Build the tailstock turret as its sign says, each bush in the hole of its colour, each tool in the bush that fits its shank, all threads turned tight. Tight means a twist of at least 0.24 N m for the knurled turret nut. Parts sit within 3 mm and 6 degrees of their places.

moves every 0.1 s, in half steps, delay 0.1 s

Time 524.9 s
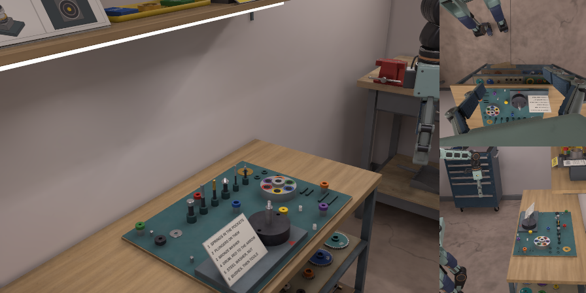C526 R598602450500600500459500409138e684517445

hold
B503502499
B510507495
B519514490
B528520486
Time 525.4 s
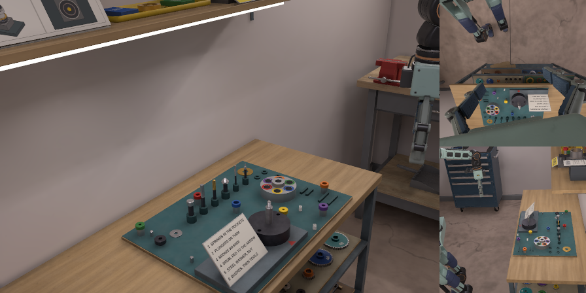C526 R595602451499600500458500409138e682517445

B537525482
B543529479
B546531478
B547532477
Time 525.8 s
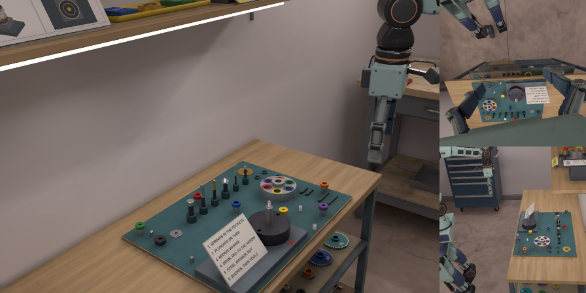C526 R575602454500600500453500412138e664517443

B546532477
B544530478
B540527480
B534523484
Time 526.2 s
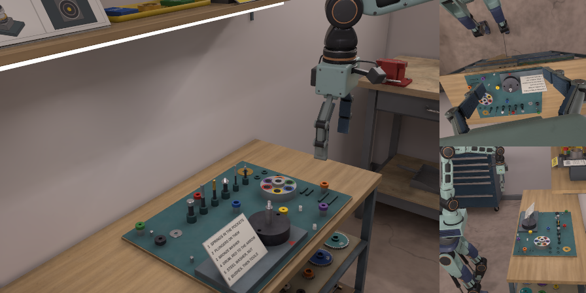C526 R552602459500600500447500415138e640517442

B525518488
B516511492
B507504496
hold
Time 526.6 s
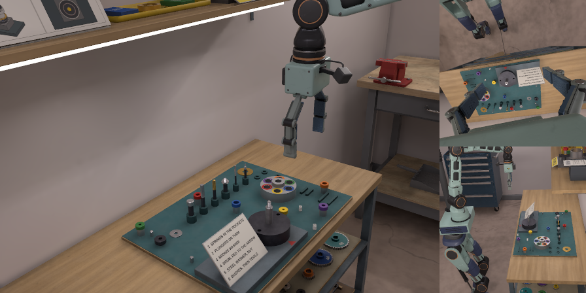C526 R540603462500600500444500417138e625517443

B500501500
B501502499
B503502499
B504502498
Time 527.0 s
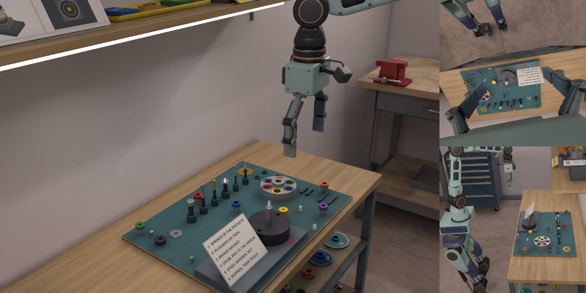C526 R540602462500600500444500417138e625517443

B505503498
B505504497
B506505497
B507505497
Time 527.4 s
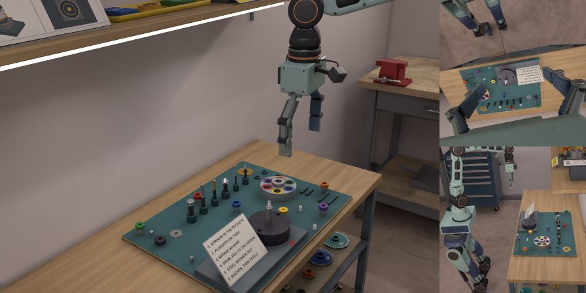C526 R538602463500600500443500418138e622517443

B507505497
B507505496
B508505496
B508506496
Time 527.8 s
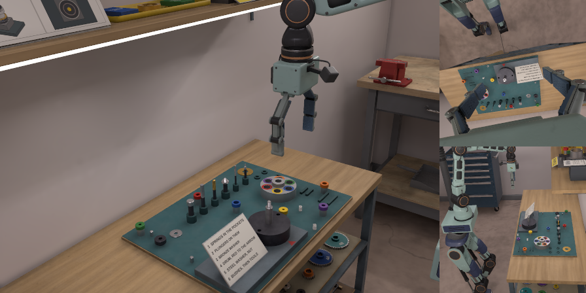C526 R534602464500600500442500418138e619517443

B508506496
B508506496
B509506496
B509506496
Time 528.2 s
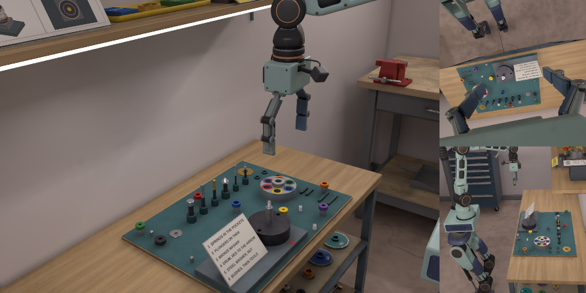C526 R530602466500600500441500419138e614517443

B509506496
B508506496
B508506496
B508506496
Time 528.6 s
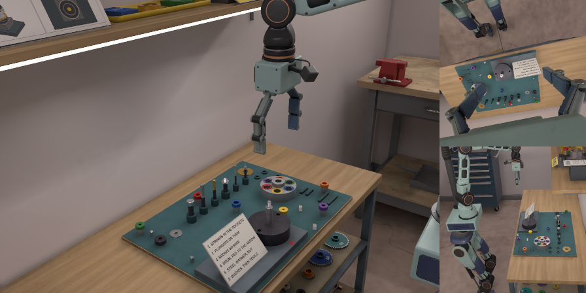C526 R526602467500600500440500420138e610517444

B507505496
B507505496
B507504497
B506504497
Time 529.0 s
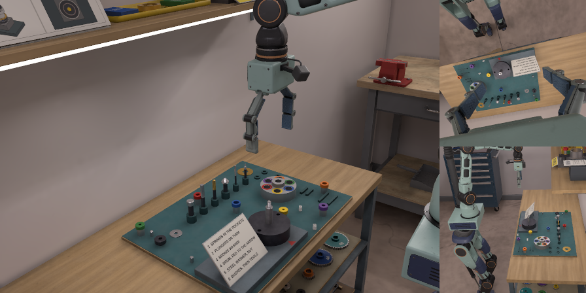C526 R522602468500600500439500421138e606517444

B505504497
B504503498
B504502498
B503502499
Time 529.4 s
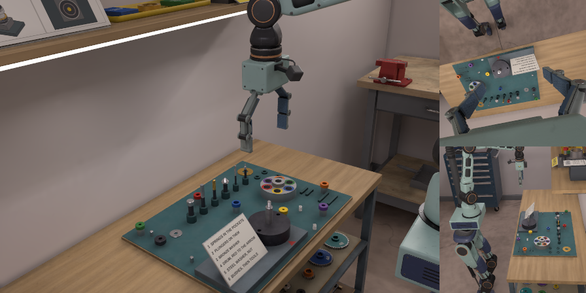C526 R520602469500600500439500421138e603517444

B502502499
hold
hold
hold
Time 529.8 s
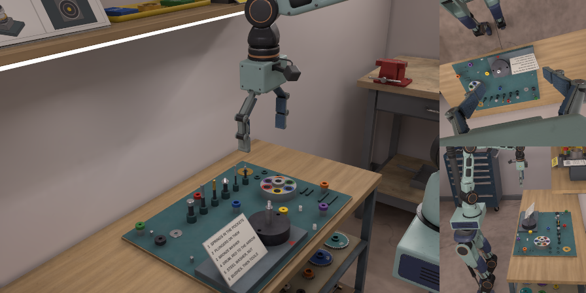C526 R519602470500600500438500421138e602517444

B501500500
B501501499
B502501499
B502501499
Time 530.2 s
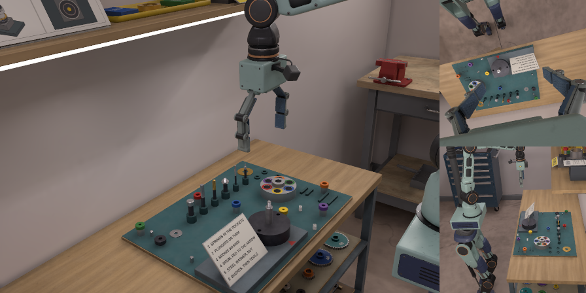C526 R519602470500600500438500421138e602517444

B502502499
B502502499
B503502499
B503502499
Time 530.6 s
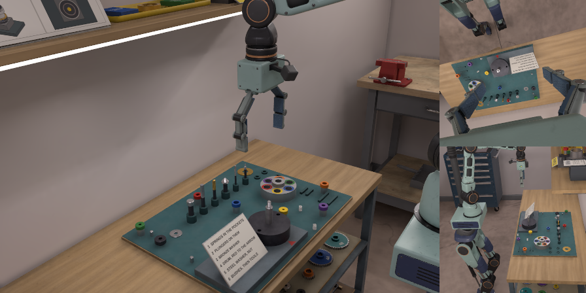C526 R518602470500600500438500421138e600517444

B503502498
B503502498
B504503498
B504503498
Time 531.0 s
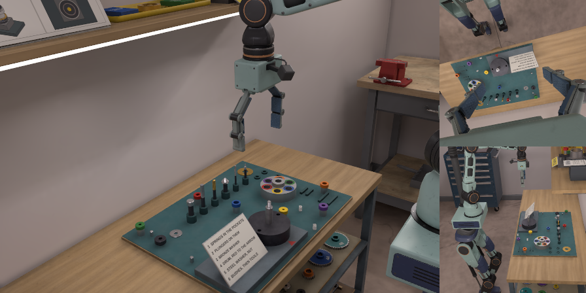C526 R516602471500600500438500422138e599517445

B504503498
B504503498
B504503498
B504503498
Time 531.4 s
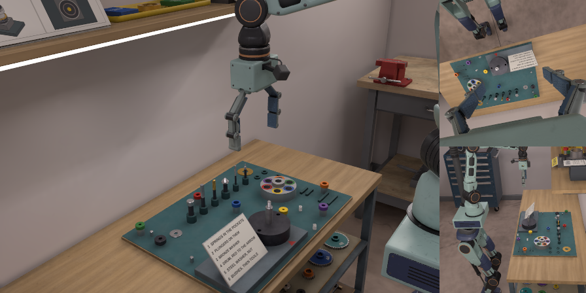C526 R514602472500600500437500422138e597517445

B504503498
B505503498
B505503498
B504503498
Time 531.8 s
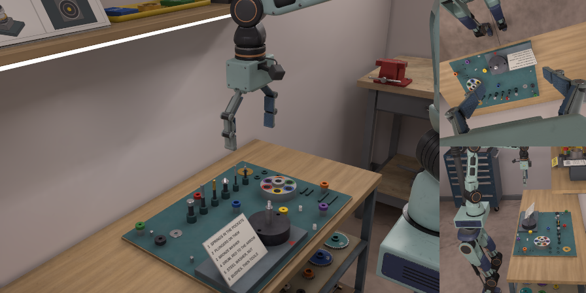C526 R512602472500600500437500423138e594517445

B504503498
B504503498
B504503498
B503502498
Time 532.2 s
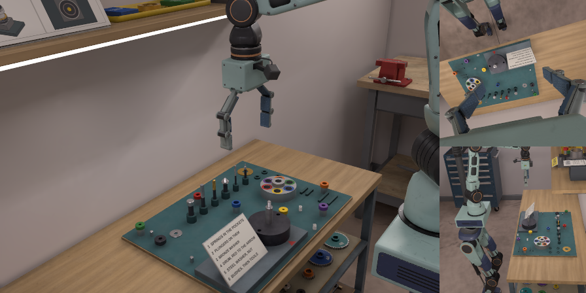C526 R510602473500600500436500423138e592517446

B503502498
B503502498
B503502499
B503502499
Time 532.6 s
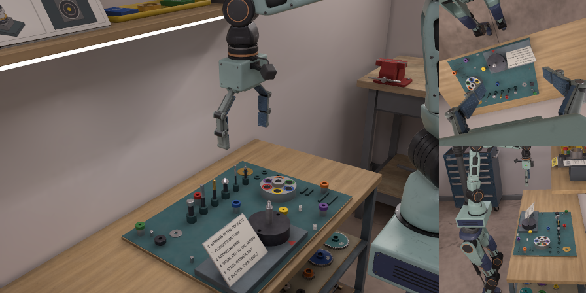C526 R508602474500600500436500423138e590517446

B503502499
hold
B501501499
hold
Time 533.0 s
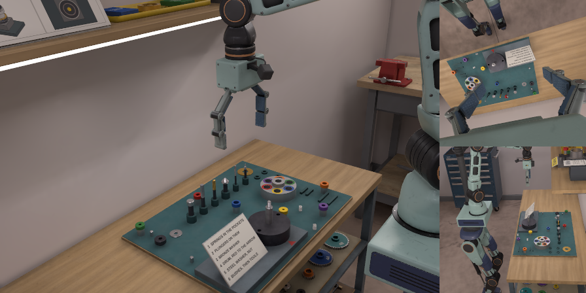C526 R507602474500600500436500423138e589517446

B501501499
hold
hold
hold
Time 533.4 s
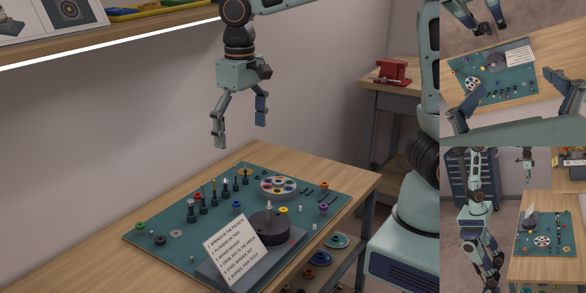C526 R507602475500600500435500424138e589517446

R513518506
R527538515500502500460
R542554525500502500460
R552566528500502500460
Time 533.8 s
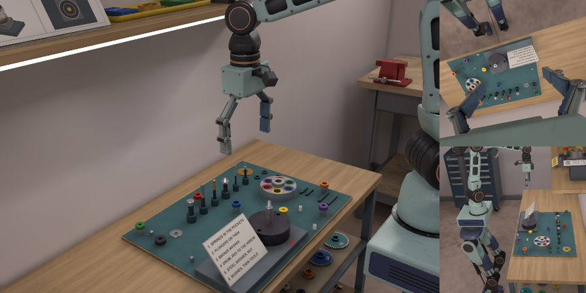C526 R511608477500600500435500424133e590517446

R560576532500502500460
R563578534500504500460
R564578535500504500460
R563578534500502500460
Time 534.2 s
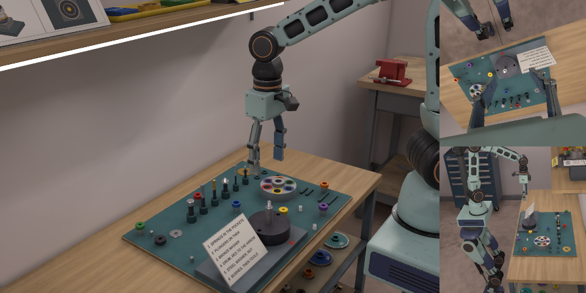C526 R524625484500600500433500426079e594516448

R563580534500502500460
R563578534501504498471
R564580535
R563580534500502500500
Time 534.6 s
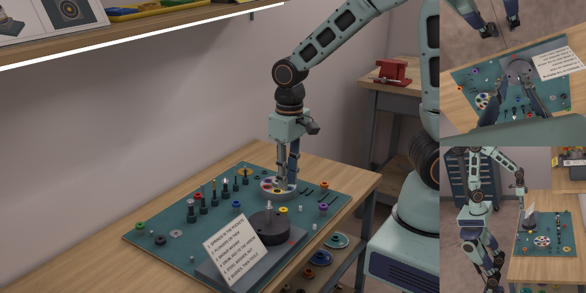C526 R538643491500600500432500427028e592516450

R560580534500504500500
R558578533
R554574529503502500500
R548566524503502500500
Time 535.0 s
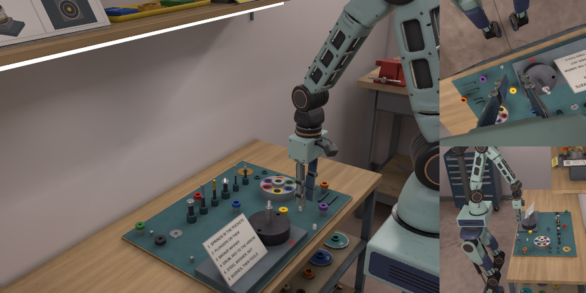C526 R551661499500600499430499428028e582519455

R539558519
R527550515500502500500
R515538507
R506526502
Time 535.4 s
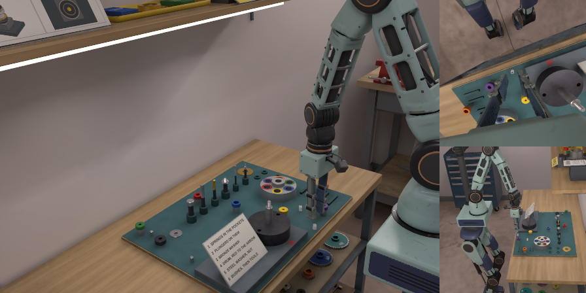C526 R559673503500600500429500430028e574524465

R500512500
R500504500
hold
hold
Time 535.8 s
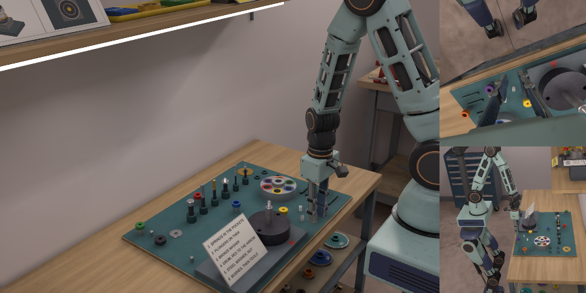C526 R559676503500600500429500429028e572526469

hold
R495488512500504500500
R491478529500512500500e496498486
R486478551500520500500
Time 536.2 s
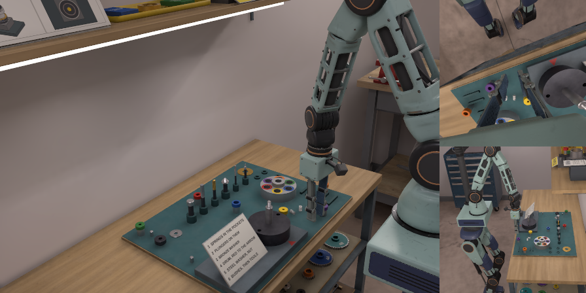C526 R558674505500600500427500431028e572525468

R480488567500526500500
R479496571500530500500
R482500568500528500500
R482506558501524498500
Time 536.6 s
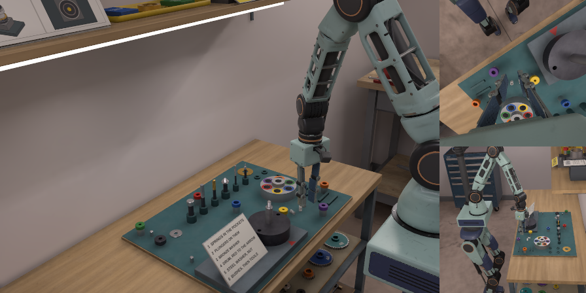C526 R555671519500600499415500447028e568528470

R487514547503520500500
R493520528502512501500
R498520509
R500514500
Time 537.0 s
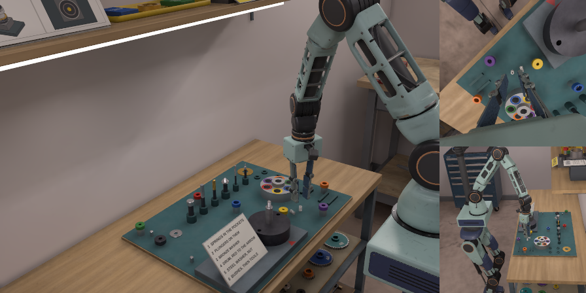C526 R552675527500600499409500458028e562533476

hold
R500500500
hold
R500498500
R500494500500494500500
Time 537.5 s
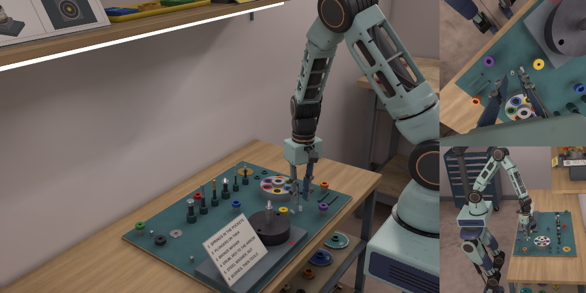C526 R552676527500600500409500458028e562534477

R500490500500486500500
R500490500500476500500
R500492500500470500500
R500496500500470500500
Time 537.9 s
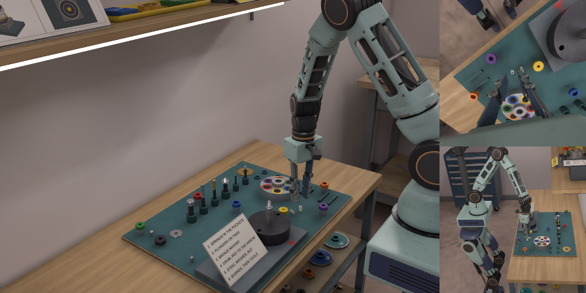C526 R552674527500600500416500446028e563533477

R500496500500470500500
R500498500500472500500
R500498500500476500500
R500498500500478500500
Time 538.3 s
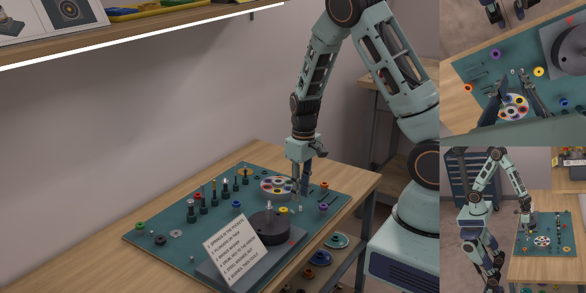C526 R552673527500600500430500429028e566532478

R500498500500480500500
R501500498500482500500
R500500500500484500500
R500500500500486500500
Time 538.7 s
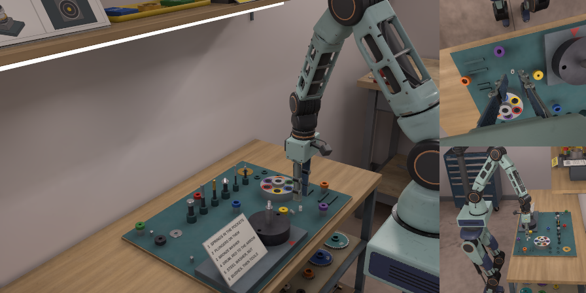C526 R553673527500600500441500419028e567531478

R500500500500486500500
R500500500500486500500
R500498500500486500500
R500498500500486500500
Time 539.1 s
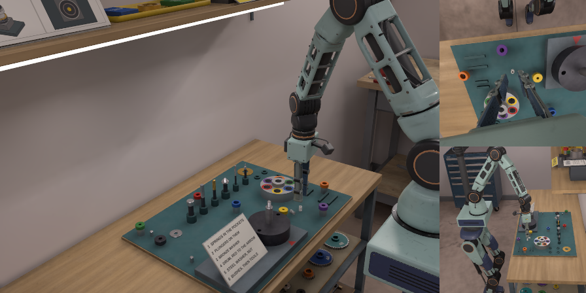C526 R553673527500600500450500413028e568531479

R500500500500488500500
R500500500500488500500
R500500500500486500500
R500500500500486500500
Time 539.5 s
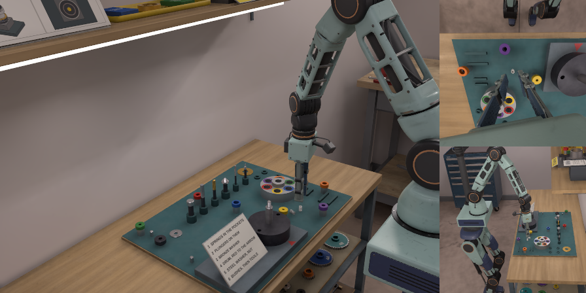C526 R553673527500600500459500409028e569531479

R500500500500486500500
R500500500500486500500
R500500500500486500500
R500500500500486500500
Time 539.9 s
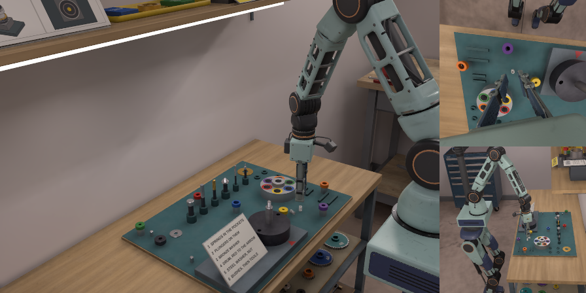C526 R553673527500600500469500405028e570531480

R500500500500488500500
R500500500500488500500
R500500500500486500500
R500500500500486500500
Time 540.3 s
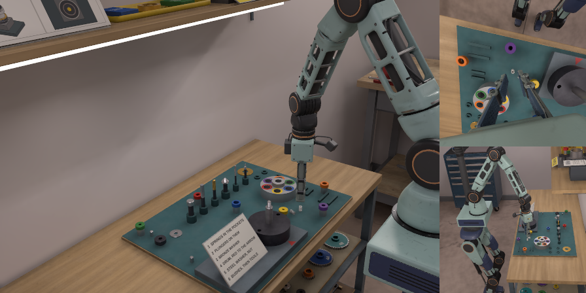C526 R553673527500600500479500402028e571531480

R501500498500486500500
R501500498500486500500
R500502500500486500500
R500504500500484500500
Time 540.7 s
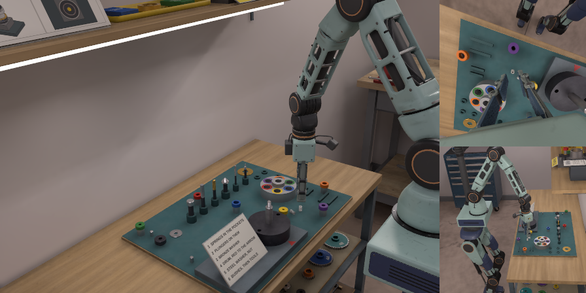C526 R553673527500600500490500401028e572530481

R500504500500484500500
R500510500499490502500e495504506
R500516500499494502500
R500512500
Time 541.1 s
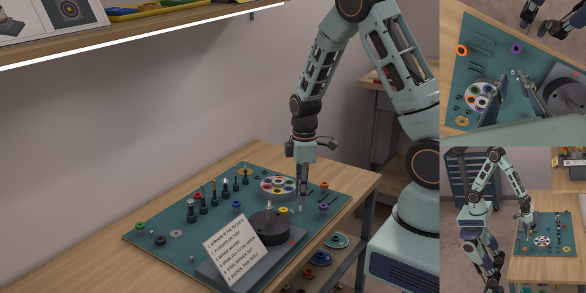C526 R553675527500600500499500400028e572531482

hold
hold
hold
R500508500501496498500
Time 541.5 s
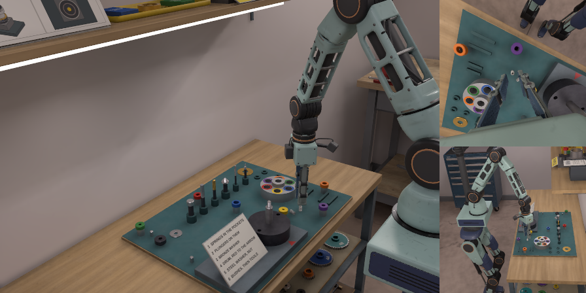C526 R553676527500600500500500400028e571532483

R500514500501490498500
R501516498500488500500
R500518500502490501500
R500520500
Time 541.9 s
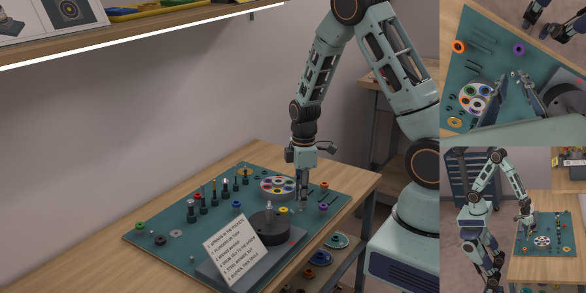C526 R553678527500600501507501400028e570533484

R501518498500498500500
R500510500
hold
hold
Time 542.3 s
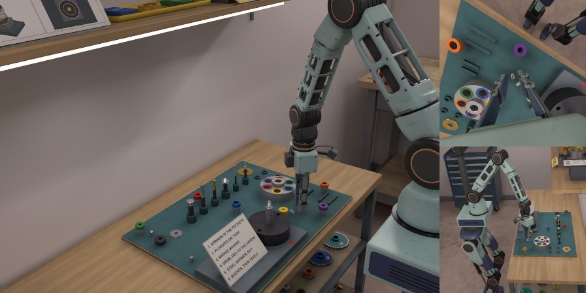C526 R553682527500600501509501400028e569535487

R500500500500500500472
hold
hold
hold
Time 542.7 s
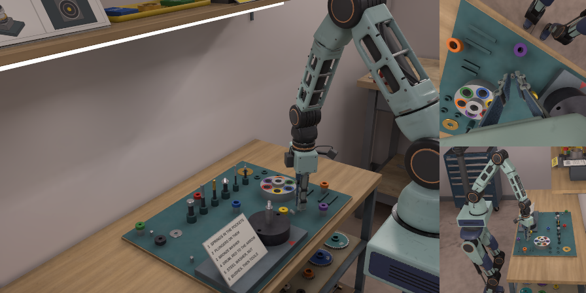C526 R553682527500600501509501400009e569535487

hold
hold
hold
hold
R498484496
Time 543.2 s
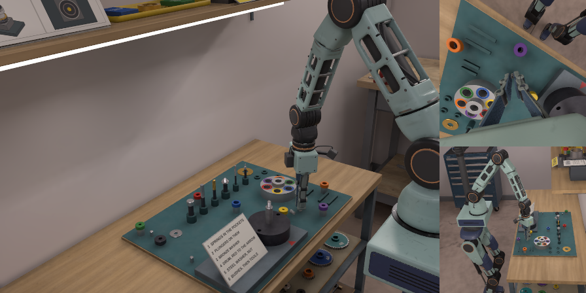C526 R553682527500600501509501400008e569535487

R491466489
R476454472
R463452456
R449450442
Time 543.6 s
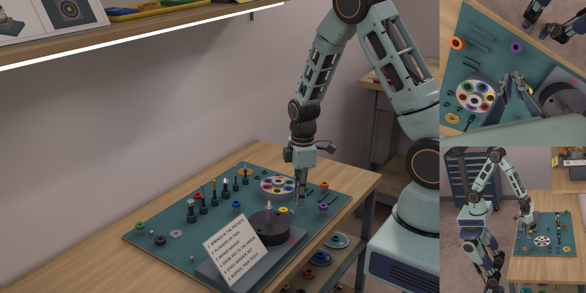C526 R550675524500600501509501400008e571531481

R444450433
R445458435
R451468443
R463488456
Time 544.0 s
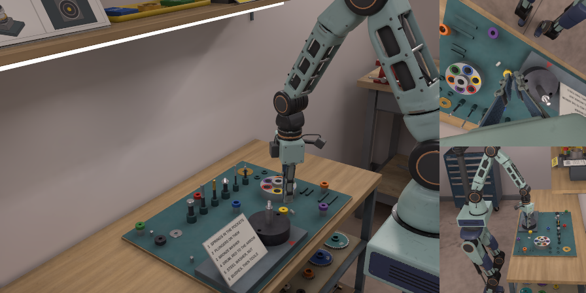C526 R539665510500600502509502400008e572525467

R475506471
R486520486
R495522496
R500514500499500502500
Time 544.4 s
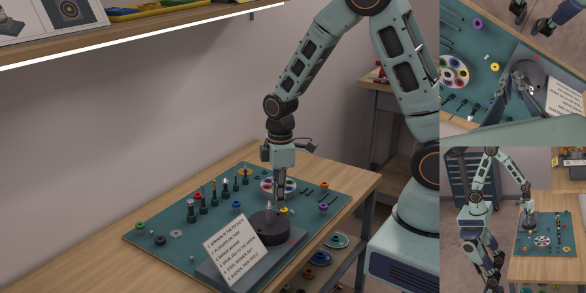C526 R533665503500600501509501400008e570525464

hold
hold
hold
R500504500
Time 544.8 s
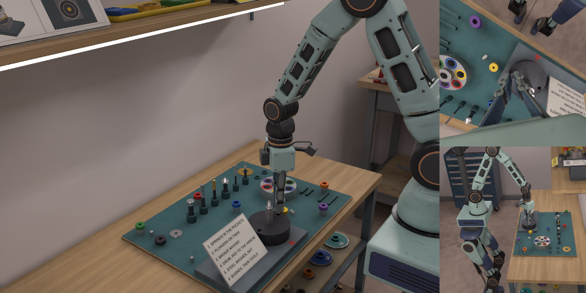C526 R533667503499600500509500400008e569526466

R500508500
R500510500
R500512500
R500514500
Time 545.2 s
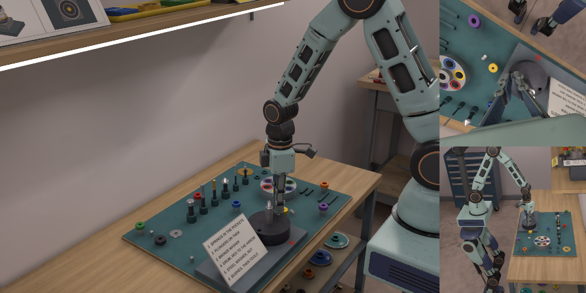C526 R533668503500600500509500400008e568527466

R500512500
R500506500
hold
hold
R500500500500500500510
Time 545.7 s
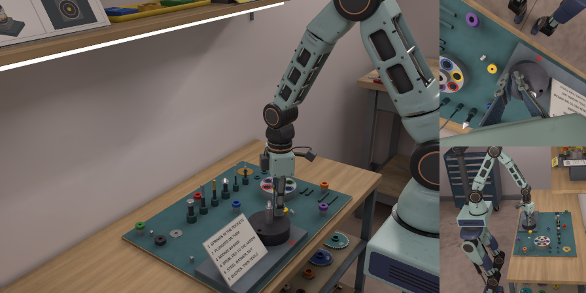C526 R533670503500600500509500400008e566528467

hold
hold
hold
R502488501
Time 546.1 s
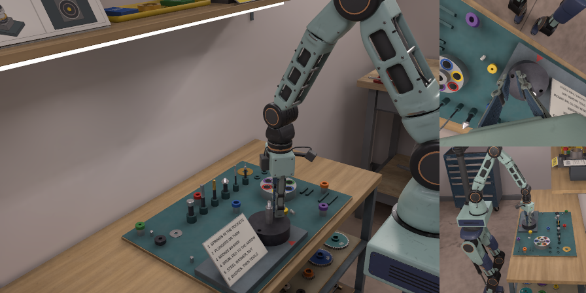C526 R532670503500600500509500400018e566528467

R502468501
R502458501498502499500
R500464503498504496500
R502478507498508493503
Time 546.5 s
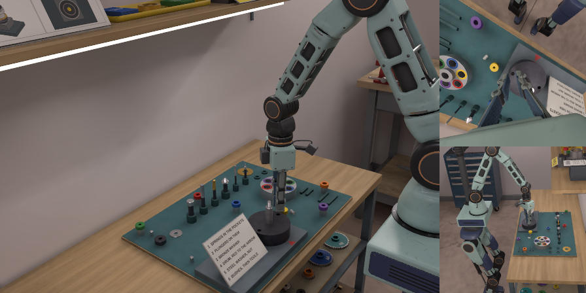C526 R533665503500600500508500400018e570525465

R504490511495514491500
R507498516493520486500
R510504522491526482500
R512506523490528478500
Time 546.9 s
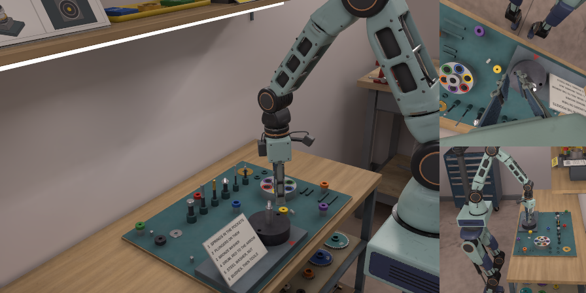C526 R534662506507600496497496400021e568526465

R512506523490530478500
R511506525491530479500e454536524
R512508523490530481500
R510510522488530480500
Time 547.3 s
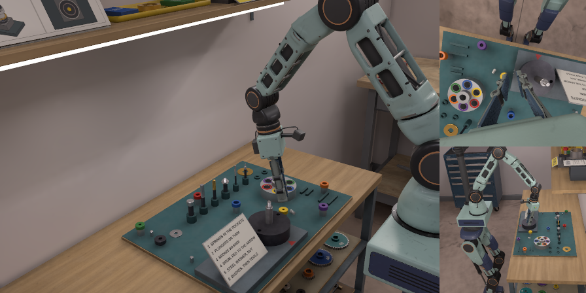C526 R536663511521597485474491404021e559533471

R511510525490530478500
R509510523491530479500
R512510523491530479500
R512510523488530480500
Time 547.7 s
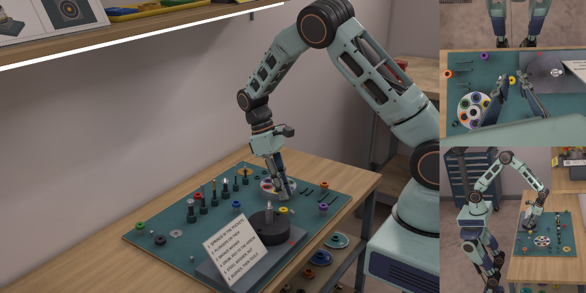C526 R539665516530591472451489413021e551543479

R512510523488530480500
R512512523490530481500
R510514522491530479500
R510514522491528479500
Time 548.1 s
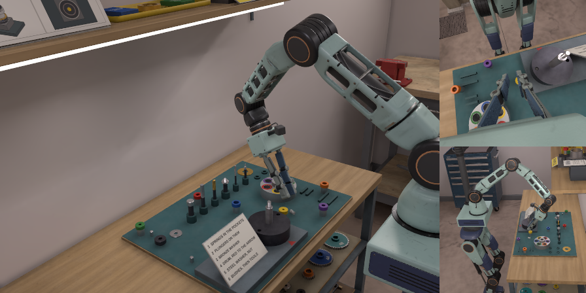C526 R541667521536583456431492428021e546555489

R509514521490526481500
R509514518492522485500
R507514514493518489500
R505516509496514492500
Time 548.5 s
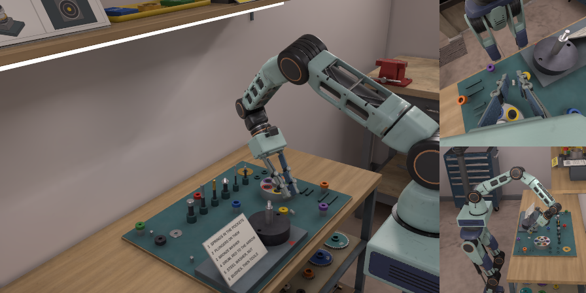C526 R543670526537574443417498444021e544568499

R502520507498508496500
R500518503
R500510500500500500500
hold
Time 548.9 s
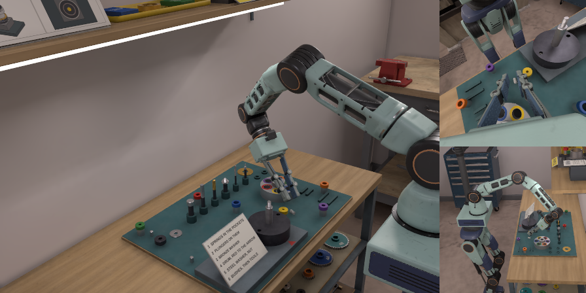C526 R544674527536571439414500449021e545574502

hold
hold
R500514500
R501528498500498500500
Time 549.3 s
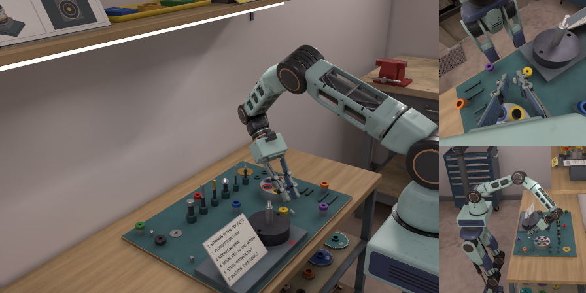C526 R544674527536571439414500449021e545574502

R501536498
R500534500
R499528502
R500520500
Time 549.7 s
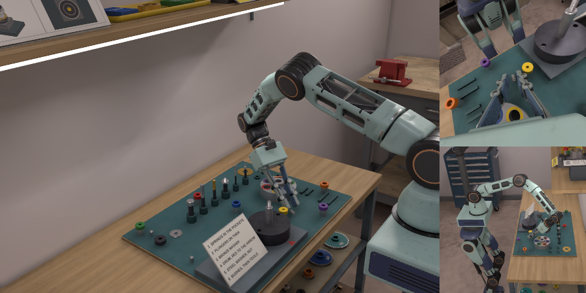C526 R544682527536571440414500448021e544578504

R500510500
hold
hold
R500500500501500498479
hold
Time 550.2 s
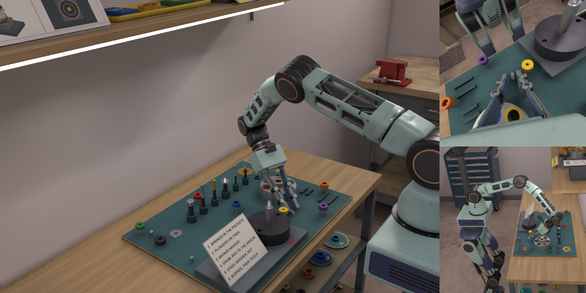C526 R544684527536571440414500448021e544580504

R500502500500500500500
hold
hold
hold
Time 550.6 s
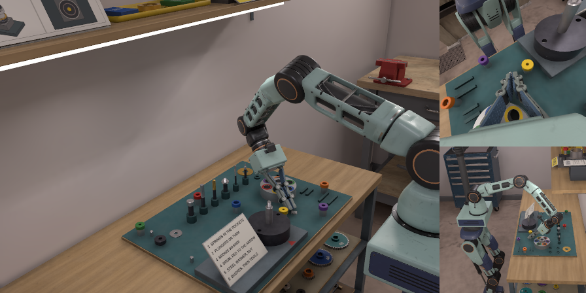C526 R544684527537571440414501449000e543580504

hold
hold
R500492500
R500484500500500500530
R500474500
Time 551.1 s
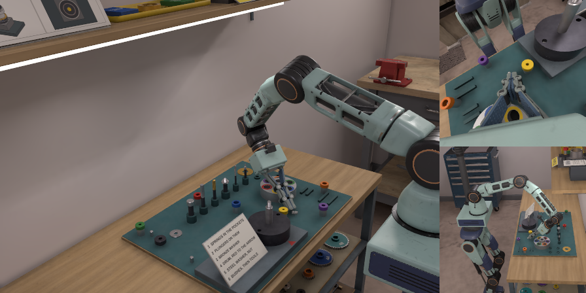C526 R544683527537571440414501449000e543580504

R500470500
R500474500e498486490
R500482500
R500490500
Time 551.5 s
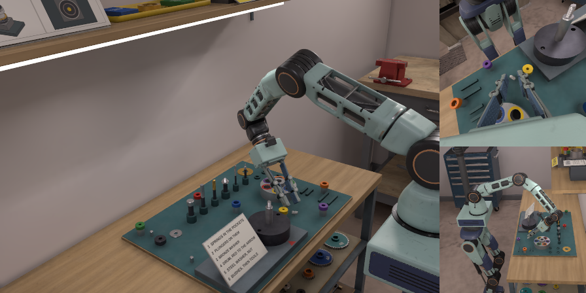C526 R544677527537571440414501449030e544576503

hold
hold
hold
R500484500502498501500
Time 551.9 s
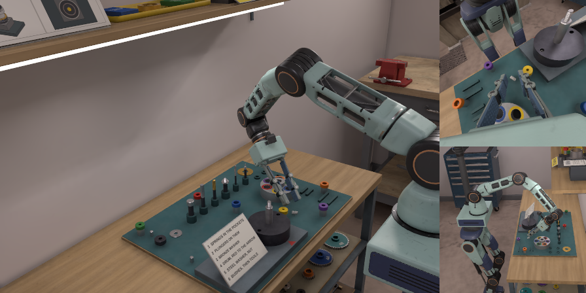C526 R544676527537571440414501449030e544575502

R501472498502498504500
R501476498505496509500
R501490498511494515500
R503496497513492519500
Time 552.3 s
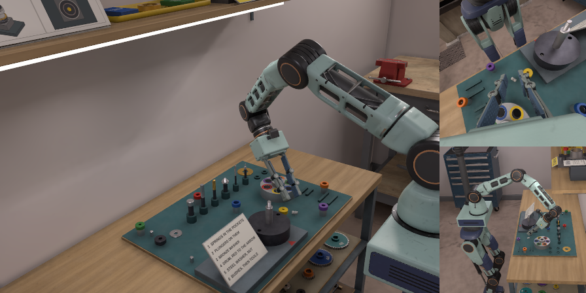C526 R544672527534575443416498446030e545570500

R505498497515490520500
R505500497518488525500
R504500495521486531500
R507500495526484535500
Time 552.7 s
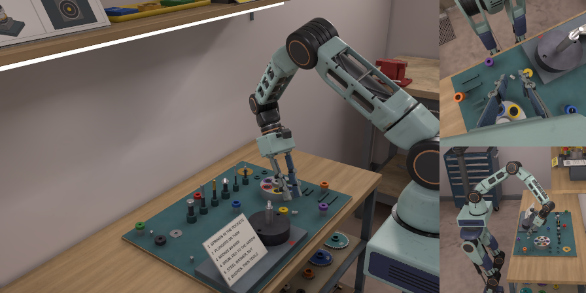C526 R545672526524586456421490439030e549557494

R508502496528480539500
R508502496529480543500
R507502495531480544500
R508502494532480545500
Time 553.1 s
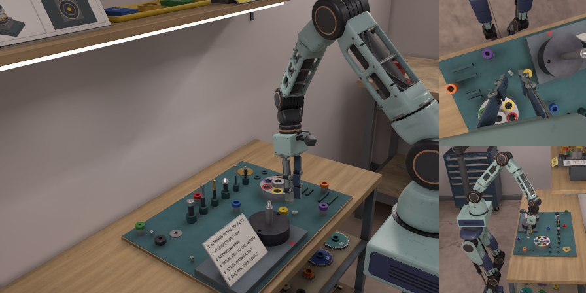C526 R547673525500597478435483426030e561540487

R507502495531480544500
R508502496526482537500
R507502498521486531500e578486519
R503502497519486527500
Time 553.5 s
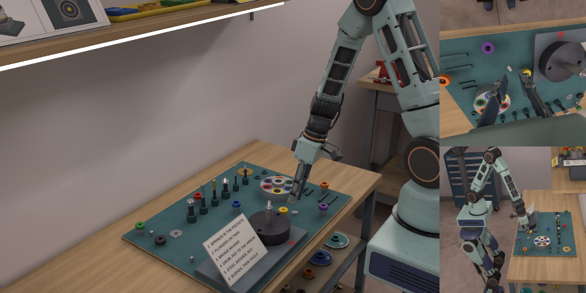C526 R549673524472596497452483414030e582529486

R504502495518486525500
R505502497516488524500
R505502497515490523500
R504502495514488524500
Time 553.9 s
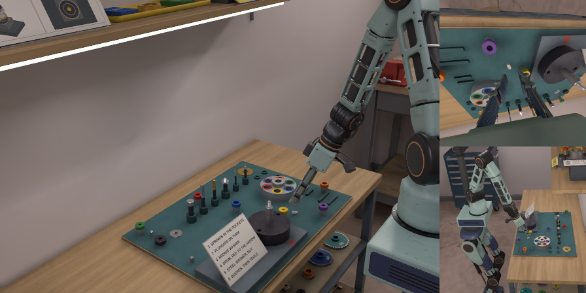C526 R549674523455589507462488408030e600530492

R503502497513490522500e532516524
R500502500511492517500
R500502500511492515500
R503504497510494513500e489512517
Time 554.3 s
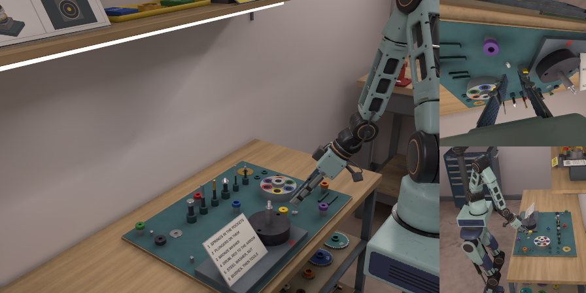C526 R550674522442581511470492405030e609533498

R503506497508494512500e436510511
R501508496507494511500e391514508
R501506496507496511500e370524506
R503502500507498511500e364534501
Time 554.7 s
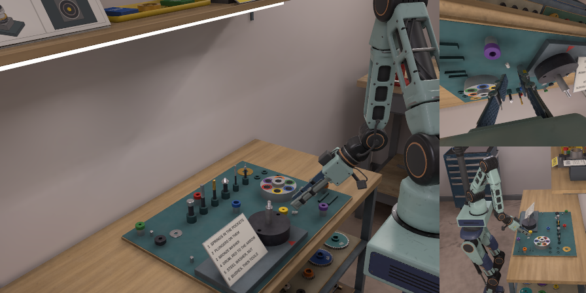C526 R551675521434574513476495403030e597536501

R503504500505498509500e361552498
R503504503506498508500e359568494
R502508504508498506500e379574495
R500516503506498505500e408574501
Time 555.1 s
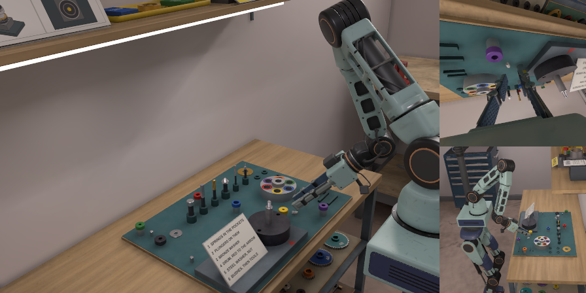C526 R551676521429569514478498402030e568547501

R500514503e446552502
R502506501
hold
R500502500500500500500
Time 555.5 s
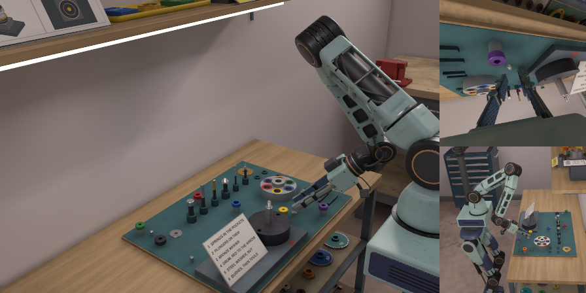C526 R551678522427567515479500402030e555557501

hold
R499512502503498500500e483522504
R499524504503496500500e465550507
R498528506502496501500e462556508
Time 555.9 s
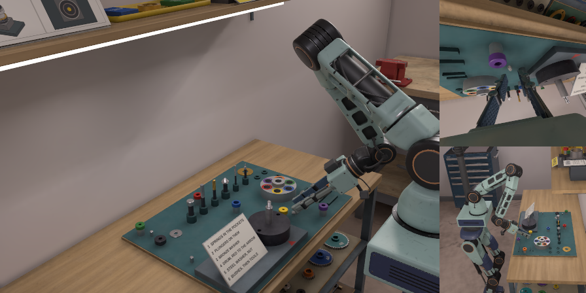C526 R551680522427567515480501402030e553559501

R500522503e472544505
R502512501
hold
hold
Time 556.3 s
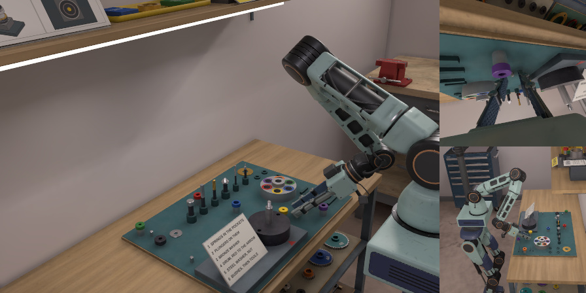C526 R551683522427566514482501402030e548569503

R501500498500500500470
hold
R500502500
hold
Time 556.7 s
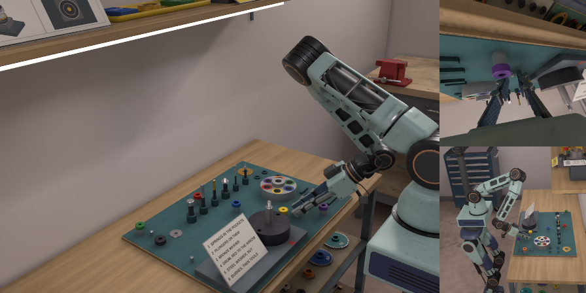C526 R551684522427566514482501402017e548569503

hold
hold
hold
hold
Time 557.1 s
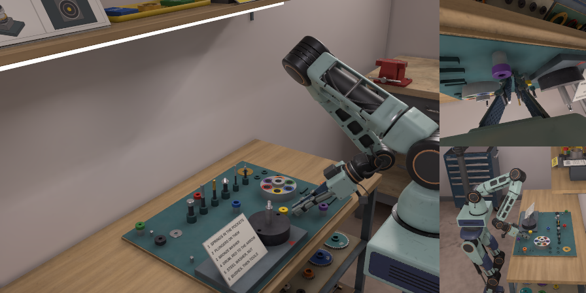C526 R551684522426566514482501402008e548569503

R500490500498502496500
R500482500498502493500
R500484500495502491500
R500492503495504488500
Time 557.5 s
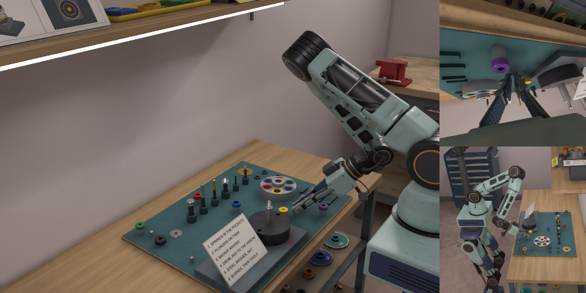C526 R551681522429569514481500402008e547565500

R500498503494504485500
R500498500494504485500
R500498500493504484500
R500498503493506484500
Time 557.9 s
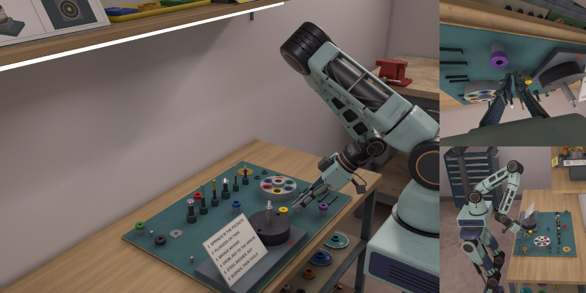C526 R551680523437577513477498403008e545559492

R500498503491504482500
R500498503493504481500
R500498503491506479500
R502500501491506479500
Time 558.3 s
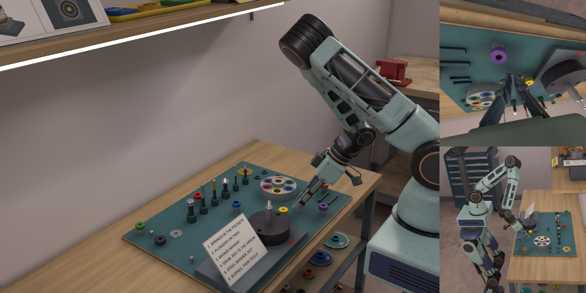C526 R551680523449585510473495404008e543553483

R500500503491506479500e487492460
R500498503491506479500
R499498502491506479500
R500500503491506479500
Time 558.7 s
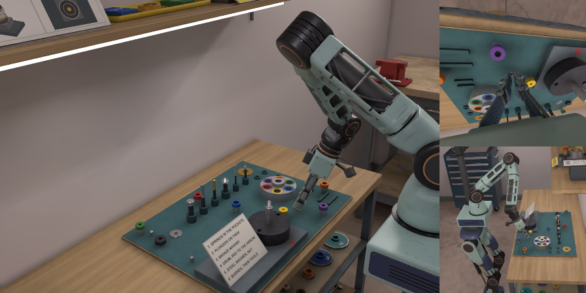C526 R551680524463593505468492406008e540551474

R500500503491506479500
R500500503490506478500
R500498503490506478500e475520474
R502498504490506478500
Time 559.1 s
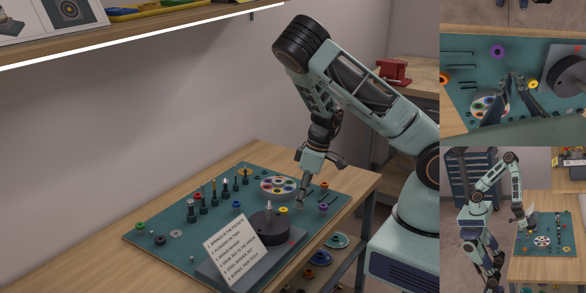C526 R551680524479598499462491408008e537551468

R502500501491506479500
R502500501491506479500
R502500501491506479500
R499500502491506479500
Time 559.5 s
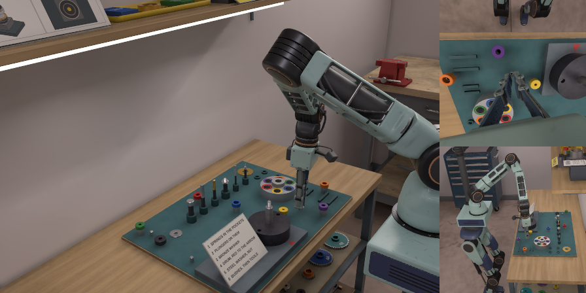C526 R551679525495600492457491410008e532557464

R499500502491506479500
R500500503490504481500
R500500503491504482500e482538500
R502500501491506482500
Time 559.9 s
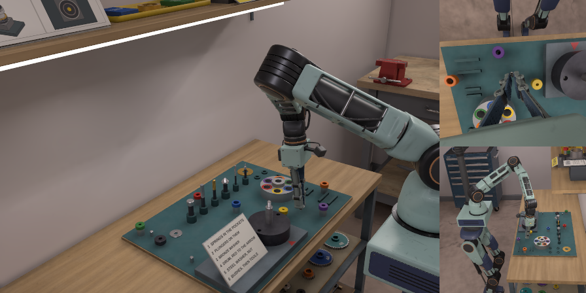C526 R551679525509598485452491413008e527564462

R500500500493506484500
R499500502493504484500
R499502502492504485500
R500500503492504485500
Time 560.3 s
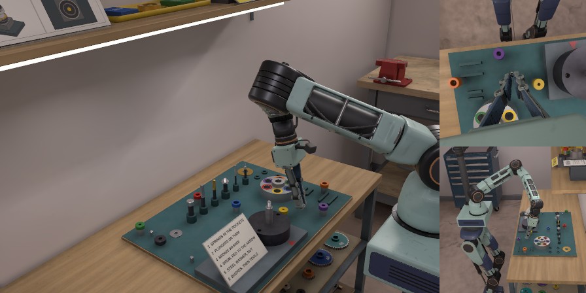C526 R551679525522595479448493415008e524572463

R502500501493504486500
R502500501493504486500
R499500502495504488500
R499500502495504488500
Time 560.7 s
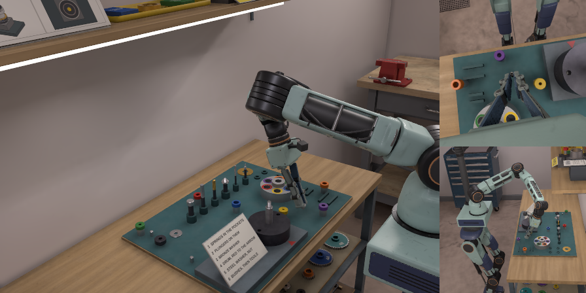C526 R551679526531591472444494417008e523577466

R500500500495504488500e492532509
R502502501495502488500
R502502501493502489500
R502500501493504489500
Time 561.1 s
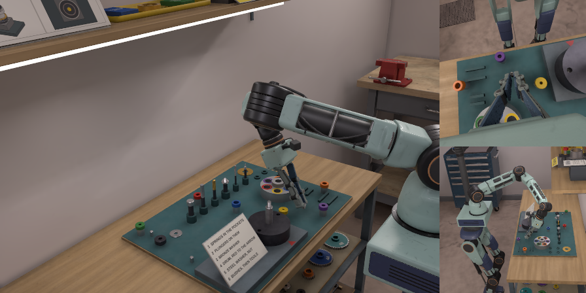C526 R551679526539586468442496419008e521583467

R499500502495504488500
R499500502495504488500
R499502502495504488500
R502502501493504489500
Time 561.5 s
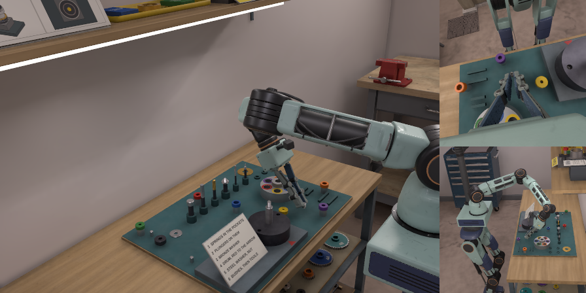C526 R551679526546581463439498421008e521588471

R500502500493502489500
R500504500496502489500
R500510500498502493500
R500516500
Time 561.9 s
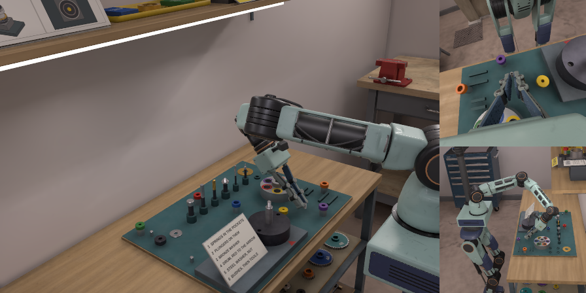C526 R551680526551575459437500422008e521593474

R500512500498500499500
hold
hold
hold
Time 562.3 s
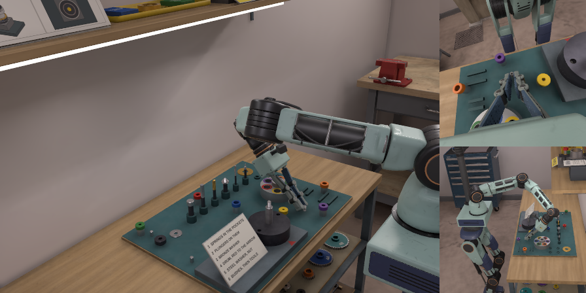C526 R551682526552574458437500422008e522595475

R499508502
R497514500
hold
R500502500
hold
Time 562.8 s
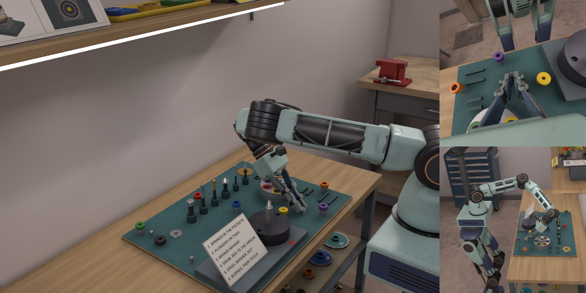C526 R551684526552574458437500422008e522596476

hold
R500502500500500500513
hold
hold
R500502500
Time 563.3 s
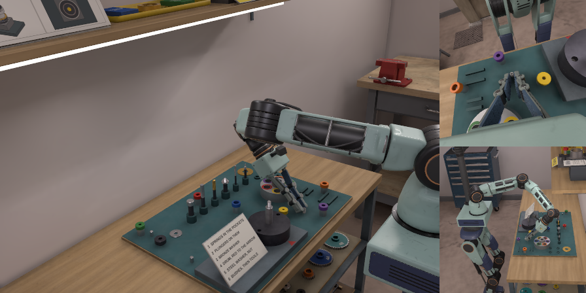C526 R551684526552575458437500422014e522596476

hold
hold
R500492500
R500472500e499486492
R501464498503500505507e497476485
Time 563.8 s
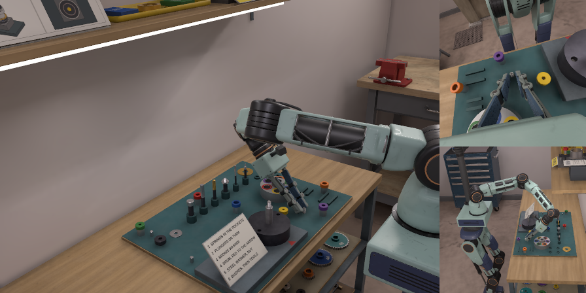C526 R551683526552575458437500422021e522596476

R503472497507496511500
R504482498511492517500
R505486497515492523500
R505488497517490527500
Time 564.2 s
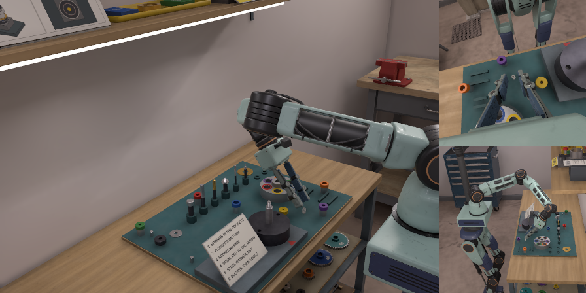C526 R552677526547581464439499420028e521588470

R505490494518488528500
R505490494518488528500e512438455
R504492495518488528500e515442463
R505494497516490524500e519446471
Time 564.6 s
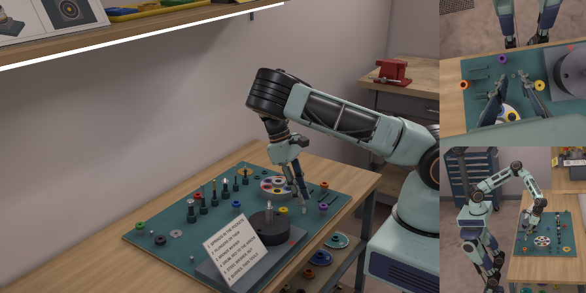C526 R553675525530593478446498416028e523573461

R505494497515492523500
R503496497512492520500
R503496497510494516500
R501498498510494513500
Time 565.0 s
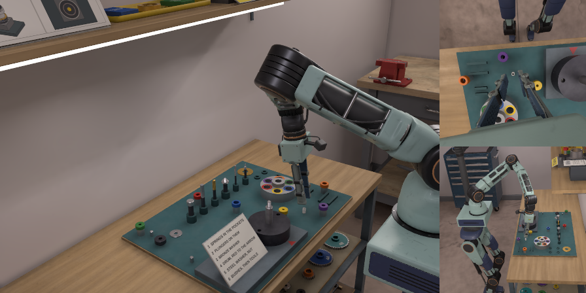C526 R554673524513599491453498412028e528562456

R501498498508494512500e512478495
R503500497507496511500
R501502498505496509500
R501508498504496508500
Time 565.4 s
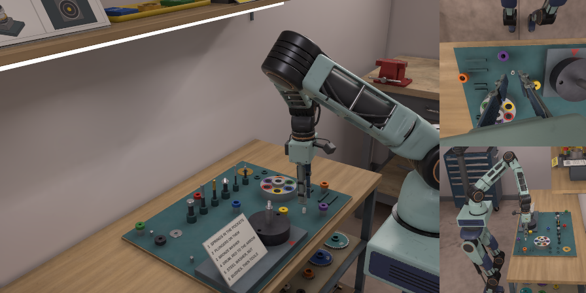C526 R554673524504600498456500410028e531556455

R501514498503498505500
R503514500
hold
R500502500
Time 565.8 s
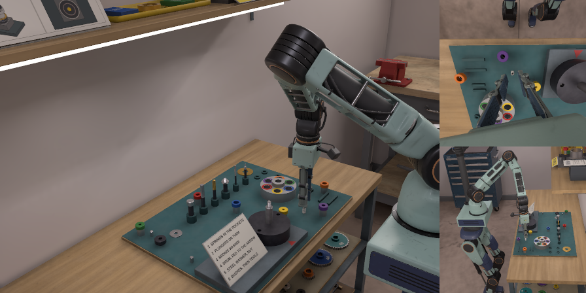C526 R555675524500600500458500409028e532554456

hold
hold
R499514502
R499526502
R499526502
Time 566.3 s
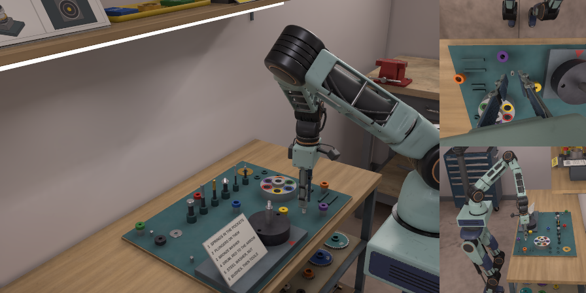C526 R554677524500600500458500409028e532555457

R500520500
R500512500
R500504500
hold
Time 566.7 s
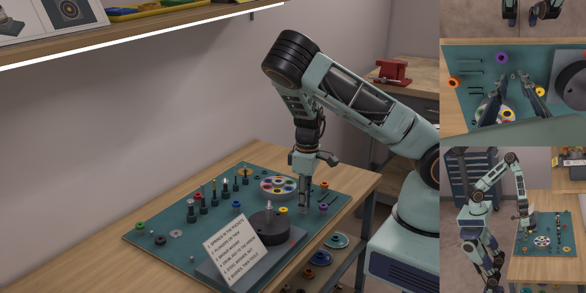C526 R554682524500600500458500409028e531557459

R500500500500500500472
hold
hold
hold
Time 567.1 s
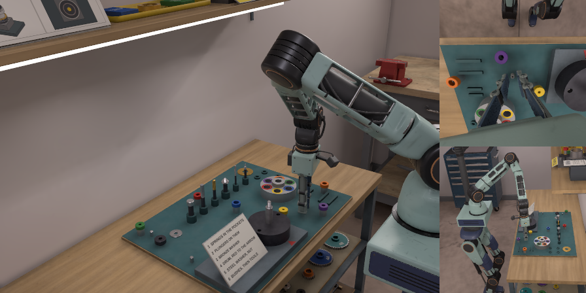C526 R554682524500600500458500409017e531557459

hold
hold
hold
hold
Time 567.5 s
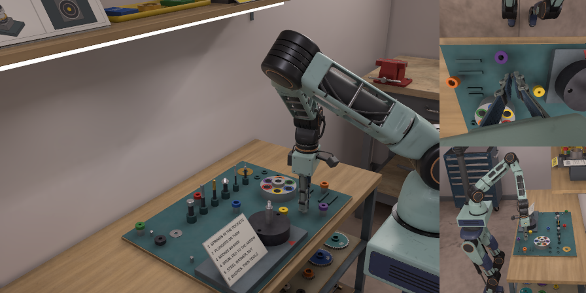C526 R554682524500600500458500409008e531557459

R498480499e504490485
R495456493500496500500e512476471
R481438479500484500500e521462450
R467428467500474500500e528454432
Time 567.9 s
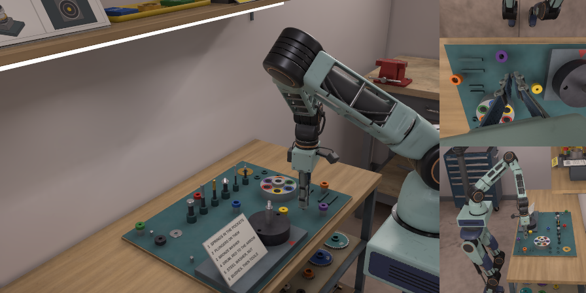C526 R554677523500600500459500409008e532554456

R459430458500468500500e532456428
R456438453500464500500e535460430
R456448453498462499500e534466437
R456454453498462499500e533472445
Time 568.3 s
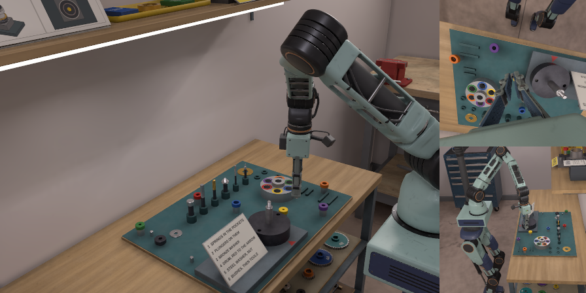C526 R545662515499600501481501402008e539544440

R456458453499464502500e535476449
R455464454499464502500
R455470454498464499500
R453474453498462499500
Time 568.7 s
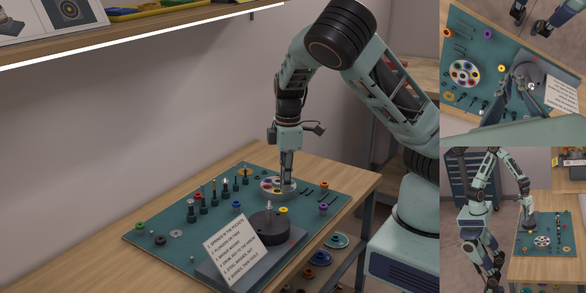C526 R536652504499600501509501400008e547539429

R455482451500462500500e526488469
R456490453499464502500e519492471
R458504454499466502500
R459520458500468500500
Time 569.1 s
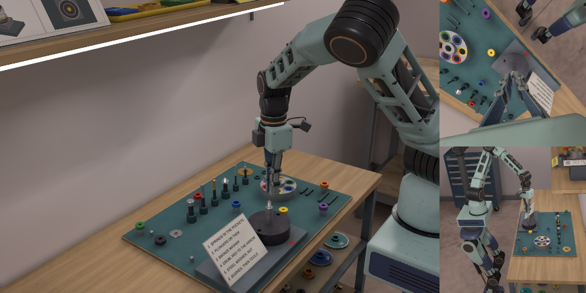C526 R526648494499600500537500407008e552536421

R467542465500472500500
R473560473499478502500e476520501
R486562486499488502500e469522506
R497554495e472520508
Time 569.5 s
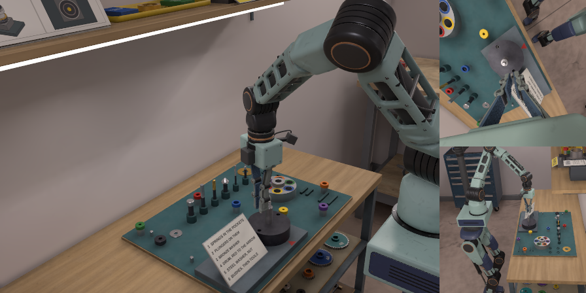C526 R518657486500600500556500417008e550539420

R501540498
R502528501
R500514500
hold
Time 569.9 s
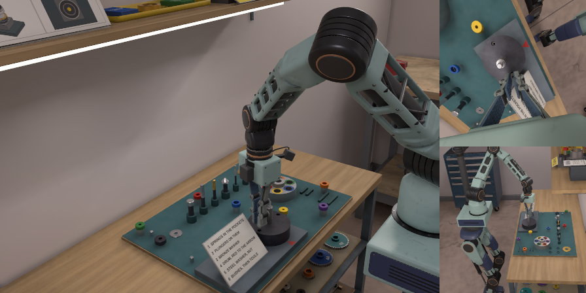C526 R517666485499600500557500418008e545542422

hold
hold
R499502502
R497506500
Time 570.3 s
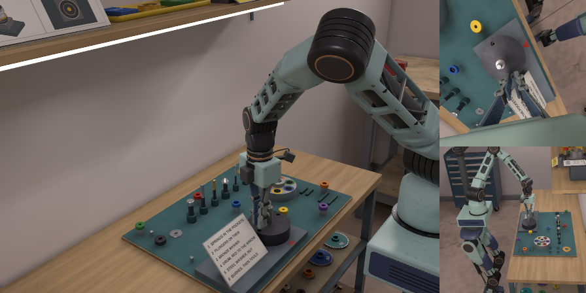C526 R518667485499600500557500418008e545543422

R498510499
R500512500
R500514500
R500512500
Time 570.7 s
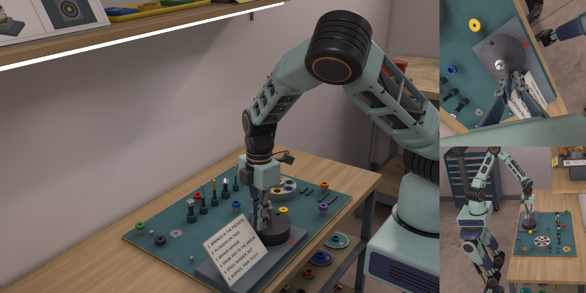C526 R517669485499600500557500418008e544544422

R502506501
hold
R500500500
hold
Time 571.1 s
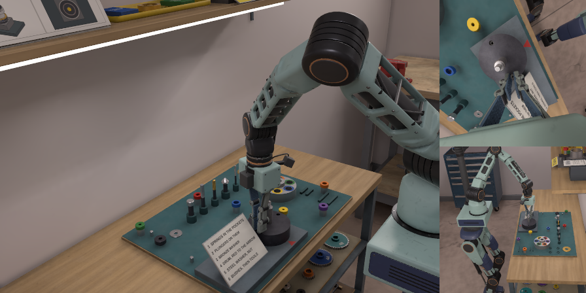C526 R517670485499600500557500418008e543544423

R500500500500500500510
hold
hold
hold
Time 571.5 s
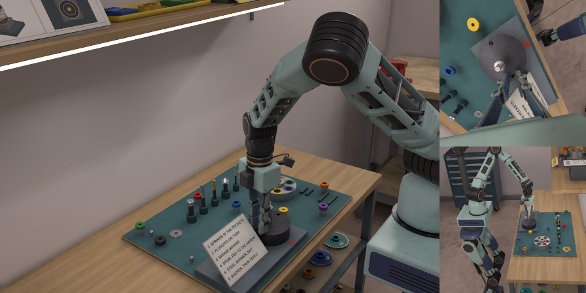C526 R517670485499600500557500418018e543544423

R500498500
R500480500
R500462500
R500448500e527480483
R496442499e527482481
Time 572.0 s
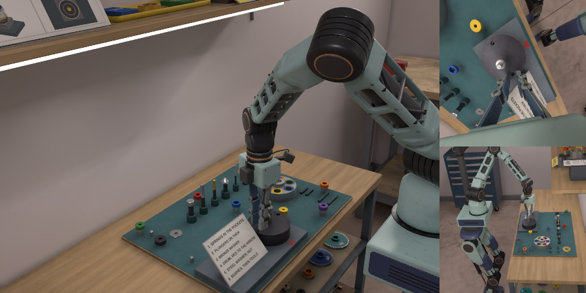C526 R517666485499600500557500418018e546542422

R479440503500506500500
R461444509500516500509
R439462514501526498500
R421480517501532498500e454544498
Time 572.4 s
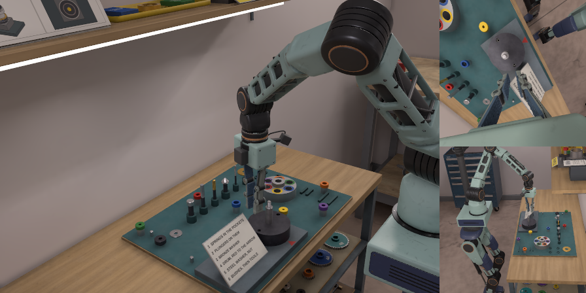C526 R513653486499600500552500415020e550539419

R412496518500534500500e444554505
R412506521500536500500e444554513
R414512519499536502500e446556520
R414516519500536503500e449556523
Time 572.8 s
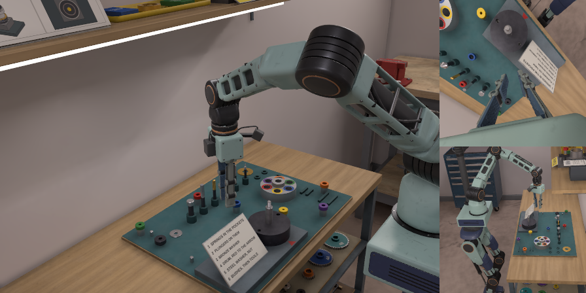C526 R495651490500600501529500404027e539550420

R411520519500536503500e453558528
R411522519500536503500e456560534
R414526519500534503500e458562538
R412528518500534503500
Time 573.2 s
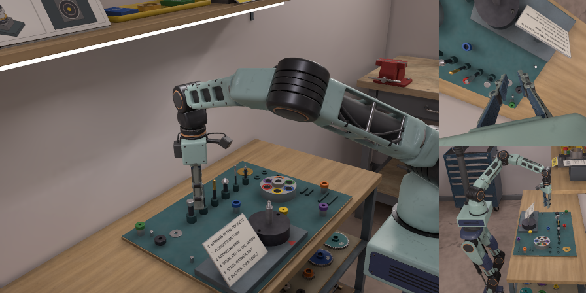C526 R476655494500600501502501400027e528563427

R414532519500536503500
R412534521500536503500
R419536518500532503500
R432536516500528503500
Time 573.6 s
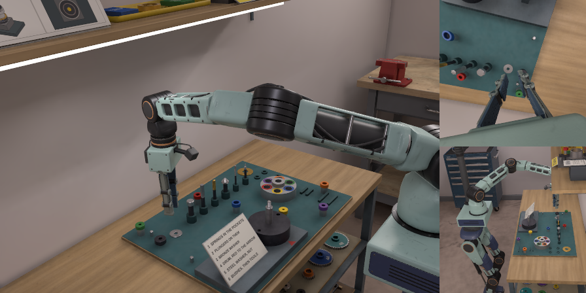C526 R457662498501600501475501403027e520578439

R447536513500520503500
R460536511500514503500
R478532505500508503500
R492524501
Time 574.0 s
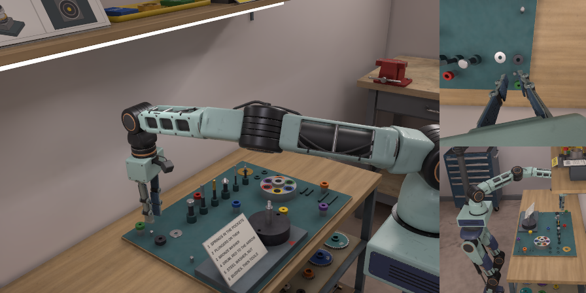C526 R445670501501600501460501409027e517591452

R497512500
hold
R500500500
hold
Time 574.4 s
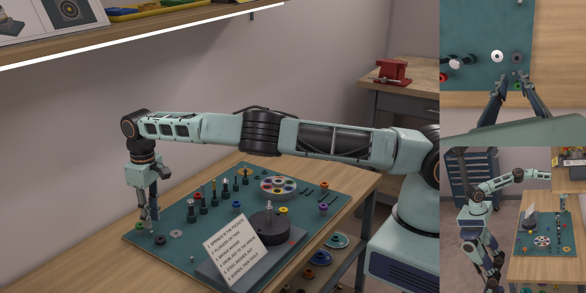C526 R444673501500600501459501409027e517593453

R498500499
R496512502
R495526503499502502500
R496532502e497524503
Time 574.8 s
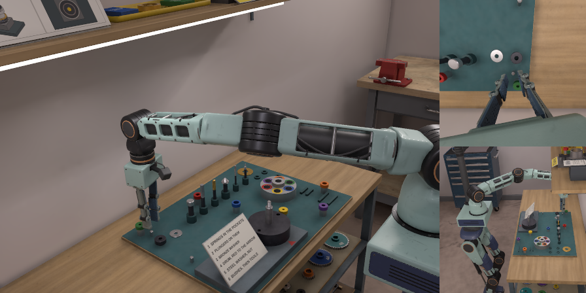C526 R443674501500600501459501409027e517593453

R499532502500500500500
R498526499
R500518500
R502508501
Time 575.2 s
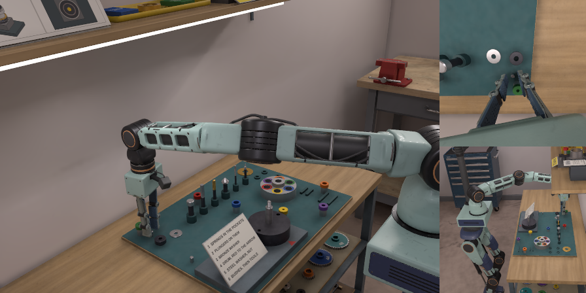C526 R443681501500600501458501409027e516598454

hold
hold
R498500499500500500472
hold
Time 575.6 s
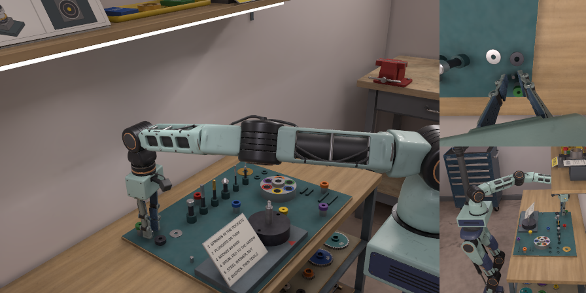C526 R443682501500600501458500409027e516599454

R500502500
hold
hold
hold
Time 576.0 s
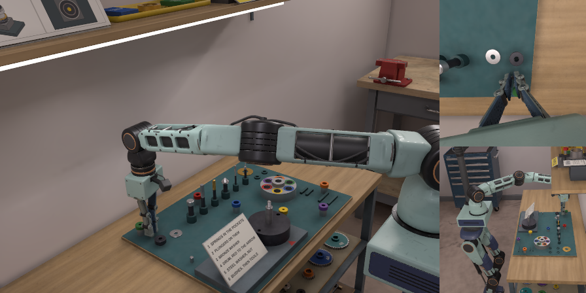C526 R443682501500600501458500409009e516599454

hold
hold
R500480500
R502458501
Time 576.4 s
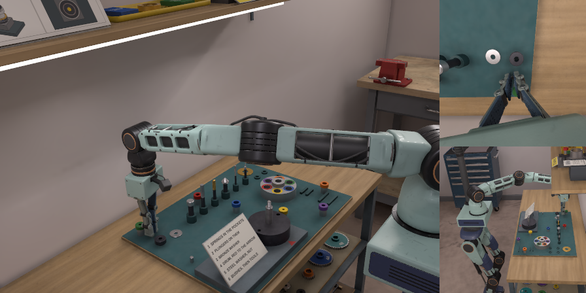C526 R443682501500600501458500409008e516599454

R507446498500498500500
R515448494500494500500
R536448491500484500500
R563448487501474498500e511432431
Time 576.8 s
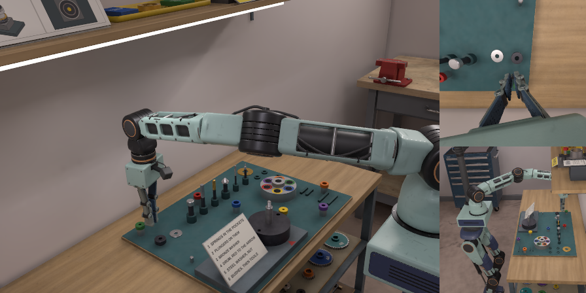C526 R444672501499600500460500408008e517591451

R581450482501468498500e520428420
R589452481501464498500e528426427
R593458479500464497500e534428437
R595460480500462497500e538430448
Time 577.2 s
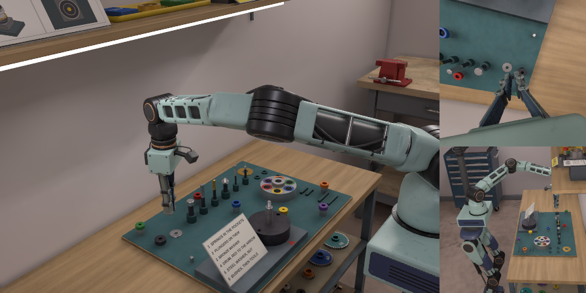C526 R460661497498600501482500402008e521575435

R594466482501462496500
R592468481501462496500
R592472481500462497500e548436467
R594476482500462497500e551440470
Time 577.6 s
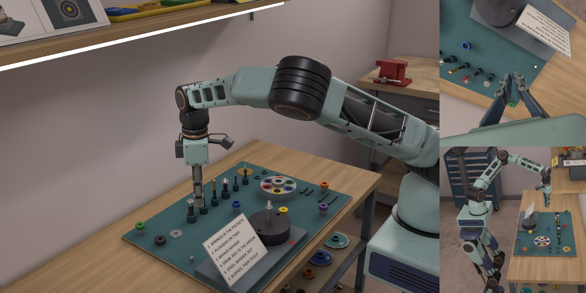C526 R481653493499600500510501400008e531559424

R594482482501462498500e555442475
R592488481501462498500e557444482
R591498482500464497500e553450490
R588514482500466497500e547458497
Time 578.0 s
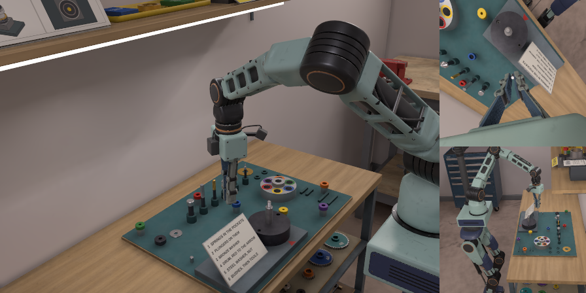C526 R501650489498600500538501407008e543545419

R568538487500472497500e524476502
R546556492501480498500e501496508
R524560496501490498500e481512510
R508554499e474520509
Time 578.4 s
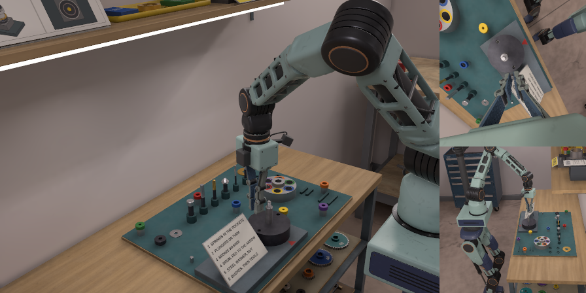C526 R516657485499600500557501418008e549539419

R500542500e477518509
R500530500e484514507
R500514500
hold
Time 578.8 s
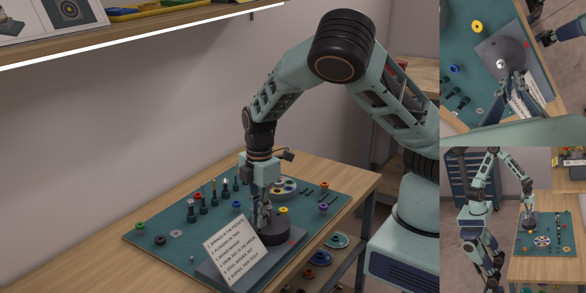C526 R517667485500600500558501418008e545543421

hold
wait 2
R500502500
R500504500
R499508502
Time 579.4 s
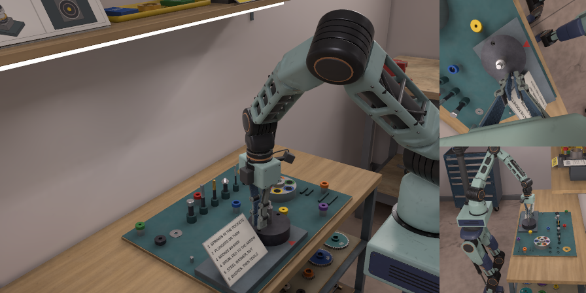C526 R517668485499600500557501418008e544543421

R500510500
R500510500
R500508500
R500506500
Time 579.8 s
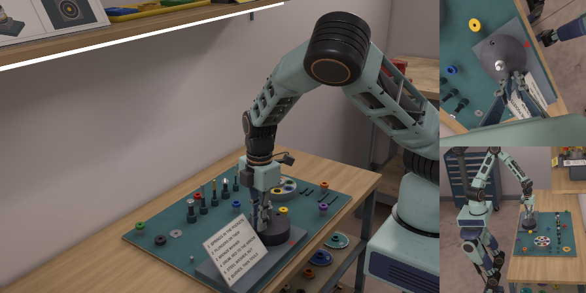C526 R517669485499600500557501418008e543544422

hold
hold
hold
R498498499500500500510
hold
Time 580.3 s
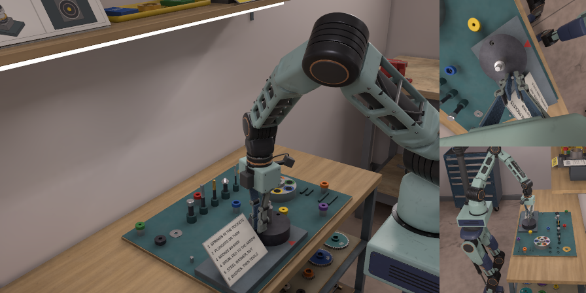C526 R517670485499600500557501418008e543544422

R500500500
hold
R500490500
R500470500
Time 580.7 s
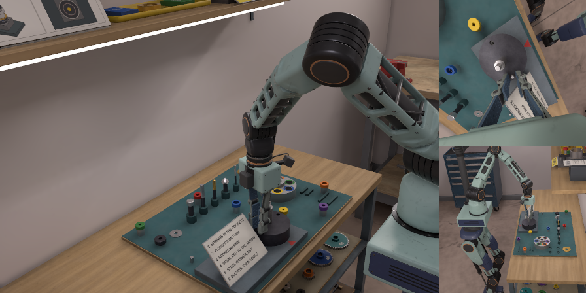C526 R517670485499600500557501418018e543544422

R499450502e526480488
R496436502e530478486
R481434505498506499510e522486487
R456436512498514499500e502502494
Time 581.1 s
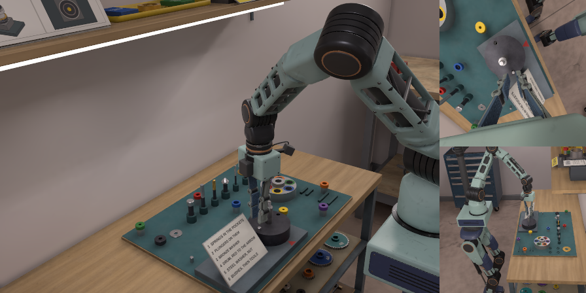C526 R517660485499600500557501418018e548540420

R428456518500520500500e474524499
R408486517500526500500e449544504
R400514505500532500500e441558505
R402532489500532500500e446564499
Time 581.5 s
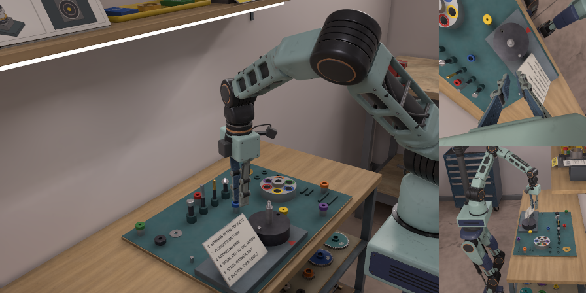C526 R503650488499600500545501411018e544544419

R414544469499530502500e455562488
R422552453500528503500
R436556446500526503500
R450556448500522503500
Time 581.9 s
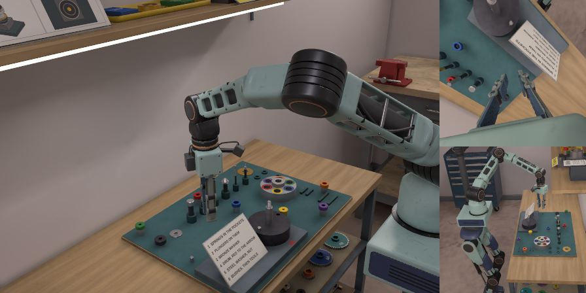C526 R483659483500600500523500403028e533558417

R461552457500516503500e484542479
R473548467499512502500e486540483
R485540480500508500500e491526492
R494532492e494516498
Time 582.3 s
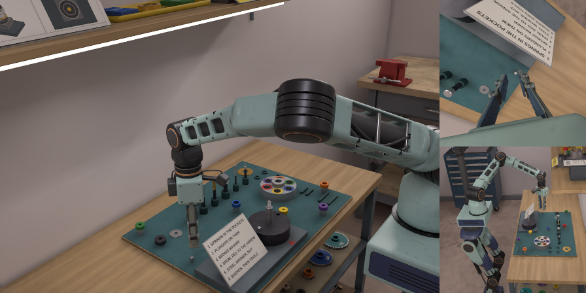C526 R474670473500600500510500401028e530568413

R498520499e496510499
hold
hold
R500500500
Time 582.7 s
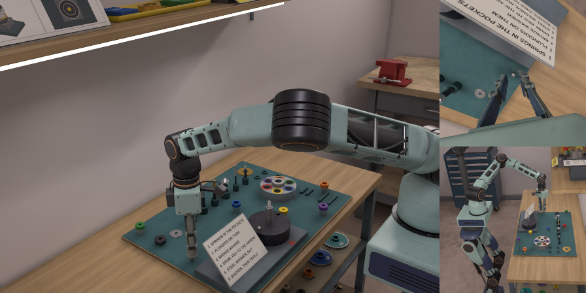C526 R473675472500600500509500400028e528570413

hold
R498508499
R496522499
R496530499
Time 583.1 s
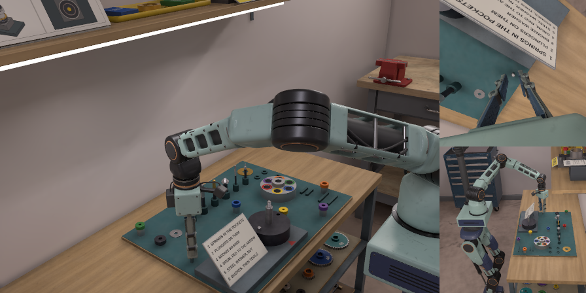C526 R473677472500600500509500400028e528571413

R498528499
R501520498
hold
hold
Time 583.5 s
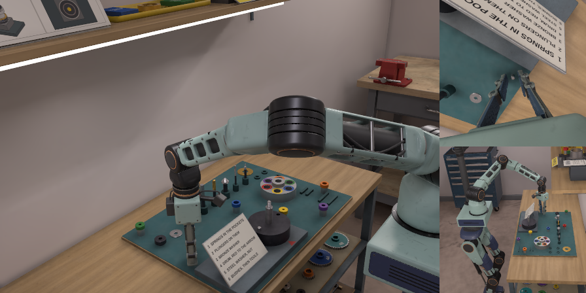C526 R473682472500600500509500400028e527574414

hold
R500500500499500502472
hold
R500502500500500500500
hold
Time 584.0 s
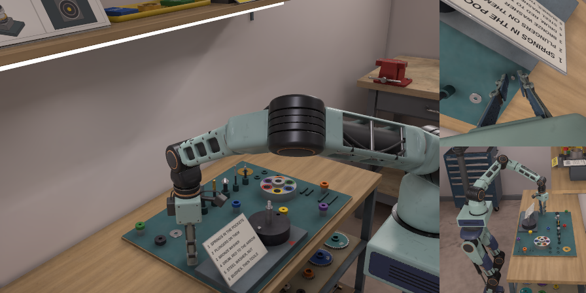C526 R473682472499600500509500400020e527573414

R500500500
hold
hold
hold
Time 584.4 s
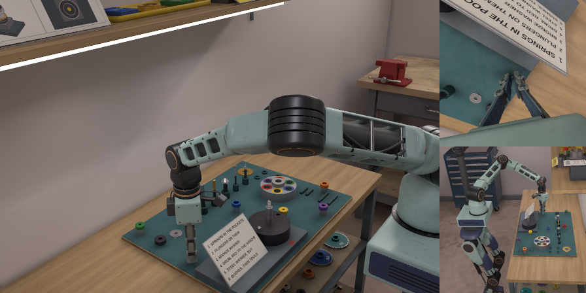C526 R473682472499600500509500400008e527573414

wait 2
R502482504
R508464512e508482499
R524452531e510472506
R537450549e510466516
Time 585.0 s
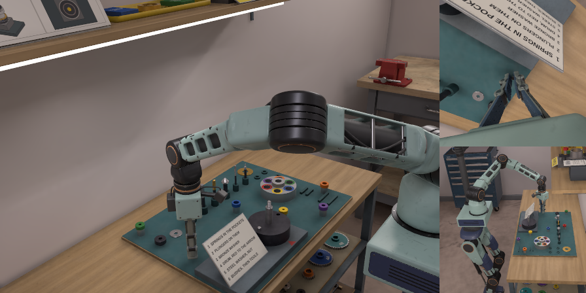C526 R474678473499600500509500400008e528571414

R550452562e509462526
R560454569e511460530
R568456568e512460529
R574460562e515460526
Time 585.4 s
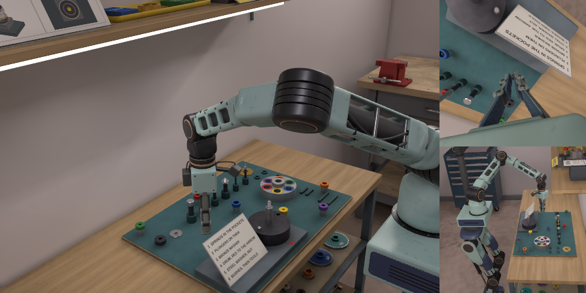C526 R484668486499600500509500400008e530563419

R580462554e519460524
R586466546e523460519
R593470539e527460515
R596476528e528460510
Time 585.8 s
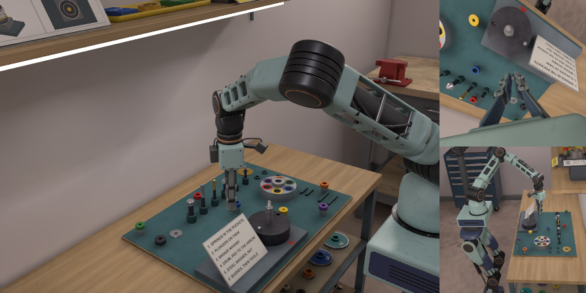C526 R502659498499600500509500400008e535553424

R600482518e530462507
R598492511e529466506
R580510507e516480508
R559528505
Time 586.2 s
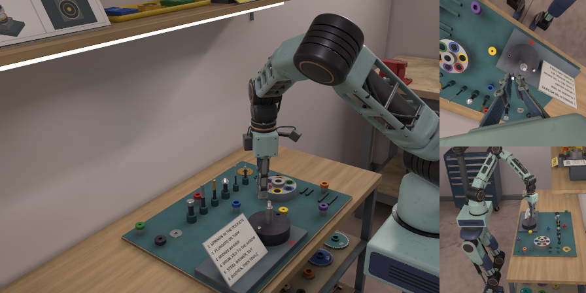C526 R524655502498600500509500400008e542544427

R531542503
R510546501
R503540500
R500528500
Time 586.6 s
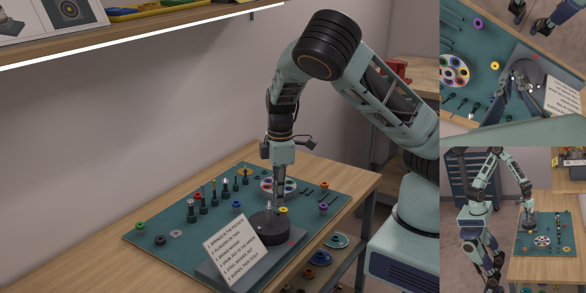C526 R532664503499600500509500400008e540545431

R500514500
hold
R498500499
hold
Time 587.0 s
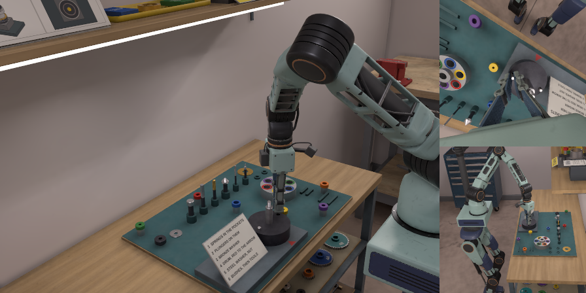C526 R532667503499600500509500400008e539546432

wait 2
R500502500
R500506500e494508498
R500510500
R500510500
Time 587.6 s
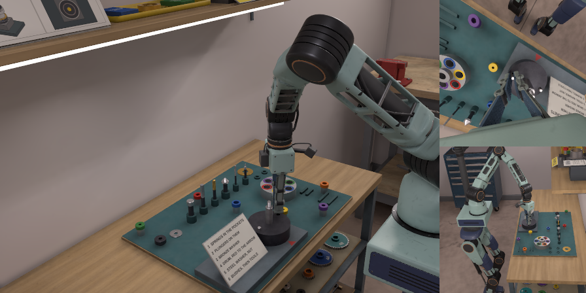C526 R532668503499600500509500400008e538547432

R500510500
R500512500
hold
hold
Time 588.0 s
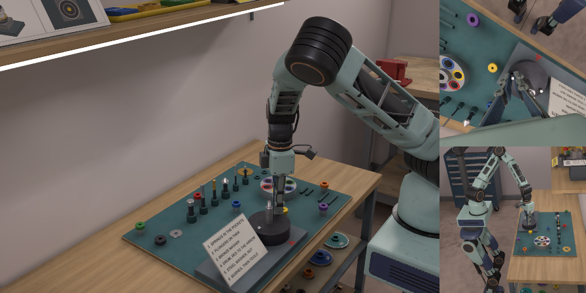C526 R532669503499600500509500400008e538547432

R500508500
R500502500
R500498500
R500494500
R500492500
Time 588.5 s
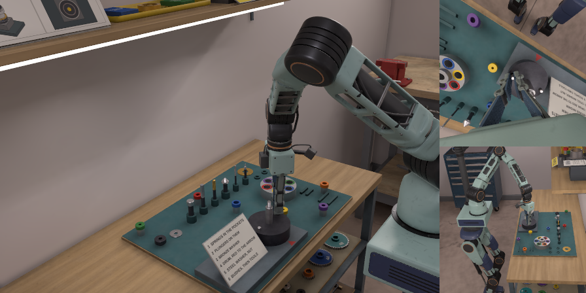C526 R532669503499600500509500400008e538547432

hold
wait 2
R500502500
R499504502
R499506502
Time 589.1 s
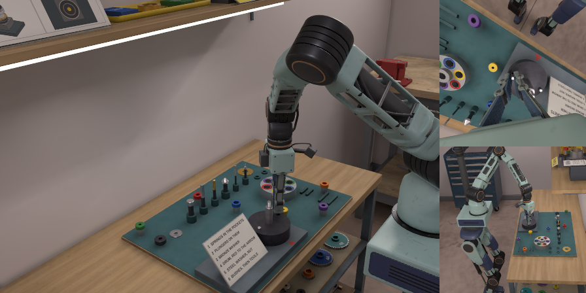C526 R532668503499600500509500400008e539546432

R500508500
R501510498
R503510500
R500512500
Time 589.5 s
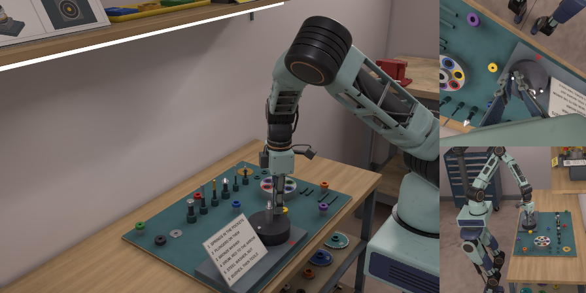C526 R532669503499600500509500400008e538547433

hold
hold
R500506500
R500502500
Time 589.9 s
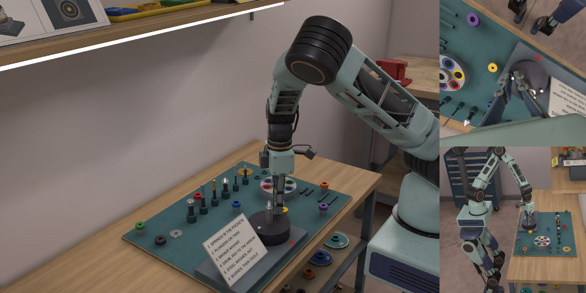C526 R532669503499600500509500400008e538547433

R500496500
R500494500e498502493
R500494500
hold
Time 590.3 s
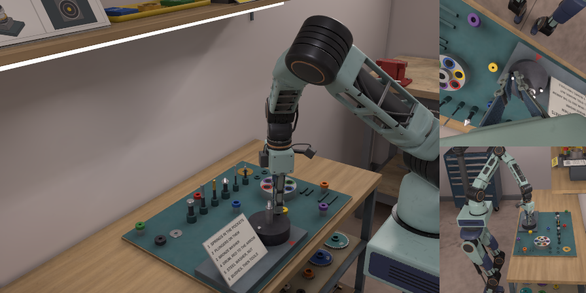C526 R532668503499600500509500400008e538547432

hold
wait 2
R503500500
R503502500
hold
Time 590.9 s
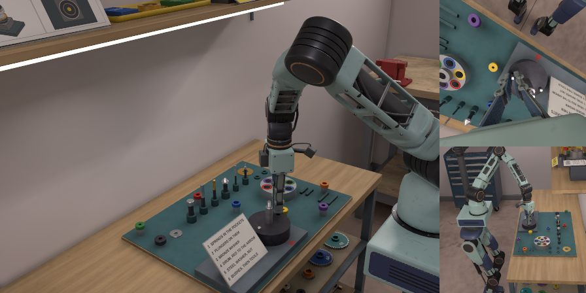C526 R532668503499600500509500400008e538547432

R500506500
R500510500
R502510501
R502510501
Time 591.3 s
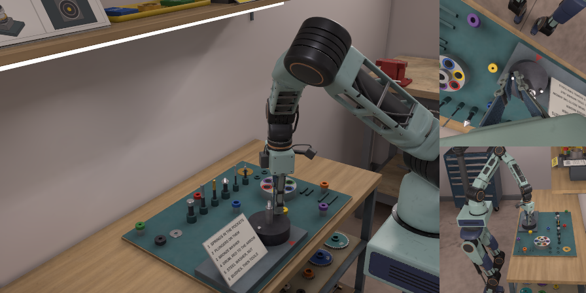C526 R532669503499600500509500400008e538547432

R500512500
hold
hold
R500506500
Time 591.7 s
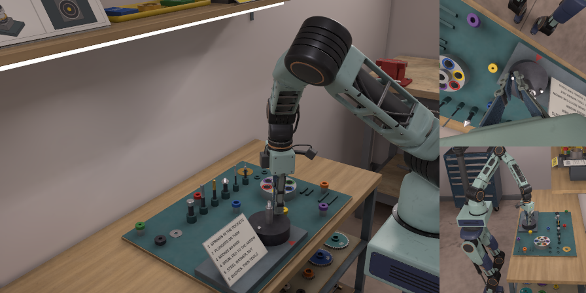C526 R532669503499600500509500400008e538547433

R500502500
R500496500
R500494500
R500494500
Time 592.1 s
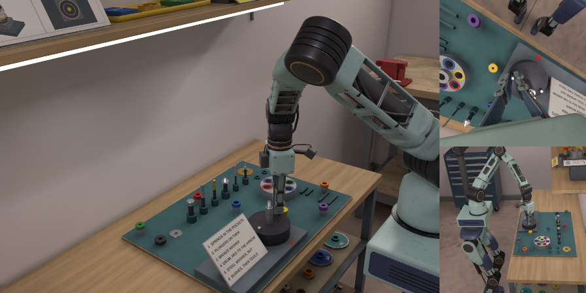C526 R532668503499600500509500400008e538547432

hold
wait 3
R497500500
hold
R498502499
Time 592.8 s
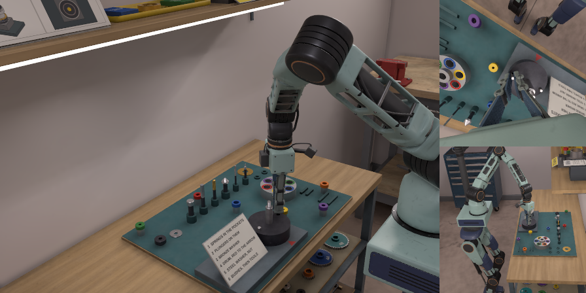C526 R532668503499600500509500400008e538546432

R500506500
R500510500
R500510500
R500510500
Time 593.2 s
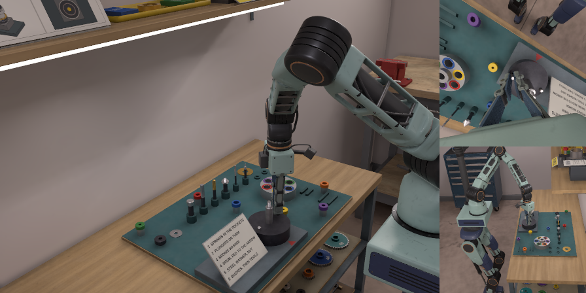C526 R532669503499600500509500400008e538547433

hold
hold
R500506500
R500502500
R500496500
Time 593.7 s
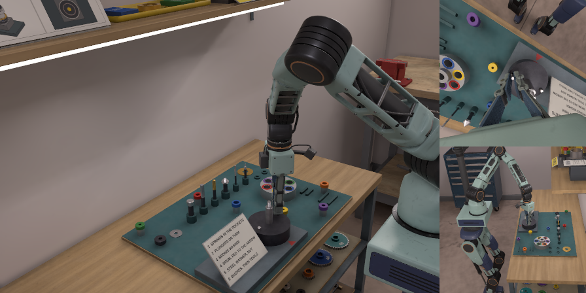C526 R532669503499600500509500400008e538547433

R500494500
R500494500
hold
hold
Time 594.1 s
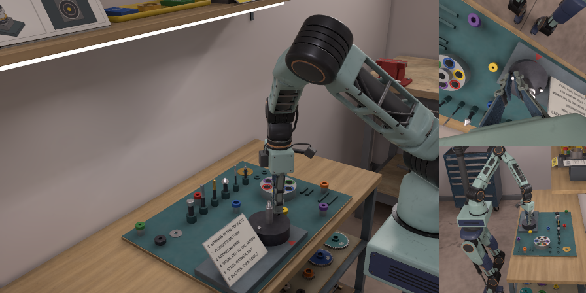C526 R532668503499600500509500400008e539546432

hold
R501500498
Re497504495
R501500498
R501502498
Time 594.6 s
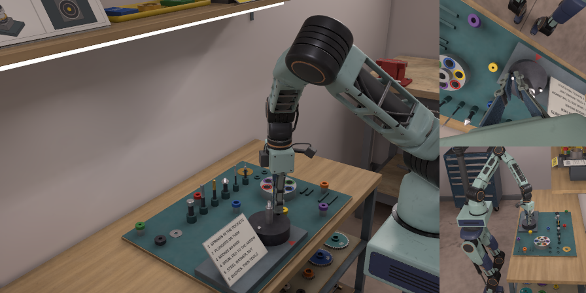C526 R532668503499600500509500400008e538547432

R500506500
R500510500
R500510500
R502510501
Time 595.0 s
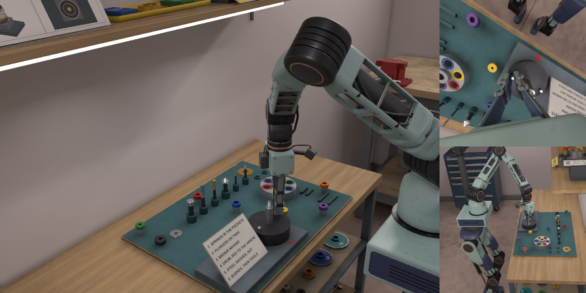C526 R532669503499600500509500400008e538547432

hold
hold
R500506500
R500502500
R500496500
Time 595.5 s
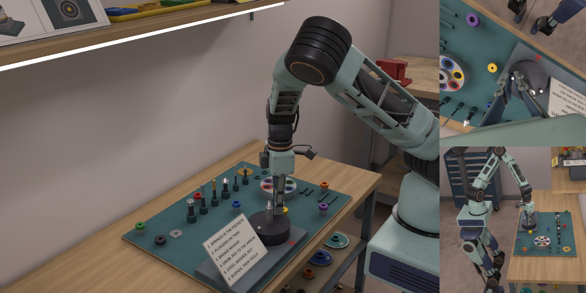C526 R532669503499600500509500400008e538547432

R500492500
hold
hold
hold
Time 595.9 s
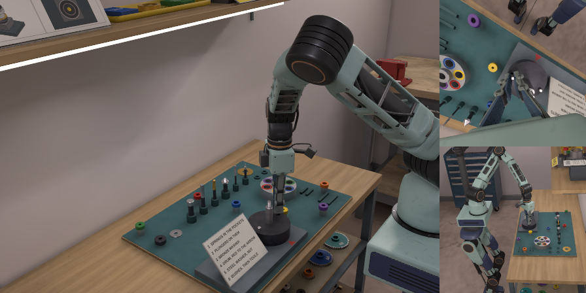C526 R532668503499600500509500400008e538546432

R500500503
hold
R500502503
hold
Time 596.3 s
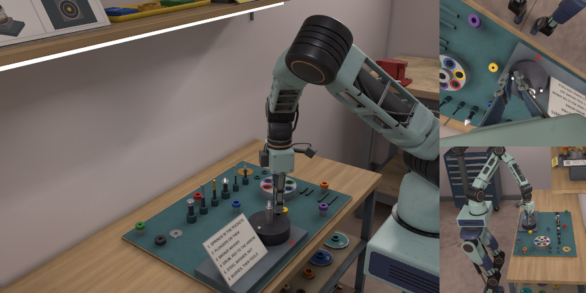C526 R532668503499600500509500400008e538546432

R500504500
R500508500
R500510500
R500510500
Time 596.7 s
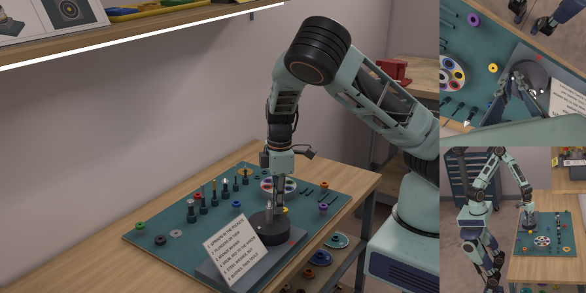C526 R532669503499600500509500400008e538547433

hold
hold
R500502500
R500494500
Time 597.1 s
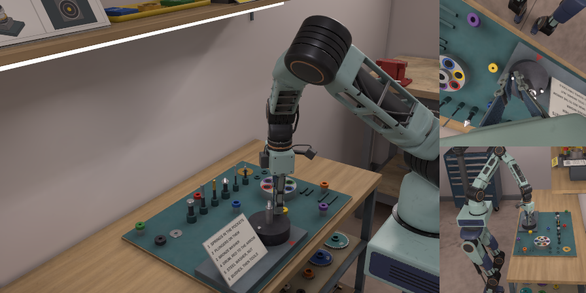C526 R532669503499600500509500400008e538547433

hold
R500496500
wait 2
R501500498e497504495
R504500498
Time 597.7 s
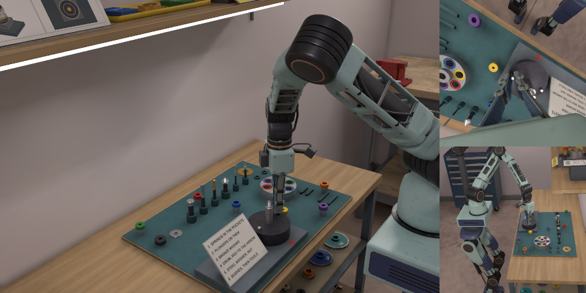C526 R532668503499600500509500400008e538546433

hold
hold
R500504500
R500508500
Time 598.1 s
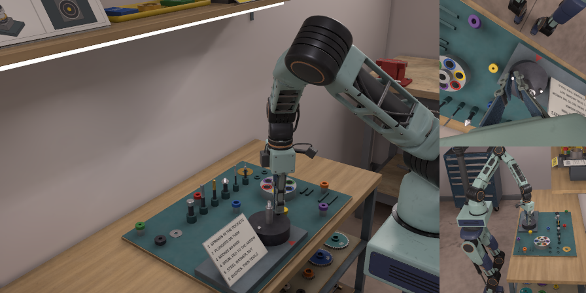C526 R532668503499600500509500400008e538547432

R500510500
R502510501
R500506500
hold
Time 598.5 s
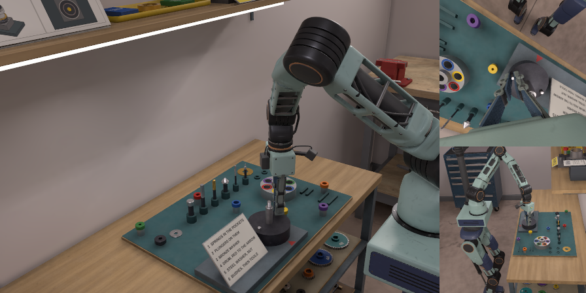C526 R532670503499600500509500400008e537547433

hold
R500500500500500500510
hold
hold
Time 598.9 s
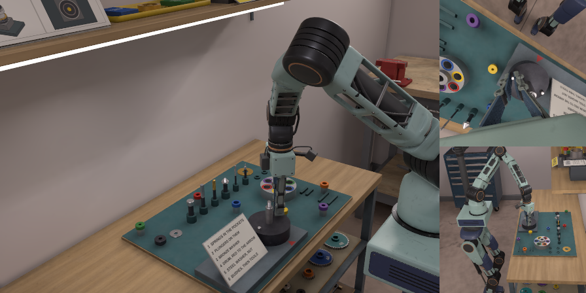C526 R532670503499600500509500400010e537547433

hold
R500488500
R500468500
R499456504
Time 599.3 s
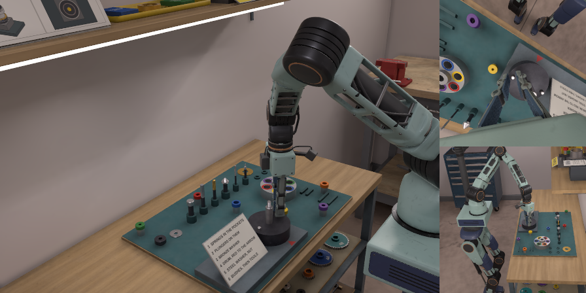C526 R532669503499600500509500400018e538547433

R496456515e512490492
R490462536500502500540e497502510
R486472567500504500540e482512540
R481480591500506500540e472522565
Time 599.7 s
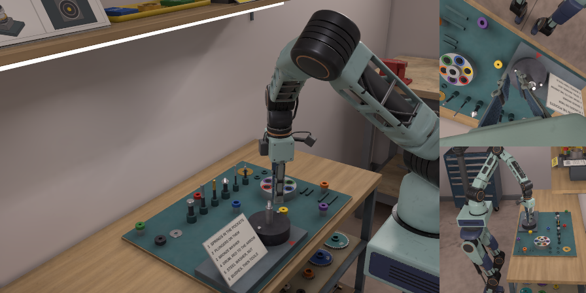C526 R531660507499600500508500400019e540544432

R478486601500506500540e470530576
R477490606500506500534e470536582
R477496606500506500500e476540584
R478500607502506501500e482542587
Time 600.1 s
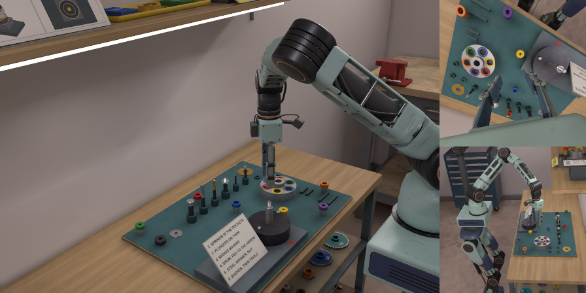C526 R527656528500600500504500400066e534551448

R477500609502506501500e486544588
R477502606502506501500e494546589
R477508606502506501500e501550589
R477512606503506503500e508552593
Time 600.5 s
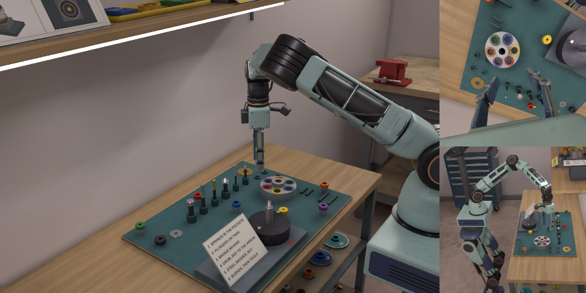C526 R522656552501600500499500400072e531561469

R475514607503506503500e517556595
R474520606502506501500e526568600
R475528604502506501500e537576602
R481540588e542576593
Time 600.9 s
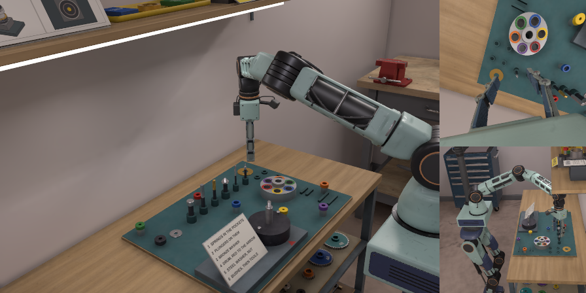C526 R518659575501600500495500400072e535575491

R486552567502504504500e541572573
R489558541
R493558518
R495548503503500503500
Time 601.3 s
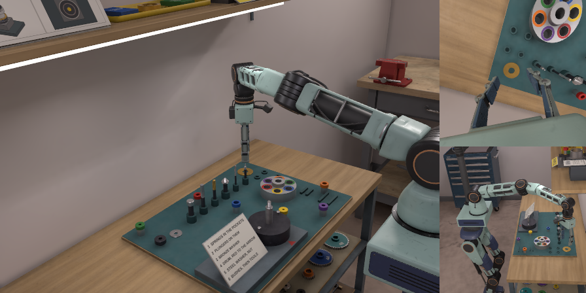C526 R515670590501600499492499400072e544592508

R497536500
R497522500
R500510500
R500502500
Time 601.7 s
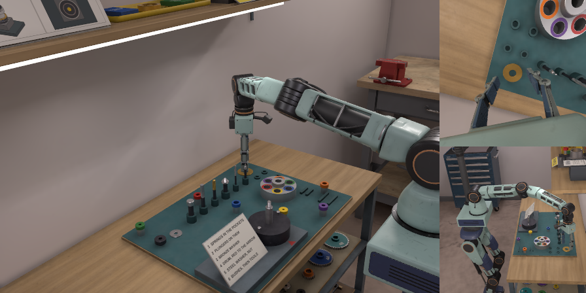C526 R514678591500600500492500400072e543595509

hold
hold
R499512502
R499524502
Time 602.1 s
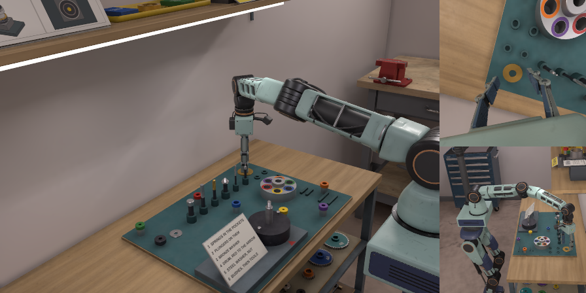C526 R514679591500600501492501400072e543595508

R500528500
R501520498
R501510498
hold
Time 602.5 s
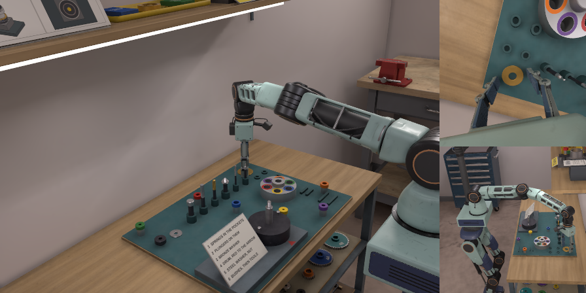C526 R514684591500600500492501400072e543598509

hold
R500500500500500500471
hold
R499502502
hold
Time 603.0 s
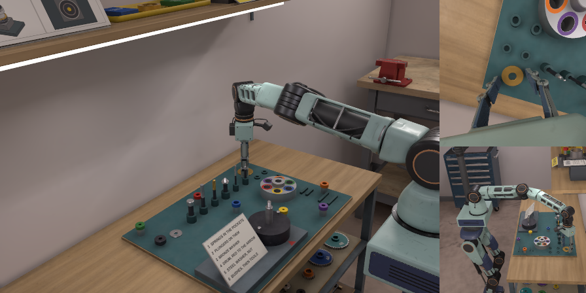C526 R514684591500600501492501400061e543598509

hold
hold
hold
hold
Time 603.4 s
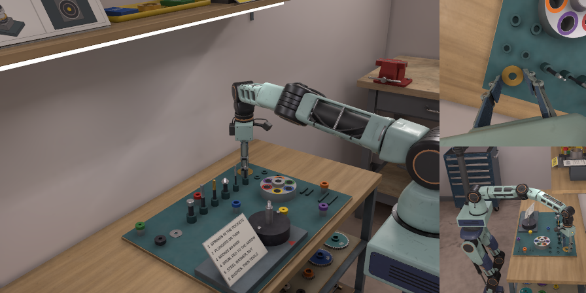C526 R514684591500600500492500400054e544598509

R500480500
R500458500
R501440498
R502434494
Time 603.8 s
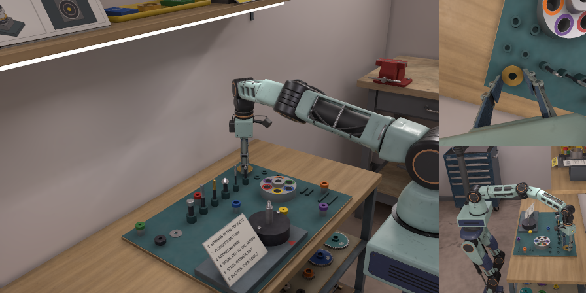C526 R514679591500600501492501400054e543596509

R502426473e477448462
R505424447
R506430424
R509442411
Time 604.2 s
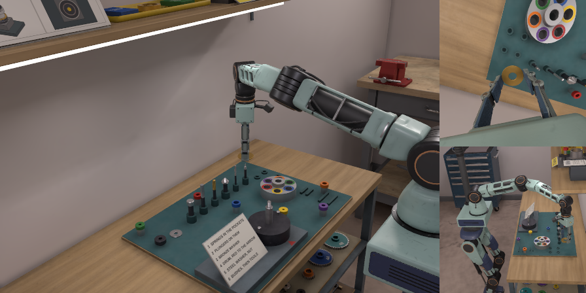C526 R515664585499600501492501400054e539583500

R511456402
R512464398e476440401
R512470395
R512474395
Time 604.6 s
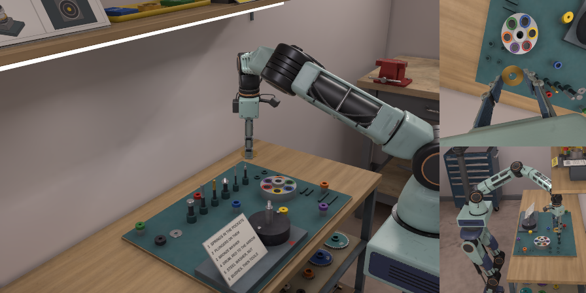C526 R517653564499600501492501400054e532566478

R513478394
R512482392e506456403
R511486394e509464406
R512490392e517464408
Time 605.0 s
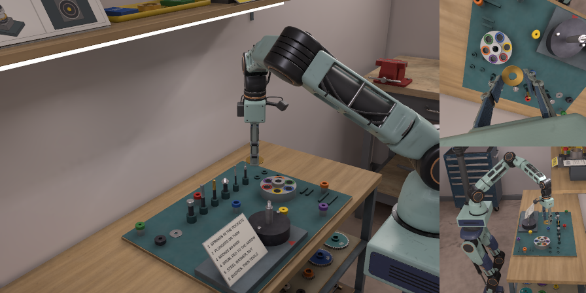C526 R520648541499600501492501400054e532554457

R512492392e525466408
R512494392e530470411
R513500394e535474412
R512504398e537480419
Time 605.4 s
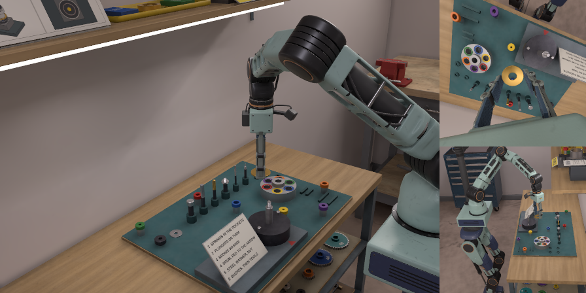C526 R522647518499600501492501400054e538546436

R510510407e535486427
R509516424e526492444
R506528450e511500468
R502534476e496508489
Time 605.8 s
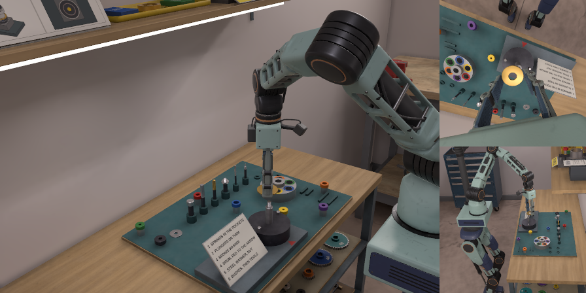C526 R524649497499600501492501400054e545543419

R502534491
R501526498
R500514500
hold
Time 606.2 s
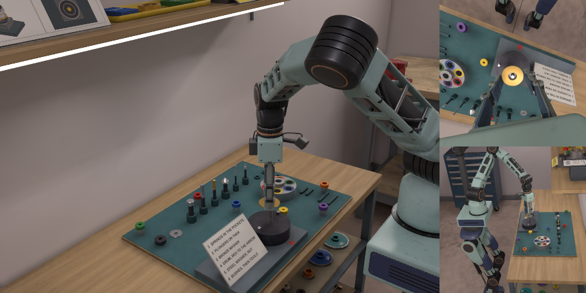C526 R525656494499600500492500400054e544545419

R500500500
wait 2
R500502500
R500506500
R500508500
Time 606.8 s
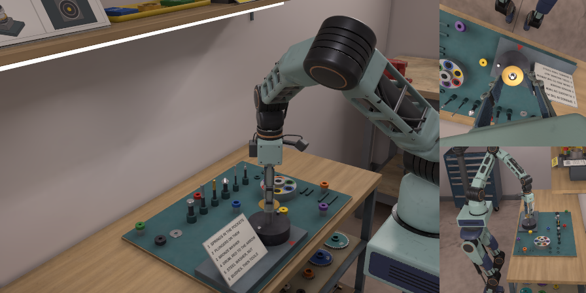C526 R524657494499600500492500400054e544545419

R500508500
R500508500
R500508500
hold
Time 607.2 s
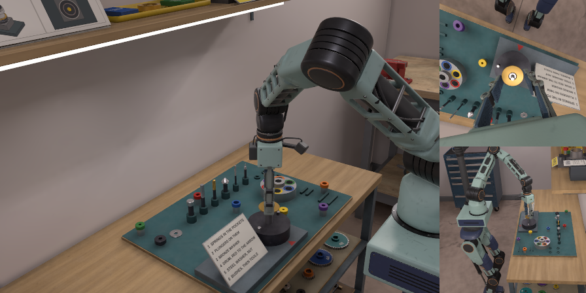C526 R524659494499600500492500400054e543546420

hold
R500500500
hold
R500502500
R500514500
R500528500
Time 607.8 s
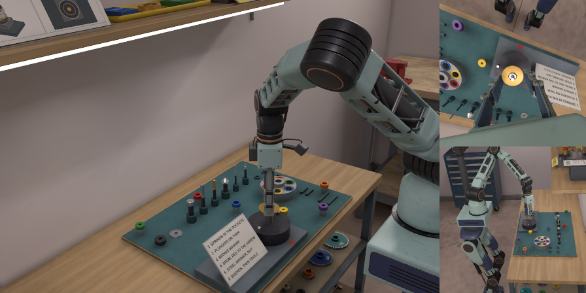C526 R524660494499600500492500400054e542546420

R500536500e479520506
R500538500
R500534500
R500524500
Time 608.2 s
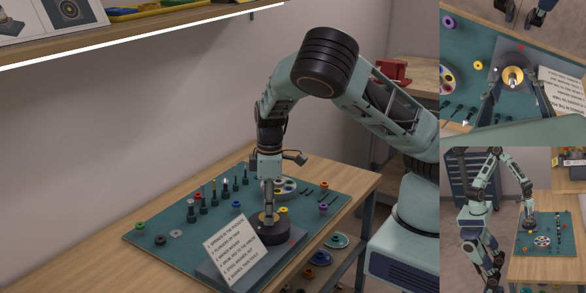C526 R524668494499600500492500400054e539549422

R500512500
hold
R500500500
hold
R500500500500500500512
hold
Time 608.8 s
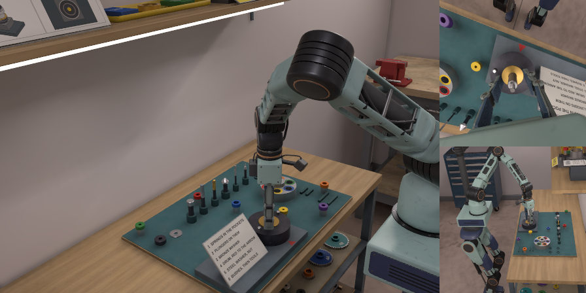C526 R524670494499600500492500400054e537551423

hold
hold
R500496500
R500480500
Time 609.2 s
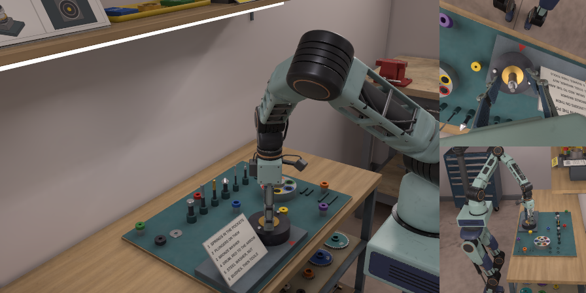C526 R524670494499600500492500400066e537551423

R500460500
R500446500e524480484
R500440503500502500494e525482482
R504440517500508500500e518484494
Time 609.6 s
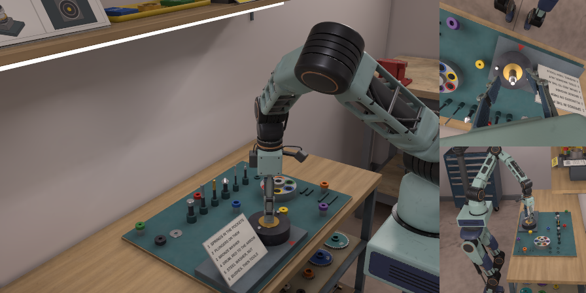C526 R524663494499600500492500400066e541547421

R507442535500516500500
R512460557498526499500
R516480574498534499500
R518496581500536500500e462524557
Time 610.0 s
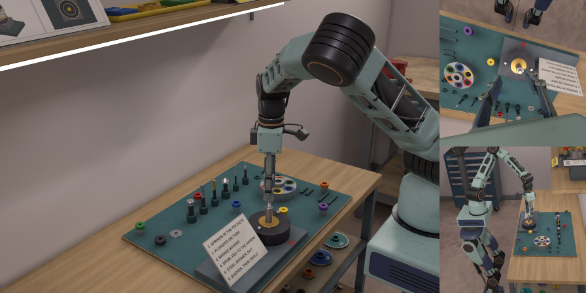C526 R526651501499600500480500402060e543544423

R518504578500536500500
R518510578501536498500
R518516581503536500500
R518520581502538501500e471536569
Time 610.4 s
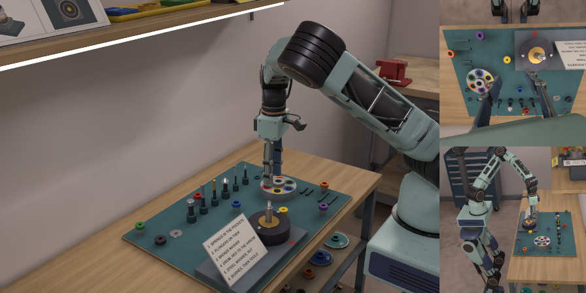C526 R530651519500600500454500411060e535550437

R520522579500538500500e472540571
R517526579500536500500e478540573
R517528577502534501500e485540571
R518530572503532500500
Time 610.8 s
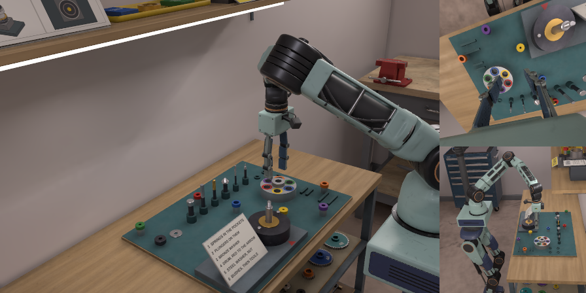C526 R534656536500600500431500428060e529558454

R515532563503530500500
R513532553502526501500
R509532539502518501500
R506528524503510500500
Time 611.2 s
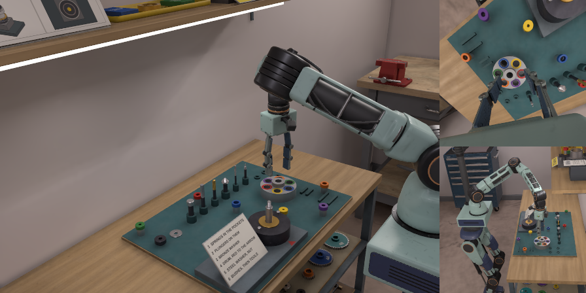C526 R538663551500600500416500446060e528566468

R501524508
R500514500e494512500
R501504498500500500500
hold
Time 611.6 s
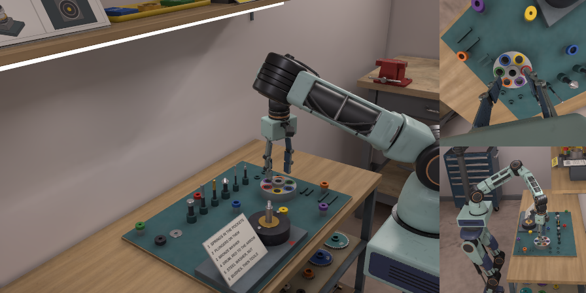C526 R539668554500600501414501450060e527570471

hold
hold
Re518468510
Re540436521
Re551430527
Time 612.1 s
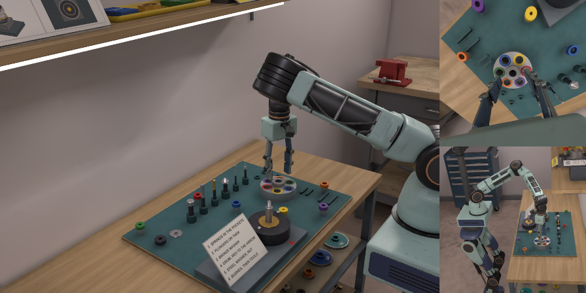C526 R539668554500600501414501450060e528568471

R498500499e551440527
Re552446528
Re552452531
R500498500e552458531
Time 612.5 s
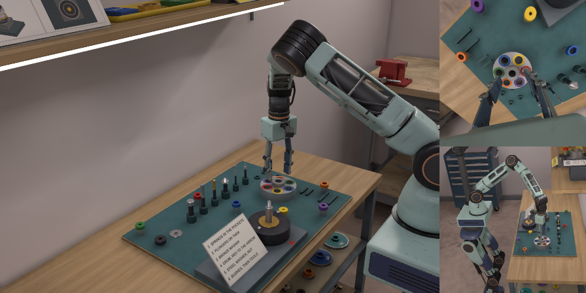C526 R539668554500600501413501450060e540554477

Re551464530
R498498499e551470530
Re551474530
Re550478531
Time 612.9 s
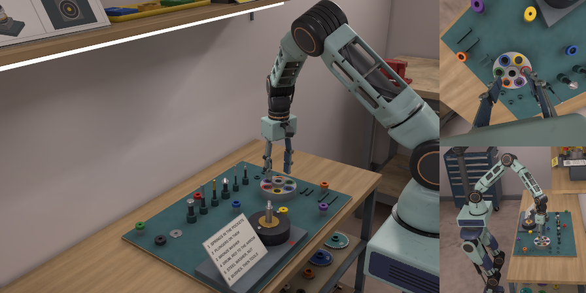C526 R539668554500600501413501450060e551546484

Re548482530
R499500502e541488526
R497500500499500502500
hold
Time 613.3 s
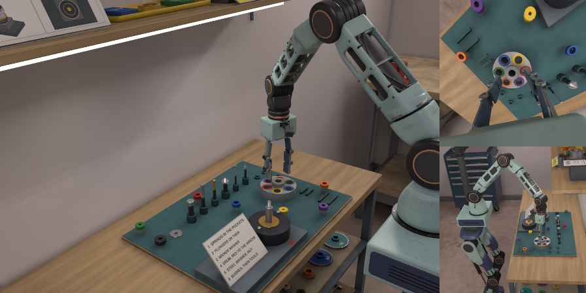C526 R539668554501600501413501450060e561542490

hold
R501500498
hold
R502508501
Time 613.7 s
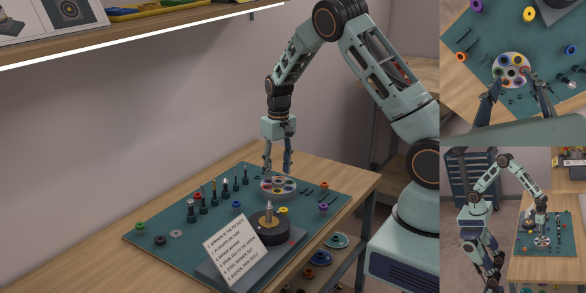C526 R539668554500600500413500450060e562542490

R503524503
R504534501
R503530500
R500520500
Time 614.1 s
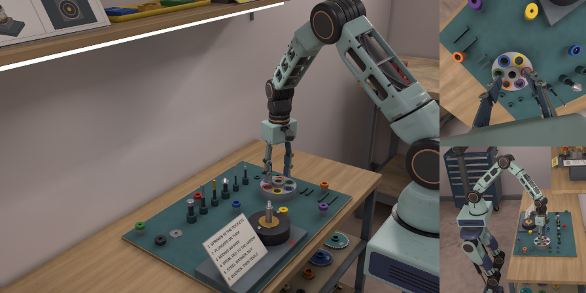C526 R539672554500600500413500450060e561544492

hold
hold
R501500498500500500469
hold
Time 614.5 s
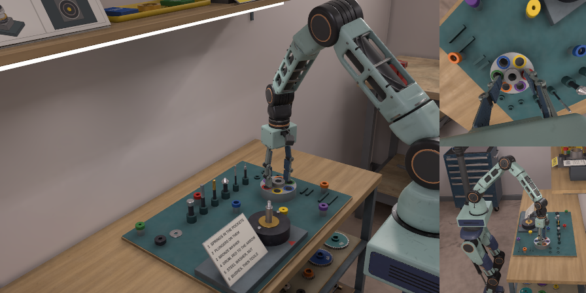C526 R539675554500600500413500450060e560545493

hold
hold
hold
hold
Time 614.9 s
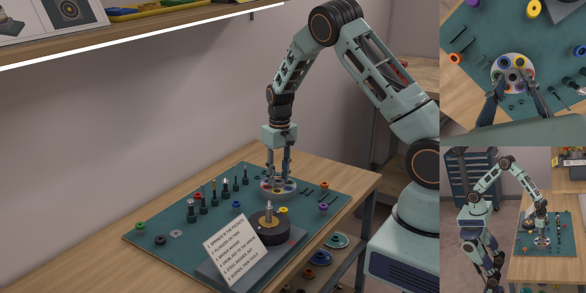C526 R539675554500600500413500450040e560545493

hold
hold
R498480499500498500500
R497460495500494500500
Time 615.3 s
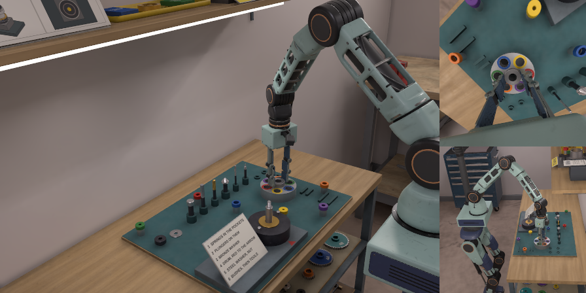C526 R539675554500600500413500450040e560545493

R494444479500476500500
R491438458500456500500
R486438442500440500500
R484442432500432500500
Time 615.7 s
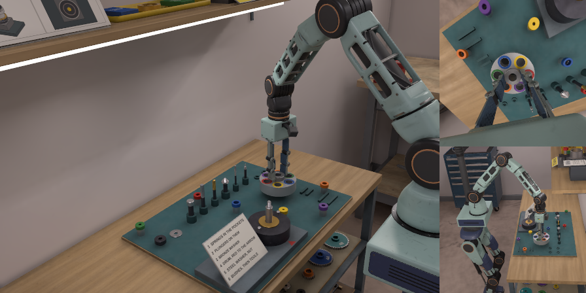C526 R538665549500600500424500435040e564538487

R485446430500428500500
R485448430500428500500
R484452432499428502500
R483456431497430500500
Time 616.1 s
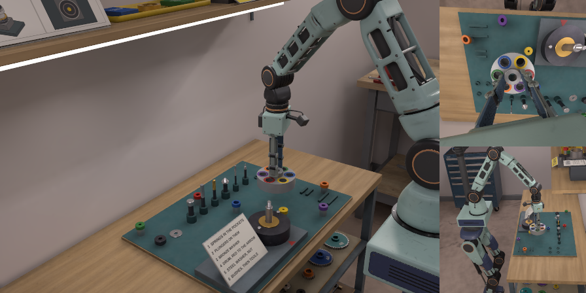C526 R535654534500600501469501405040e572528477

R485458430498430499500
R484458429500428500500
R484462429500428500500
R484466429498428499500
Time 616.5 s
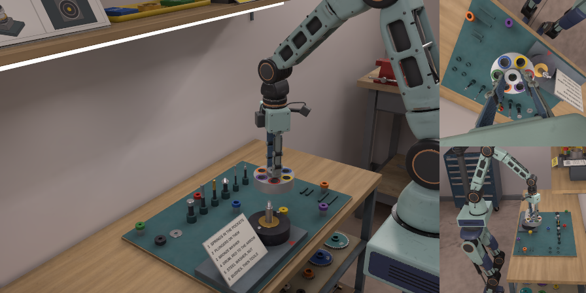C526 R531646518500600501523501403040e580522468

R484470432497430500500
R486474433499430502500
R487484437500436500500
R488498446498446499500
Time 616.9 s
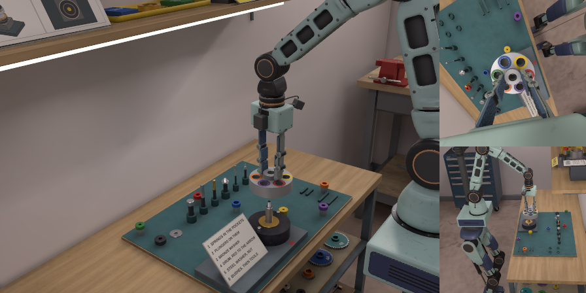C526 R527640503500600500570501429040e585519461

R491518464498464499500
R497534482499480502500
R499532492
R501524498
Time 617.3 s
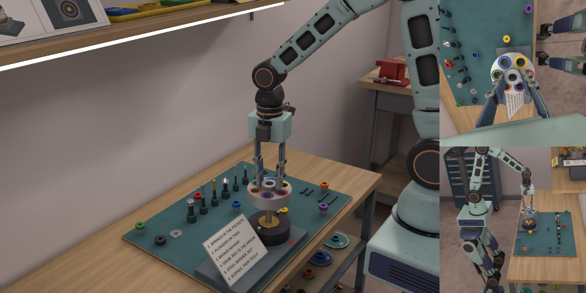C526 R525644495500600500588500453040e585519460

R500510500
hold
hold
R502498501
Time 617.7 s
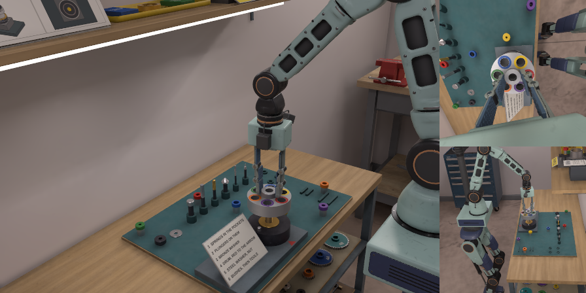C526 R525648494500600500588500453040e583520461

R502504501
R502508501
R500510500
R500520500
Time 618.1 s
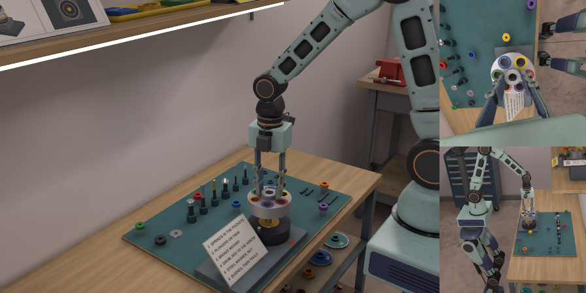C526 R525650495500600500588500453040e582520462

R500528500
R500532500
R500530500
R500524500
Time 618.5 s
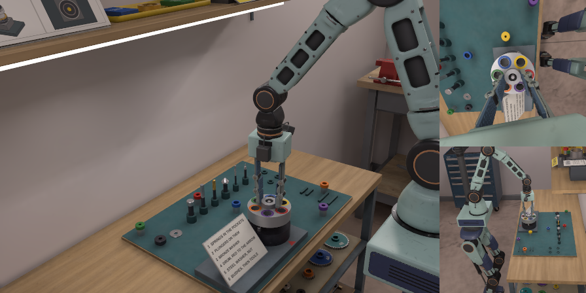C526 R525657495500600500588500453040e578522465

R500516500
R500508500
hold
hold
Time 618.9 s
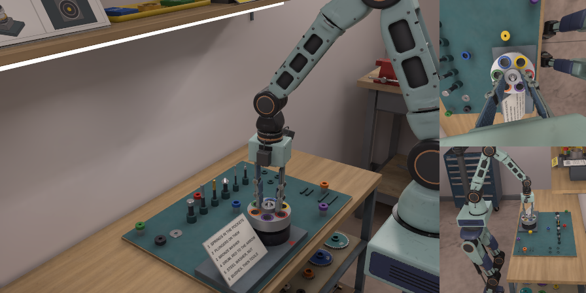C526 R525659495500600500589500454040e576523467

R502502501
R502496501500500500500
R500494500500494500500
R500494500500490500500
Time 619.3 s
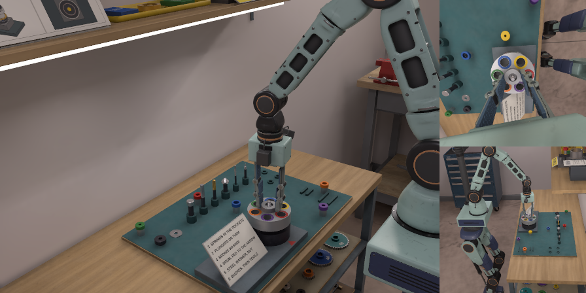C526 R525659495500600500589500454040e576523466

R500498500500492500500
R500502500
R500504500
R500502500
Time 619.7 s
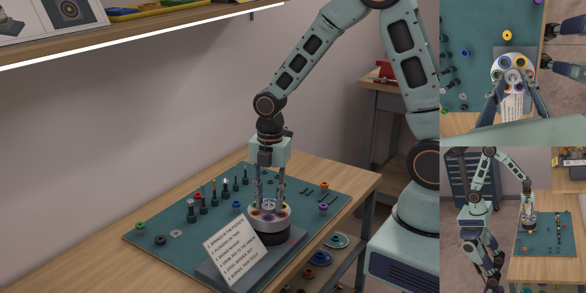C526 R525660495500600500591500458040e576523467

R500500500
hold
hold
R500500500500500500514
hold
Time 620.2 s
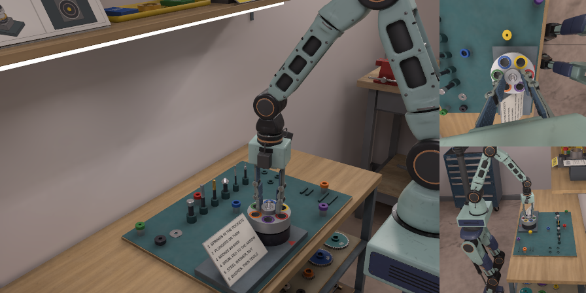C526 R525661495500600500591500458040e575524467

hold
hold
hold
hold
R501490498
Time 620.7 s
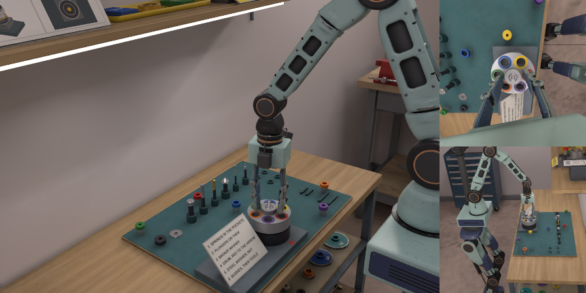C526 R525661495500600500591500458054e575524467

R500470500
R490456502500504500500
R475452502500512500500
R454462506498522499497
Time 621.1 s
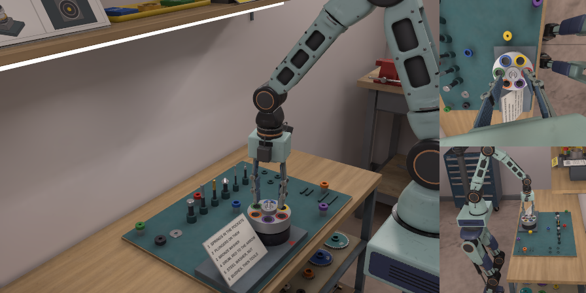C526 R524655495499600500590501457054e578522465

R437482507500530497500
R425500508501534498500
R421512510502534501500
R423518511500534503500
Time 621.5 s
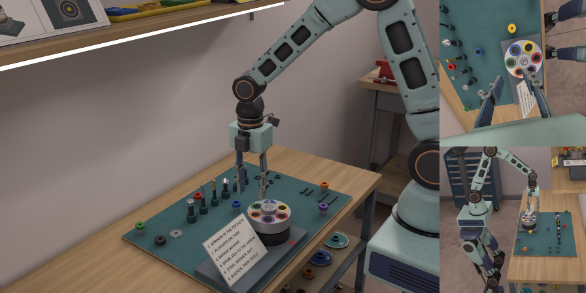C526 R512650496501600500579500439051e572525466

R424522510499536502500e437536507
R423526508500536500500e435540503
R423530508502536501500
R424534510502534501500
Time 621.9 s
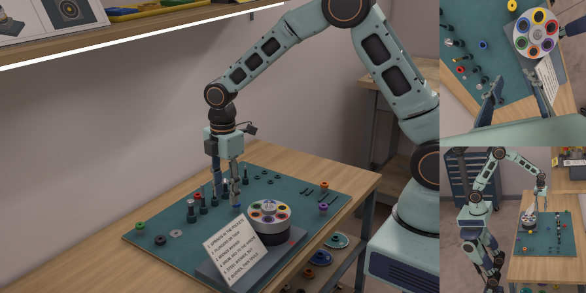C526 R494654498501600500560499420051e558533468

R423536511502534501500
R424538510502536501500
R424542510500536503500
R429544511500532503500
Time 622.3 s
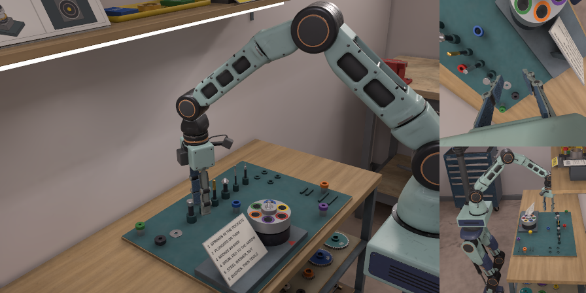C526 R478662501501600500537500407051e544545470

R434544510502530501500
R447542508502526501500
R458540504500518503500
R475536502500512503500
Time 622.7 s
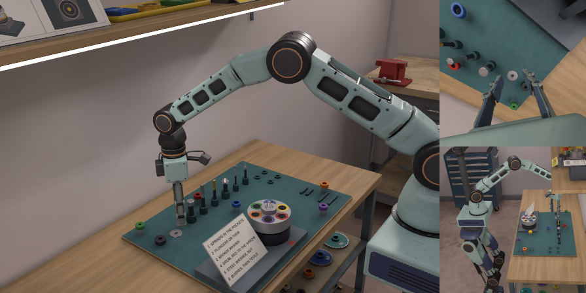C526 R463672503501600500514500401051e533560471

R489530504
R497518503
R500506500
R501502498
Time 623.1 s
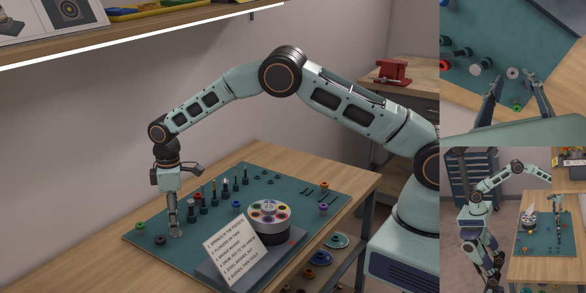C526 R460678503500600500509500400051e530566472

hold
hold
R500512500
R500524500
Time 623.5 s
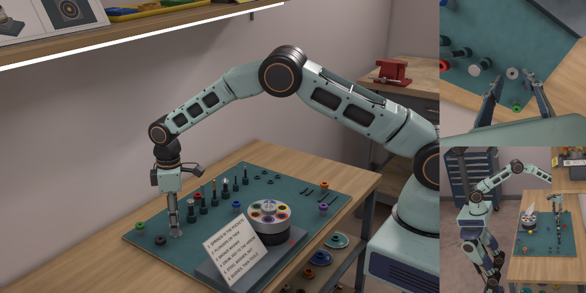C526 R460679503500600500509500400051e530565472

R500528500
R500520500
R500510500
hold
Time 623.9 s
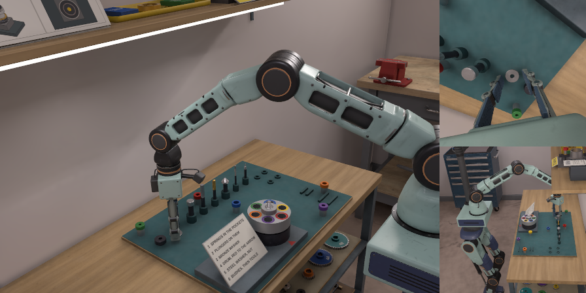C526 R460684503500600500509500400051e528568472

hold
R500500500500500500472
R500502500
hold
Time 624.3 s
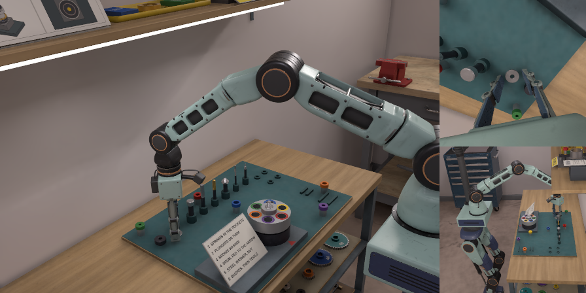C526 R460684503500600501509501400046e528568472

hold
hold
hold
hold
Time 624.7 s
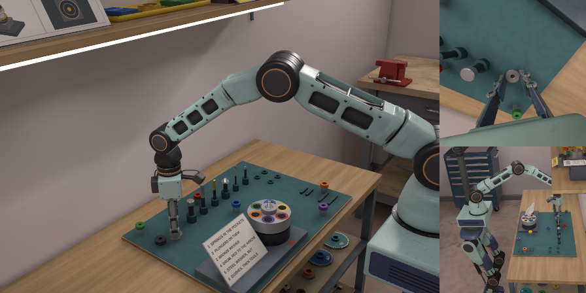C526 R460684503500600501509501400034e528568472

hold
R506482500
R514462499
R534444497
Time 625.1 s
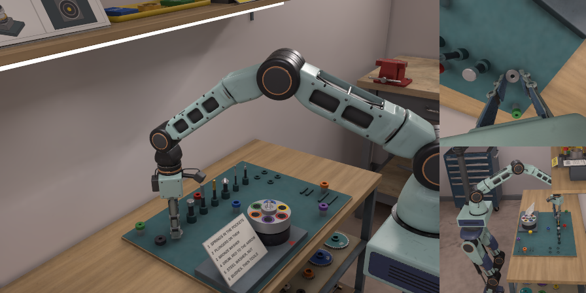C526 R461682503500600501509501400034e529567472

R559440492
R577438489
R587440489
R593444489
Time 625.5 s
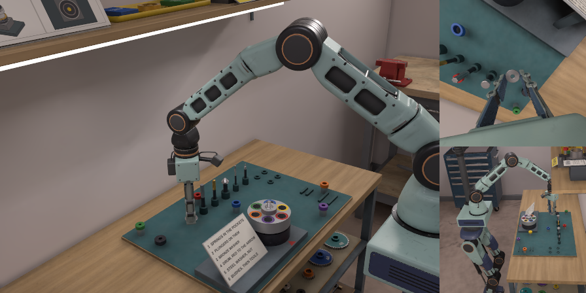C526 R474669501499600501509501400034e538551470

R594446487500500497500
R596450489
R597452487
R597456487
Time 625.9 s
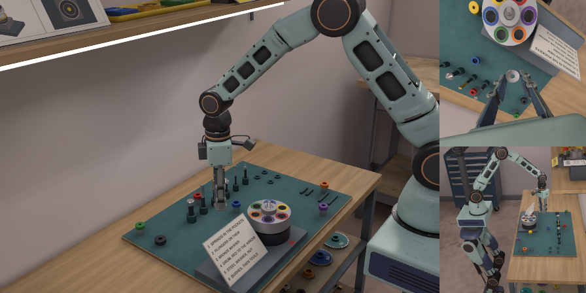C526 R495657498499600501509501400034e554535466

R597460490
R591468490
R581478490
R567492491
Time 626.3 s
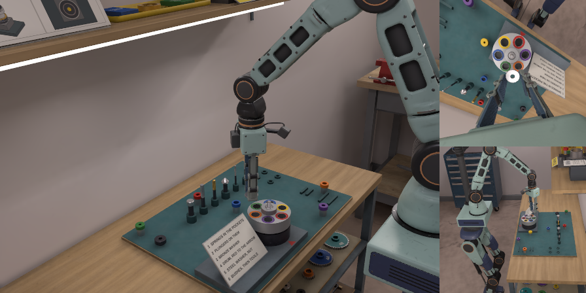C526 R516649496499600501509501400034e572524461

R552506494
R528518498
R510522501
R503514500
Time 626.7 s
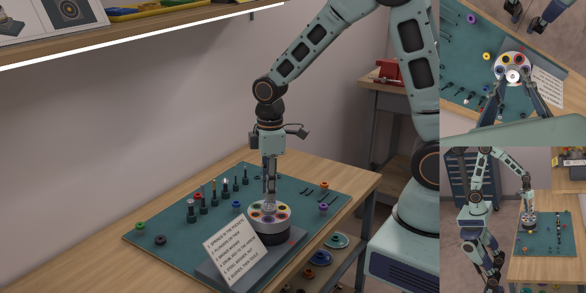C526 R525651494500600500509500400034e579521459

hold
R500500500
hold
hold
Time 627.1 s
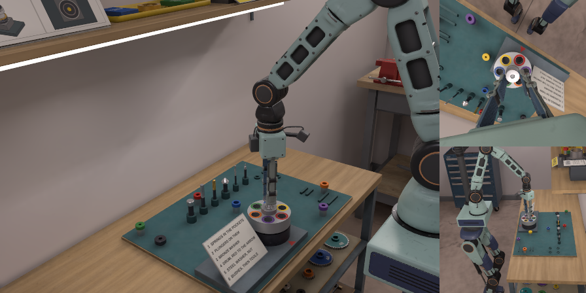C526 R525652494500600500509500400034e577521459

hold
R500504500
R497508500
R497512500
R500514500
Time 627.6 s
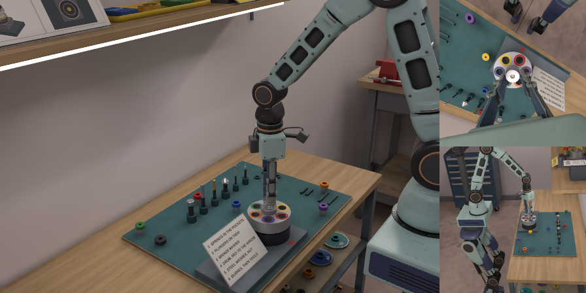C526 R525653494500600500509500400034e577522460

R503514500
R500516500
R500514500
R500510500
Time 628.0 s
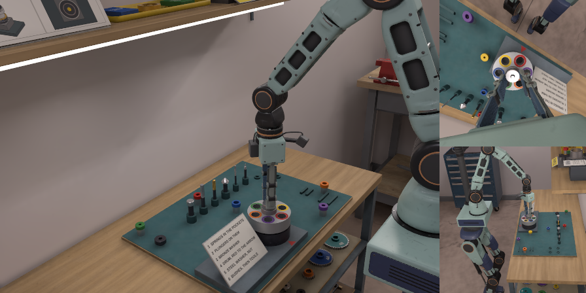C526 R525657495500600500509500400034e575523461

hold
hold
R500500500
hold
R500500500500500500510
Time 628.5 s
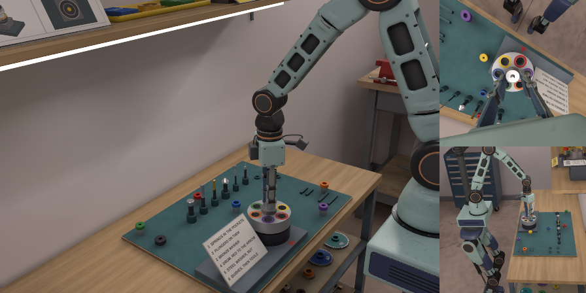C526 R525658495500600500509500400034e574523461

hold
hold
hold
R500498500
R497482500
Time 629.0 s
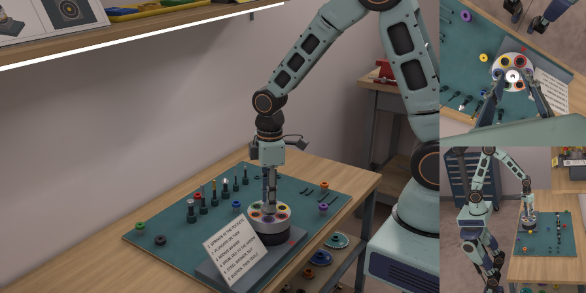C526 R525658495500600500509500400044e574523461

R493464499500498500504
R473462498500490500500
R449470499500480500500
R428484499500472500500e463514503
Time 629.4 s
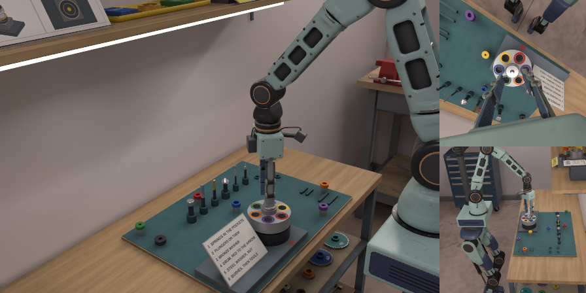C526 R523652494500600501512501401048e576522460

R418498499500466500500
R414508496500464500500
R414514496500466500500
R414518496500466500500
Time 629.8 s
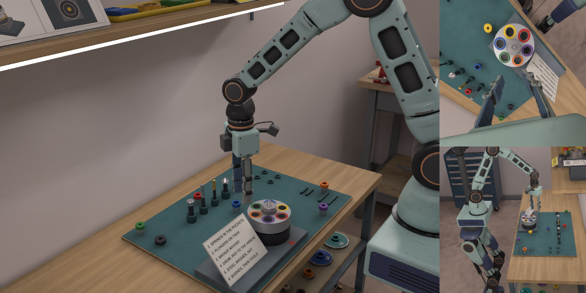C526 R505650494500600500536500407048e566526462

R413520498500466503500
R415524499500466503500
R415526499500466503500
R413530498502466501500
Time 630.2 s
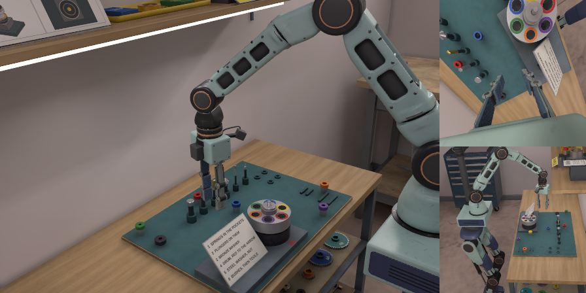C526 R486655494500600500559500419048e553535466

R414532496500466503500
R416534497499466502500
R418536499499466502500
R425538500502470501500
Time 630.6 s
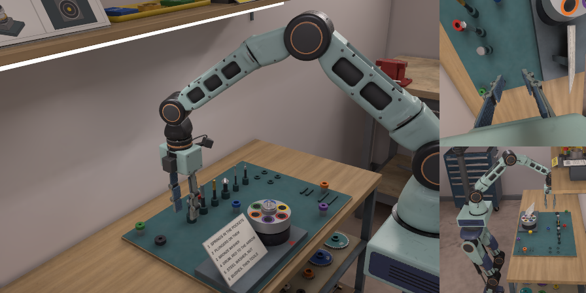C526 R467662493501600500578500437048e540549471

R434538497500474503500
R449536499500480503500
R463536500500486503500
R480532499500492503500
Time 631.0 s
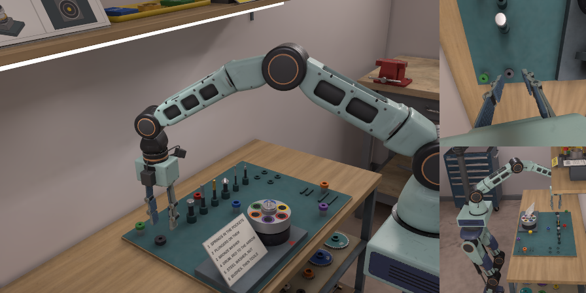C526 R453670493501600500589499454048e530565473

R493524499
R500512500502500501500
hold
hold
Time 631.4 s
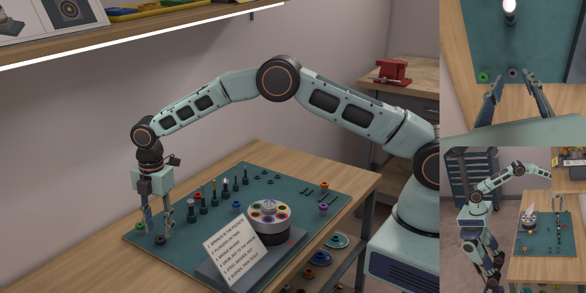C526 R450675493500600501591500458048e528570473

R500516500
R500534500
R500536500
R500528500
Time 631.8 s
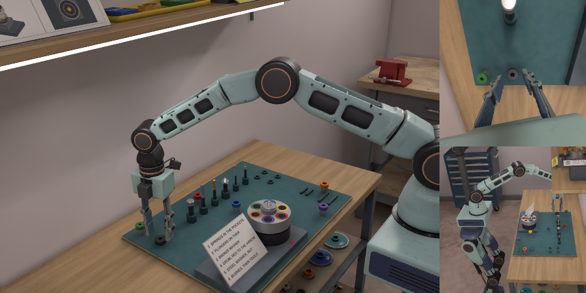C526 R450679493500600501591500458048e527571473

R500514500
hold
hold
R500500500500500500471
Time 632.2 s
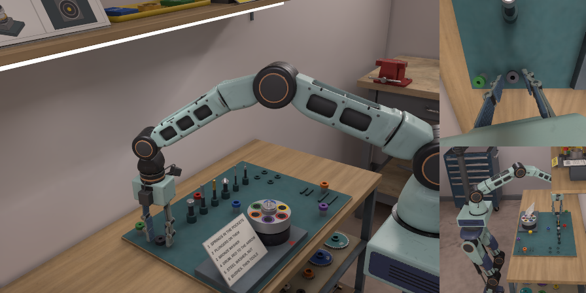C526 R450683493500600501591501458048e527573473

hold
R500502500
hold
hold
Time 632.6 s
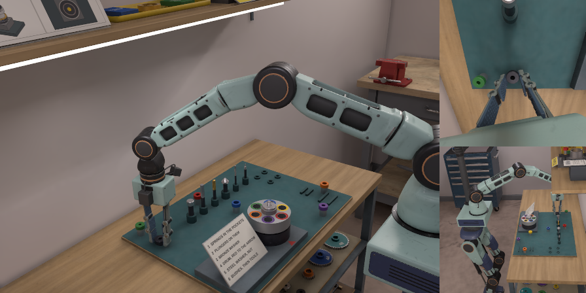C526 R450683493500600501591501458031e527573473

hold
hold
hold
R504484501500498500500
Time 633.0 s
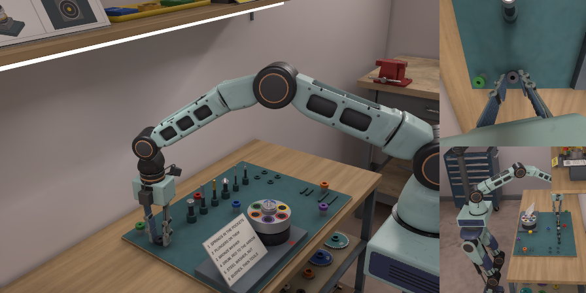C526 R450683493500600501591501458030e526573473

R514464502500494500500
R538450501500486500500
R561448502500476500500
R580446501500468500500
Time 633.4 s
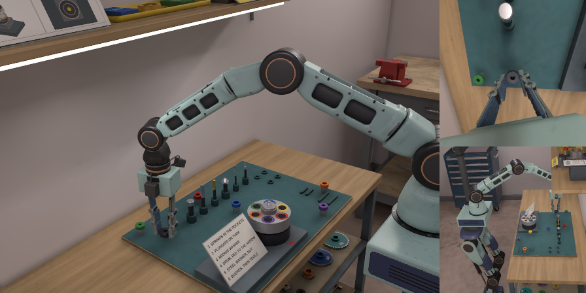C526 R456675493499600501594501465030e530566474

R590448502498464499500
R592452502498464499500
R592454502500464497500e568430500
R597456503500464497500e570434494
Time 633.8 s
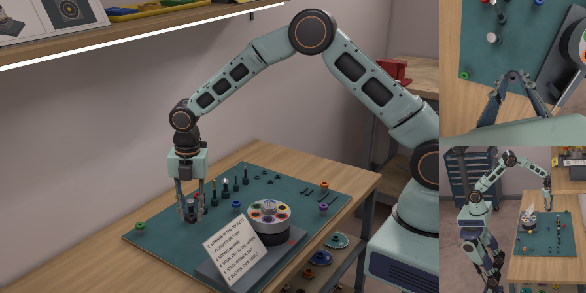C526 R476664494499600501600502491030e545547476

R597458503500462497500
R594460503500462497500
R594462503500464497500
R593466505498464499500
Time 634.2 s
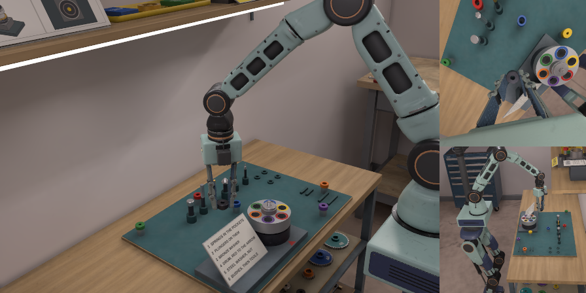C526 R497655494499600501598501519030e562532474

R591468503498464499500
R584474503500468497500
R574482502500470497500
R561492502498476499500
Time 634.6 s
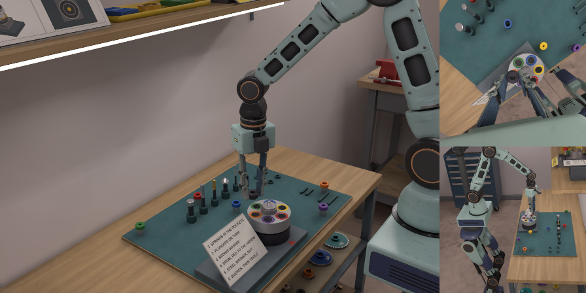C526 R516649494499600501590500544030e578523469

R550500503498480499500
R528510500
R510518501500496497500
R502514501
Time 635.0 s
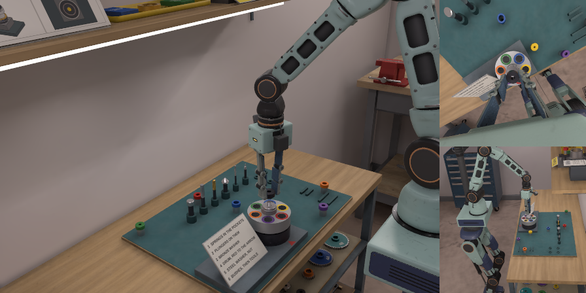C526 R525650494500600500584500554030e585521467

hold
hold
R500502500
R500508500
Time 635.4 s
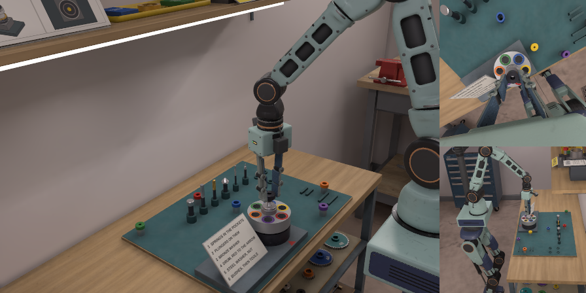C526 R525651494500600500584500555030e583521468

R500510500
R500510500
R500512500
R500512500
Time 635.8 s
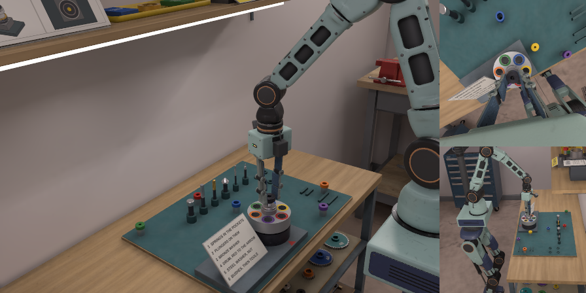C526 R525654495500600500584500555030e583522469

hold
hold
R499504502500550500500
R499504502500598500500
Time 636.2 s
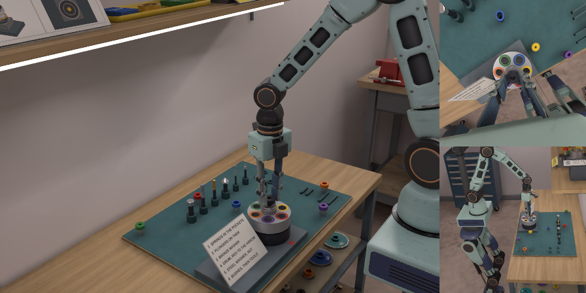C526 R525654494500600500586500551030e582522470

R500504500500616500500
R500504500500616500500
R502504501500618500500
R502504501500618500500
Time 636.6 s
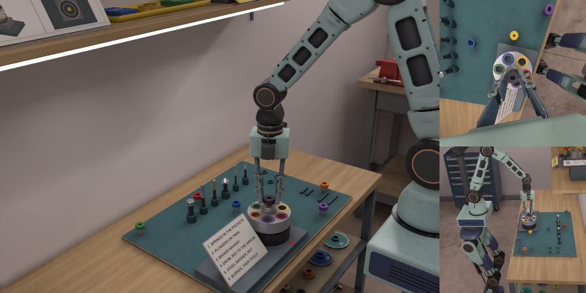C526 R525654494500600500595500468030e580522466

R502504501501618498500
R502504501501620498500
R502504501500620500500
R502504501500618500500
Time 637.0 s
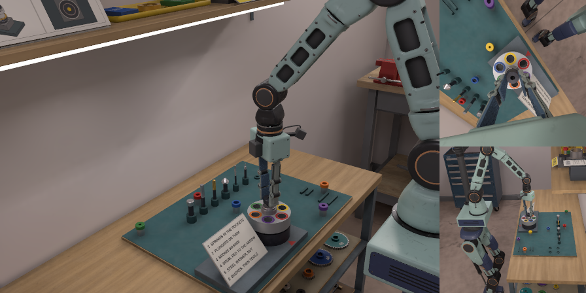C526 R525654494500600500534500406030e578522463

R502504501498618499500
R502504501498618499500
R502504501500618500500
R502504501500620500500
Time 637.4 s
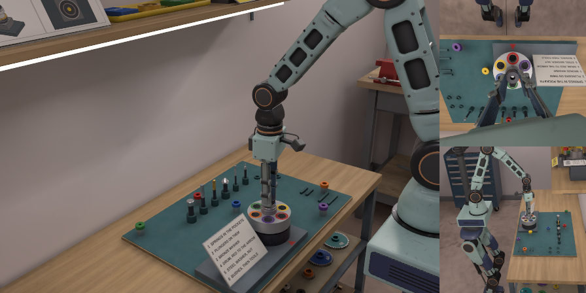C526 R525654495500600500449500414030e576522460

R502504501498620499500
R502504501498618499500
R502504501500618500500
R502504501501618498500
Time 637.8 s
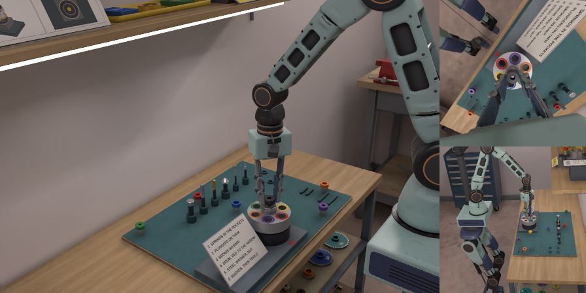C526 R525654495500600500401500485030e574522457

R502504501501618498500
R502504501500618500500e482504477
R502504501500618500500
R500504500501618498500
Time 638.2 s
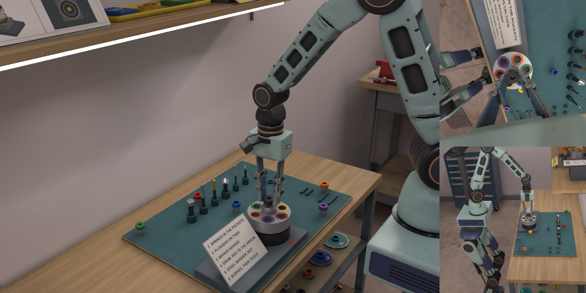C526 R525654495499600500426500568030e571522453

R502504501500618497500
R502504501500610500500
R502504501500568500500
R500504503500524500500
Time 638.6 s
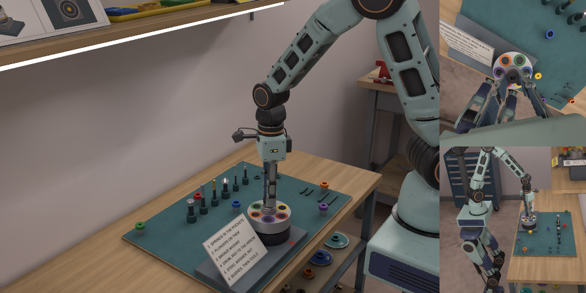C526 R525655494499600500498500600030e569523449

hold
hold
R500504503501502498510
R500504503501502498509
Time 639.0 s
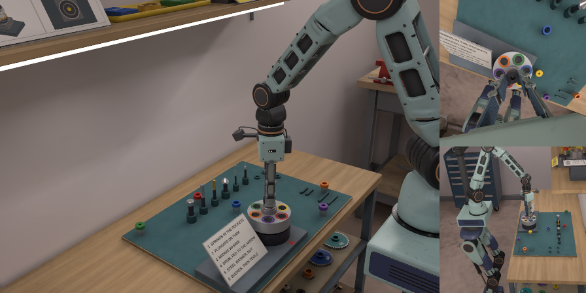C526 R525655494499600500503500600030e568523448

hold
hold
R500500500499474502500
R500500500497426500500
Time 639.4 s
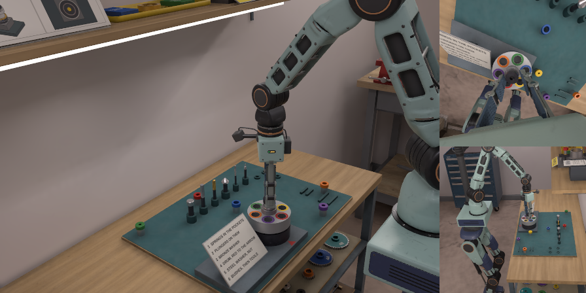C526 R525655495500600500501500600039e567524448

R500500500500394500500
R498500499500384500500
R500500497500382500500
R500500500500384500500
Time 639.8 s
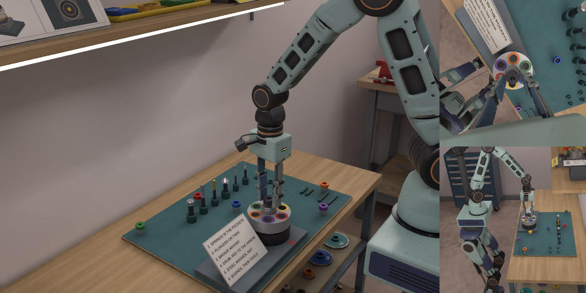C526 R525655495500600500430500571039e570523452

R500500500500384500500
R499498502499384502500
R499498502499384502500
R500500500500384500500
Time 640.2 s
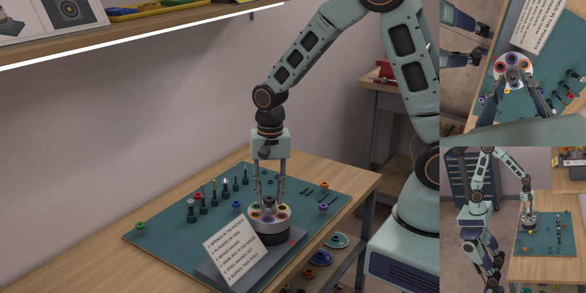C526 R525655495500600500400500490039e573522456

R501502498500384500500
R500500500500384500500
R500500500500382500500
R498500499500382500500
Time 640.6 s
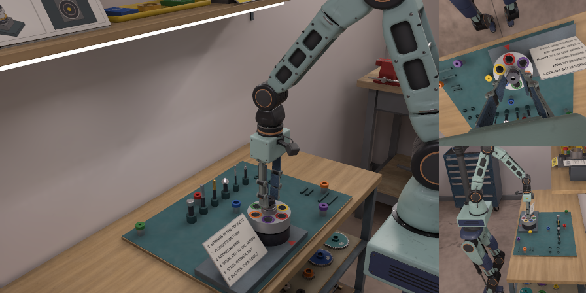C526 R525655495500600500444500417039e575522460

R500500500500384500500
R500500500500384500500
R501500498500384500500
R500500500500384500500
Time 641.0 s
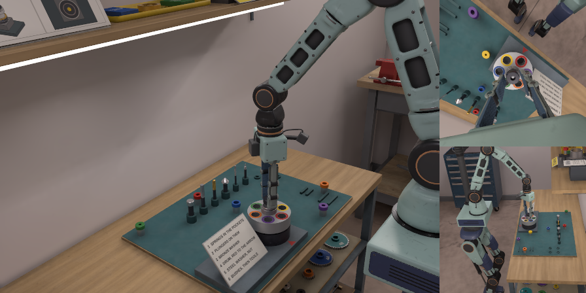C526 R525655495500600500530500405039e577522463

R500500500500384500500
R500500500500382500500e505502509
R500500500500384500500
R498500499500384500500
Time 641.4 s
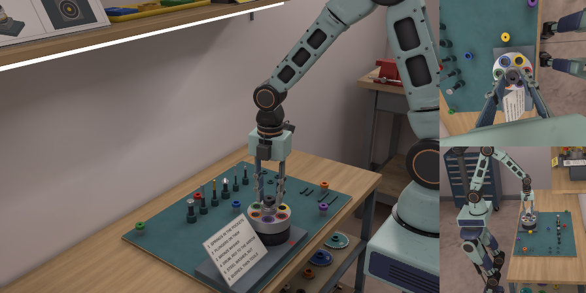C526 R525655495500600500593500463039e579522466

R500500500500384500500
R500500500499384502500
R500500500499410502479
R502500501500458500500
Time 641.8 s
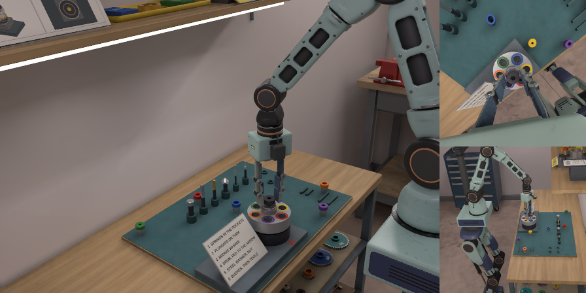C526 R525655495500600500589500546039e581522469

hold
hold
hold
R500500500500500500500
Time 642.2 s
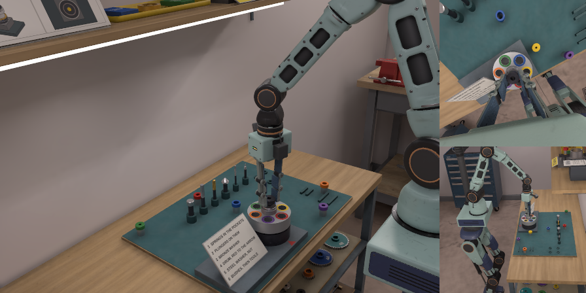C526 R525655495500600500584500555030e582522470

R500500500500526500500
R500500500500574500500
R500500500500606500500
R500500500500616500500
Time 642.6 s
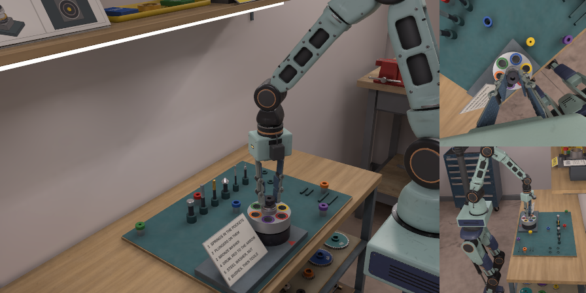C526 R525655495500600500598500521030e581522469

R500500500500616500500
R500500500498616499500
R500500500498616499500
R500500500501618498500
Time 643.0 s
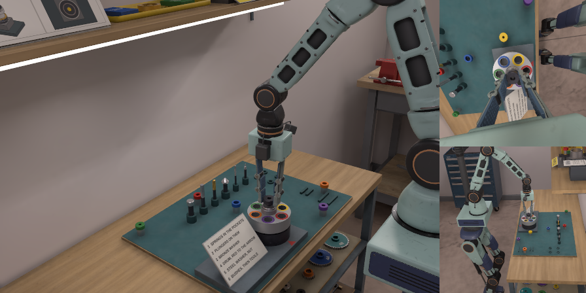C526 R525655495500600500578500438030e579522466

R500500500500618497500
R500500500498616499500
R500500500500616500500
R500500500500616500500
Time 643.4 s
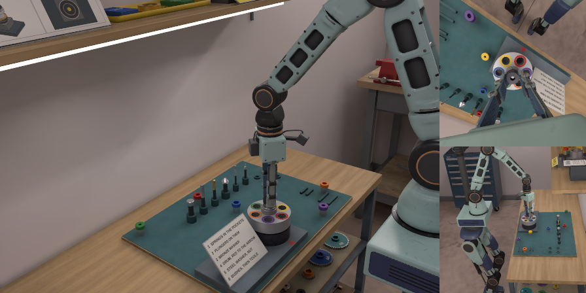C526 R525655494500600500501500400030e577522462

R502500501500616500500
R502500501500616500500
R502500501500616500500
R502500501500618500500
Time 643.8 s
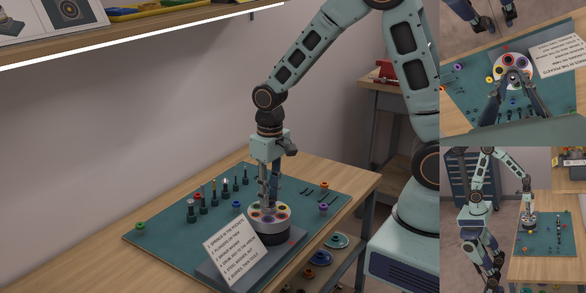C526 R525655494500600500423500436030e575522459

R502502501500616500500
R502502501500616500500
R502502501500616500500
R502502501500618500500e484504476
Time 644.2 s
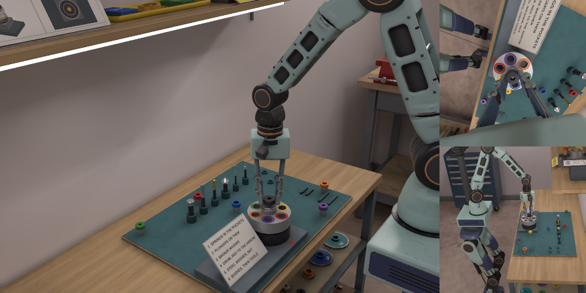C526 R525655494500600500402500519030e573522456

R502502501501618498500
R502502501501616498500
R502502501500616500500
R502502501500616500500
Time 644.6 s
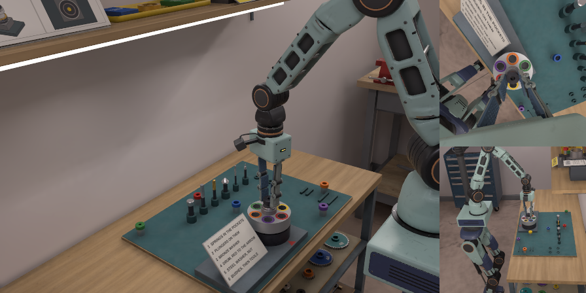C526 R525655494499600500453500588030e570523451

R502502501501590498500
R502500501500544497500
hold
R502500501500500500500
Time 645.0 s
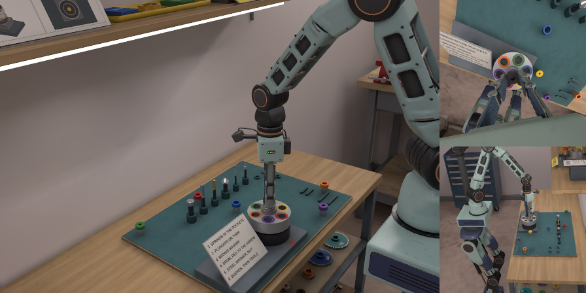C526 R525655494500600500504500600030e567524448

hold
hold
R502500501500498500510
hold
hold
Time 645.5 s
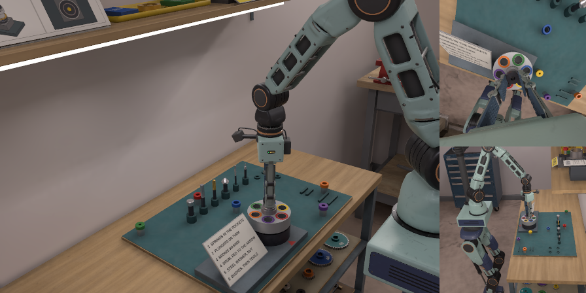C526 R525655494500600500504500600030e567524448

hold
R500502500500474500500
R500500500500426500500
R500500500500394500500
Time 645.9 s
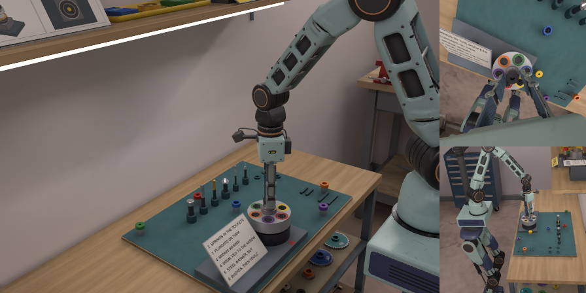C526 R525655495500600500495500600040e567524448

R500500500500384500500
R500500500500384500500
R500500500500382500500
R500500500500384500500
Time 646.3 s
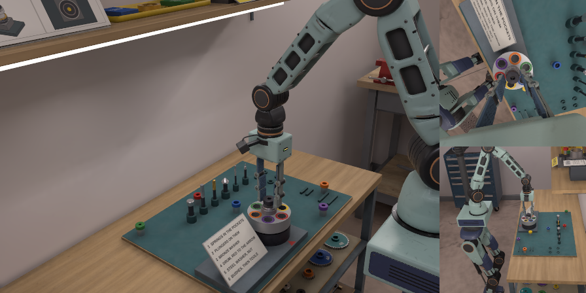C526 R525655495500600500422500563040e571523453

R497500500499384502500
R498498499497384500500
R500498500500382500500
R500500500500384500500
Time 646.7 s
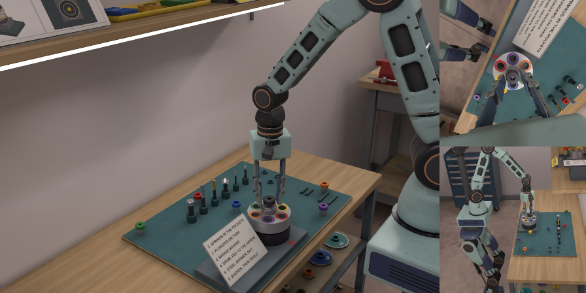C526 R525655495500600500402500480040e573522457

R500500500500384500500
R500500500500384500500
R500500500500384500500
R500500500500384500500
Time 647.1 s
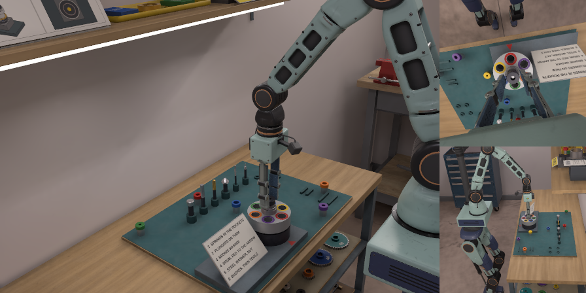C526 R525655495500600500454500411040e575522460

R500500500500382500500
R501500498500384500500
R500500500500384500500
R500500500500384500500
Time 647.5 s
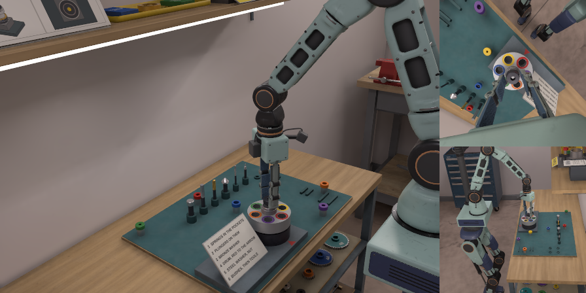C526 R525655495500600501540500408040e578522464

R500500500500384500500
R500500500500384500500
R500500500498384499500
R500500500497384500500e505502512
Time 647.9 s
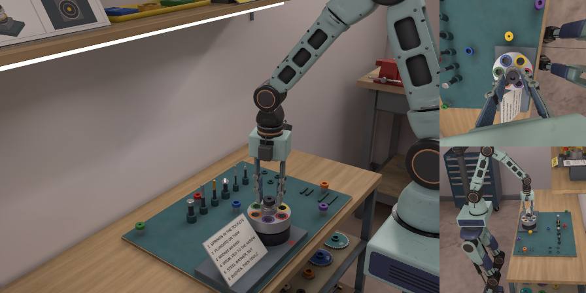C526 R525655495500600501596500473040e580522467

R500500500499384502500
R500500500502410501479
R500500500500456500500
hold
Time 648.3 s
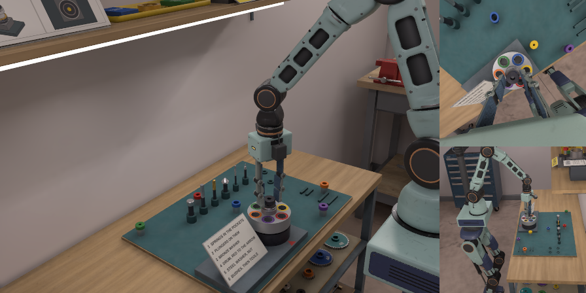C526 R525655495500600500586500551038e581522470

hold
hold
hold
R500500500500526500500
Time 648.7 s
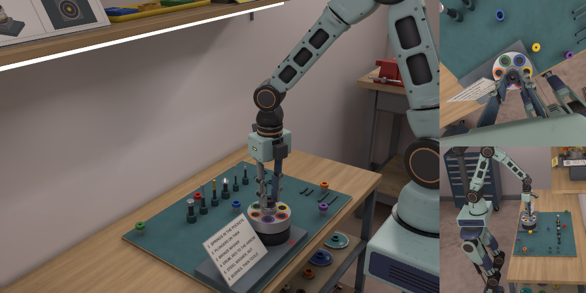C526 R525655495500600500584500555030e581523470

R500500500500574500500
R500500500500606500500
R500500500500616500500
R500500500501616498500
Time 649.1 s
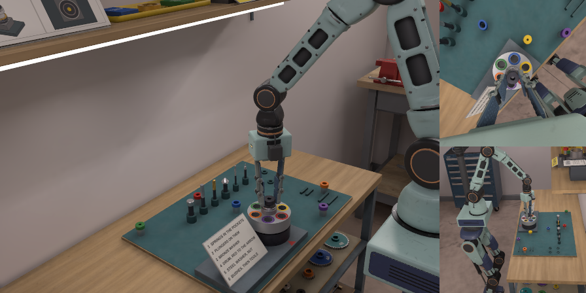C526 R525655495500600500599500510030e580522468

R500500500501616498500
R500500500500616500500
R500502500500616500500
R500502500500616500500
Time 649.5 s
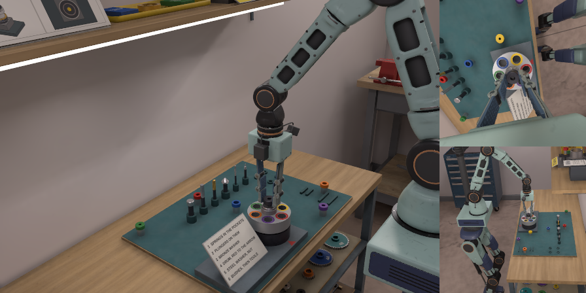C526 R525655495500600500571500430030e578522465

R500502500498618499500
R500502500498616499500
R500502500500616500500
R502502501498618499500
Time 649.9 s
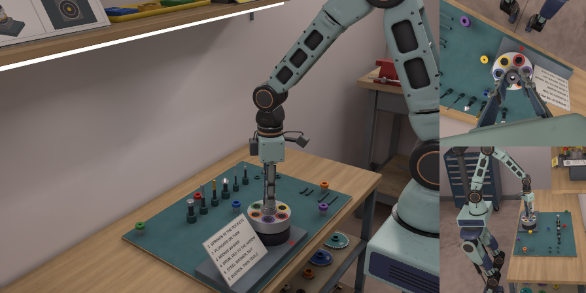C526 R525655495500600500491500400030e576522461

R502502501498618499500
R502502501500616500500
R502502501500616500500
R502502501501616498500
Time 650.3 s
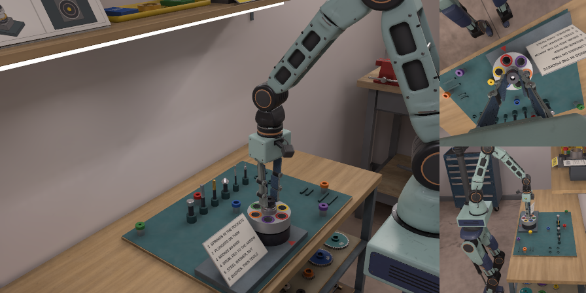C526 R525655494500600500417500445030e574522458

R502502501501618498500
R502502501500616500500
R502502501500616500500
R502502501498618499500
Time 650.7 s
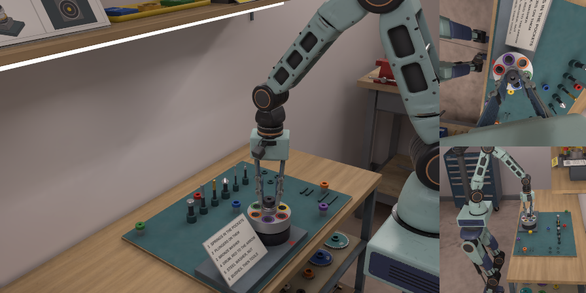C526 R525655494499600500404500529030e572522455

R502502501500616497500
R502502501501616498500
R502502501501616498500
R502502501501590498500
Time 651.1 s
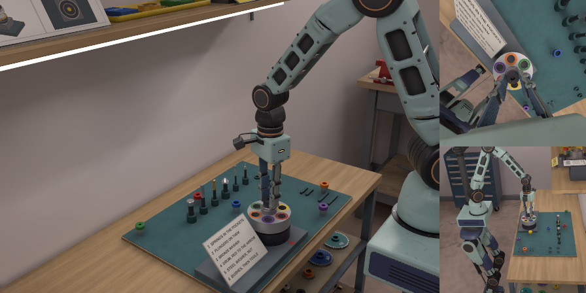C526 R525656494499600500463500593030e569523451

R502502501501544498500
hold
hold
R502502501500498500510
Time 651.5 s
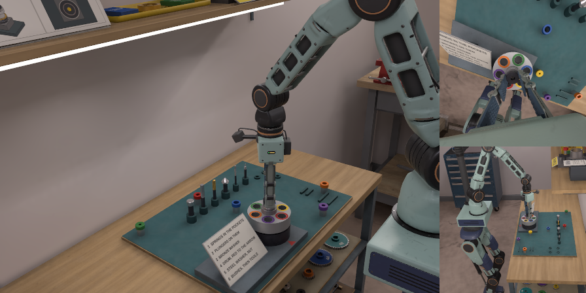C526 R525656494500600500504500600030e567524448

hold
hold
R500500500
R500500500500492500500
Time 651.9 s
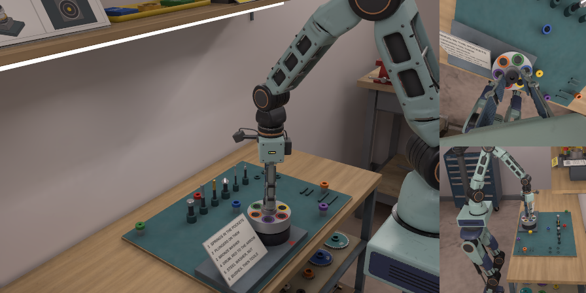C526 R525656495500600500503500600040e568524449

R500500500500450500500
R500500500500406500500
R499498502500388500500
R497498500500384500500
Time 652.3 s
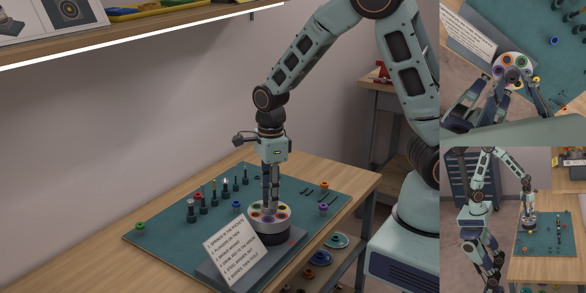C526 R525656495500600500467500594040e569523451

R498500499500384500500
R500500500500384500500
R500500500500384500500
R500500500499384502500
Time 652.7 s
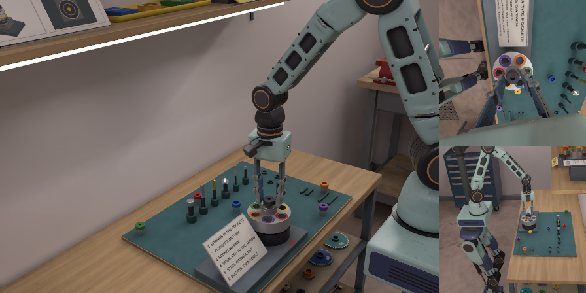C526 R525656495500600500406500534040e572523455

R500500500497384500500
R500500500500384500500
R498500499500384500500
R501500498500382500500
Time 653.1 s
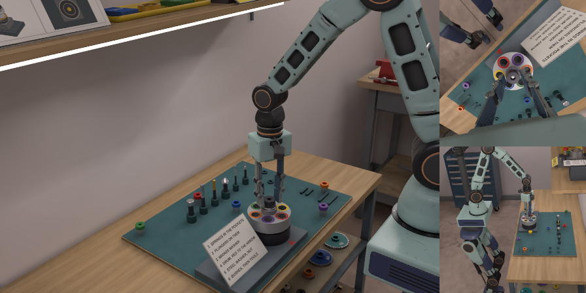C526 R525656495500600500414500449040e574522459

R500500500500384500500e506500508
R500500500500384500500
R498500499500384500500
R500500500500382500500
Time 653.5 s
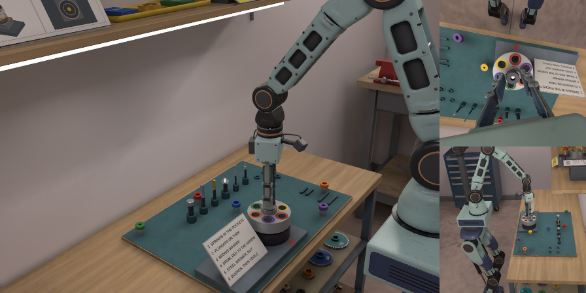C526 R525656494500600500485500401040e576522461

R500500500500384500500
R500500500500384500500
R500500500500384500500
R501500498499384502500
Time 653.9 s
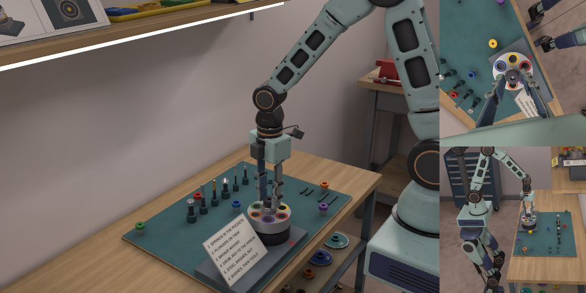C526 R525656495500600501567500426040e578522465

R501500498499384502500
R502500501500384500500
R500500500500384500500
R499500502500392500479
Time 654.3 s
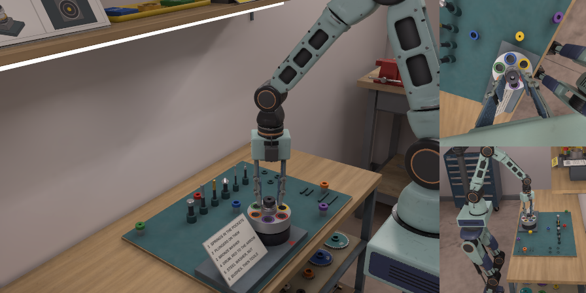C526 R525656494500600500600500506040e581522468

R499500502500434500500
R500500500500476500500
hold
hold
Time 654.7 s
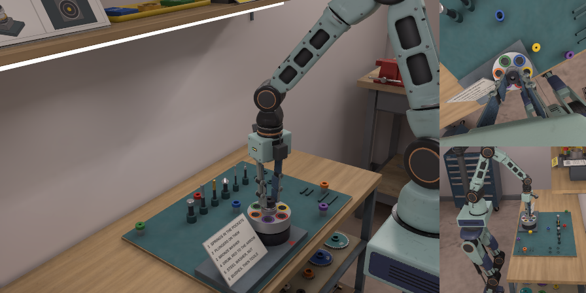C526 R525656495500600500583500555031e582523471

hold
R500500500500510500500
R501500498500550500500
R501500498500594500500
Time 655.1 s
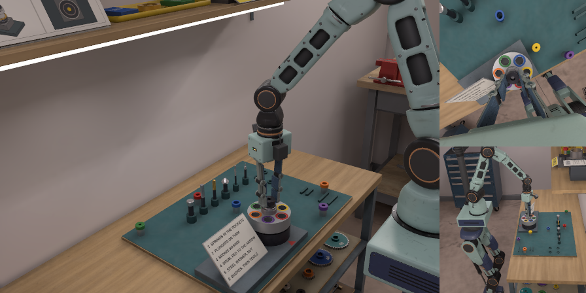C526 R525656495500600500585500553030e582523471

R500500500500614500500
R500500500500614500500
R500500500500616500500
R500500500500616500500
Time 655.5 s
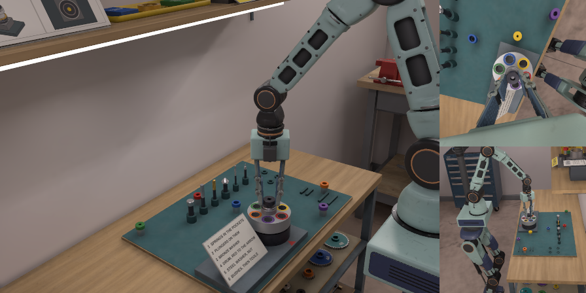C526 R525656495500600500597500477030e580522467

R500500500498616499500
R500500500498616499500
R500500500501618498500
R500500500500618497500
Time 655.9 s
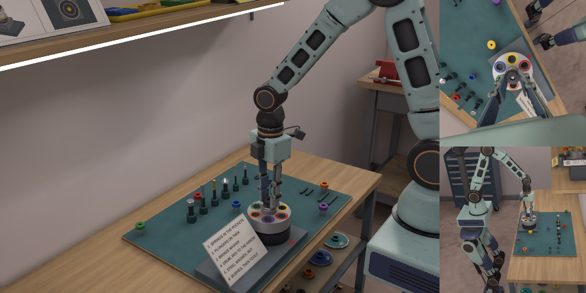C526 R525656495500600500544500410030e578522464

R500500500500616500500
R500500500500616500500
R500500500500616500500
R499500502500616500500e485500480
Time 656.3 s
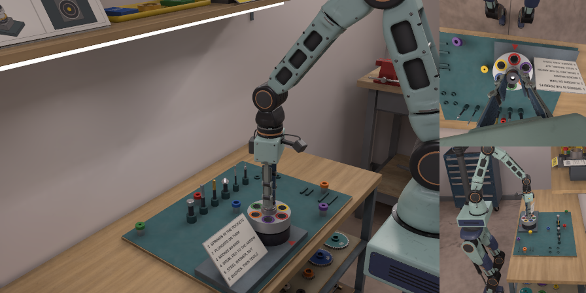C526 R525656494500600500458500409030e575522461

R500500503500616500500
R500500503500616500500
R500500503500616500500
R502500501501616498500
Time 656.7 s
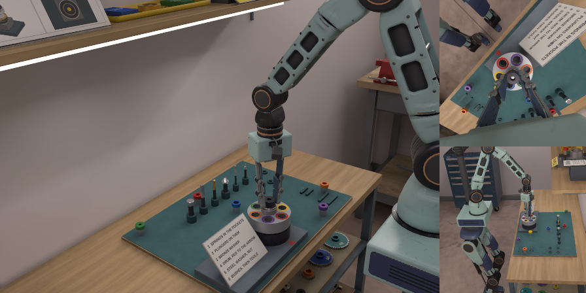C526 R525656494500600500403500475030e573522457

R502500501501616498500
R502500501501616498500
R502502501501616498500
R502502501501616498500
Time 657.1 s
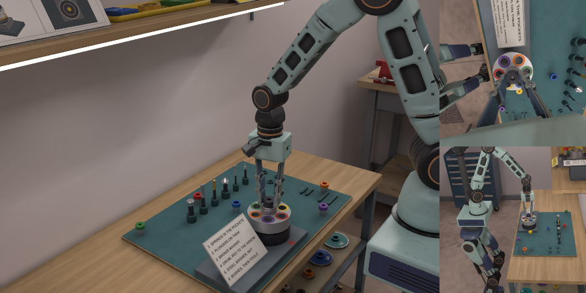C526 R525656495500600500420500559030e570523453

R502502501501616498500
R502502501501608498500
R502500501500568500500
hold
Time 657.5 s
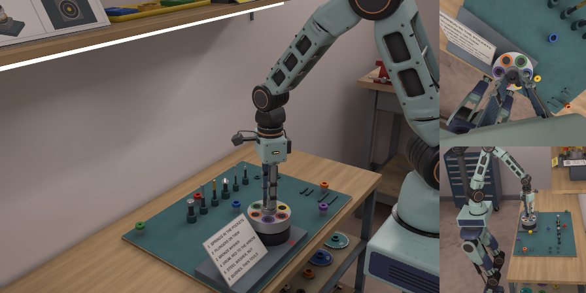C526 R525656494500600500493500600030e567524449

hold
hold
R502500501501500498510
hold
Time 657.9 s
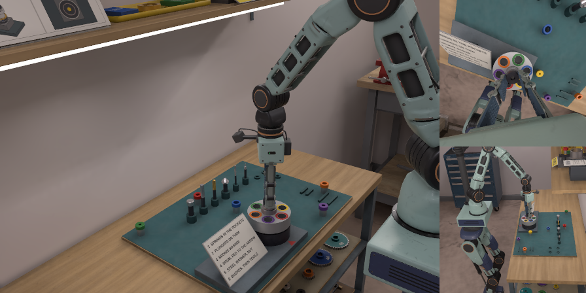C526 R525656494499600500503500600030e567524448

R500500500500498500500
hold
R500500500500472500500
R500500500500426500500
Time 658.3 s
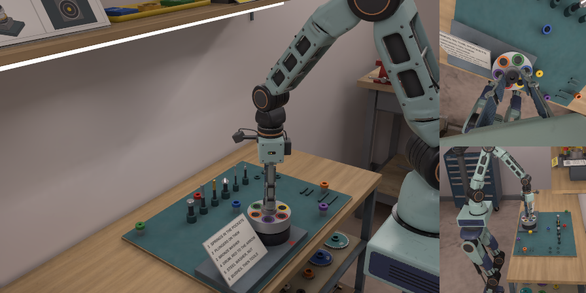C526 R525656495500600500503500600040e567524448

R500500500500394500500
R500500500498386499500
R500500500498384499500
R499500502499382502500
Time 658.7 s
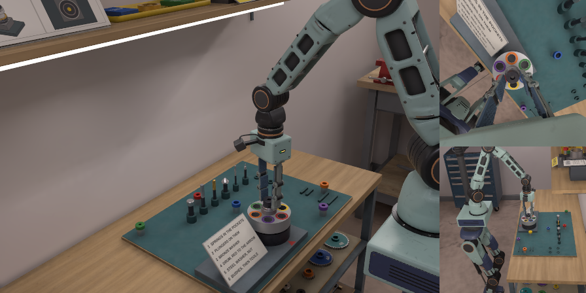C526 R525656495500600500439500579040e569523452

R500500500499382502500
R500500500500384500500
R498500499500384500500
R498500499499384502500
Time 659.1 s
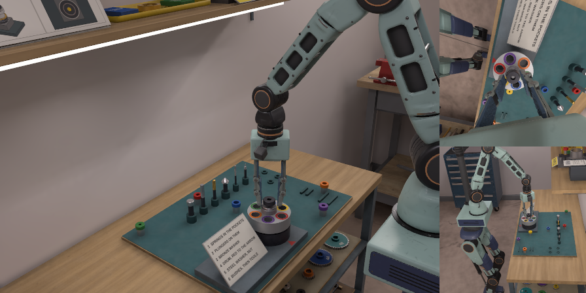C526 R525656495500600500400500501040e572523456

R500500500499384502500
R500500500500384500500
R498500499500384500500
R500500500500382500500
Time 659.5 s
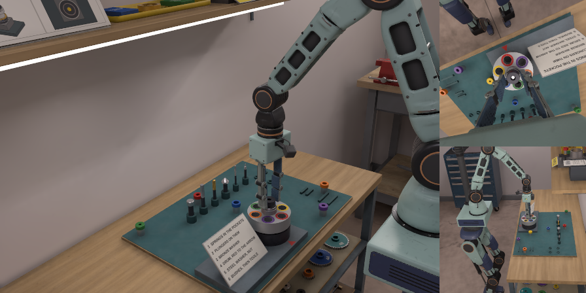C526 R525656495500600500435500424040e575522460

R500500500500382500500
R501500498500384500500
R500500500500384500500e506500508
R500500500500384500500
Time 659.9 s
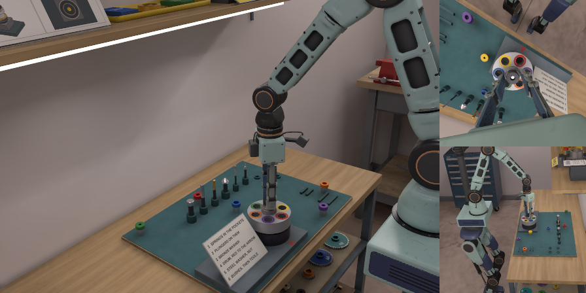C526 R525656495500600500519500402040e577522464

R500500500500382500500
R500500500500384500500
R500500500500384500500
R500500500500384500500
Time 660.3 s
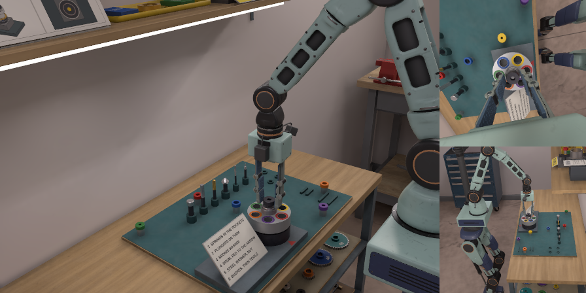C526 R525656495500600500588500452040e579522466

R500500500499384502500
R500500500499384502500
R500500500500410500479
R500500500500456500500
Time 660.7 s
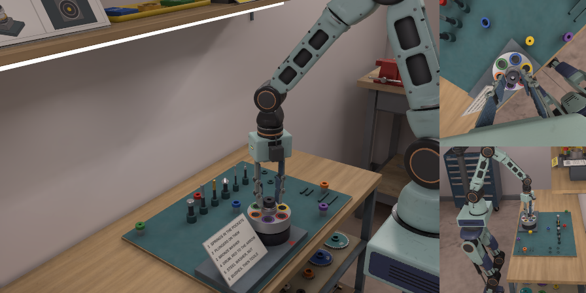C526 R525656495500600500593500538040e581523470

hold
hold
hold
hold
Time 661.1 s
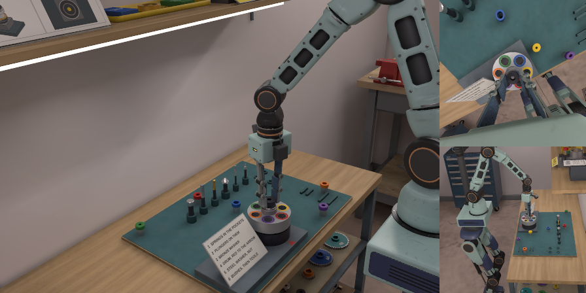C526 R525656495500600500583500555031e582523471

R500500500500528500500
R500500500500574500500
R500500500500606500500
R500500500500614500500
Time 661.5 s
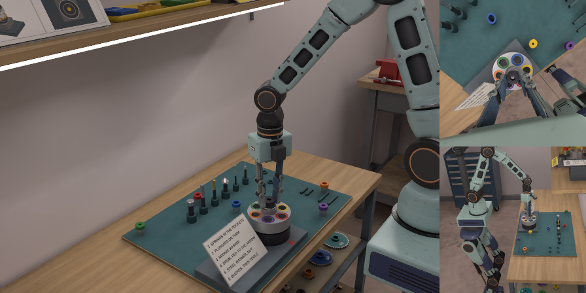C526 R525656495500600500595500531030e581523470

R500500500500616500500
R500500500500618500500
R500500500498618499500
R500500500498616499500
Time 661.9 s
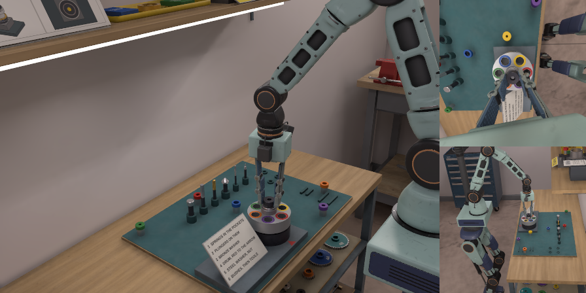C526 R525656495500600500585500447030e579522466

R500500500500616497500
R500500500500616497500
R500500500498618499500
R500500500500618500500
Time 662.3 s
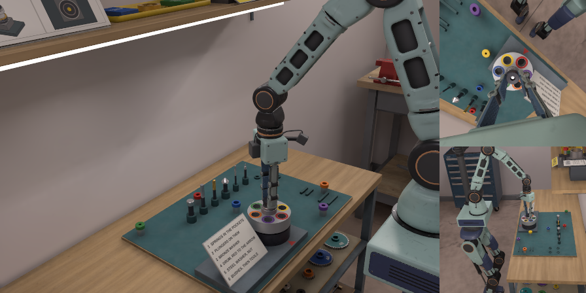C526 R525656495500600500513500401030e576522463

R500500500500618500500
R500500500500616500500
R502500501500616500500
R500500503500616500500
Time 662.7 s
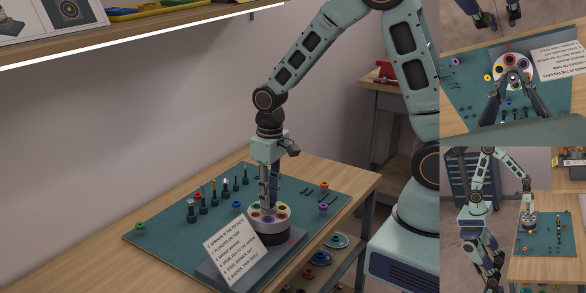C526 R525656494500600500431500428030e574522460

R500500503500618500500
R502500501500618500500
R502500501500618500500e484504476
R502500501501616498500
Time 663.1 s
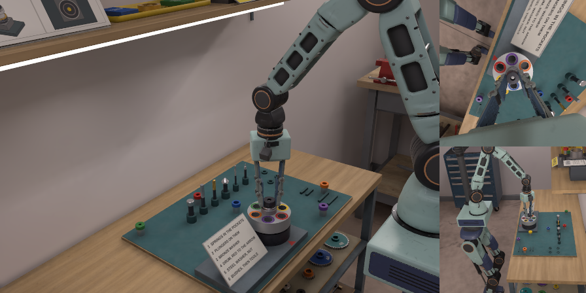C526 R525656494500600500400500508030e572523456

R502502501501616498500
R502502501500618500500
R500502500500622500500
R500500500501620498500
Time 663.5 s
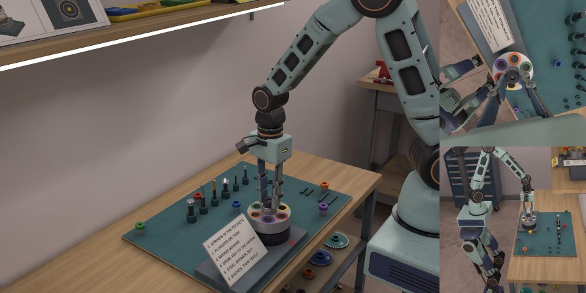C526 R525656495500600500442500581031e569523451

R499500502501594498500
R499500502500546500500
hold
hold
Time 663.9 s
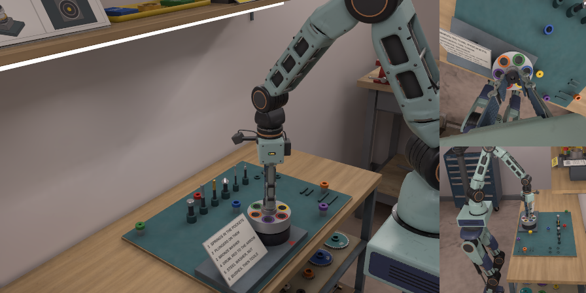C526 R525656494500600500502500600030e566525448

R499498502502502501510
hold
hold
hold
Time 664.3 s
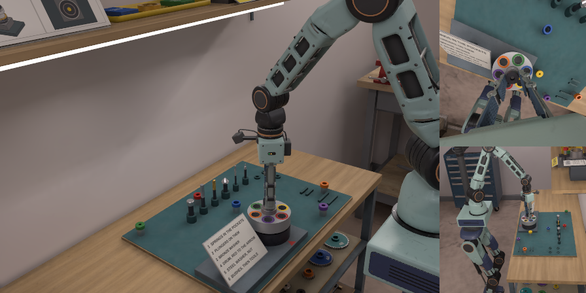C526 R525656495500600500503500600037e566524448

R501498498
R501482498
R499466502498498499500
R493464512500490500500
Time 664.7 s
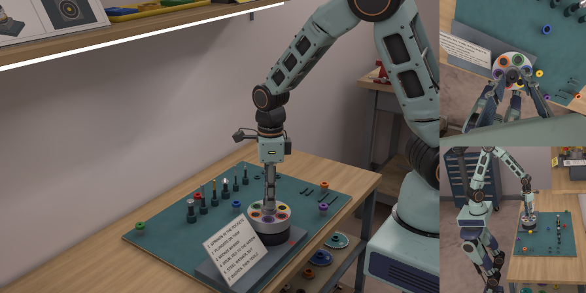C526 R525655494500600500503500600040e568524447

R485476524500478500503
R474492543498462499500
R464508559498448499500
R456520568500438500500
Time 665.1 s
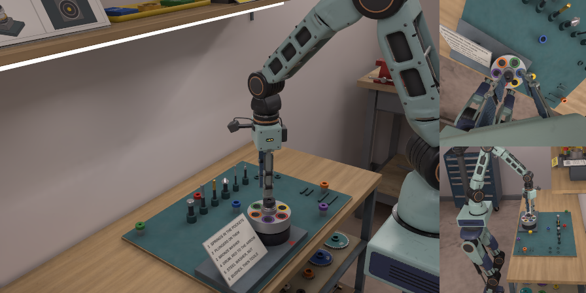C526 R522649500500600500486500599043e568524449

R455528572502432501500
R454536574502432501500
R455542572499436502500
R460548563499442502500
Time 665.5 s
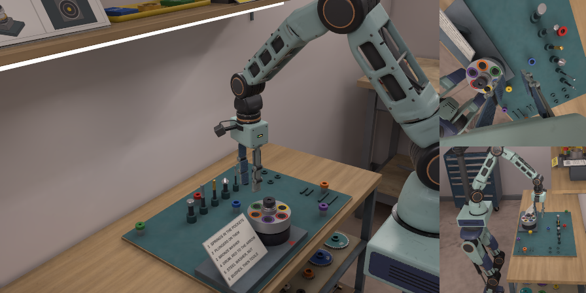C526 R513655516501600500441501581043e556532461

R466550553502452501500
R476548538503464503500
R486544523502478501500
R494536510502490501500
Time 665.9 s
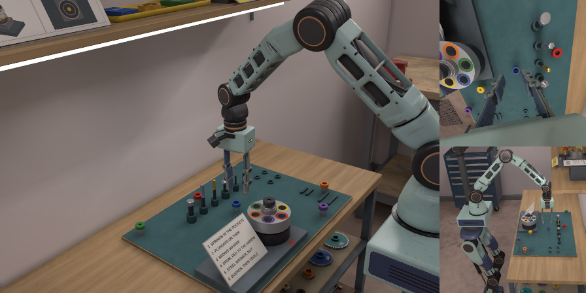C526 R505665527501600500416501554043e548542473

R497526503
R501512498
hold
R500500500
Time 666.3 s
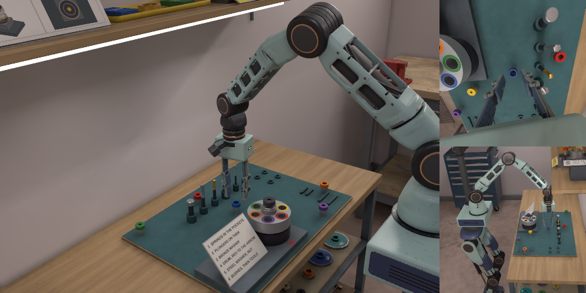C526 R505671529501600500413501550043e546546475

hold
R500502500
R500514500
R499526502
R499528502
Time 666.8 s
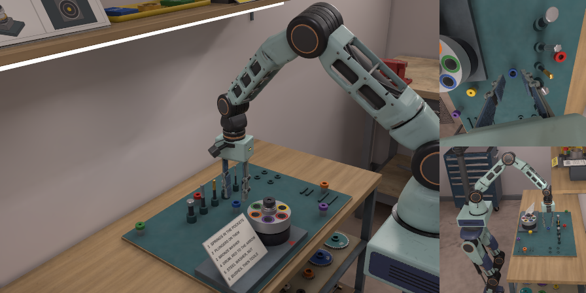C526 R504673529501600500413500550043e545546475

R498522499
R498512499
hold
R500500500
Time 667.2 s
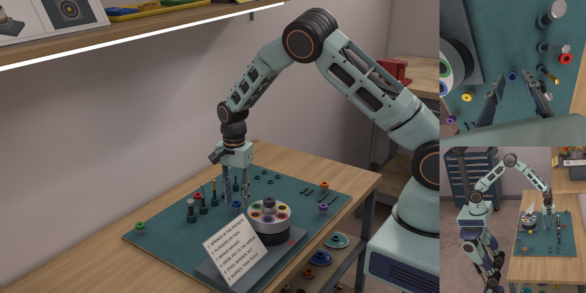C526 R504677529501600500413500550043e544549477

R500500500499500502470
hold
hold
hold
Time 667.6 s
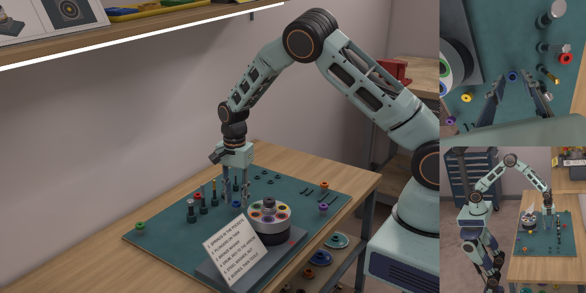C526 R504677529500600500413500550037e544549477

hold
hold
hold
hold
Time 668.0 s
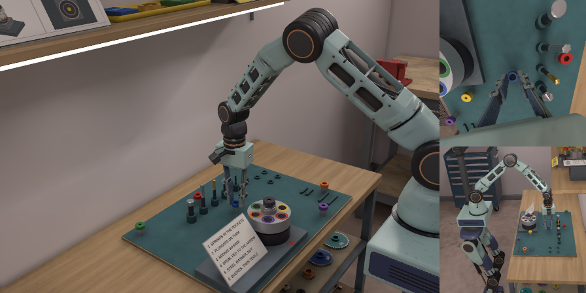C526 R504678529500600500413500550025e544549477

R503482497500498500500
R508460491500496500500
R522442477500490500500
R536434463500484500500
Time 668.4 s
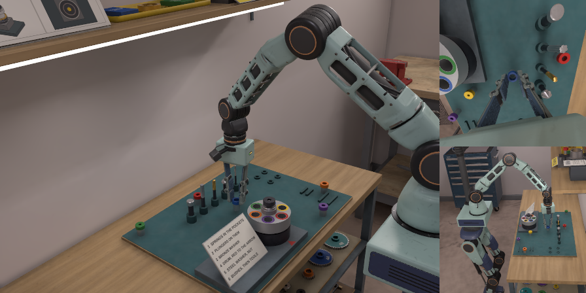C526 R505673528500600500413500549025e546546476

R545430452500482500500
R549430447500480500500
R553434446498476499500
R553442446498476499500
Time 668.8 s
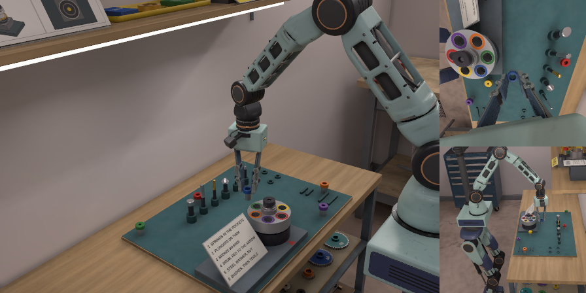C526 R514659518499600501407498536025e559532467

R548456449498478499500
R543472455500482497500
R530498470498488499500
R516520484498492499500
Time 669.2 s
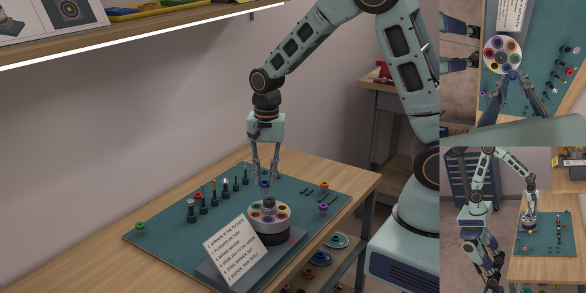C526 R525649507499600501402499521025e573522459

R505528494
R501524498
R500512500
R500504500
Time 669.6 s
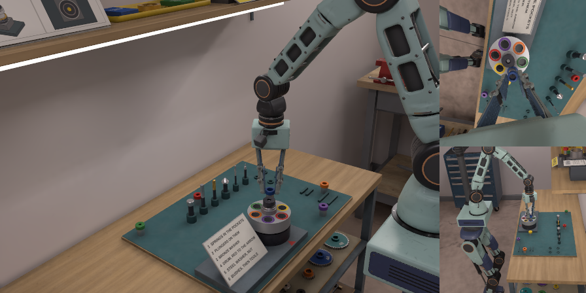C526 R527653505499600500401500517025e572523459

hold
hold
R500502500
R500506500
R500510500
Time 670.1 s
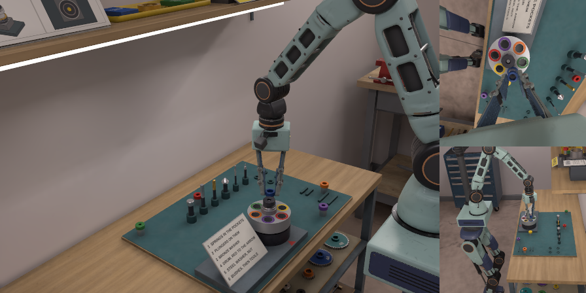C526 R527654505499600500401499517025e572523460

R500514500
R500516500
R500516500
R500514500
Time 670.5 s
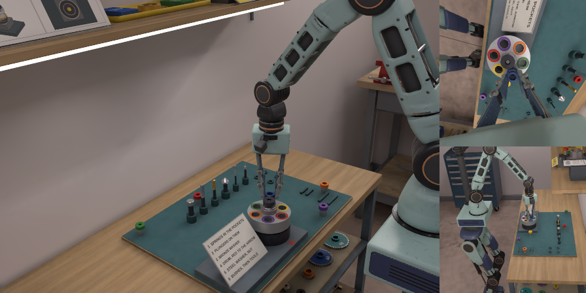C526 R527656505499600500401499517025e570524460

hold
hold
R501506498
R501502498500500500510
R501502498500500500508
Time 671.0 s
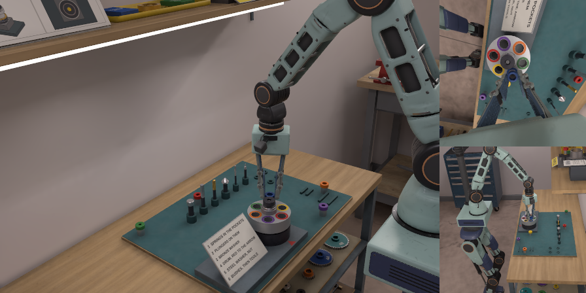C526 R527657505499600500401499517025e570524461

hold
hold
R500498500
R499488502
R499480502501500498500
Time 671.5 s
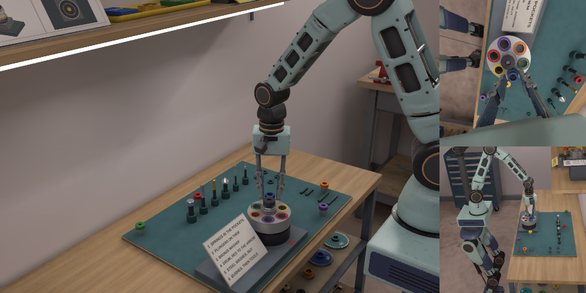C526 R527657504499600500401499517034e570524460

R500486500
hold
hold
R500500500500500500474
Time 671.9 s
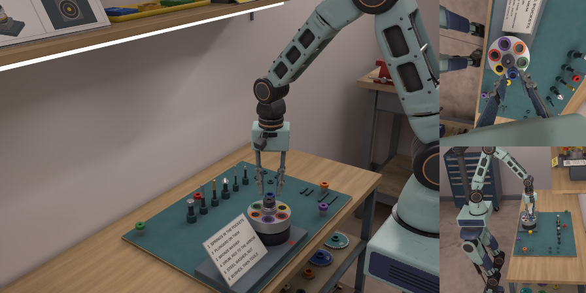C526 R527654505500600501401500517034e572523459

R500500500
hold
hold
hold
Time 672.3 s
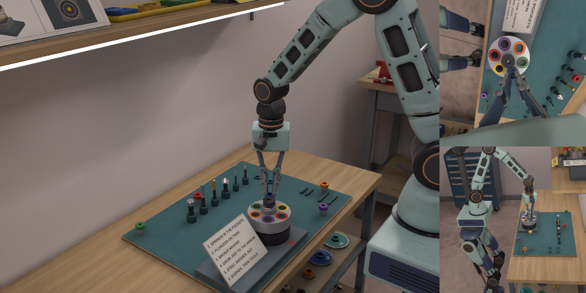C526 R527654505500600501401500517005e572523459

hold
R500502500
R500512500
R500522500
R500528500
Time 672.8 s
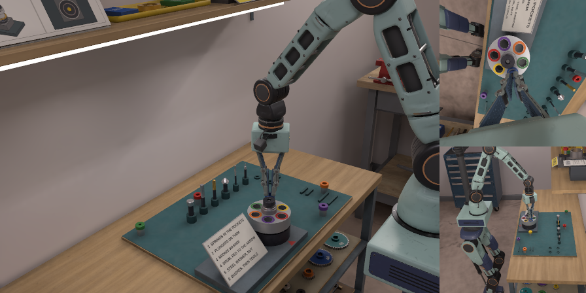C526 R527655505500600501401499517005e571524460

R500538500
R500540500
R500538500
R500530500
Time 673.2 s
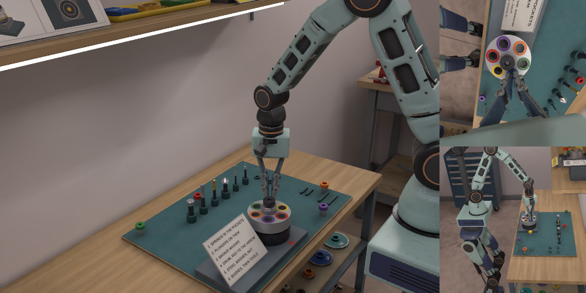C526 R527659505499600501401499517005e568525461

hold
hold
R500518500
R500508500
R503492500
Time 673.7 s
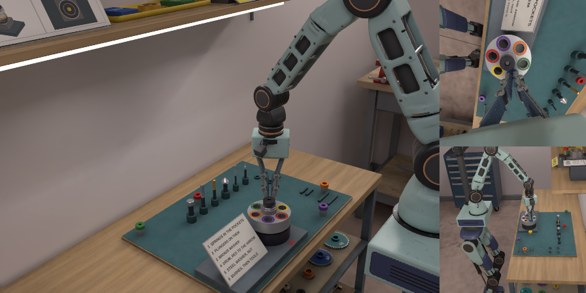C526 R527659505500600500401500517005e568525461

R509478502500500500536
R529476512
R553488521500498500500
R576504530500496500500
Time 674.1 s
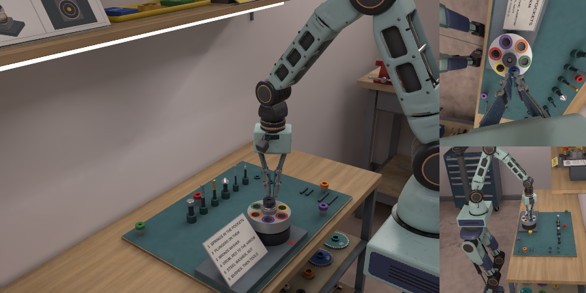C526 R530656506500600500401500517011e572524460

R590516536500494500500
R596524538500494500500
R594528537501494498500
R587532534501494498500
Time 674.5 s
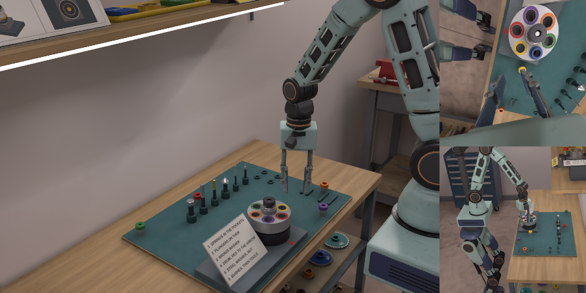C526 R548659513499600500401499513042e578522464

R576534527
R560536522500496497500
R543534518
R524532509
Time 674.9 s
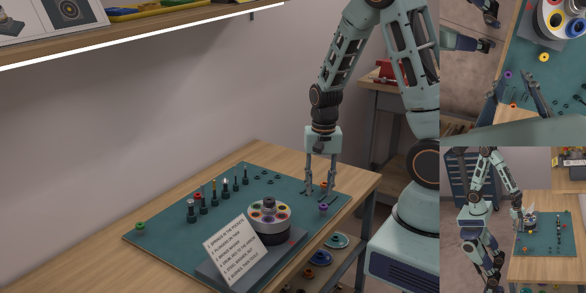C526 R565666519500600500400500509042e580523472

R509526502
R501514498
hold
hold
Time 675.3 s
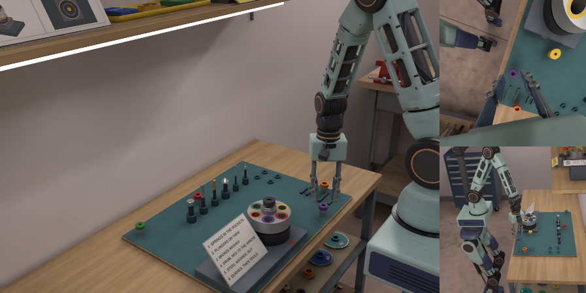C526 R569671520501600500400501509042e579526477

hold
R499514502
R499528502500500503500
R499530502
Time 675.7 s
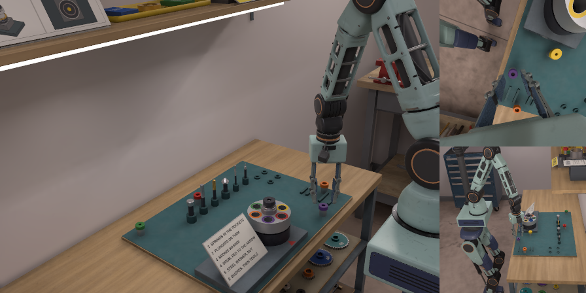C526 R568673520501600500400500509042e578526478

R500522500500500500500
R498512499
hold
hold
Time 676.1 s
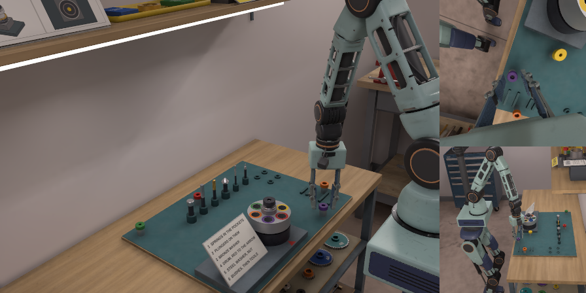C526 R568678520500600500400500509042e576529482

R500500500500500500471
hold
hold
hold
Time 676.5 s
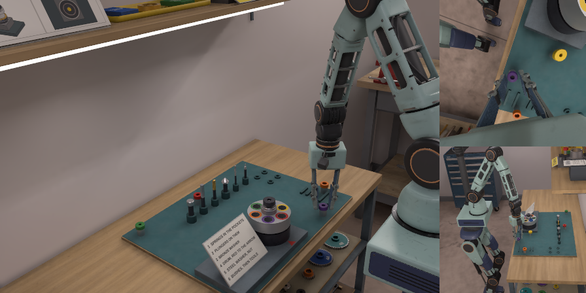C526 R568678520500600500400500509026e576529482

hold
hold
hold
hold
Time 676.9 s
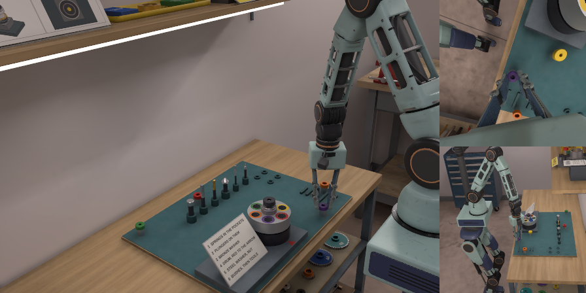C526 R568678520500600500400500509024e576529482

R498484496
R496468489
R487458468
R477454447
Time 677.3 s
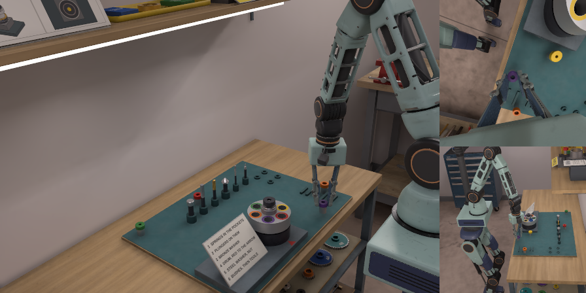C526 R567673518500600501400500509024e578527478

R467450431
R459450424
R451452425
R443454428
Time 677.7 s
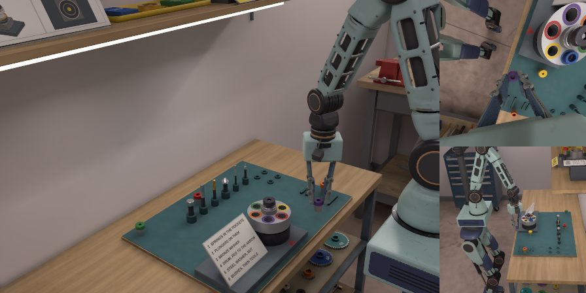C526 R559662503500600501400500509024e583520462

R432456435
R423458446499500502500
R415462458
R411468470
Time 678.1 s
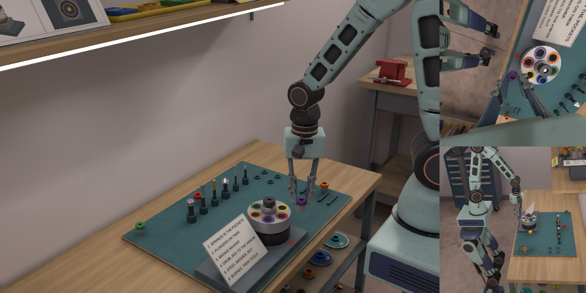C526 R543652490500600501400500509024e589517452

R414478478
R426488482
R448504488
R468520494
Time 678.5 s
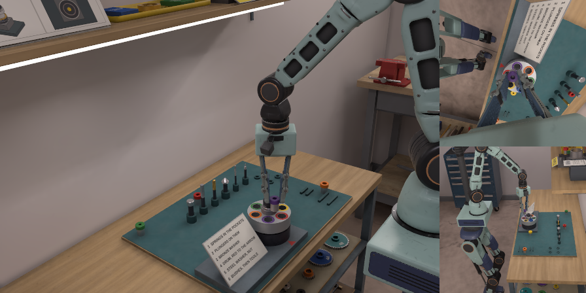C526 R526648485500600501400500509024e582519452

R487526500
R497522500
R502514501
R500504500
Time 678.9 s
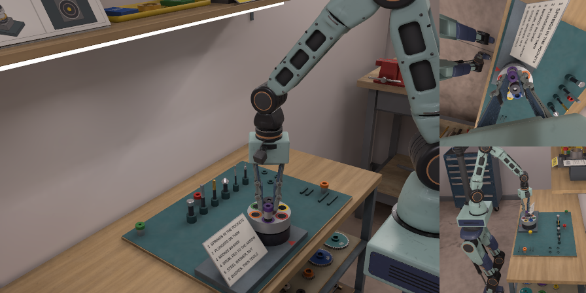C526 R523653485500600500400500509024e576521453

hold
hold
R500502500
R500506500
R501510498
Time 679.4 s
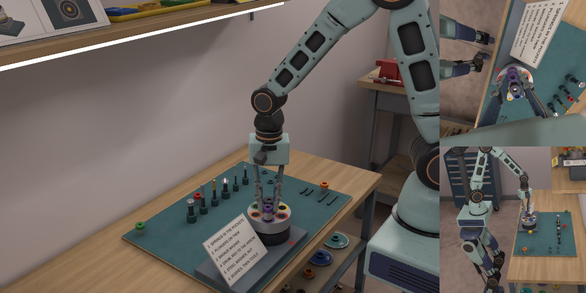C526 R523654485500600500400499509024e576521453

R501514498
R500516500
R500516500
hold
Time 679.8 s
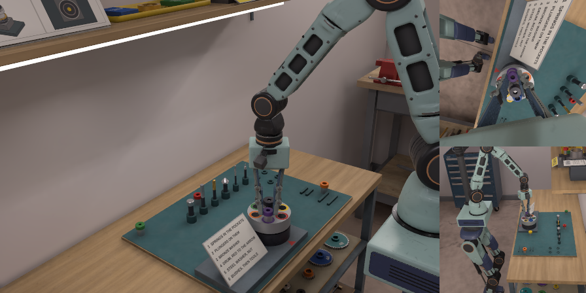C526 R523657485500600500400499509024e574522453

hold
R500504500
R500502500500500500510
hold
R501500498
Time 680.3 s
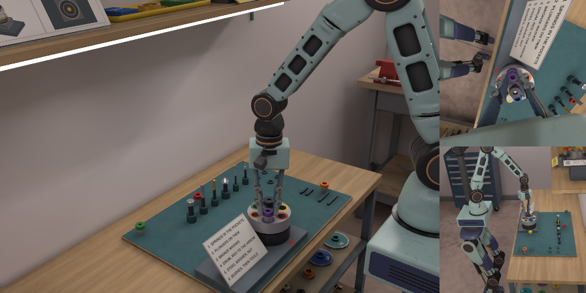C526 R523657485499600500400499509029e574522454

hold
R500498500
R499490502
R500484503500500500474
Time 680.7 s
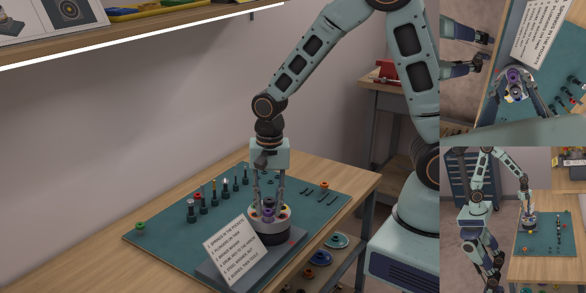C526 R523657485499600500400499509034e574522453

R500488503
R500496500
hold
R500500500
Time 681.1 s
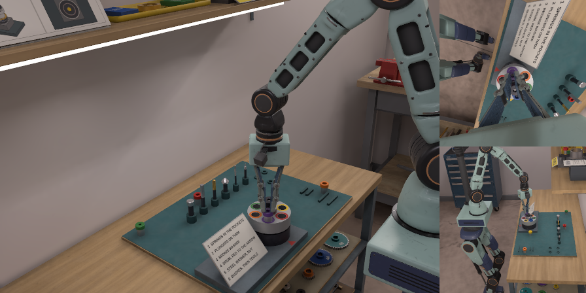C526 R523654485499600500400499509006e575521453

hold
R500502500
R500510500
R500520500
R500526500
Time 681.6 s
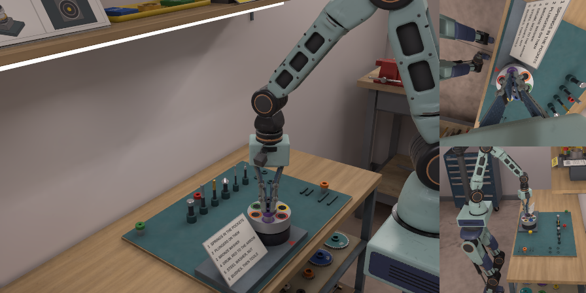C526 R523655485499600500400499509007e575521453

R500534500
R500536500
R500532500
R500524500
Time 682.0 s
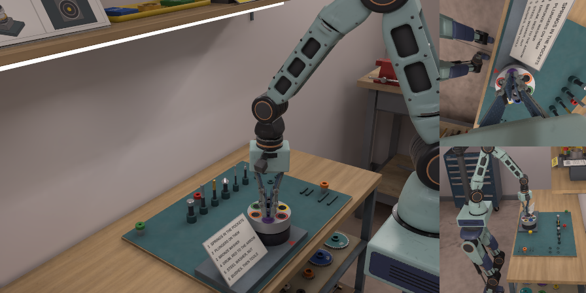C526 R523659485499600501400499509006e572522454

R500526500498500499500
hold
hold
R500516500
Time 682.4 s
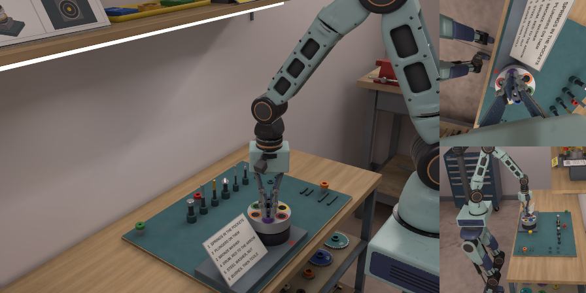C526 R523659485500600500400500509006e571523454

R500506500
R500488500
R499468502
R495454506500498500500
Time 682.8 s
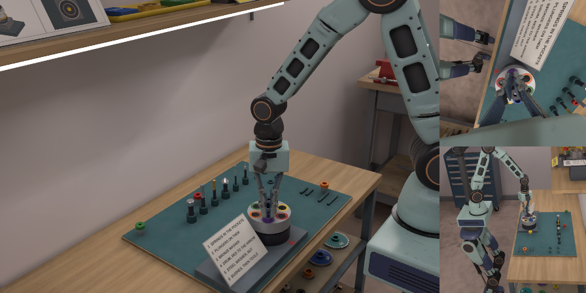C526 R523658485500600500400500509007e572522454

R486454514500492500535
R466466537500484500500
R450476557500476500500
R437486572500468500500
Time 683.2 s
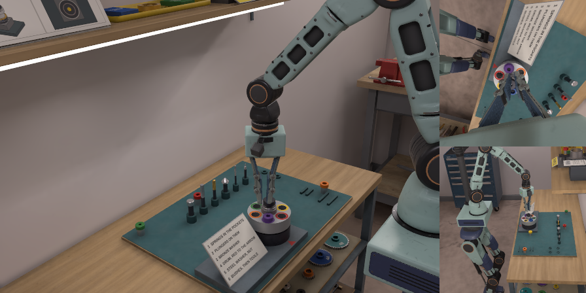C526 R520649489500600500400500502015e576521454

R433494577500466500500
R430502580500466500500
R430506580502464501500
R430510580502464501500
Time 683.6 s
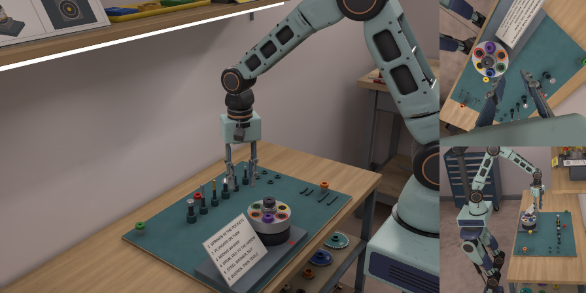C526 R506647505501600500403501478042e564528463

R433512580502466501500
R432518578500466503500
R432524578500466503500
R434532575502468501500
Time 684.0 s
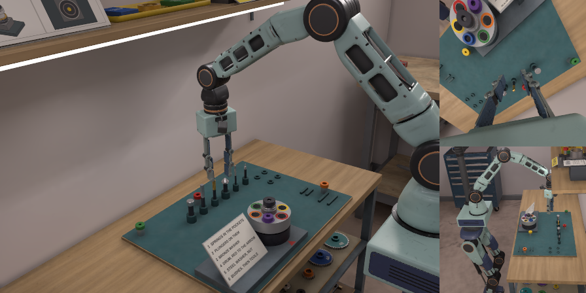C526 R491650523501600500412500452042e552540475

R439540569502470501500
R447548560502474501500
R460554548502480504500
R475556526502488504500
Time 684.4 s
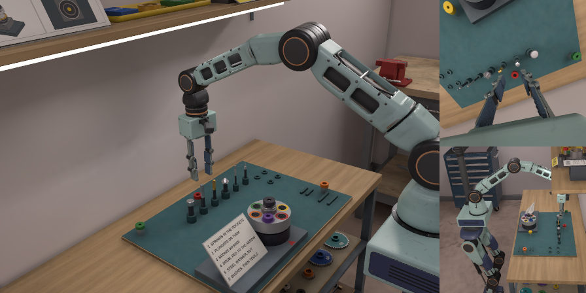C526 R478658538502600500426501433042e542559488

R488552511
R495540503
R499526502502500501500
R500514500
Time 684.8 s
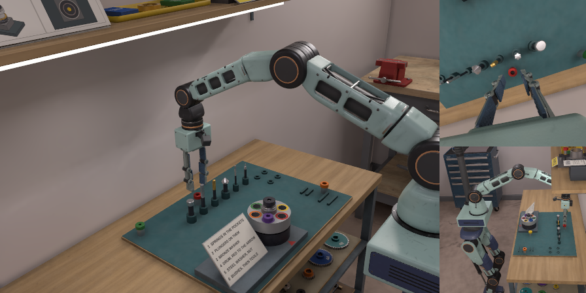C526 R474669542500600500429500429042e539568492

hold
hold
hold
R501514498
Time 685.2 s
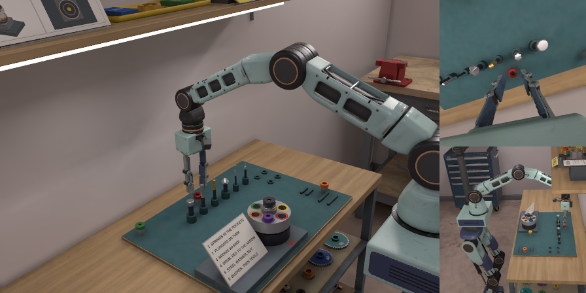C526 R474671542500600501429500429042e539568492

R500528497
R498530499
R500522500
R500512500
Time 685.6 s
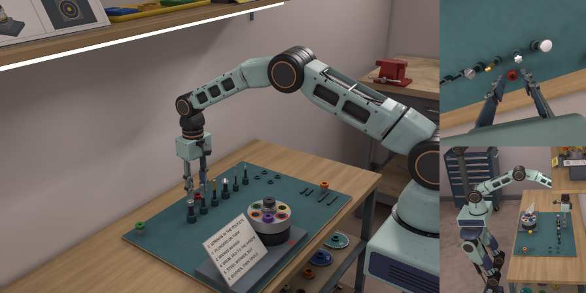C526 R474676542500600501429500429042e538570492

hold
hold
R500500500500500500471
hold
R500502500
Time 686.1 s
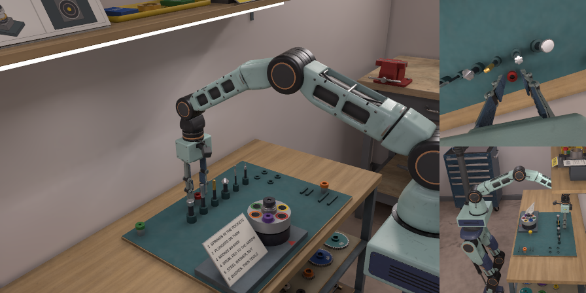C526 R474677542500600501429500429041e538571492

hold
hold
hold
hold
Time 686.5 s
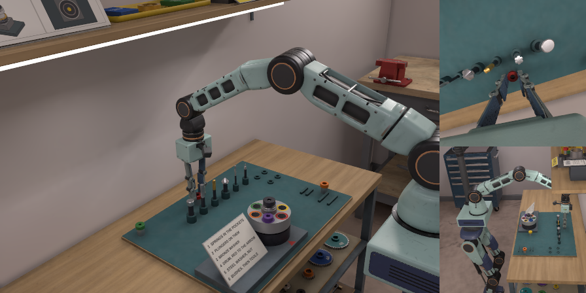C526 R474677542500600501429500429026e538571492

hold
R500480500
R501456498
R508428494
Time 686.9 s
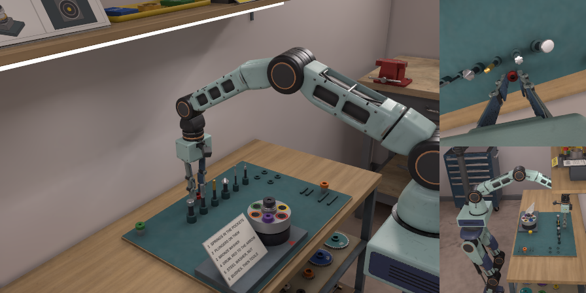C526 R474676542500600501429500429025e538571492

R516414487
R525408477
R537412466e533422460
R550420456
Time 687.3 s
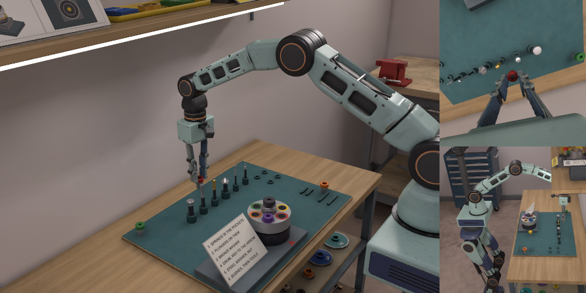C526 R478659539499600501429500429025e543558488

R559430448
R564442442
R567454439
R572464435
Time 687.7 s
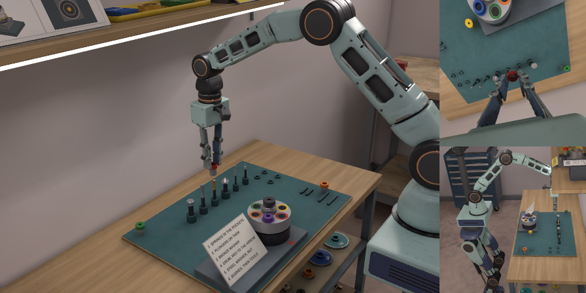C526 R490643528499600501429500429025e554539477

R575472432
R575480432
R578486432
R578494432
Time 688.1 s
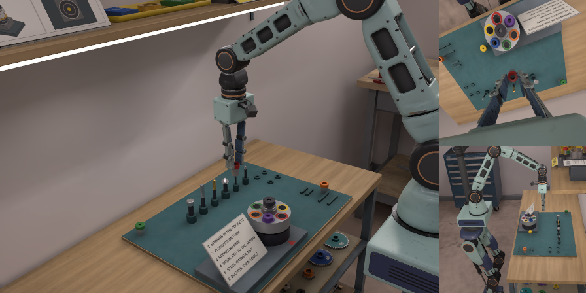C526 R506637513499600501429500429025e569526466

R576502431
R576512431
R572522435
R559536445
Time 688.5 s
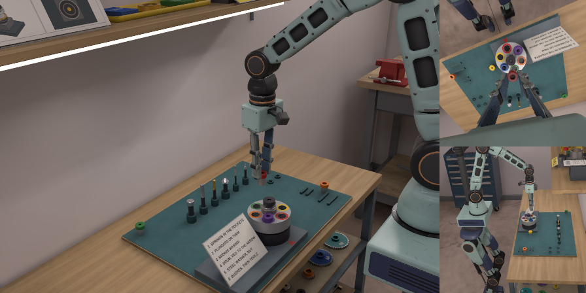C526 R523637498499600501429500429025e584519456

R545548459
R525552477
R509550492
R500540500
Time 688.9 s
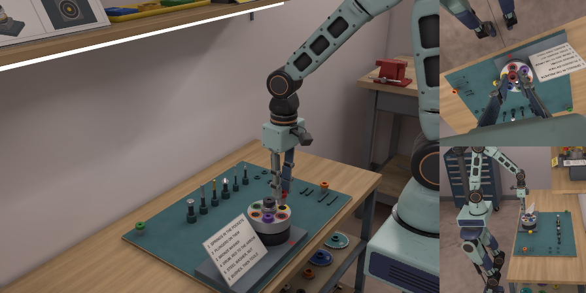C526 R533647488499600500429500429025e588518454

R499526502
R500512500
hold
R500500500
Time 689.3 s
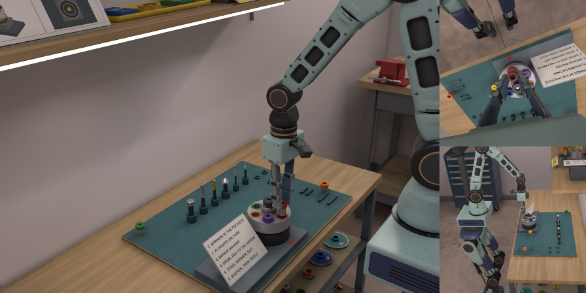C526 R533654488500600500429500429025e583519456

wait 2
R500502500
R500506500
R500510500
R500514500
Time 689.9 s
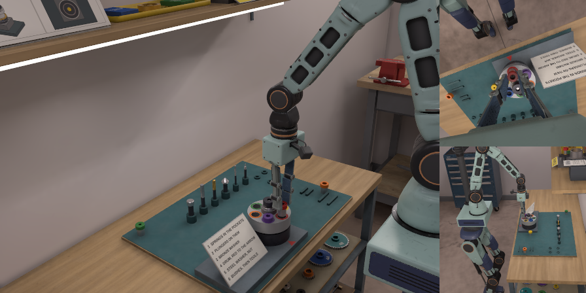C526 R533654488500600500429500429025e582519456

R500516500
R500514500
R500512500
hold
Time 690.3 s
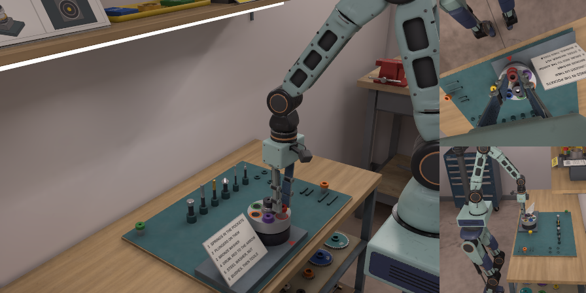C526 R533656488500600500429500429025e581520457

hold
hold
R500506500
R500502500500500500510
R500500500500500500508
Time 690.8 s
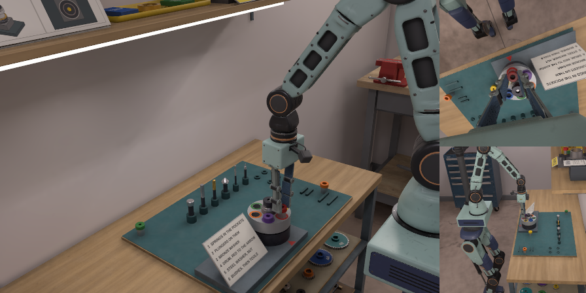C526 R533656488500600500429500429025e581520457

hold
hold
R500498500
R500490500
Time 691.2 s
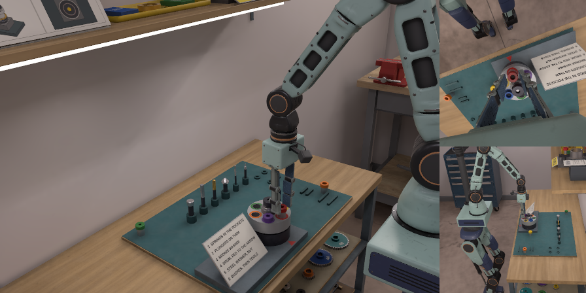C526 R533656488500600500429500429034e581520457

R502484501
R502488501
R500496500
hold
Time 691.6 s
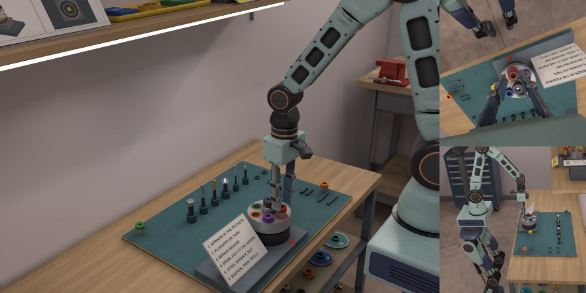C526 R533654488499600500429500429034e583519456

R500500500500500500474
hold
R500500500
hold
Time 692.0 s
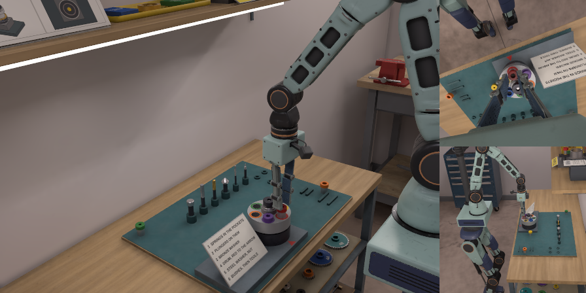C526 R533654488499600500429500429018e583519456

hold
hold
R500502500
R500508500
R500516500
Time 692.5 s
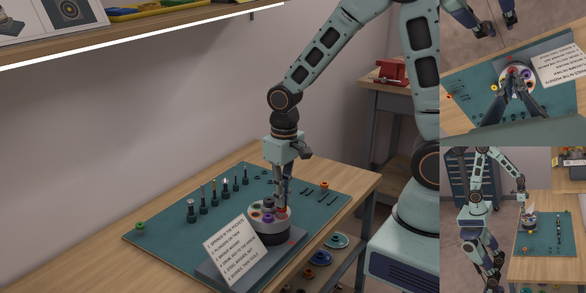C526 R533654488499600500429500429006e583519456

R500520500
R498528499
R498534499
R500536500
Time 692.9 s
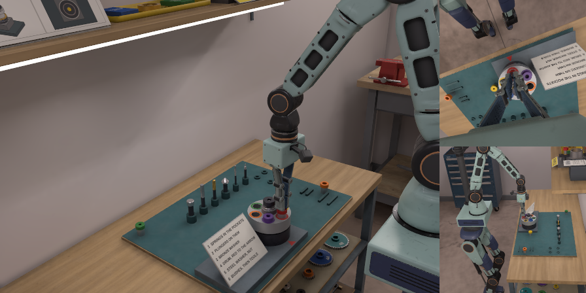C526 R533657488499600500429500429006e581520457

R500536500
R500534500
hold
R497526500
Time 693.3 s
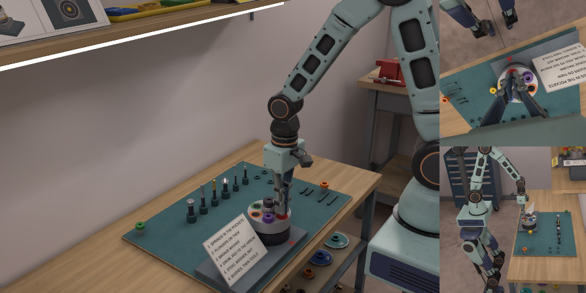C526 R533659488499600501429500429006e578521459

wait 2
R499518502
R499508502
R500488500
R503470503
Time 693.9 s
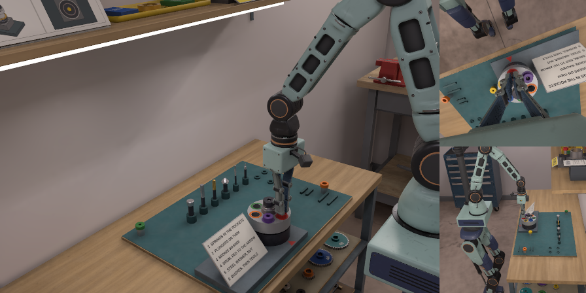C526 R533659488500600500429500429006e579521458

R520466514
R539476528500498500536
R561490543
R577500557500498500500
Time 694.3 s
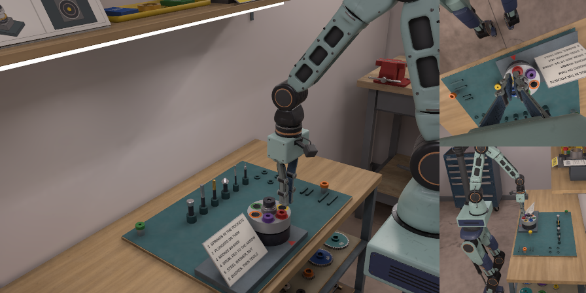C526 R537653491499600500430500429006e585519456

R583506567500496500500
R582510571501496498500
R574514577501496498500
R567518585
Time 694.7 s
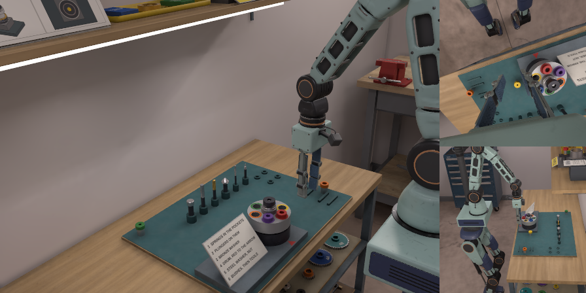C526 R555654505499600500431499427042e590518459

R559520591501496498500
R549522594
R541524597501496498500
R534528599
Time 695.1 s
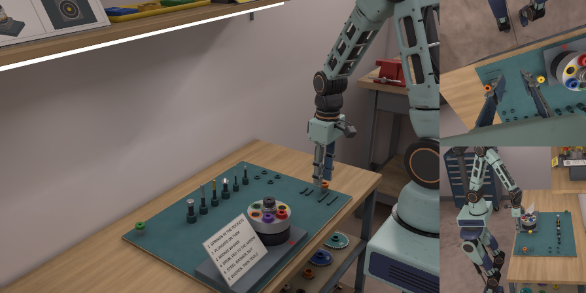C526 R568658525499600500433499425042e588521471

R527528593501498498500
R520528582501498498500
R514528567503498500500
R510530550503498500500
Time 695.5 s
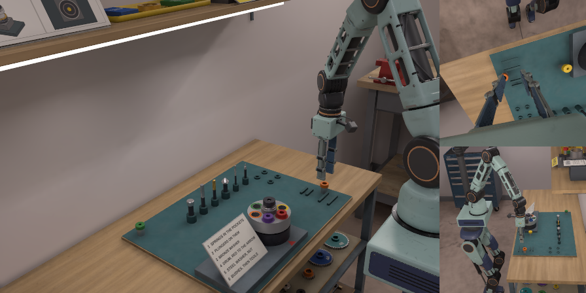C526 R575664545500600499435499424042e585529488

R505528528
R501524508
R500514500
hold
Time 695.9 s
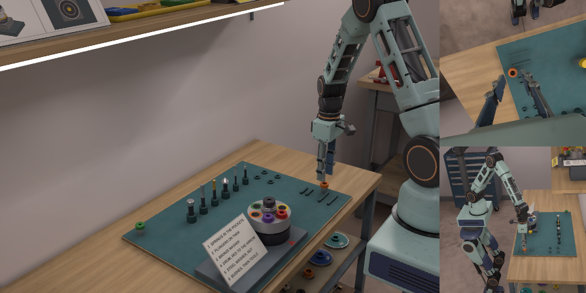C526 R577670552500600500436500423042e584534495

hold
R499516502
R499530502
R500530500
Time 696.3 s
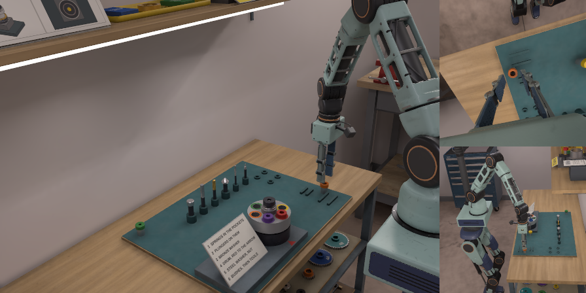C526 R576672552500600500436500423042e584535496

R500522500
R501512498
R500504500
hold
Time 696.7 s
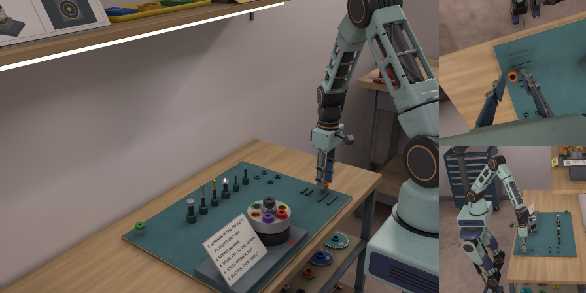C526 R577677552500600500436500424042e583538499

R500500500500500500471
hold
R500502500
hold
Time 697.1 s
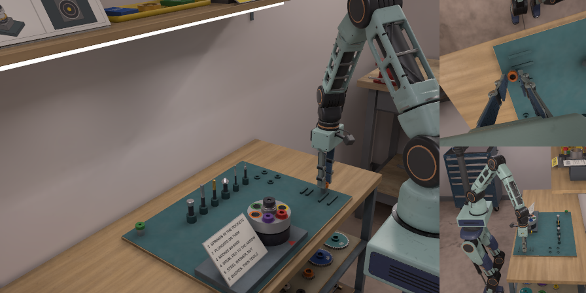C526 R576677552500600500436500424026e583538499

hold
hold
hold
hold
R500482500
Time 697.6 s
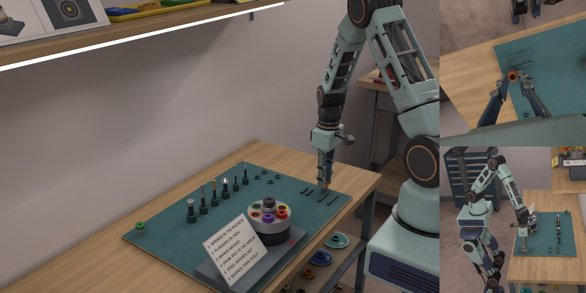C526 R576677552500600500436500424025e583538499

R497462497500498500500
R484452484500492500500
R470452470500488500500
R455452454500482500500
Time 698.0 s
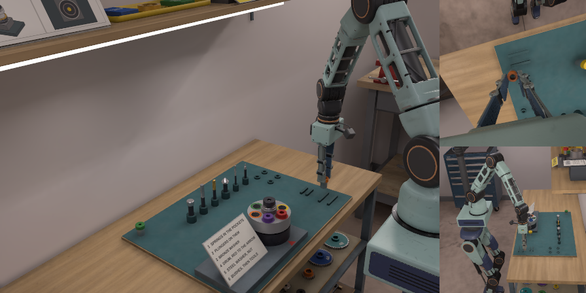C526 R575671551500600500438500422025e584534494

R444450443500476500500
R437452435500474500500
R434456432500472500500
R432458432497472500500
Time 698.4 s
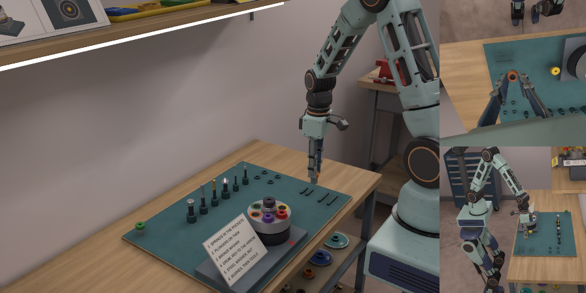C526 R563660539500600501451501413025e583526481

R433460434497472500500
R432462432500472500500
R433464431500472500500
R433468431497472500500
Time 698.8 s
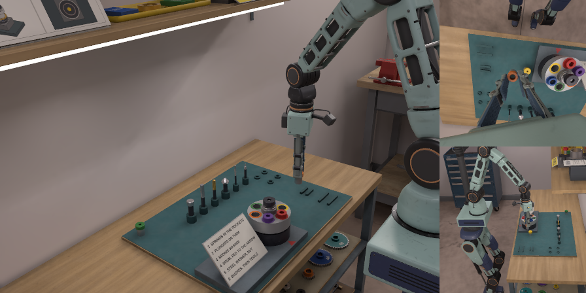C526 R548651524500600501471501404025e584522469

R433470431497472500500
R431472429499472502500
R431476429499472502500
R430484431500472500500
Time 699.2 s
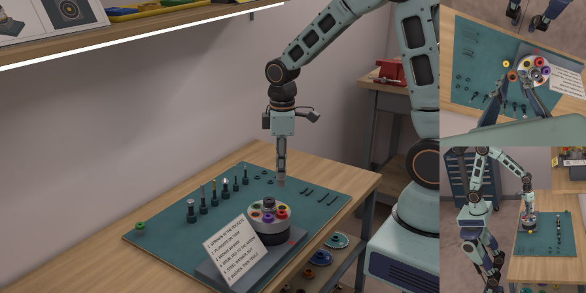C526 R533644508500600501493501400025e584520462

R432492432500472500500
R444510443499476502500
R458526457499482502500
R477540478499490502500
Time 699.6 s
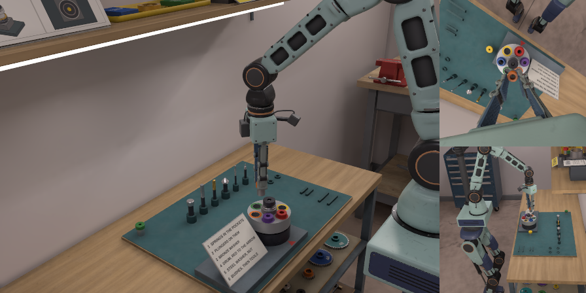C526 R519643494500600501513501401025e580520460

R494544492
R501538498
R502528501
hold
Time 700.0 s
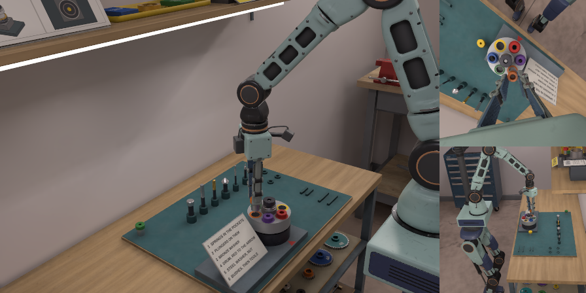C526 R516652491500600501518501402025e575523463

R502504501
hold
hold
R500502500
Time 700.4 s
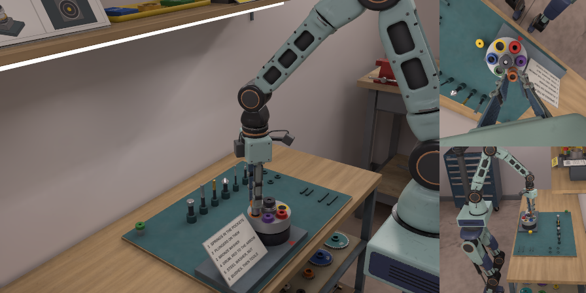C526 R516654491500600501517501402025e574523463

R500506500
R500510500
R500514500
R501516498
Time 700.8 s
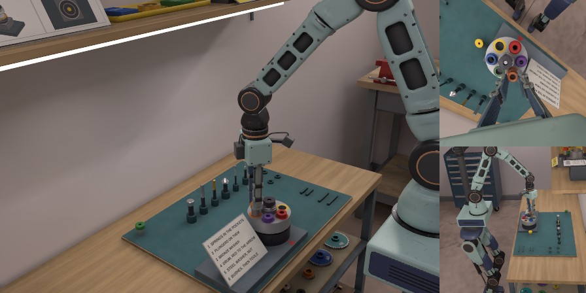C526 R516655491500600501517501402025e573524464

R501516498
R501514498
hold
hold
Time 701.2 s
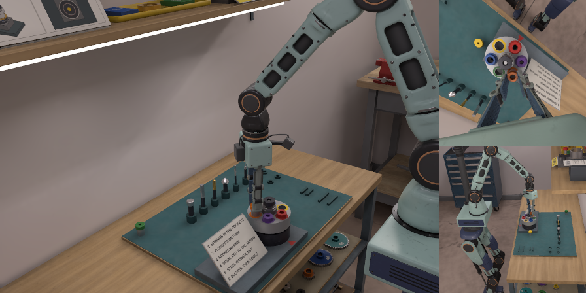C526 R516656491499600501517501402025e572524464

R503506500
R503502500498500499510
R503500500498500499509
hold
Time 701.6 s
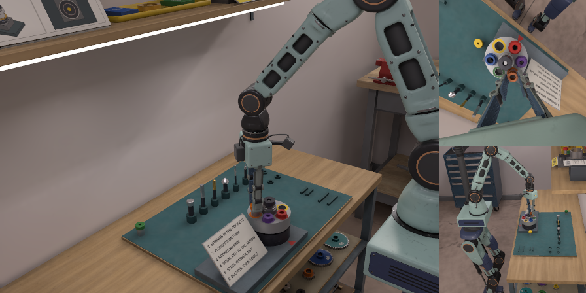C526 R516656491500600500517501401030e572524464

hold
R498498499
R497490500
R497484500
R500488500
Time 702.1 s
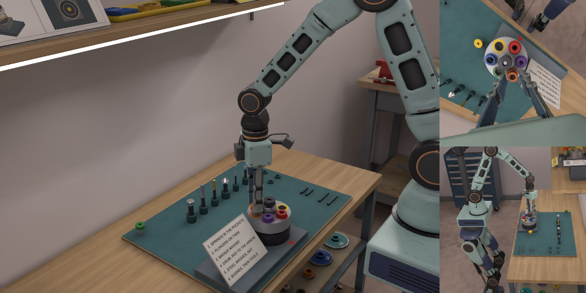C526 R516655491500600500517500402034e573524464

hold
hold
R500500500500500500474
hold
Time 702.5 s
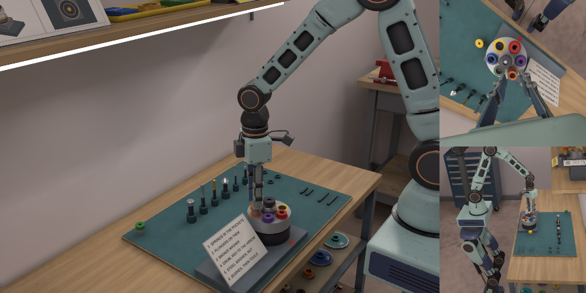C526 R516654491500600500517500402034e573524464

hold
hold
hold
hold
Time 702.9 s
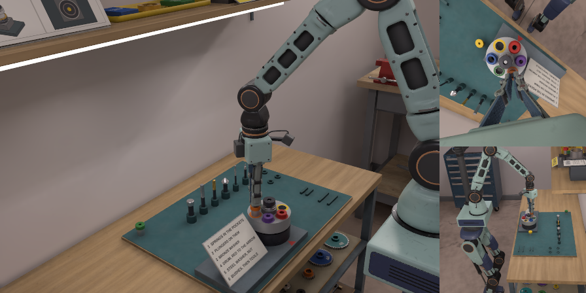C526 R516654491500600500517500402007e573524464

R500502500
R500510500
R500518500
R500522500e484506500
R500530500
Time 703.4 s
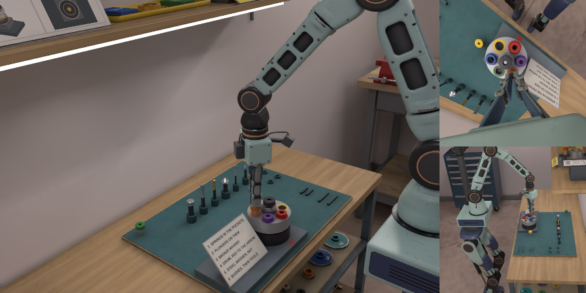C526 R516655491500600500517500402007e573524464

R500536500
R500542500
R500542500
R500538500
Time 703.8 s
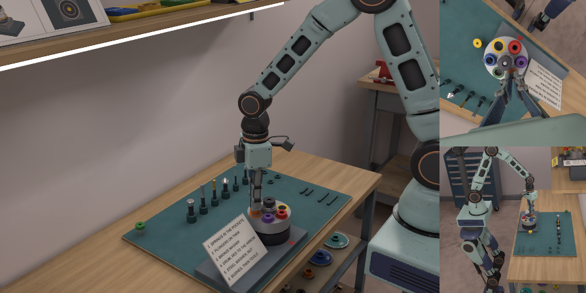C526 R516658491499600501517501401007e570525464

R500530500
R500530500
hold
hold
R500520500
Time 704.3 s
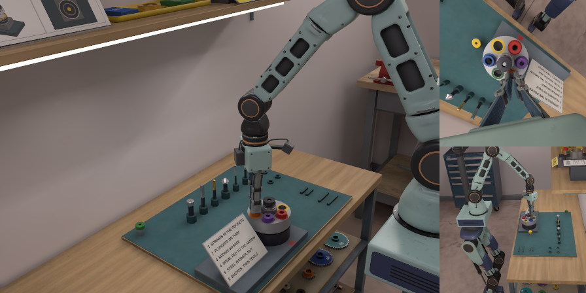C526 R516659491499600501517501401007e569526465

R500506500
R500488500
R502466501500500500535
R506450508
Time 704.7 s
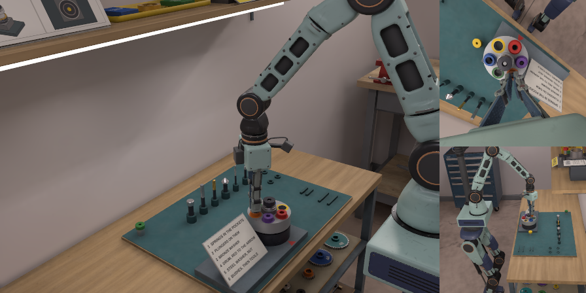C526 R516657491500600500517500401007e570525464

R516450518500498500500
R537466544500494500500
R555484565500494500500
R566506576500494500500
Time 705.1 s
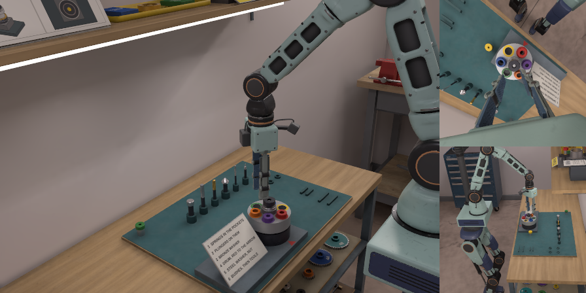C526 R521648498500600501520501402041e578522462

R566524576500492500500
R557542566
R544552553500496500500
R530556533501496498500
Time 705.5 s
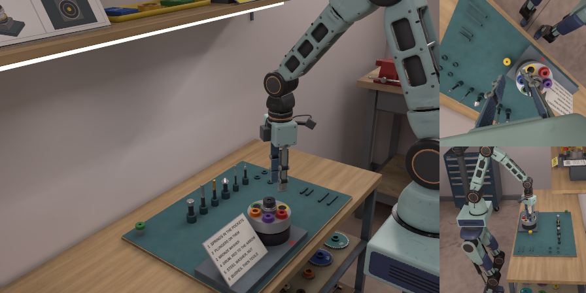C526 R535655513500600500524500403042e580522469

R516552518
R506542508
R503530503
R501516498
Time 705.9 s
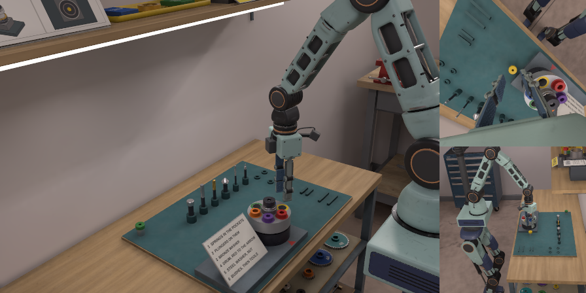C526 R538665517500600500526500403042e576526476

hold
hold
hold
R500516500
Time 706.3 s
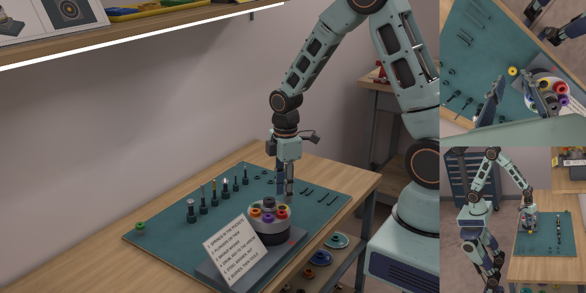C526 R538666517500600500525500403042e575527477

R500534500
R500542500
R500540500
R500532500
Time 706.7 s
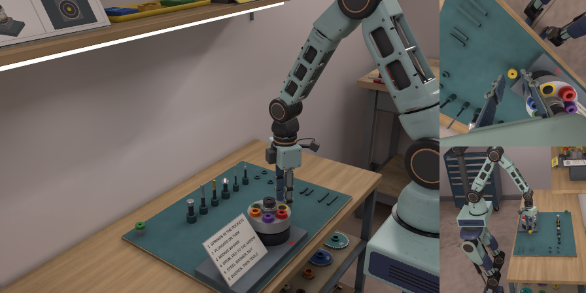C526 R538673517500600500526500403042e572530480

R499524502
R500512500
hold
hold
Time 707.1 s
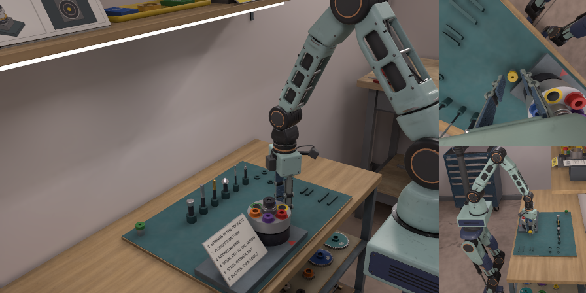C526 R538678517500600500526500403042e570533483

R500500500500498500471
R500502500
hold
hold
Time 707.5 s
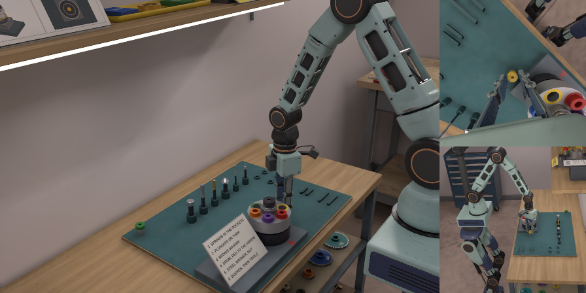C526 R538678517500600500526500404026e570533483

hold
hold
hold
hold
R500482500
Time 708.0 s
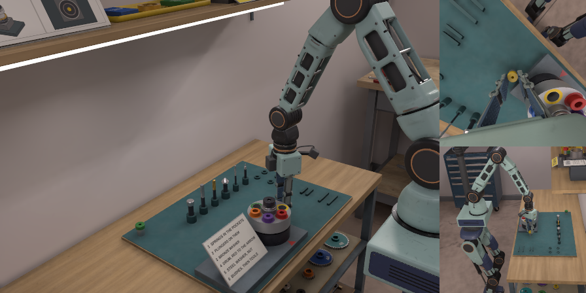C526 R538678517500600500526500404026e570533483

R500462500
R500446500
R498438499
R497428487
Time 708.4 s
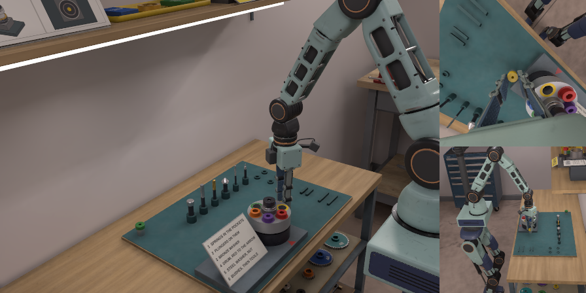C526 R538671517500600501526501404026e573529479

R496422473
R492426454
R488436440
R487456437
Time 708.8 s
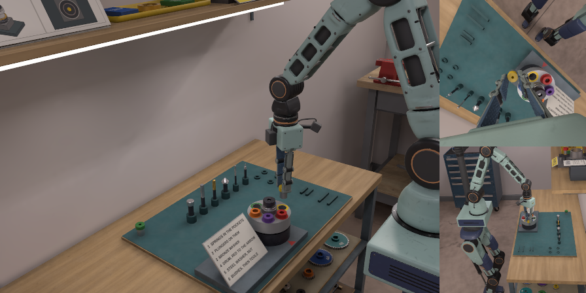C526 R537654511500600501526501404026e582522468

R488478443
R492504460
R497522479
R499528492
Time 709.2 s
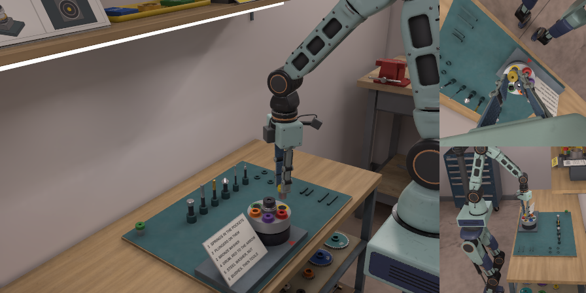C526 R535649499500600501526501404026e586519460

R500524497499502502500
R500512500
hold
hold
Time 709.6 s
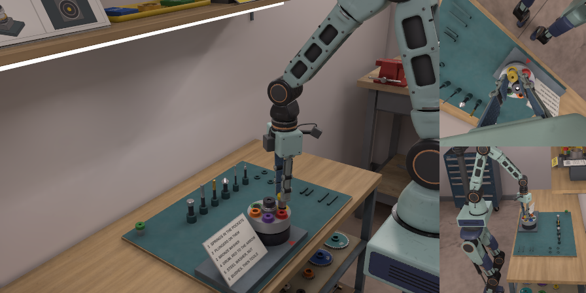C526 R534654498500600500526500403026e584520462

hold
R500502500
R502506501
R502512501
R500514500
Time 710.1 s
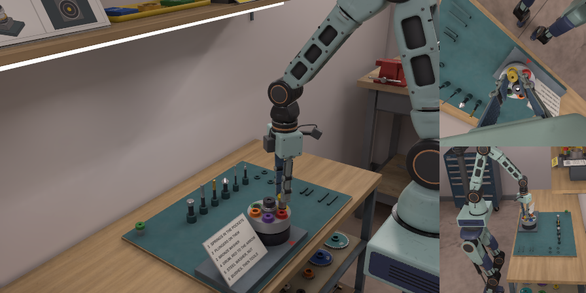C526 R535655498500600500526500403026e583520463

R500514500
R500514500
R500512500
hold
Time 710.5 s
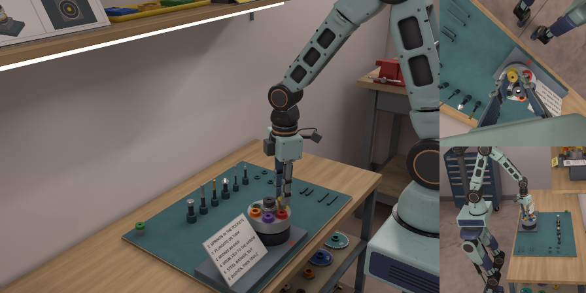C526 R535657498500600500526500403026e582521464

hold
R500504500
R500500500500500500510
R500500500500500500508
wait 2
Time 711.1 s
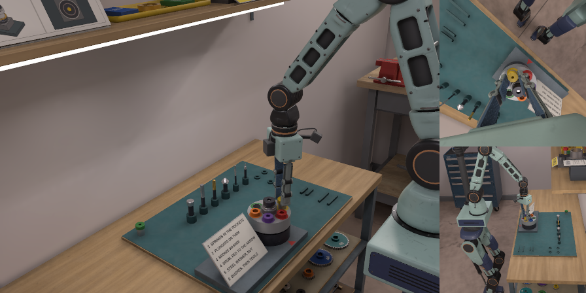C526 R535657498500600500526500403032e582521464

R500498500
R500490500
R498484499
R498488499
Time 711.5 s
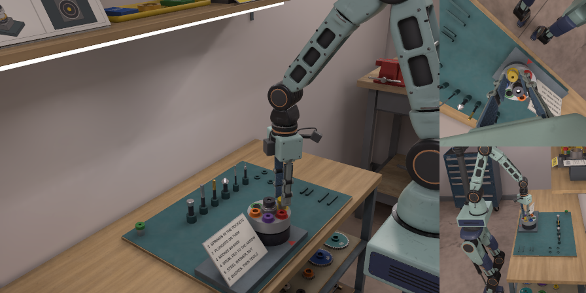C526 R535656498500600500526500403034e582521464

hold
R500500500
R500500500500500500474
hold
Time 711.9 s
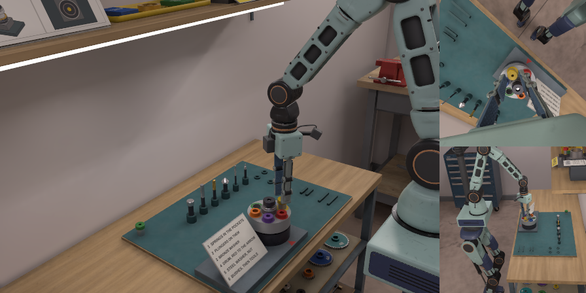C526 R534654498500600500526500403034e583520463

hold
hold
hold
hold
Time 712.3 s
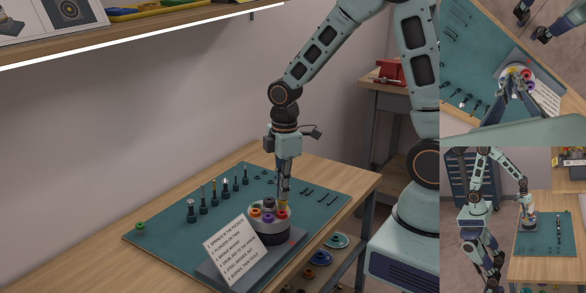C526 R534654498500600500526500403006e583520463

hold
R500510500
R500520500
R500526500
R500532500
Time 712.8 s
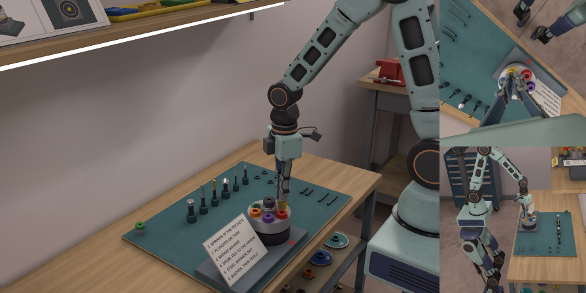C526 R534656498499600500526500403006e582521464

R500534500
R500532500
R500524500
hold
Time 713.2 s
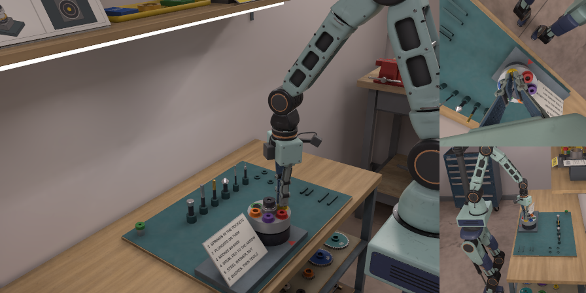C526 R534659498499600501526501403006e580522466

hold
R500516500
R500506500
R500486500
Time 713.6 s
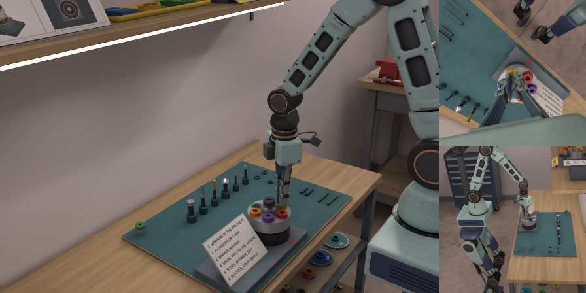C526 R534659498500600500526500403006e580522466

R500466500
R490450499502502501500
R473452501502506501536
R442466504502516501500
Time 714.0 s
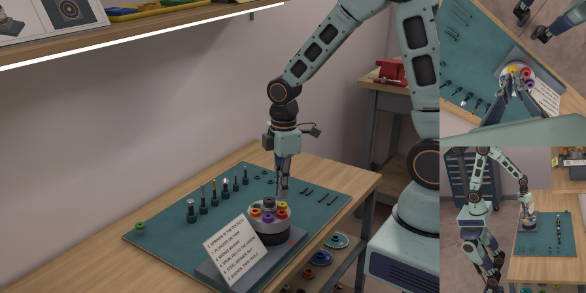C526 R533651498499600501524501403006e584520462

R415482505500524503500
R398496506499528504500
R391504505500530506500
R391510505500530506500
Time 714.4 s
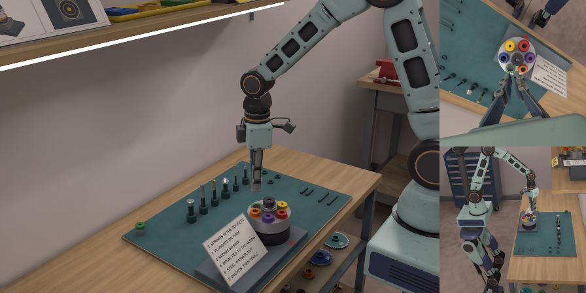C526 R514648499497600501506501400014e577522464

R391512505500530506500
R391516505500530506500
R393518507502530507500
R394520505502530507500
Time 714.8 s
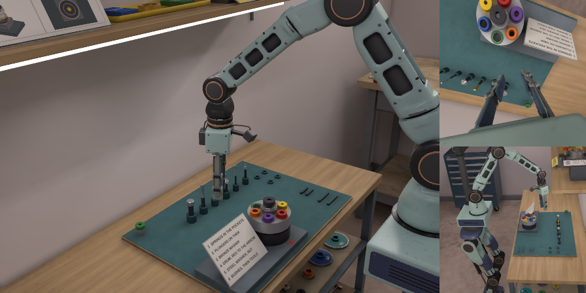C526 R490651501495600503483502401042e561531468

R394522505502528507500
R394526508503528505500
R394528508502530507500
R396530506502530507500
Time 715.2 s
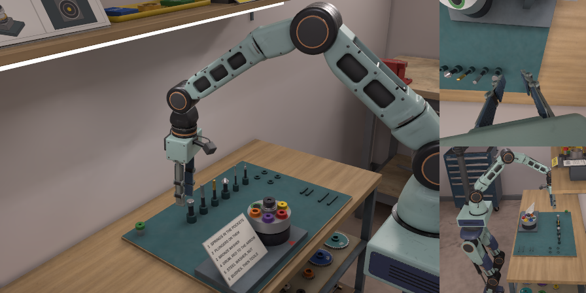C526 R466656502493600506461502408042e545543468

R397530508502528507500
R404532508502526507500
R417534506502522504500
R435534506502518504500
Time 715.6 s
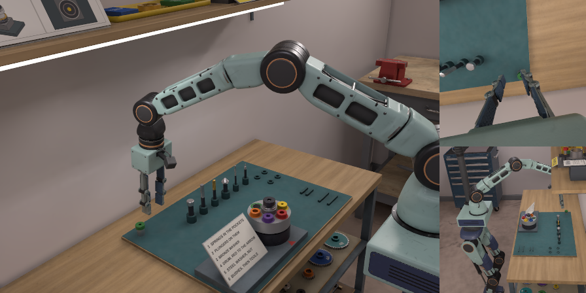C526 R444662503491599508443501418042e530562468

R451536503502514504500
R471530504
R489526504500502503500
R497514503
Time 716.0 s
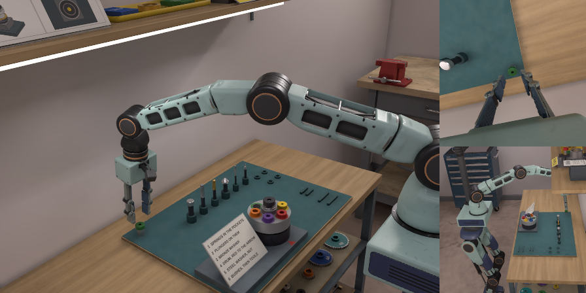C526 R435670504490599510436501423042e523579468

hold
hold
R500514500
R500530500
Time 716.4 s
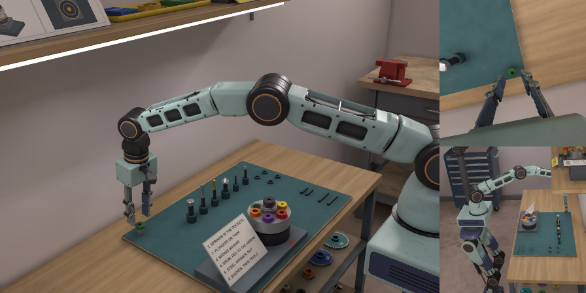C526 R435671504490599510436501423042e523580469

R500532500
R500522500
R500512500
R500504500
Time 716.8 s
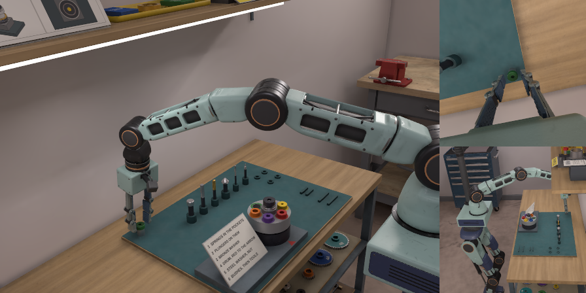C526 R435677504490599510436501423042e522583469

hold
R500500500502500501471
hold
R500500500500500500500
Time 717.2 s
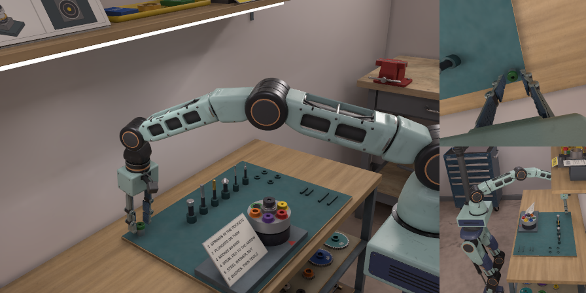C526 R435677504489599510436501423037e522583469

hold
hold
hold
hold
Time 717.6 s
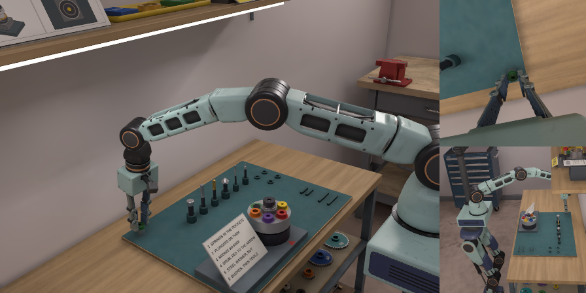C526 R435677504489599510436501423026e522582469

hold
R506484500
R513468500
R533456499500504500500
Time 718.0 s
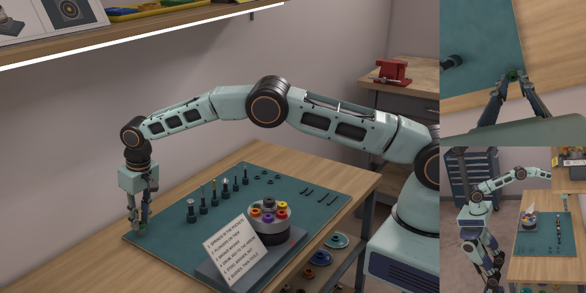C526 R436675504489599510436501423026e522581469

R557456498500506500500
R576454496500506500500
R589454496498508499500e551402480
R595458496498510499500
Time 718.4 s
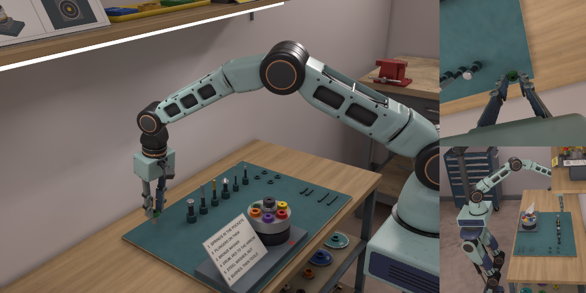C526 R449666504488599511433500426026e530562466

R598462496500510497500
R598466496500508497500
R598468496500508497500
R599468497500508497500
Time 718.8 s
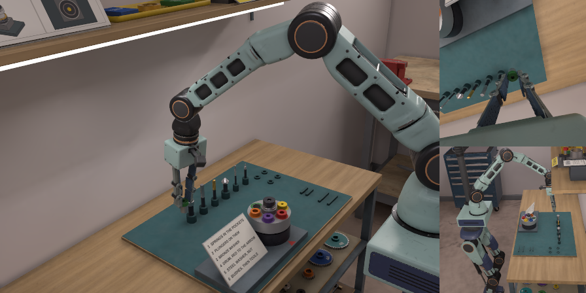C526 R471657503489599511428500431026e543543462

R599470497498510499500
R598472496498510499500
R598474496500510497500
R598476496500508497500
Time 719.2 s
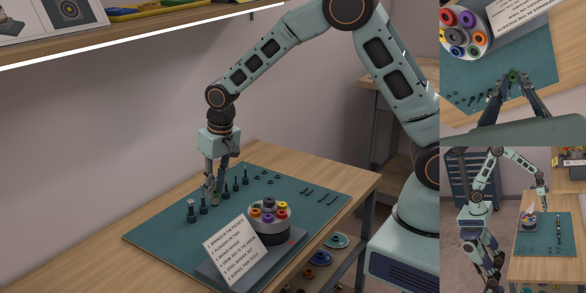C526 R492651502489599512423499436026e558530459

R595482496498508499500
R587488499498508499500
R572496501500508497500
R551510498
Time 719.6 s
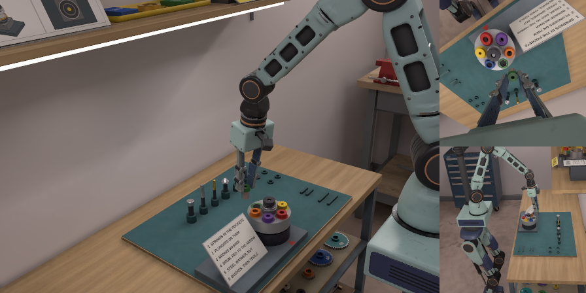C526 R512648501490599512419499441026e573522456

R528522498
R511528499498502499500
R503524500
R500512500500500500500
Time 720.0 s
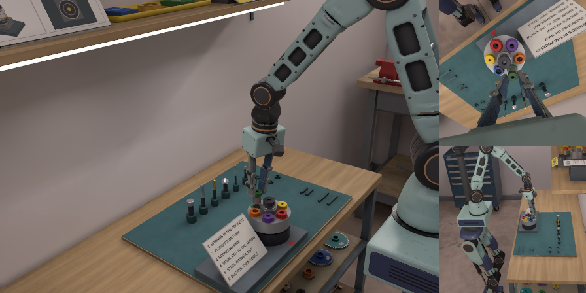C526 R518653501491599511418499443026e575521456

hold
R500500500
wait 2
R500502500
R499506502
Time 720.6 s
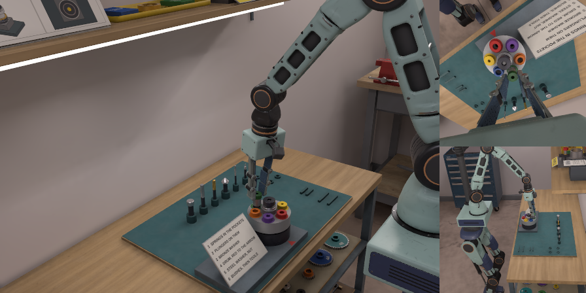C526 R518654501491599512418499443026e574522456

R499510502
R498514499
R501514498
R500514500
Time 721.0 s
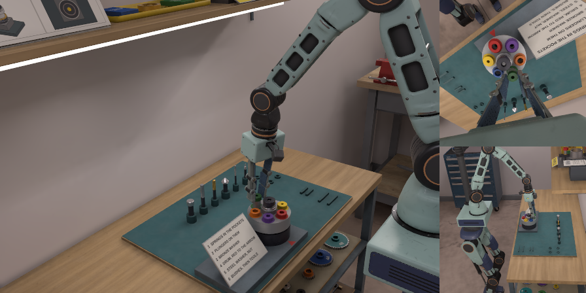C526 R518656501491599512418499443026e572523457

R500514500
hold
hold
R501506498
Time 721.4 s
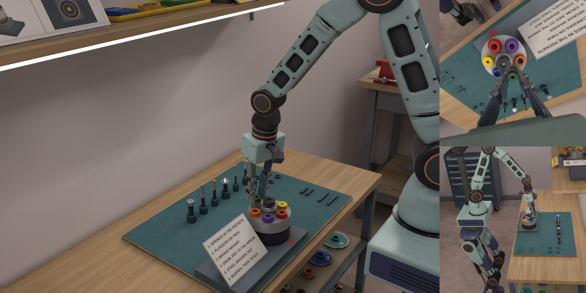C526 R518656501491599512418499443026e572523457

R501500498500500500510
R501500498500500500508
hold
hold
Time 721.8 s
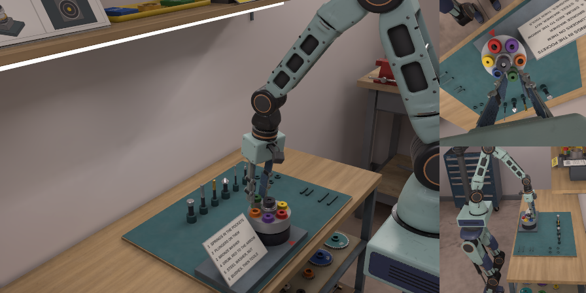C526 R518656501491599512418499443034e572523457

R500498500498500499500
R499496502495500496500
R497494503492500494500
R499492502489500491500
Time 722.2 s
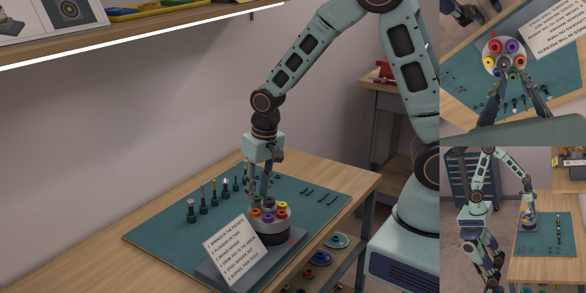C526 R518656501492599510418499443034e572523457

R499492502489500491500
R499492502491500492500
R497494500492500494500
R500496500495500496500
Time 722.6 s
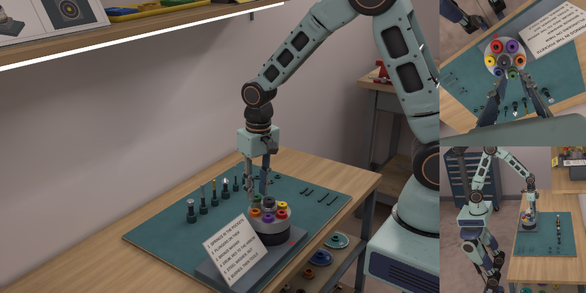C526 R517654501498600503418500443034e570524460

hold
hold
R500500500500500500474
hold
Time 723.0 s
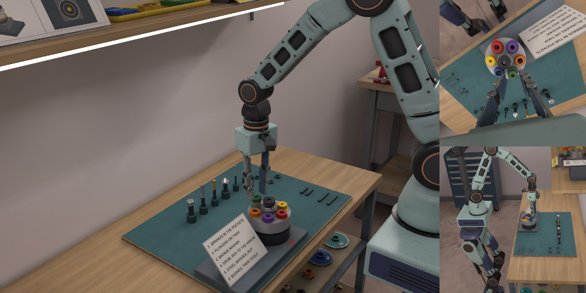C526 R517653501500600501418500443034e569525461

hold
hold
hold
hold
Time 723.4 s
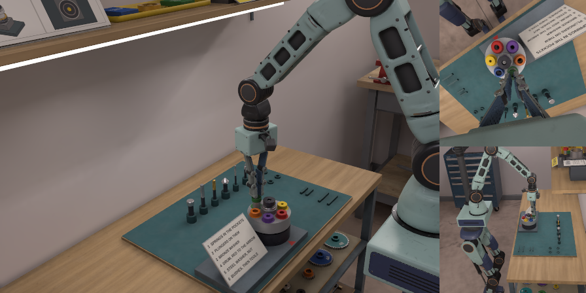C526 R517653501500600501418500443006e569525461

R500502500
R500510500
R500518500
R500522500
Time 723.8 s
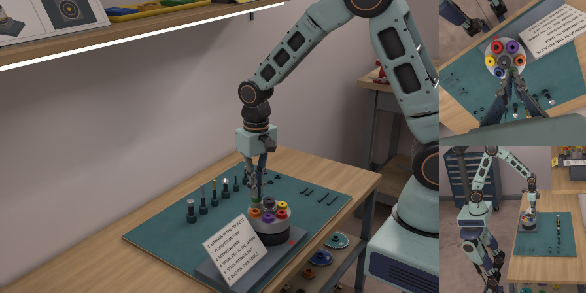C526 R517655501500600501418500443006e568525461

R500530500
R500536500
R500540500
R500540500
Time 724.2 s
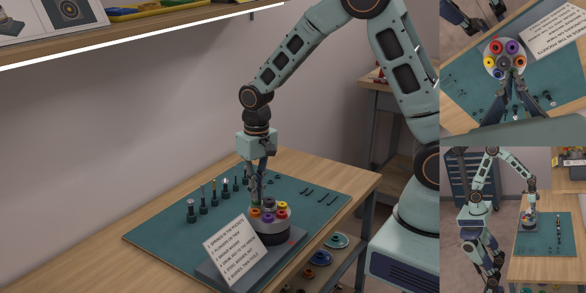C526 R517657501500600501418500443006e567526462

R500538500
hold
R500530500
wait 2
R500518500
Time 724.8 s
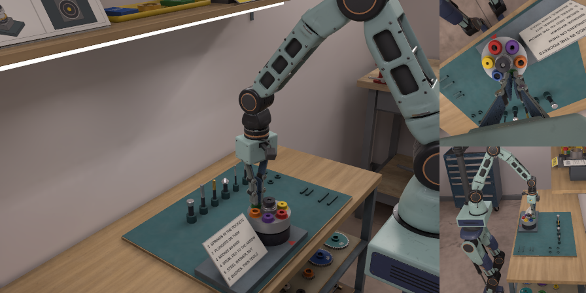C526 R517659501500600501418500443006e565527463

R500506500
R500490500
R499472504500500500533
R492464519500496500500
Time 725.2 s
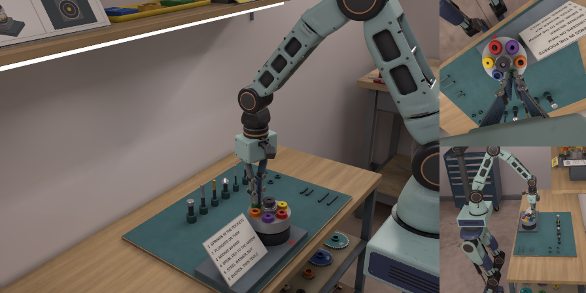C526 R517658501500600501418501443006e566527462

R482474540500494500500
R472486565500490500500
R465494583500488500500
R460500592500486500500
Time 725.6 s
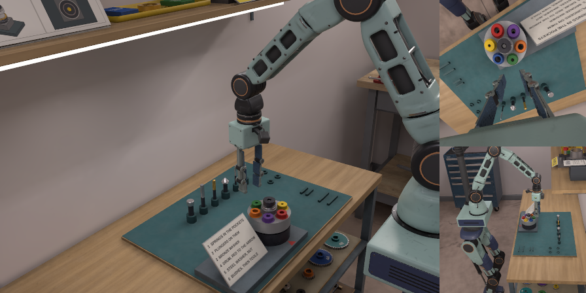C526 R513652512500600501422501438039e566527465

R457506595500486500500
R460508594502486501500
R461512593502486501500
R463514584502486501500
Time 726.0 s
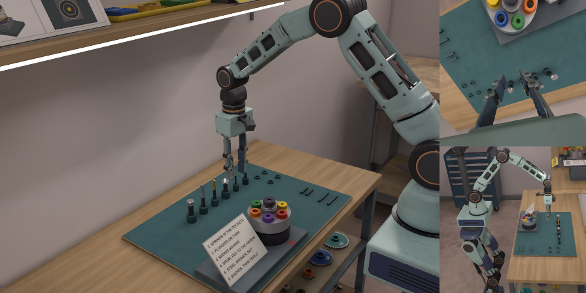C526 R504653533501600500429501430039e557537477

R466518575502488501500
R474520559502492501500
R481524544502494501500
R489524525
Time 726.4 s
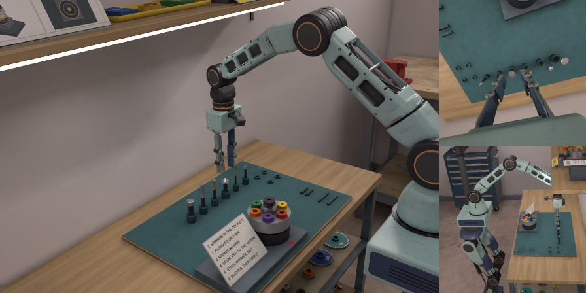C526 R498657548501600500435501424039e551549488

R495522509502498501500
R499512502
hold
hold
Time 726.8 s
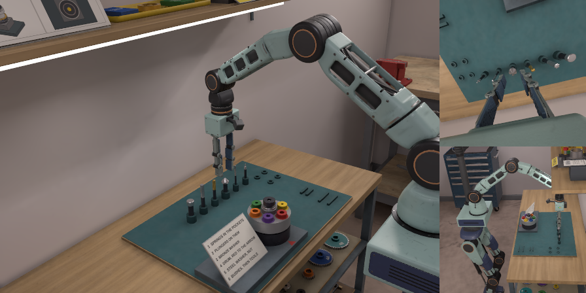C526 R497661550501600501436501423039e550553491

R500500500
R500504500
R500516500
R500530500
R500538500
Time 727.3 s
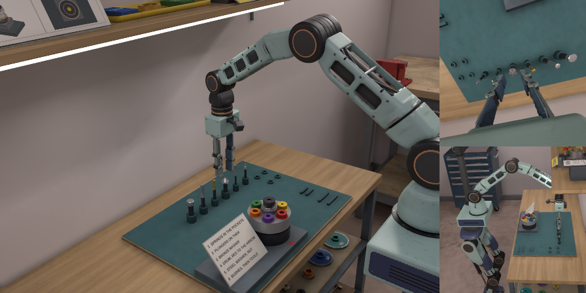C526 R497662550500600501436501423039e549553491

R500538500
R500530500
R501522498
R500512500
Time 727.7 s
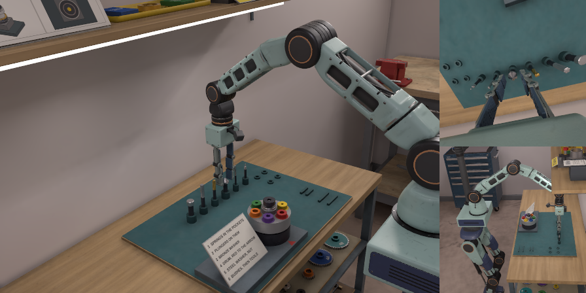C526 R497670550501600501436501423039e548557493

hold
hold
R500500500499500502471
hold
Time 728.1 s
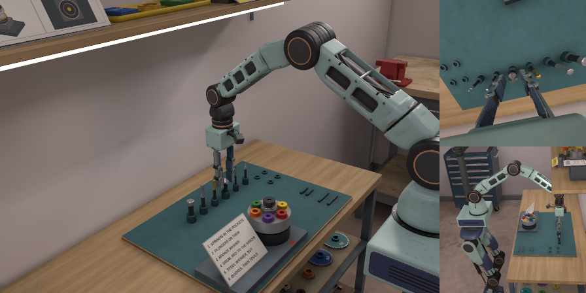C526 R496672550500600501436501423039e547558493

hold
hold
hold
hold
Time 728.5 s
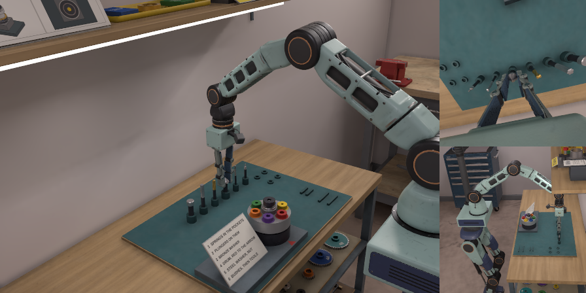C526 R497672550500600500436500423022e548558494

hold
hold
R500478500
R501458498
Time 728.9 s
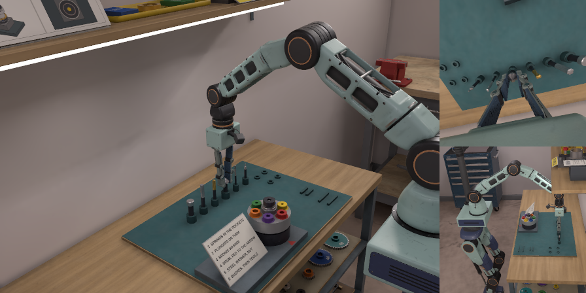C526 R497672550500600500436500423021e548558494

R504448493500498500500
R507450482500494500500
R513450456500488500500
R521452431501480498500
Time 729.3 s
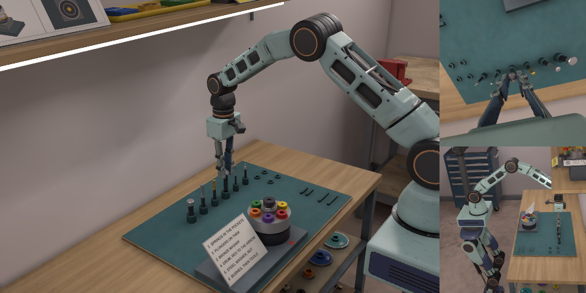C526 R497662548499600501438500422021e551551491

R528454414501474498500
R530458405498472499500
R534460403498472499500
R533462402498472499500
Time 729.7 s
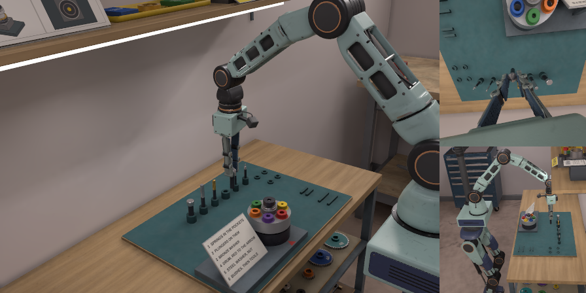C526 R503652531499600502453501412021e559537479

R531466401498470499500
R531470401497470497500
R530476408497472497500
R528482417498474499500
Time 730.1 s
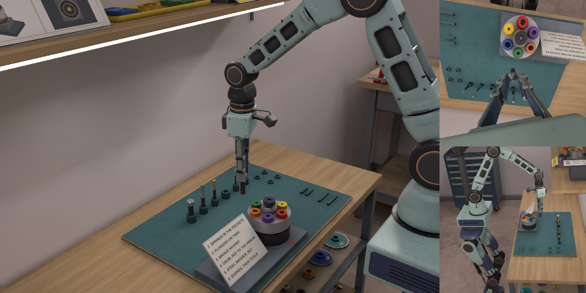C526 R510644509499600501473501404021e570526467

R523492428498480499500
R519500443498484499500
R510512469498490499500
R503520490
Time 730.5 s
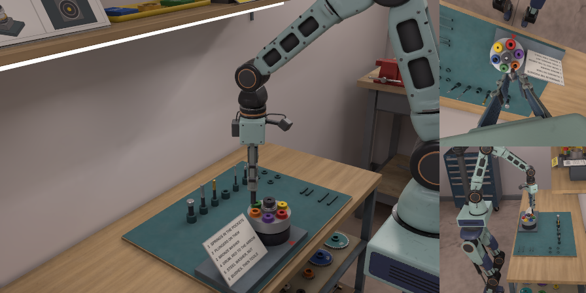C526 R515642492499600501489501401021e578521459

R500514497
hold
hold
R500500500
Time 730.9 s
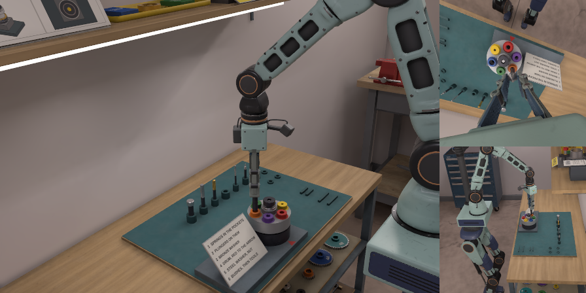C526 R515645491500600500491500400021e577521459

hold
R499504502
R500506503
R500510503
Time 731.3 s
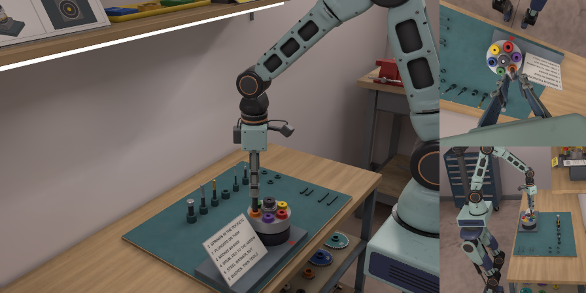C526 R515646491500600500491500400021e577521460

R500514500
R500526500
R500538500
R500536500
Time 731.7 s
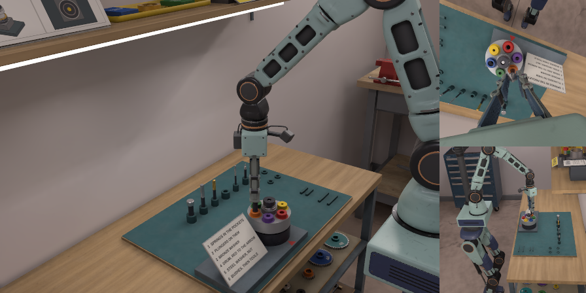C526 R515650491500600500491500400021e575522461

R501526498
R501514498
hold
hold
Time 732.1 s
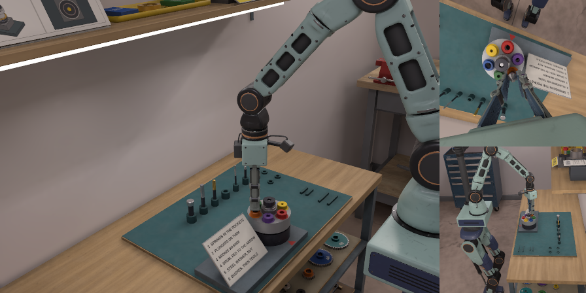C526 R515655491500600501491500400021e572524462

R500500500500500500510
hold
hold
hold
R500496500
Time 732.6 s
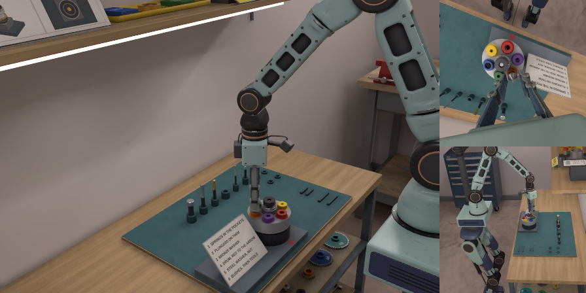C526 R515656491500600501491501400032e571524462

R500480500
R499464502
R495456503
R489462507500500500506
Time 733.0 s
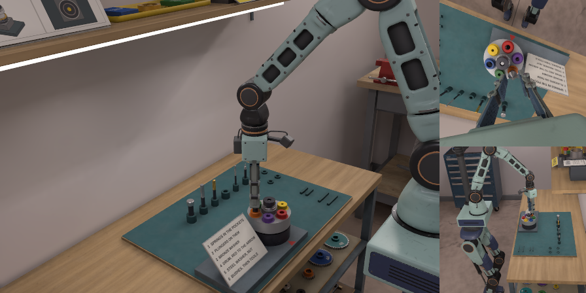C526 R515651491500600501491501400032e574523461

R469478518
R447492532500502500500
R430506543500504500500e441530524
R421514548500506500500
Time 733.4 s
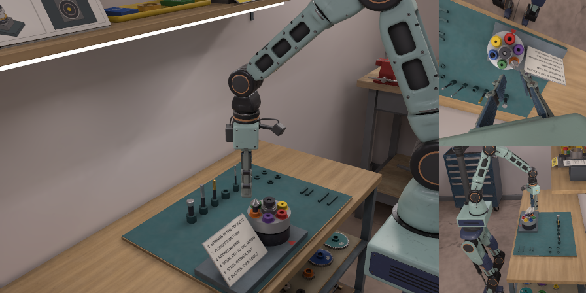C526 R509646495499600501490501400038e572524462

R415520549
R416524550500504500500
R419526550502504501500
R422528547502506501500
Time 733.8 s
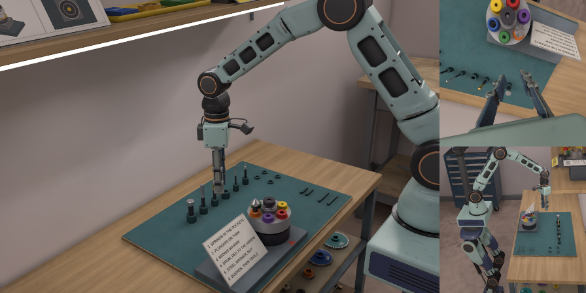C526 R491649506501600500487500401038e556534470

R427528543
R437530538500504503500
R452528530
R466528521
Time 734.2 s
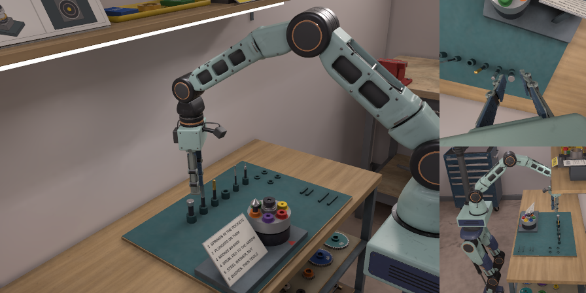C526 R475656516501600500484500401038e544548477

R481526513
R493522505
R500512500
hold
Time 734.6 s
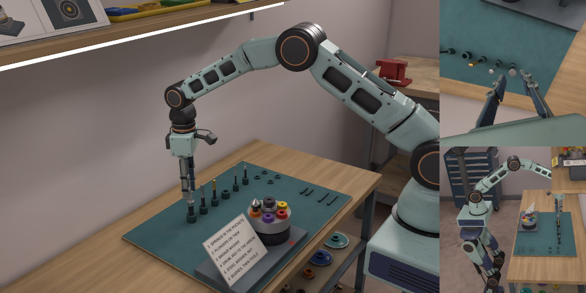C526 R470661519500600500483500401038e540555480

R500500500
hold
R500502500
R500516500
R502532501500502500500
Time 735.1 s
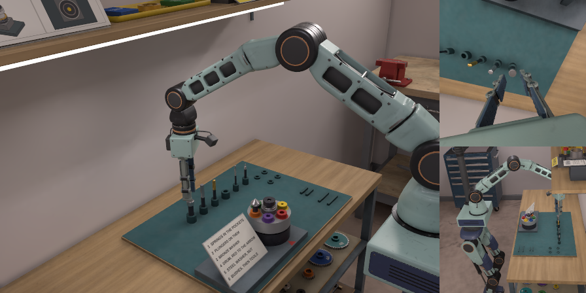C526 R470662519500600500483500401038e540555480

R500536500
R500526500
R500514500
hold
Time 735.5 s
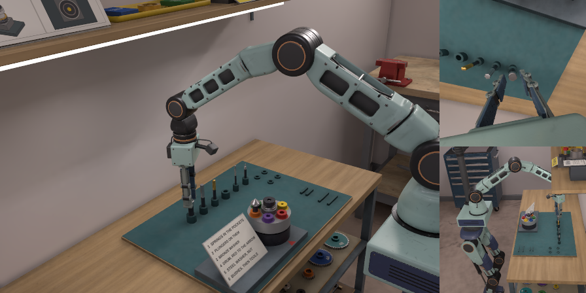C526 R470668519500600500482500402038e538558480

hold
R500500500500500500472
hold
hold
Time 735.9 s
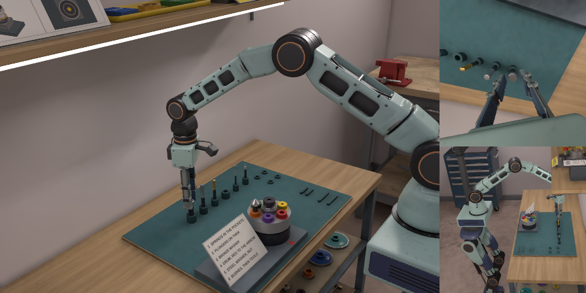C526 R470669519500600500482500402035e538558481

hold
hold
hold
hold
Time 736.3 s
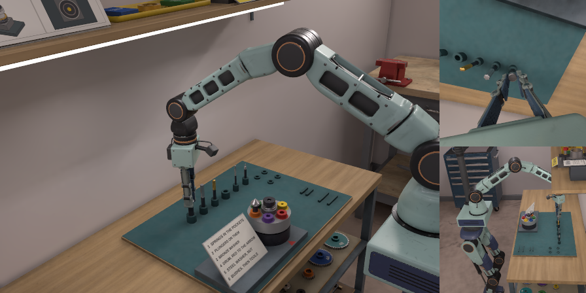C526 R470669519500600500482500402021e538558481

hold
R500480500
R500458500
R506448500502502501500
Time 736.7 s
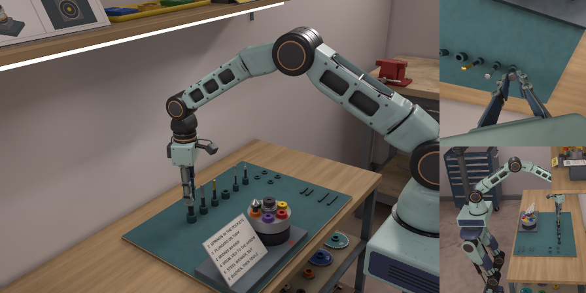C526 R470667519500600500482500402020e539557480

R515450497500508500500
R533456491500518500500
R550460487501526498500
R561462483498532499500
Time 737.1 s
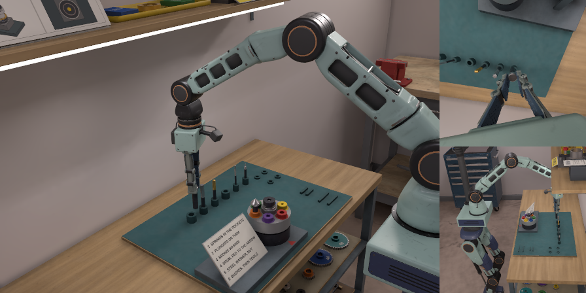C526 R476656518499600501473501404020e543549478

R567464483498536499500
R569468483498538499500
R569470483500536497500
R569472483500536497500
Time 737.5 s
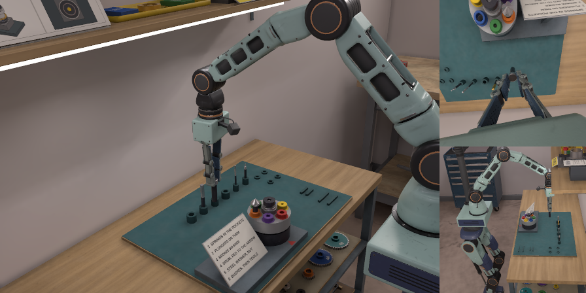C526 R490649514499600501448500415020e553537472

R571474484498536499500
R569476483498538499500
R567476483500536500500
R568478484501536498500
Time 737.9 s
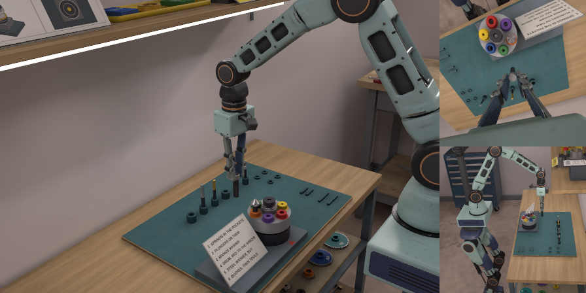C526 R506643510499600501426500433020e564528465

R568480484498536499500
R563484485498534499500
R556490487498530499500
R546496489500524497500
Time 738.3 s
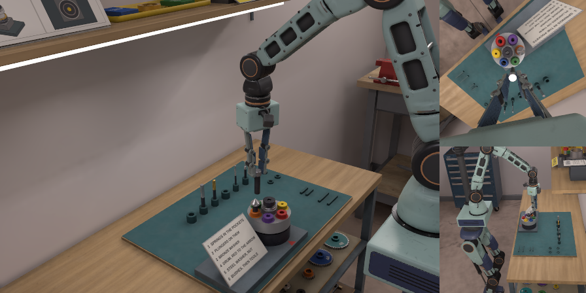C526 R520640506499600501411500455020e576522459

R536504491500520497500
R522512495500512500500
R510518498500504500500
R503512500
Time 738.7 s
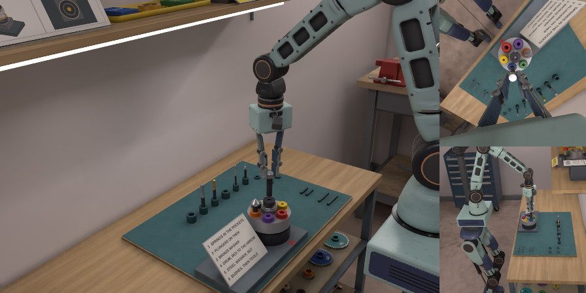C526 R527641505499600501406500466020e580520457

hold
R500500500
hold
hold
R499502502
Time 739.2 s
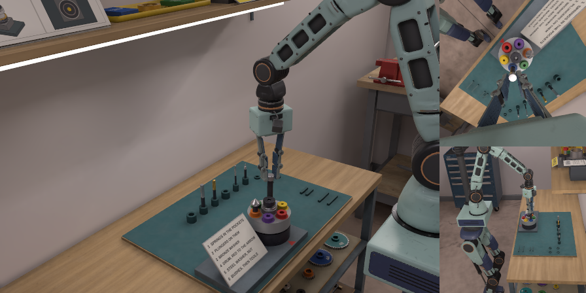C526 R527643505500600501406500466020e580520458

R499506502
R498510499
R501514498
R500526500
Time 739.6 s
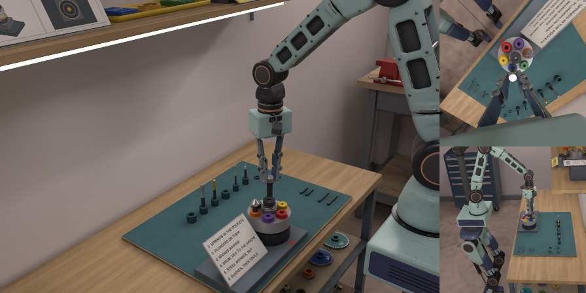C526 R527644505500600501406500466020e579520458

R500536500
R500536500
R500526500
R500514500
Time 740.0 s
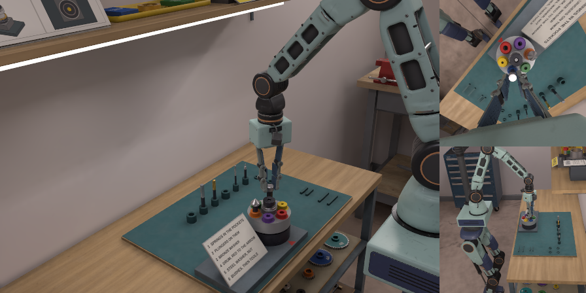C526 R527652505500600501406500466020e575522460

hold
hold
R500500500500500500510
R500500500500500500509
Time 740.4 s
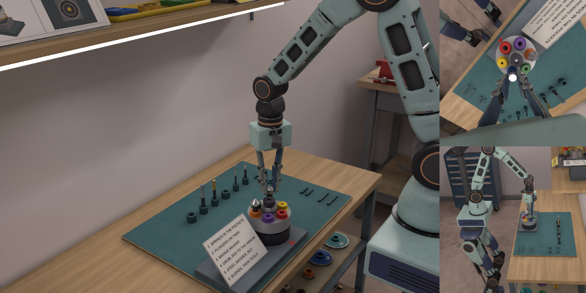C526 R527653505500600501406500466021e574523461

hold
hold
R500496500
R500480500
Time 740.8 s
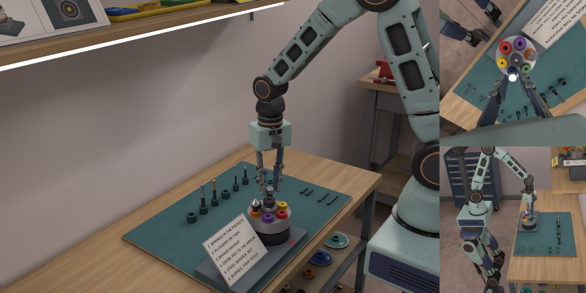C526 R527653505500600501406500466030e573523461

R500462503500500500494
R496464520
R492476543
R484490572
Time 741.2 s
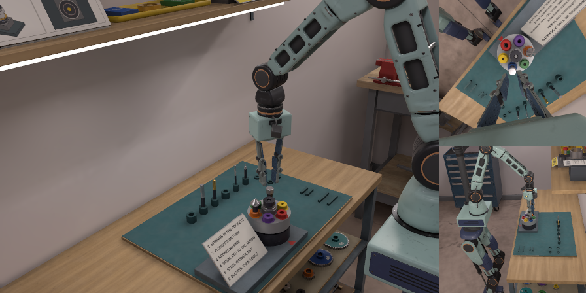C526 R526646508500600501406500466024e576521460

R480500593
R479508603
R480514605
R480516605
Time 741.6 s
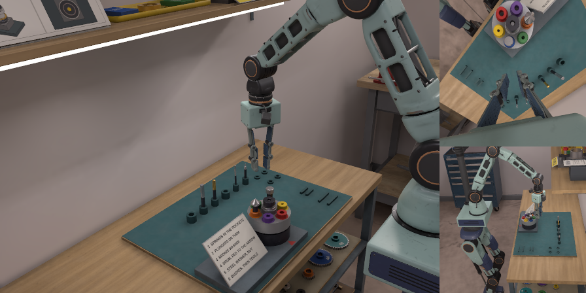C526 R522646528500600500406501466024e569527469

R478518604
R478522604
R478526604
R480526595
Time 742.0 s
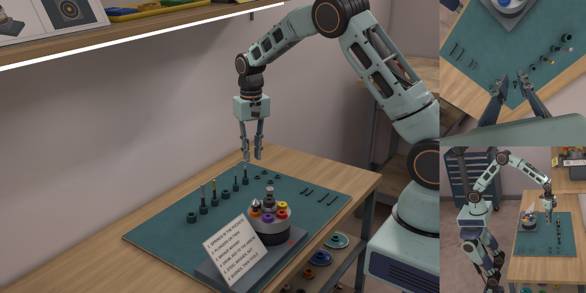C526 R518651551501600500406501466024e560538484

R483526582
R486528567
R490530549
R494528529
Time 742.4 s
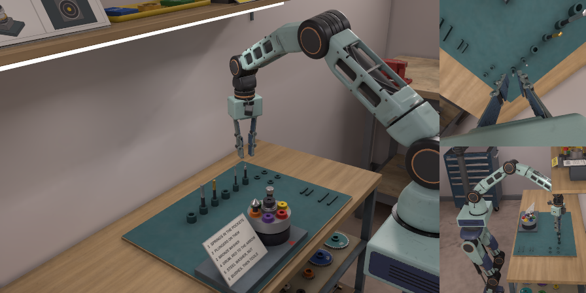C526 R514657568501600500406501466024e556552497

R498524509
R499514502
hold
hold
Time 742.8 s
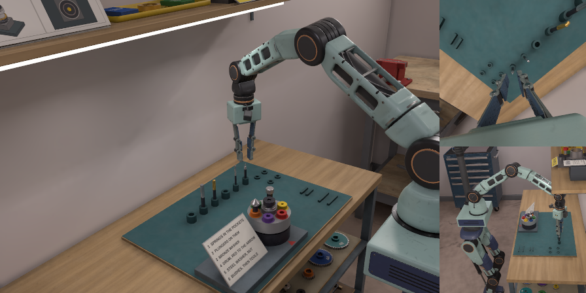C526 R514661571501600501406501466024e554557500

hold
R500516500
R500532500
R500542500
R500540500e488520505
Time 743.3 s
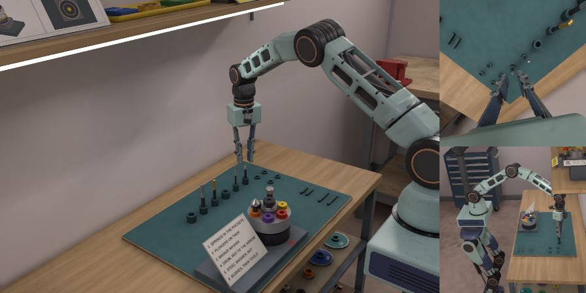C526 R514664571500600501406501466024e554558501

R500532500
R500522500
R500510500
hold
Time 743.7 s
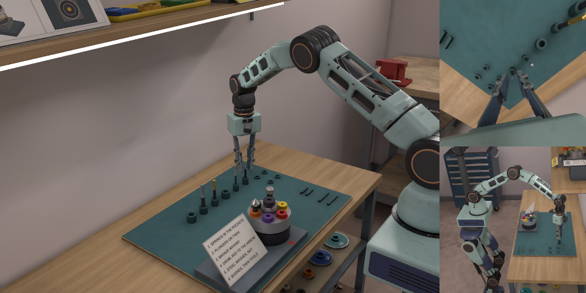C526 R514671571500600501406501466024e552562502

R500500500500500500476
R500502500
hold
hold
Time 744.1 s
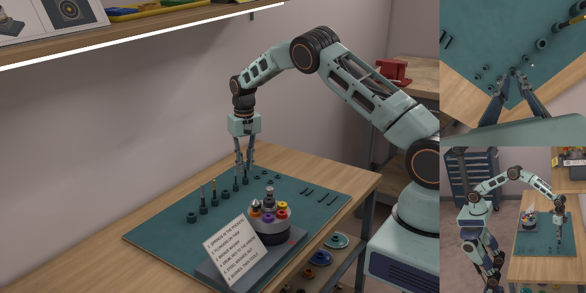C526 R514672571500600501406501466014e552562502

hold
hold
hold
hold
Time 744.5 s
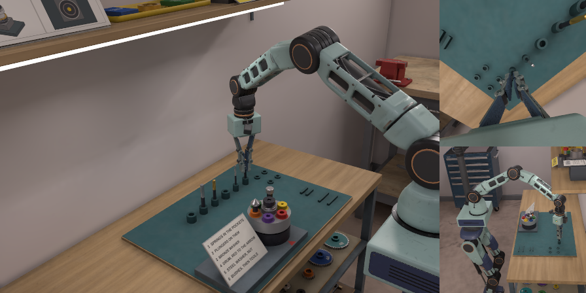C526 R514672571500600501406501466006e552562502

R500480500
R500458500
R501448493
R501452483
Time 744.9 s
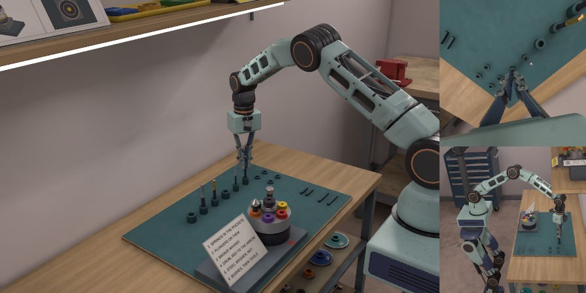C526 R514668571500600501406501466006e553560501

R503456459
R504456436
R504458414
R504460404
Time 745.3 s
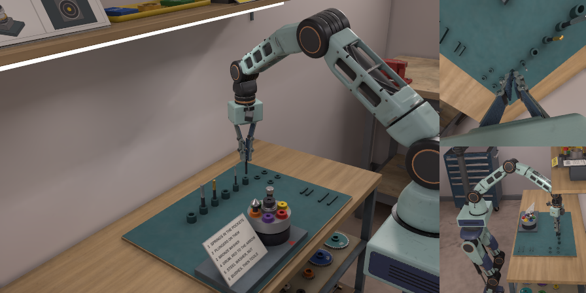C526 R514657562500600501406500466006e555550494

R505464400
R507466399
R507468399
R507470399
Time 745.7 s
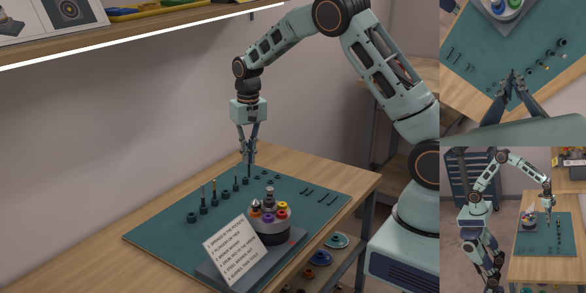C526 R515649541500600502406500466006e560535478

R505474400
R505476400
R506482406
R507488417
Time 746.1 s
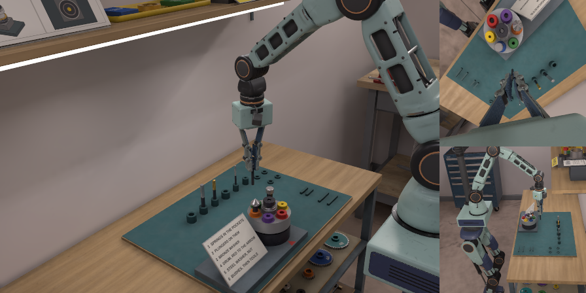C526 R516643518500600501406500466006e568526465

R504498433497500500500
R502506447
R500514469
R500518487
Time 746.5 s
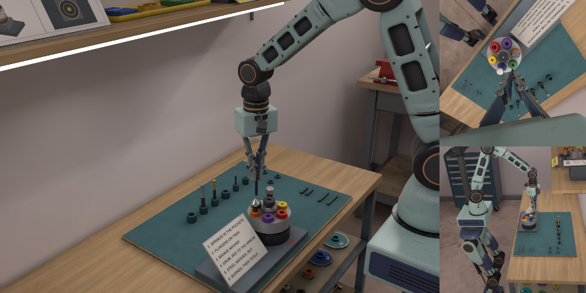C526 R517643503499600501406500466006e574522458

R501514498
hold
R500500500
hold
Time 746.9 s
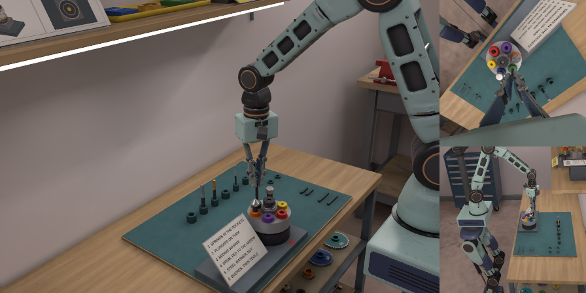C526 R517645501500600500406500466006e573523458

hold
R499502502
R499506502
R500512500
R500516500
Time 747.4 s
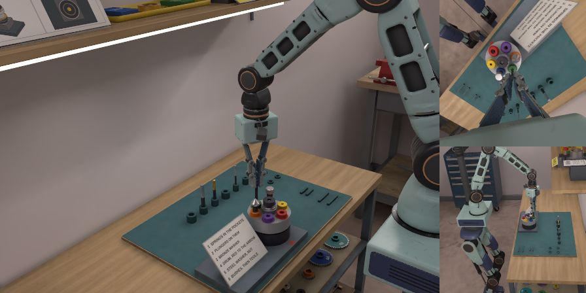C526 R517646501500600500406500466006e572523458

R500526500
R500538500
R500536500
R500528500
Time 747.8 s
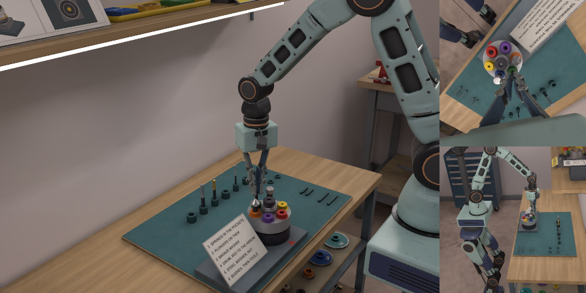C526 R517653501500600500406500466006e569524460

R500514500
hold
hold
R500500500500500500510
R500500500500500500509
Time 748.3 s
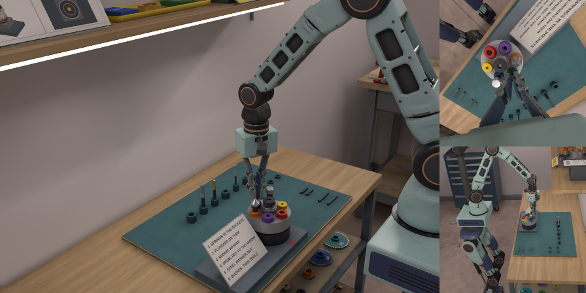C526 R517656501500600500406500466006e567526461

hold
hold
R500496500
R500478500
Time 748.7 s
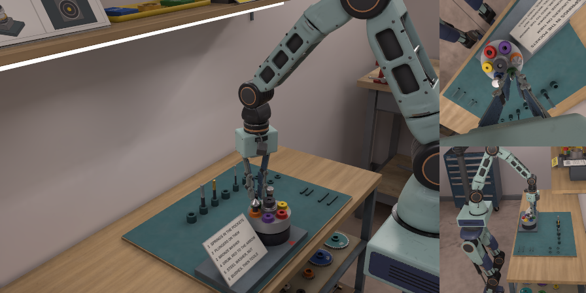C526 R517656501500600500406500466016e567526461

R500460500
R496454505
R490458512500500500510
R475474533
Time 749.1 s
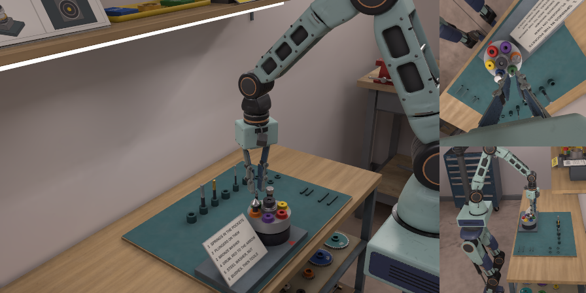C526 R517649502499600500406500466016e571524459

R459490555
R442504572
R435512581
R435518584
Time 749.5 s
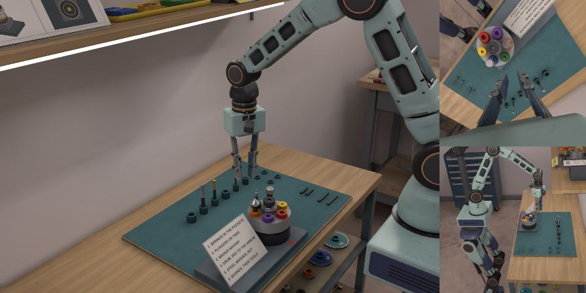C526 R509645513500600500406500466026e565528464

R436522582
R441524576
R446526567502500501500
R458526553
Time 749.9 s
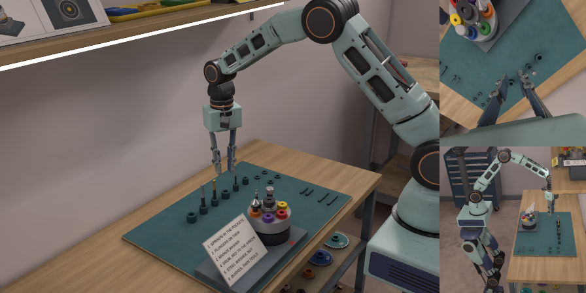C526 R495649530500600500406500466026e551541476

R469528540
R484526523502500501500
R492524509
R497514500
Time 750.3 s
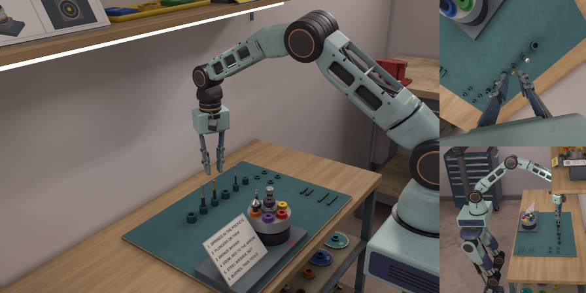C526 R488655540501600500406501466026e545551483

hold
R500498500
hold
hold
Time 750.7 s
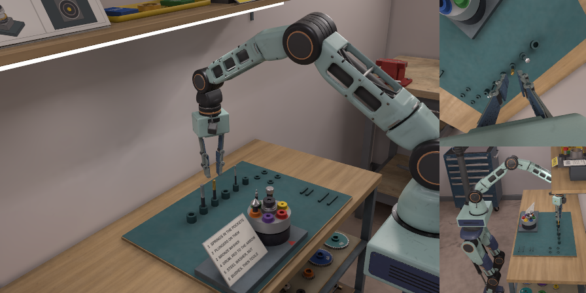C526 R488657540500600501406500466026e545551483

hold
R500518500
R500534500
R500542500
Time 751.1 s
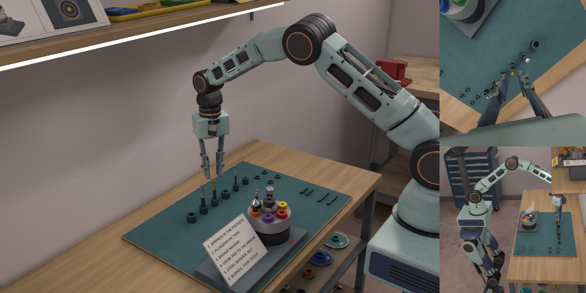C526 R488660540500600501406500466026e545552483

R500538500
R500532500
R500524500
hold
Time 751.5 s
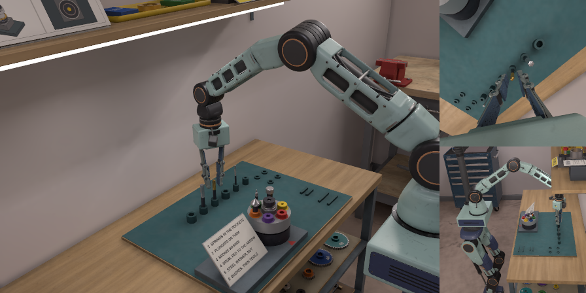C526 R488667540500600501406500466026e543556485

R500504500
R500500500
R500500500500500500474
R500500500
hold
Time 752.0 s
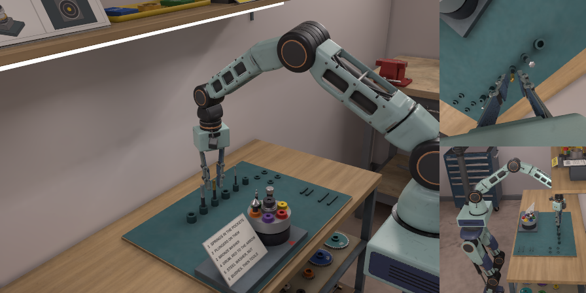C526 R488668540500600501406500466025e542556485

hold
hold
hold
hold
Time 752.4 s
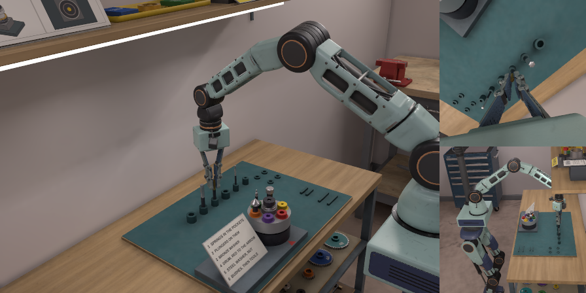C526 R488668540500600501406500466008e542556485

hold
R500480500
R501456498
R505444494
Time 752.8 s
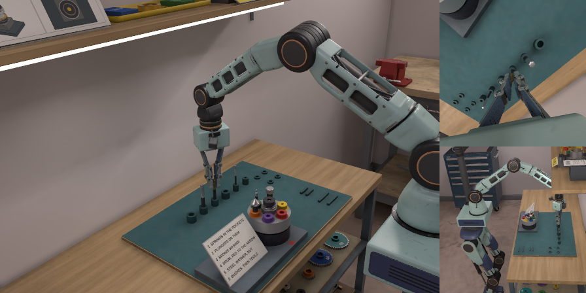C526 R488667540500600501406500466008e543555485

R511444483
R524440462
R536434444e536434447
R545434434
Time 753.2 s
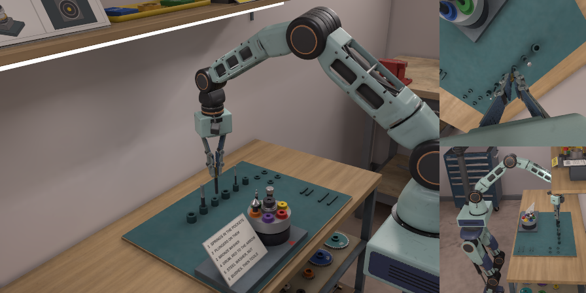C526 R491654536500600501406500466008e548546480

R549438423
R553442422
R554444420
R554450417
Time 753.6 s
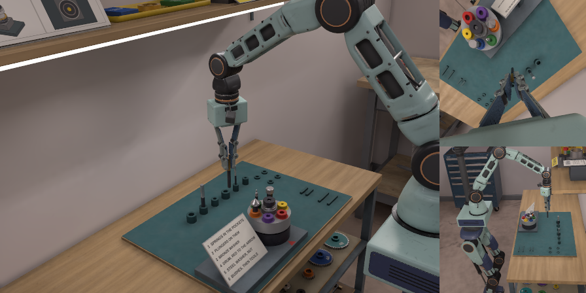C526 R501641520499600501406500466008e560531466

R555456416
R558464413
R558476413
R554500420
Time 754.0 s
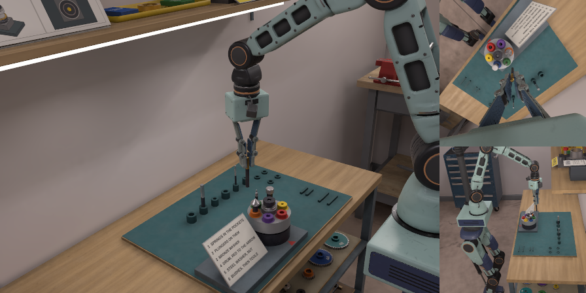C526 R513631501499600501406499466008e577520455

R547524432
R530542455
R515548476
R505542491
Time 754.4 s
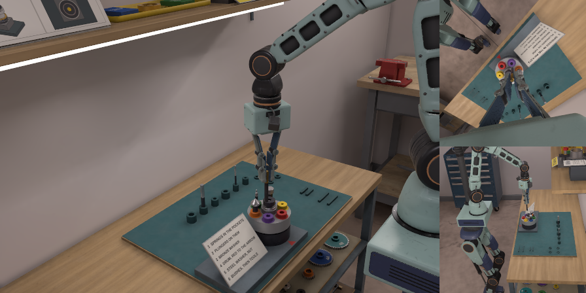C526 R523635486500600501406500466008e588517450

R501530498
R500516500
hold
hold
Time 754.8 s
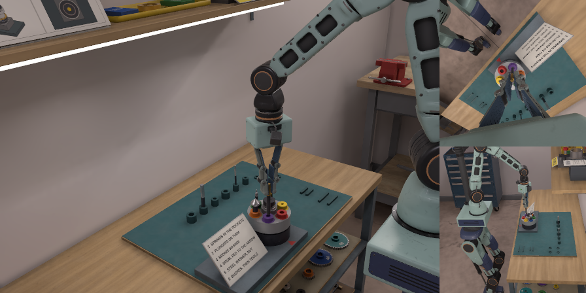C526 R523642485500600500406500466008e584518451

hold
R500502500
R500506500
R498510499
R498516499
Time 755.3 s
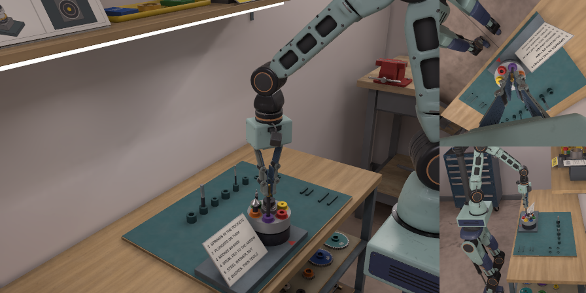C526 R523643485500600500406500466008e584518451

R500528500
R500538500
R500534500
R500526500
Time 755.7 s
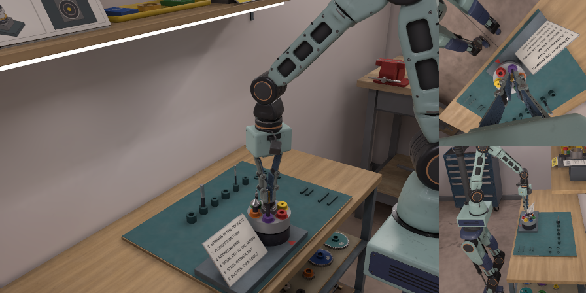C526 R523648485500600500406500466008e579519452

R500514500
R500504500
hold
hold
hold
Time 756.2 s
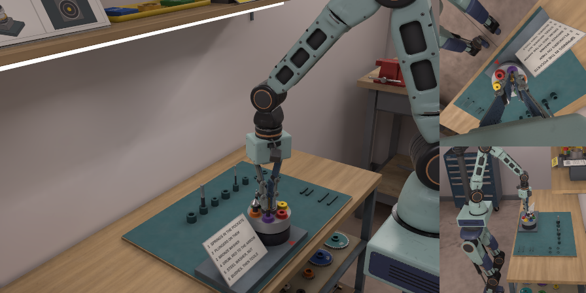C526 R523652485500600500406500466008e577520453

R500500500500500500510
hold
hold
hold
R500488500
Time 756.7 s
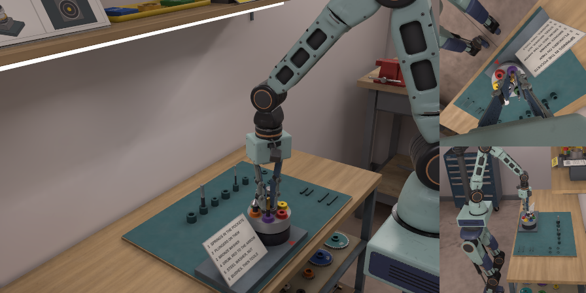C526 R523652485500600500406500466018e577520453

R500470500
R499456502
R499452504
R495460519500500500503
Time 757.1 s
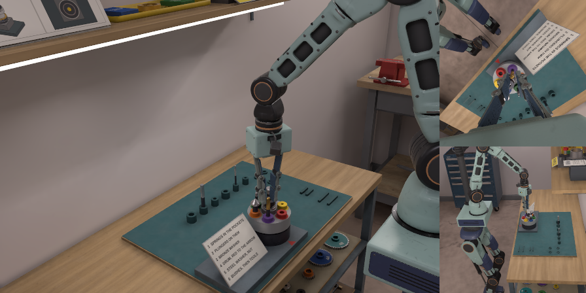C526 R523646485500600501406500466018e581519452

R490474544
R483490567
R478498589
R475504599
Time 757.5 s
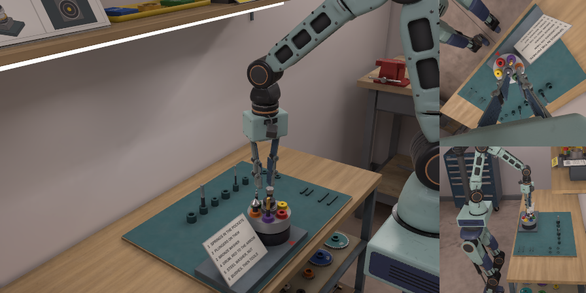C526 R521640494499600500406500466021e581519454

R475508602
R476512600
R475514599
R475516599
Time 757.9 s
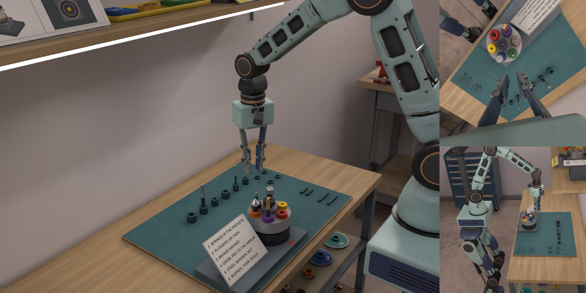C526 R516641516500600500406500466021e569525464

R476518600
R476520600
R476522597
R477524590
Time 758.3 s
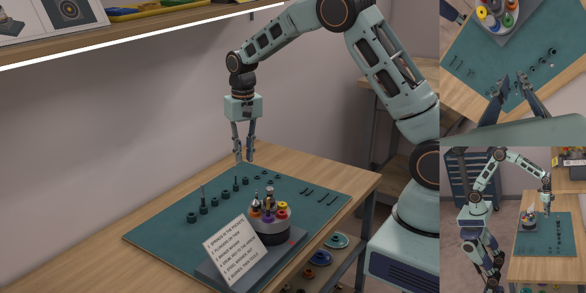C526 R511645538500600500406500466021e559535477

R479526581
R483526567
R488528552
R490528534
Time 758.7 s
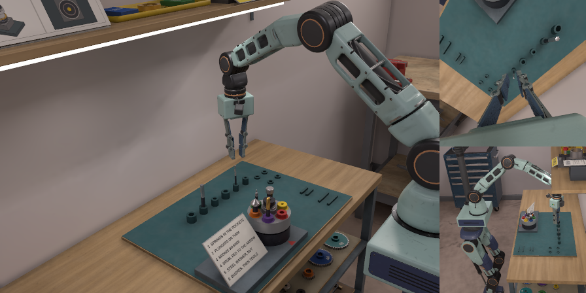C526 R506651556500600500406500466021e553548489

R496526515
R499518502
hold
R500502500
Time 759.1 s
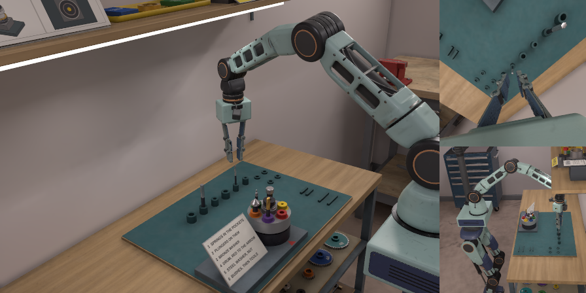C526 R505656560500600500406500466021e551553493

hold
hold
R500516500
R499534502
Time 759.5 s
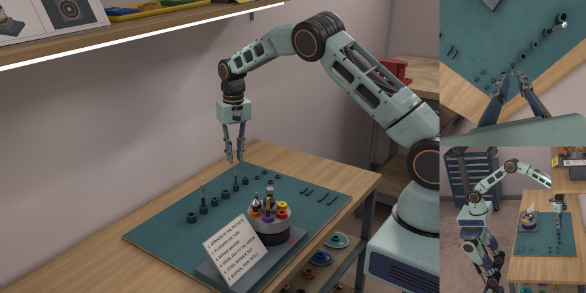C526 R505657560500600501406500466021e551553493

R500544500
R500540500
R500532500
R500524500
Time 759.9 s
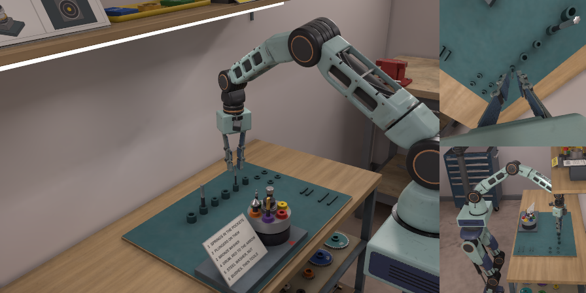C526 R505665560500600501406500466021e550556495

R500512500
hold
hold
R500500500500500500479
R500502500
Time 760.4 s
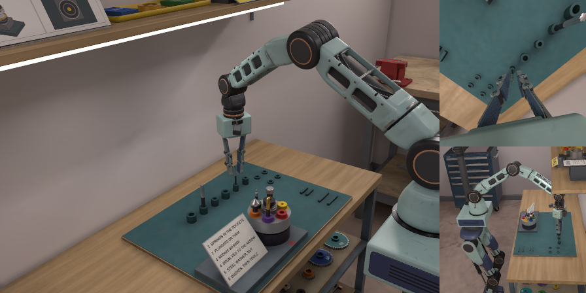C526 R505668561500600501406500466021e549558496

hold
hold
hold
hold
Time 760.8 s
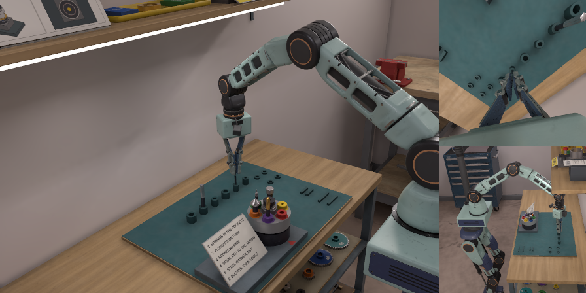C526 R505668561500600501406500466005e549558496

hold
hold
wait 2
R500478500
R503458500
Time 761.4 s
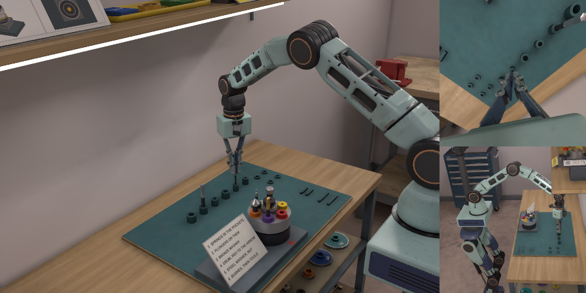C526 R505668561500600501406500466004e549558496

R507450495
R513454487e510470479
R532454472
R551456454
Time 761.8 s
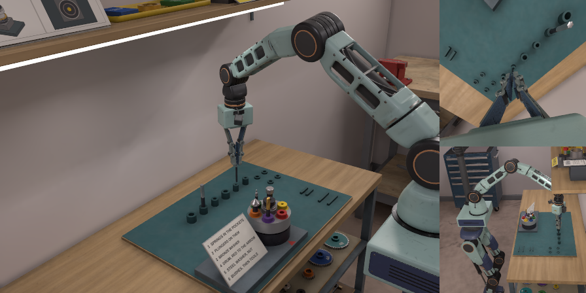C526 R507658559500600501406500466004e552552492

R566458440
R571462431
R567464423
R561464418
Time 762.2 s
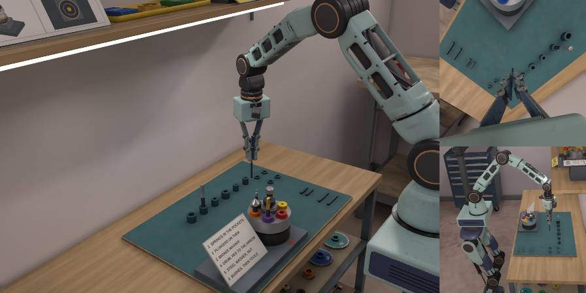C526 R520649547499600501406500466004e561536481

R552466410
R541470404
R531474401
R521476400
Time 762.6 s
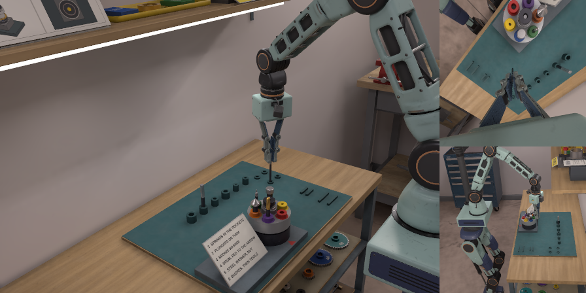C526 R531642527499600501406499466004e575524467

R512482405
R506488411
R504496427
R501504443
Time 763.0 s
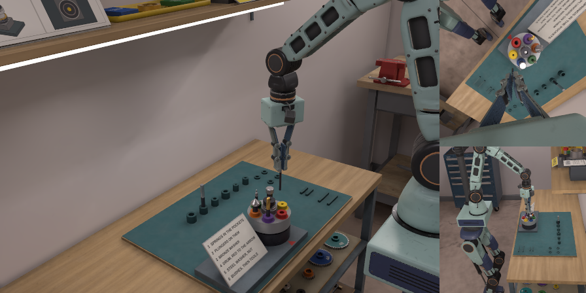C526 R534638507499600501406500466004e587518455

R500516469
R500520487
R500514497
hold
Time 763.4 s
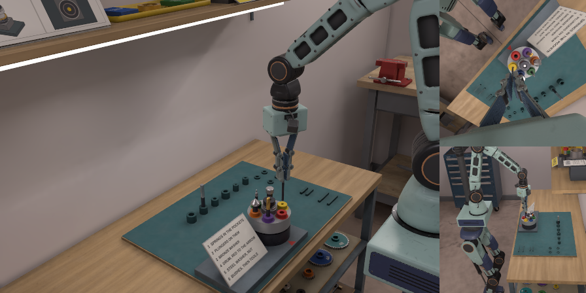C526 R535641498500600501406500466004e588517453

hold
hold
R497502500
R497506500
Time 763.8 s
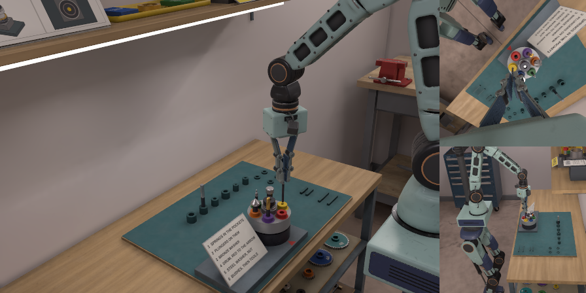C526 R535641498500600500406500466004e588518454

R500512500
R500516500
R500528500
R500536500
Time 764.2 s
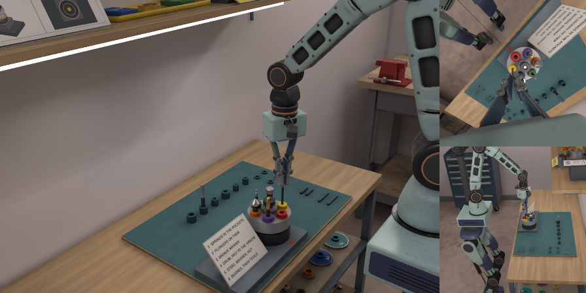C526 R534645498500600500406500466004e586518454

R500536500
R500526500
R501514498
hold
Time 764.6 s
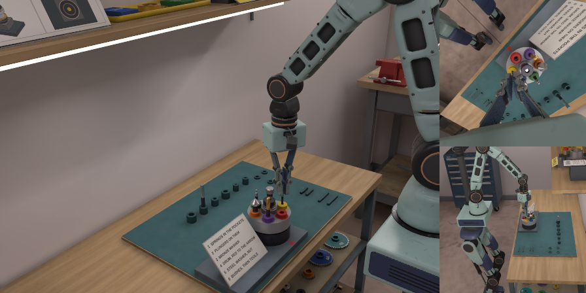C526 R534652498500600500406500466004e581520457

R500500500
hold
R500500500500500500510
R500500500500500500508
hold
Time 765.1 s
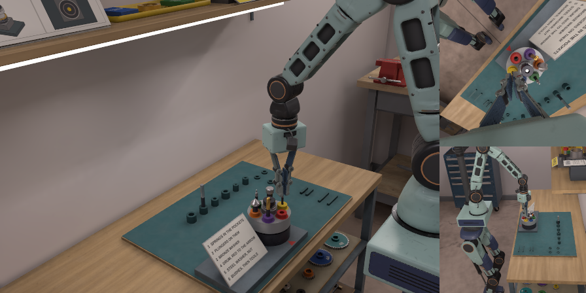C526 R534652498500600501406500466004e581520457

hold
R500496500
R500480500
R500462500
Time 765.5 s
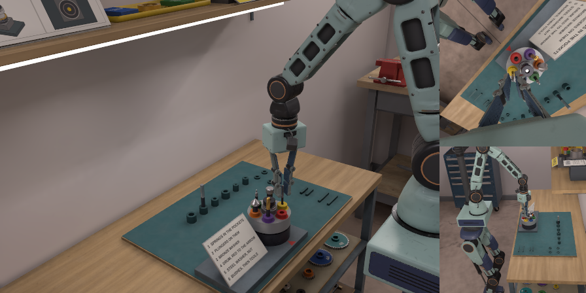C526 R534651498500600501406500466014e581520457

R499454502
R495454503500500500514
R476466514
R455482525
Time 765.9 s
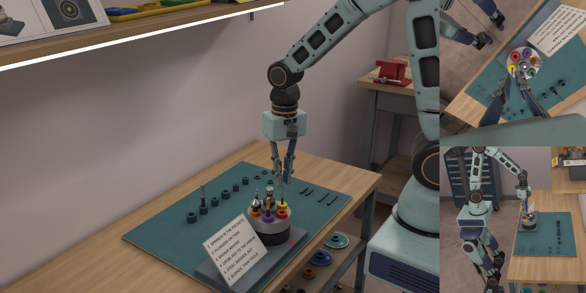C526 R534642499499600501406500466015e587518454

R434496536
R419504544
R413510547
R412514549
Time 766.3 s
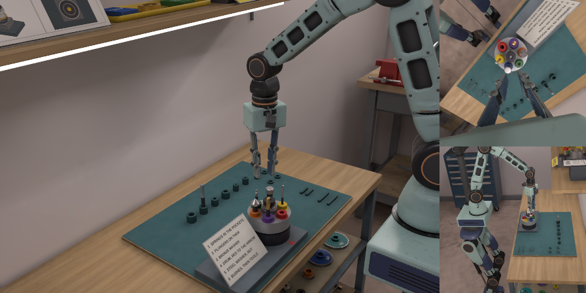C526 R520640506500600501406500466028e576521459

R412516549
R413518547
R415520546
R416524547
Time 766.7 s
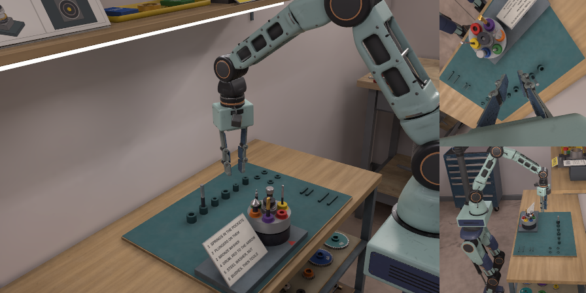C526 R501643517500600500406500466028e560531467

R424526544
R435526537
R448526527
R462528520
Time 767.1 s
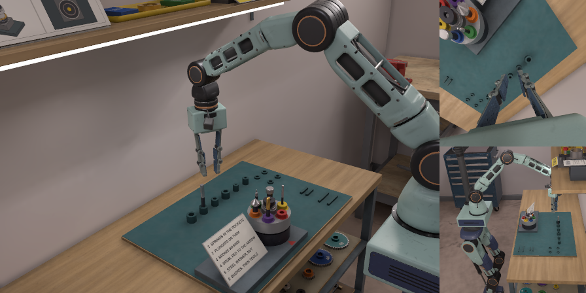C526 R485649526501600500406501466028e547544475

R478526513
R492522506
R499512502
R501504498500500500500
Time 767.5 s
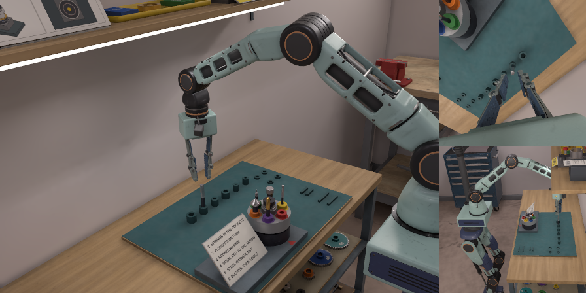C526 R479654530500600501406500466028e542551478

hold
R500500500
R500502500
R500516500
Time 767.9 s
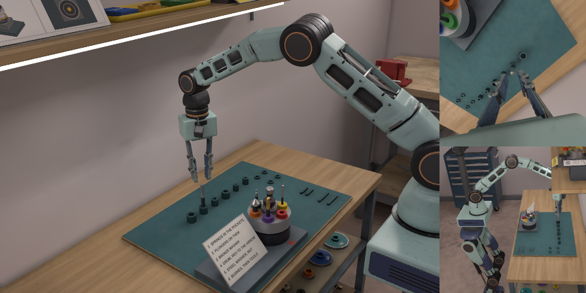C526 R479655529500600501406500466028e542551478

R501530498
R501538498
R500534500
R500528500
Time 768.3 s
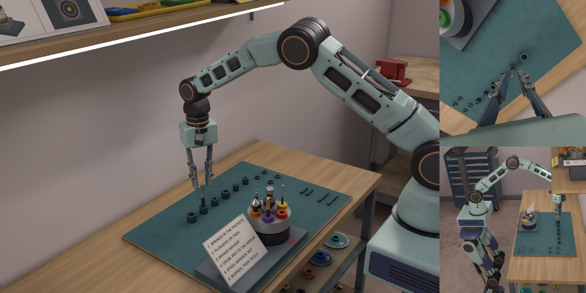C526 R479661529500600501406500466028e541553479

R500522500
R500512500
hold
hold
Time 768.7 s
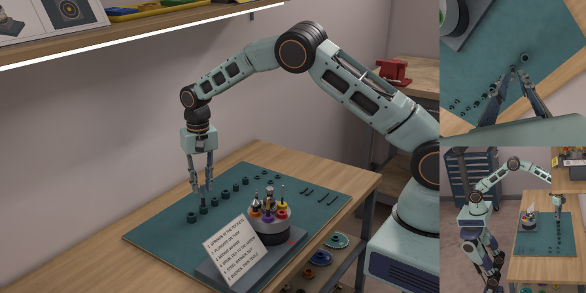C526 R479665529500600501406500466028e540555480

R500500500500500500472
hold
hold
hold
hold
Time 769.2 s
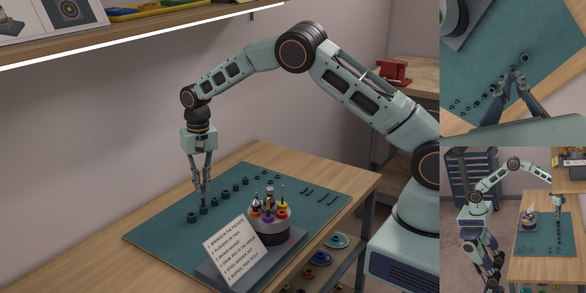C526 R479665529500600501406500466011e540555480

hold
hold
hold
R500478500
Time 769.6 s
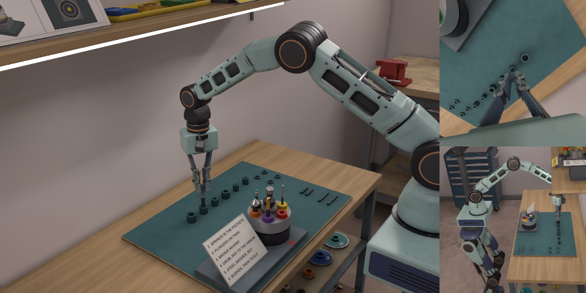C526 R479665529500600501406500466010e540555480

R500456500e506482487
R504444493
R510444482
R522442461
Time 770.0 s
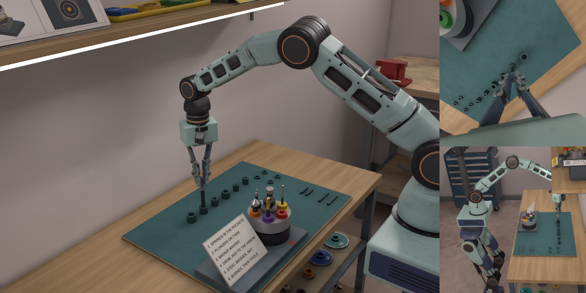C526 R480658529500600501406500466010e541551477

R534442440
R544440425
R551442420
R559448424
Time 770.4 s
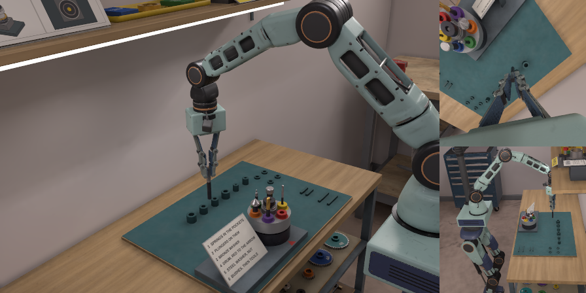C526 R486645517499600501406500466010e551538468

R566450427
R575452435
R582454443
R591460451
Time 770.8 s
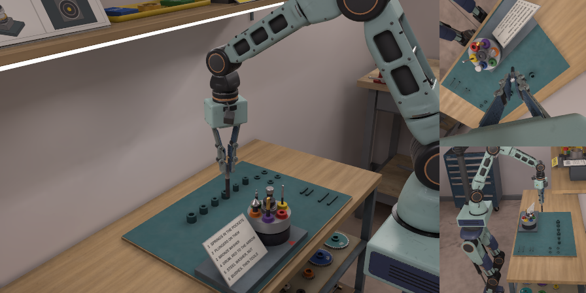C526 R500634501499600501406499466010e567525457

R594466459
R598474467
R596486473
R575508482
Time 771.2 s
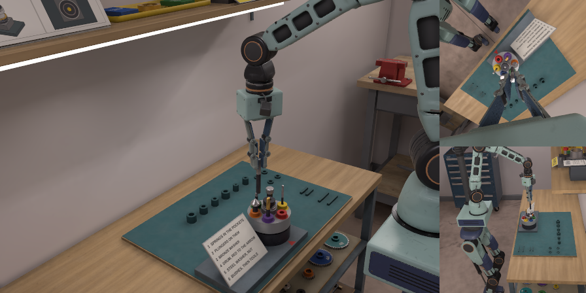C526 R521626491499600501406499466010e589517450

R550530490
R524546496
R508550499
R502542501
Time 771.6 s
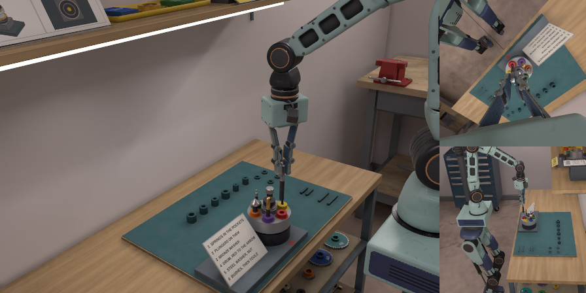C526 R533632488500600500406500466010e597516449

R499528502
R500514500
hold
R500500500
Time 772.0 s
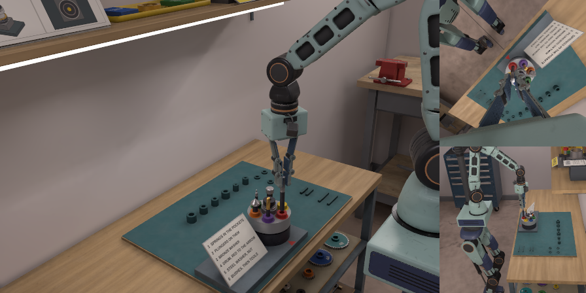C526 R533639488500600500406500466010e592516450

hold
hold
R498502499
R498506499
R498510499
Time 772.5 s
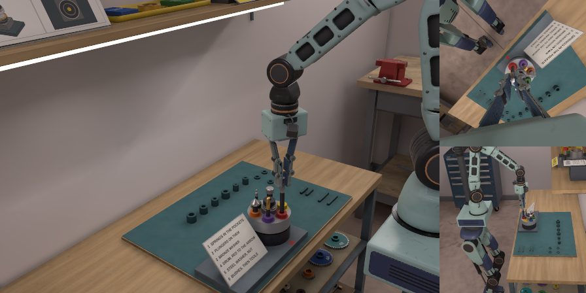C526 R533639488500600500406500466010e592516450

R500516500
R500528500
R500536500
R500534500
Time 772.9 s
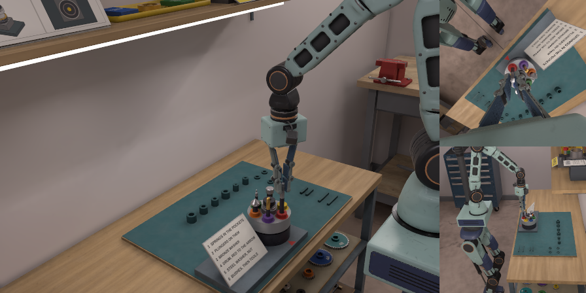C526 R533644488500600500406500466010e589517451

R500526500
R500514500
hold
hold
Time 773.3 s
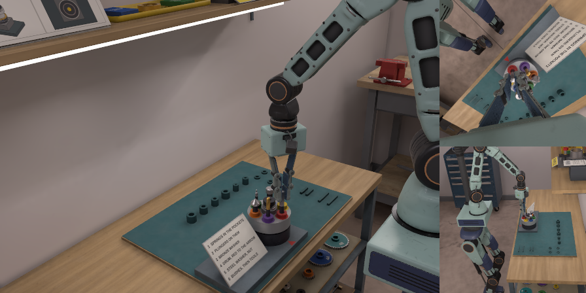C526 R533649488500600500406500466010e585518452

hold
R500500500500500500510
hold
hold
hold
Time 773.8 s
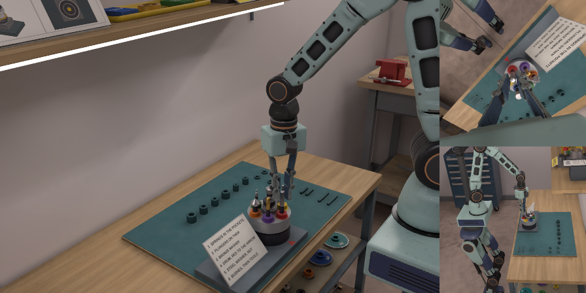C526 R533649488500600500406500466021e585518452

R500488500
R500470500
R503456503
R505454507
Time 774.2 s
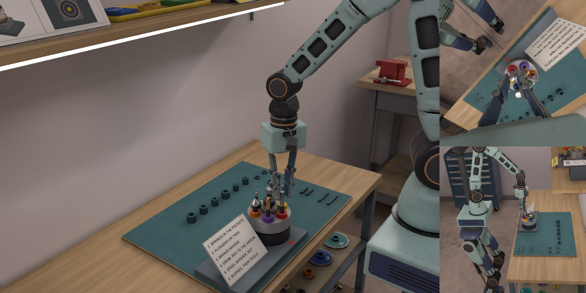C526 R533646488500600500406500466020e587517452

R512454520500500500539
R525454539
R539454556
R548454567
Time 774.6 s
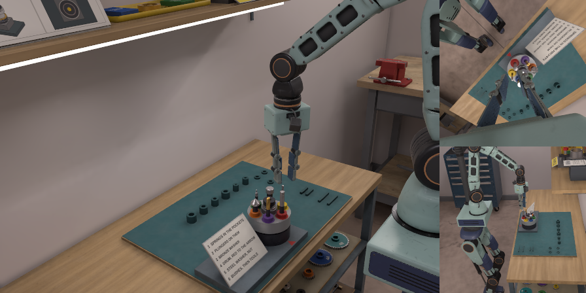C526 R536635493499600500406500466033e595516450

R549456570
R547464565
R539476559
R533486548
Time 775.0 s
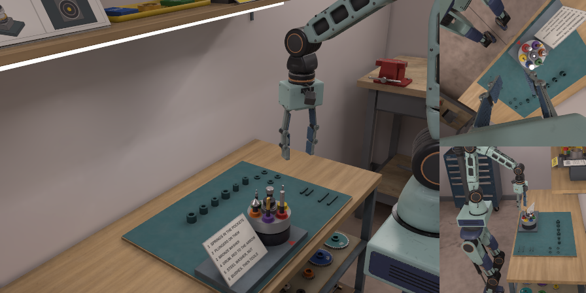C526 R547626507499600500406499466059e600515450

R523500532
R510514516
R503516505
hold
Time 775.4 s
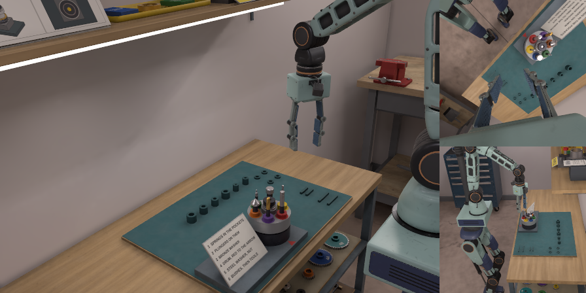C526 R552626515499600500406499466059e599516452

hold
hold
hold
hold
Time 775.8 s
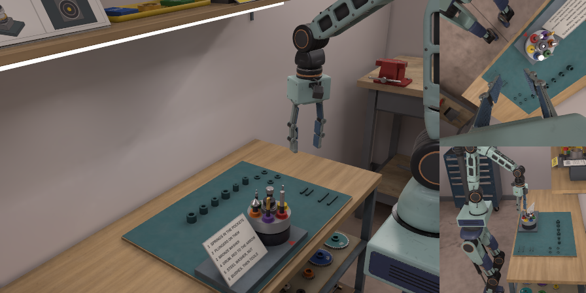C526 R552626515500600500406500466059e598516452

hold
hold
hold
hold
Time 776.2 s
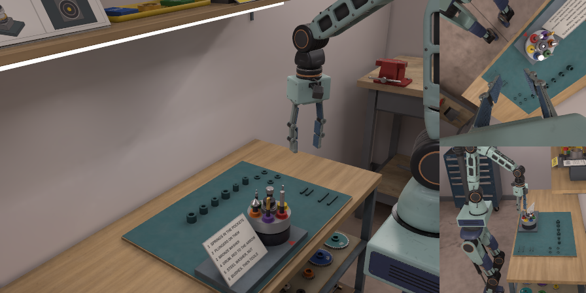C526 R552626515500600500406500466059e598516452

hold
hold
hold
hold
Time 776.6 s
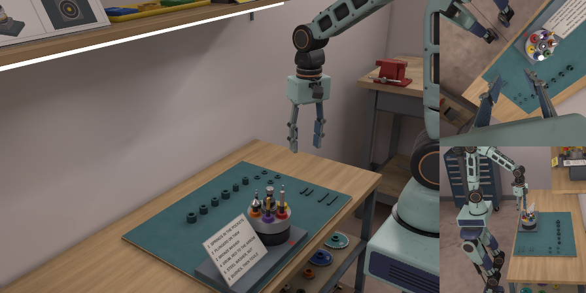C526 R552626515500600500406500466059e598516452

done
